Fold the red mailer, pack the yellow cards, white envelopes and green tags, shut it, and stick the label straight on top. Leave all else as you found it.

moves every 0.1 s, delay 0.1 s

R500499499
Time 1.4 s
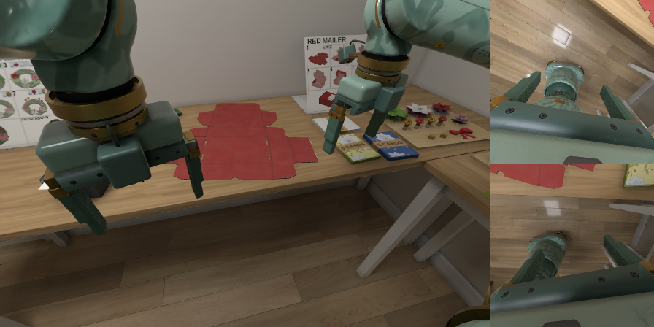C541 R551564335500600500588500547110e613527301 L469559291500600500588500547110e408505251 E472541

R500496499 L500496499e503489495
R501488499e500496500 L501488498e508474489
R502479498501500500500e500492501 L502478497501500500500e511464485
R502475498e499486500 L501474498e511463485
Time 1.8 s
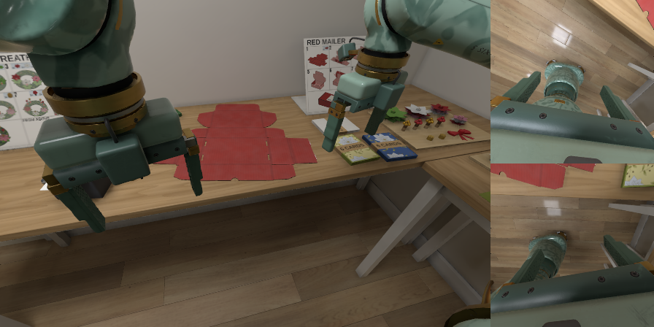C541 R551563336500600500588500547110e612529302 L469559291500600500588500547110e409502250 E472541

R500476499e498482499 L500475499e510466487
R499481500e498483500 L499481500e509473491
R499488501e499488500 L499488501e506481495
R500496501e499496501 L499496501e504491499
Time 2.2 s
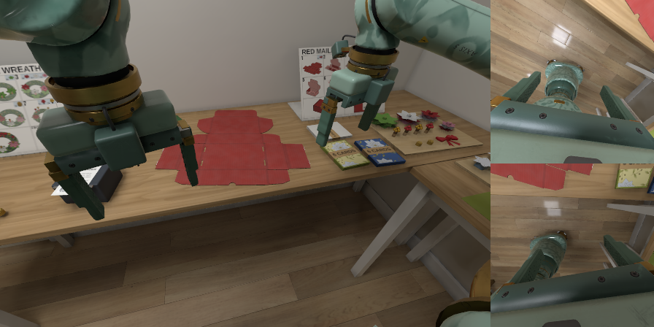C541 R548563340500600501588499547110e609532306 L466559295499600500588500547110e411497249 E472541

L500500501
hold
R500498500500500500500
L500498499500500500500
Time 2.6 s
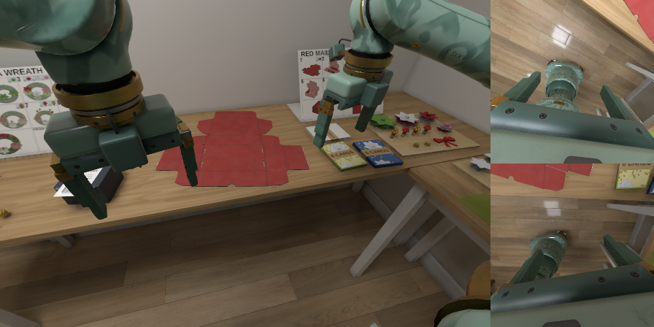C541 R548564341500600501588499547110e609532307 L466560296500600500588500547110e412496249 E472541

R496501496500498500491 L498501500500503500500
R486506490500492500500 L492508503500510500500
R477510485500486500491 L487513505500516500500
R472511482500482500500 L485515506500519500500
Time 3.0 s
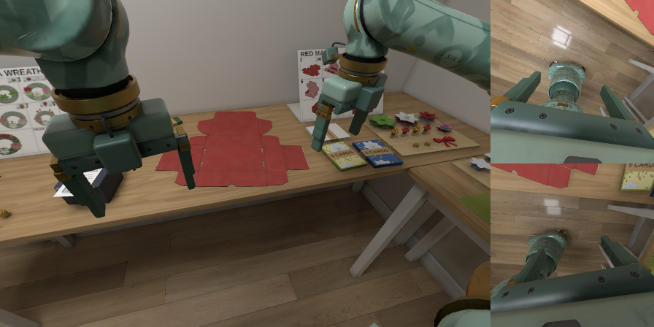C541 R544566339500600501584499554092e608532308 L464562298500600500592500538110e410498249 E472541

R471512481499482500491 L486515506500520500500
R471512481500482500500 L486515506500520500500
R471512480500482501491 L486516506500519500500
R471512480500482501500 L485515506500519500500
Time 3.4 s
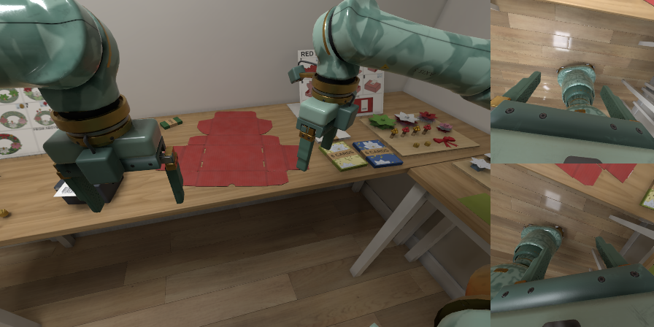C541 R532571331501600501567499574074e602532313 L458569300500600500600500510110e404507252 E472541

R472512481499482500490 L485515506500519500500
R472512481499482500500 L485515506500519500500
R471512481500482501491 L486515506500519500500
R471512480500482501500 L486515506501519500500
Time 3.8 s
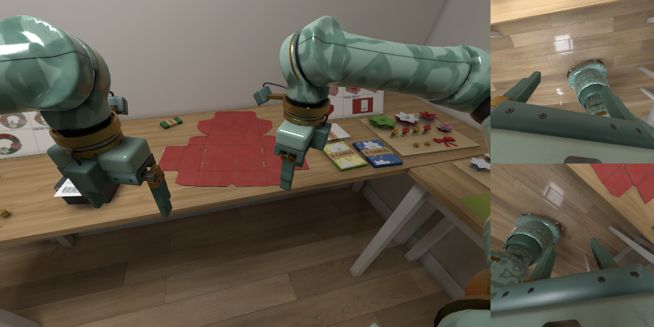C541 R520577323500600500545500589055e593532319 L452575303500600500598500482110e400516253 E472541

R472512480500482500491 L486515506501519500500
R471512481500482500500 L486515506500519500500
R471512481500482501490 L486515506500520501500
R472512481499482501500 L485515507500519500500
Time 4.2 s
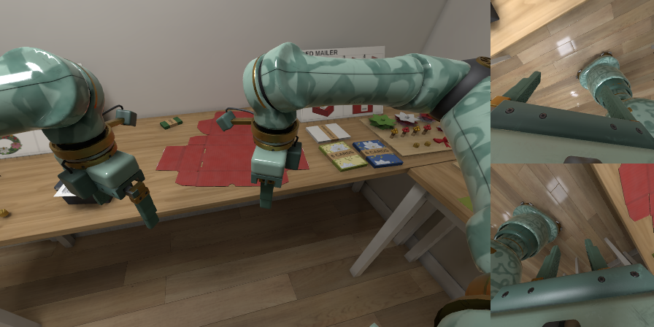C541 R508582315501600500520500598036e581534325 L446582306500600500589500455110e396525253 E472541

R472512481499482500491 L486515506500519500500
R471512481500482500500 L486515506501519500500
R471513480500482501491 L486515506501520500500
R472513480500482501500e466516505 L486515506500519500500
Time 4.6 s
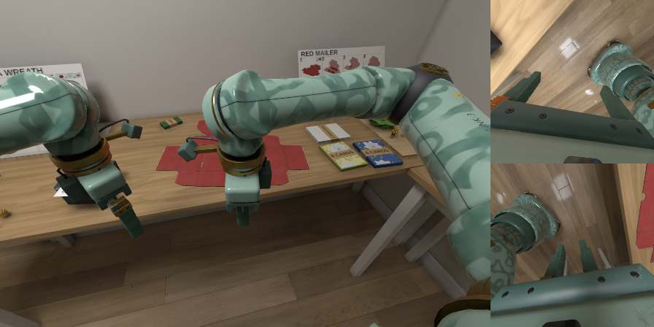C541 R496588307501600500493500600018e566537329 L440589309500600500573500431110e394533253 E472541

R472512481500482501491e463517502 L486516506500519500500
R471512481500482501500 L485515506500519500500
R472512481500483500493 L488513505500516500500
R474511482500484500500 L494507502501509500500
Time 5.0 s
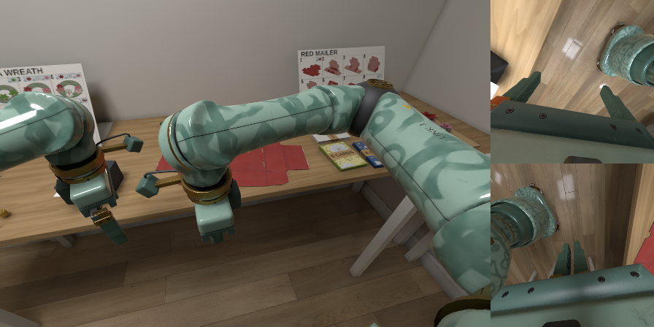C541 R484593299500600500467500595000e551543331 L434595312501600499551499414110e392541252 E472541

R479509486500487501500 L499501500501503501500
R489505492500493501500
L501499500
hold
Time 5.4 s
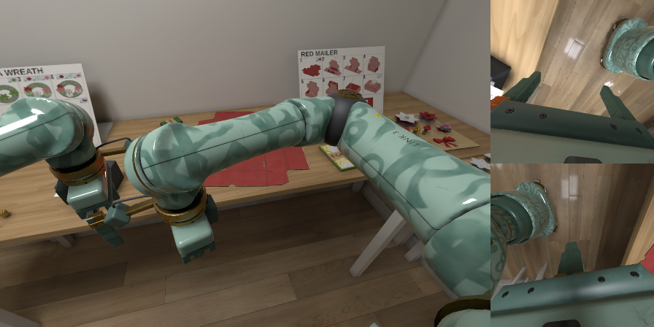C541 R476597294500600500453500588000e540547330 L433596312500600500546500411110e392543252 E472541

hold
hold
B501500499
B503500496
B506501494
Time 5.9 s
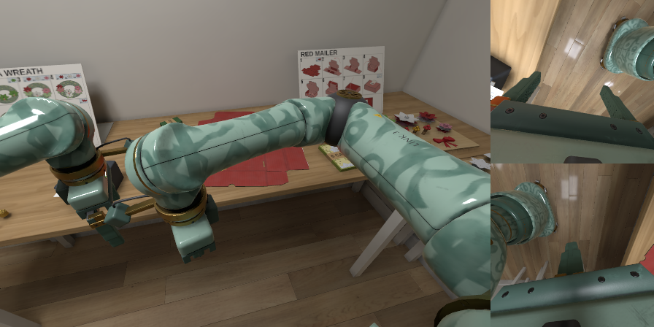C541 R477597294500600500454500589000e540547330 L433596312500600500547500411110e392543252 E472541

B508501492
B510501490
B511501488
B513501486
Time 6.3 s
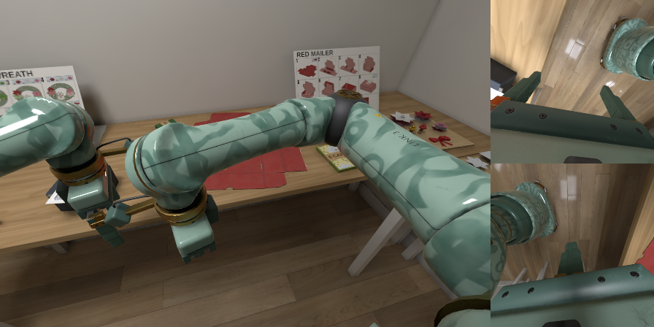C541 R477597294500600500454500589000e540547329 L433596312500600500547500411110e392543251 E472541

B514501484
B516501482
B518501481
B520501480
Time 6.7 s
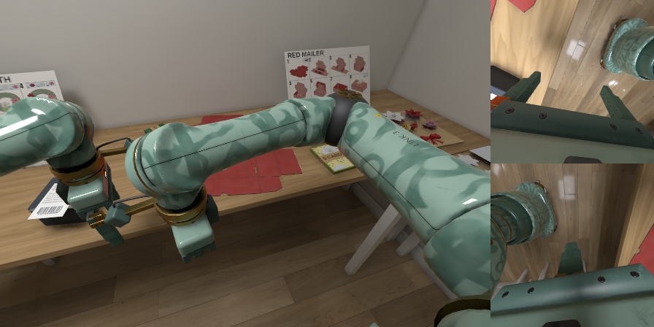C541 R477597294500600500454500589000e540547329 L433596312500600500547500411110e392543251 E472541

B520502479
B521502477
B523502476
B524501475
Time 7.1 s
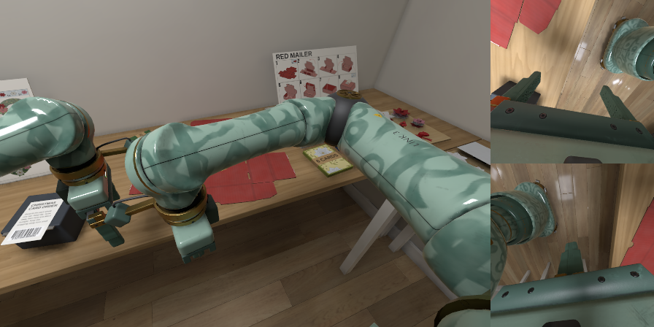C541 R477597294500600500454500589000e540547329 L433596312500600500547500411110e392543250 E472541

B524501474
B524502474
B524502474
B525502473
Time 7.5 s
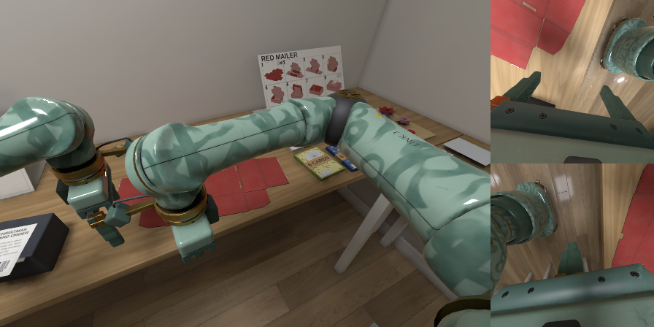C541 R477597294500600500454500589000e540547329 L433596312500600500547500411110e392543250 E472541

B525502473
B525502474
B524501474
B524501475
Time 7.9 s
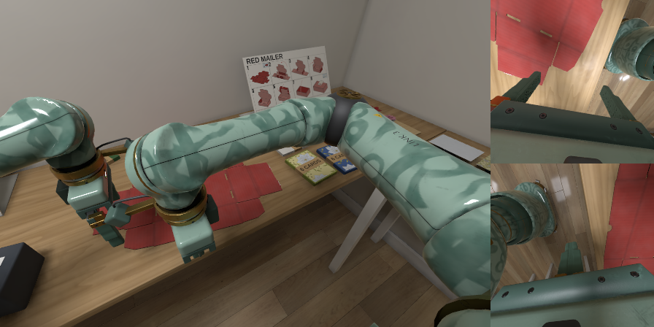C541 R477597294500600500454500589000e540547329 L433596312500600500547500411110e392543250 E472541

B523502475
B522502477
B521501478
B520501479
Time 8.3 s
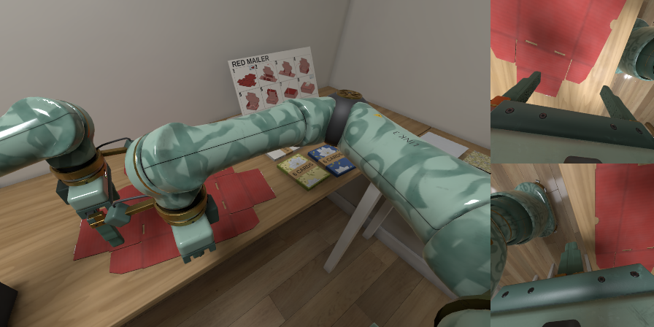C541 R477597294500600500454500589000e540547329 L433596312500600500547500411110e392543250 E472541

B519502480
B517502481
R500499499 B515501483
B514501485
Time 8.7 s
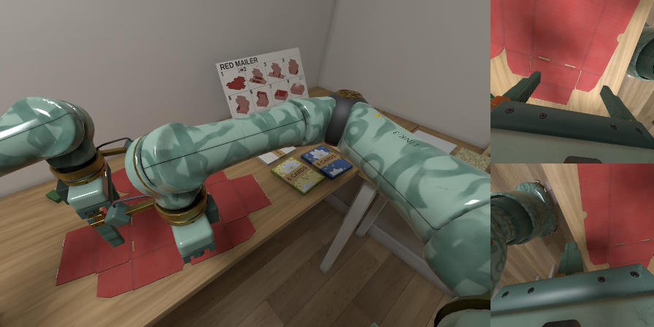C541 R477597294500600500454500589000e540547329 L433596312500600500547500411110e392543251 E472541

B513501487
B511501489
B508501491
B506500493
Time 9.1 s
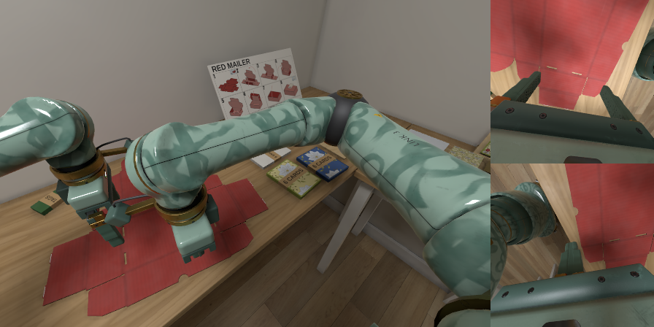C541 R477597294500600500454500589000e540547329 L433596312500600500547500411110e392543251 E472541

B504500495
B503500497
hold
hold
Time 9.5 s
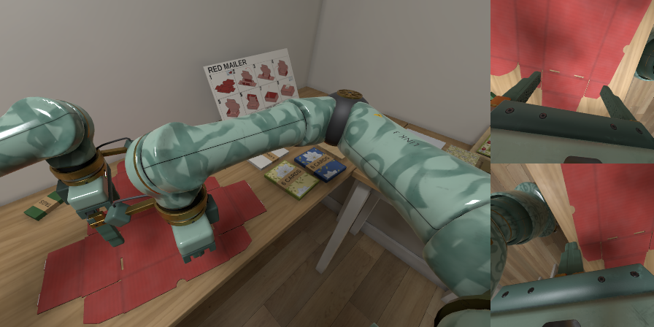C541 R477597294500600500454500589000e540547329 L433596312500600500547500411110e392543252 E472541

hold
E501500
E517505
E545513
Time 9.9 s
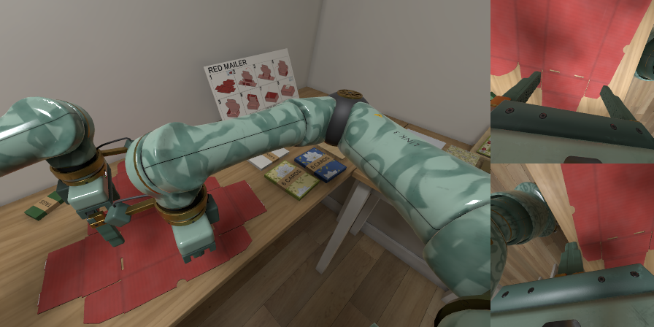C541 R477597294500600500454500589000e541547329 L433596312500600500546500411110e392543252 E472541

E577522
E595527
E593526
E567519
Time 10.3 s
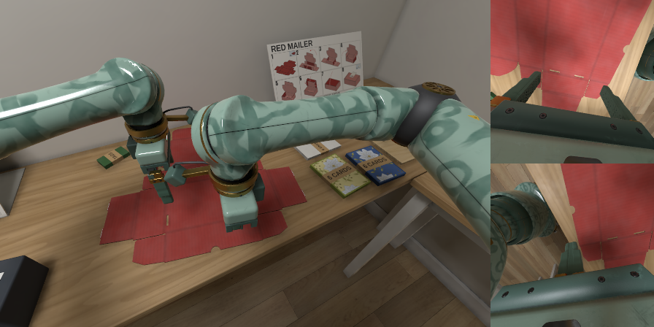C546 R498595298500600500482500598000e569545313 L461594329500600500518500402110e404541284 E490546

hold
hold
hold
hold
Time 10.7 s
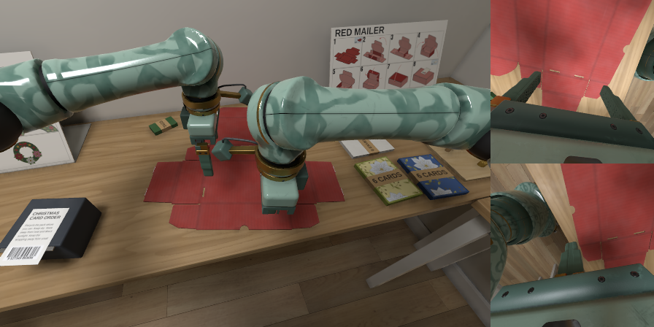C549 R510593298500600500500500600000e583544300 L480593334500600500500500400110e416540300 E500549

hold
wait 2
Le500491500
Le501480500
Le502472499
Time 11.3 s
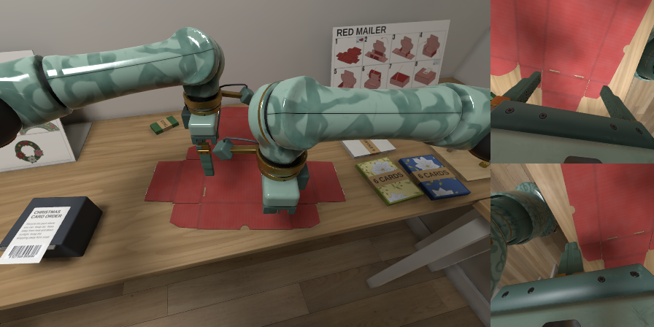C549 R511593298500600500500500600000e583544300 L480593334500600500500500400110e416539300 E500549

L501499499e503471498
Le505470497
Le506473497
L500498500
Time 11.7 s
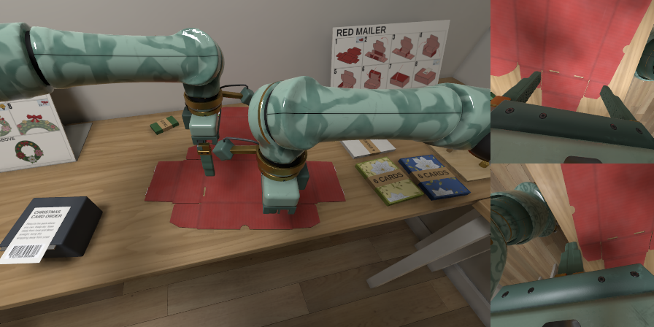C549 R511594298500600500500500600000e583544300 L480594334499600500500500400110e417527300 E500549

hold
hold
hold
hold
Re501489500
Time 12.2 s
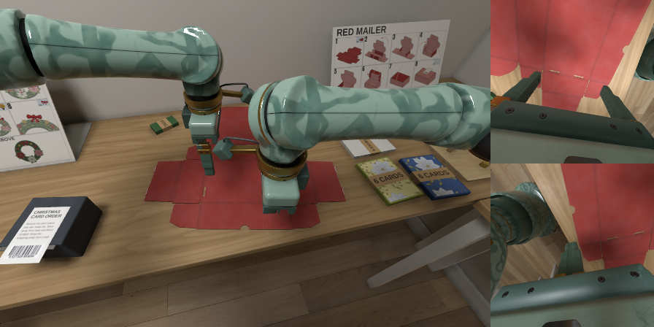C549 R511593298500600500500500600000e583544300 L480593334500600500500500400110e418523299 E500549

Re501475500
Re500465499
R499499499e498462498
Re495462497
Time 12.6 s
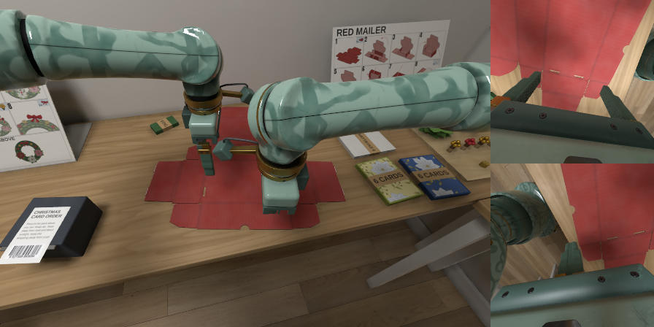C549 R511594298500600500500500600000e583535300 L480593334500600500500500400110e418523299 E500549

Re494460495
Re493464494
hold
R500499499
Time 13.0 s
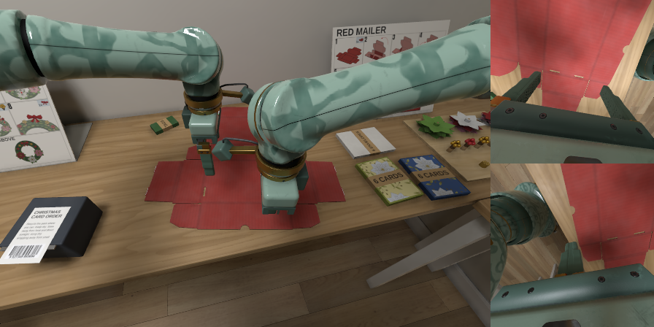C549 R511594298500600500500500600000e581520298 L480593334500600500500500400110e418523299 E500549

hold
hold
hold
L501512507
R500502499 L503525516
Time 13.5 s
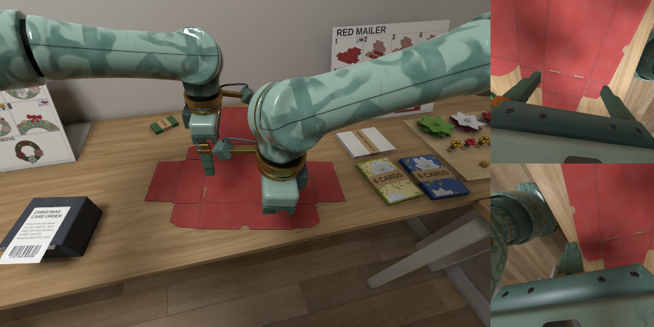C549 R511593298500600500501500600000e580518298 L480593334500600500500500400110e418523299 E500549

R501516499 L504534521
R502530498 L504535522
R503540497 L504536522e518525505
R503543496 L504535521501499499500
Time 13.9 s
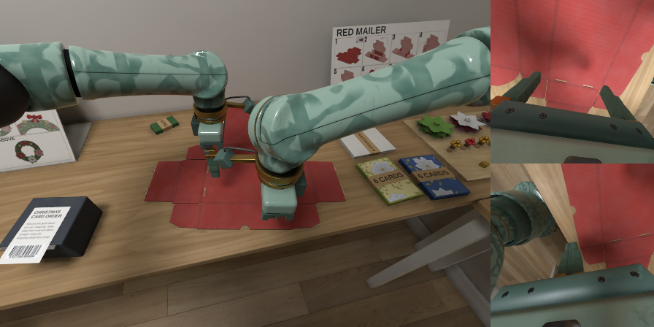C549 R511600298500600500500500600000e580523299 L482606342499600499500499400110e424533302 E500549

R503542496501499500500 L504531517
R502537497 L503526512
R501527498 L501520506
R500517498 L500515502
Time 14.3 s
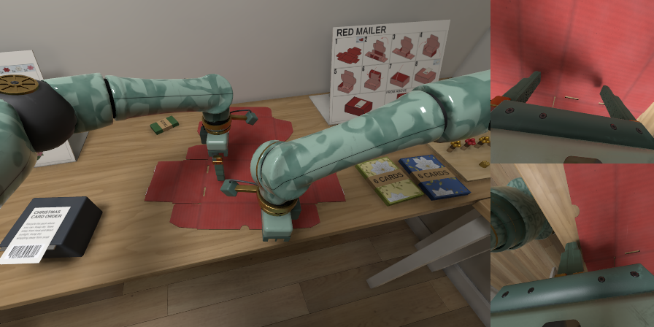C549 R512617296500600500500500600000e579535301 L483619349500600499501499400110e431543303 E500549

R500508499 L500508500
R500503500
hold
hold
R500501504 L500508499
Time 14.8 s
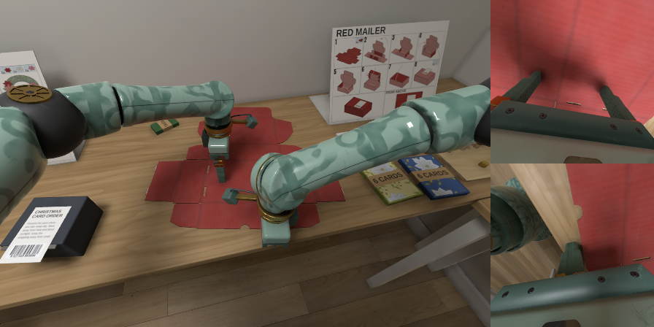C549 R512622296500600500499500600000e579539302 L483622351500600500501500400110e432545304 E500549

R500501508 L500509499
R500501510
R500501509 L500510499
hold
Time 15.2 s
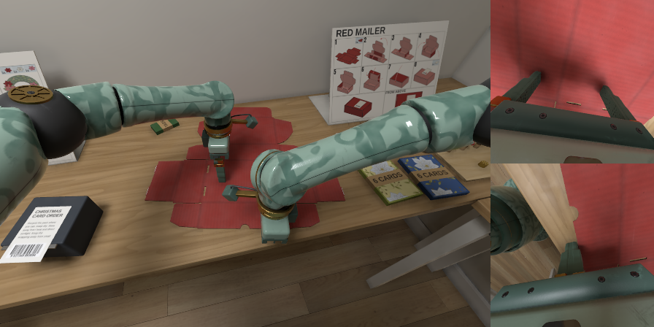C549 R512622299500600500499500600000e579539302 L483622351500600500501500400110e432545304 E500549

R500501504
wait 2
R500499504
R500497504
R500494505
R500492505503500500500
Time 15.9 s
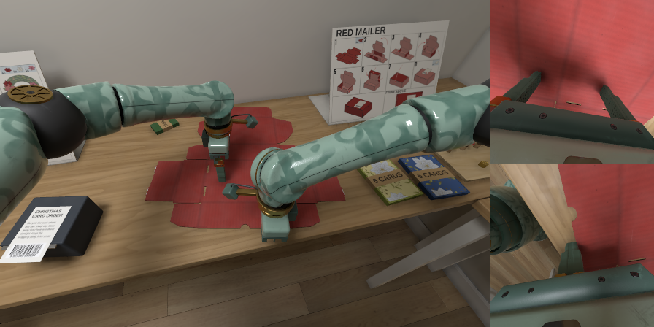C549 R512622299500600500500500600000e579539302 L483622351500600500501500400110e432545304 E500549

R500491505506500500500
R499490506508500500500
R499488507509500500500
R499487508510500501500
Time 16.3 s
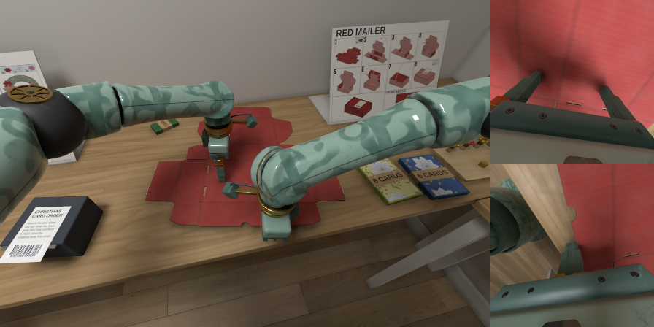C549 R512619299500600505500495600000e579536302 L483622351500600500501500400110e432545304 E500549

R499486510510500501500
R499485512510500500500
R499485515510500500500
R499486517509500500500
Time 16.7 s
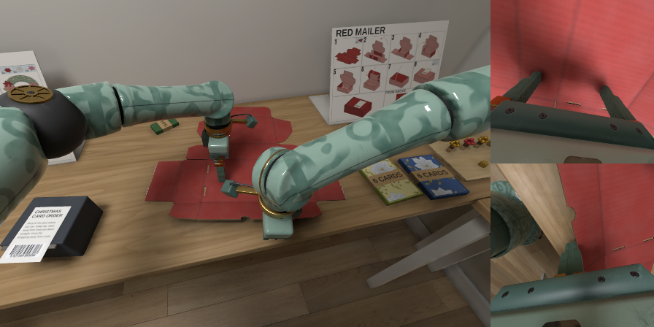C549 R512614301500598518500482598000e578531301 L483622351500600500502500400110e432545304 E500549

R499488522506500500500
R499490526
R499494531501500501500 L500510498
R500498532499500500500
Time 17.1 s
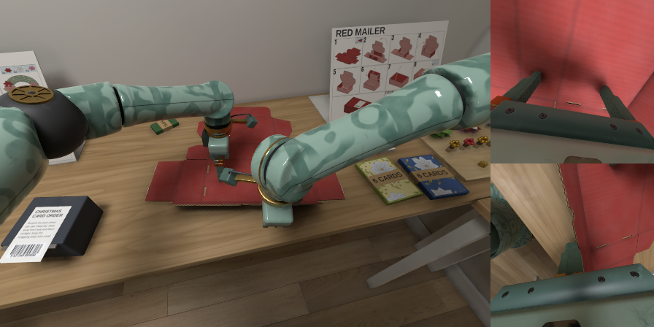C549 R512608308500597525500475597000e579527301 L483622351500600500502500400110e432545304 E500549

R501503531497500500500
R500506531496500500500
R501511528497500500500
R501513523498500500500
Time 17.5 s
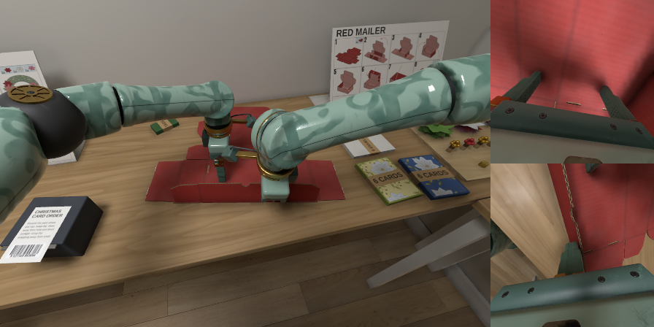C549 R512608320500598521499479598000e580530301 L483622351500600500502500400110e432545304 E500549

R501512516498501500500
R501510510498501500500
R501506505
hold
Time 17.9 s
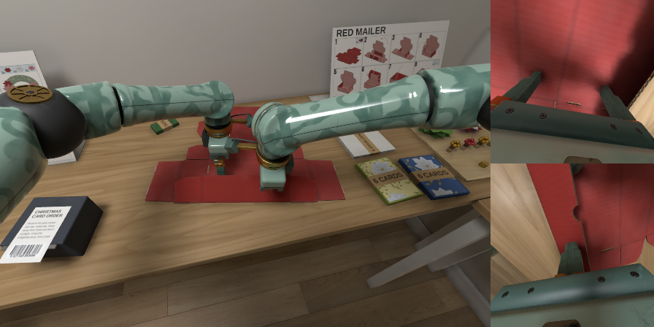C549 R512612327499598518500482598000e579534301 L483622351501600500502500400110e432545304 E500549

hold
R501503502499500499500
R501501499
R502492484497500500500
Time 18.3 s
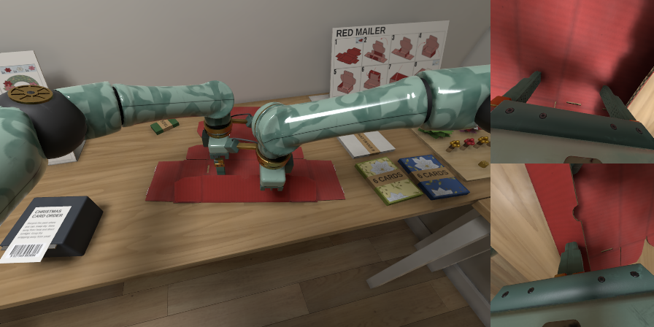C549 R512613327500598518500482598000e579534302 L483622351501600500502500400110e432545304 E500549

R505485467494500500500
R514488458490500500500
R525497457487500500510
R537503466490500500507
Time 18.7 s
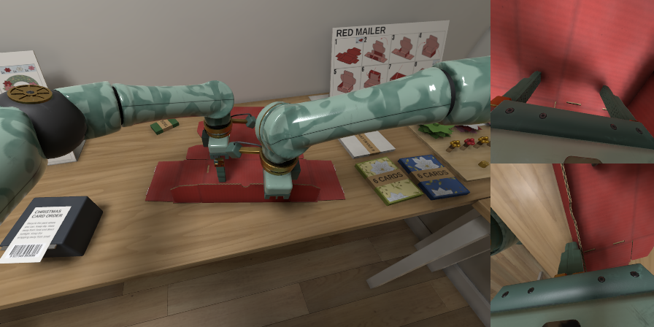C549 R515609316500599510500490599000e583530300 L484622351501600500502500400110e432545304 E500549

R546504477494500499515
R548504486
R544503492499500500526
R530501504499500500500
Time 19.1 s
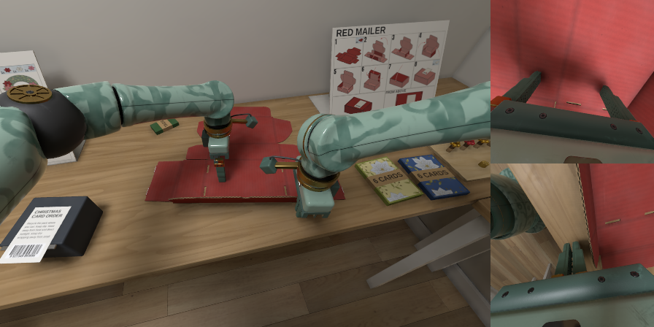C549 R532610305500600501500499600004e599531292 L483622351500600500502500400110e432545304 E500549

R513500516499500499540
R497500523499500499540
R488501524500500500529
R479501522
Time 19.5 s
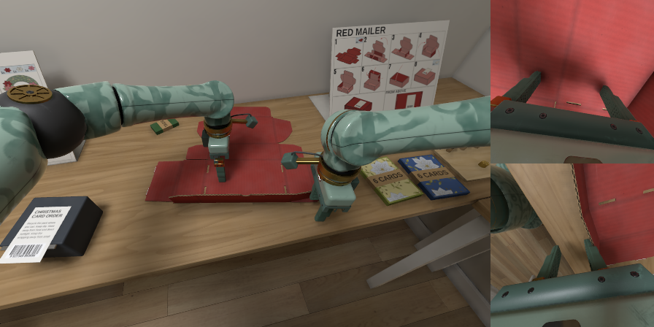C549 R539610310500600500500500600044e604532289 L483622351500600500502500400110e432545304 E500549

R471500518500500500510
R465499511
R463499505
R465498499
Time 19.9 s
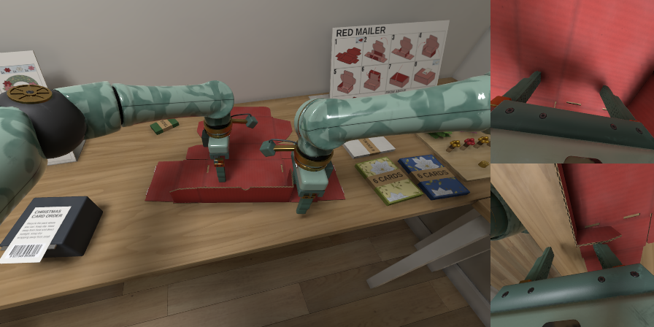C549 R528610317500600500500500600072e593532296 L483622351500600500502500400110e432545304 E500549

R470498495500500500490
R481497497
R491498502500500501474
R497499505
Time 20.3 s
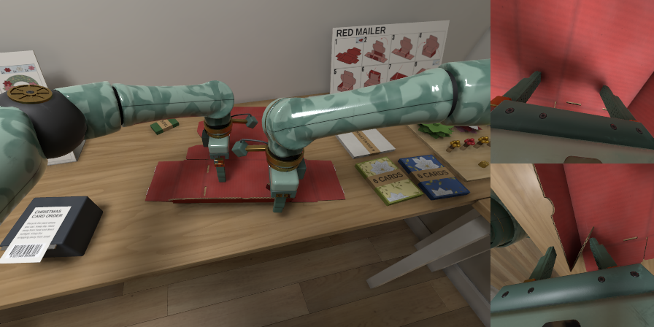C549 R516609316501600500500500600063e583531300 L484622351500600500502500400110e432545304 E500549

R500500506
R500501504500499500497
R500501502
hold
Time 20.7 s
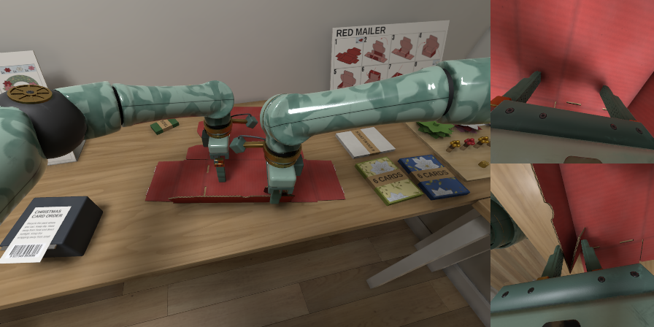C549 R515609317500600500500500600034e582532300 L483622351500600500502500400110e432545304 E500549

R500500501500501500490
R500500501500501500490
R500501501500500500490
R500501501500500500490
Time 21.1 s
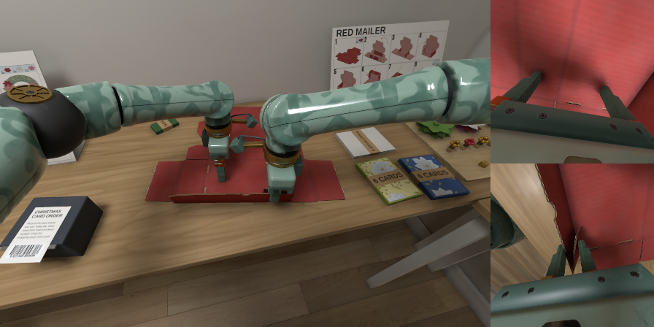C549 R515609317500600500500500600024e582532300 L483622351500600500502500400110e432545304 E500549

R500501501500500500497
hold
hold
hold
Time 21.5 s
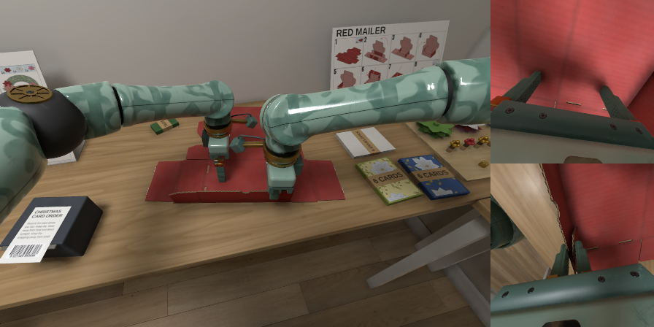C549 R515609318500600501500499600014e582532300 L483622351500600500502500400110e432545304 E500549

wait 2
R501487503499499500517
R502473508499498500508
R506466519
R512472531500500500481
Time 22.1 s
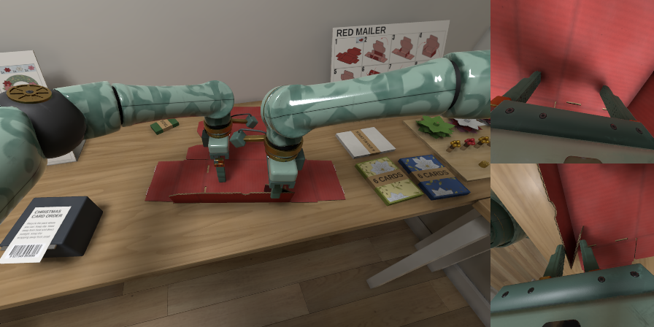C549 R516604319500600500499500600029e583529300 L483622351500600500501500400110e432545304 E500549

R517484542
R521496547500500500490
R525507548
R528514545500500499500e497514503
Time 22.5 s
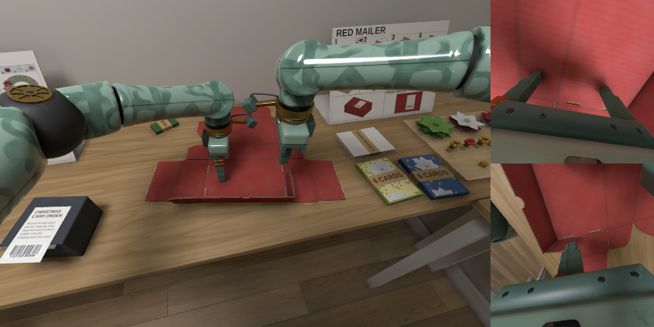C549 R522596335500600500499500600000e584527299 L483622351500600500501500400110e432545304 E500549

R531522539
R534528534
R536533530501500498500
R535534528
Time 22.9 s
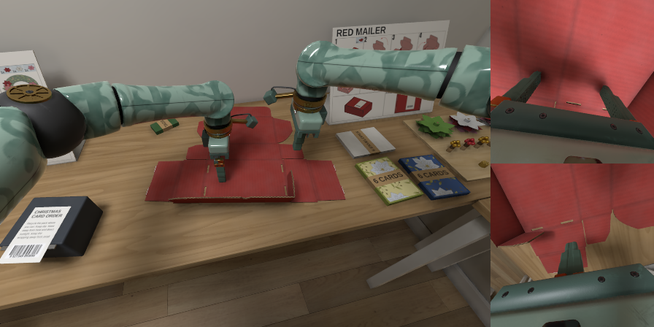C549 R535604351500600499498501600000e584535300 L483622351500600500501500400110e432545304 E500549

R528533523
R521531517501500499500
R510527510
R503521504
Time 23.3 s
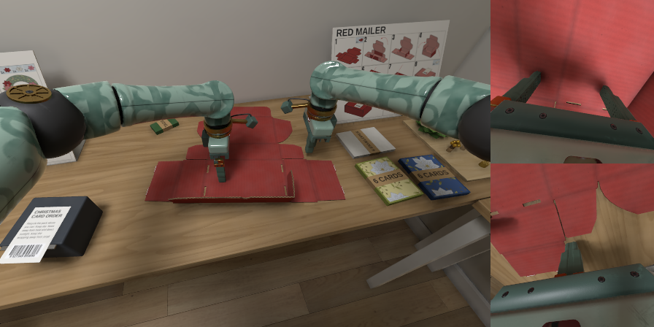C549 R547617361502600500498500600000e582545300 L483622351500600500501500400110e432545304 E500549

R499512501
hold
hold
R496504501
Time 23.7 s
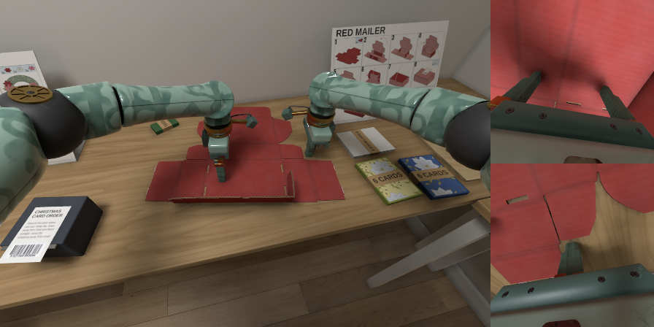C549 R547621362502600501498499600000e580548301 L483622351500600500501500400110e432545304 E500549

R493504500
R490503500
R489503500
R491502501
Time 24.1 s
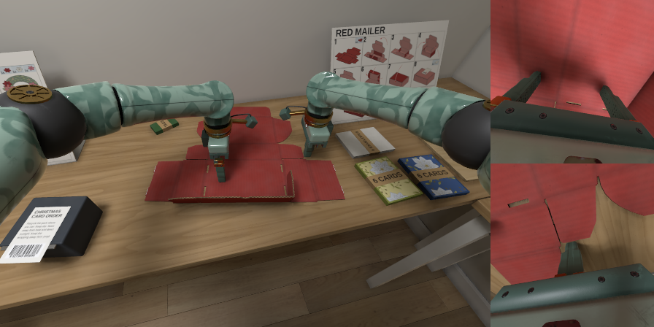C549 R546621362503600501498499600000e579548301 L483622351500600500501500400110e432545304 E500549

R494501501
R494499500
R494496500500500502500
R494494500500500503500
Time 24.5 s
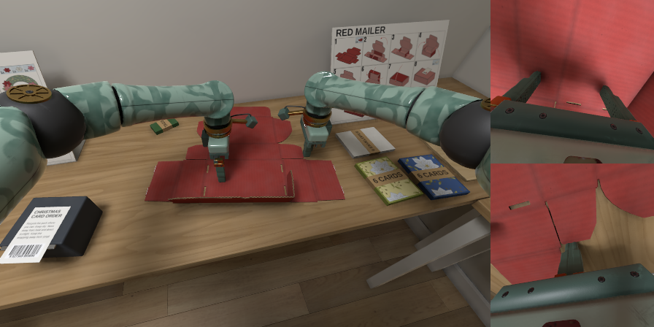C549 R545621362503600500498500600000e579548301 L483622351500600500501500400110e432545304 E500549

R493493501500500504500
R493493501
R493493500
R493495500
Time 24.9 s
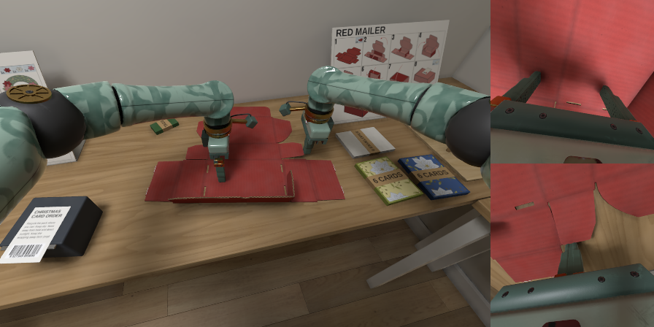C549 R545618362501600500499500600000e580547301 L483622351500600500502500400110e432545304 E500549

R494499500
hold
hold
hold
R493496500e498494501
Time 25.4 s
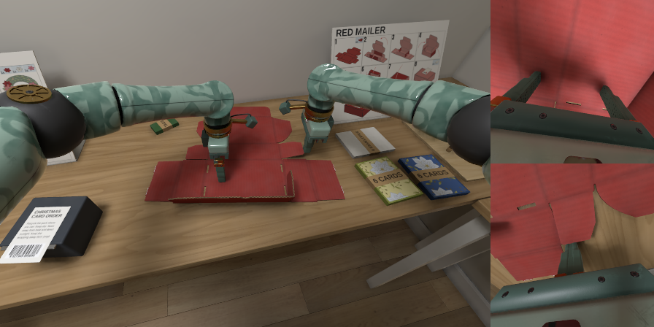C549 R545617362501600500499500600000e580546301 L483622351500600500502500400110e432545304 E500549

R491491500
R487487500
R484488500
R479488500
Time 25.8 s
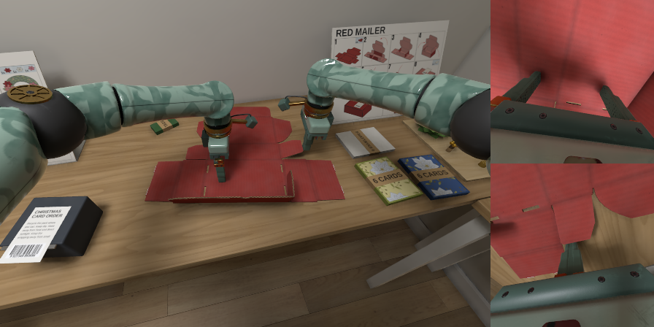C549 R543614362501600500499500600000e579543301 L483622351500600500502500400110e432545304 E500549

R477488500
R474491500
R473493500
R471498500
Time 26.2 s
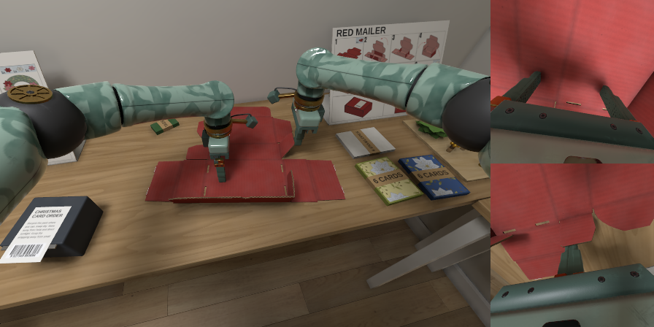C549 R535609362500600500499500600000e575541303 L483622351500600500502500400110e432545304 E500549

R470504500
R472512500
R476517501
R481520500
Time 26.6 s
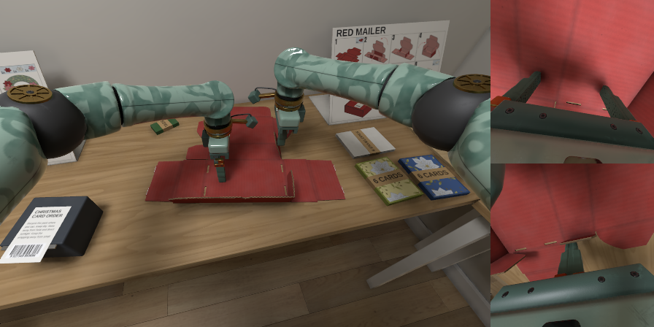C549 R523610362500600500499500600000e565543304 L483622351500600500502500400110e432545304 E500549

R486520500500500500500
R492519500
R496516501
R499510501
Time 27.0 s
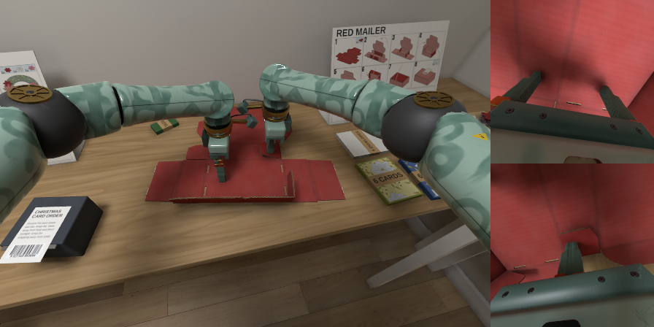C549 R516618361500600500498500600000e558548304 L483622351500600500502500400110e432545304 E500549

hold
hold
R499498490e513491501
R498492478500500500528e525483502 L500507498
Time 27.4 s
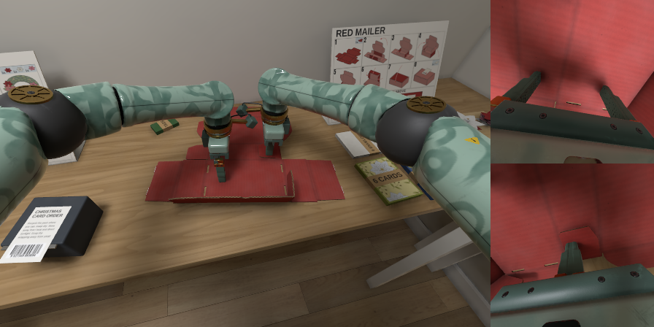C549 R516619362500600500499500600000e557549304 L483622351500600500502500400110e432545304 E500549

R497489470 L497494495
R496492468500500500540 L494479491500501500476
R495495469499500500534 L488466483500500500500
R494498469499500500540 L483464473500500500474e468468494
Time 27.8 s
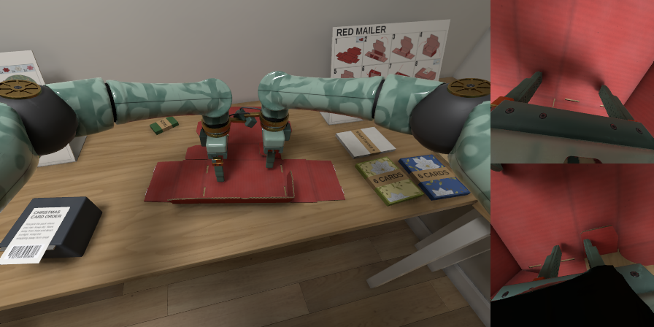C549 R515616350500600501499499600050e568542303 L482618348500600500501500400090e429542303 E500549

R495500471499500500533 L478470464
R495502474500500500512 L475474459499500500480
R496508481 L474478455
R498514489 L474481454499500500492
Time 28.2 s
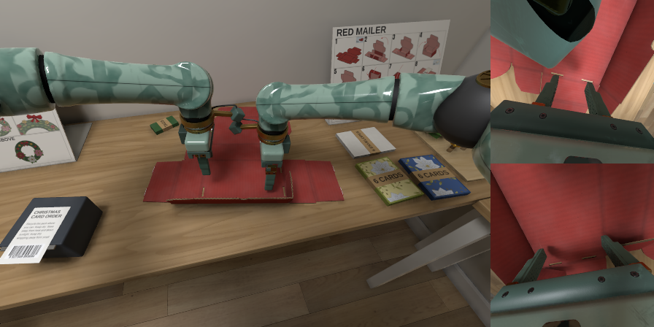C549 R513616338500600501499499600102e573540302 L474605335500600501501501400044e413530299 E500549

R500516495 L476488452
R500515499 L478495450499500501495
R500509500 L480505450
L483514455
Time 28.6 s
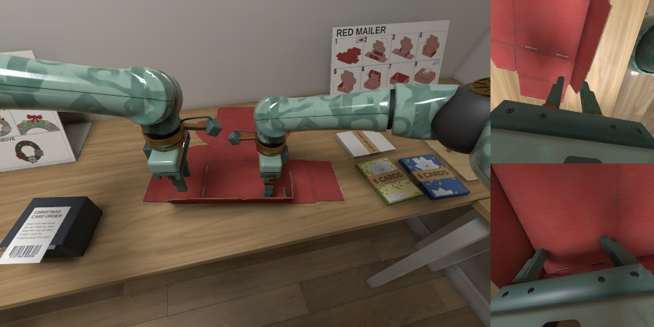C549 R512621336500600501499499600102e573543303 L464600316501600501501501400031e398524291 E500549

L489525473
L495530491
L497522507
L498509517500500500515
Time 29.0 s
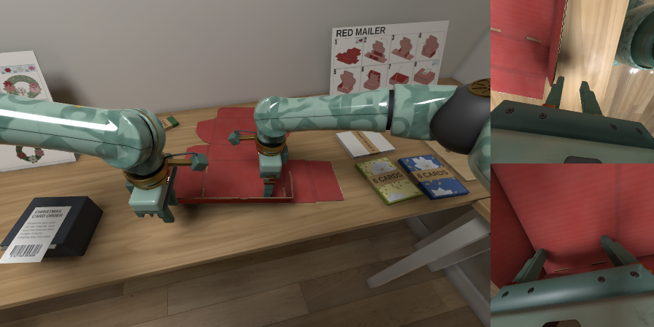C549 R512621336500600501499499600102e573543303 L459609304500600500501500400031e392529288 E500549

L504502523
L511501526500500500518e516498511
L521500523
L528499519500500500510
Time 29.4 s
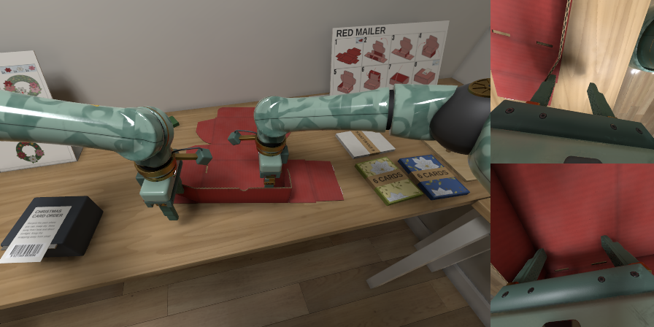C549 R512621336500600501499499600102e573543303 L460611312500600500501500400062e396530291 E500549

L534499512
L537499506
L535499499
L529498496500500500490
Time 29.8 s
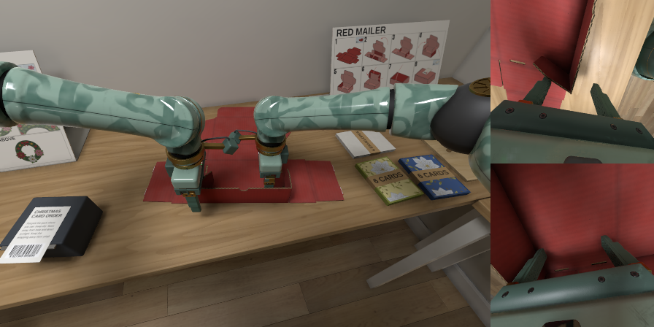C549 R512621336500600501499499600102e573543303 L474610317500600500502500400072e408530298 E500549

L518498498
L509498502500500499474
L503499505
L501500506
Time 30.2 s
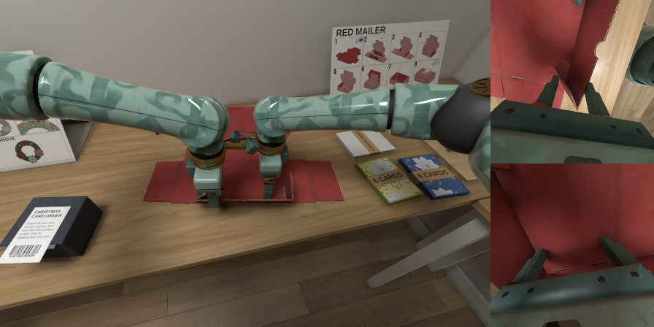C549 R512621336500600501499499600102e572543303 L482610316500600500502500400036e416529300 E500549

L500500504
hold
hold
L500500501500500500490
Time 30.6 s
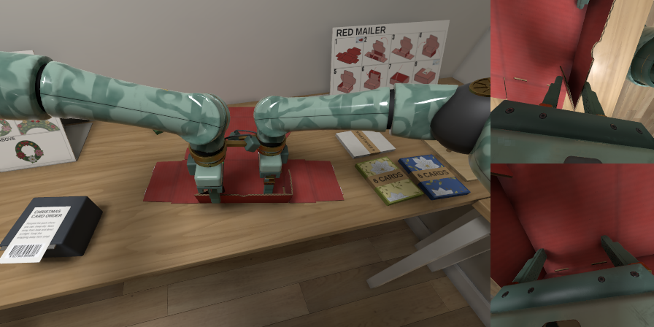C549 R512621336500600501499499600102e573543303 L482609318500600500502500400036e416529300 E500549

L500500501500500500490
L500500501500500500486
hold
hold
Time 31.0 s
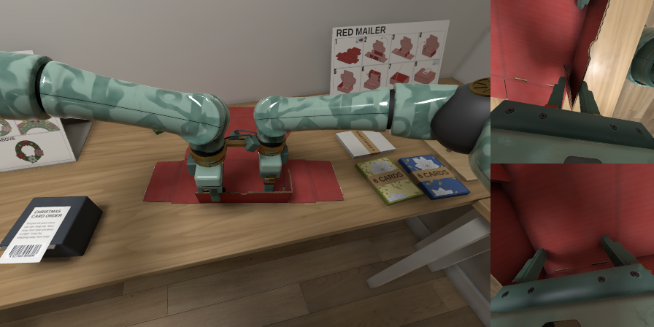C549 R512621336500600501499499600102e573543303 L482609318500600500502500400014e416529300 E500549

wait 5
L500501502
hold
hold
hold
L497488502500500500518
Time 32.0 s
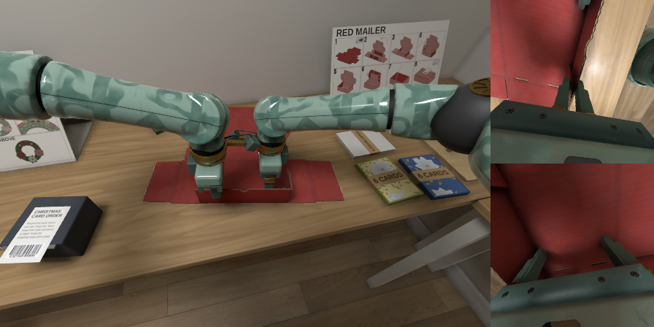C549 R512621336500600501499499600102e573543303 L482609318500600500502500400013e416529300 E500549

L494474505500500500509
L490469516
L486473530499501500483
L482484542
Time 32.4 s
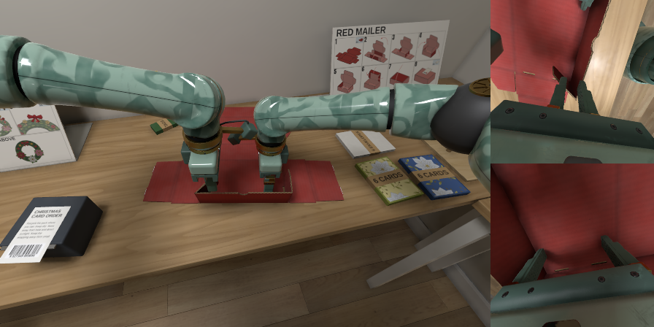C549 R512621336500600501499499600102e573543303 L480601321500600501502501400022e414525299 E500549

L478496547500500500492
L474506547
L470513545
L467522539500500501500
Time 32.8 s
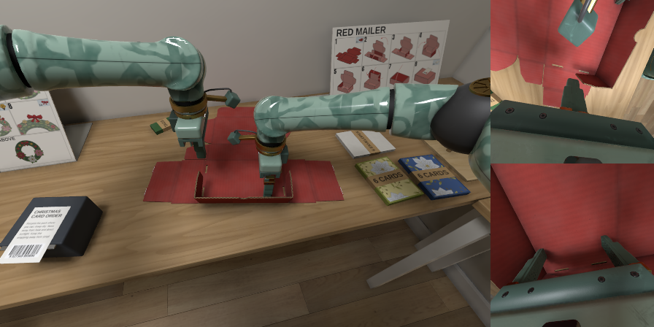C549 R512621336500600501499499600102e573543303 L471597339500600500501500400000e412527299 E500549

L465529533500500502500
L464533529
L465533527501500502500e502521501
L470533523
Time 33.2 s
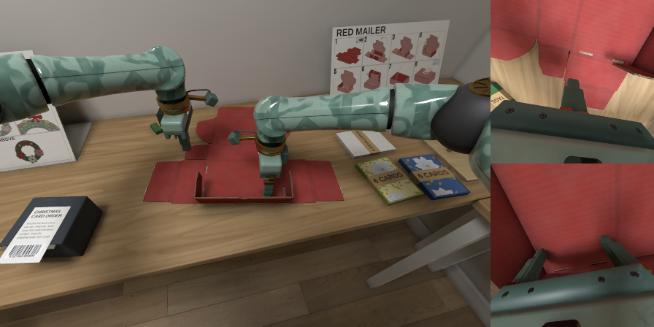C549 R512621336500600501499499600102e573542303 L457608353499600499501499400000e412537300 E500549

L479531517
L489527509
L497521504
L500513501
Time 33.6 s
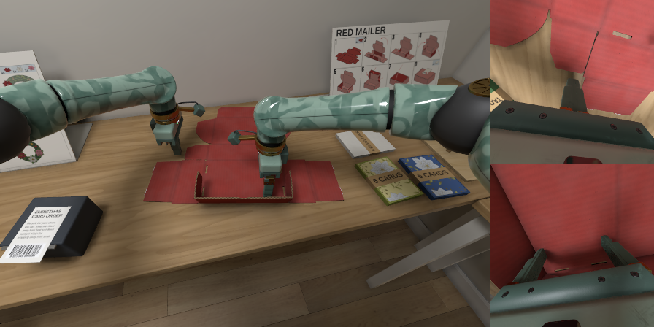C549 R512621336500600501499499600102e573543303 L448620361498600499501499400000e415545300 E500549

hold
hold
L503504501
L507504501
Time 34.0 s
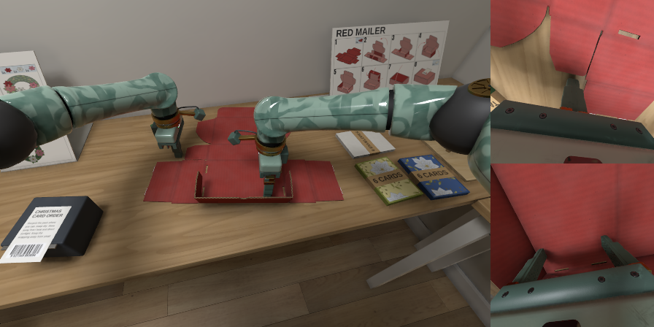C549 R512621336500600501499499600102e572543303 L448622361498600500501500400000e415547300 E500549

L510504501
L511504501
L508503500
L505502500
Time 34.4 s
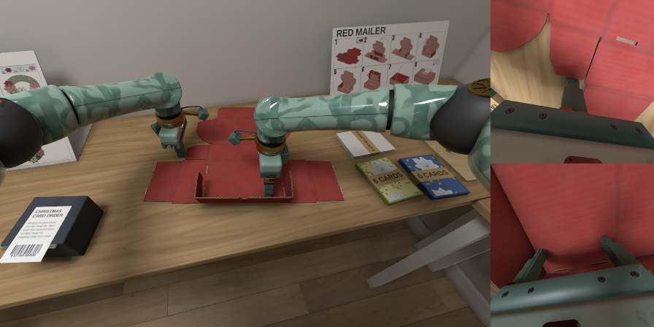C549 R512621336500600501499499600102e573543303 L450622361497600500501500400000e417547301 E500549

L504500500
L504498500500500498500
L504495500
L504494500500500497500
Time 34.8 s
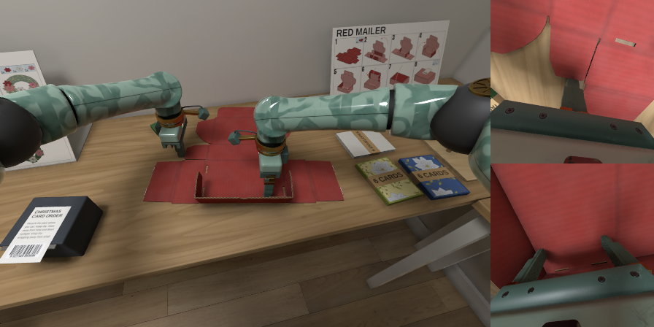C549 R512621336500600501499499600102e573543303 L451622361498600500501500400000e417547301 E500549

L505493500
L505493500
L504495501
hold
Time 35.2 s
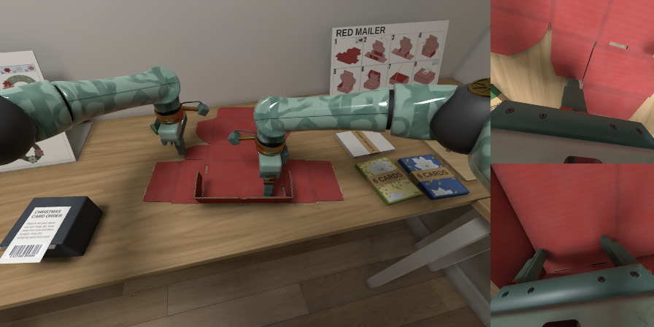C549 R512621336500600501499499600102e572543303 L452619361500600500501500400000e416545301 E500549

hold
hold
L491503500500500501500
L484506500500500503500
L488511500
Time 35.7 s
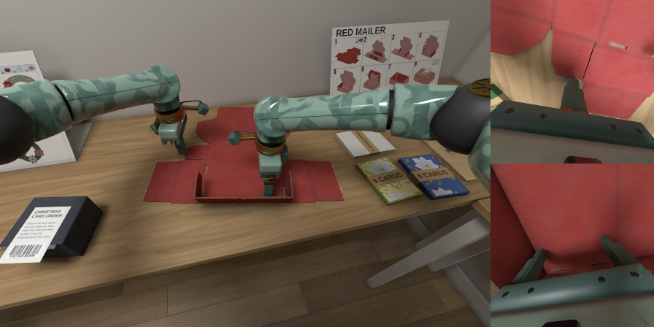C549 R512621336500600501499499600102e572543303 L451619361499600500501500400000e415545300 E500549

L497514501
L501510501
hold
hold
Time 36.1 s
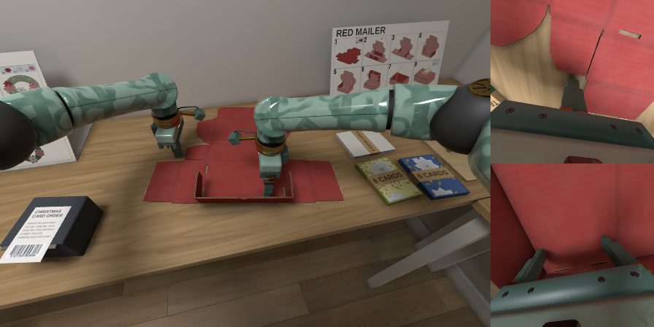C549 R512621336500600501499499600102e572543303 L448622361497600500501500400000e415547300 E500549

L504504500
L508504501
L511504501
L512503501
L510503500e506498502
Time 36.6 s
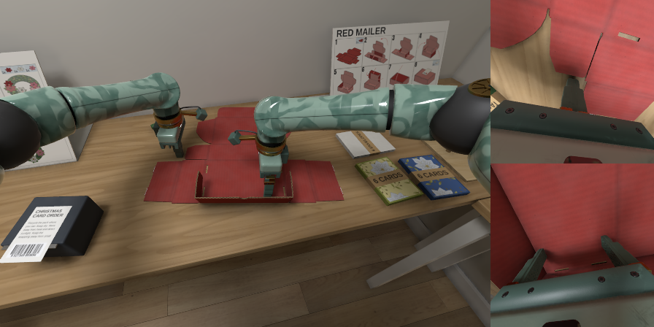C549 R512621337500600501499499600102e573543303 L449622361497600500501500400000e416547301 E500549

L506502500
L504500500
L505498500500500498500
L505496500500500497500
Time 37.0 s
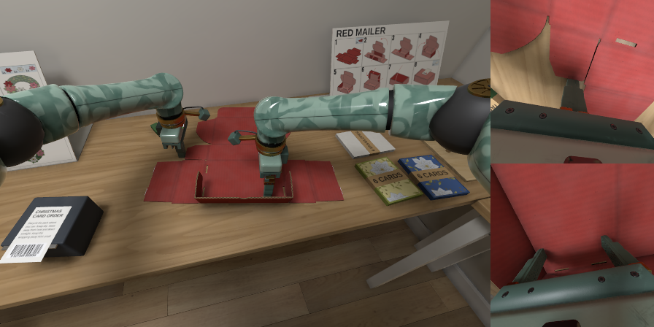C549 R512621336500600501499499600102e573543303 L451623361496600500501500400000e417547301 E500549

L505494500500500496500
L506493500
L506492500
hold
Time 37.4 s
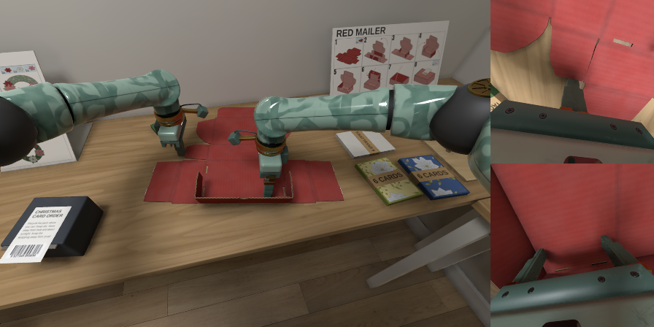C549 R512621336500600501499499600102e573543303 L451620361499600501501501400000e416546301 E500549

L505498500
hold
hold
L506495500
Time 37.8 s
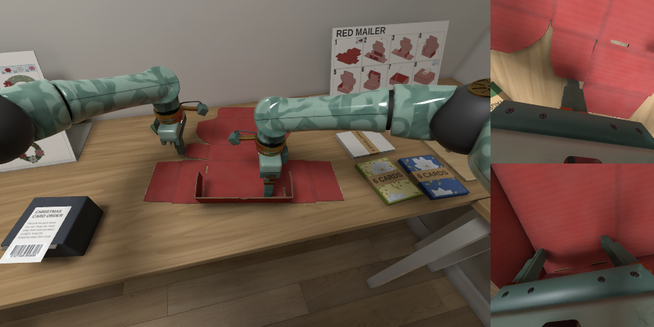C549 R512621336500600501499499600102e573543303 L451619361499600501501501400000e416545301 E500549

L508490500
L512488500
L515488501
L520487501
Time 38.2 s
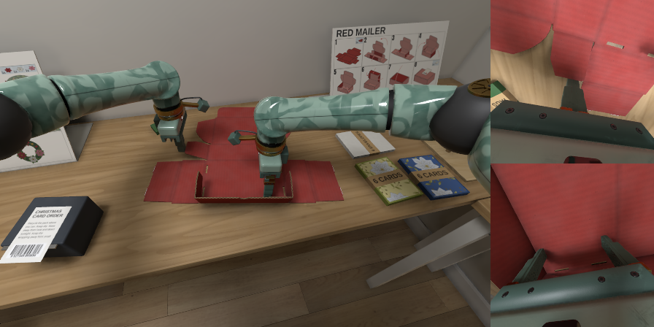C549 R512621336500600501499499600102e573543303 L452616361499600501501501400000e416543301 E500549

L523487501
L525490501
L528493501
L530499501
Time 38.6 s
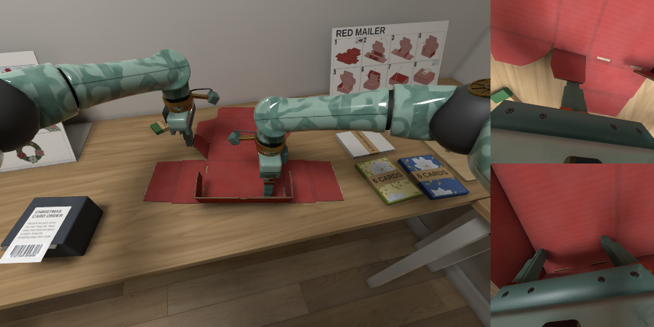C549 R512621336500600501499499600102e572543303 L461610361500600501501501400000e421541302 E500549

L530505501
L527512501
L523517501
L519520501e521510501
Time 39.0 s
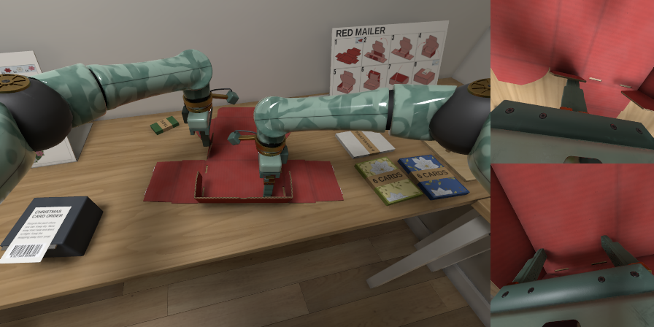C549 R512621336500600501499499600102e572543303 L473611361500600500501500400000e430542304 E500549

L514520501e518510501
L508519501e513510501
L504516501e508510500
L501510501500500500500
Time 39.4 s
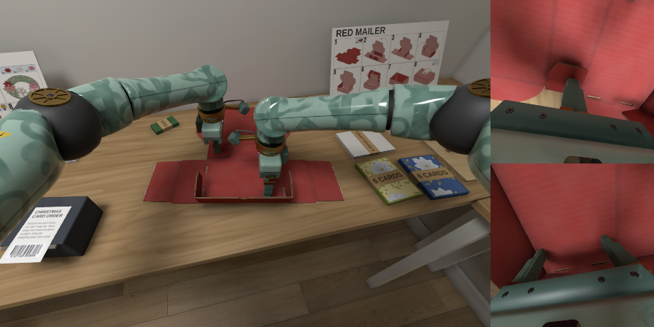C549 R512621336500600501499499600102e572543303 L479619361500600500501500400000e438547304 E500549

hold
hold
L495496501
L489487502499500500540
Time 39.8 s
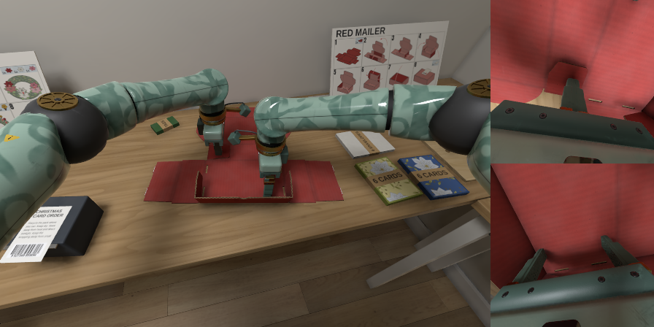C549 R512621337500600501499499600102e572543303 L479620362500600501501501400000e439548304 E500549

L483483503498500500540
L482488501496500500540
L484497499495500500540
L487504497495500500540
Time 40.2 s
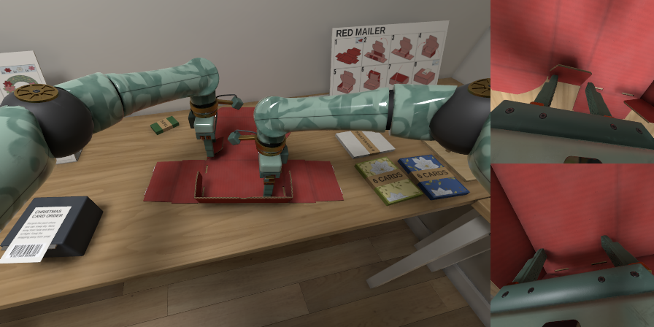C549 R512621336500600501499499600102e573543303 L473615362500600498501498400052e434545304 E500549

L492506496497500500528
L497503495
L500496494
L500489494
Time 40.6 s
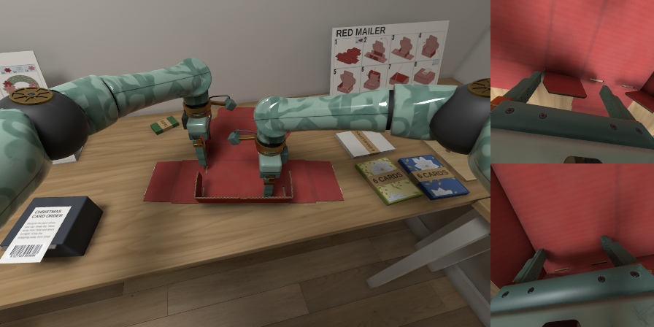C549 R512621336500600501499499600102e572543303 L470616360500600493501493400109e432546304 E500549

L500483493499500500500
L500480489498500500500
L500479485497500500500e487482499
L501481481497500500500e486482498
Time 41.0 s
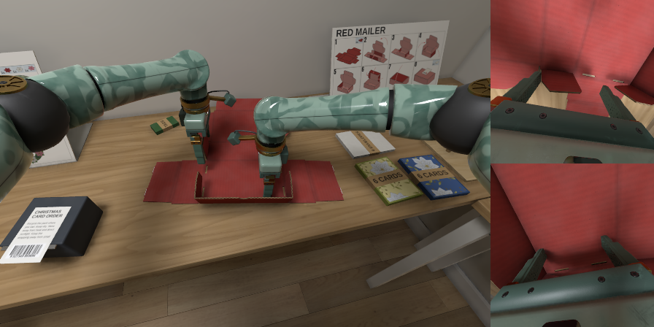C549 R512621336500600501498499600102e572543303 L470610357500600493501493400109e427541303 E500549

L501485478497500500500e485485497
L501488475496501500500e484487495
L500492473
L501497471496500500500
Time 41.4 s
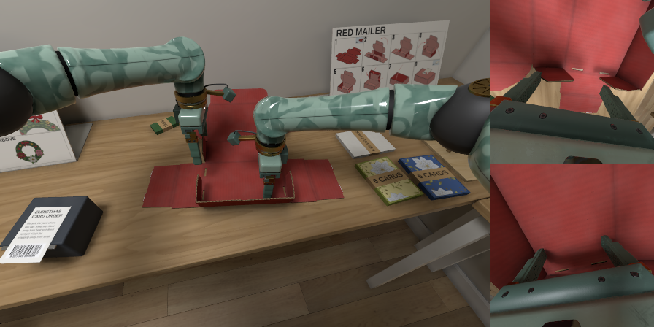C549 R512621336500600501498499600101e573543303 L470602348500599490501490401110e421534302 E500549

L501503472497500500500
L500508475499500500500
L500513484503500500500
L499517493506500500500
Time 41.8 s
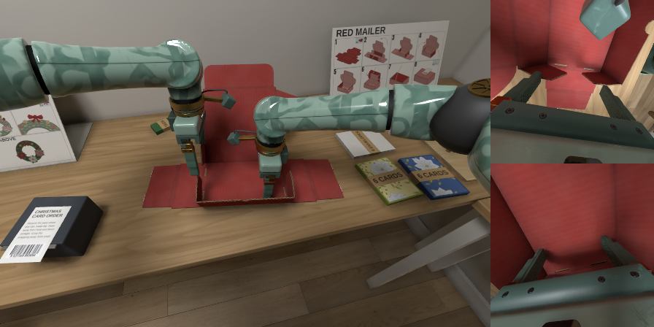C549 R512621336500600501498499600101e572543303 L470601338500600491501491400109e413531300 E500549

L499519500505500500500
L499519504502500500491
L499519504
L499518502495500501494
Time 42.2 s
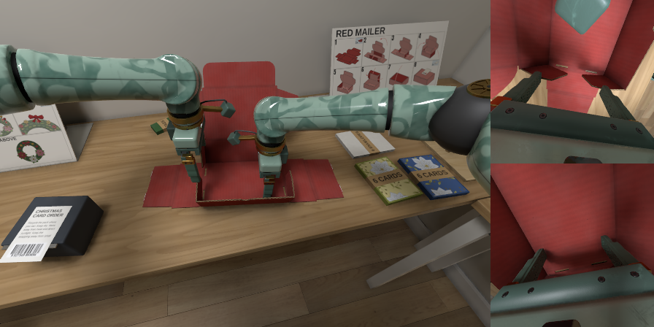C549 R512621337500600501498499600101e572543303 L470603338501600504501504400099e410531299 E500549

L498518501
hold
L498518499494500500500
hold
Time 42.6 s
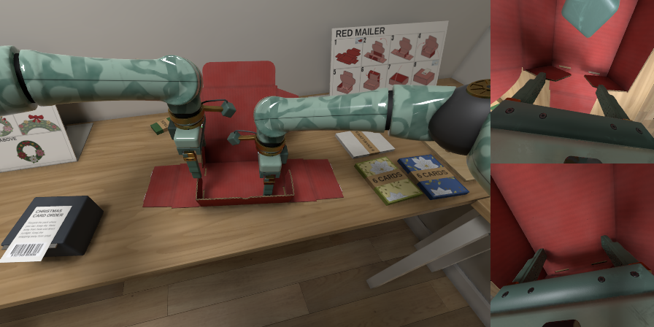C549 R512621337500600501498499600101e572543304 L470603339500600506501506400093e410531299 E500549

hold
L498507499
L498497501493500500515
L499486507
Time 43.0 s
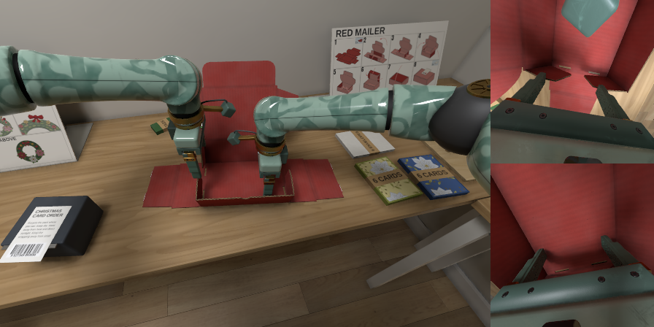C549 R512621337500600501498499600101e572543303 L470603339500600505501505400094e410531299 E500549

L500480510
L501485509
hold
hold
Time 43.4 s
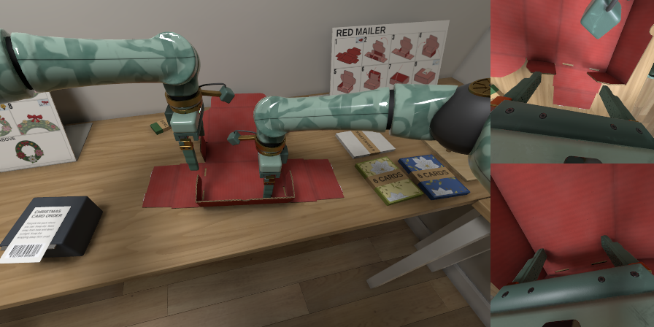C549 R512621336500600501498499600101e573543303 L470596341500600500501500400108e412528299 E500549

hold
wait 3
L500502501
hold
hold
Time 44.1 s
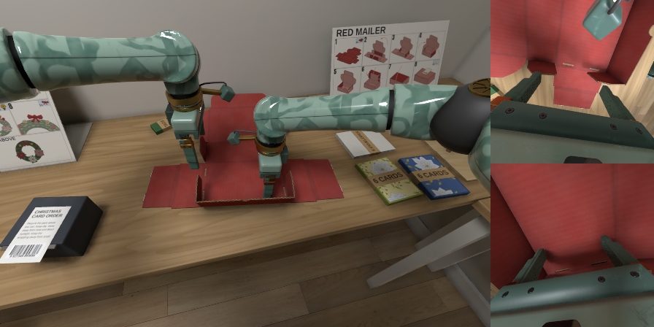C549 R512621336500600501498499600101e573543303 L470596341500600500501500400108e412528299 E500549

hold
L498505515498499500500
L497510530496497500500
L497519536495497500500
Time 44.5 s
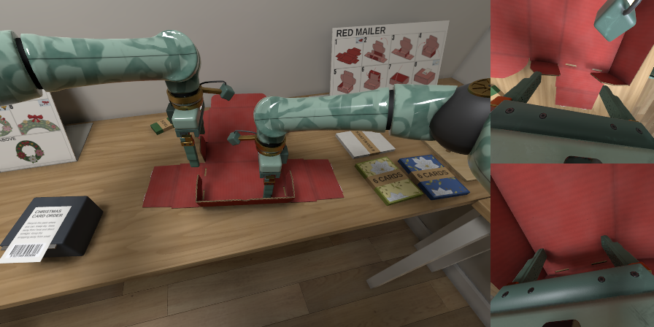C549 R512621336500600501498499600101e573543303 L470598345500600498502498400108e414529300 E500549

L497526533496497500500
L498532521
L500530508
L500514497499500500500e501504500
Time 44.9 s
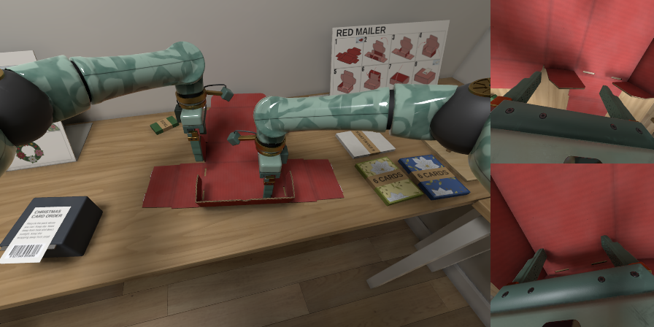C549 R512621336500600501498499600101e573543303 L469608356501600493506493400108e425539303 E500549

L501496489498500500500
L501484485498500500500
L501483482498500500500
L502485479497500500500
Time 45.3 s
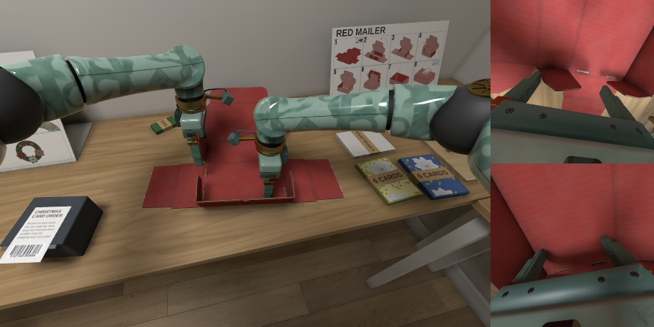C549 R512621336500600501498499600101e572543303 L469606351500600491506491401108e423538303 E500549

L502488476497500500500
L502492474497500500500
L502495473497500500500
L502500474498500500500
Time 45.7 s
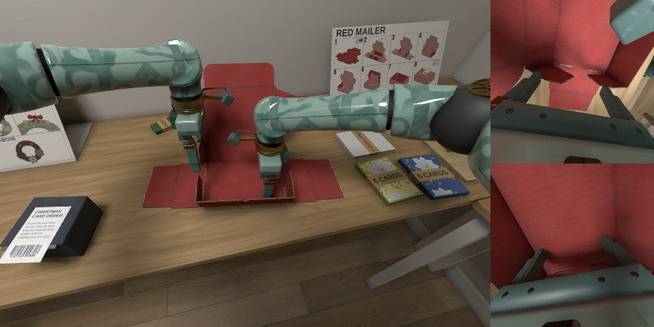C549 R512621336500600501498499600101e573543303 L470601341500599488506488401109e417533301 E500549

L502505477501500500500
L501510486505500500500
L500512495507500500500
L499513502507500501500
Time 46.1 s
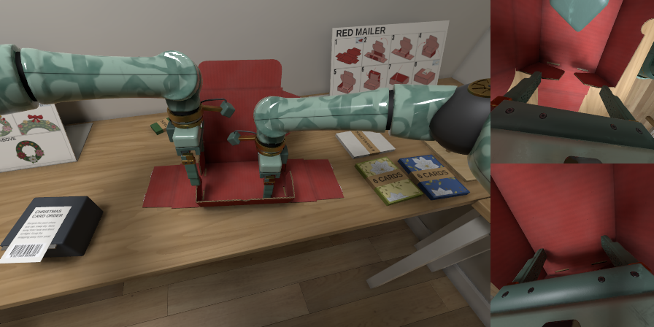C549 R512621336500600501498499600101e573543303 L470603333501600494506494400108e411531299 E500549

L499514506504500501491
L499514506
L499515504500500500486
L498515503
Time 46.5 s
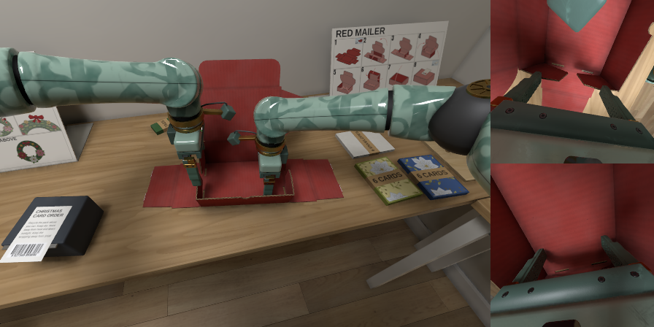C549 R512621337500600501498499600101e572543304 L470603335500600502506502400108e410531299 E500549

hold
hold
hold
hold
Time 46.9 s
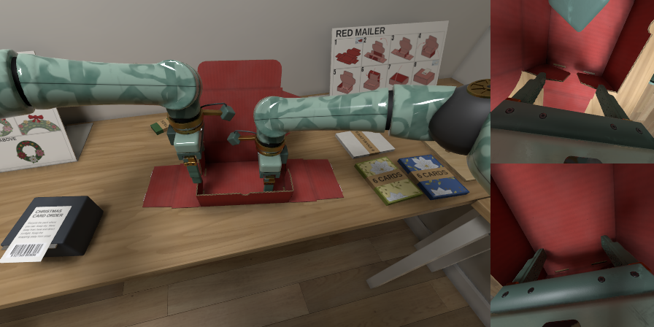C549 R512621337500600501498499600101e572543303 L470604336500600503506503400093e409532299 E500549

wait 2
R501491499
R501472498499501500494e503477500
R504454500500506500500
R508450501500512500500
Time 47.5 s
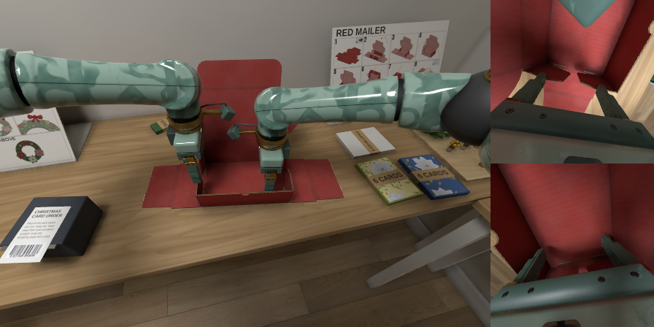C549 R512613335500600500499500600095e573539303 L470604335500600504506503400093e409531298 E500549

R516456503500521500500
R524466505499529500494
R533479506499533500500
R540490505499533500492
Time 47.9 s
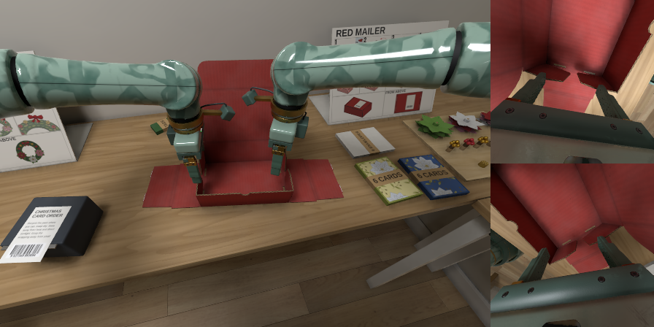C549 R521596336500600501532500595089e580525300 L470604336500600504506504400093e409531298 E500549

R545498505499533499500
R548503505499533499489
R548506505500533500500
R545511505499533500500e526498485
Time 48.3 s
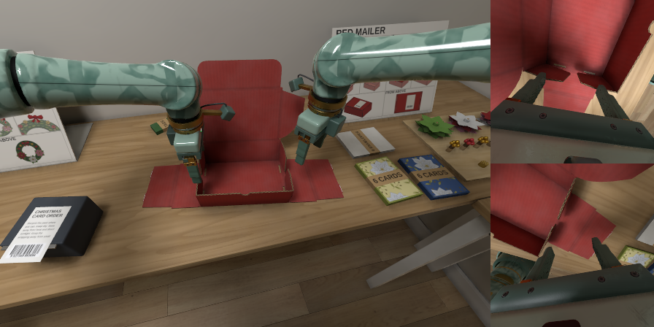C549 R540596338500600500573500568070e592521295 L470604335500600504506504400093e409531298 E500549

R537522505499533501500e518505491
R527534503498532503500e514513495 Le504503502
R517545502498530504500
R510547502499526504500
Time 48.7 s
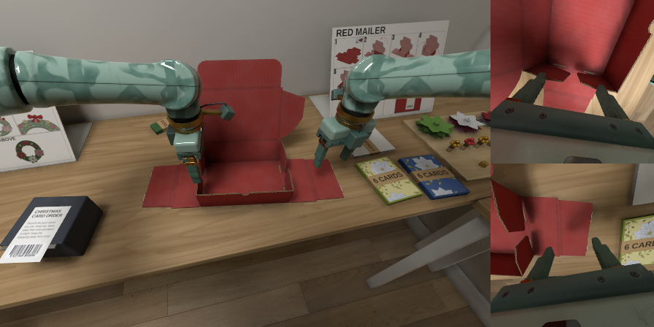C549 R554606339496600499596504527070e601523290 L470604335500600503506503400093e409531298 E500549

R504540501499517503500e505528501
R500528501e503523501
R499515501500502500500
hold
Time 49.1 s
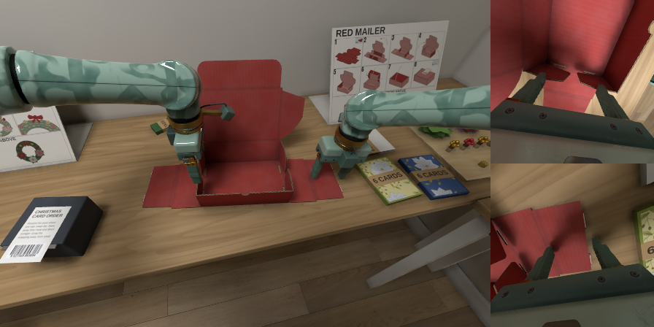C549 R555621339492600499599508506070e603534291 L470604335500600503506503400093e409530298 E500549

hold
R500502501
R500504501
R500506501
R500501501 L500501501500500500500
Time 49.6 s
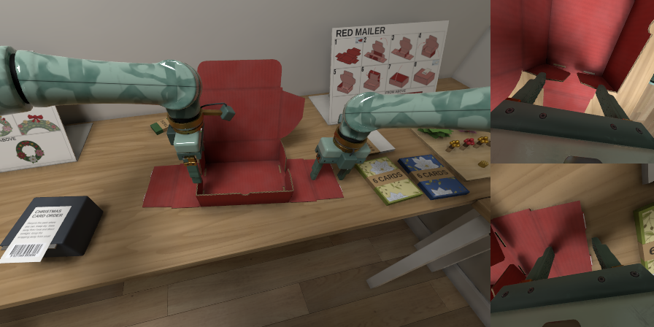C549 R556621340493600500600507506070e603534291 L470604336500600503506503400093e409530298 E500549

L500501502
hold
hold
hold
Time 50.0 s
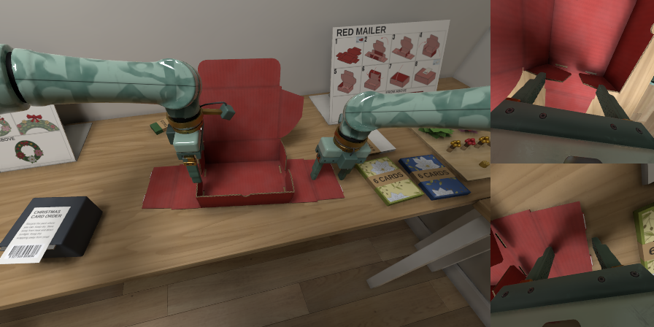C549 R556621339493600499600507505070e603534290 L470603335500600504506504400094e409530298 E500549

hold
R496501501500499501500
R492502501
R490502500
R490502500
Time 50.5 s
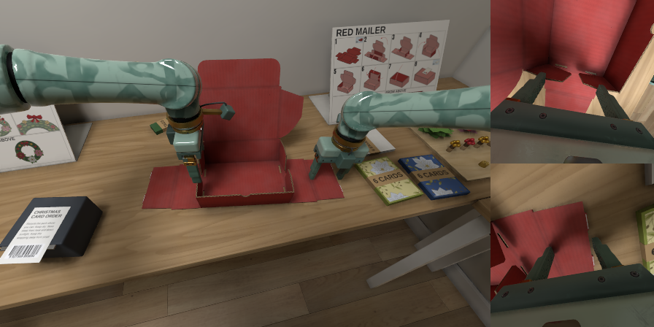C549 R554621339493600499600507506071e602534291 L470603335500600504506504400094e409530298 E500549

R493501500500499502500
hold
R496501499
hold
hold
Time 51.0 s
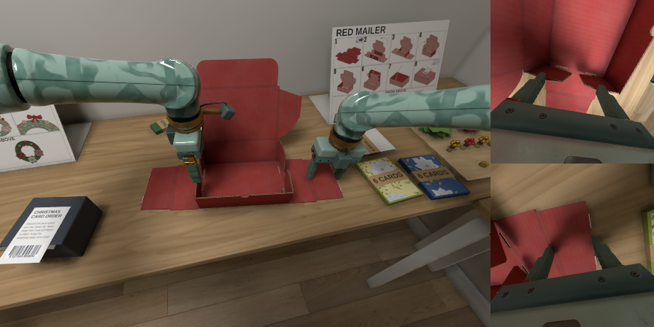C549 R553621339493600500600507506071e601534291 L470603335500600504506504400094e409530298 E500549

R495498499 L499503500499500500496
R495496499
R495494500
R497492500
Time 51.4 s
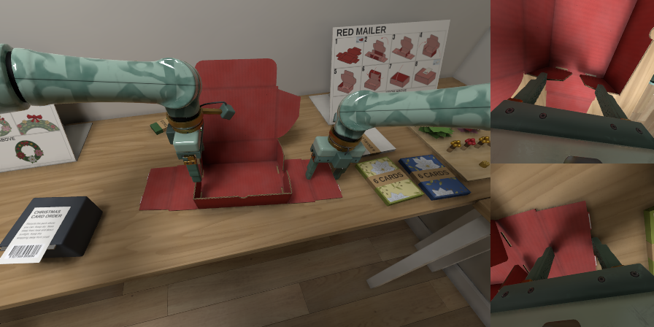C549 R552620339492600499599508506071e601534291 L470603335500600504506504400090e409530297 E500549

R497490500
R497488500
R495485500
R492483499
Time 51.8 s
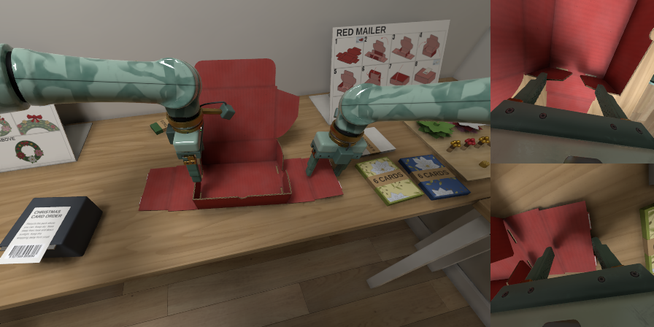C549 R551616339492600499599508506071e601532291 L470603335500600504506504400090e409530297 E500549

R489482499
R486482499
R485484499 L499504500498500500500
R484486499 L500505500496500500500
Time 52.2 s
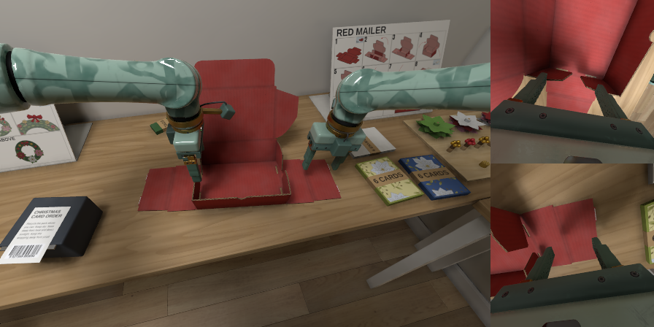C549 R547609339491600500599509506070e600528291 L470603335500600504506504400090e409530297 E500549

R484489499500499503500
R489490500500500507500 L499506501498500500497
R506490500499500510500
R523492501499500511500 L499506501499500500496
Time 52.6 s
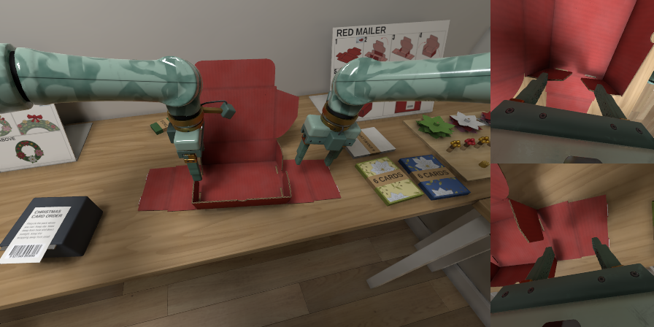C549 R542604338485599499599515507070e599526292 L470603335500600502506502400087e410530298 E500549

R530504502499500512500
R529516502499500512500 L499506500499500500497
R522524502499500512500
R514525501500500512500 L499506500499500500496
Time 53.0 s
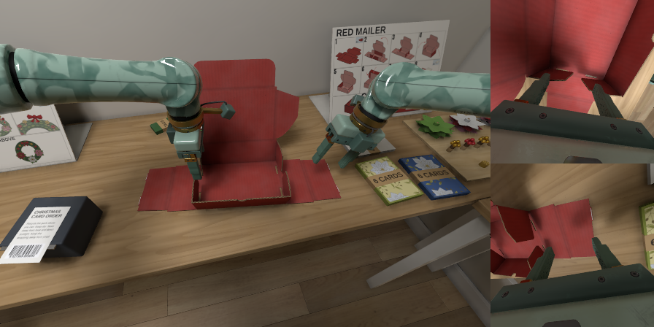C549 R553607339468595498595532507070e610533284 L470603336500600503506503400079e409530298 E500549

R506522500500500512500e508519493
R500515500499500512500 L499506501499500500497
R494506500499500512500
R490499500499501514500 L499506501499500501496
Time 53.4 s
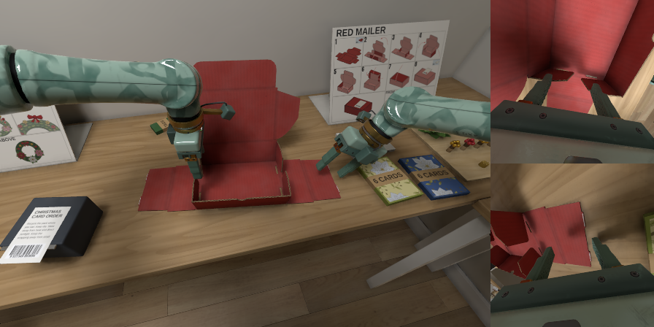C549 R555615339452588497587548506070e614541281 L470604336500600504506504400072e409530298 E500549

R487491499499501515500
R485486499499500516500 L499506501500500500497
R480485499499500514500e502514496
R475487499499500510500e499514499 L499506500499499500496
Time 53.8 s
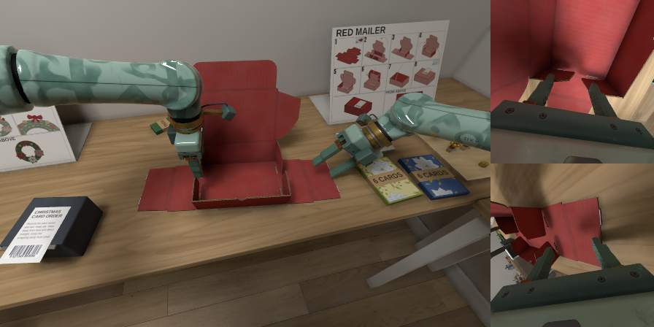C549 R549611339434575496575566505070e616546279 L470604336500600505506505400065e410530298 E500549

R473484498500500506500 L499506500499499500500
R474478498500500502500 L499506501499500500497
R473474499500500496500
R470474499501500492500
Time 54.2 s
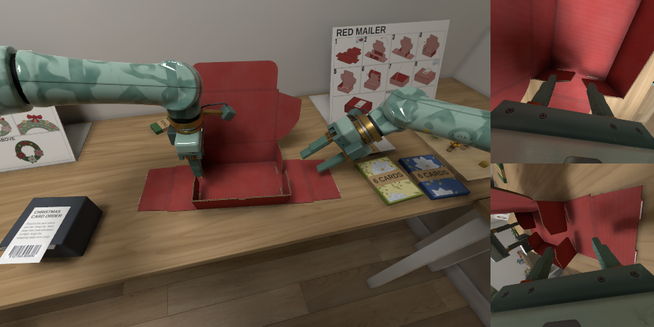C549 R539603338430571496571571505070e615548280 L470604336500600505506505400057e409530298 E500549

R468478499501500489500
R468483498501500487500
R469487498501500487500
R472490499500500489500
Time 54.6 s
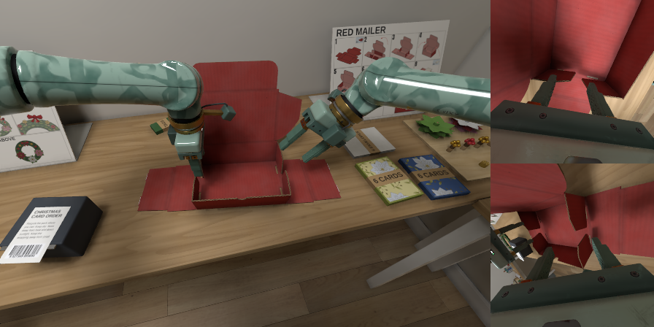C549 R525594337442582497581558506070e608539286 L470604336500600505506505400057e410530298 E500549

R483494500500500493500
hold
R500500500
hold
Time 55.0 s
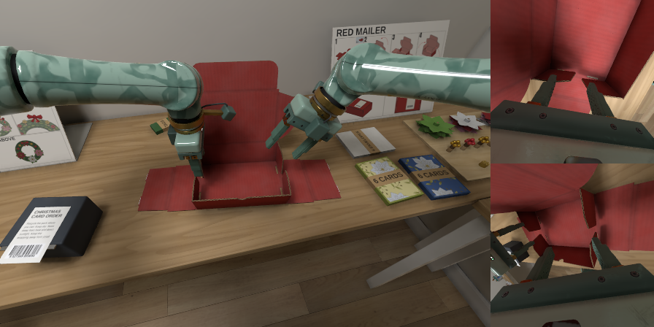C549 R520592337450586497586550506070e601533291 L470604336500600505506505400057e410530298 E500549

hold
R515502501500499494500e501490498
R531504502501499488500e504487496
R543506504501499484500e506487494
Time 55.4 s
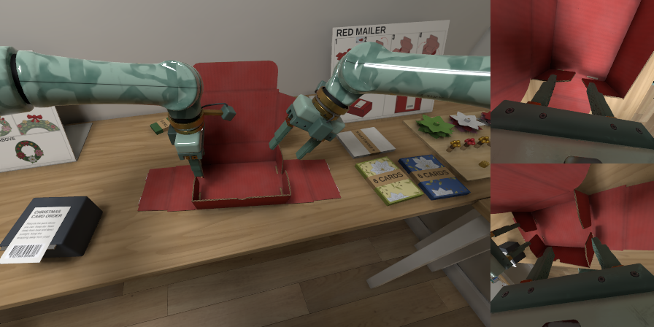C549 R524593337454589497589546507070e601532291 L470604336500600505506505400057e410530298 E500549

R548511504501499482500e506490494
R548517505501499482500e505494495
R544525503501499484500e505502497
R537533503501500487500e503506499
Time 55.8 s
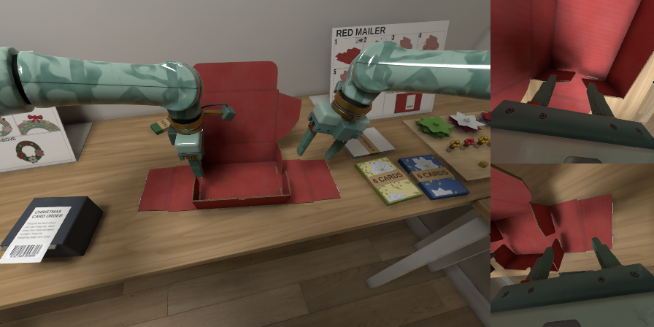C549 R543599339477597498597523508070e604528289 L470604336500600505506505400057e410530298 E500549

R528538502501500489500e499512503
R515540502501500492500e496517505
R504539501e493518507
R499531500500500498500
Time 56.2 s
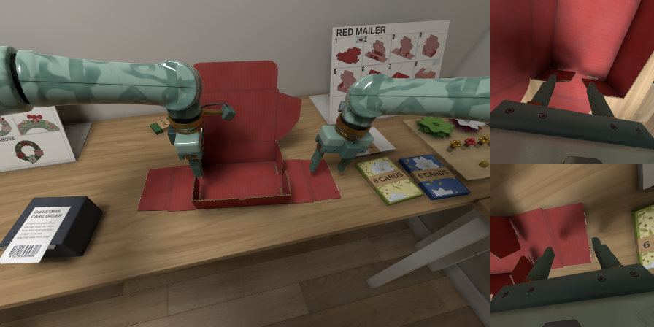C549 R553614340490600499599510509070e604533289 L470604336500600505506505400057e409530298 E500549

R499521500
R499510500
hold
hold
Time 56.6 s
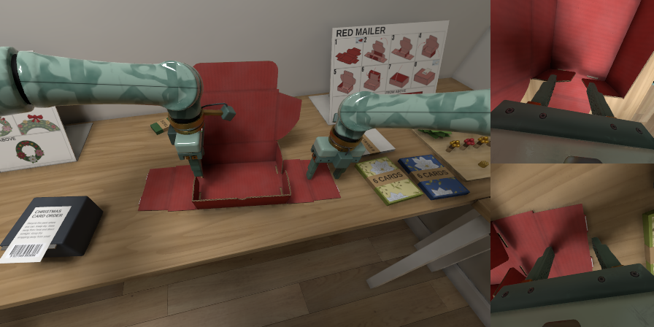C549 R553621340492600500599508509070e602537291 L470604336500600505506505400057e410530298 E500549

R496504500
R492503499
R490503499
R488503499
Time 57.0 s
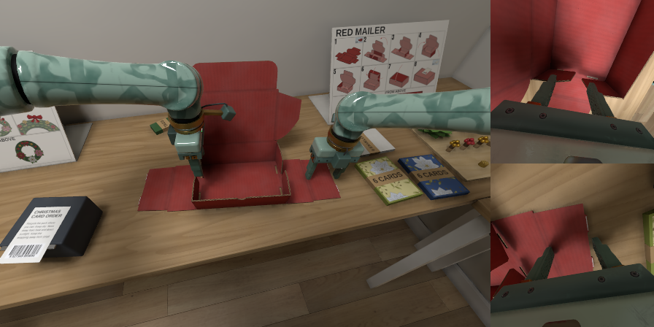C549 R552621340494600500599506508072e601536292 L470604336500600505506505400057e409530298 E500549

R490502499
hold
R494501499
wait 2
R494499499
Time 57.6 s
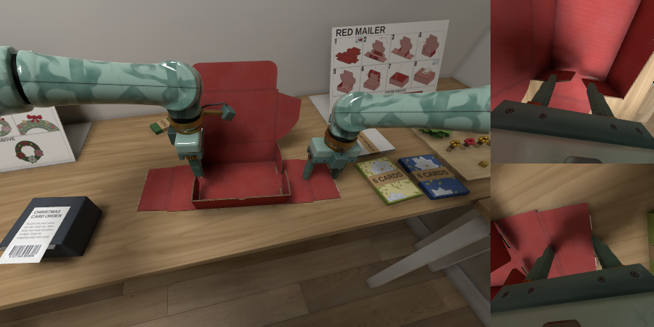C549 R551621340494600500599506508072e600536292 L470604336500600505506505400057e409530298 E500549

R494497500
R495494500
R497491500
R497489500
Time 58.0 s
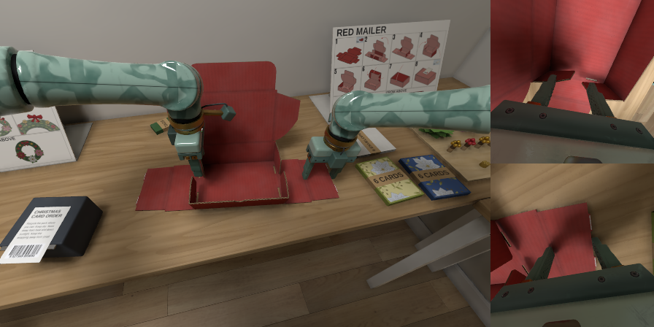C549 R550620339493600499599507509071e600536292 L470604336500600505506505400057e410530298 E500549

R496488500
R494486500
R492483500
R488482499
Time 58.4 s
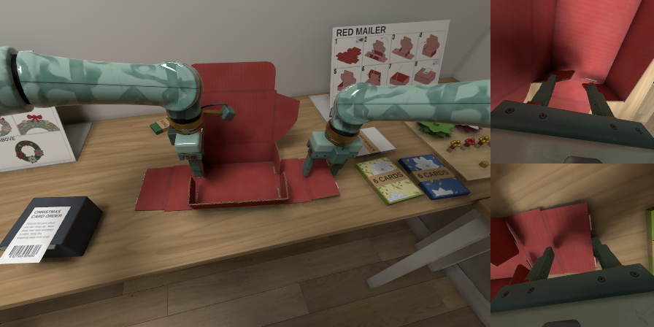C549 R549615339492600499599508509071e600534292 L470604336500600505506505400058e409530298 E500549

R485481498
R479481498
R474482498500500501500
R477486498500500504500
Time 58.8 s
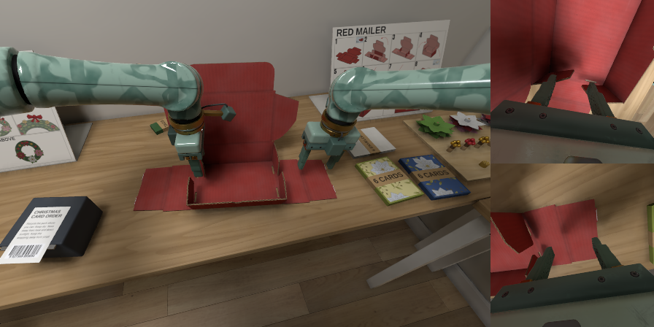C549 R543608339492600500599508509070e598529293 L470604336500600505506505400058e410530298 E500549

R487490499499500507500
R511493501499500510500
R532495503499500511500
R538505503499500512500
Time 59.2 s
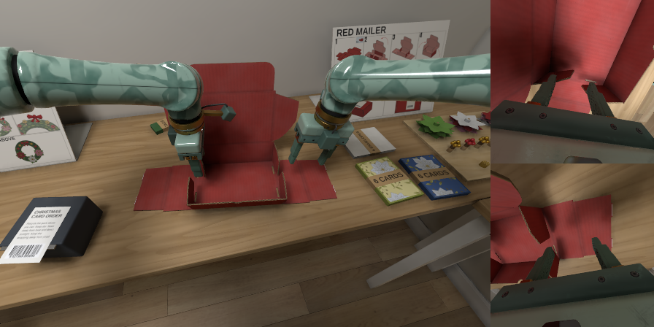C549 R539603338483599499598517509070e600529292 L471604336500600505506505400057e410530298 E500549

R531516502499500512500
R522524501499500512500
R515526501499500512500
R507522501499500511500
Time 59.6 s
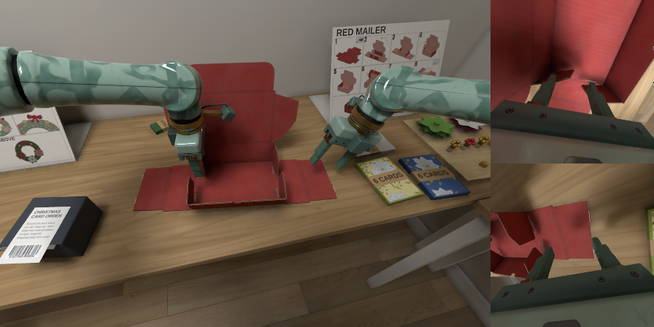C549 R552608339466594497594534508070e611538284 L470604336500600505506505400058e410530298 E500549

R499515500499500511500
R493506500499500513500
R489498499499501514500
R486491499499501515500e503507496
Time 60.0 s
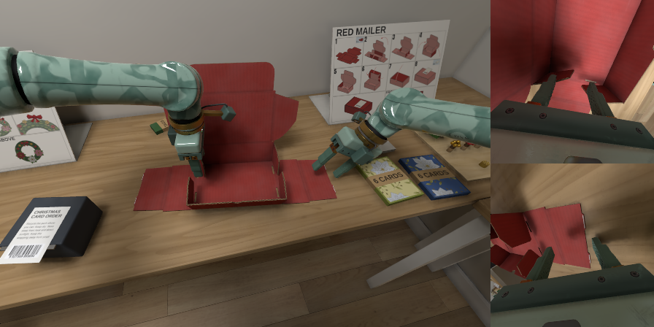C549 R552615340450586496586550508070e614546281 L470604336500600505506505400058e410530298 E500549

R483486498499500515500
R479485498499500514500
R475487498499500511500
R473484498e496505503
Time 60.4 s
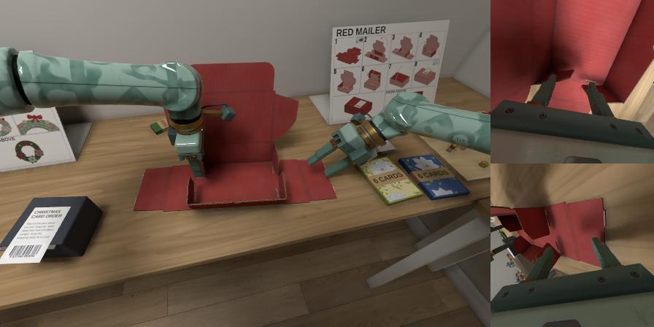C549 R545610339433574495574567506070e615549280 L470605336500600505506505400058e410530298 E500549

R474478498
R473475498500500497500
R471474498501500493500
R468478497501500489500
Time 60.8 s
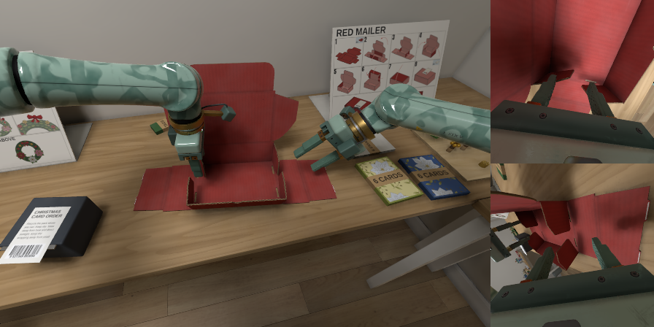C549 R534602338430572494571570506070e612548282 L470605336500600505506505400058e410531298 E500549

R468482497501500487500
R469486498501500487500
R472490498501500488500
R483494499501500492500
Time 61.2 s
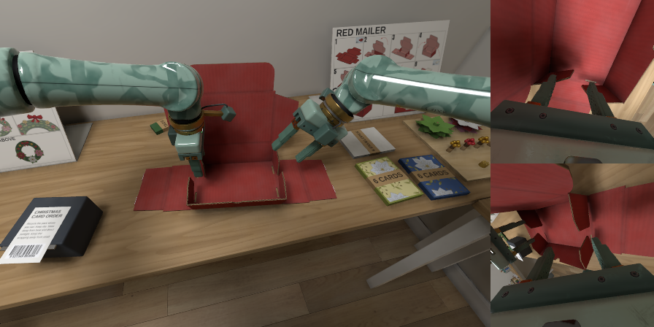C549 R521594337444583496582556507070e604538290 L470605336500600505506505400057e410531298 E500549

R494498500
hold
hold
hold
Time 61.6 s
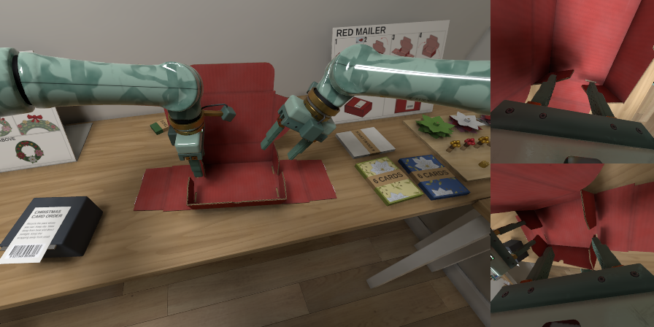C549 R517593337450587496586550507070e599534292 L470605336500600505506505400058e410531298 E500549

R515501501500500495500
R532503503501500489500e506486495
R544506504501500484500
R548509504501500482500
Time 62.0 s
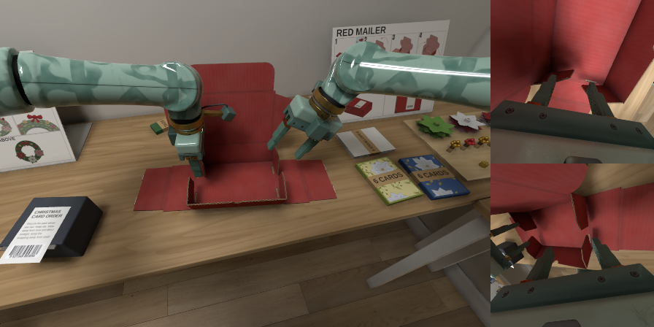C549 R523593337456590497590544508070e601532291 L470605336500600505506505400057e410530298 E500549

R548516504501500482500
R545524503501500484500
R537533503501500486500
R528538502501500489500
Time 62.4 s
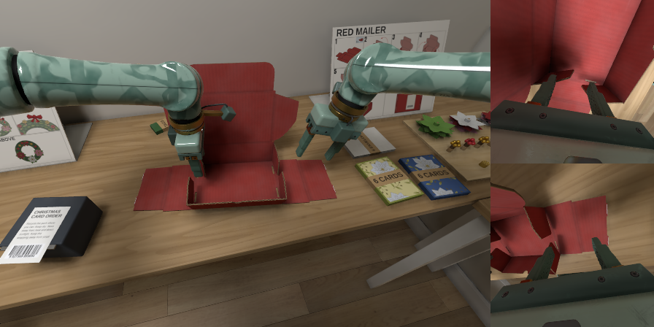C549 R543600339479598499597521508070e604529289 L470604336500600505506505400058e410530298 E500549

R515540501501500492500
R504539500500500495500
R499531500
R499521500
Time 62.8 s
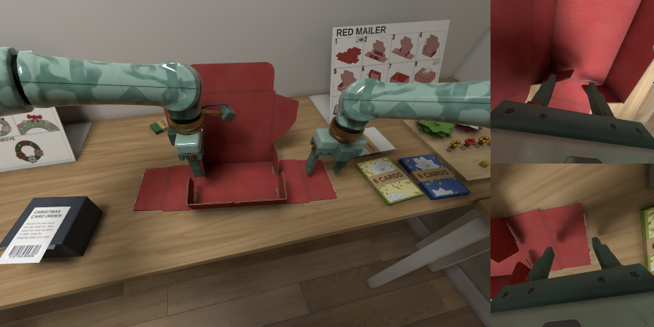C549 R550616339491600499599509508070e602536291 L470604336500600505506505400057e409530298 E500549

R499510500
hold
hold
R496504500
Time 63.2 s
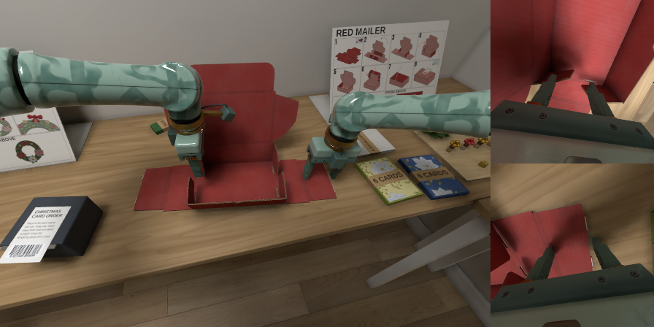C549 R550621340493600500599507508070e601538292 L470605336500600505506505400058e410531298 E500549

R492503499
R489503499
R488503499
R490502499
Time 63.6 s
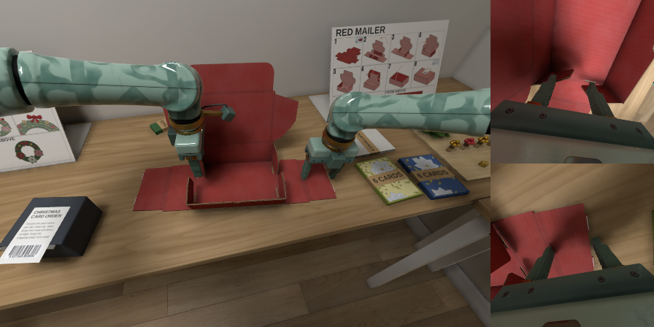C549 R549621340494600500600506508072e600538293 L470605336500600505506505400058e409531298 E500549

hold
hold
hold
R493499499e500498500
R493497499
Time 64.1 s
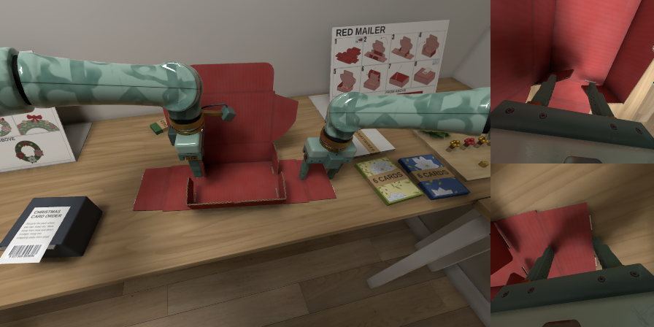C549 R548621339494600500600506508072e599538293 L470605336500600505506505400058e409531298 E500549

R495494500
R497492500
R497489499
R496487499
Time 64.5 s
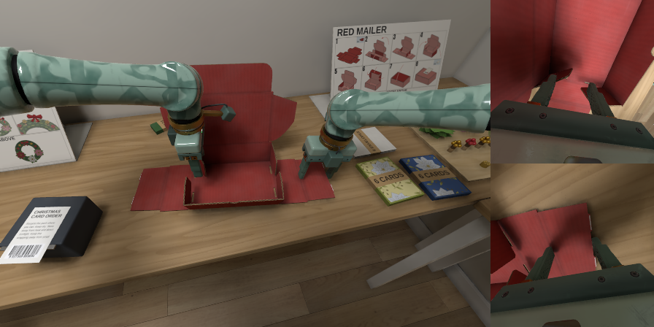C549 R547619339492600499599508508071e599536293 L470605336500600505506505400058e410530298 E500549

R494485500
R492484499
R489482499
R485481499
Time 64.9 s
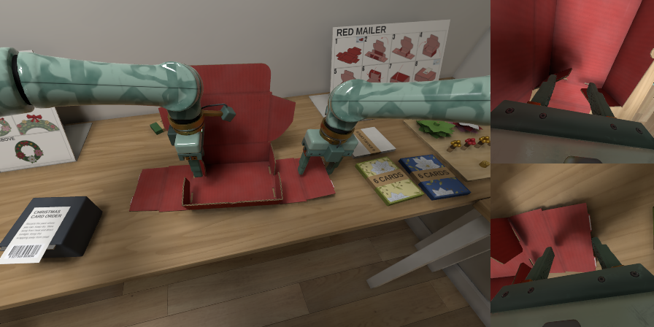C549 R545614339492600499599508508071e599534292 L470605336500600505506505400058e409530298 E500549

R475480498
R466480497500500501500
R469485497500500504500
R482491498500500506500
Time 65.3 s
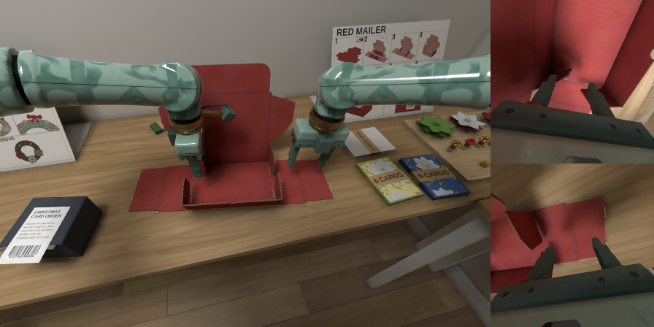C549 R535606338491600499599509508070e594529295 L470605336500600505506505400058e410530298 E500549

R504496500499500507500
R521497502499500507500
R529497502500500507500
R530499501500500506500
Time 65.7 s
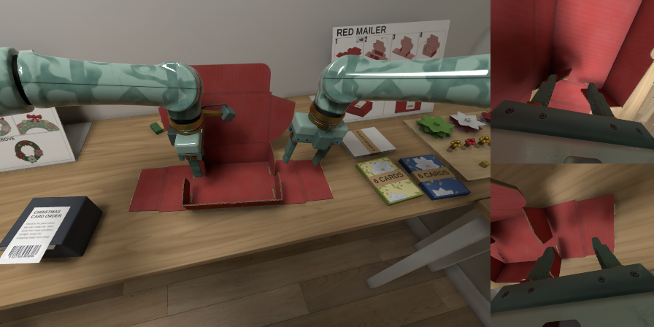C549 R535603338482598499598518508070e598530293 L470605336500600505506505400058e410530298 E500549

R529507502499500508500
R528516502499500510500
R522524501499500512500
R515526501499500512500e513521489
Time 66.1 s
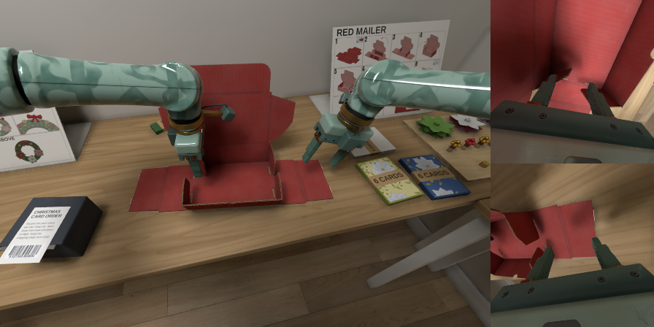C549 R547606339471596498595530508070e609536286 L470605336500600505506505400058e410530298 E500549

R506522501499500512500
R499515500499500512500
R494506499499500512500
R490498499499500513500
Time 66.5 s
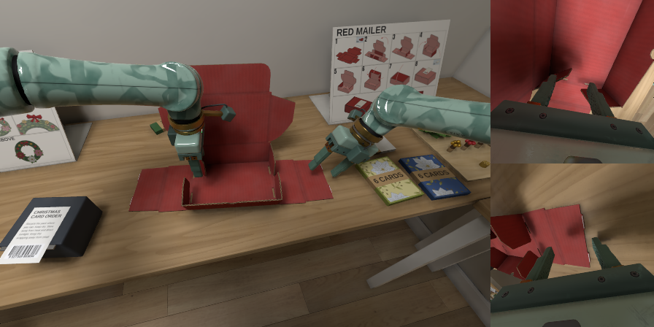C549 R550615339454589496588546508070e613544282 L470605336500600505506505400058e410530298 E500549

R486490498499500515500
R484486498499500516500
R479485498499500514500
R475486498499500511500
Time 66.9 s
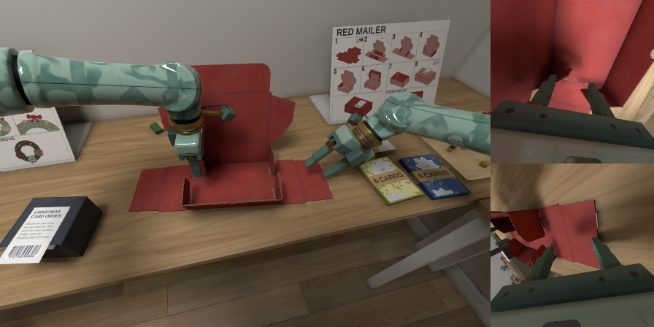C549 R545612339436577495577564507070e614549280 L470605336500600505506505400058e410530298 E500549

R473483498
R474478498
R472474498501500496500
R470475497501500492500e488475513
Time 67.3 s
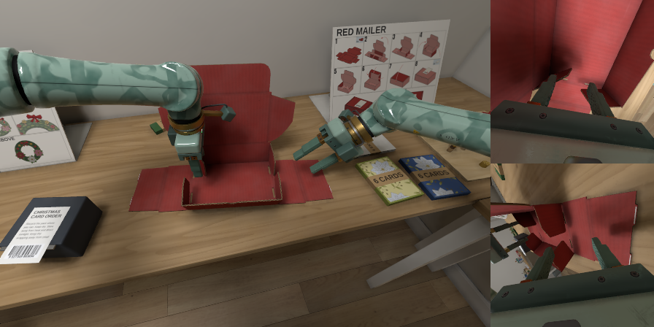C549 R534604338429570494570571506070e612549282 L470605336500600505506505400058e410530298 E500549

R469478497501500489500e482471517
R468482497501500487500e476471519
R469486498501500487500e472474519
R472489498501500489500e473478516
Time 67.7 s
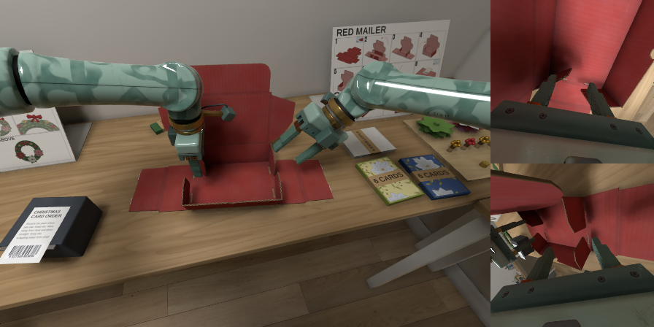C549 R522595337441580495580560507070e605538289 L470605336500600505506505400058e410531298 E500549

R483494498500500493500e483487509
R494498499e493494503
hold
hold
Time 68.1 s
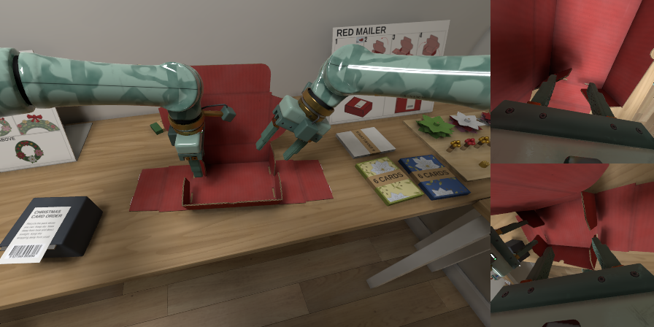C549 R514593336450586496586550507070e597532293 L470605336500600505506505400058e410531298 E500549

L499502500500500500500
R502499500501500499500 L499501500
R515499501501500495500 L500492500
R530500502501500489500 L503483498499500500530
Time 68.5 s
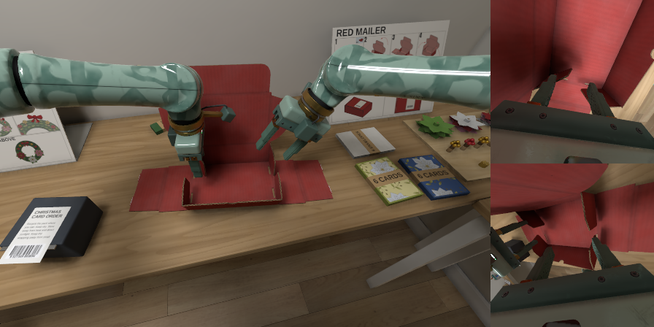C549 R514593336450587496586550507070e597532293 L470605336500600505506505400058e410531298 E500549

R541502502501500485500 L514487493497499500500
R545504502501500484500 L524501488495498500528
R546513503501500483500 L520521490496499500500
R545523504501500484500 L510535495498499500505
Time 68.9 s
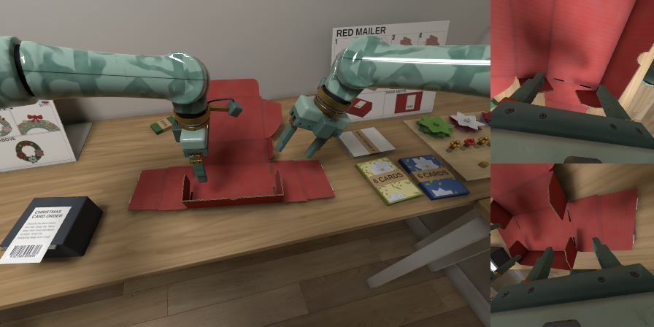C549 R530594338467594498594533508070e600527291 L475602333500600501508501400097e414528299 E500549

R539531503501500486500 L502540498
R531536502501500488500e501509501 L500536499
R520535501501500491500e496509504 L500527499
R509531500501500495500 L500519500
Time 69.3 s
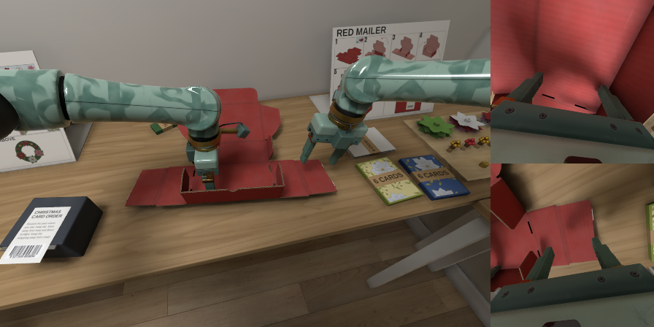C549 R546606339487599499599513508070e602529290 L478616332499600499508499400102e417538301 E500549

R502518499 L499514500
L499513499
L500511498
R500500501
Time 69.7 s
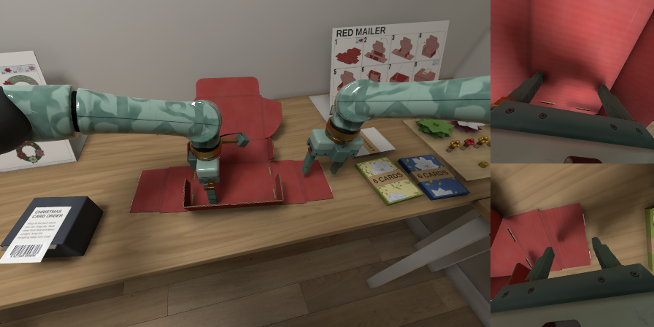C549 R548614339491600500599509508070e601533292 L478622333500600500508500400102e417541301 E500549

hold
hold
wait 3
R500500502
hold
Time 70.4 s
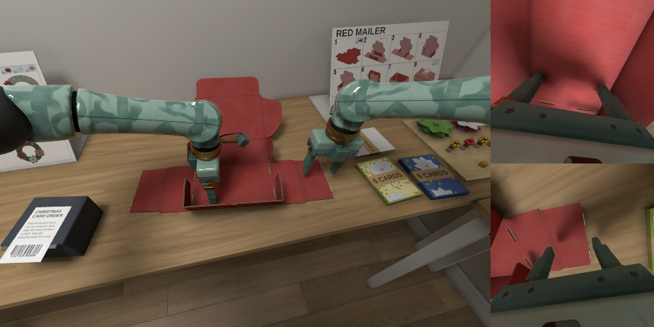C549 R548614339491600500599509508070e601533292 L478622333500600500508500400102e417541301 E500549

hold
hold
R499508500
R499517499499499500500
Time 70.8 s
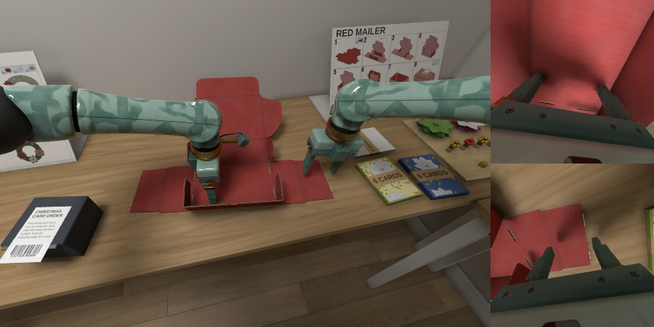C549 R548614340491600500599509508070e601533292 L478622333500600500508500400102e417541301 E500549

R499519499
R499515500
R499508501
hold
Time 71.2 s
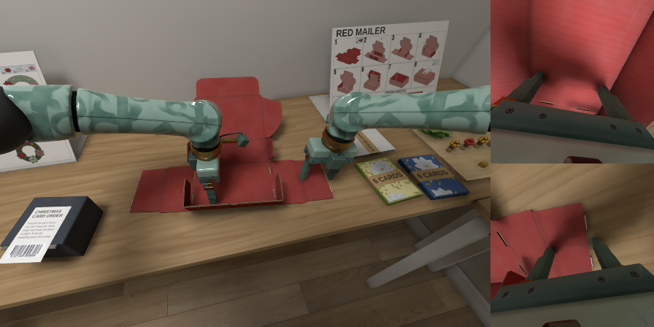C549 R548621339491600499599509509070e600537293 L478622333500600500508500400102e417541301 E500549

R500503501500500500500
hold
hold
R496502501
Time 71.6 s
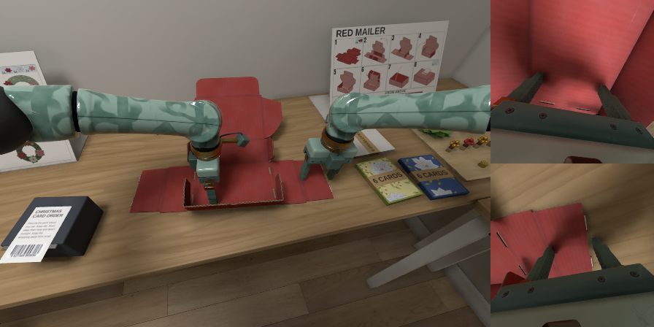C549 R548621339492600500599508509070e599536293 L478622333500600500508500400102e417542302 E500549

R493502500
R490502500
R490502500
R493501500
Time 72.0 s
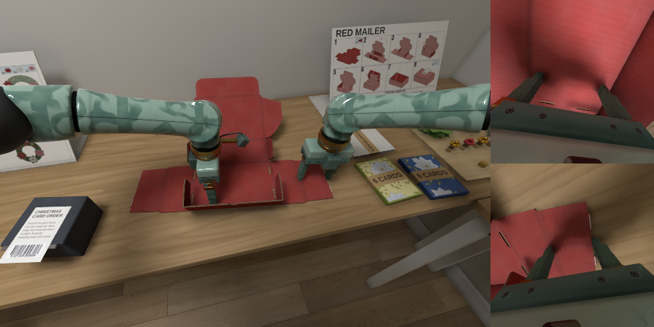C549 R546621339493600500599507509072e598536294 L478622333500600500508500400102e417541301 E500549

hold
R494500500
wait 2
R494498501
R494496501
R494493501
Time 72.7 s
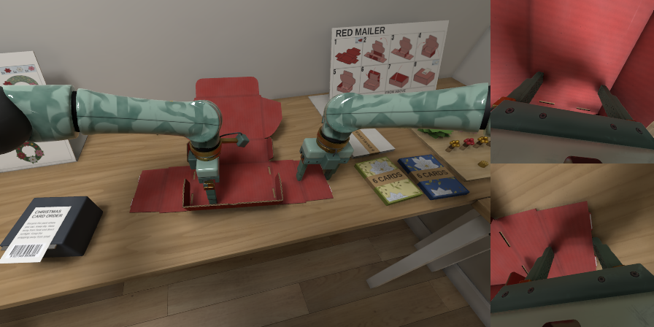C549 R546621339493600500599507509072e597536294 L478622333499600500508500400102e417541301 E500549

R494492500
R493490500
R493489500
R493492500
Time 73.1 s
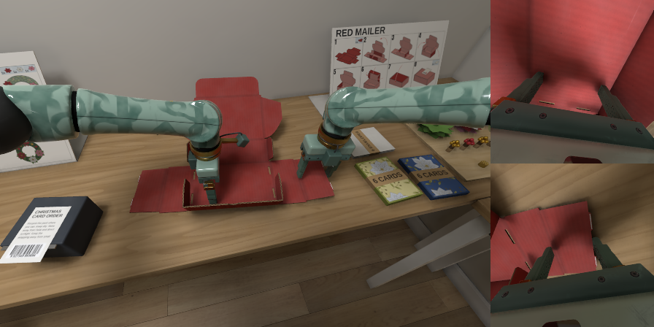C549 R545617339493600499599507509072e598535294 L478622333499600500508500400102e417541301 E500549

hold
hold
hold
R492494501
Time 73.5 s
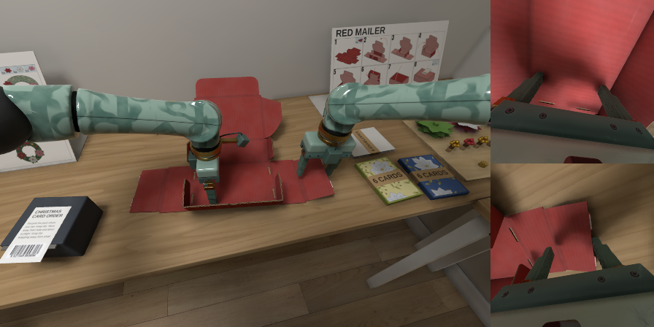C549 R545616339493600499599507509072e598533294 L478622333500600500508500400102e417541301 E500549

R489487501
R485483501
R482483500
R476483500
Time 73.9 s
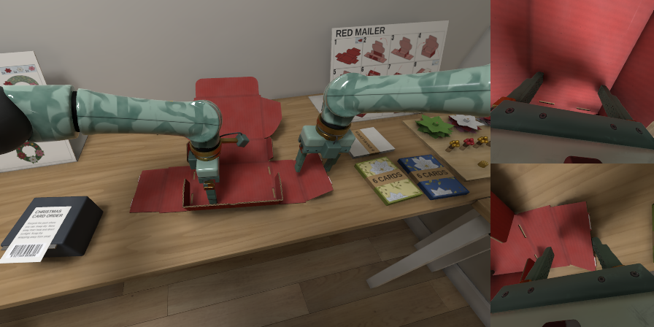C549 R542610339493600499599507509072e597531294 L478622333499600500509500400102e417541302 E500549

R472484499500499503500
R476487499500499505500e492493503
R484492499499500507500
R491496500
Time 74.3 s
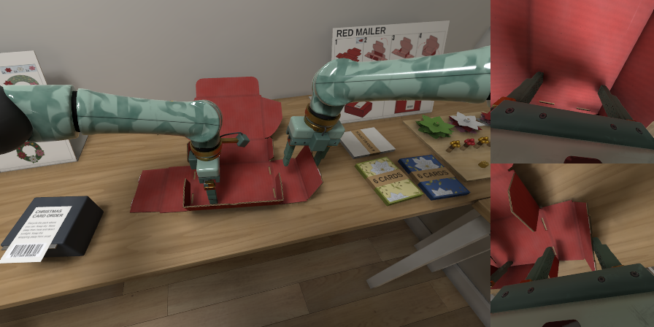C549 R533604338489599499599511510071e593527295 L478622333500600500508500400102e417541301 E500549

R497499500500500503500
R499500501
hold
R501499501499499500503 L500511499499501500503
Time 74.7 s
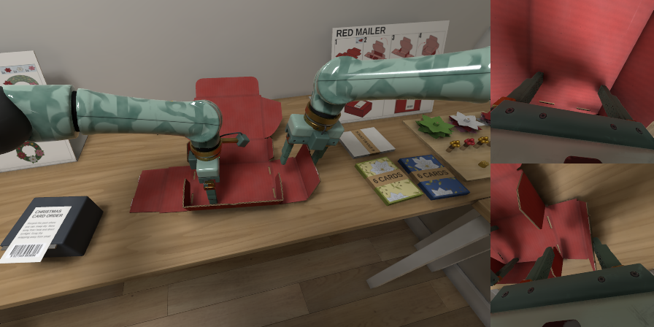C549 R532603338485599499598515509071e594527295 L478622333500600500509500400102e417541301 E500549

R507494502500495500500 L500511499499501500503
R511488502501490500500
R505485501502483496500
R493486499502476492500
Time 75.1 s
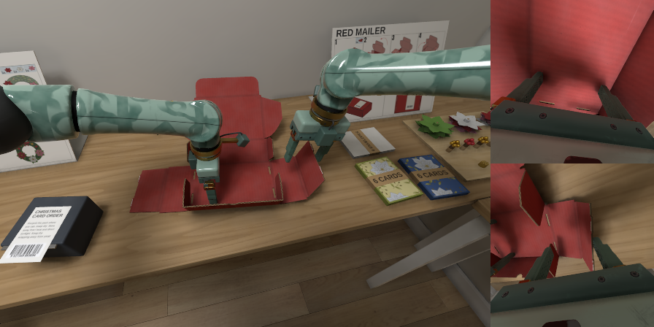C549 R535600338486599499597514519074e596527294 L478622333500600500508500400103e417541301 E500549

R485488499503471491500
R483491499503470493504 L500509498
R481495499502470495500 L500499498
R478499498501470497506 L499487499
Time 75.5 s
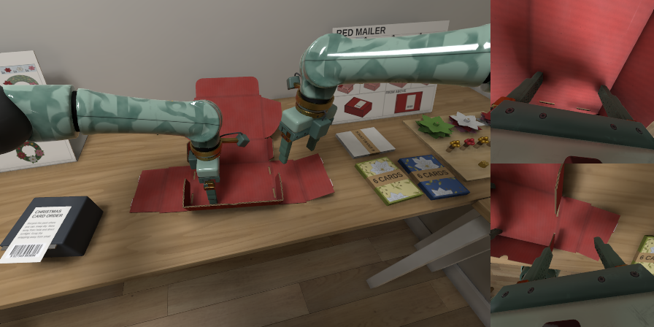C549 R529595337498600500582502557078e589524296 L478622332500600500508500400104e417541301 E500549

R476500497501470499500 L497471502
R475500496501470500506 L493460504
R475500496500470500500 L491457506500499500500e491473495
R475502497500469500506 L488458508500499500503e491473494
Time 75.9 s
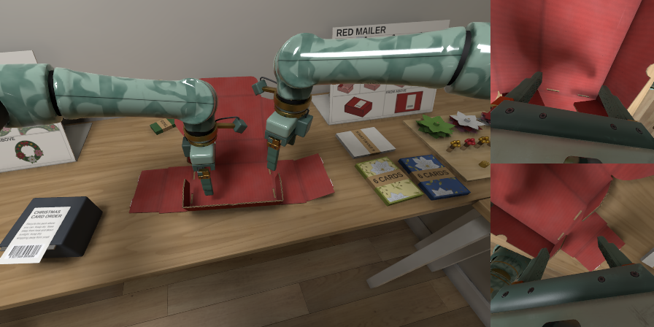C549 R519595336500600500549500587090e582526299 L476609333500600500508500400105e415535300 E500549

R476506497500469501500 L482465511e490480494
R477512496500471501507 L476475513e486489493
R481526497501477500500 L473486514e486497494
R486539499501483500500 L476494513e490500496
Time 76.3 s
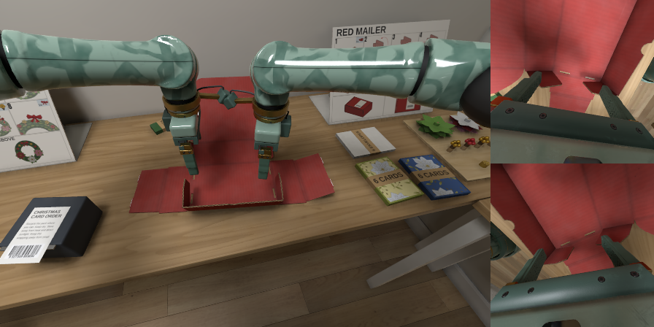C549 R509598334499600500508500600103e574532302 L468596338500600500509500400108e410526297 E500549

R491544499500488500500 L486499508
R494542498500492500500 L495500502
R497532499500496500500
R499523499501498501500e497512500
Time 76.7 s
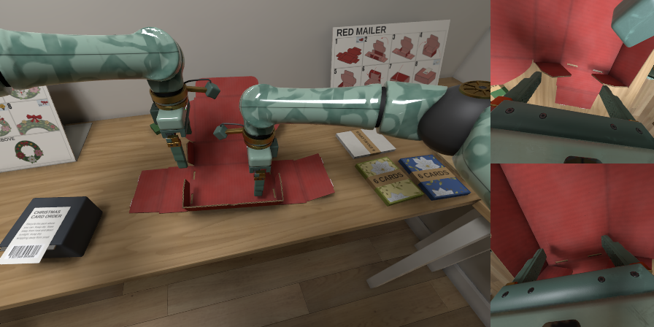C549 R505616334500600500491500600103e569544303 L462595341500600500509500400108e407527296 E500549

R499517499
R500515499
R500510499
hold
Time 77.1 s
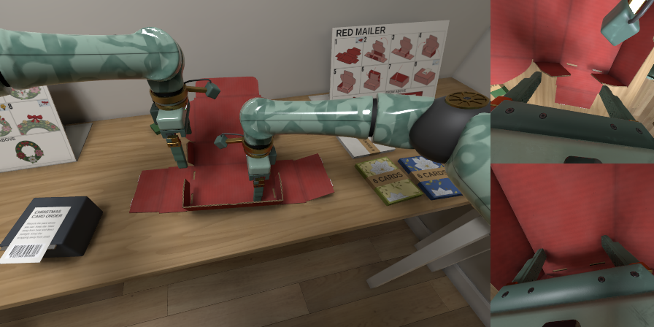C549 R504621335499600501490499600103e568548303 L462595341499600500509500400108e407527297 E500549

hold
hold
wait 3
L500499501
hold
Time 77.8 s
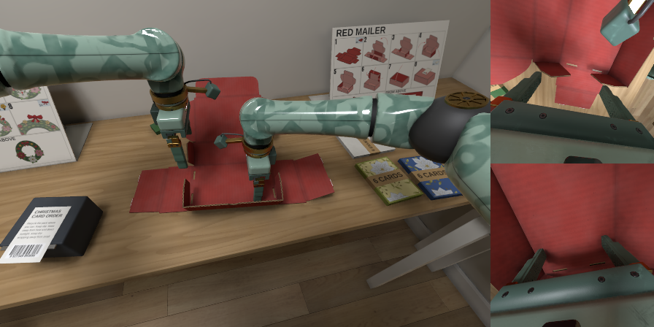C549 R505621335499600501490499600103e568547303 L462595341499600500509500400108e407527297 E500549

hold
hold
L498505510498500499500
L496511520496500499500
L495517525495500499500
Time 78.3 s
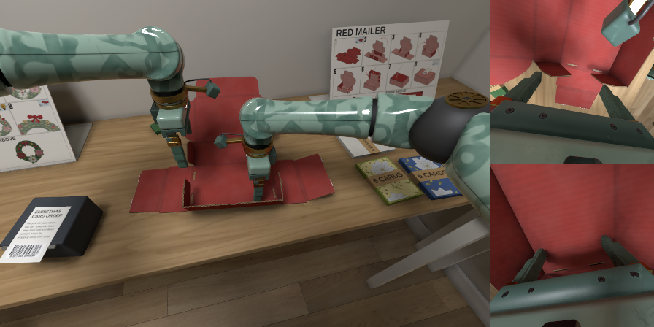C549 R505621335499600501490499600103e568548303 L462596343500600499509499400108e408527297 E500549

L496520523495500499500
L497522512
L499521499
L500510490499500500500
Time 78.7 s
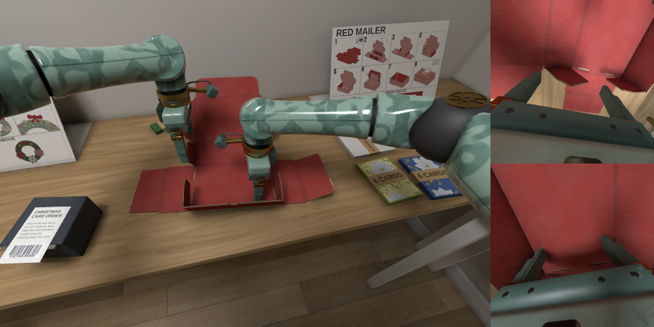C549 R504621335499600501490499600103e568547303 L461604350501600492509492401108e414535300 E500549

L501497485497500500500
L503488481496500500500
L503488477
L503491475497500500500
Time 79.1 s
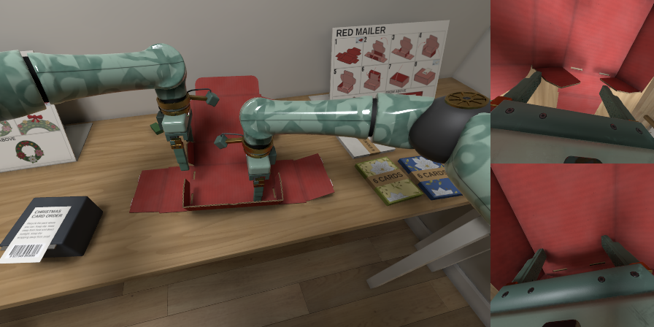C549 R504621335499600501490499600103e568547303 L461604345501599489509489401108e411534299 E500549

L502495474497500500500
L502500475e489492494
L502504478501500500500
L502508486505500500500
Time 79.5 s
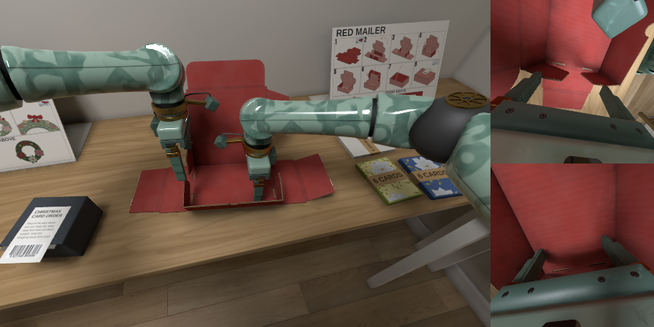C549 R505621335499600501490499600103e568548303 L462601334501599487509487401108e406530297 E500549

L501511495508500501500
L500512502508500501500
L499513506505500501492
L498514505
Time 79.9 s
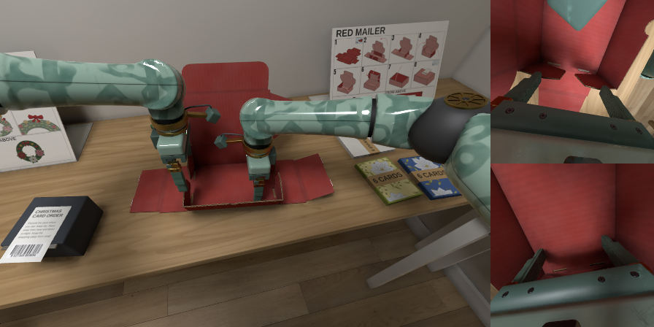C549 R505621335499600501490499600103e568548304 L463603331500600498509498400108e403530295 E500549

L498513504500500500493
hold
L498512502
hold
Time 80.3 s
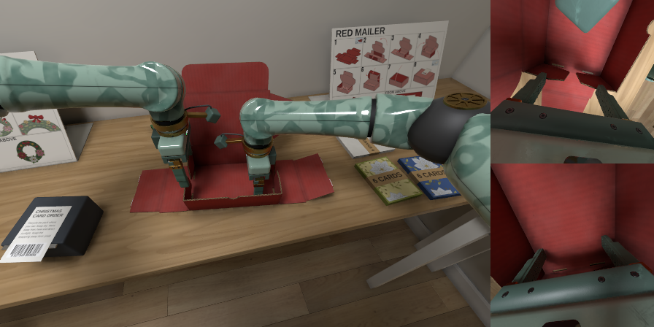C549 R504621335499600501490499600103e568548304 L463604333501600501509501400092e403531296 E500549

hold
R500494499500501500500 L498512501498500501500
R501478498500503500493 L498513501497500501497
R503459500500507500500 L498513501497500501500
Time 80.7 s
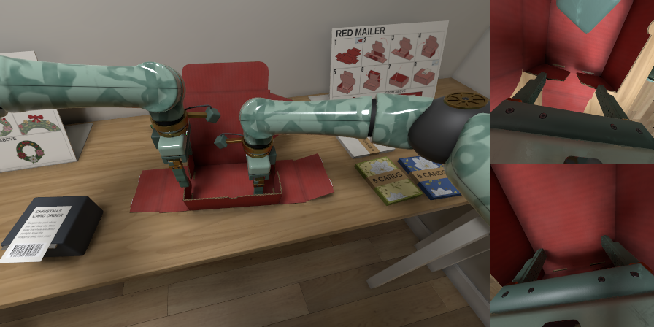C549 R505620334499600500490500600103e568547304 L463604333500600501509501400092e403530295 E500549

R506452501500511500500 L498512501498500501497
R512456503499519500500
R520465505499526500496 L498512501
R527475506499530500500
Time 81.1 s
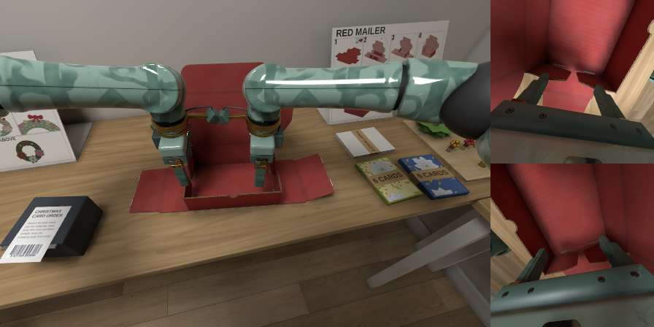C549 R508603334499600501507499600096e573535303 L463604333499600502509502400084e403530295 E500549

R532485506499531500493 L498513501498500500494
R538494507499531500500
R543501506499530500492
R545504507499530499500
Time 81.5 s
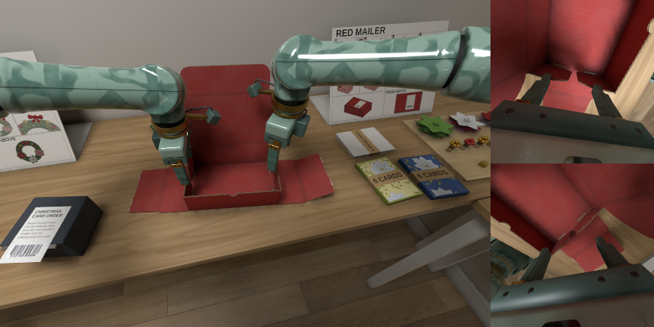C549 R521595336499600500550500587085e583527300 L463605333500600503509503400077e403531295 E500549

R544506506499530500494 L498512501498500500494
R541508506498530502500
R536510505497529505500e526501486
R526515503496527509500 L498511502499500501500
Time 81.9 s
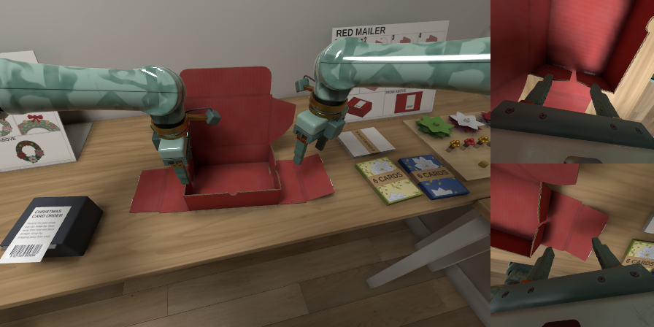C549 R539597338497600500582502557071e596527294 L463605333500600503509503400070e403531295 E500549

R517520502495526514500 L498511502499500501494
R511525502494524518500
R508526502494520520500 L499510502
R504528502495513519500 L499510502499500500500
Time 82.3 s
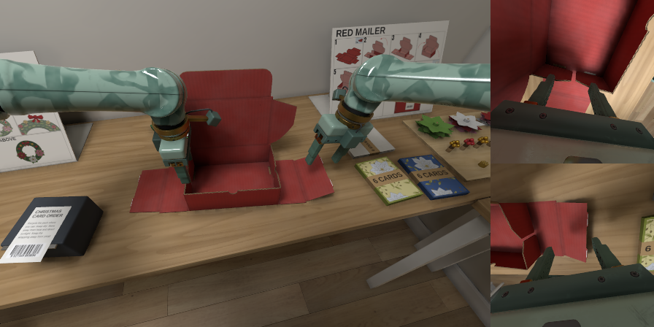C549 R548605339477597497595523521071e606533288 L463606333499600503509504400063e403531295 E500549

R502528502497506518500 L499511502499500500494
R501519501499502511500
R500507501500500504500
R499501501 L498510503
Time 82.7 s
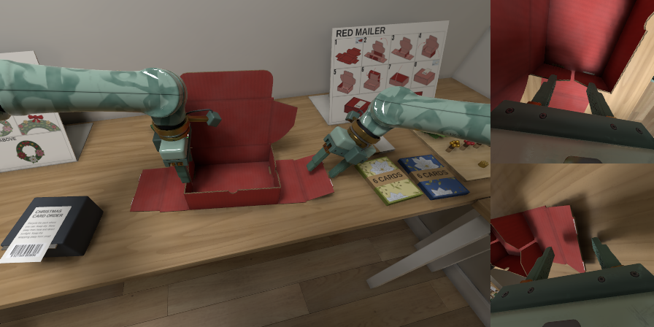C549 R549615340455589496589546508071e612544284 L463606333499600503509503400057e403531295 E500549

hold
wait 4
R499501501
hold
R499502502
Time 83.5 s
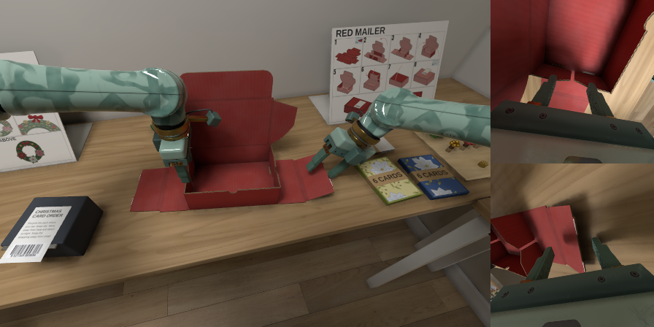C549 R549615340454589496588546508071e612544284 L463606333499600503509503400057e403531295 E500549

hold
hold
hold
R498500501500500501500 L498512502
R497500501500500503500 L498513501
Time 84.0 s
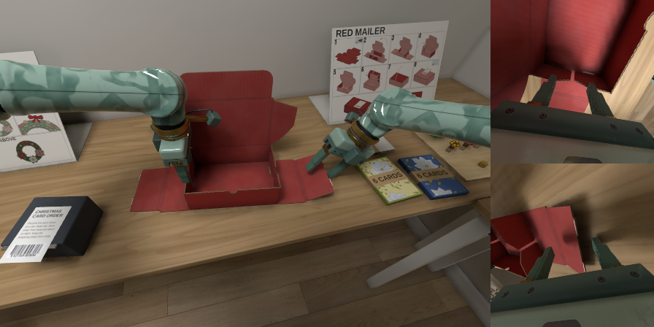C549 R549615340454589496588546508071e611544284 L463606333499600503509503400057e403531295 E500549

R493499501499500507500
R490496501499500512500
R486491500498500515500
R484487500498501516500
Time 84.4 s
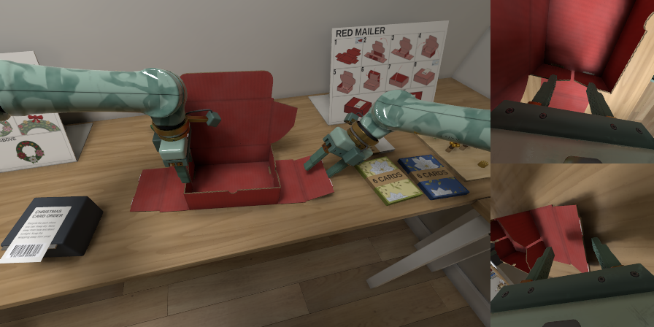C549 R546614339446584495583554508071e612547283 L463606332500600503509503400056e403531295 E500549

R479486499499500514500
R475487499499500511500
R473484499
R473480499e494488508
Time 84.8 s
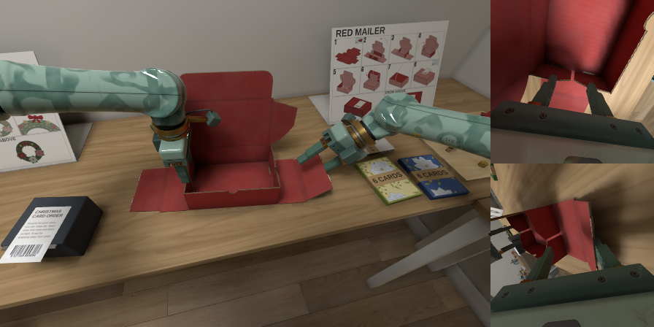C549 R538609339430571494571570507071e612550282 L463606333499600503509503400056e402531295 E500549

R471475499501500497500
R469475499501500493500
R466478498501500489500
R466483498501500487500
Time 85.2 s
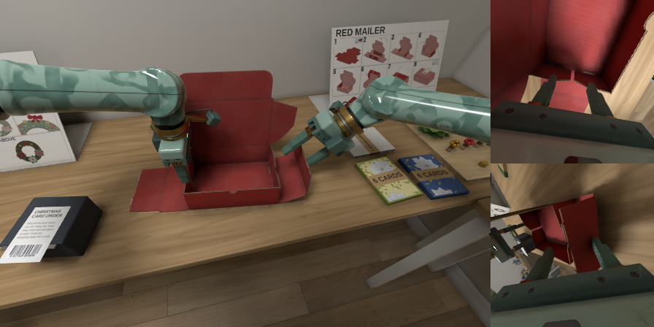C549 R527599338433574495574567507071e609543286 L462606332499600503509503400056e402531295 E500549

R467488499501500487500
R471491499500500489500
R482495500500500493500
hold
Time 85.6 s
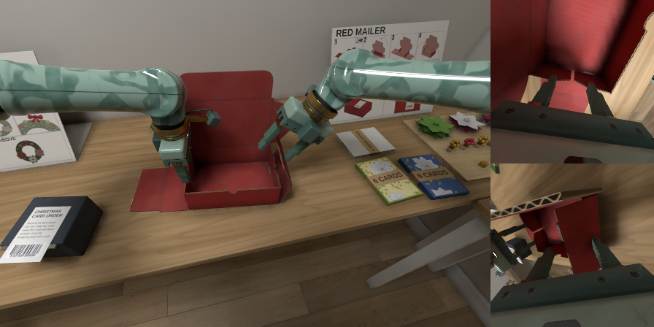C549 R514593336448585496585553507071e598533294 L463606332500600503509503400056e403531295 E500549

hold
R500501501
hold
R498501501
R490501501500500498500
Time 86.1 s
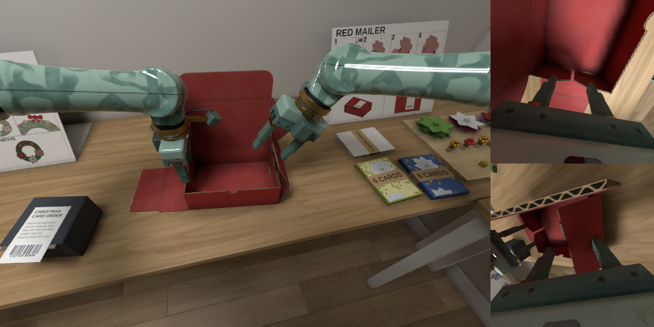C549 R512592336450586496586550508071e596531294 L463606332500600503509503400056e403531295 E500549

R481502501500500497500
R478505501500500497500e481495508
R483508501e484498507
R491510501
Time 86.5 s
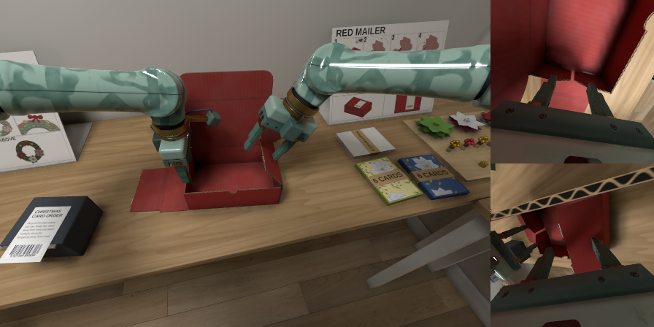C549 R506593336453588496588548508071e590530297 L463606332500600503509503400056e403531295 E500549

R498512501500500500489
R508513502500499497500
R514513502500499494500
R513510502500500495500
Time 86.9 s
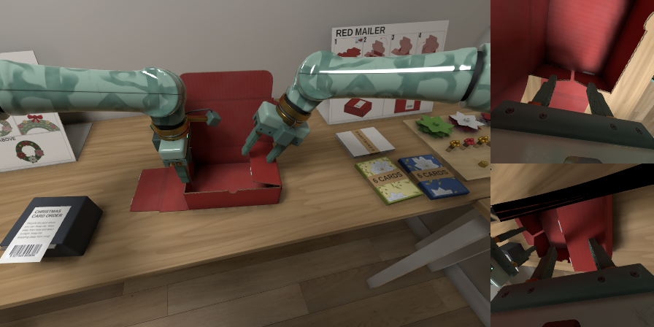C549 R505596336454589496589546508059e588530298 L463606332500600503509503400056e403531295 E500549

hold
hold
R500504501
R501504501500500499500
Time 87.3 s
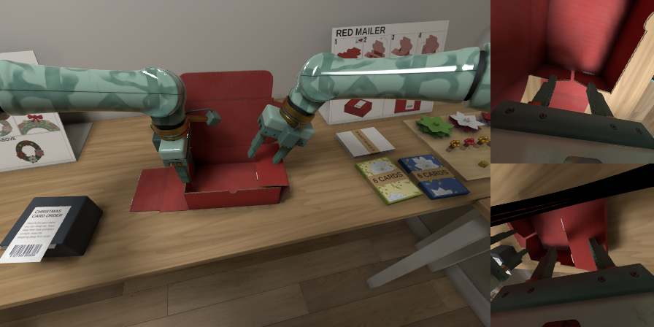C549 R509598336459591497591542508060e589530298 L463606332500600503509503400056e403531295 E500549

R506505500500500493500 L497513501501501501500
R511506500501500487471
R511505500501499484500 L496514501
R510503500501500483500
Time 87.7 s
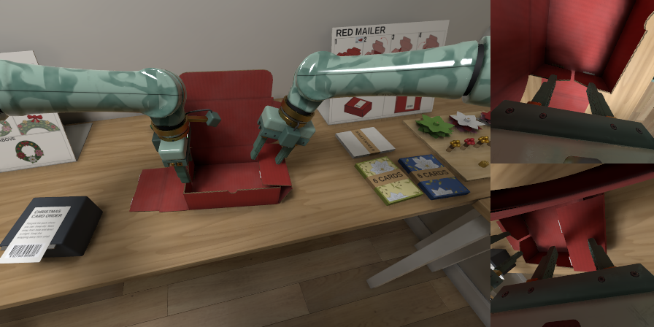C549 R511599336468595498594532508042e586527298 L463606332499600504508504400057e402531295 E500549

R513501501500500486510 L496514501501500501500
R517500502500500492540
R515503502499500502540
R508506502499500512523
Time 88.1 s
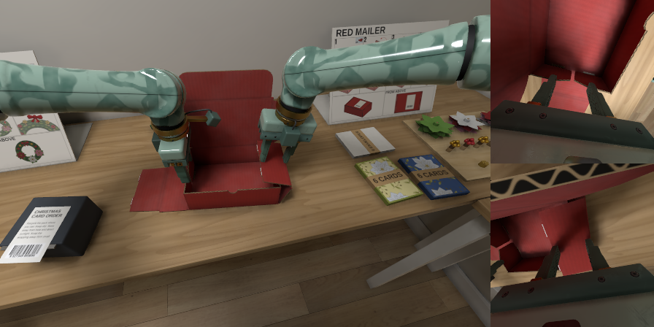C549 R517599336485599499599515509063e582522299 L463606332500600504508504400057e402531295 E500549

R501508501498500517500
R497508501498500518496e524521493
R493506501499500517500e518520494
R490505501499500514482
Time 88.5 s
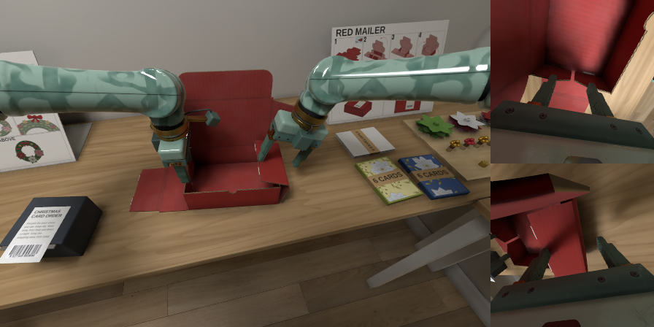C549 R518602336465594497593535509082e592530296 L462606332500600504508504400057e402531295 E500549

R489504500
R489504500500500500486
R492506500501500493500
R495510501501500488500
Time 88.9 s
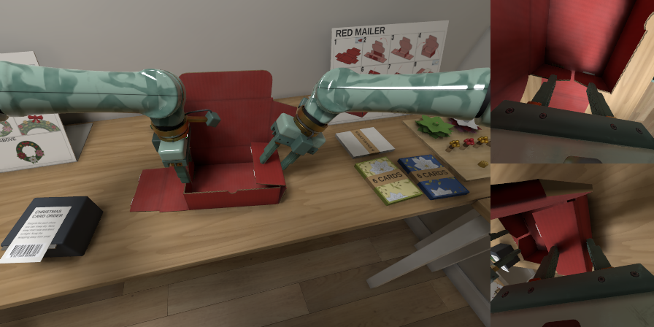C549 R514603336454589496588546508051e594535296 L462606333500600504509504400057e402531295 E500549

R496517501501500484500
R497520501501500483500
R497522500501500482500
R498522501501500482500
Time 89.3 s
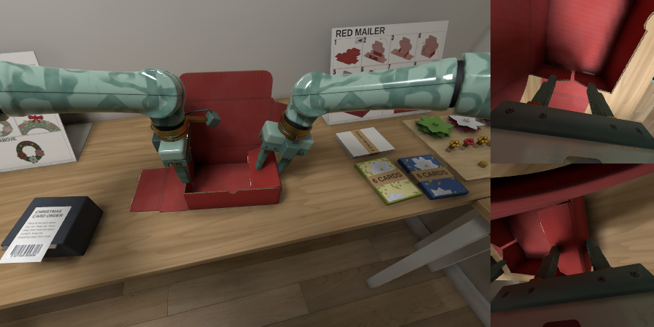C549 R513609336472596498596528509050e584531300 L463606333500600504509504400057e402531295 E500549

R498520501502500483500
R500518502503500485500
R502512503509501491500 L497514502
R504506504515501498489 L497513502501501501504
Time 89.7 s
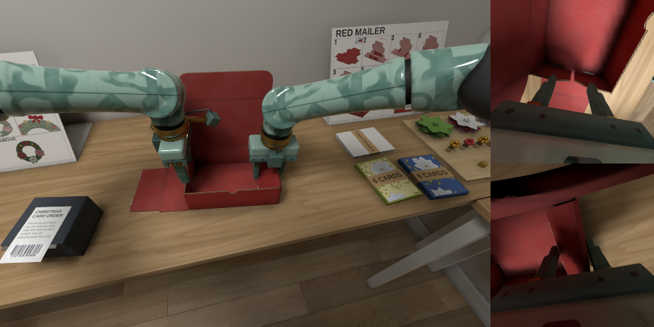C549 R513617336496600501600504509050e570529303 L462606333500600503509503400057e402531295 E500549

R506500505519500501500e514489496
R506498505520500503485e520497496 L497514502
R507497506519499505500e526501495
R506496505518498508490
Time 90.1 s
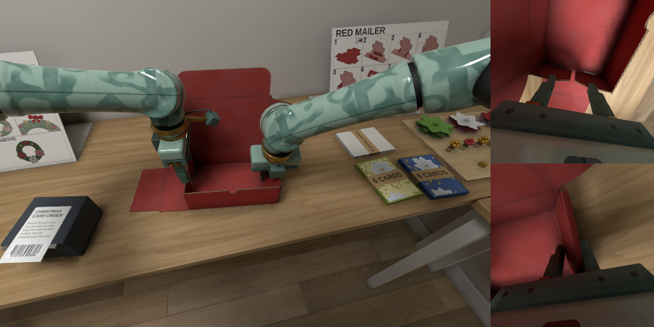C549 R515618338498597526600500509028e574526302 L462606333500600504508504400059e402531295 E500549

R507497505518498505485
R504497505517500502490
R502498504513502498492 L498514501
R501500504508503496500e498509502
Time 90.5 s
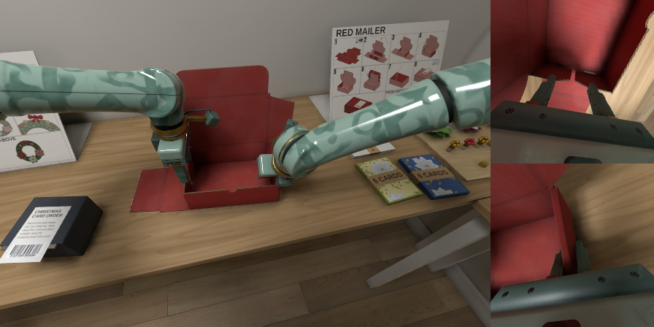C549 R517616339490587549599505512014e581528300 L462605333500600504508504400059e402531295 E500549

R501503503e502514501 L498514501498500501500
R500508503504501500500e503516501 L499514501497500501500
R500510503e501513501 L499514501496500500500
R500510503e500511501 L500514501495500500497
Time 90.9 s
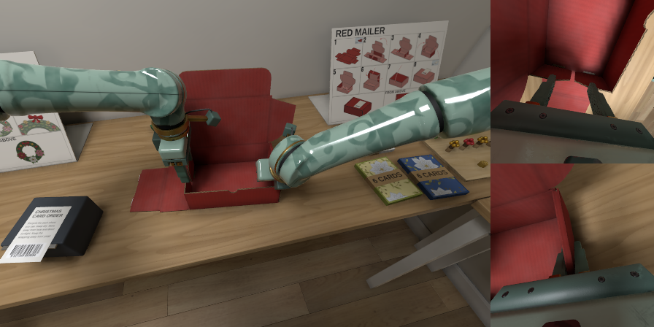C549 R517618339494584554600501510010e580532301 L463606333499600503508503400059e402531296 E500549

R500513503
R500515502
L500515499
R499515502
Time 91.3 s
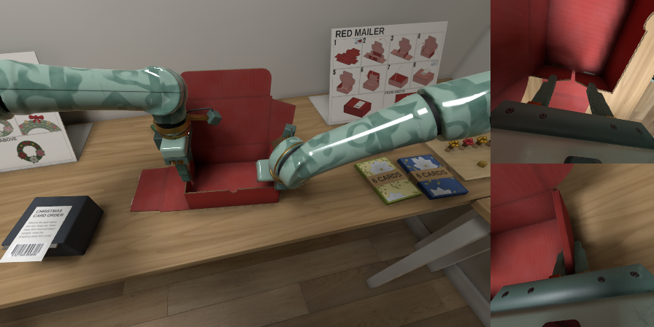C549 R517618340495584555600500509009e580533302 L463606334499600503508503400057e403532296 E500549

R499515502 L499514500496500500503
L499514501497500500500
hold
hold
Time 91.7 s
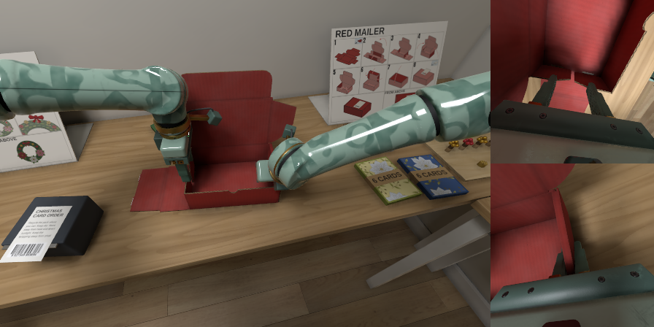C549 R517618340495584555600500509010e580533302 L463606333500600501508501400056e404532297 E500549

hold
hold
R499514502
R499515502
hold
hold
R499516502
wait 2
R500515502 L500499500498499500500
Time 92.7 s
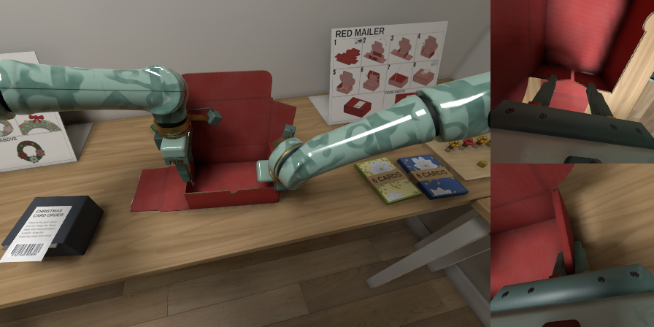C549 R517618340495584555600500509010e580534302 L463606333500600501508501400056e404532297 E500549

R502514502 L499487499497497500505
R502513502 L490484499498487499500
L478489499500476500506
L471497498500470501500
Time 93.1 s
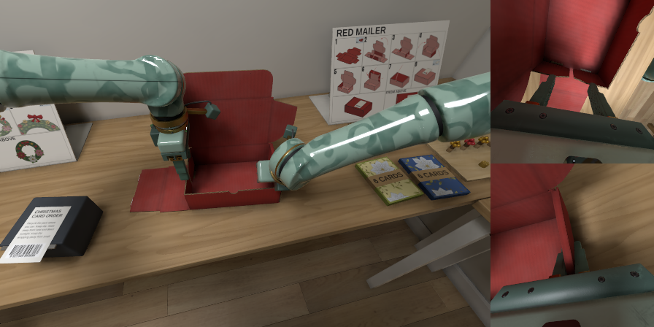C549 R518618339495584554600501509010e581533301 L462601332500600498516498401061e402529295 E500549

L470499498499469501500
L471499498499469500500
L471500497499469500504
L471501497500470501500e483492485
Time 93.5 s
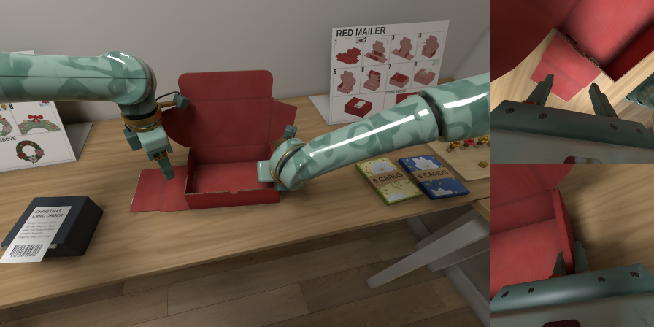C549 R518618339495584554600501509010e581533301 L449600331500600499557499418066e394525289 E500549

L472503498499470501500e485493486
L476507499499470500500e487497488
L480514500499470499500
L485524502499470498500
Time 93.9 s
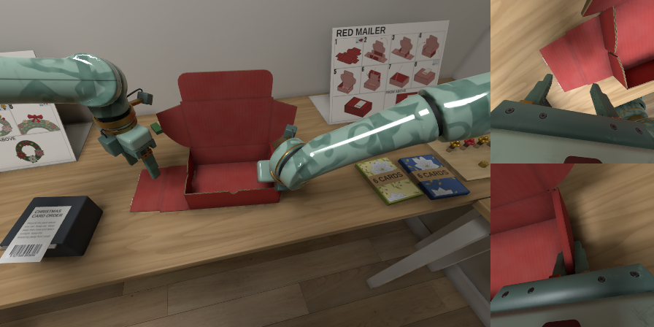C549 R518618339495584554600501509010e581533301 L438601329501600498587499451070e387523283 E500549

L488532503499470497500
L492536504499471497500
L493536504499474497500e495525500
L496531503500483498500
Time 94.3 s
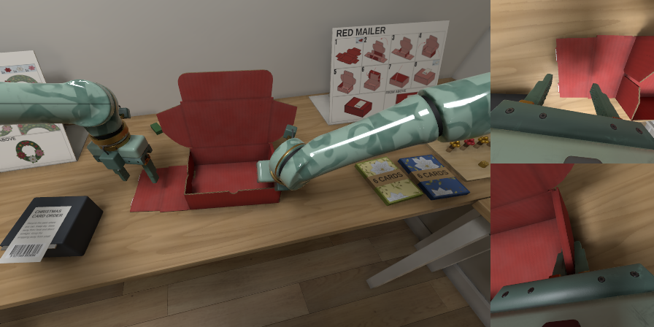C549 R518618339495584554600501509010e581533301 L432613330505600498600495493070e385528282 E500549

L499523501500493499500
L501512501
L501505501500500500500
hold
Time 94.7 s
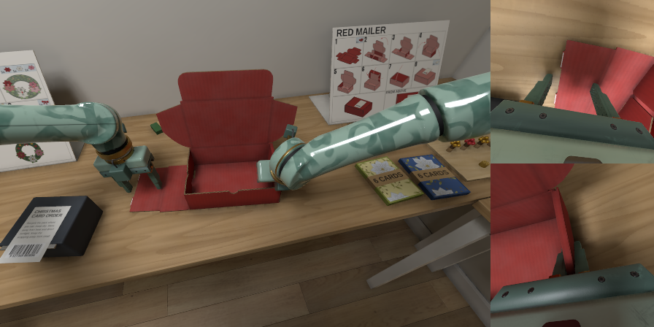C549 R518618339495584554600501509010e581533301 L431621330507600499599493509070e384534282 E500549

hold
L504504501
L508504502
L511503502
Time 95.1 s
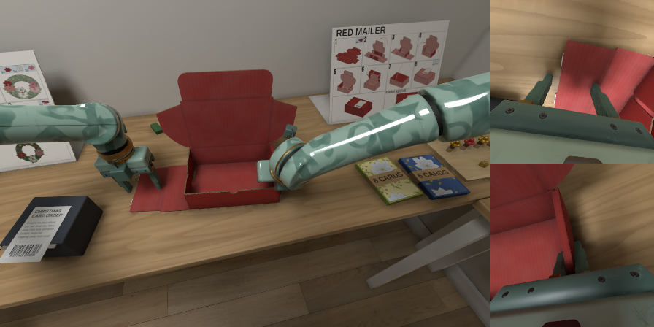C549 R518618339495584554600501509010e581533301 L431621330506600499599494509071e384534283 E500549

L512503502
L509502502
hold
hold
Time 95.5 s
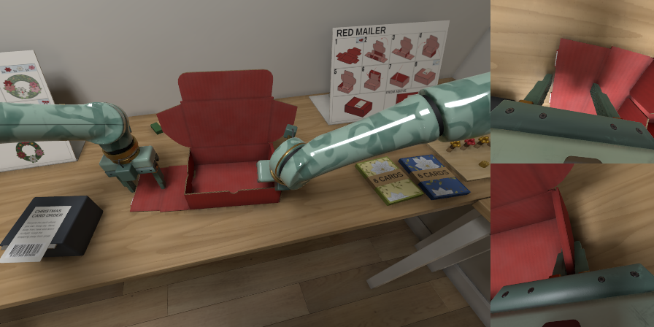C549 R518618339495584554600501509010e581533301 L434621330506600499599495509071e386534284 E500549

hold
L505502502
L506502502
hold
hold
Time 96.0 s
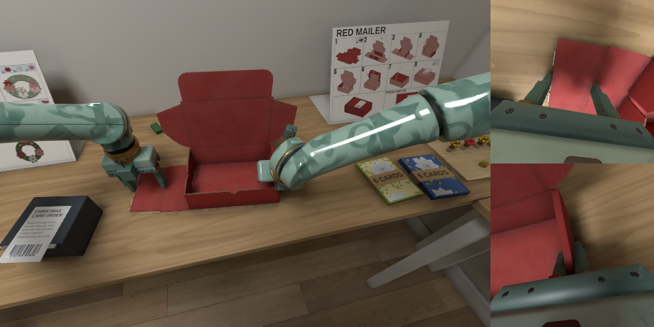C549 R518618339495584554600501509010e581533301 L435621330506600499599494509072e386534284 E500549

L504500501
L503497501
L504495502
L504492502
L505490502
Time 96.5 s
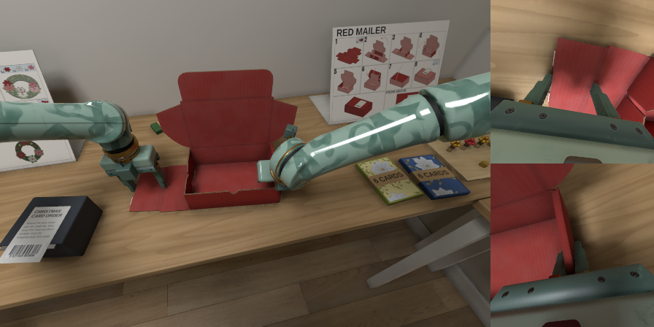C549 R518618339495584554600501509010e582533301 L435620330506600499599494509071e386534284 E500549

L506489501
L505493501
hold
hold
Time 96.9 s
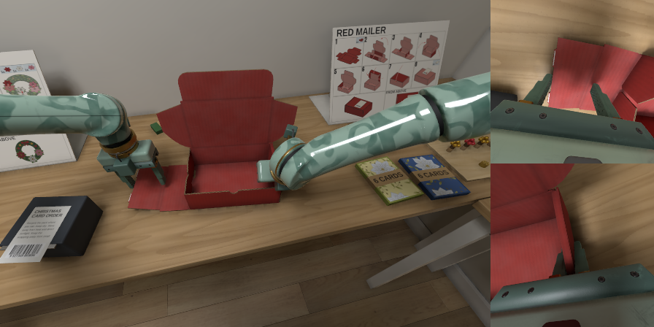C549 R518618339495584554600501509010e581533301 L435617330507600499599494509071e386532283 E500549

L507493502
L510487502
L514483502
L517483502
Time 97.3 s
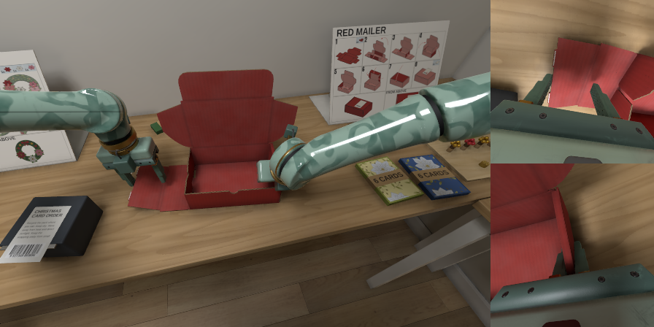C549 R518618339495584554600500509010e582533301 L436614331506600499599494509072e386530284 E500549

L521484503
L524486503500501498500
L522488503500501495500
L514491503500501492500
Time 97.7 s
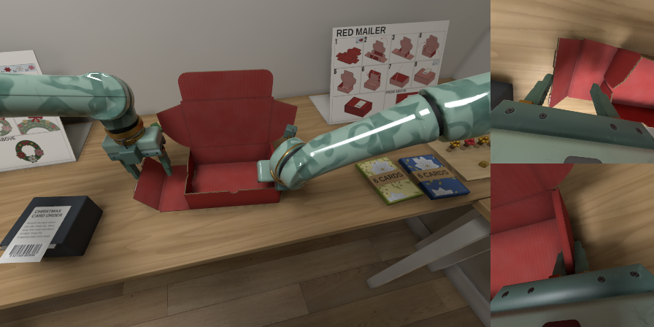C549 R518618339495584554600501509010e581533301 L443607331507600499599493509071e389527286 E500549

L494492501501500489500
L475494499501500488500
L468504498501500488500
L471516499501500488500
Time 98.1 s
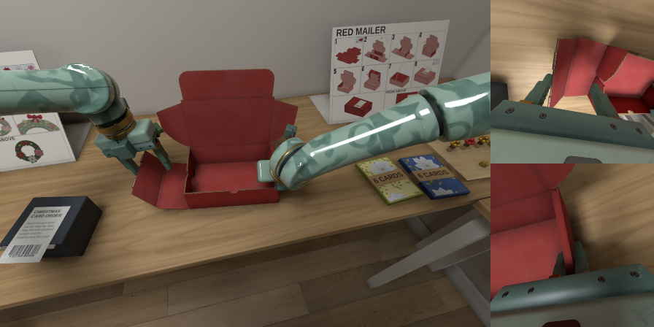C549 R518618339494584554600501509010e581533301 L441603331520598500598480508070e383529280 E500549

L478524499501500488500
L485526500501500488500e488518485
L494522500501500488500
L501516501501499488500
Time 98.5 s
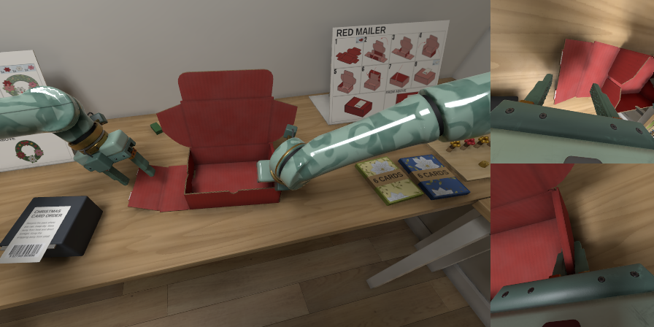C549 R518618339495584554600501509010e581533301 L432612330537593501592463508070e375537271 E500549

L507507502501499488500
L511499503501500487500
L513492503501500485500
L515487502501500484500
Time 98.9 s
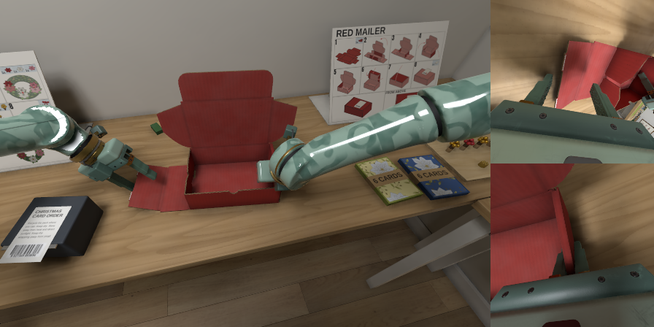C549 R518618339495584554600501509010e581533301 L434615330553584503584446508070e373543269 E500549

L520486503501499486500
L525487504501499489500
L528484504501500494500
L527480503
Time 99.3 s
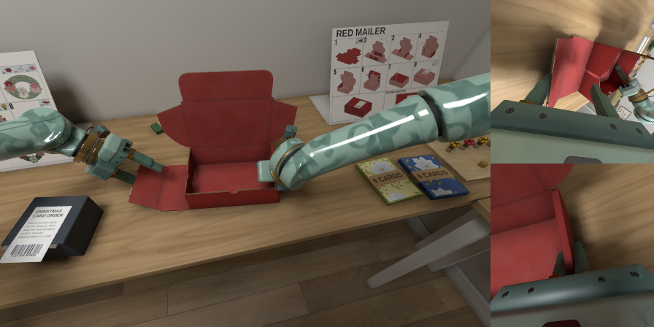C549 R518618339495584554600501509010e581533301 L442610331569572505572431507070e372546268 E500549

L528476504499500503500e508483513
L531476505499500507500
L533479505499500511500
L534484504499500513500
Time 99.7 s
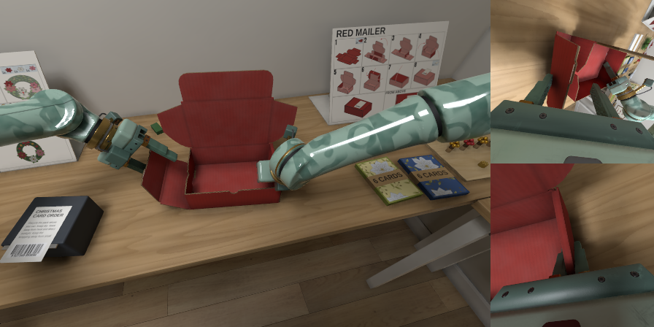C549 R518618339495584554600501509010e581533301 L453600332567575504574433507071e376540273 E500549

L533488504498500513500
L529492504498501512500
L518495504499501507500
L507499502500500503500
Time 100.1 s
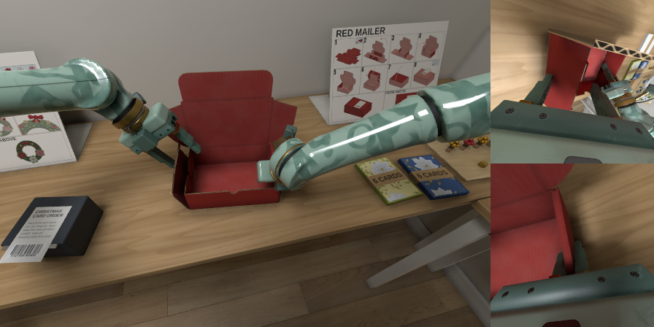C549 R518618339495584554600501509010e581533301 L466594333552586503585448508070e386530284 E500549

hold
hold
hold
hold
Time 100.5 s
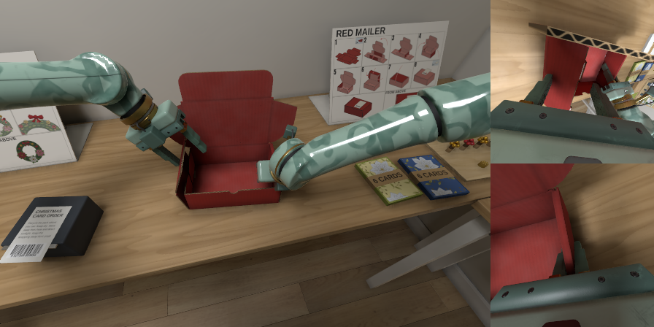C549 R518618339495584554600501509010e581533301 L467594333549587503587451508070e388529285 E500549

L501501502
L501502502
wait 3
L510500502500500501500
L518501503499500503500
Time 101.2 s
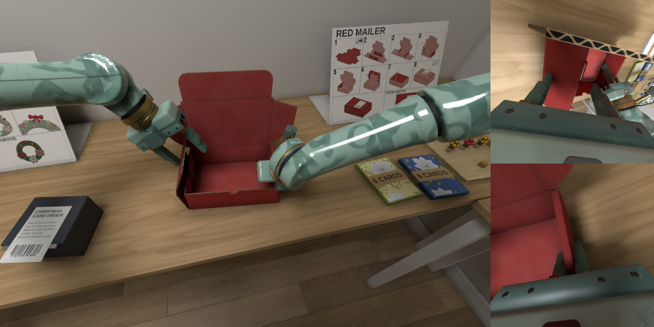C549 R518618339495584554600501509010e581533301 L468594334549587503587451508070e388529285 E500549

L521504504499500503500
L517508504e514498510
L510510502e508501506
L502511501500500500489e502503502
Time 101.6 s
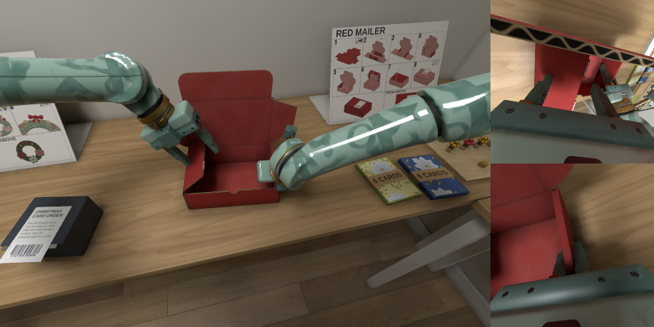C549 R518618339495584554600501509010e581533301 L475595334546589502588454508071e394527290 E500549

L492513500500500503500
L485515499499500507480
L482514498498501512500
L483510496498501515485
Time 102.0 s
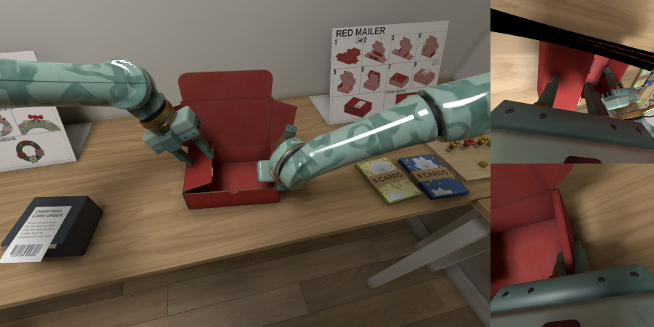C549 R518618339495584554600501509010e581533301 L472599334542591503591458508045e395527290 E500549

L487507497498500517500
L489504497497500517510
L486501499498500514500
L482500499499500508538
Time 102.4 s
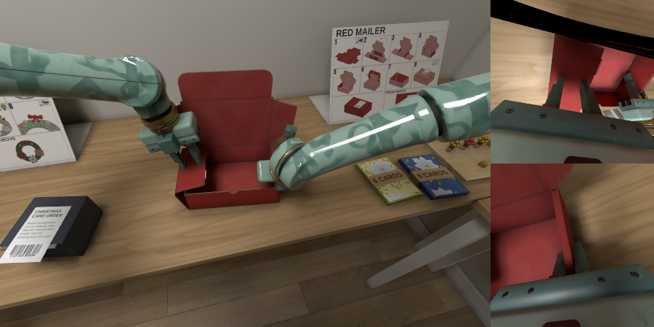C549 R518618339495584554600501509010e581533301 L466601333520598500598480508038e401521292 E500549

L485503500500500498500
L492507501500500488517
L498509501501500483500
L503508501502500482495
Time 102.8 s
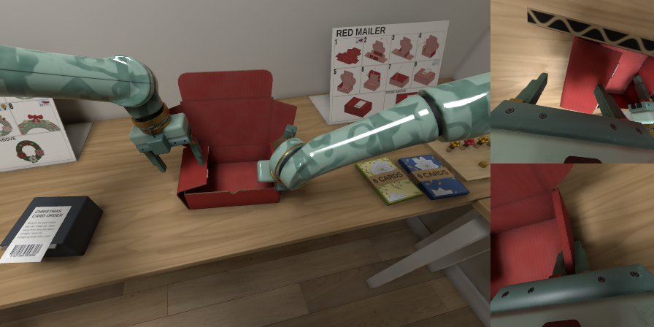C549 R518618339495584554600501509010e581533301 L461601332521598500597479508087e396522290 E500549

L507507502502500483500
L510506502501500486482
L511504502500500492500
L510503502500500499486
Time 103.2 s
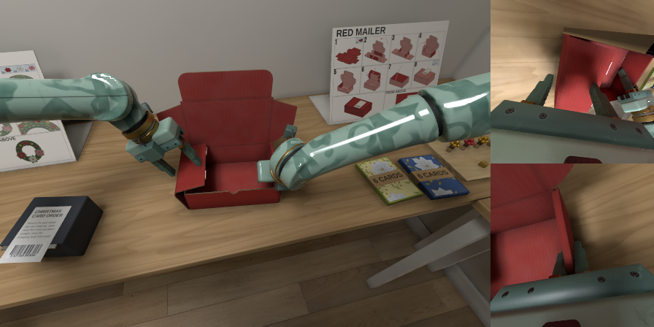C549 R518618339495584554600501509010e581533301 L463604332544590502589456508064e388531285 E500549

L507507502499500507500e515491511
L504512502498500512500e522487515
L503517501498500516500
L502520501498500518500
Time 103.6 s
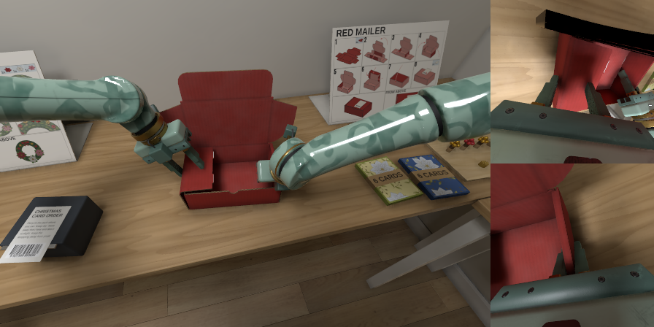C549 R518618339495584554600501509010e581533301 L466606332538592501592462508050e393529289 E500549

L502521501498500518500
L502521501498500518500
L501519501499501517500
L499517501500501515500e527502511
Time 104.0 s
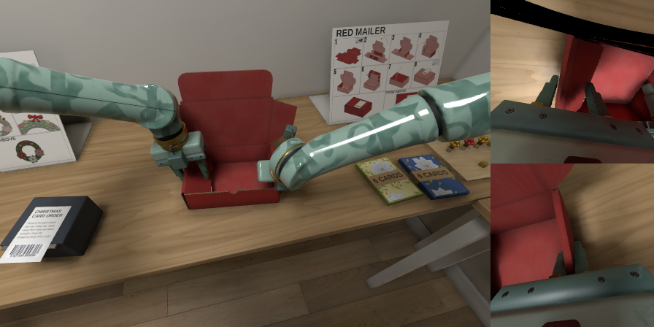C549 R518618339495584554600501509010e581533301 L467614332514599499599486509050e407526296 E500549

L497512502507500510500e508506504
L495506503515499505489e491508498
L493501505519500502500e484500494
L492499505519500501478e485500494
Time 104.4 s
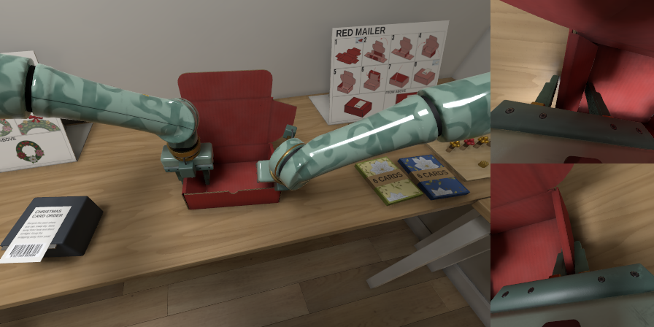C549 R518618339495584554600501509010e581533301 L466619333498600510600501508049e411528298 E500549

L492498504519501499500e481502492
L490498504519502497490e477507490
L489498505519501499484e481508492
L492499505518500503490e491513497
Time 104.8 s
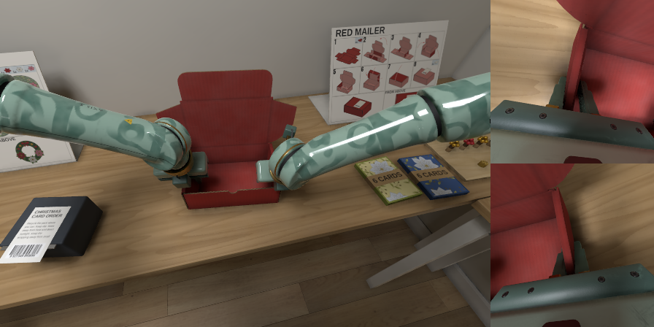C549 R517618339494584554600501509010e581533301 L464618334502593537600495506020e403529295 E500549

L495501505513498506494
L495503504507497506500
L495506503503499504500
L496510503
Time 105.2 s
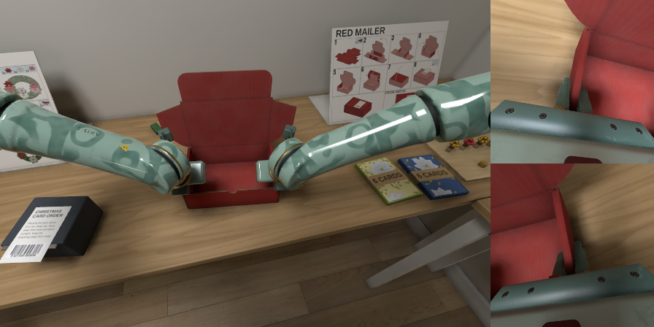C549 R517619339495584554600500509010e580533301 L463617335497585553600499508010e403532296 E500549

L496514502
L496516502500499501500e497518500
L496517502e497519500
L496517501e496519499
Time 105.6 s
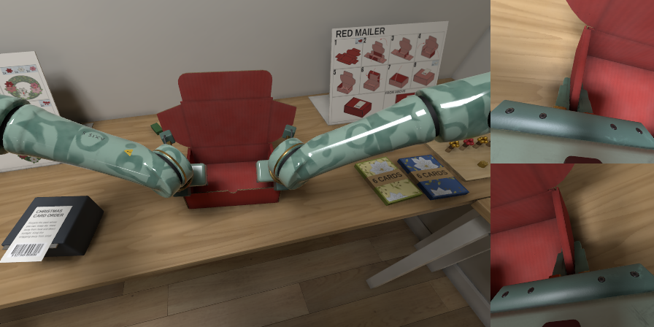C549 R517619340495584554600500509010e580534301 L463619335496584555600499508010e403535296 E500549

L496517501e499515500
hold
L496516502
hold
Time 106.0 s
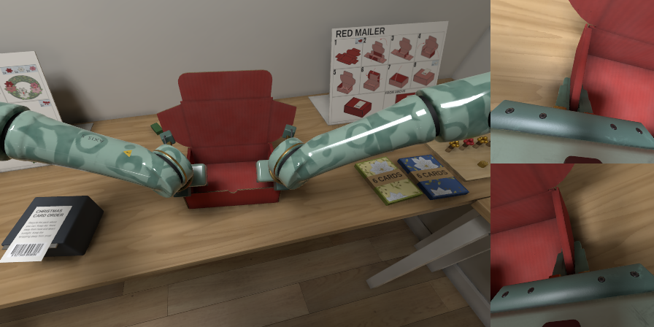C549 R517618340495584554600500509010e581534302 L463619335497584554600499508010e402537296 E500549

hold
hold
R502511502 L496513502
R502501501502500500500 L497503502501499502500
R502488500500500500525 L498490501500499502525
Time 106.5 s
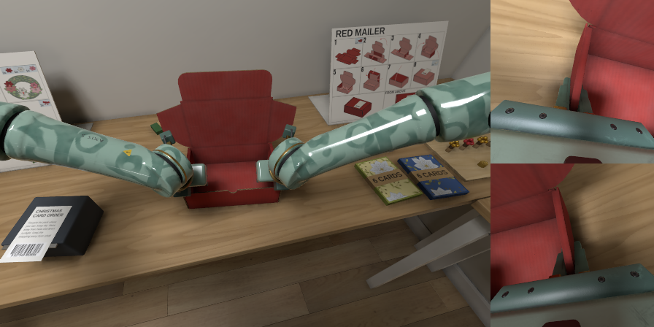C549 R517618340495584554600500509010e580533302 L463619335497584554600499508010e402537296 E500549

R503469497492500499500 L499471497491499501500
R503454490481501498500 L499455489481499500500
R500451484474500498500 L502451484474500498500
R499457483473500498500 L503456485473500497500
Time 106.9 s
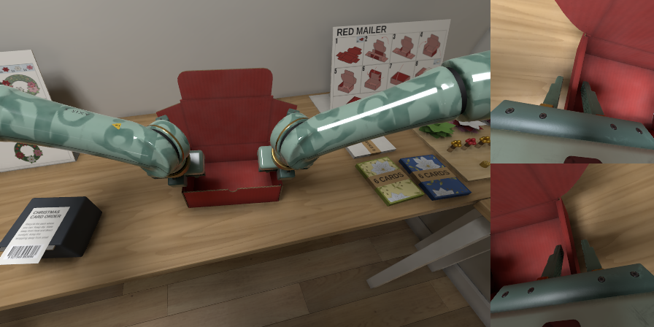C549 R518607337497590543600499508035e582523298 L462608332495591542600501509035e401528293 E500549

R499473489482499499500 L503472490482500498500
L502489495492500499500
R500499498 L501499498
hold
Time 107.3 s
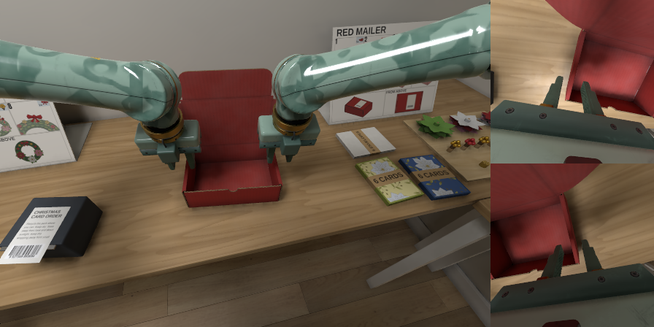C549 R518595333499598519600500509035e582515296 L463596328497598518600501509035e401519291 E500549

hold
hold
R500500498 L500500498
hold
L500499498
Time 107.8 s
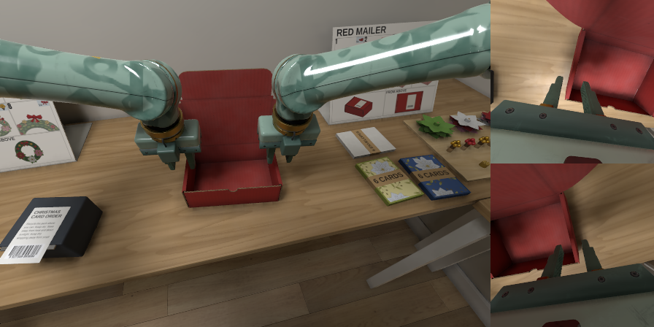C549 R518595332499598519600500509035e582515296 L463596328497598518600501509035e401519291 E500549

hold
L500500499
R500500499
R505498499500500501506 L499498497500504500495
R518493500499499501500 L498492491499513501500
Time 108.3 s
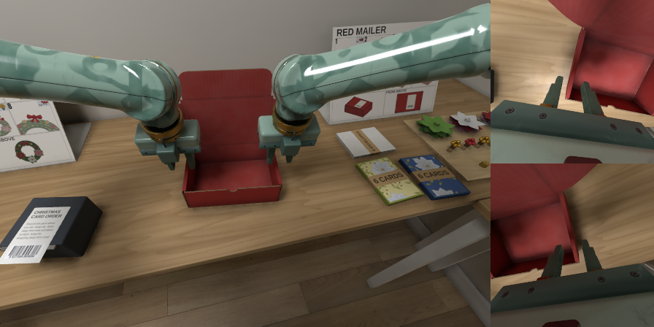C549 R518595332499598519600500509035e582515296 L463596327497598518600501509035e401519291 E500549

R531491501498498501515 L497488485497523502495
R542494501497497502500 L496491480496529503500
R549499502496497502510 L494495478496532503494
R551501503496497502500 L494497478496533503500
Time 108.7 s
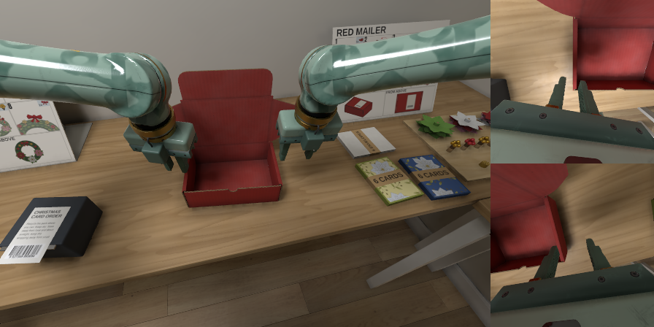C549 R530593333496599517599502511051e593516292 L462593322500599515598503480024e396519288 E500549

R551501502496497502510 L494496478495534502494
R551501502496496502500 L494496478495534503500
R551501502496496501510 L494496478496533503496
R550500502496497501500 L494496478496533503500
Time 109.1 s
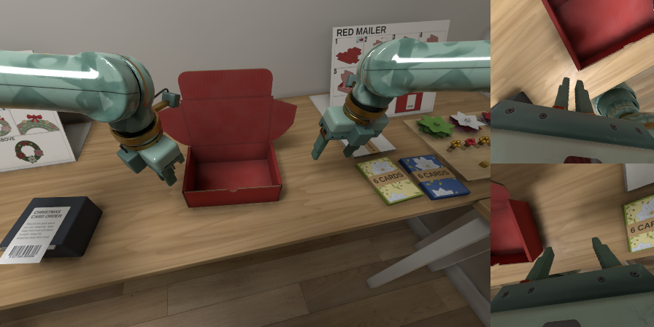C549 R551593334492599511598506516071e610521282 L459591313502600508576504436012e391521285 E500549

R550500502496497501510e521508480 L493496477496533503494
R551500502496497502500e518506481 L493496478496533503500
R551501502497497502511 L495497482496528502500
R551501502497496501500 L497498490497516501500
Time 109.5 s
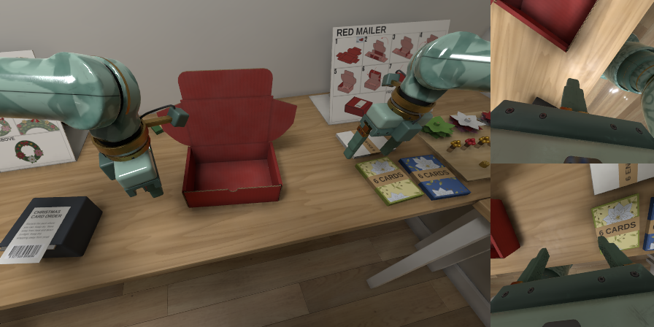C549 R573593335489599504597510521091e619525273 L456589304500600503537503407000e387523282 E500549

R548505502496496501508
R544515502496496502500
R535525502497497502500
R520530501498498501500
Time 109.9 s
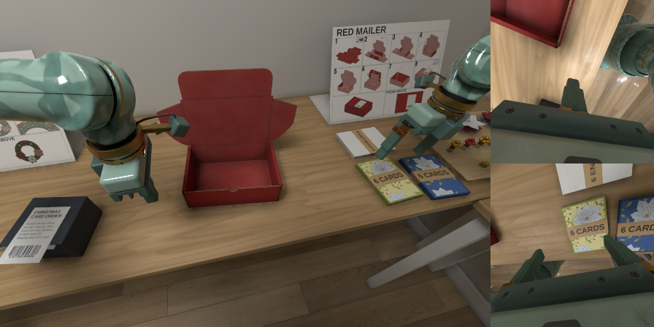C549 R593596336485599498596515526110e623529269 L455589301499600500524500403000e386523282 E500549

R507526500498499500500 L500500499
R501514499
hold
hold
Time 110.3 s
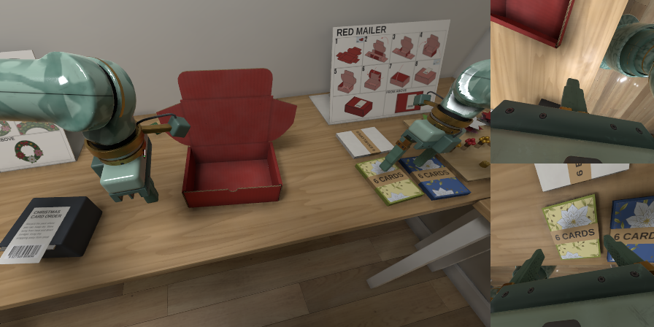C549 R598606337484599495595517527110e623534270 L455589301499600500524500403000e386523281 E500549

hold
R500500500
R500501500
R500511501
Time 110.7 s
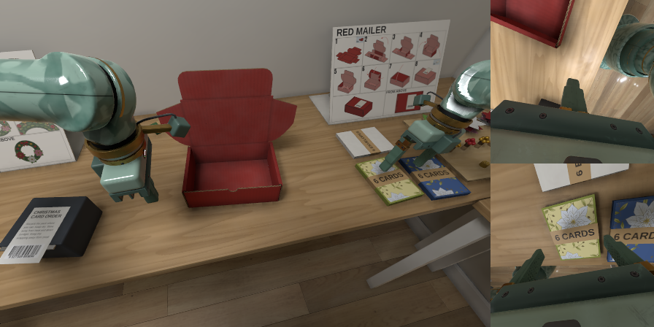C549 R598606337484599495595516527110e623534270 L455589301499600500524500403000e386523282 E500549

R501524502
R500530501
R500526500e496508506
R496516499
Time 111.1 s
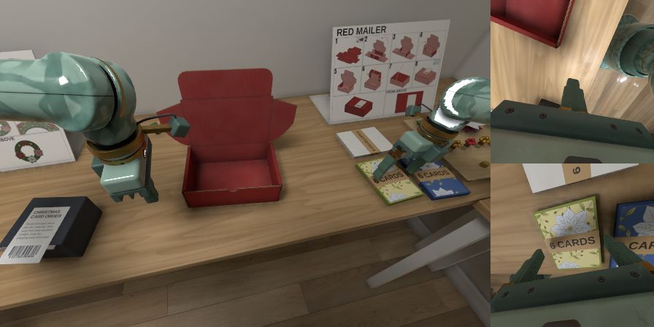C549 R598616337484599495595517527110e622538272 L455589301499600500524500403000e386523281 E500549

R492505498
R492501497501500498500
R495501498502500496500
R497502499502499494500
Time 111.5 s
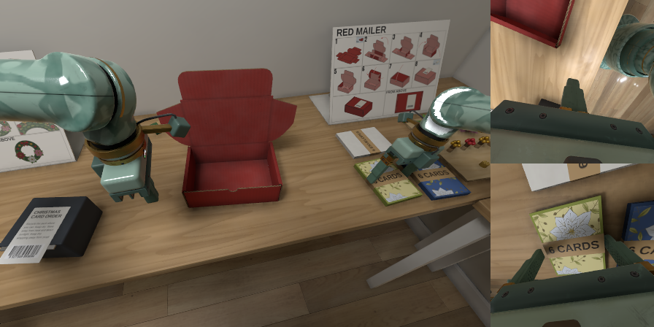C549 R596619337486599496595514527110e621538273 L455589301499600500524500403000e386523282 E500549

R497503499502500493500
R497503499502500493500
R499504499502500493500
R500502499501500495500
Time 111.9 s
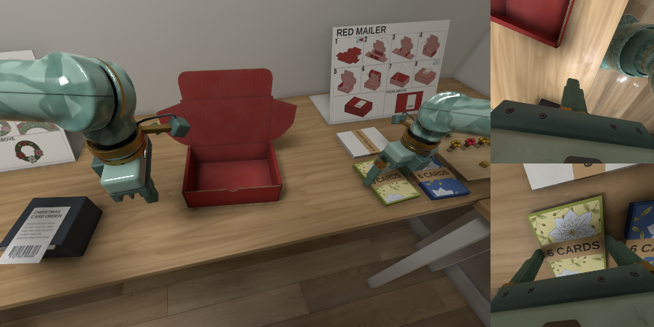C549 R595620337496600499596504528110e621537274 L455589301499600500524500403000e386523282 E500549

hold
hold
R500500500500500500495
hold
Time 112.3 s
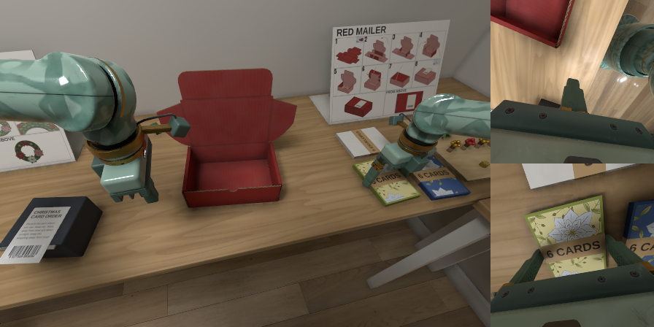C549 R595621336499600499596501528109e620537274 L455589301499600500524500403000e386523282 E500549

hold
hold
R500483499501500500497
R499465500
R498451500
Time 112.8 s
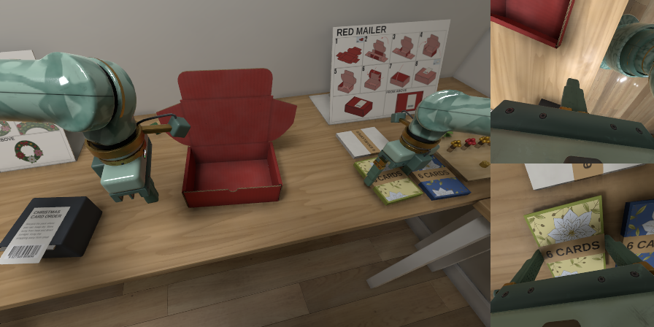C549 R595616336499600500596501528108e620536273 L455589301499600500524500403000e386523281 E500549

R495448499499498500500
R483454499499493500500e497478499
R468464499500488500500e491480507
R455479499500483500500e486486514
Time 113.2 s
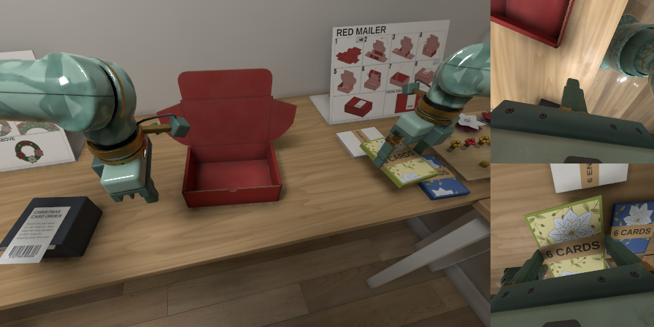C549 R590597336499600500594500534108e621528271 L455589301499600500524500403000e386523282 E500549

R448491498500481500500
R446498497500480500500
R445499497500480501500
R445498498500479501500
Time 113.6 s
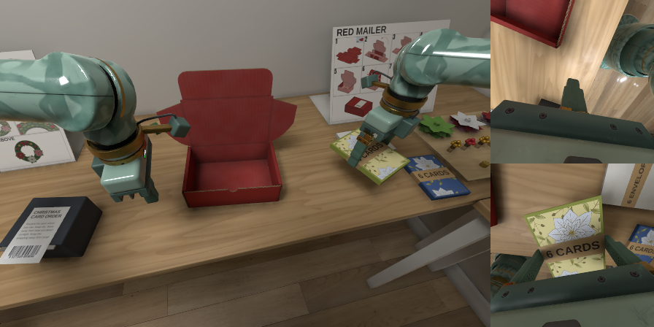C549 R569593335500600500581500559108e614524278 L455589301499600500524500403000e386523282 E500549

R445499498500479501500
R445499498500480500500
R445499497500480500500
R446499497500480501500
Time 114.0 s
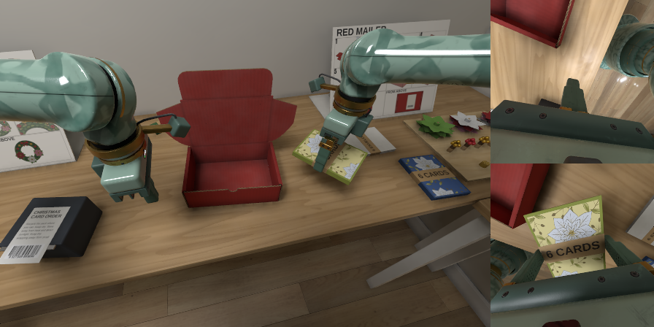C549 R545593335500600500560500580108e602523288 L455589301499600500524500403000e386523282 E500549

R446499498501480501500e463500519
R446498498501480501500e459499518
R445498497500480500500
R445499497500479501500
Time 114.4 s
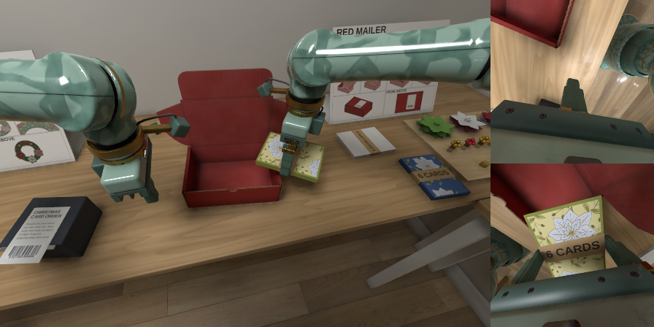C549 R522593334500600500534500594108e586523297 L455589301499600500524500403000e386523282 E500549

R446499498501480501500
R446499498501480501500
R448500498500481500500
R460509502500485500500
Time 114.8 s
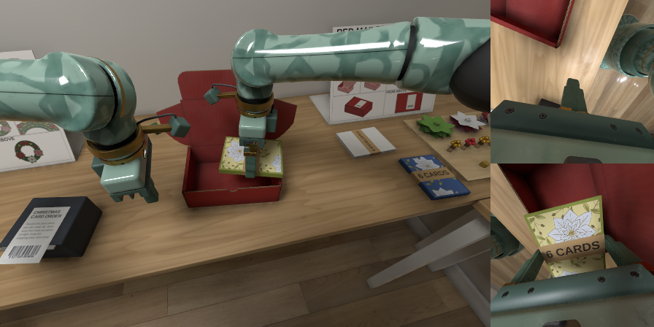C549 R499593332500600499504501600108e567526302 L455589301499600500524500403000e386523282 E500549

R475520508501490501500
R490531509501495501500
R498537506
R501539503
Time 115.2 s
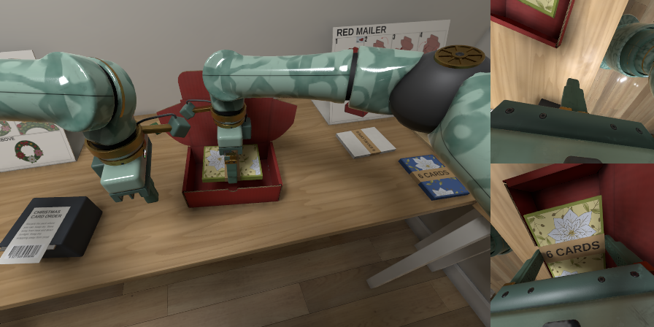C549 R489603335500600499491501600108e554534303 L455589301499600500524500403000e386523282 E500549

R502538501
R501532500
R501523500e496511499
R501511500
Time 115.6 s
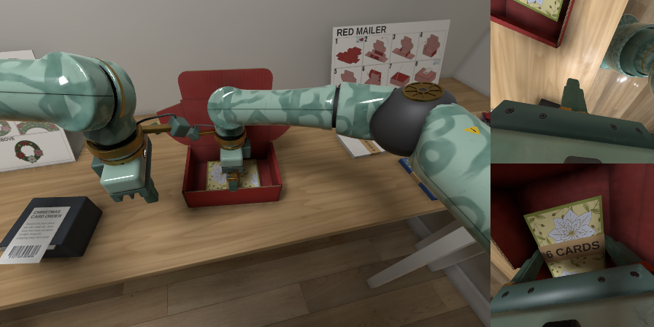C549 R489617336499600500491500600108e553544303 L455589301499600500524500403000e386523282 E500549

R501503499500500500510
hold
hold
R500499500
hold
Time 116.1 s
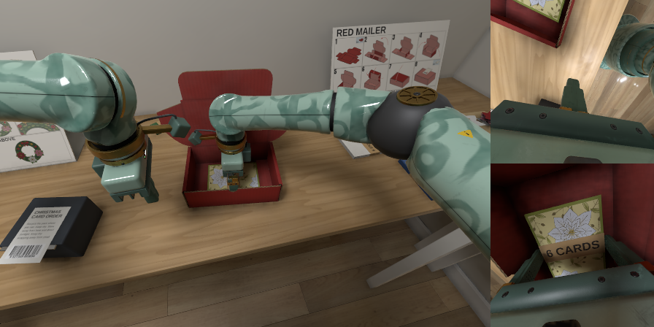C549 R490620336499600500491500600110e552546303 L455589301499600500524500403000e386523282 E500549

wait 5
R500499500
hold
hold
R500499499
hold
R500497500
R500484500
R500470499
R500459498
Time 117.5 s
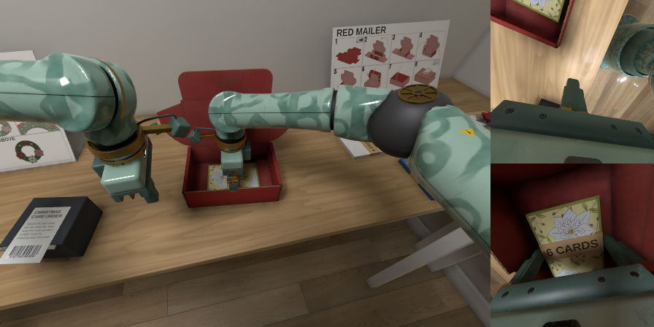C549 R490617336499600500491500600110e553544303 L455589301499600500524500403000e386523282 E500549

R501455496
R501454488
R505459479500500500476
R518472473500498500500
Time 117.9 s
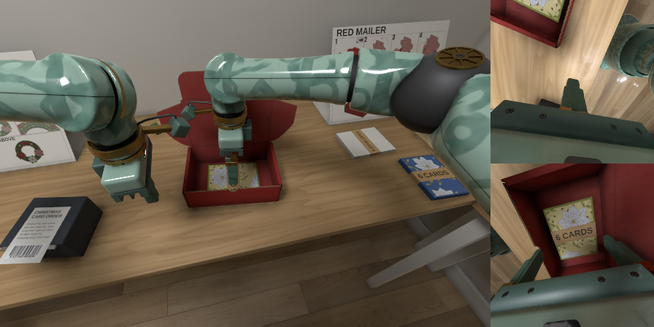C549 R490599334499600500491500600110e556533303 L455589301499600500524500403000e386523282 E500549

R532485471500496500464
R541493471500496500500
R543495471499496500477
R542495470499496499500e544491488
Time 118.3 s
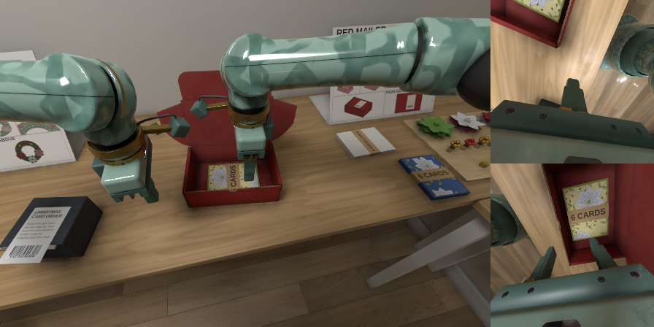C549 R501591322499600501487499599063e571525301 L455589301499600500524500403000e386523282 E500549

R542495470499495499476e542489485
R542496470499495499500e541493483
R541496471499496500485
R536496475499496500500
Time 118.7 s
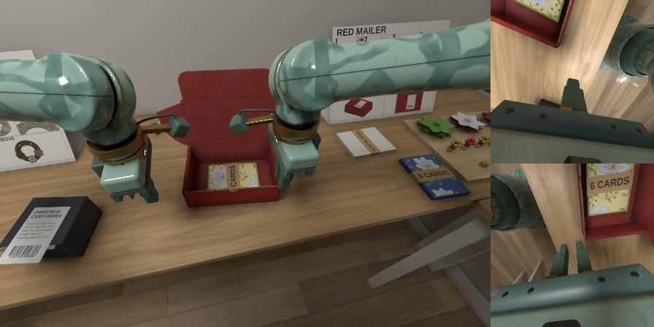C549 R519589310499600500481499598015e590521295 L455589301499600500524500403000e386523282 E500549

R529497480
R516499488499498499500
R506500495
hold
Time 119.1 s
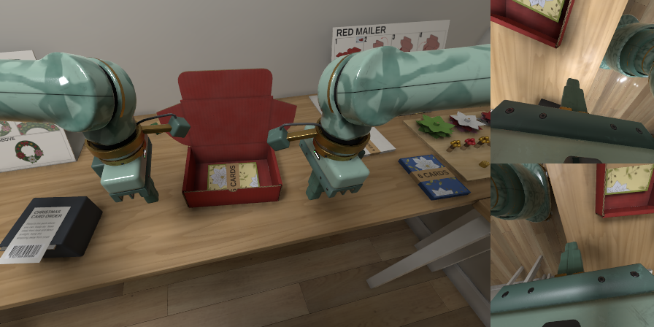C549 R530587302499600500477500597000e602521288 L455589301499600500524500403000e386523282 E500549

hold
hold
B502496500
B506489500
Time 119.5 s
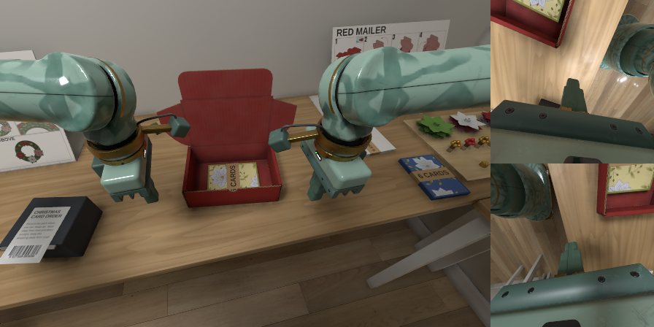C549 R531588302500600499476500597000e602521288 L455589301499600500524500403000e386523282 E500549

B510481500
L502500501500500501500 B514474500
B518468500
L501499500 B521462501
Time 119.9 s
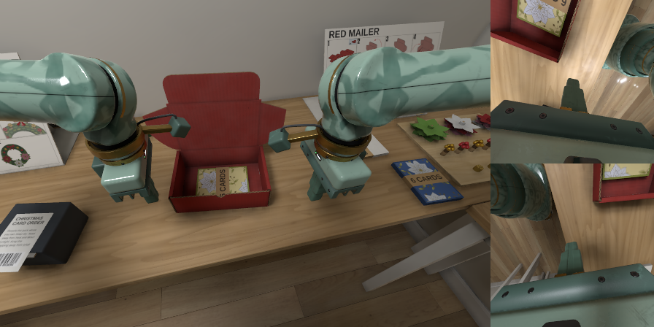C549 R531588302500600499477500597000e600521288 L455589301499600500524501403000e385523281 E500549

B522458501
B523456500
B524455500
B525455500
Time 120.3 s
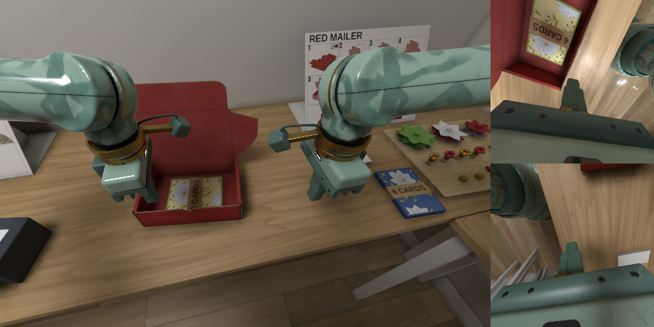C549 R531588302500600499477500597000e599521287 L455589301499600500524501403000e384523281 E500549

B524457500
B521460500
B519465501
B516471501
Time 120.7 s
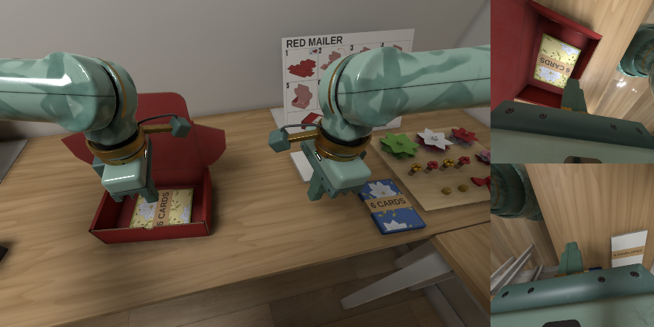C549 R531588302499600499476501597000e600521287 L455589301499600500524501403000e384523281 E500549

B512478500
B508485500
B504493500
hold
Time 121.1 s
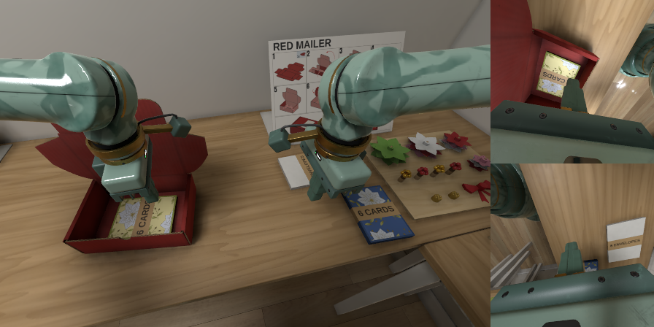C549 R531588302499600499476501597000e601521288 L455589301499600500524501403000e386523282 E500549

hold
hold
hold
R510501513503500501500 L518501501502500500500
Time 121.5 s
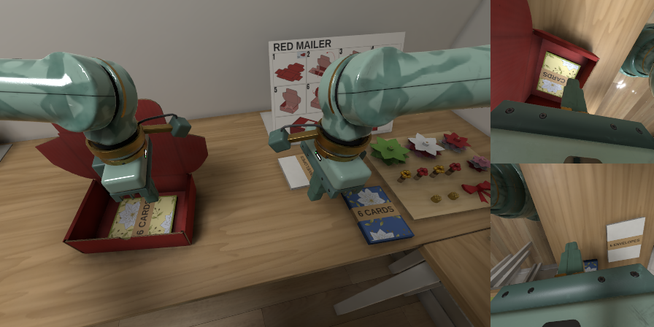C549 R531588302500600499477500597000e602521288 L455589301499600500524501403000e387523282 E500549

R520503528506500502500 L535503503504500501500
R530505538508500503500 L549504504506500501500
R533505542509500503500 L554504504507500501500
R532504543510500503500 L555504504507500500500
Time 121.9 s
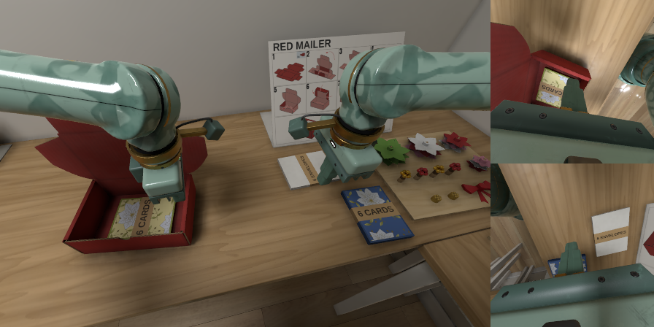C549 R539589314496600508477492597000e608525285 L470590303497600507524507403000e398521290 E500549

R532504544510500503500 L555505504507500500500
R533504545510499503500 L556505505507500500500
R533505545510499502500 L556504507508501501500
R532506544510500503500 L552503517508501501500
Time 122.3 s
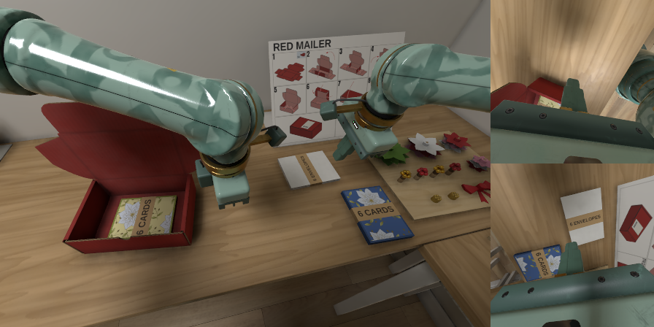C549 R553591333491597521476478595000e616532279 L494592305496599516524517404000e423519299 E500549

R530509542510500503500 L546503528508500500500
R526522535510500503500 L537502540508500500500
R519534526510500503500 L528500548508500500500
R510539514508500502500 L523500553508501500500
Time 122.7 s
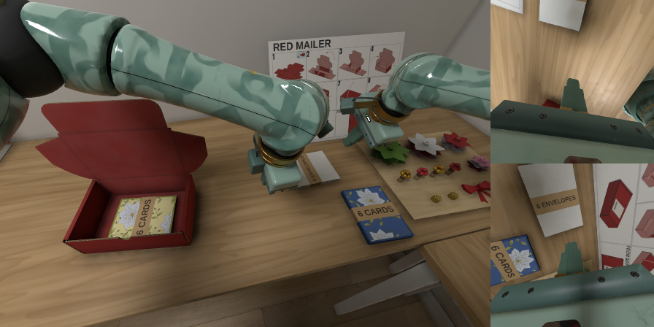C549 R565598349487593533478465591000e619539276 L512594317495596527523527407000e443521301 E500549

R502534505506500501500e502516496 L521504552508501500500
R499521500e501507498 L517518545508500500500
L512532534508500501500
L506538520507500501500
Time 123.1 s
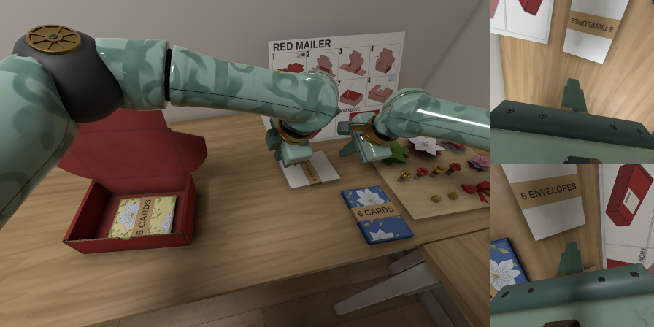C549 R566610352486591540478458588000e620546274 L521599337494593536522537410000e453529301 E500549

L502535508505500500500
L499521502
L498508500
hold
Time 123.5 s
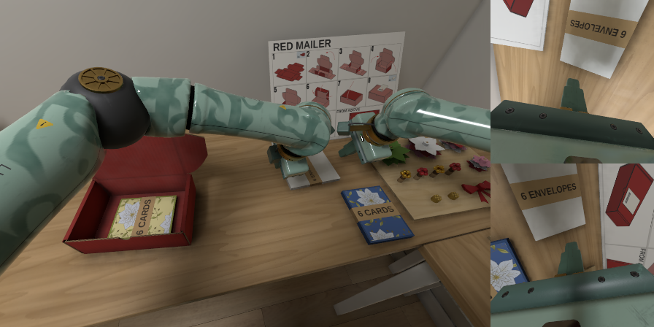C549 R566610351486591540478458588000e620546274 L522611340494591541522542412000e458539301 E500549

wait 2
L500499500
R500506499 L500506500
R500518498 L501517499
R499525497 L501525498
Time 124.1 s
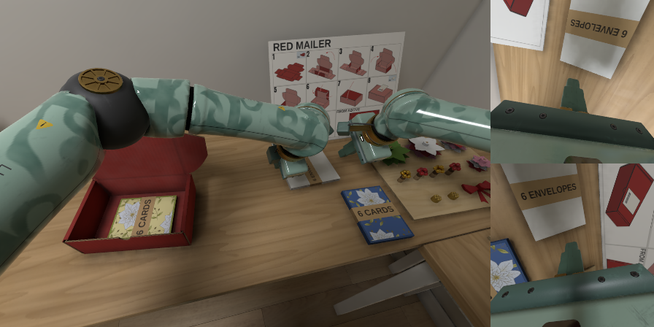C549 R566611352486591540478458588000e620546275 L522612341494591542522542412000e458539301 E500549

R499524498 L501524499
R497515498 L503516499
R494506498 L506506500
R491501497 L508501501
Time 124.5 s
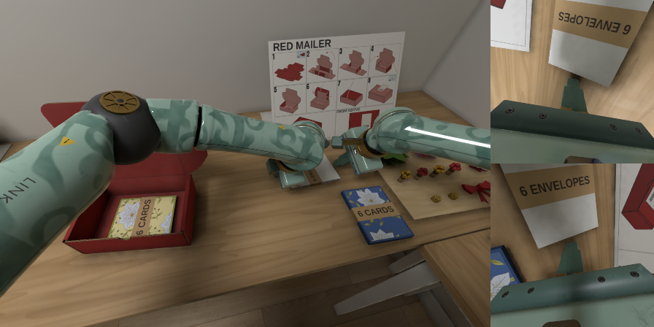C549 R566620351486591540478458588000e619551275 L523621340494591542522542412000e460546300 E500549

R490500497 L510500502
R492500498 L508500502
hold
R493499498 L505500500
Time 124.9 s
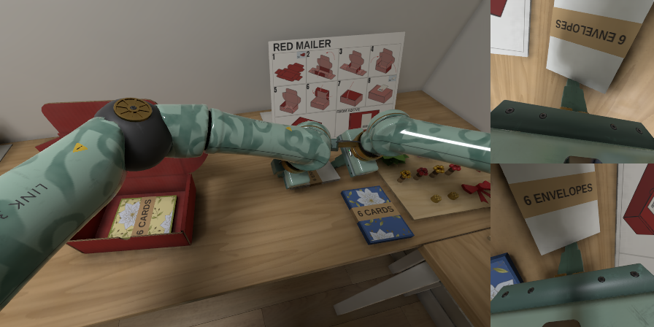C549 R563620350487591540478458588000e618551276 L525621341493591541522542412000e463547299 E500549

hold
hold
R491486496 L505487498
R489472493 L505473495
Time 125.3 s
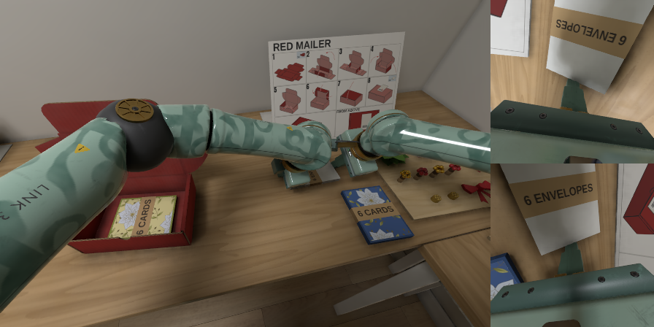C549 R563620350488591540478458588000e618551276 L525621341492591541522542412000e464547299 E500549

R487463486 L503463487501501498500
R485462478500498503500 L502462478
R483463474 L500462474
R481465472499499503500 L497464474500502498500
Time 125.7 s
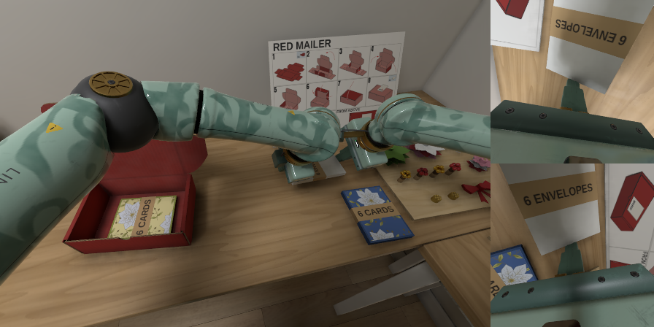C549 R562608346489591541478458588000e621546273 L524609337492590542522543412000e460538301 E500549

R473470470499500503500e502484498 L490469474500504497500
R466476470499501504500e496485505 L482475475500505497500
R458484470499502504500 L475482477500505497500
R455490471499503504500 L471489479500506498500
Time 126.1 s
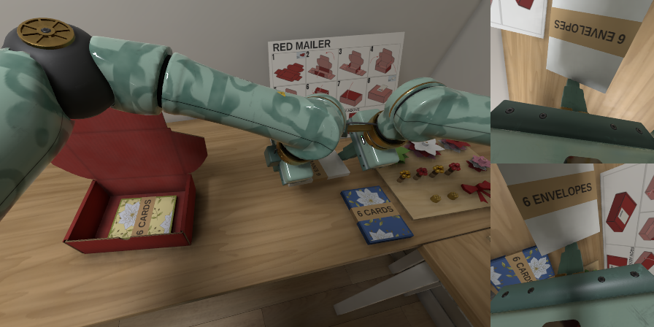C549 R556596335490590541481457588000e622539272 L517597327493590542519543412000e451526301 E500549

R453493471499503503500 L469492481500506498500
R452493471499503503500 L469492481500506497500
R452493471499503504500 L469492480500506497500
R452493472499503504500 L470492480500507497500
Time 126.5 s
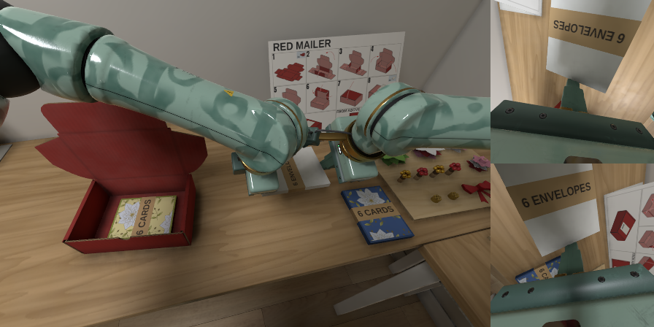C549 R541592324494590542487457589000e614535281 L501594318495590543513543411000e435520301 E500549

R453493472499503504500 L471492481500507497500
R453493472499502504500 L472492481500507497500
R457494475499502504500 L476493483500506497500
R463495479499502504500 L482494486500505497500
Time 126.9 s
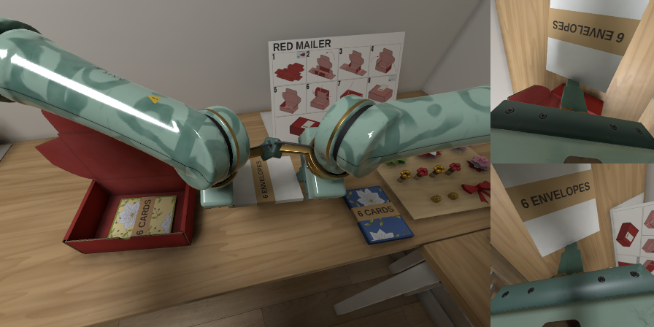C549 R526590314497590542494457590000e599528292 L485591311498591542506542410000e419517298 E500549

R475496487 L494495492
R485497494 L504497497500503496500
hold
hold
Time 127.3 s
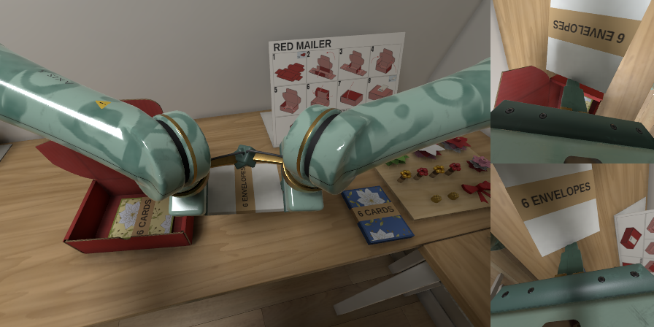C549 R518589309498591542497458591000e590524296 L478590307499591542504542409000e411517295 E500549

L509497499
hold
B498505501
B494512502
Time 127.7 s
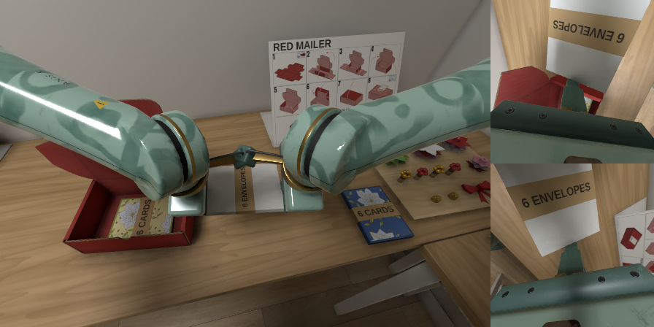C549 R518589308498591542497458591000e590524296 L478591307499591542503542409000e410517295 E500549

R488498498501498504500 B490521503
B486529504
B483537505
B480542506
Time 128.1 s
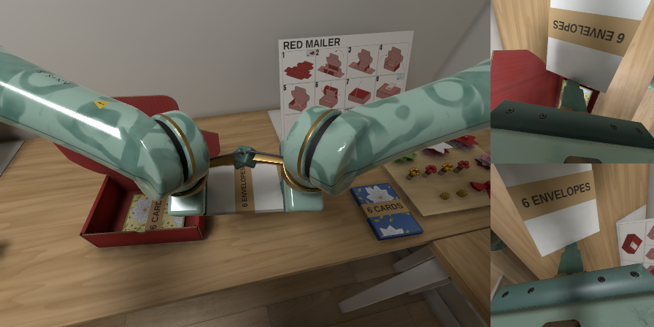C549 R518589308498591542497458591000e590524296 L478590307499591542503542409000e410517295 E500549

B479545507
B478547507
B478548507
B478546506
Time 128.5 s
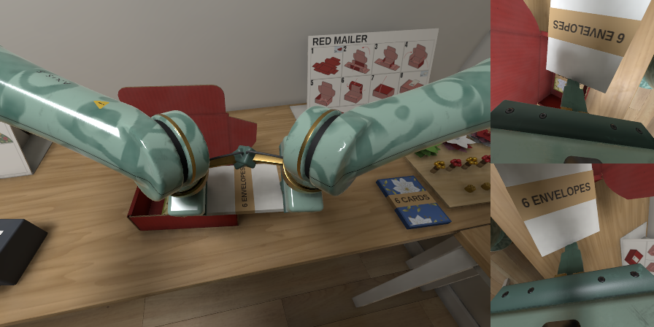C549 R518589308498591542497458591000e590524296 L478590307499591542503542409000e410517295 E500549

B480542506
B482537506
R492498499 B485531505
B489523503
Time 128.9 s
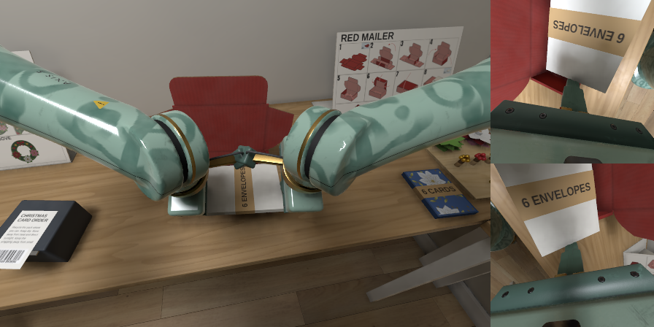C549 R518589309498591542496458591000e590524296 L478590307499591542503542409000e411517295 E500549

B494515502
hold
hold
hold
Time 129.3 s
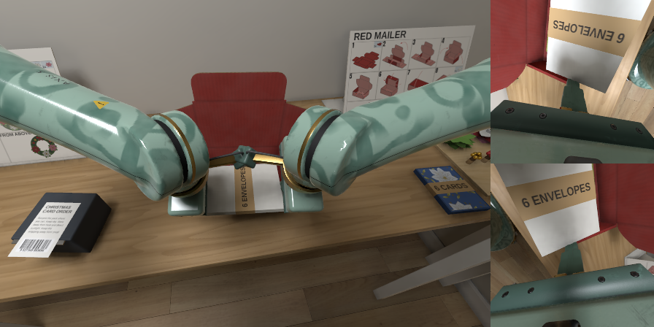C549 R518589308498591542496458590000e590524296 L478590307499591542503542409000e411517295 E500549

hold
hold
hold
hold
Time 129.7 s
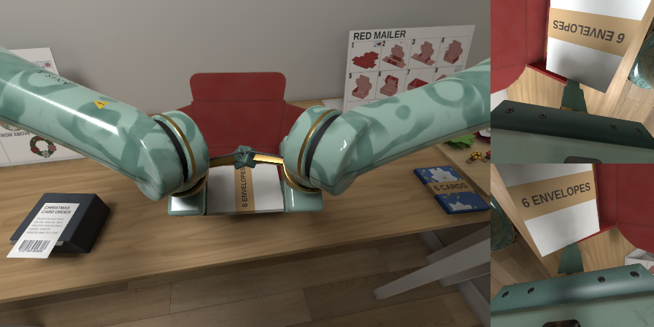C549 R518589308498591542496458591000e590524296 L478590307499591542503542409000e411517295 E500549

R490502512499498504500 L507501512
R489506527 L504505527500502496500
R489509537 L503508538499502496500
R489510540499499503500 L503509540
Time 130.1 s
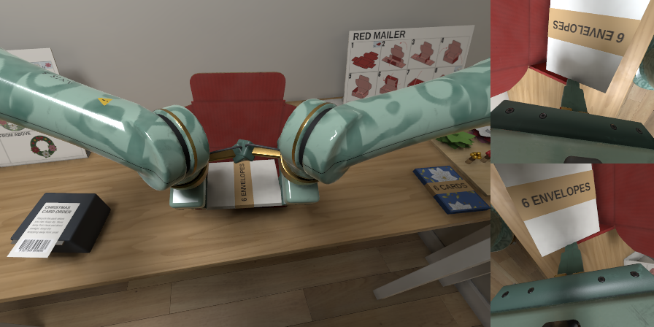C549 R518591314497591541496458591000e590527296 L477592313500591542503542409000e408520295 E500549

R489514537499499503500 L503512538499501497500
R490519532499499503500 L503518533
R491525524499499503500 L504525524
R493530514 L505530514500501497500
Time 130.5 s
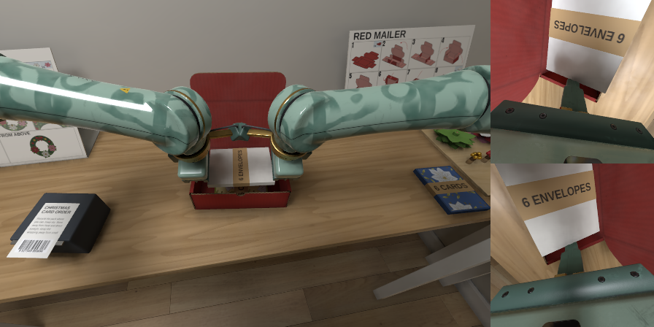C549 R516597330497592540497460592000e589535298 L476598329500592540504540408000e407528296 E500549

R494533505 L506533505
R494533500 L506532501500502498500
R494527498 L506526499
R494519498 L506519498
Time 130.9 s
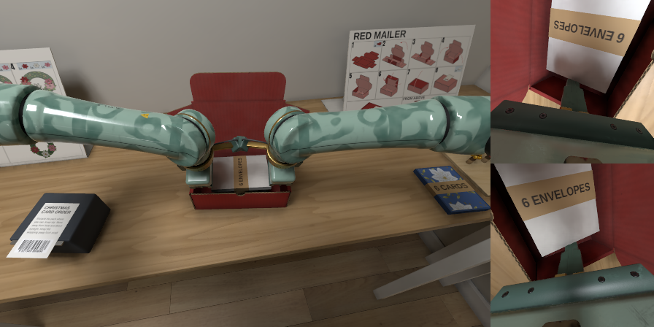C549 R515611334496592539497461592000e587545298 L476612333501592539503539408000e408538297 E500549

R494509498 L506509498
hold
L506499498
R494499498
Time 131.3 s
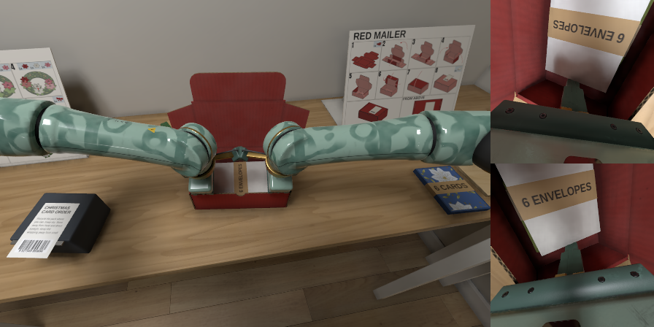C549 R515616334496592539497460592000e587549298 L476617333501592539503539408000e408542298 E500549

R495499498 L505499498
R500497498 L500497498
R505493499 L494492497
R507480500 L494477498
R504465498 L497462497500500499500
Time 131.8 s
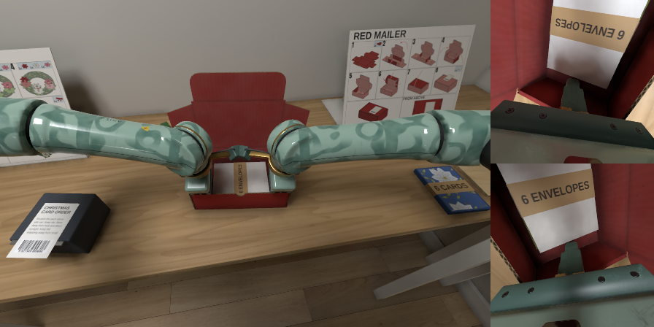C549 R517615334495592539497461592000e588548297 L474615332502592539503539408000e406541297 E500549

R501456491 L500453489
R502455485498500500513 L498455480500499499515
R510456488492500499500 L484467484500496497500
R519456495486500498515 L467480495499493494524
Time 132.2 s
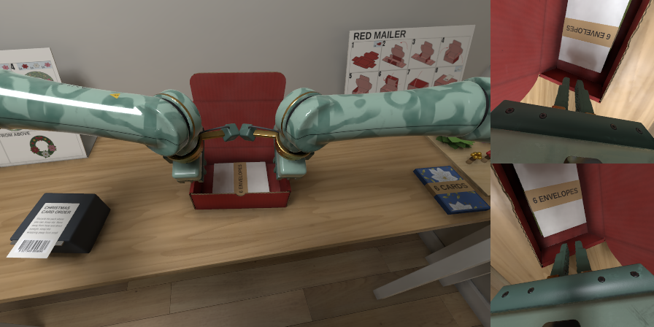C549 R518597330494593538497462593013e592538297 L473597327504592540505539408015e402530295 E500549

R525458503481500497500 L454491504499490492500
R528460509479500497512 L448497507499488491520
R525463517481500500500 L446500508500487491500
R521466524484500503500 L445500508500487490520
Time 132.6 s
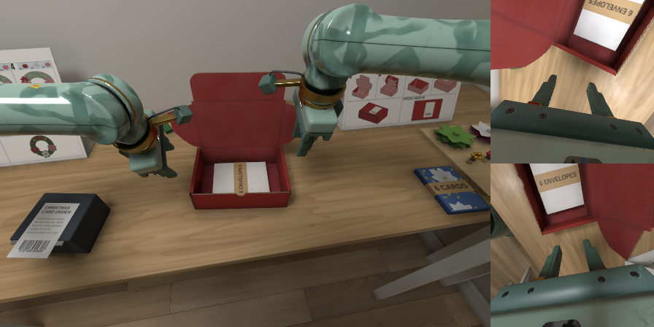C549 R529580332498599512496487599041e595526293 L454594329509592539523536410056e385530282 E500549

R514472531490500507500 L445500509499487490500
R508478535495500509500 L447499512499487490514
R504483535498500509500 L456499523500486489500
R502488531500500508500 L468500537500485488500e497501495
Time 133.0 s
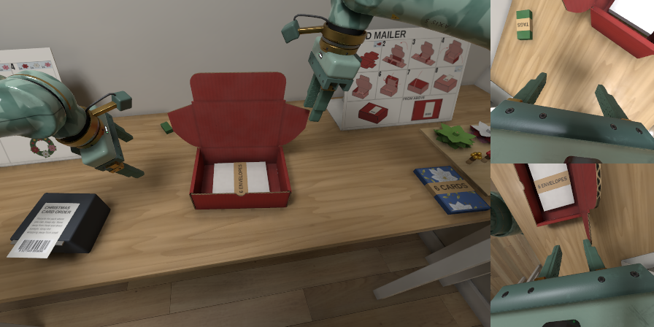C549 R534569346487599499496501600041e593523294 L432594334515590541545531416091e371536265 E500549

R501493519501500506500 L486500548500485489500
R501498507 L501499554500486490500
L508498556500487490500
L509499556500487490500
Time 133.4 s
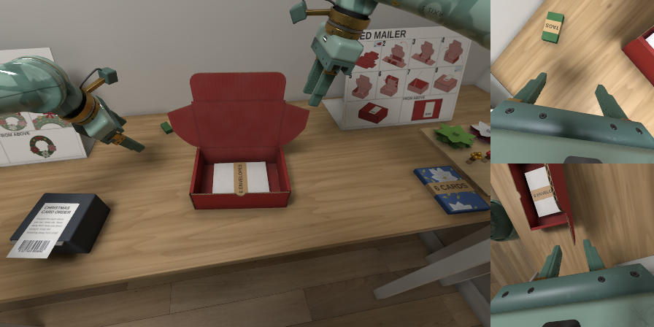C549 R534566352480598499496500600041e589524296 L427594355520588543566521427091e373536269 E500549

L510499556500487490500
L510501556500487490500
L510510552501487490500
L509521545501487490500
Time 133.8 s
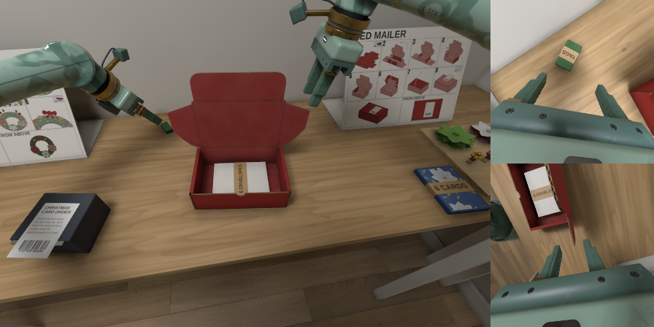C549 R534566352481598499496500600041e589524296 L430594378525585547580509441091e386539284 E500549

L506530528501489492500e526518518
L504532512500492495500
L502521503
L502507500501499499500
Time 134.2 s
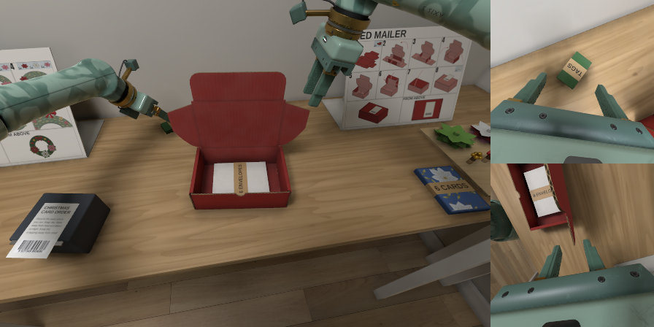C549 R534566352481598499496500600041e589524296 L432606389527583550588500453091e398546292 E500549

hold
hold
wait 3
L500498500
hold
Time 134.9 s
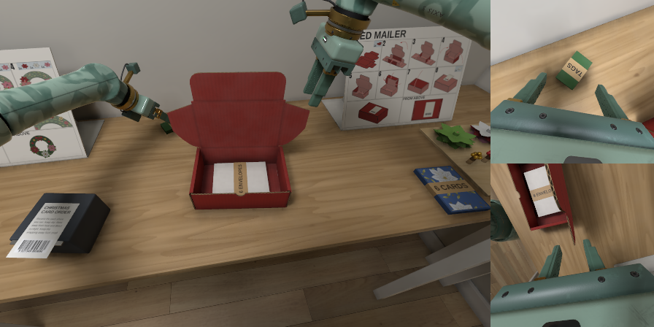C549 R534566352481598499496500600041e589524296 L432607389527582551588500453091e398548292 E500549

hold
hold
L504509503
L507519508500501500500
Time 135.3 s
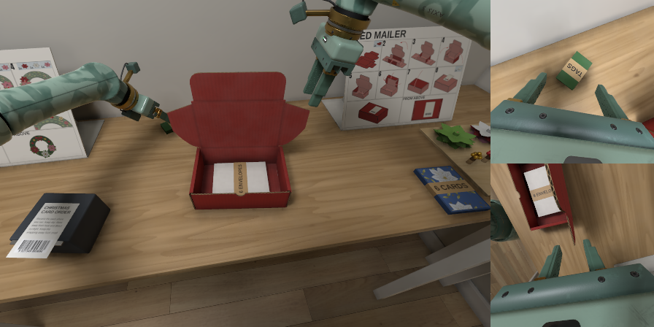C549 R534566352481598499496500600041e589524296 L432607389527582551588500453091e398548292 E500549

L508524510500502500500
L507523509
L505519507
L503514505
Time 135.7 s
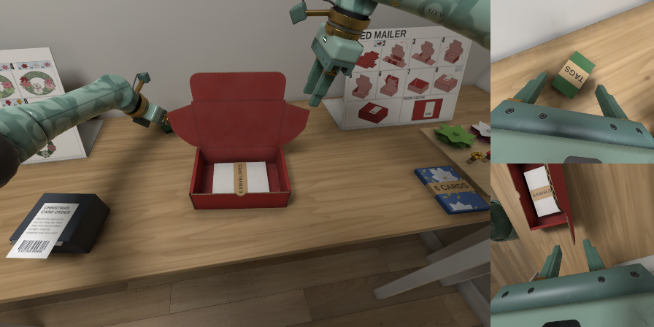C549 R534566352481598499496500600041e589524296 L435617393528582550587500451091e406554295 E500549

L501508503
hold
hold
L500498499500500500460
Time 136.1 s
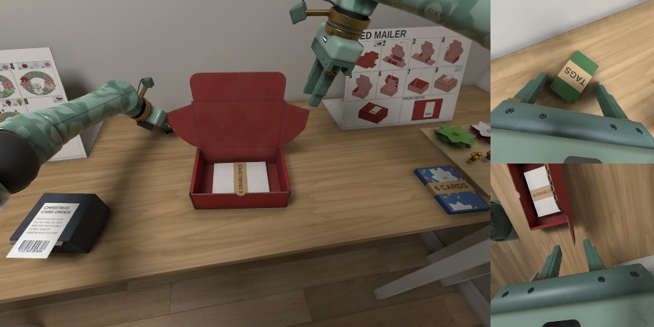C549 R534566352481598499496500600041e589524296 L436620394528582550587500451091e411557297 E500549

L500499499500500500460
L500499499500500500464
hold
L500499500
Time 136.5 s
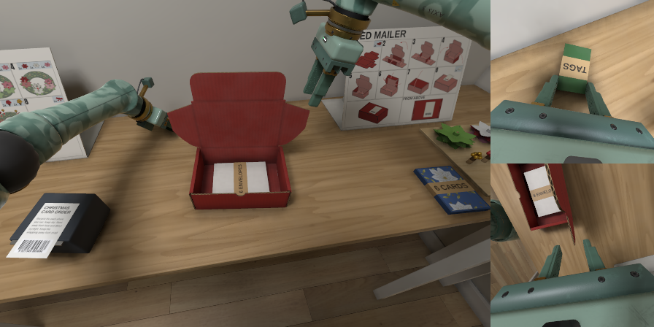C549 R534566352481598499496500600041e589524296 L436620394528582550587500451050e411557297 E500549

hold
hold
hold
L499485495
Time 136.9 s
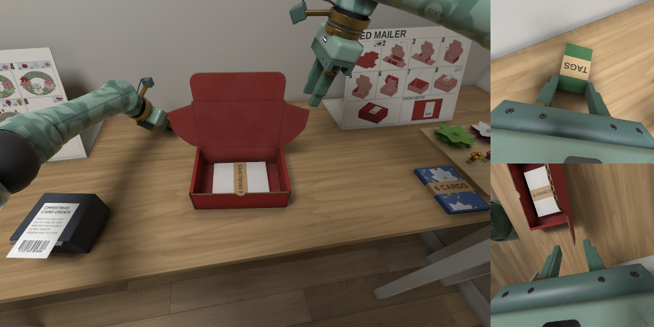C549 R534566352481598499496500600041e589524296 L436620394528582550587500451050e411557297 E500549

L496471488
L489465475e455473482
L484468464e450472474
L481472457
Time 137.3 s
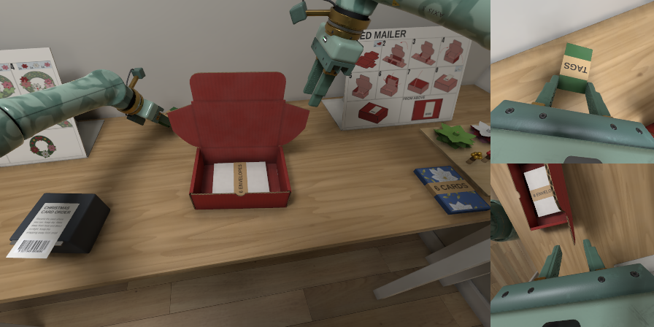C549 R534566352480598499496500600041e589524296 L433609387527582551588501452050e400550293 E500549

L480474454
L482476451499501500500
L486478449499502500500
L492482447499503500500
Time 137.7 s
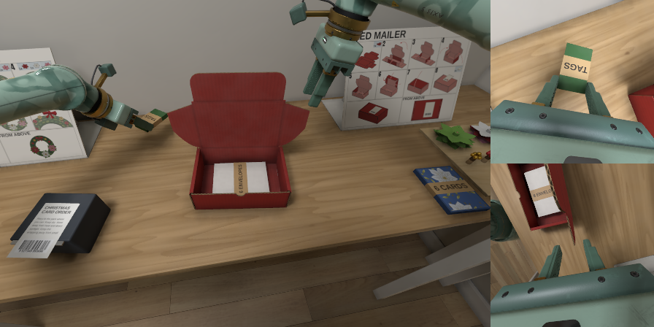C549 R534567352480598499496500600041e589525296 L425599368528582550587501451050e380542278 E500549

L497487445499504500500
L502490444500504500500
L507492444500505500500
L516493447499507500500
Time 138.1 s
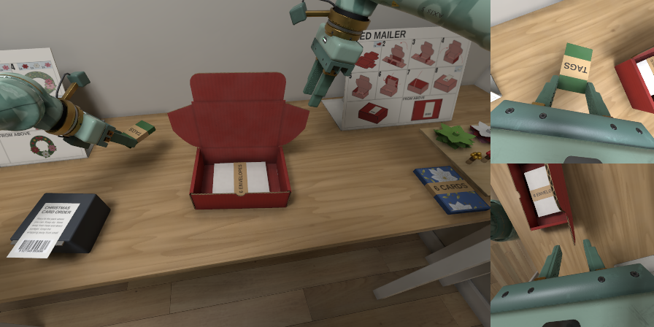C549 R534567352480598499496500600041e589525296 L424594346530582549585501447050e368540261 E500549

L526494451499508500500
L539496464499509500500e499496498
L549498476499510500500e507495518
L555500486499511500500e514496532
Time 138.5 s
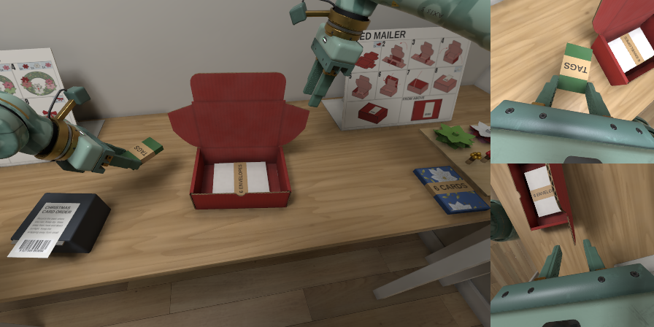C549 R534566352481598499496500600041e589525296 L437592328535582545578501437050e365539252 E500549

L556501492500510499500e518497537
L557501496500510499500
L557502498500509500500
L557501501500508500500
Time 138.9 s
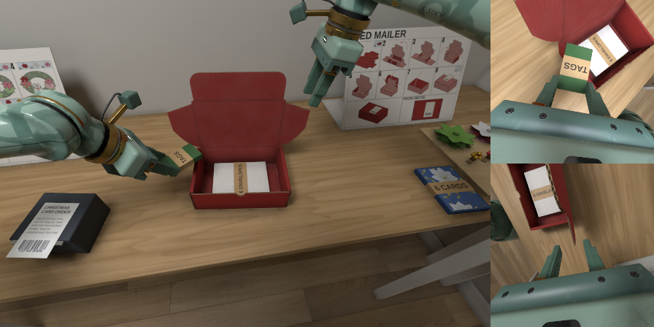C549 R534566352481598499496500600041e589524296 L460592325542582539568500427050e372537267 E500549

L556502502501508499500
L556502504501507499500
L553504506500507500500
L541513509500505500500
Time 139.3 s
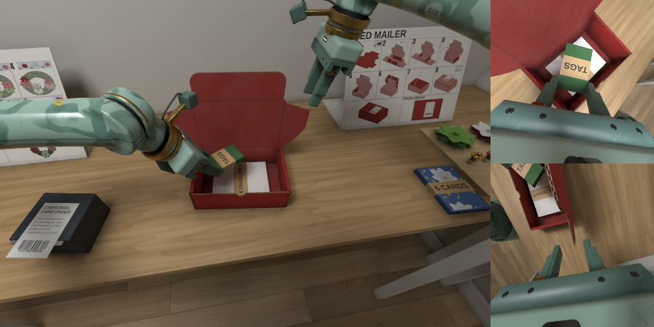C549 R534566352481598499496500600041e589524296 L484593326546582534560500420050e388537285 E500549

L526524511501503499500
L512534509
L502537505e507521502
L498532502500500500500e503517500
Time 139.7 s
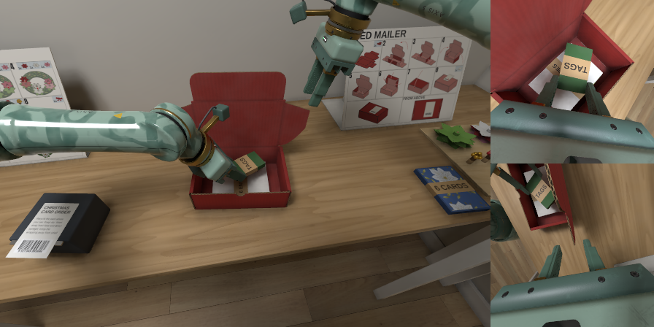C549 R534566352481598499496500600041e589524296 L494604330548582532556500417050e399544293 E500549

L498524500
L499513500
L499504500500500500517
hold
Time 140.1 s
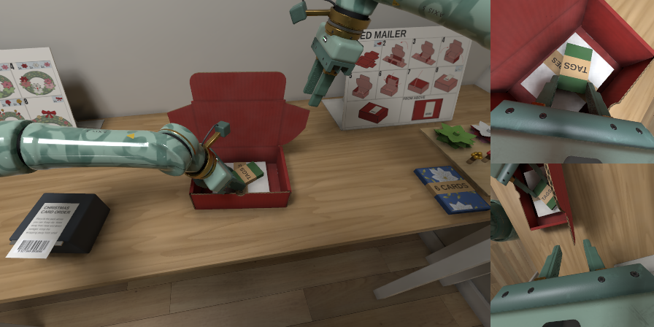C549 R534566352481598499496500600041e589524296 L494613330548582532556500417050e400550293 E500549

hold
hold
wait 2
L500484499
L500469499
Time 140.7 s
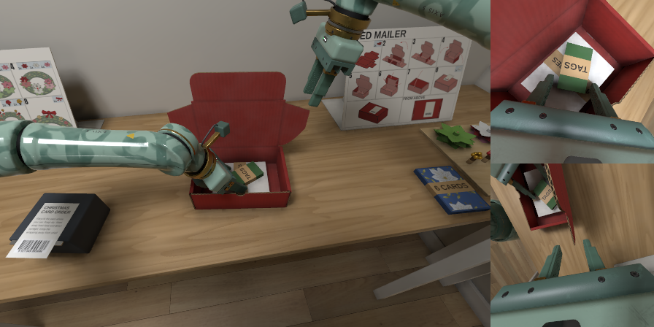C549 R534566352481598499496500600041e589524296 L494613330548582532556500417067e400550293 E500549

L499458495500501501500
L495456491499503503492
L481461494497509510500
L467467499495515517487
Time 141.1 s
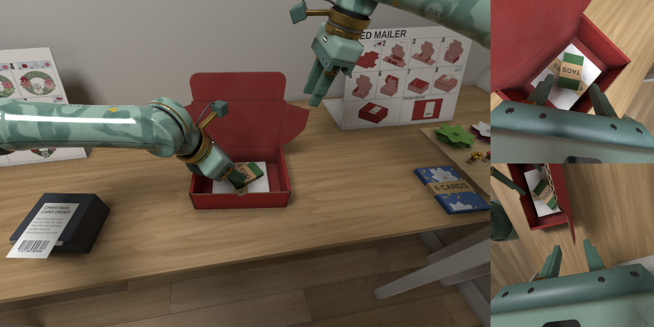C549 R534566352481598499496500600041e589524296 L493598328547583531555500416065e398540292 E500549

L458471502493519520500
L456472503492521521493
L455472504492521522500
L456473506492520521495
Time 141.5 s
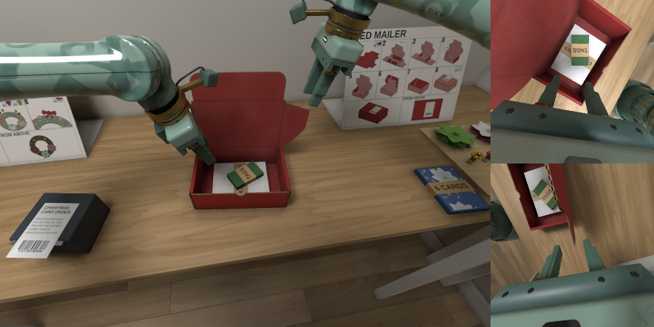C549 R534566352481598499496500600041e589524296 L477585329528595514532505405045e396526290 E500549

L461474514494517516500
L468475522496513509500
L478478530498508501500
L488481534499504495500
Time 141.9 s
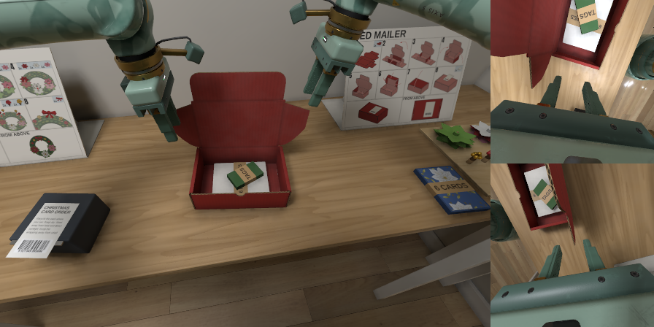C549 R534566352481598499496500600041e589524296 L461574335508600502507501400040e398519289 E500549

L493485533500501492500
L496488528501500492500
L498493517
hold
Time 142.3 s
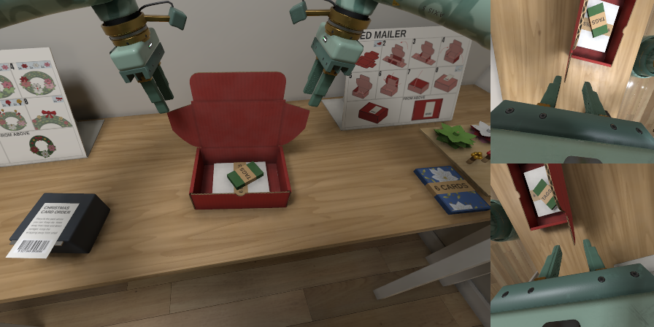C549 R534566352481598499496500600041e589524296 L457567349518598500503500400040e402520292 E500549

L500499500
hold
hold
hold
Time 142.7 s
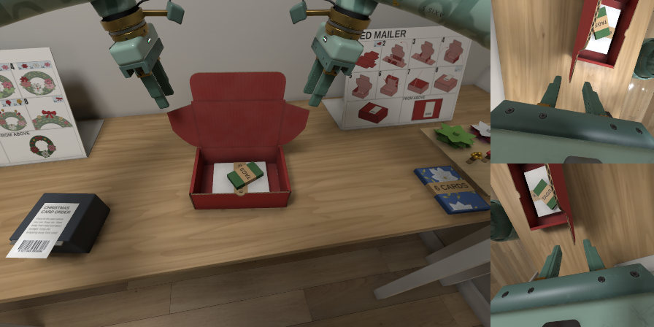C549 R534566352481598499496500600041e589524296 L457567350519598501504500400040e402520292 E500549

R497511500 L503512499
R494523501500500500496 L505524499500500500496
R493528501 L505528500e499512502
R495524500501500500494 L504524500500500500494e499510501
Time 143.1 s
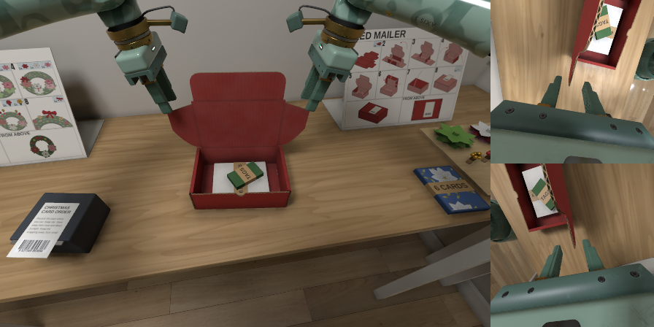C549 R533571352481598499496500600037e589527297 L458572350519598501504500400036e402523293 E500549

R497515499 L504516499e500508501
R498508499500501500470 L502508499501500500470e499504500
R499503499500502500500 L501503499501498500500
R500501497500505500500 L500501497500495500500
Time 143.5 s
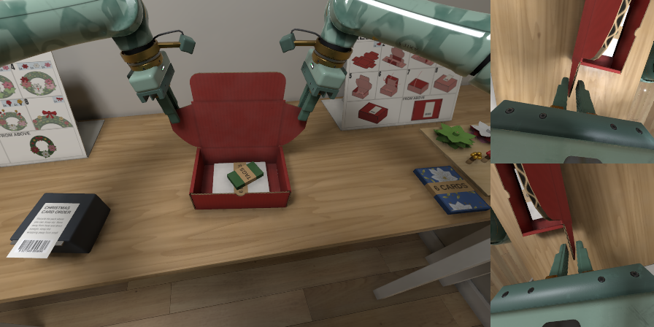C549 R531578353481598500496499600002e589531297 L459579350519598501504501400003e402526294 E500549

R500501495500513500500 L501501495500487500500
R499501492499521500500 L501501492500479500500
R497501489499530500500 L503501489499470500500
R495501487499538500500 L505501487499463500500
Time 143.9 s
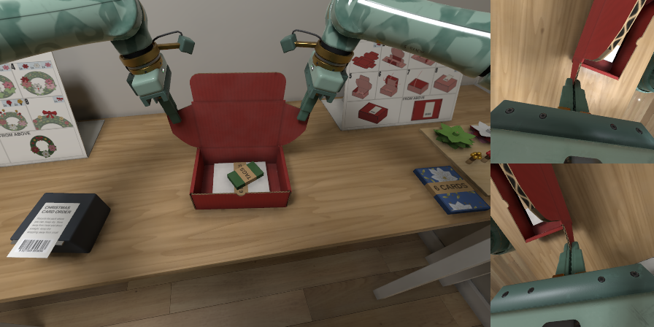C549 R531579351481598504513499599002e592530296 L460580349518598505521501402002e400525292 E500549

R492500486499543500500 L508501487499458500500
R490500487499545500500 L511501487499455500500e506477497
R488500489499545500500 L513501489499454500500e514475498
R486500490499545500500 L514501491499455500500e518474500
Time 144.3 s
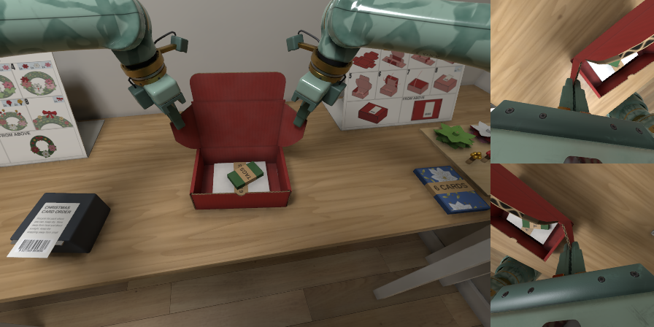C549 R528579346485598514566499575002e594524294 L462580344513598515572501430002e399518290 E500549

R486501491500544500500 L515501492501457499500
R486502491503540501500e481474499 L514502492503460499500
R489504489508531502500 L512505490509469499500
R493507487514521503500 L508508488514478499500
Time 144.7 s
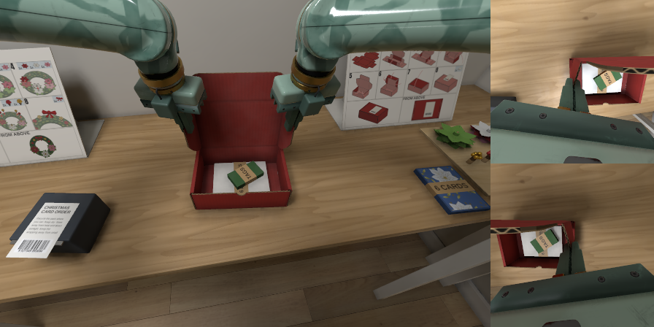C549 R523579342496597523598499522002e588514294 L468580340503597522599501486002e407507290 E500549

R497511484520513502500 L505512484521487499500
R499514481525508502500 L502516482525493501500e510490498
R500518480528504502500 L500520481528497502500e511506508
R501520482529501501500e488513510 L498522482529498502500e511526519
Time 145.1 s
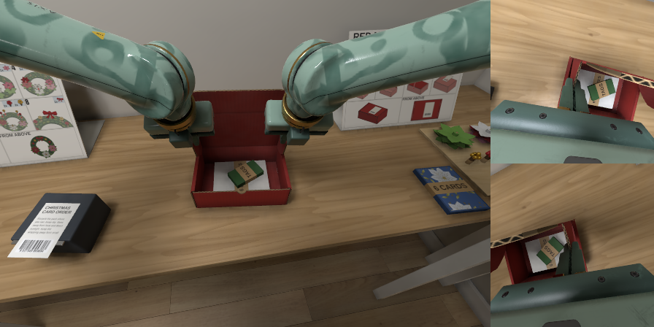C549 R521584335499587550600501500002e587509292 L471584334497587550600499507002e412500288 E500549

R500520485527501501500e487530517 L498522485527499502500e513541525
R500517488523501501500e490543518 L499520489523499501500e515547524
R500510493515501501500e497537512 L500513493515499501500e510537517
R500504497507500501500e501522505 L500507497507499501500e504523508
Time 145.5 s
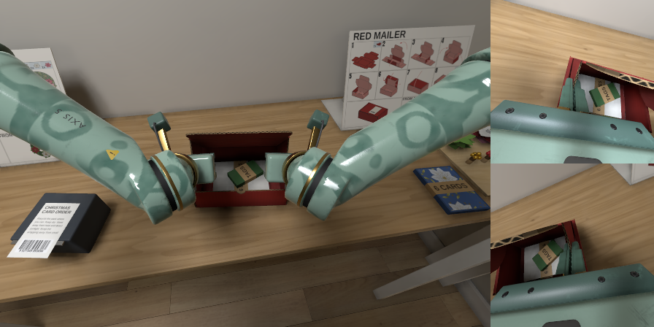C549 R521592329498561579600503500002e582520298 L471592327497561579600496507002e416515296 E500549

Re502509501 Le501511502
L499501500
hold
hold
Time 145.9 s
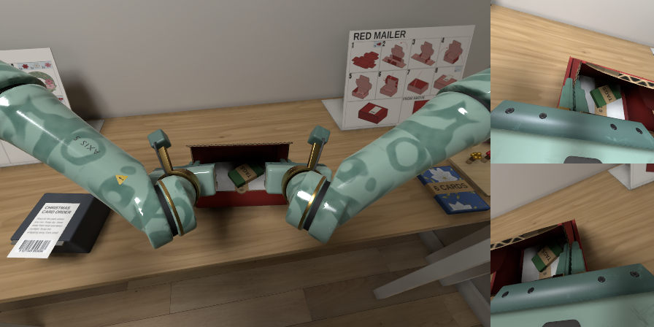C549 R521593328498556583600503500002e582526299 L471594326497556583600496507002e417520298 E500549

L499501500500499501527e500506501
L499500499e496508501
L499494494e494509500
L500489488e492507500
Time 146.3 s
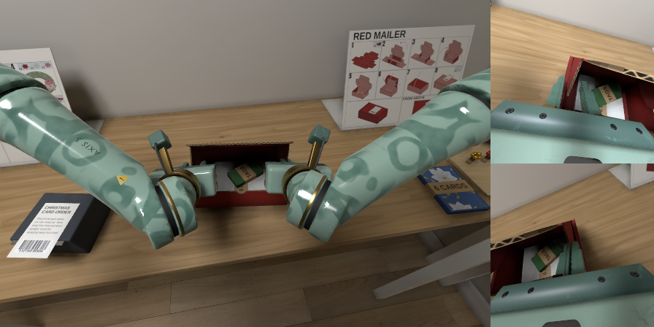C549 R521593328498557582600504500002e583525299 L471594326496556583600496507029e416522298 E500549

L500489488500499501500e495510500
L500491491499497502500e498513501
L505493490e495530503
L509494488499499501500e487569501
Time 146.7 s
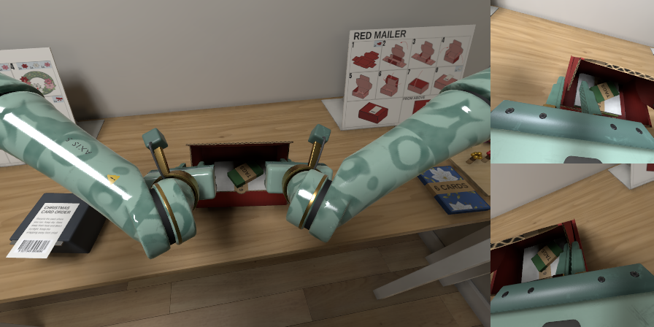C549 R521593328498557582600504500002e583525298 L471590322494557582600497509029e413526298 E500549

L501494493498498502500e481600490
L483493498491501509500e474564483
L471491498481508516500e468499485
L474487498478519515500e460481481
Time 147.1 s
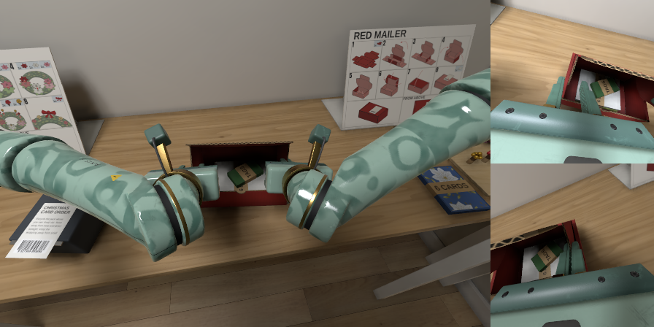C549 R521593328498557582600504500002e583525298 L470587318490562578599504510029e406554295 E500549

L482485501481528510500
L489482506488533507500
L498475511497534508500
L505471515501533511500
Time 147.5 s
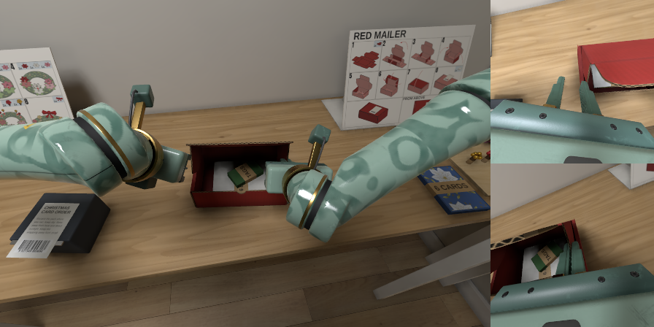C549 R521593328498557582600504500002e583525298 L462581319502579561594519472029e390551286 E500549

L508470517496531514500
L510469517490530517506
L513469516488530518500
L519473516488528518522e534474525
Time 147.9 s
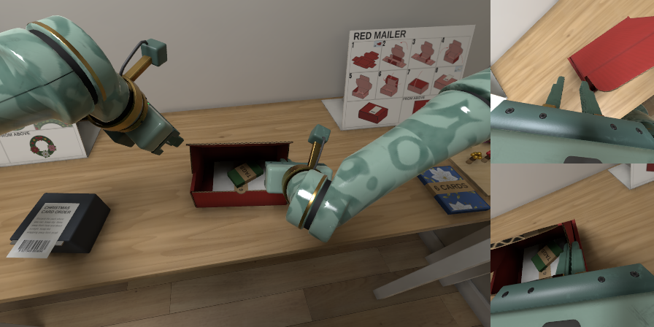C549 R521593328498557582600503500002e583525299 L465569326513584552567531432035e390546286 E500549

L530481516490525517500e545478527
L541489516492521515525e552480526
L546495514494518512500e555484522
L546500511495516511522e556491518
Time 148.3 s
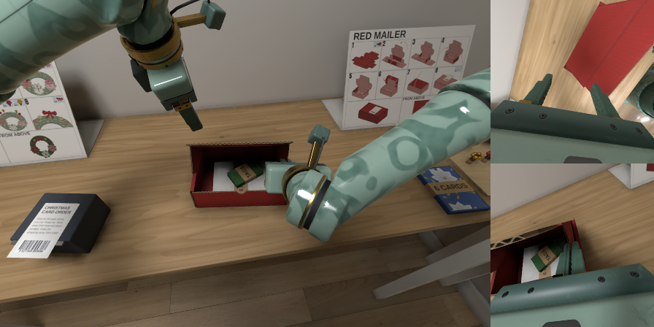C549 R521593328498557582600503500002e583525299 L477561333507594534530530409083e407536297 E500549

L544504508495514510500e554496513
R500499499501500501526 L536509502495511508503
Re503504500 L520517492496506504500
R500497496501500500500e506508500 L507519487498502501500
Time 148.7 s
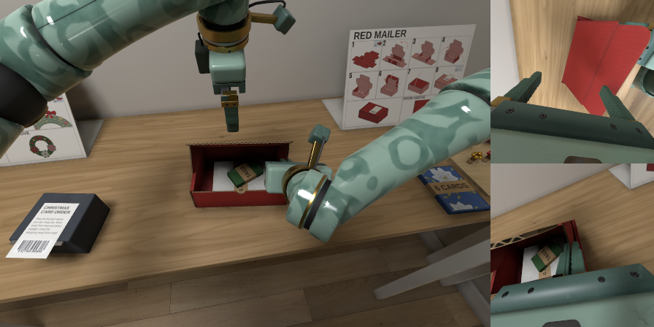C549 R521593328498557582600504500007e583525298 L494562337499597524506524403108e429532303 E500549

R500492491e507510499 L501512491
R501490489e508508499 L500504497
R501493493e503505499 L500501499500500500500
Re501502500
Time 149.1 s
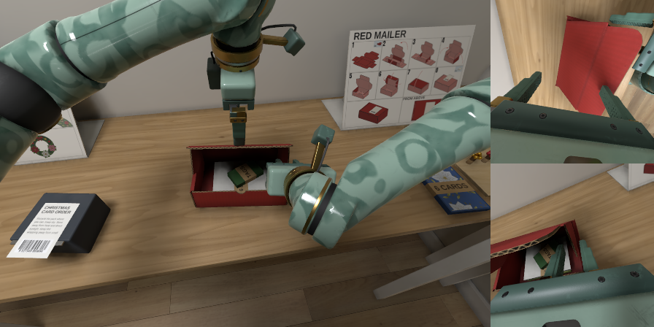C549 R521591325498556583600504500028e585528298 L496567333499597522504522403108e430535303 E500549

hold
hold
R500492492500501500500e500502500
R503485485498501498500e503502498
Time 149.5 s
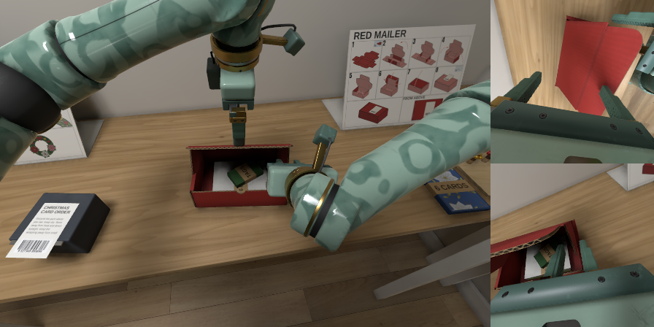C549 R521590324498556583600504500028e586529298 L496567333499598522504522403108e430535303 E500549

R515486487489496492500e526493488
R527492495480488488500
R529495502483478493500
R525496507491469500500
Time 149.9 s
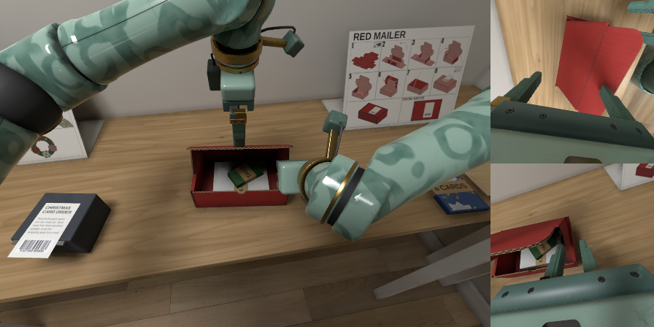C549 R527586321499568573600494507028e596527293 L496567334499598522504522403108e430536303 E500549

R522496510497465502505 L501501499
R517494518501466499500 L501504496499500500500
R512494525503467495508 L500510492
R509496528499466492500 L499518487497500500500
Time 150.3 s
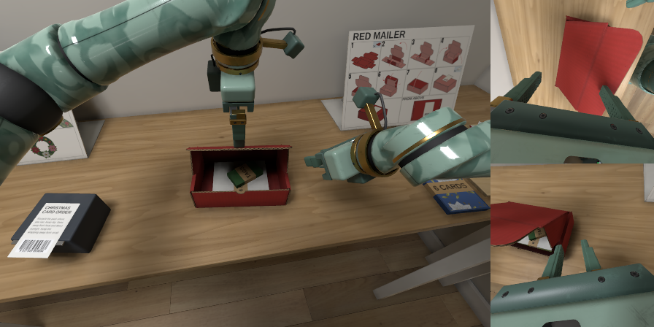C549 R536584325468574560586495551033e622533271 L496568333499598522503522402108e430536303 E500549

R507497528495466491505 L500525483496500500500
R500500531493466491500 L500533481494500500500
R492505534492466490504 L500540481492500499500e497530499
R483511536492468491500 L500543483491500499500e498534498
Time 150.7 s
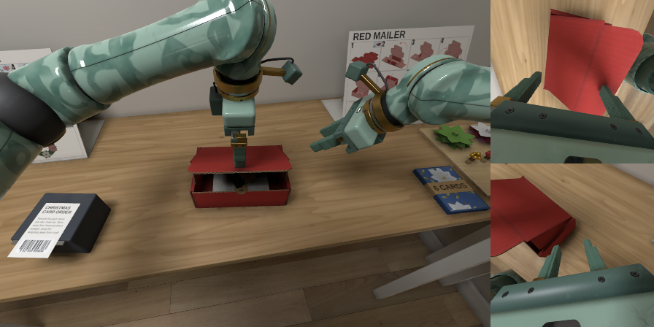C549 R539583338454581537552491585043e621531273 L497578327499599516504516401108e428542303 E500549

R476516537493471492504 L500542486492500500500e499533496
R471518535495475494500 L500535490494500500500
R467519531496479494500 L500529492495500500500
R462521524497486496500 L500522493496500500500
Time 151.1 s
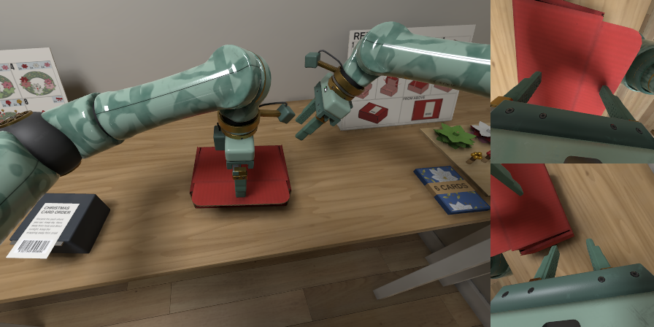C549 R530589353454589507511497599051e600534292 L497595320500600504504504400108e427555301 E500549

R456521519499492497500 L500516494
R454521514500497498500e446512514 L500508497499500500500
R454521510e449512510
R457524506e455515505 L500500499
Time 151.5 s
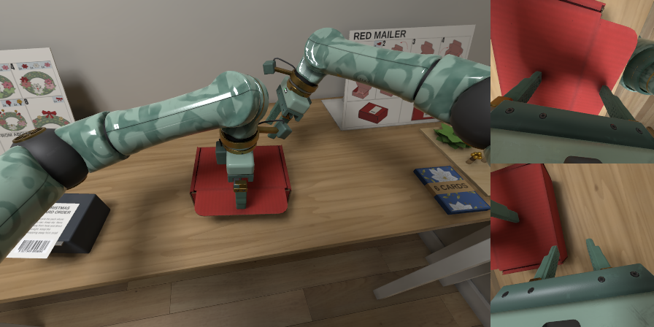C549 R512597362457590497496501600051e574540302 L497602318500600500504500400108e428560300 E500549

R463527501e462517502
R473524495e478513500
R483518491
R492510493
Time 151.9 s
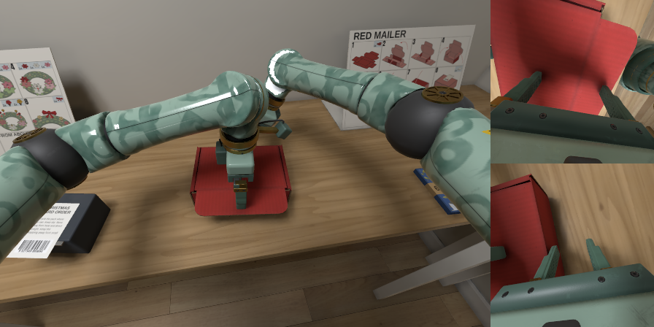C549 R496607363458591498496501600051e559546303 L497602318500600500504500400108e428560300 E500549

hold
R499504498
hold
L500500500501500500500
R499503500 L499501499506500500500
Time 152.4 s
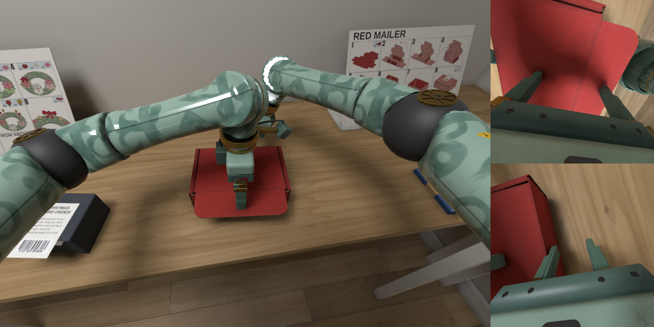C549 R494609361458591498496500600050e558547303 L497602318500600500504500400108e428560300 E500549

R499503501 L499504499512499501500
R499503502 L499505498515499501500
R499503503 L499505500516499501492e496509497
R499503503 L498508510515499501500
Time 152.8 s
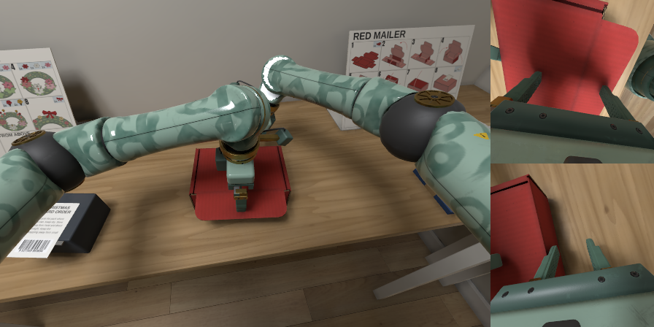C549 R494609362458591498496501600051e557547304 L497603318499599514505514401107e426561300 E500549

L497509523514499502507
R499504500 L496508526510500501500
R500504498 L497504521507500501500
R500504497 L498502507511499501500
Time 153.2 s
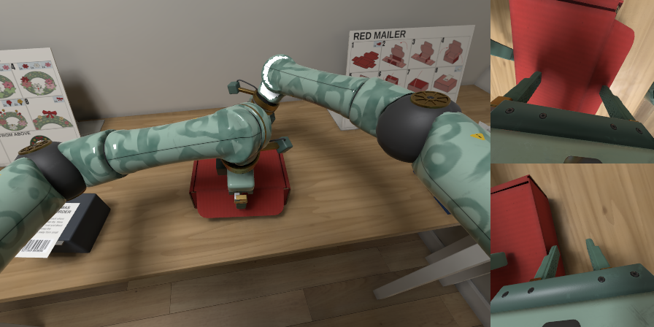C549 R494609363458591498496500600050e556547304 L496605323499596529505529405108e426565299 E500549

L499501494518499502500
L500504480518499501500e501506498
L501507471514499501500e504506498
R499505498 L502508471504500500500
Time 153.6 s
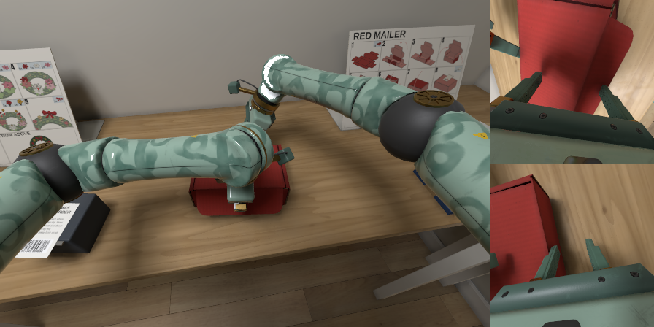C549 R494608362458591498496500600050e557547303 L496605320498589545505545411106e425566298 E500549

L502509477494500500495
L501510491486500500500
L500509504483500499500
L498505514486500499500
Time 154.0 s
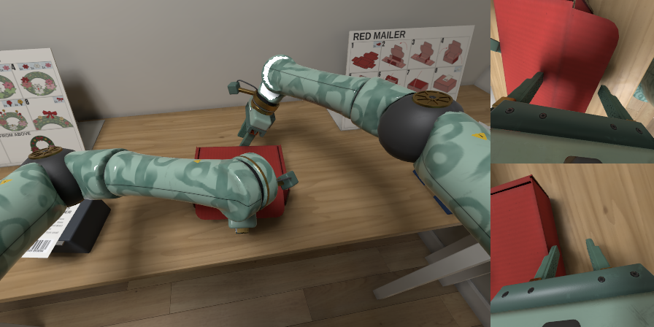C549 R494609362458591498496500600050e557547304 L497608311498591541506541409101e426567298 E500549

L497502520492500500506
L498493520502500501500
L498481515510500501500e502490504
L498477518
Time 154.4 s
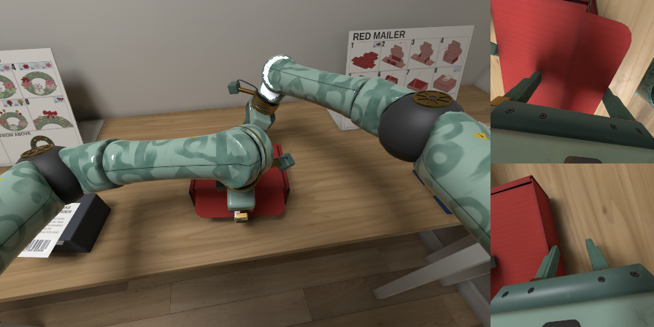C549 R494609363458591498497500600049e557547303 L497607316499594534505534406109e426565298 E500549

L498481521498499500494
L498486526491499500500
L498490528487500499500
L498495525487500499500
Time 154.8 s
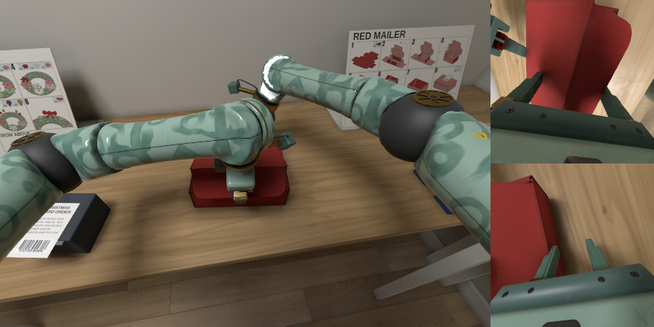C549 R494608363458591498497500600049e557547304 L496598323498594534505535406102e426561300 E500549

L497496519491500499500
L498496511496500499500
L499498505499500500500
hold
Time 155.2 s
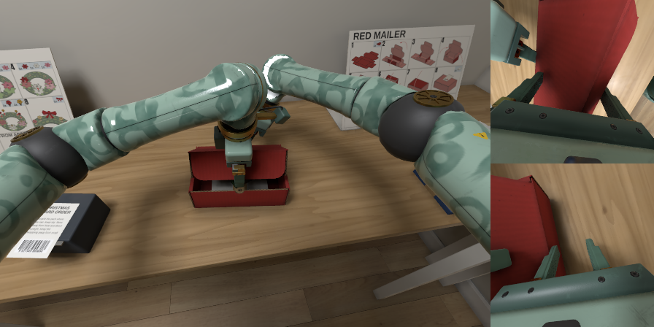C549 R494608362458591498496500600050e557547303 L496597331499598521506521402102e428559301 E500549

hold
hold
L500503502501501500504
L500508502501501500492
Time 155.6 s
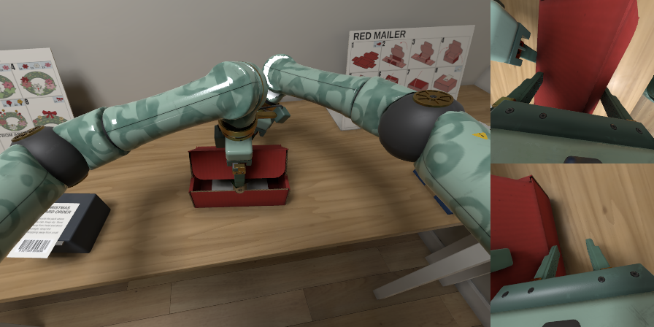C549 R494608362458591498496500600050e557547303 L496597331499598521505521402102e428559301 E500549

L500514496495501500500
L500518490489500499473e503512497
L500519492485500499500
L500515497484500499504
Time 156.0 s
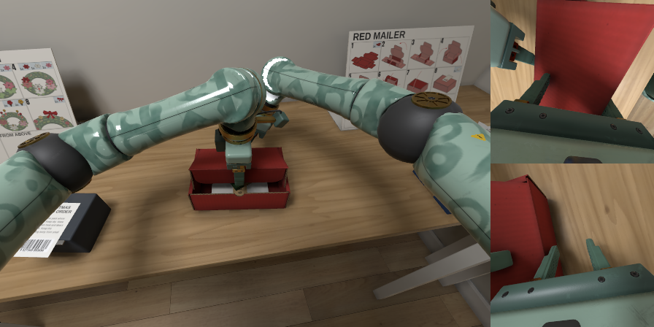C549 R494610362458591498496500600051e557548304 L496600330500599516504516401080e428562301 E500549

L500515497483500499500
L500515495481500499524
L500512496482500499500
L500503495487500499500
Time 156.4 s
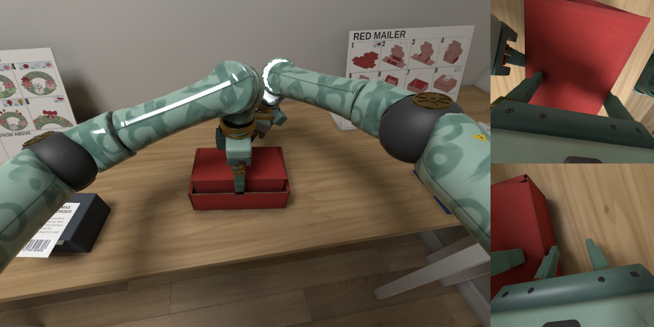C549 R494610362458591499496500600050e558548303 L496601329500600502504502400105e430561300 E500549

L500506492494500500500
L501509491501500500500
L501511493501500500500
L500512494
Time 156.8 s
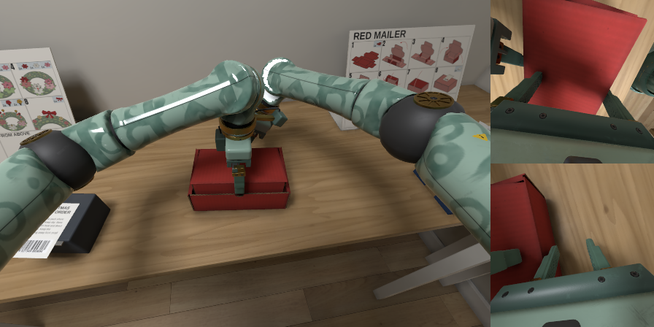C549 R494610362458591499496500600051e558548303 L496602327500600503504503400106e430561300 E500549

L500512496
L500512497
L500512497
hold
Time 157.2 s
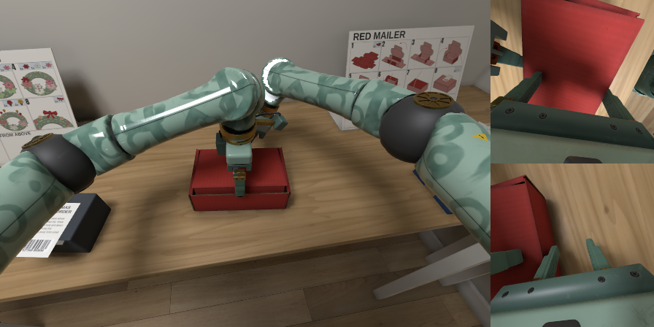C549 R494610362458591499496500600051e558548304 L496603328500600506504506400106e429562300 E500549

hold
hold
L500502495495500500503
L500495491497500500500
L500491482500501500500
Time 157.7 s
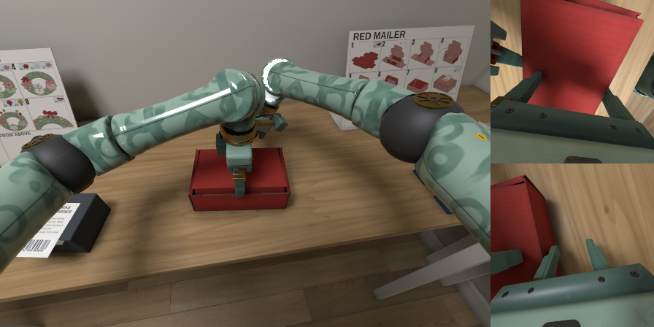C549 R494610362458591499496500600051e558548303 L496603327500600506504506400110e429562300 E500549

L501491473503501500500e493496500
L502495467503500500500e494498499
L501499468502500500500
L501504478
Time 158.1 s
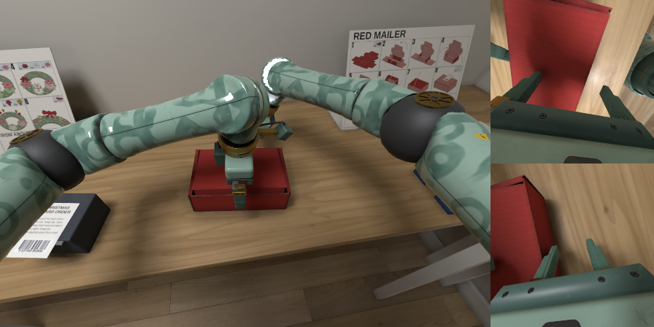C549 R494610362458591499496500600051e558548303 L497600317500599510504510401109e426560300 E500549

L501509489
L500512496
L500512498
L500510499
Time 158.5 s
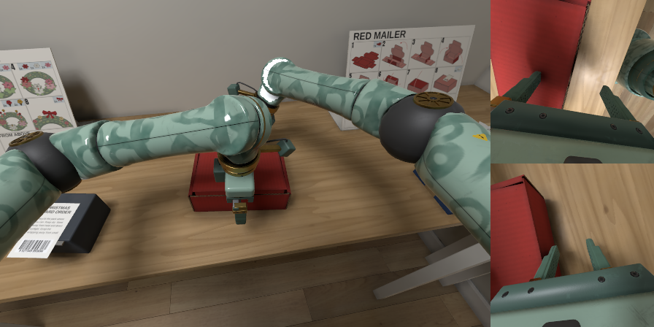C549 R494610362458591499496500600051e558548303 L497603311500599511504511401110e425561299 E500549

L500508499
hold
hold
hold
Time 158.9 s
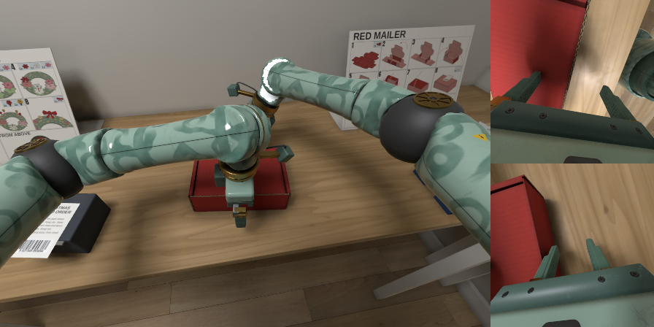C549 R494610362458591499496500600051e558548303 L497606311500599511503511401110e425564299 E500549

R511487502500500499500 L500486499
R523475504500500498494 L499469499e500475507
R535467500500500495500 L494457499501500500500e495466507
R541467492500500492493 L486458497502500500491e487466504
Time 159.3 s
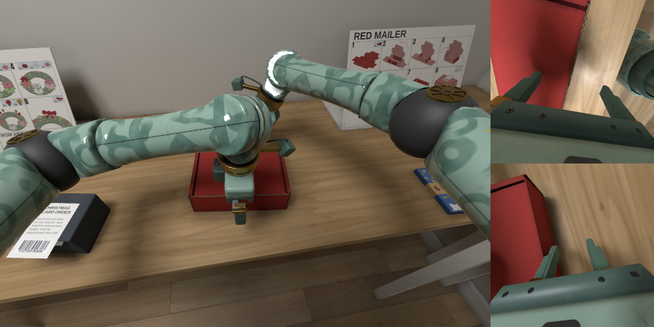C549 R499605363459591499496500600045e561544303 L497600311500599511503511401109e425559300 E500549

R543468487500500492500 L468472496505501500500e469480496
R542471482500501495480 L453490494509501500486
R533478473500503502500 L445500493510502500500
R523484464500506510483e560488477 L444501493509502501493
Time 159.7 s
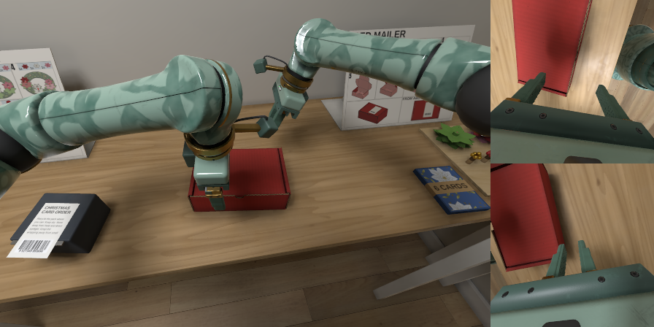C549 R516592358468595500497499600018e578533301 L484589310501598519503519402094e413550299 E500549

R515491462500506514500e557499474 L445501493505501502500
R509494465499506514500e547506475 L445501493499501503493
R504498478499503509500e527506484 L444501493494501503500
R500499491499501504500 L443500493492502501493
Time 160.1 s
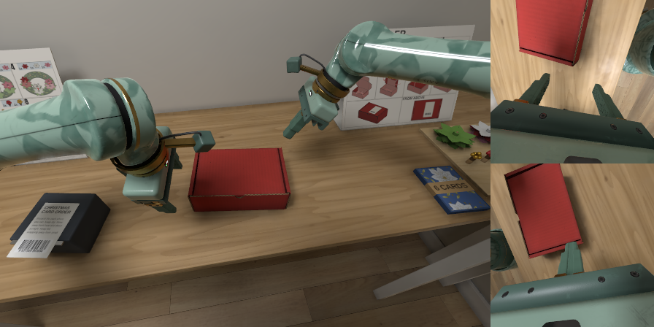C549 R523587344453588504506499600000e601532291 L462588307500597526500526403080e391552287 E500549

L443500492493504496500
L444501492496505491493
L444501492500506487500
L445501492506507485493
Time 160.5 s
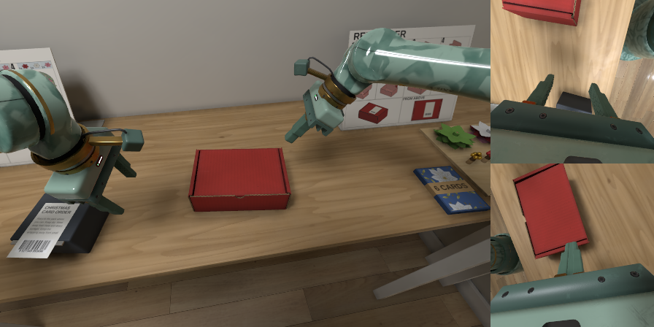C549 R524587342450587503507500600000e603532289 L438589304507598517496517402066e371553264 E500549

L451499493513507487500
L457498495517506491500
L458497495521505493493e505437426
L452498495525502495500e514452429
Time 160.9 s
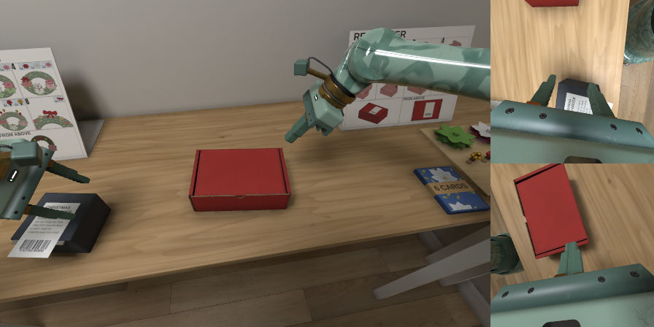C549 R524587342450587503507500600000e603532290 L418589302526592529491532406059e360534227 E500549

L446498493527498499493e519469435
L443498492526494505500e519483445
L446499493523490509495e517492458
L453502494518488512500e512500470
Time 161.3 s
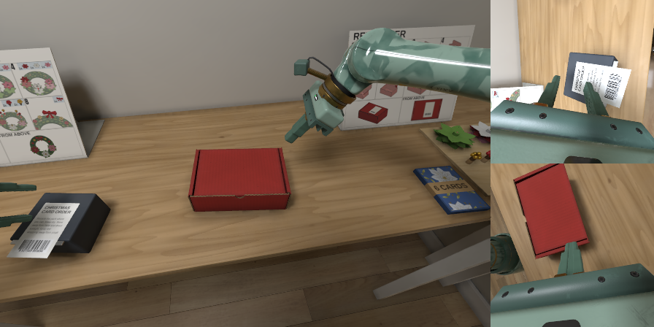C549 R524587342450587503507500600000e603532290 L396589299527576560493564423045e367519201 E500549

L465503495513490510500
L483501497507494505500
L495500499502498502500
hold
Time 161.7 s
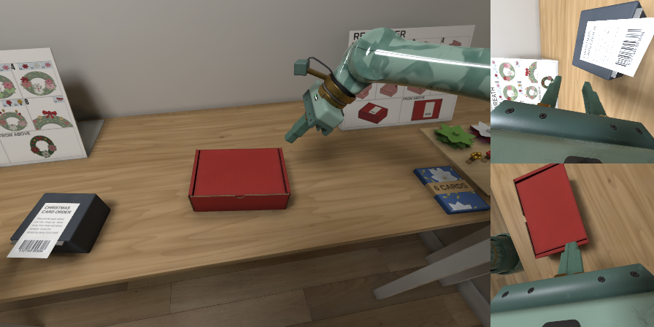C549 R524587342450587503507500600000e603532290 L381590297509564576493577436040e371522190 E500549

hold
hold
hold
B497496502
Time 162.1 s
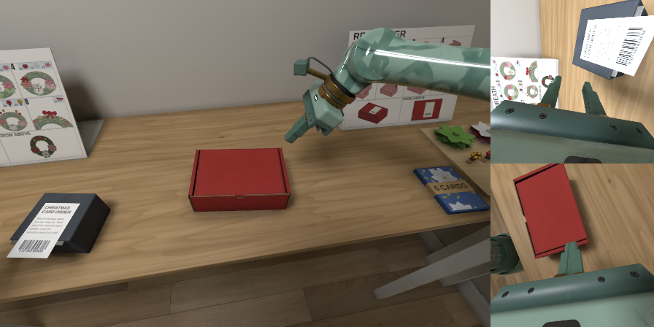C549 R524587342450587503507500600000e603532290 L381590297508564576493577436040e370522190 E500549

B492487507
B485476514
B480467519
B477462521
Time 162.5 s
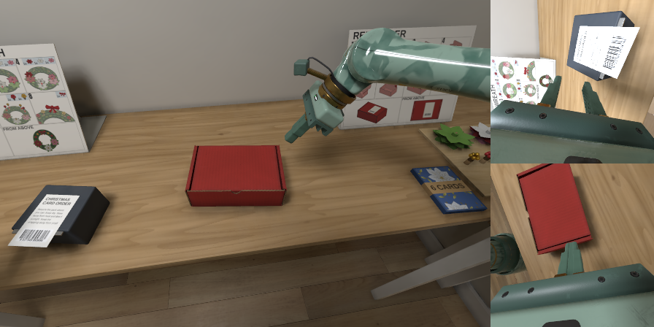C549 R524587342450587503507500600000e602532290 L381590297509564576493577436040e369522192 E500549

L500499499 B476460522
B477462521
B480468519
B485476514
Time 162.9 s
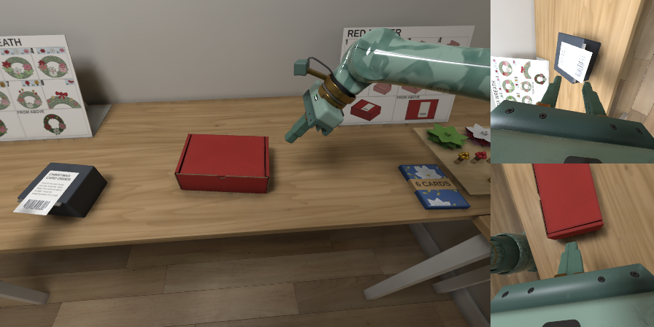C549 R523587342450587503507500600000e602532290 L381589297508564576493577436040e368522193 E500549

B492487508
hold
hold
hold
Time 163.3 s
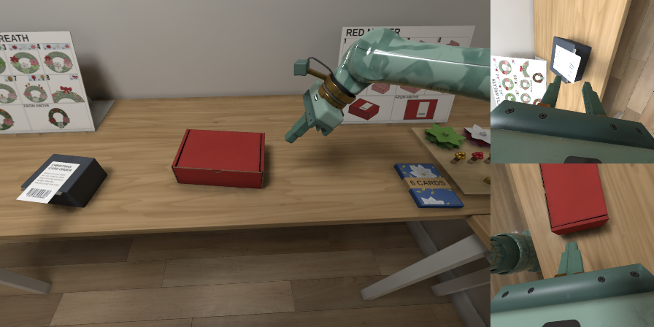C549 R524587342450587503507500600000e603532290 L381590297508564576493577436040e370522190 E500549

R501499499
hold
hold
hold
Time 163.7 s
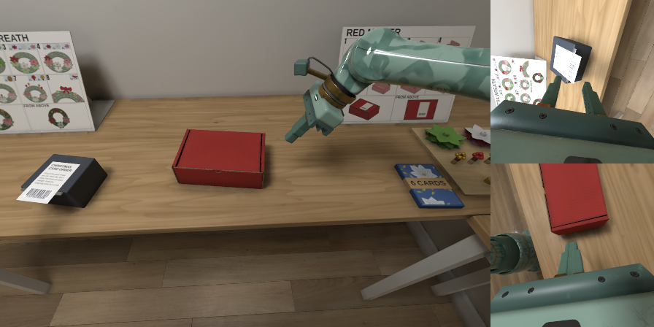C549 R524587342450587503507500600000e603532290 L381590297508564576493577436040e370522190 E500549

L500512506
L500524514500501500500
L499530520
L500526523500501500500
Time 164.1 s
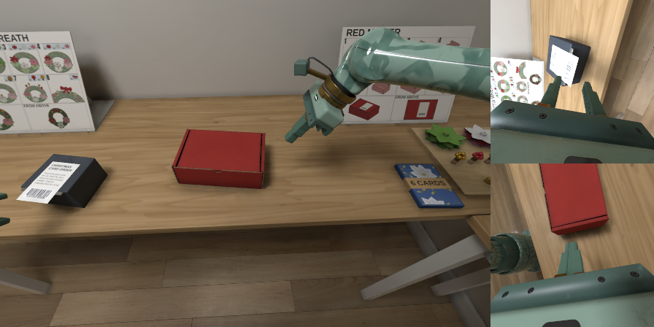C549 R524587342450587503507500600000e603532290 L381596301509564576492577436040e368527193 E500549

L502516524500501500500
L503506522
L502501514
L500499505500500500482
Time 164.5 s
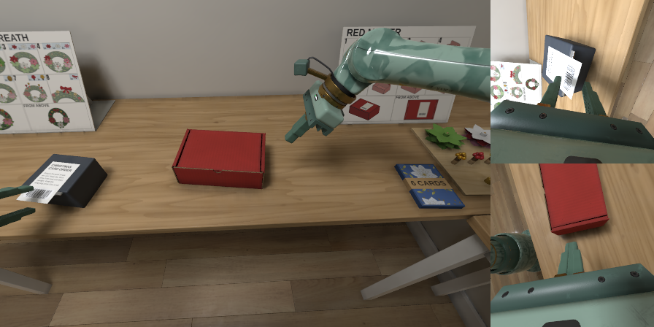C549 R524587342450587503507500600000e603532290 L382602311510564576491577437040e363535204 E500549

L500497500
L500494501500500500469
L501493503e500502499
L501495502
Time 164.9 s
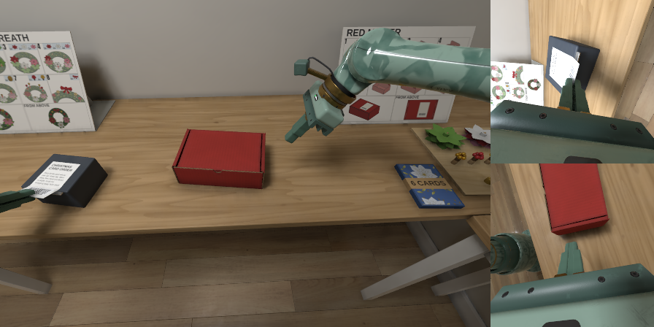C549 R524587342450587503507500600000e603532290 L382600312510563577492577437002e363535205 E500549

L500499500
hold
hold
hold
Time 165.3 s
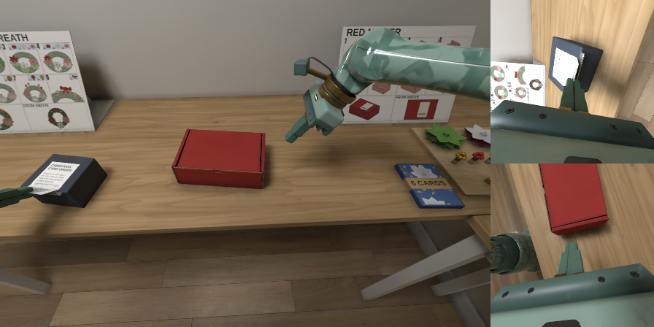C549 R524587342450587503507500600000e603532290 L382599313510564577492577437000e363536205 E500549

L501494501
L501486504
L501478508
L502474511
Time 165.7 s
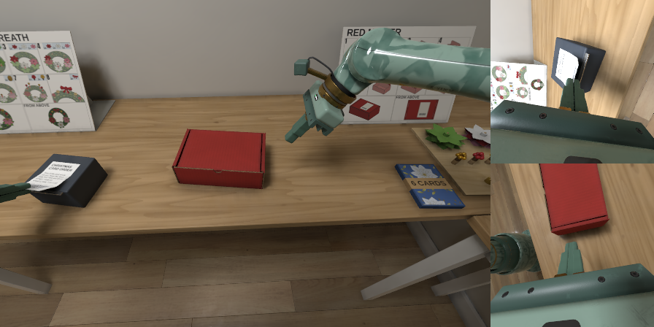C549 R524587342450587503507500600000e603532290 L382595314510564576492577436000e363535205 E500549

L502471512
L502469512
L502471511
L502475510e498503505
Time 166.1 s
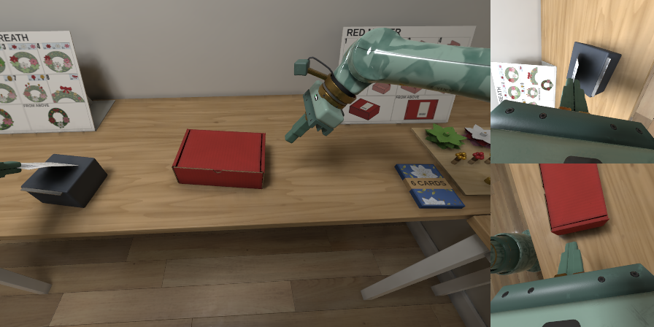C549 R524587342450587503507500600000e603532290 L383583319510564576492577436000e362533207 E500549

L501484506
hold
hold
hold
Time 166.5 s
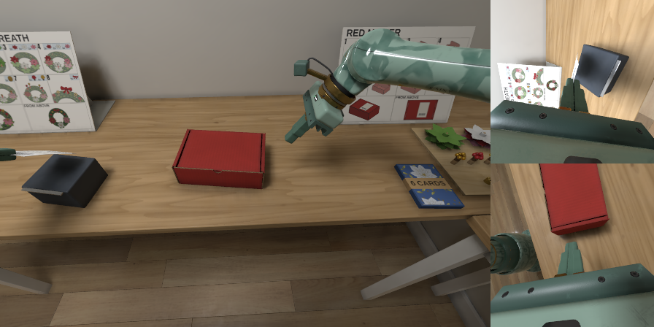C549 R524588342450587503507500600000e603532290 L383578321510564576492577436000e362534209 E500549

hold
hold
L500499500
hold
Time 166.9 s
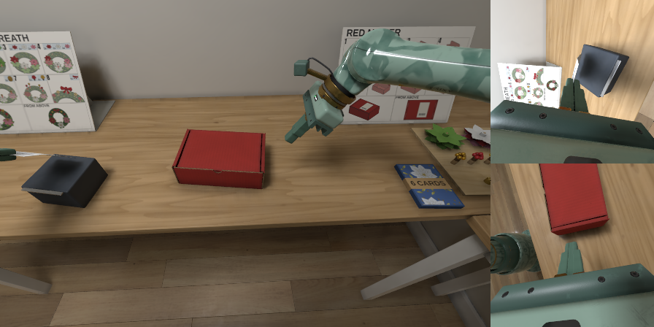C549 R524588342450587503507500600000e603532290 L383578321510564576492577436000e362534209 E500549

L500500500
hold
hold
L514499505
L530499510
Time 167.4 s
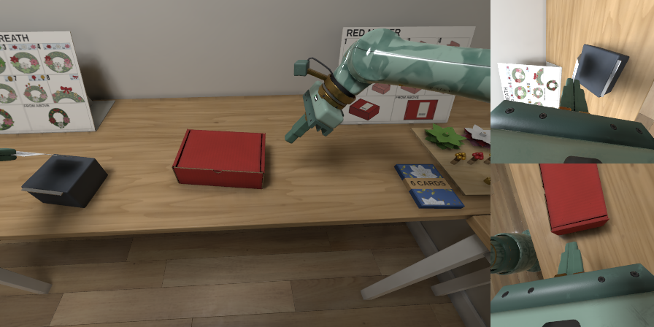C549 R524588342450587503507500600000e603532290 L383578321510564576492577436000e362534209 E500549

L542499514499500499500
L547499516497501498500
L548499517495503498500
L549500516494504497500
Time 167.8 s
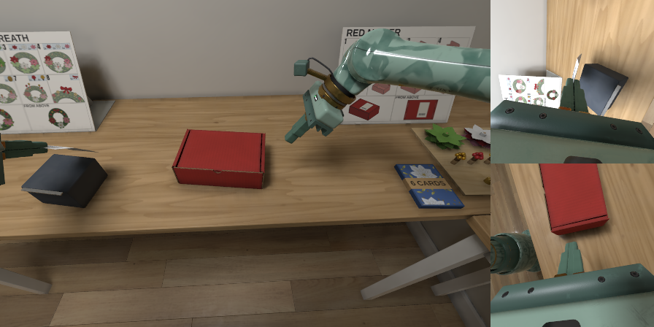C549 R524588342450587503507500600000e603532290 L399578327512565575492576435000e360537221 E500549

L549499515494502498500
L549499515495500500500
L550499513496499502500
L550499511497498502500e520507558
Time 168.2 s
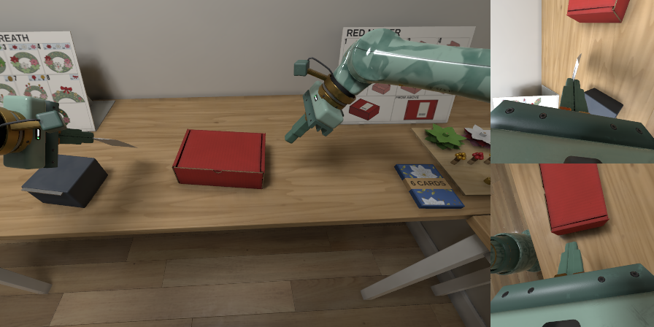C549 R524588342450587503507500600000e603532290 L419578334515571569492570429000e362542242 E500549

L551498508498497502500e524503557
L551498506499496503500
L552499506502496503500
L551498506506496502500
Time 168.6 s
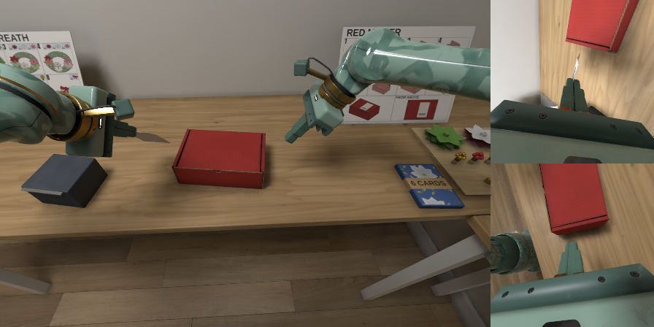C549 R524588342450587503507500600000e603532290 L441577337510574566492567426000e372544266 E500549

L551498505509497501500
L551498505510499499500
L551499506507500499500
L549499505503500499500
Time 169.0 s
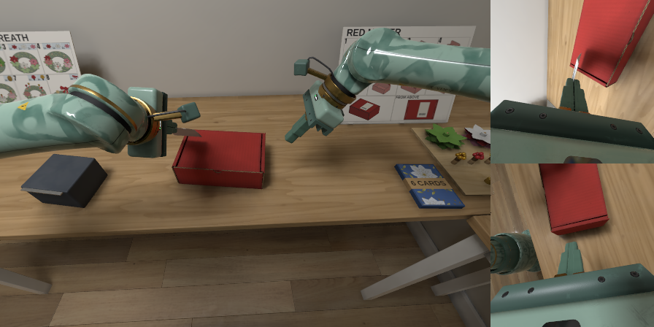C549 R524587342450587503507500600000e603532290 L462577340506566575494575434000e388547285 E500549

L544498504
L535499503
L520499502500500500500
hold
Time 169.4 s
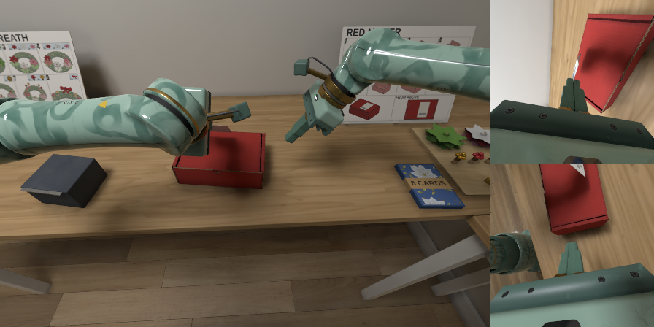C549 R524587342450587503507500600000e603532290 L481577342506564576495576436000e405547296 E500549

L500499499
hold
L500501501
L501509509
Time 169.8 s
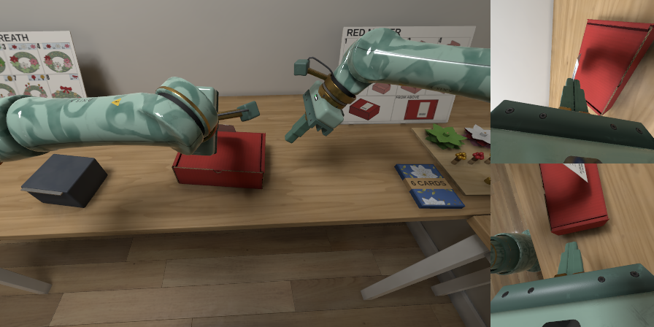C549 R524587342450587503507500600000e603532290 L483577342506564576495576436000e407547297 E500549

R498500500500500500510 L501518517
R487502505500500500508 L500522517
R474505509500500500510 L500520510
R465506512 L499517500
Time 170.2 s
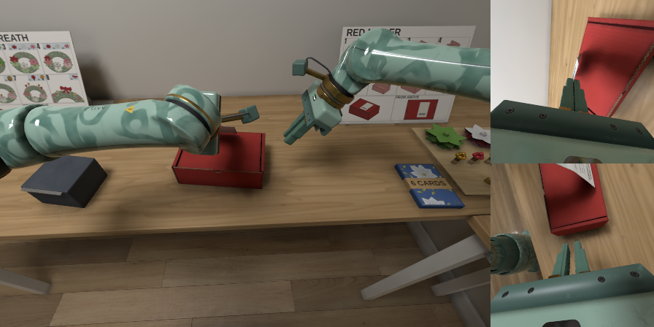C549 R522588343450587503507500600006e601533291 L483583347506565576495576436000e407551296 E500549

R462507513500501500507 L499515493e499506498
R461507514 L499515489
R461507514501501500508 L499516488500499500500
R461508514 L499517488
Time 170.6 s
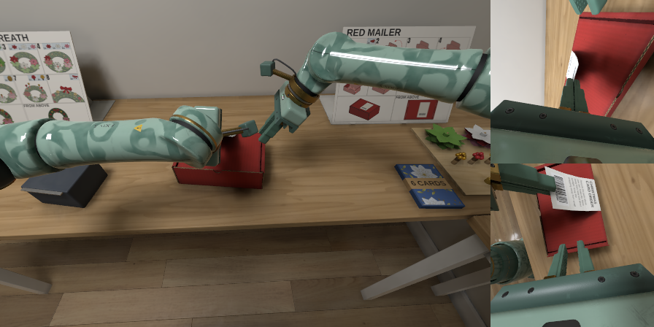C549 R506591348450587503507501600020e587535298 L483590346506564576495576436000e407555296 E500549

R463508513e462506510 L500518489500500500500
R467512510e465507507 L500518492
R473516506e471510505 L499516493
R482518503e480512503 L500510496
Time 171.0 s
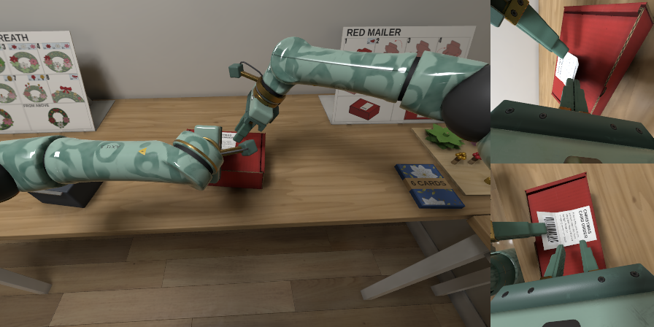C549 R491595353451587503507500600028e571538303 L483597342506564576495577436000e407560294 E500549

R489517501e488511501
R496515500e496509500
R499513500e498508500
R501510500e499506500
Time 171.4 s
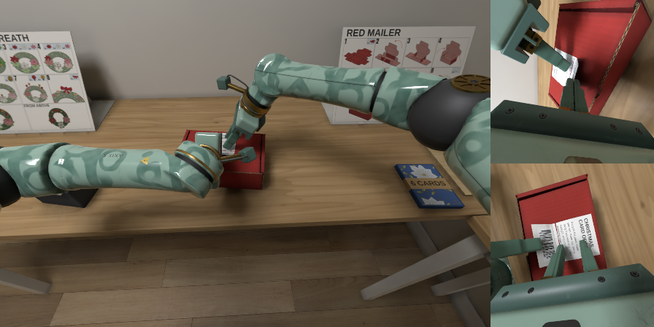C549 R485602355450587504507500600028e565542304 L482600341506564577496577437000e407561294 E500549

Re499504500
hold
L500501499
L500501499499500500510
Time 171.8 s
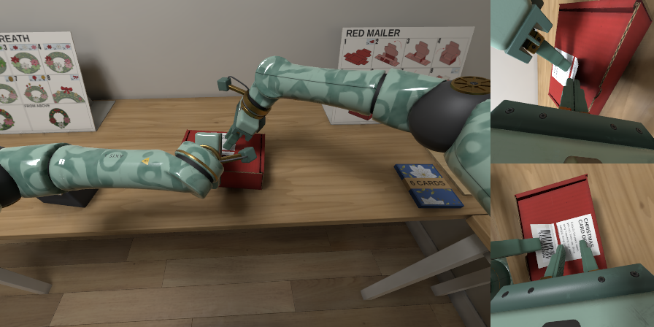C549 R485602355450586505508499600028e566543304 L482600342506563577496577437000e407562294 E500549

L500499498
L500495497
L500494492
L499493486
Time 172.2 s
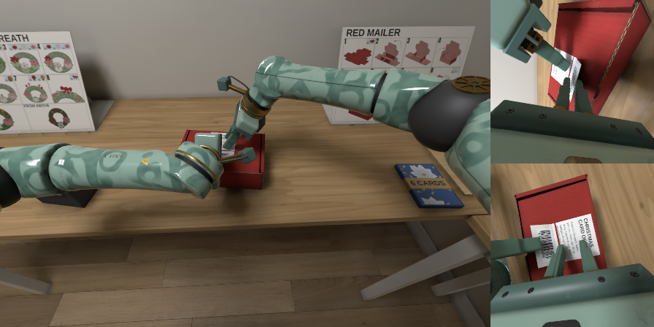C549 R485602355449586505508499600027e566543304 L482600341506564577496577436010e407561294 E500549

L499494485
R501509500498500499500 L499494487499500500490
L500494497
L500494509
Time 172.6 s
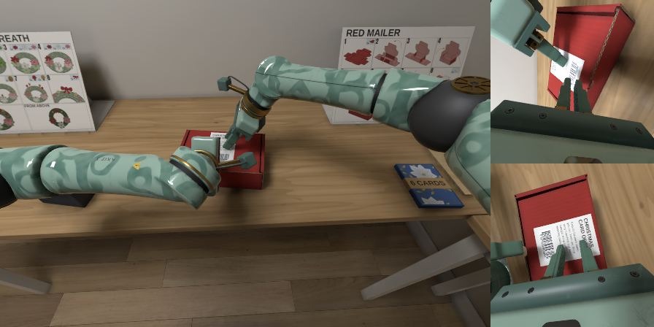C549 R485602355449586505508499600027e566543304 L482597335506564577496577436000e406561294 E500549

L501502517
L501512519
L501517515
L500516509
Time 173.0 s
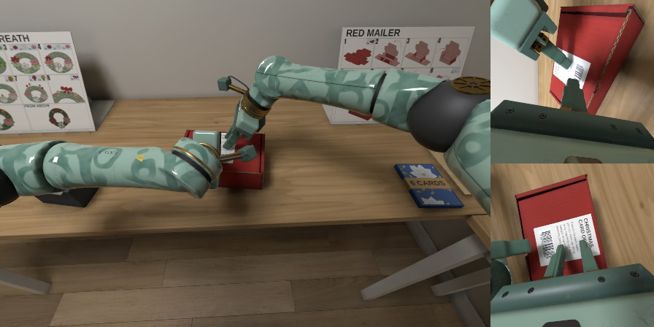C549 R485602355449586505508499600028e566543304 L482598340505565576496576436000e406561294 E500549

L500514504
L500511502e500502500
L500506501
hold
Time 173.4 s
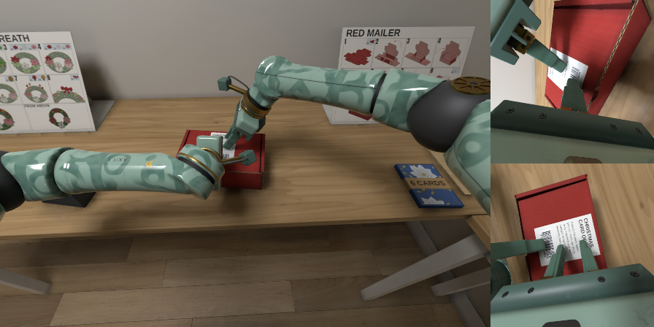C549 R485602355450586505508499600028e566543304 L482603342506564577496577436000e407563294 E500549

hold
R503494498 L499492501
R509481495499500497510 L495481500497501500512
R524473487501500495500 L481475499493501499500
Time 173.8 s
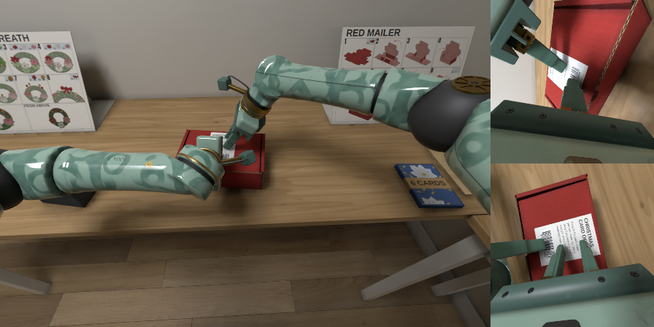C549 R486601354450587504508499600028e566542304 L482602342506564576496577436000e407562294 E500549

R539475477503500492511e539467491 L466478495488502498519
R547481474504501490500e542465487 L458483494484502497500
R548483474504501489509e541467483 L455487495482502497512
R549484473503500489500e538471481 L454488495482502497500
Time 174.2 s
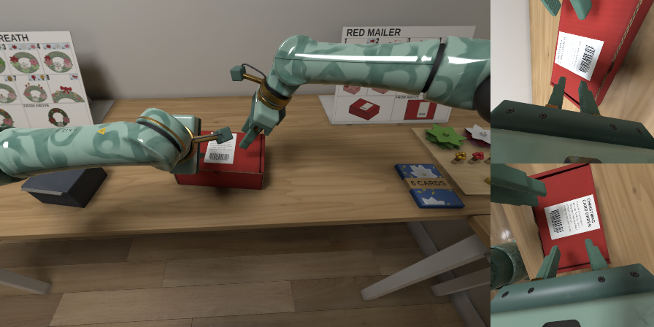C549 R499592347459591509508494599047e580530300 L470593341509575566496566425025e394553289 E500549

R550483472503500489508e537473478 L454487494483502498513
R550483472504501489500e535476476 L455486494483502498500
R549484473504501489506e533478474 L455487494482502497512e488490486
R543485477503500491500e527482475 L455487494482502497500e482488480
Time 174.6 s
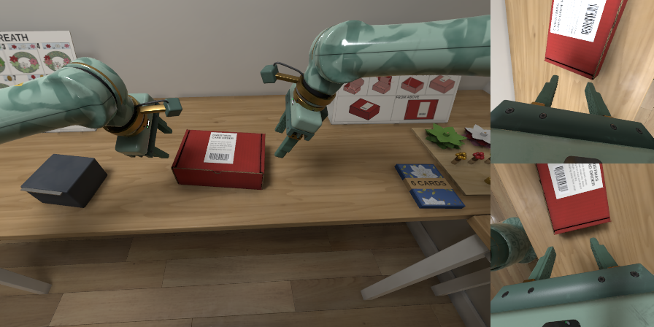C549 R520585336473595515508487599064e596518291 L451588339513589544495545411050e381545278 E500549

R535489481502500492500 L455488494483502497508
R521492489 L461487495486502498500
R508497495 L470491495488502498500
R502500499499500499500 L483495498493501499500
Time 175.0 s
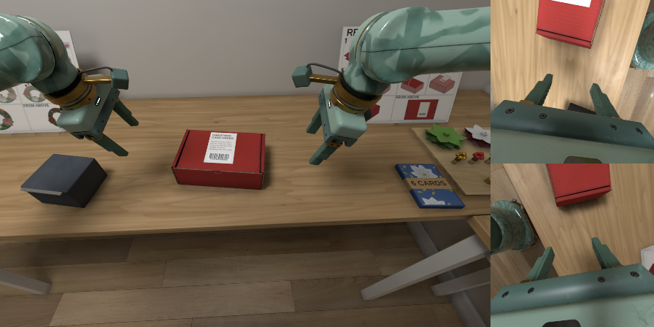C549 R534580328483597519507482598070e606513282 L433582337518596522493523403070e375540271 E500549

hold
hold
hold
hold
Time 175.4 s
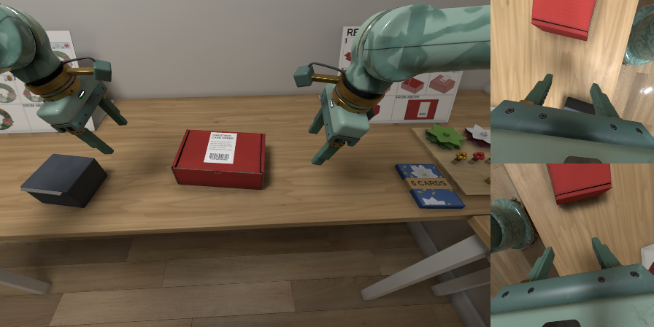C549 R535580328484597518507483598070e606512282 L428581336519597516493517402070e374540270 E500549

hold
hold
L500499499
hold
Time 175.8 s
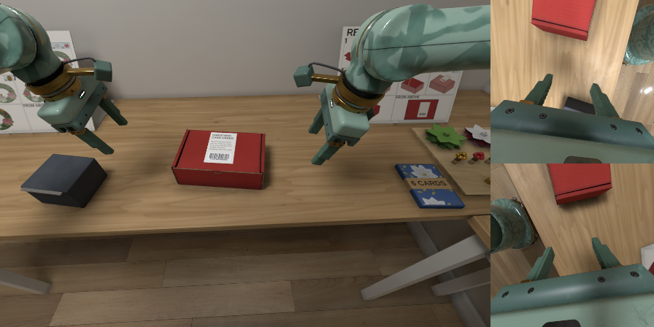C549 R535580328484597518507483598070e606512282 L428581336519597516493517402070e374540270 E500549

hold
hold
hold
hold
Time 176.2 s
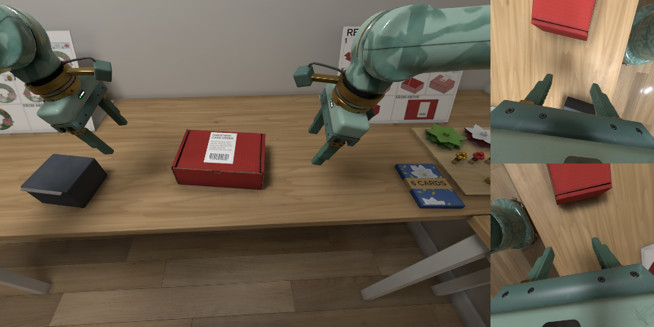C549 R535580328484597518507483598070e606512282 L428581336519597516493517402070e374540270 E500549

done
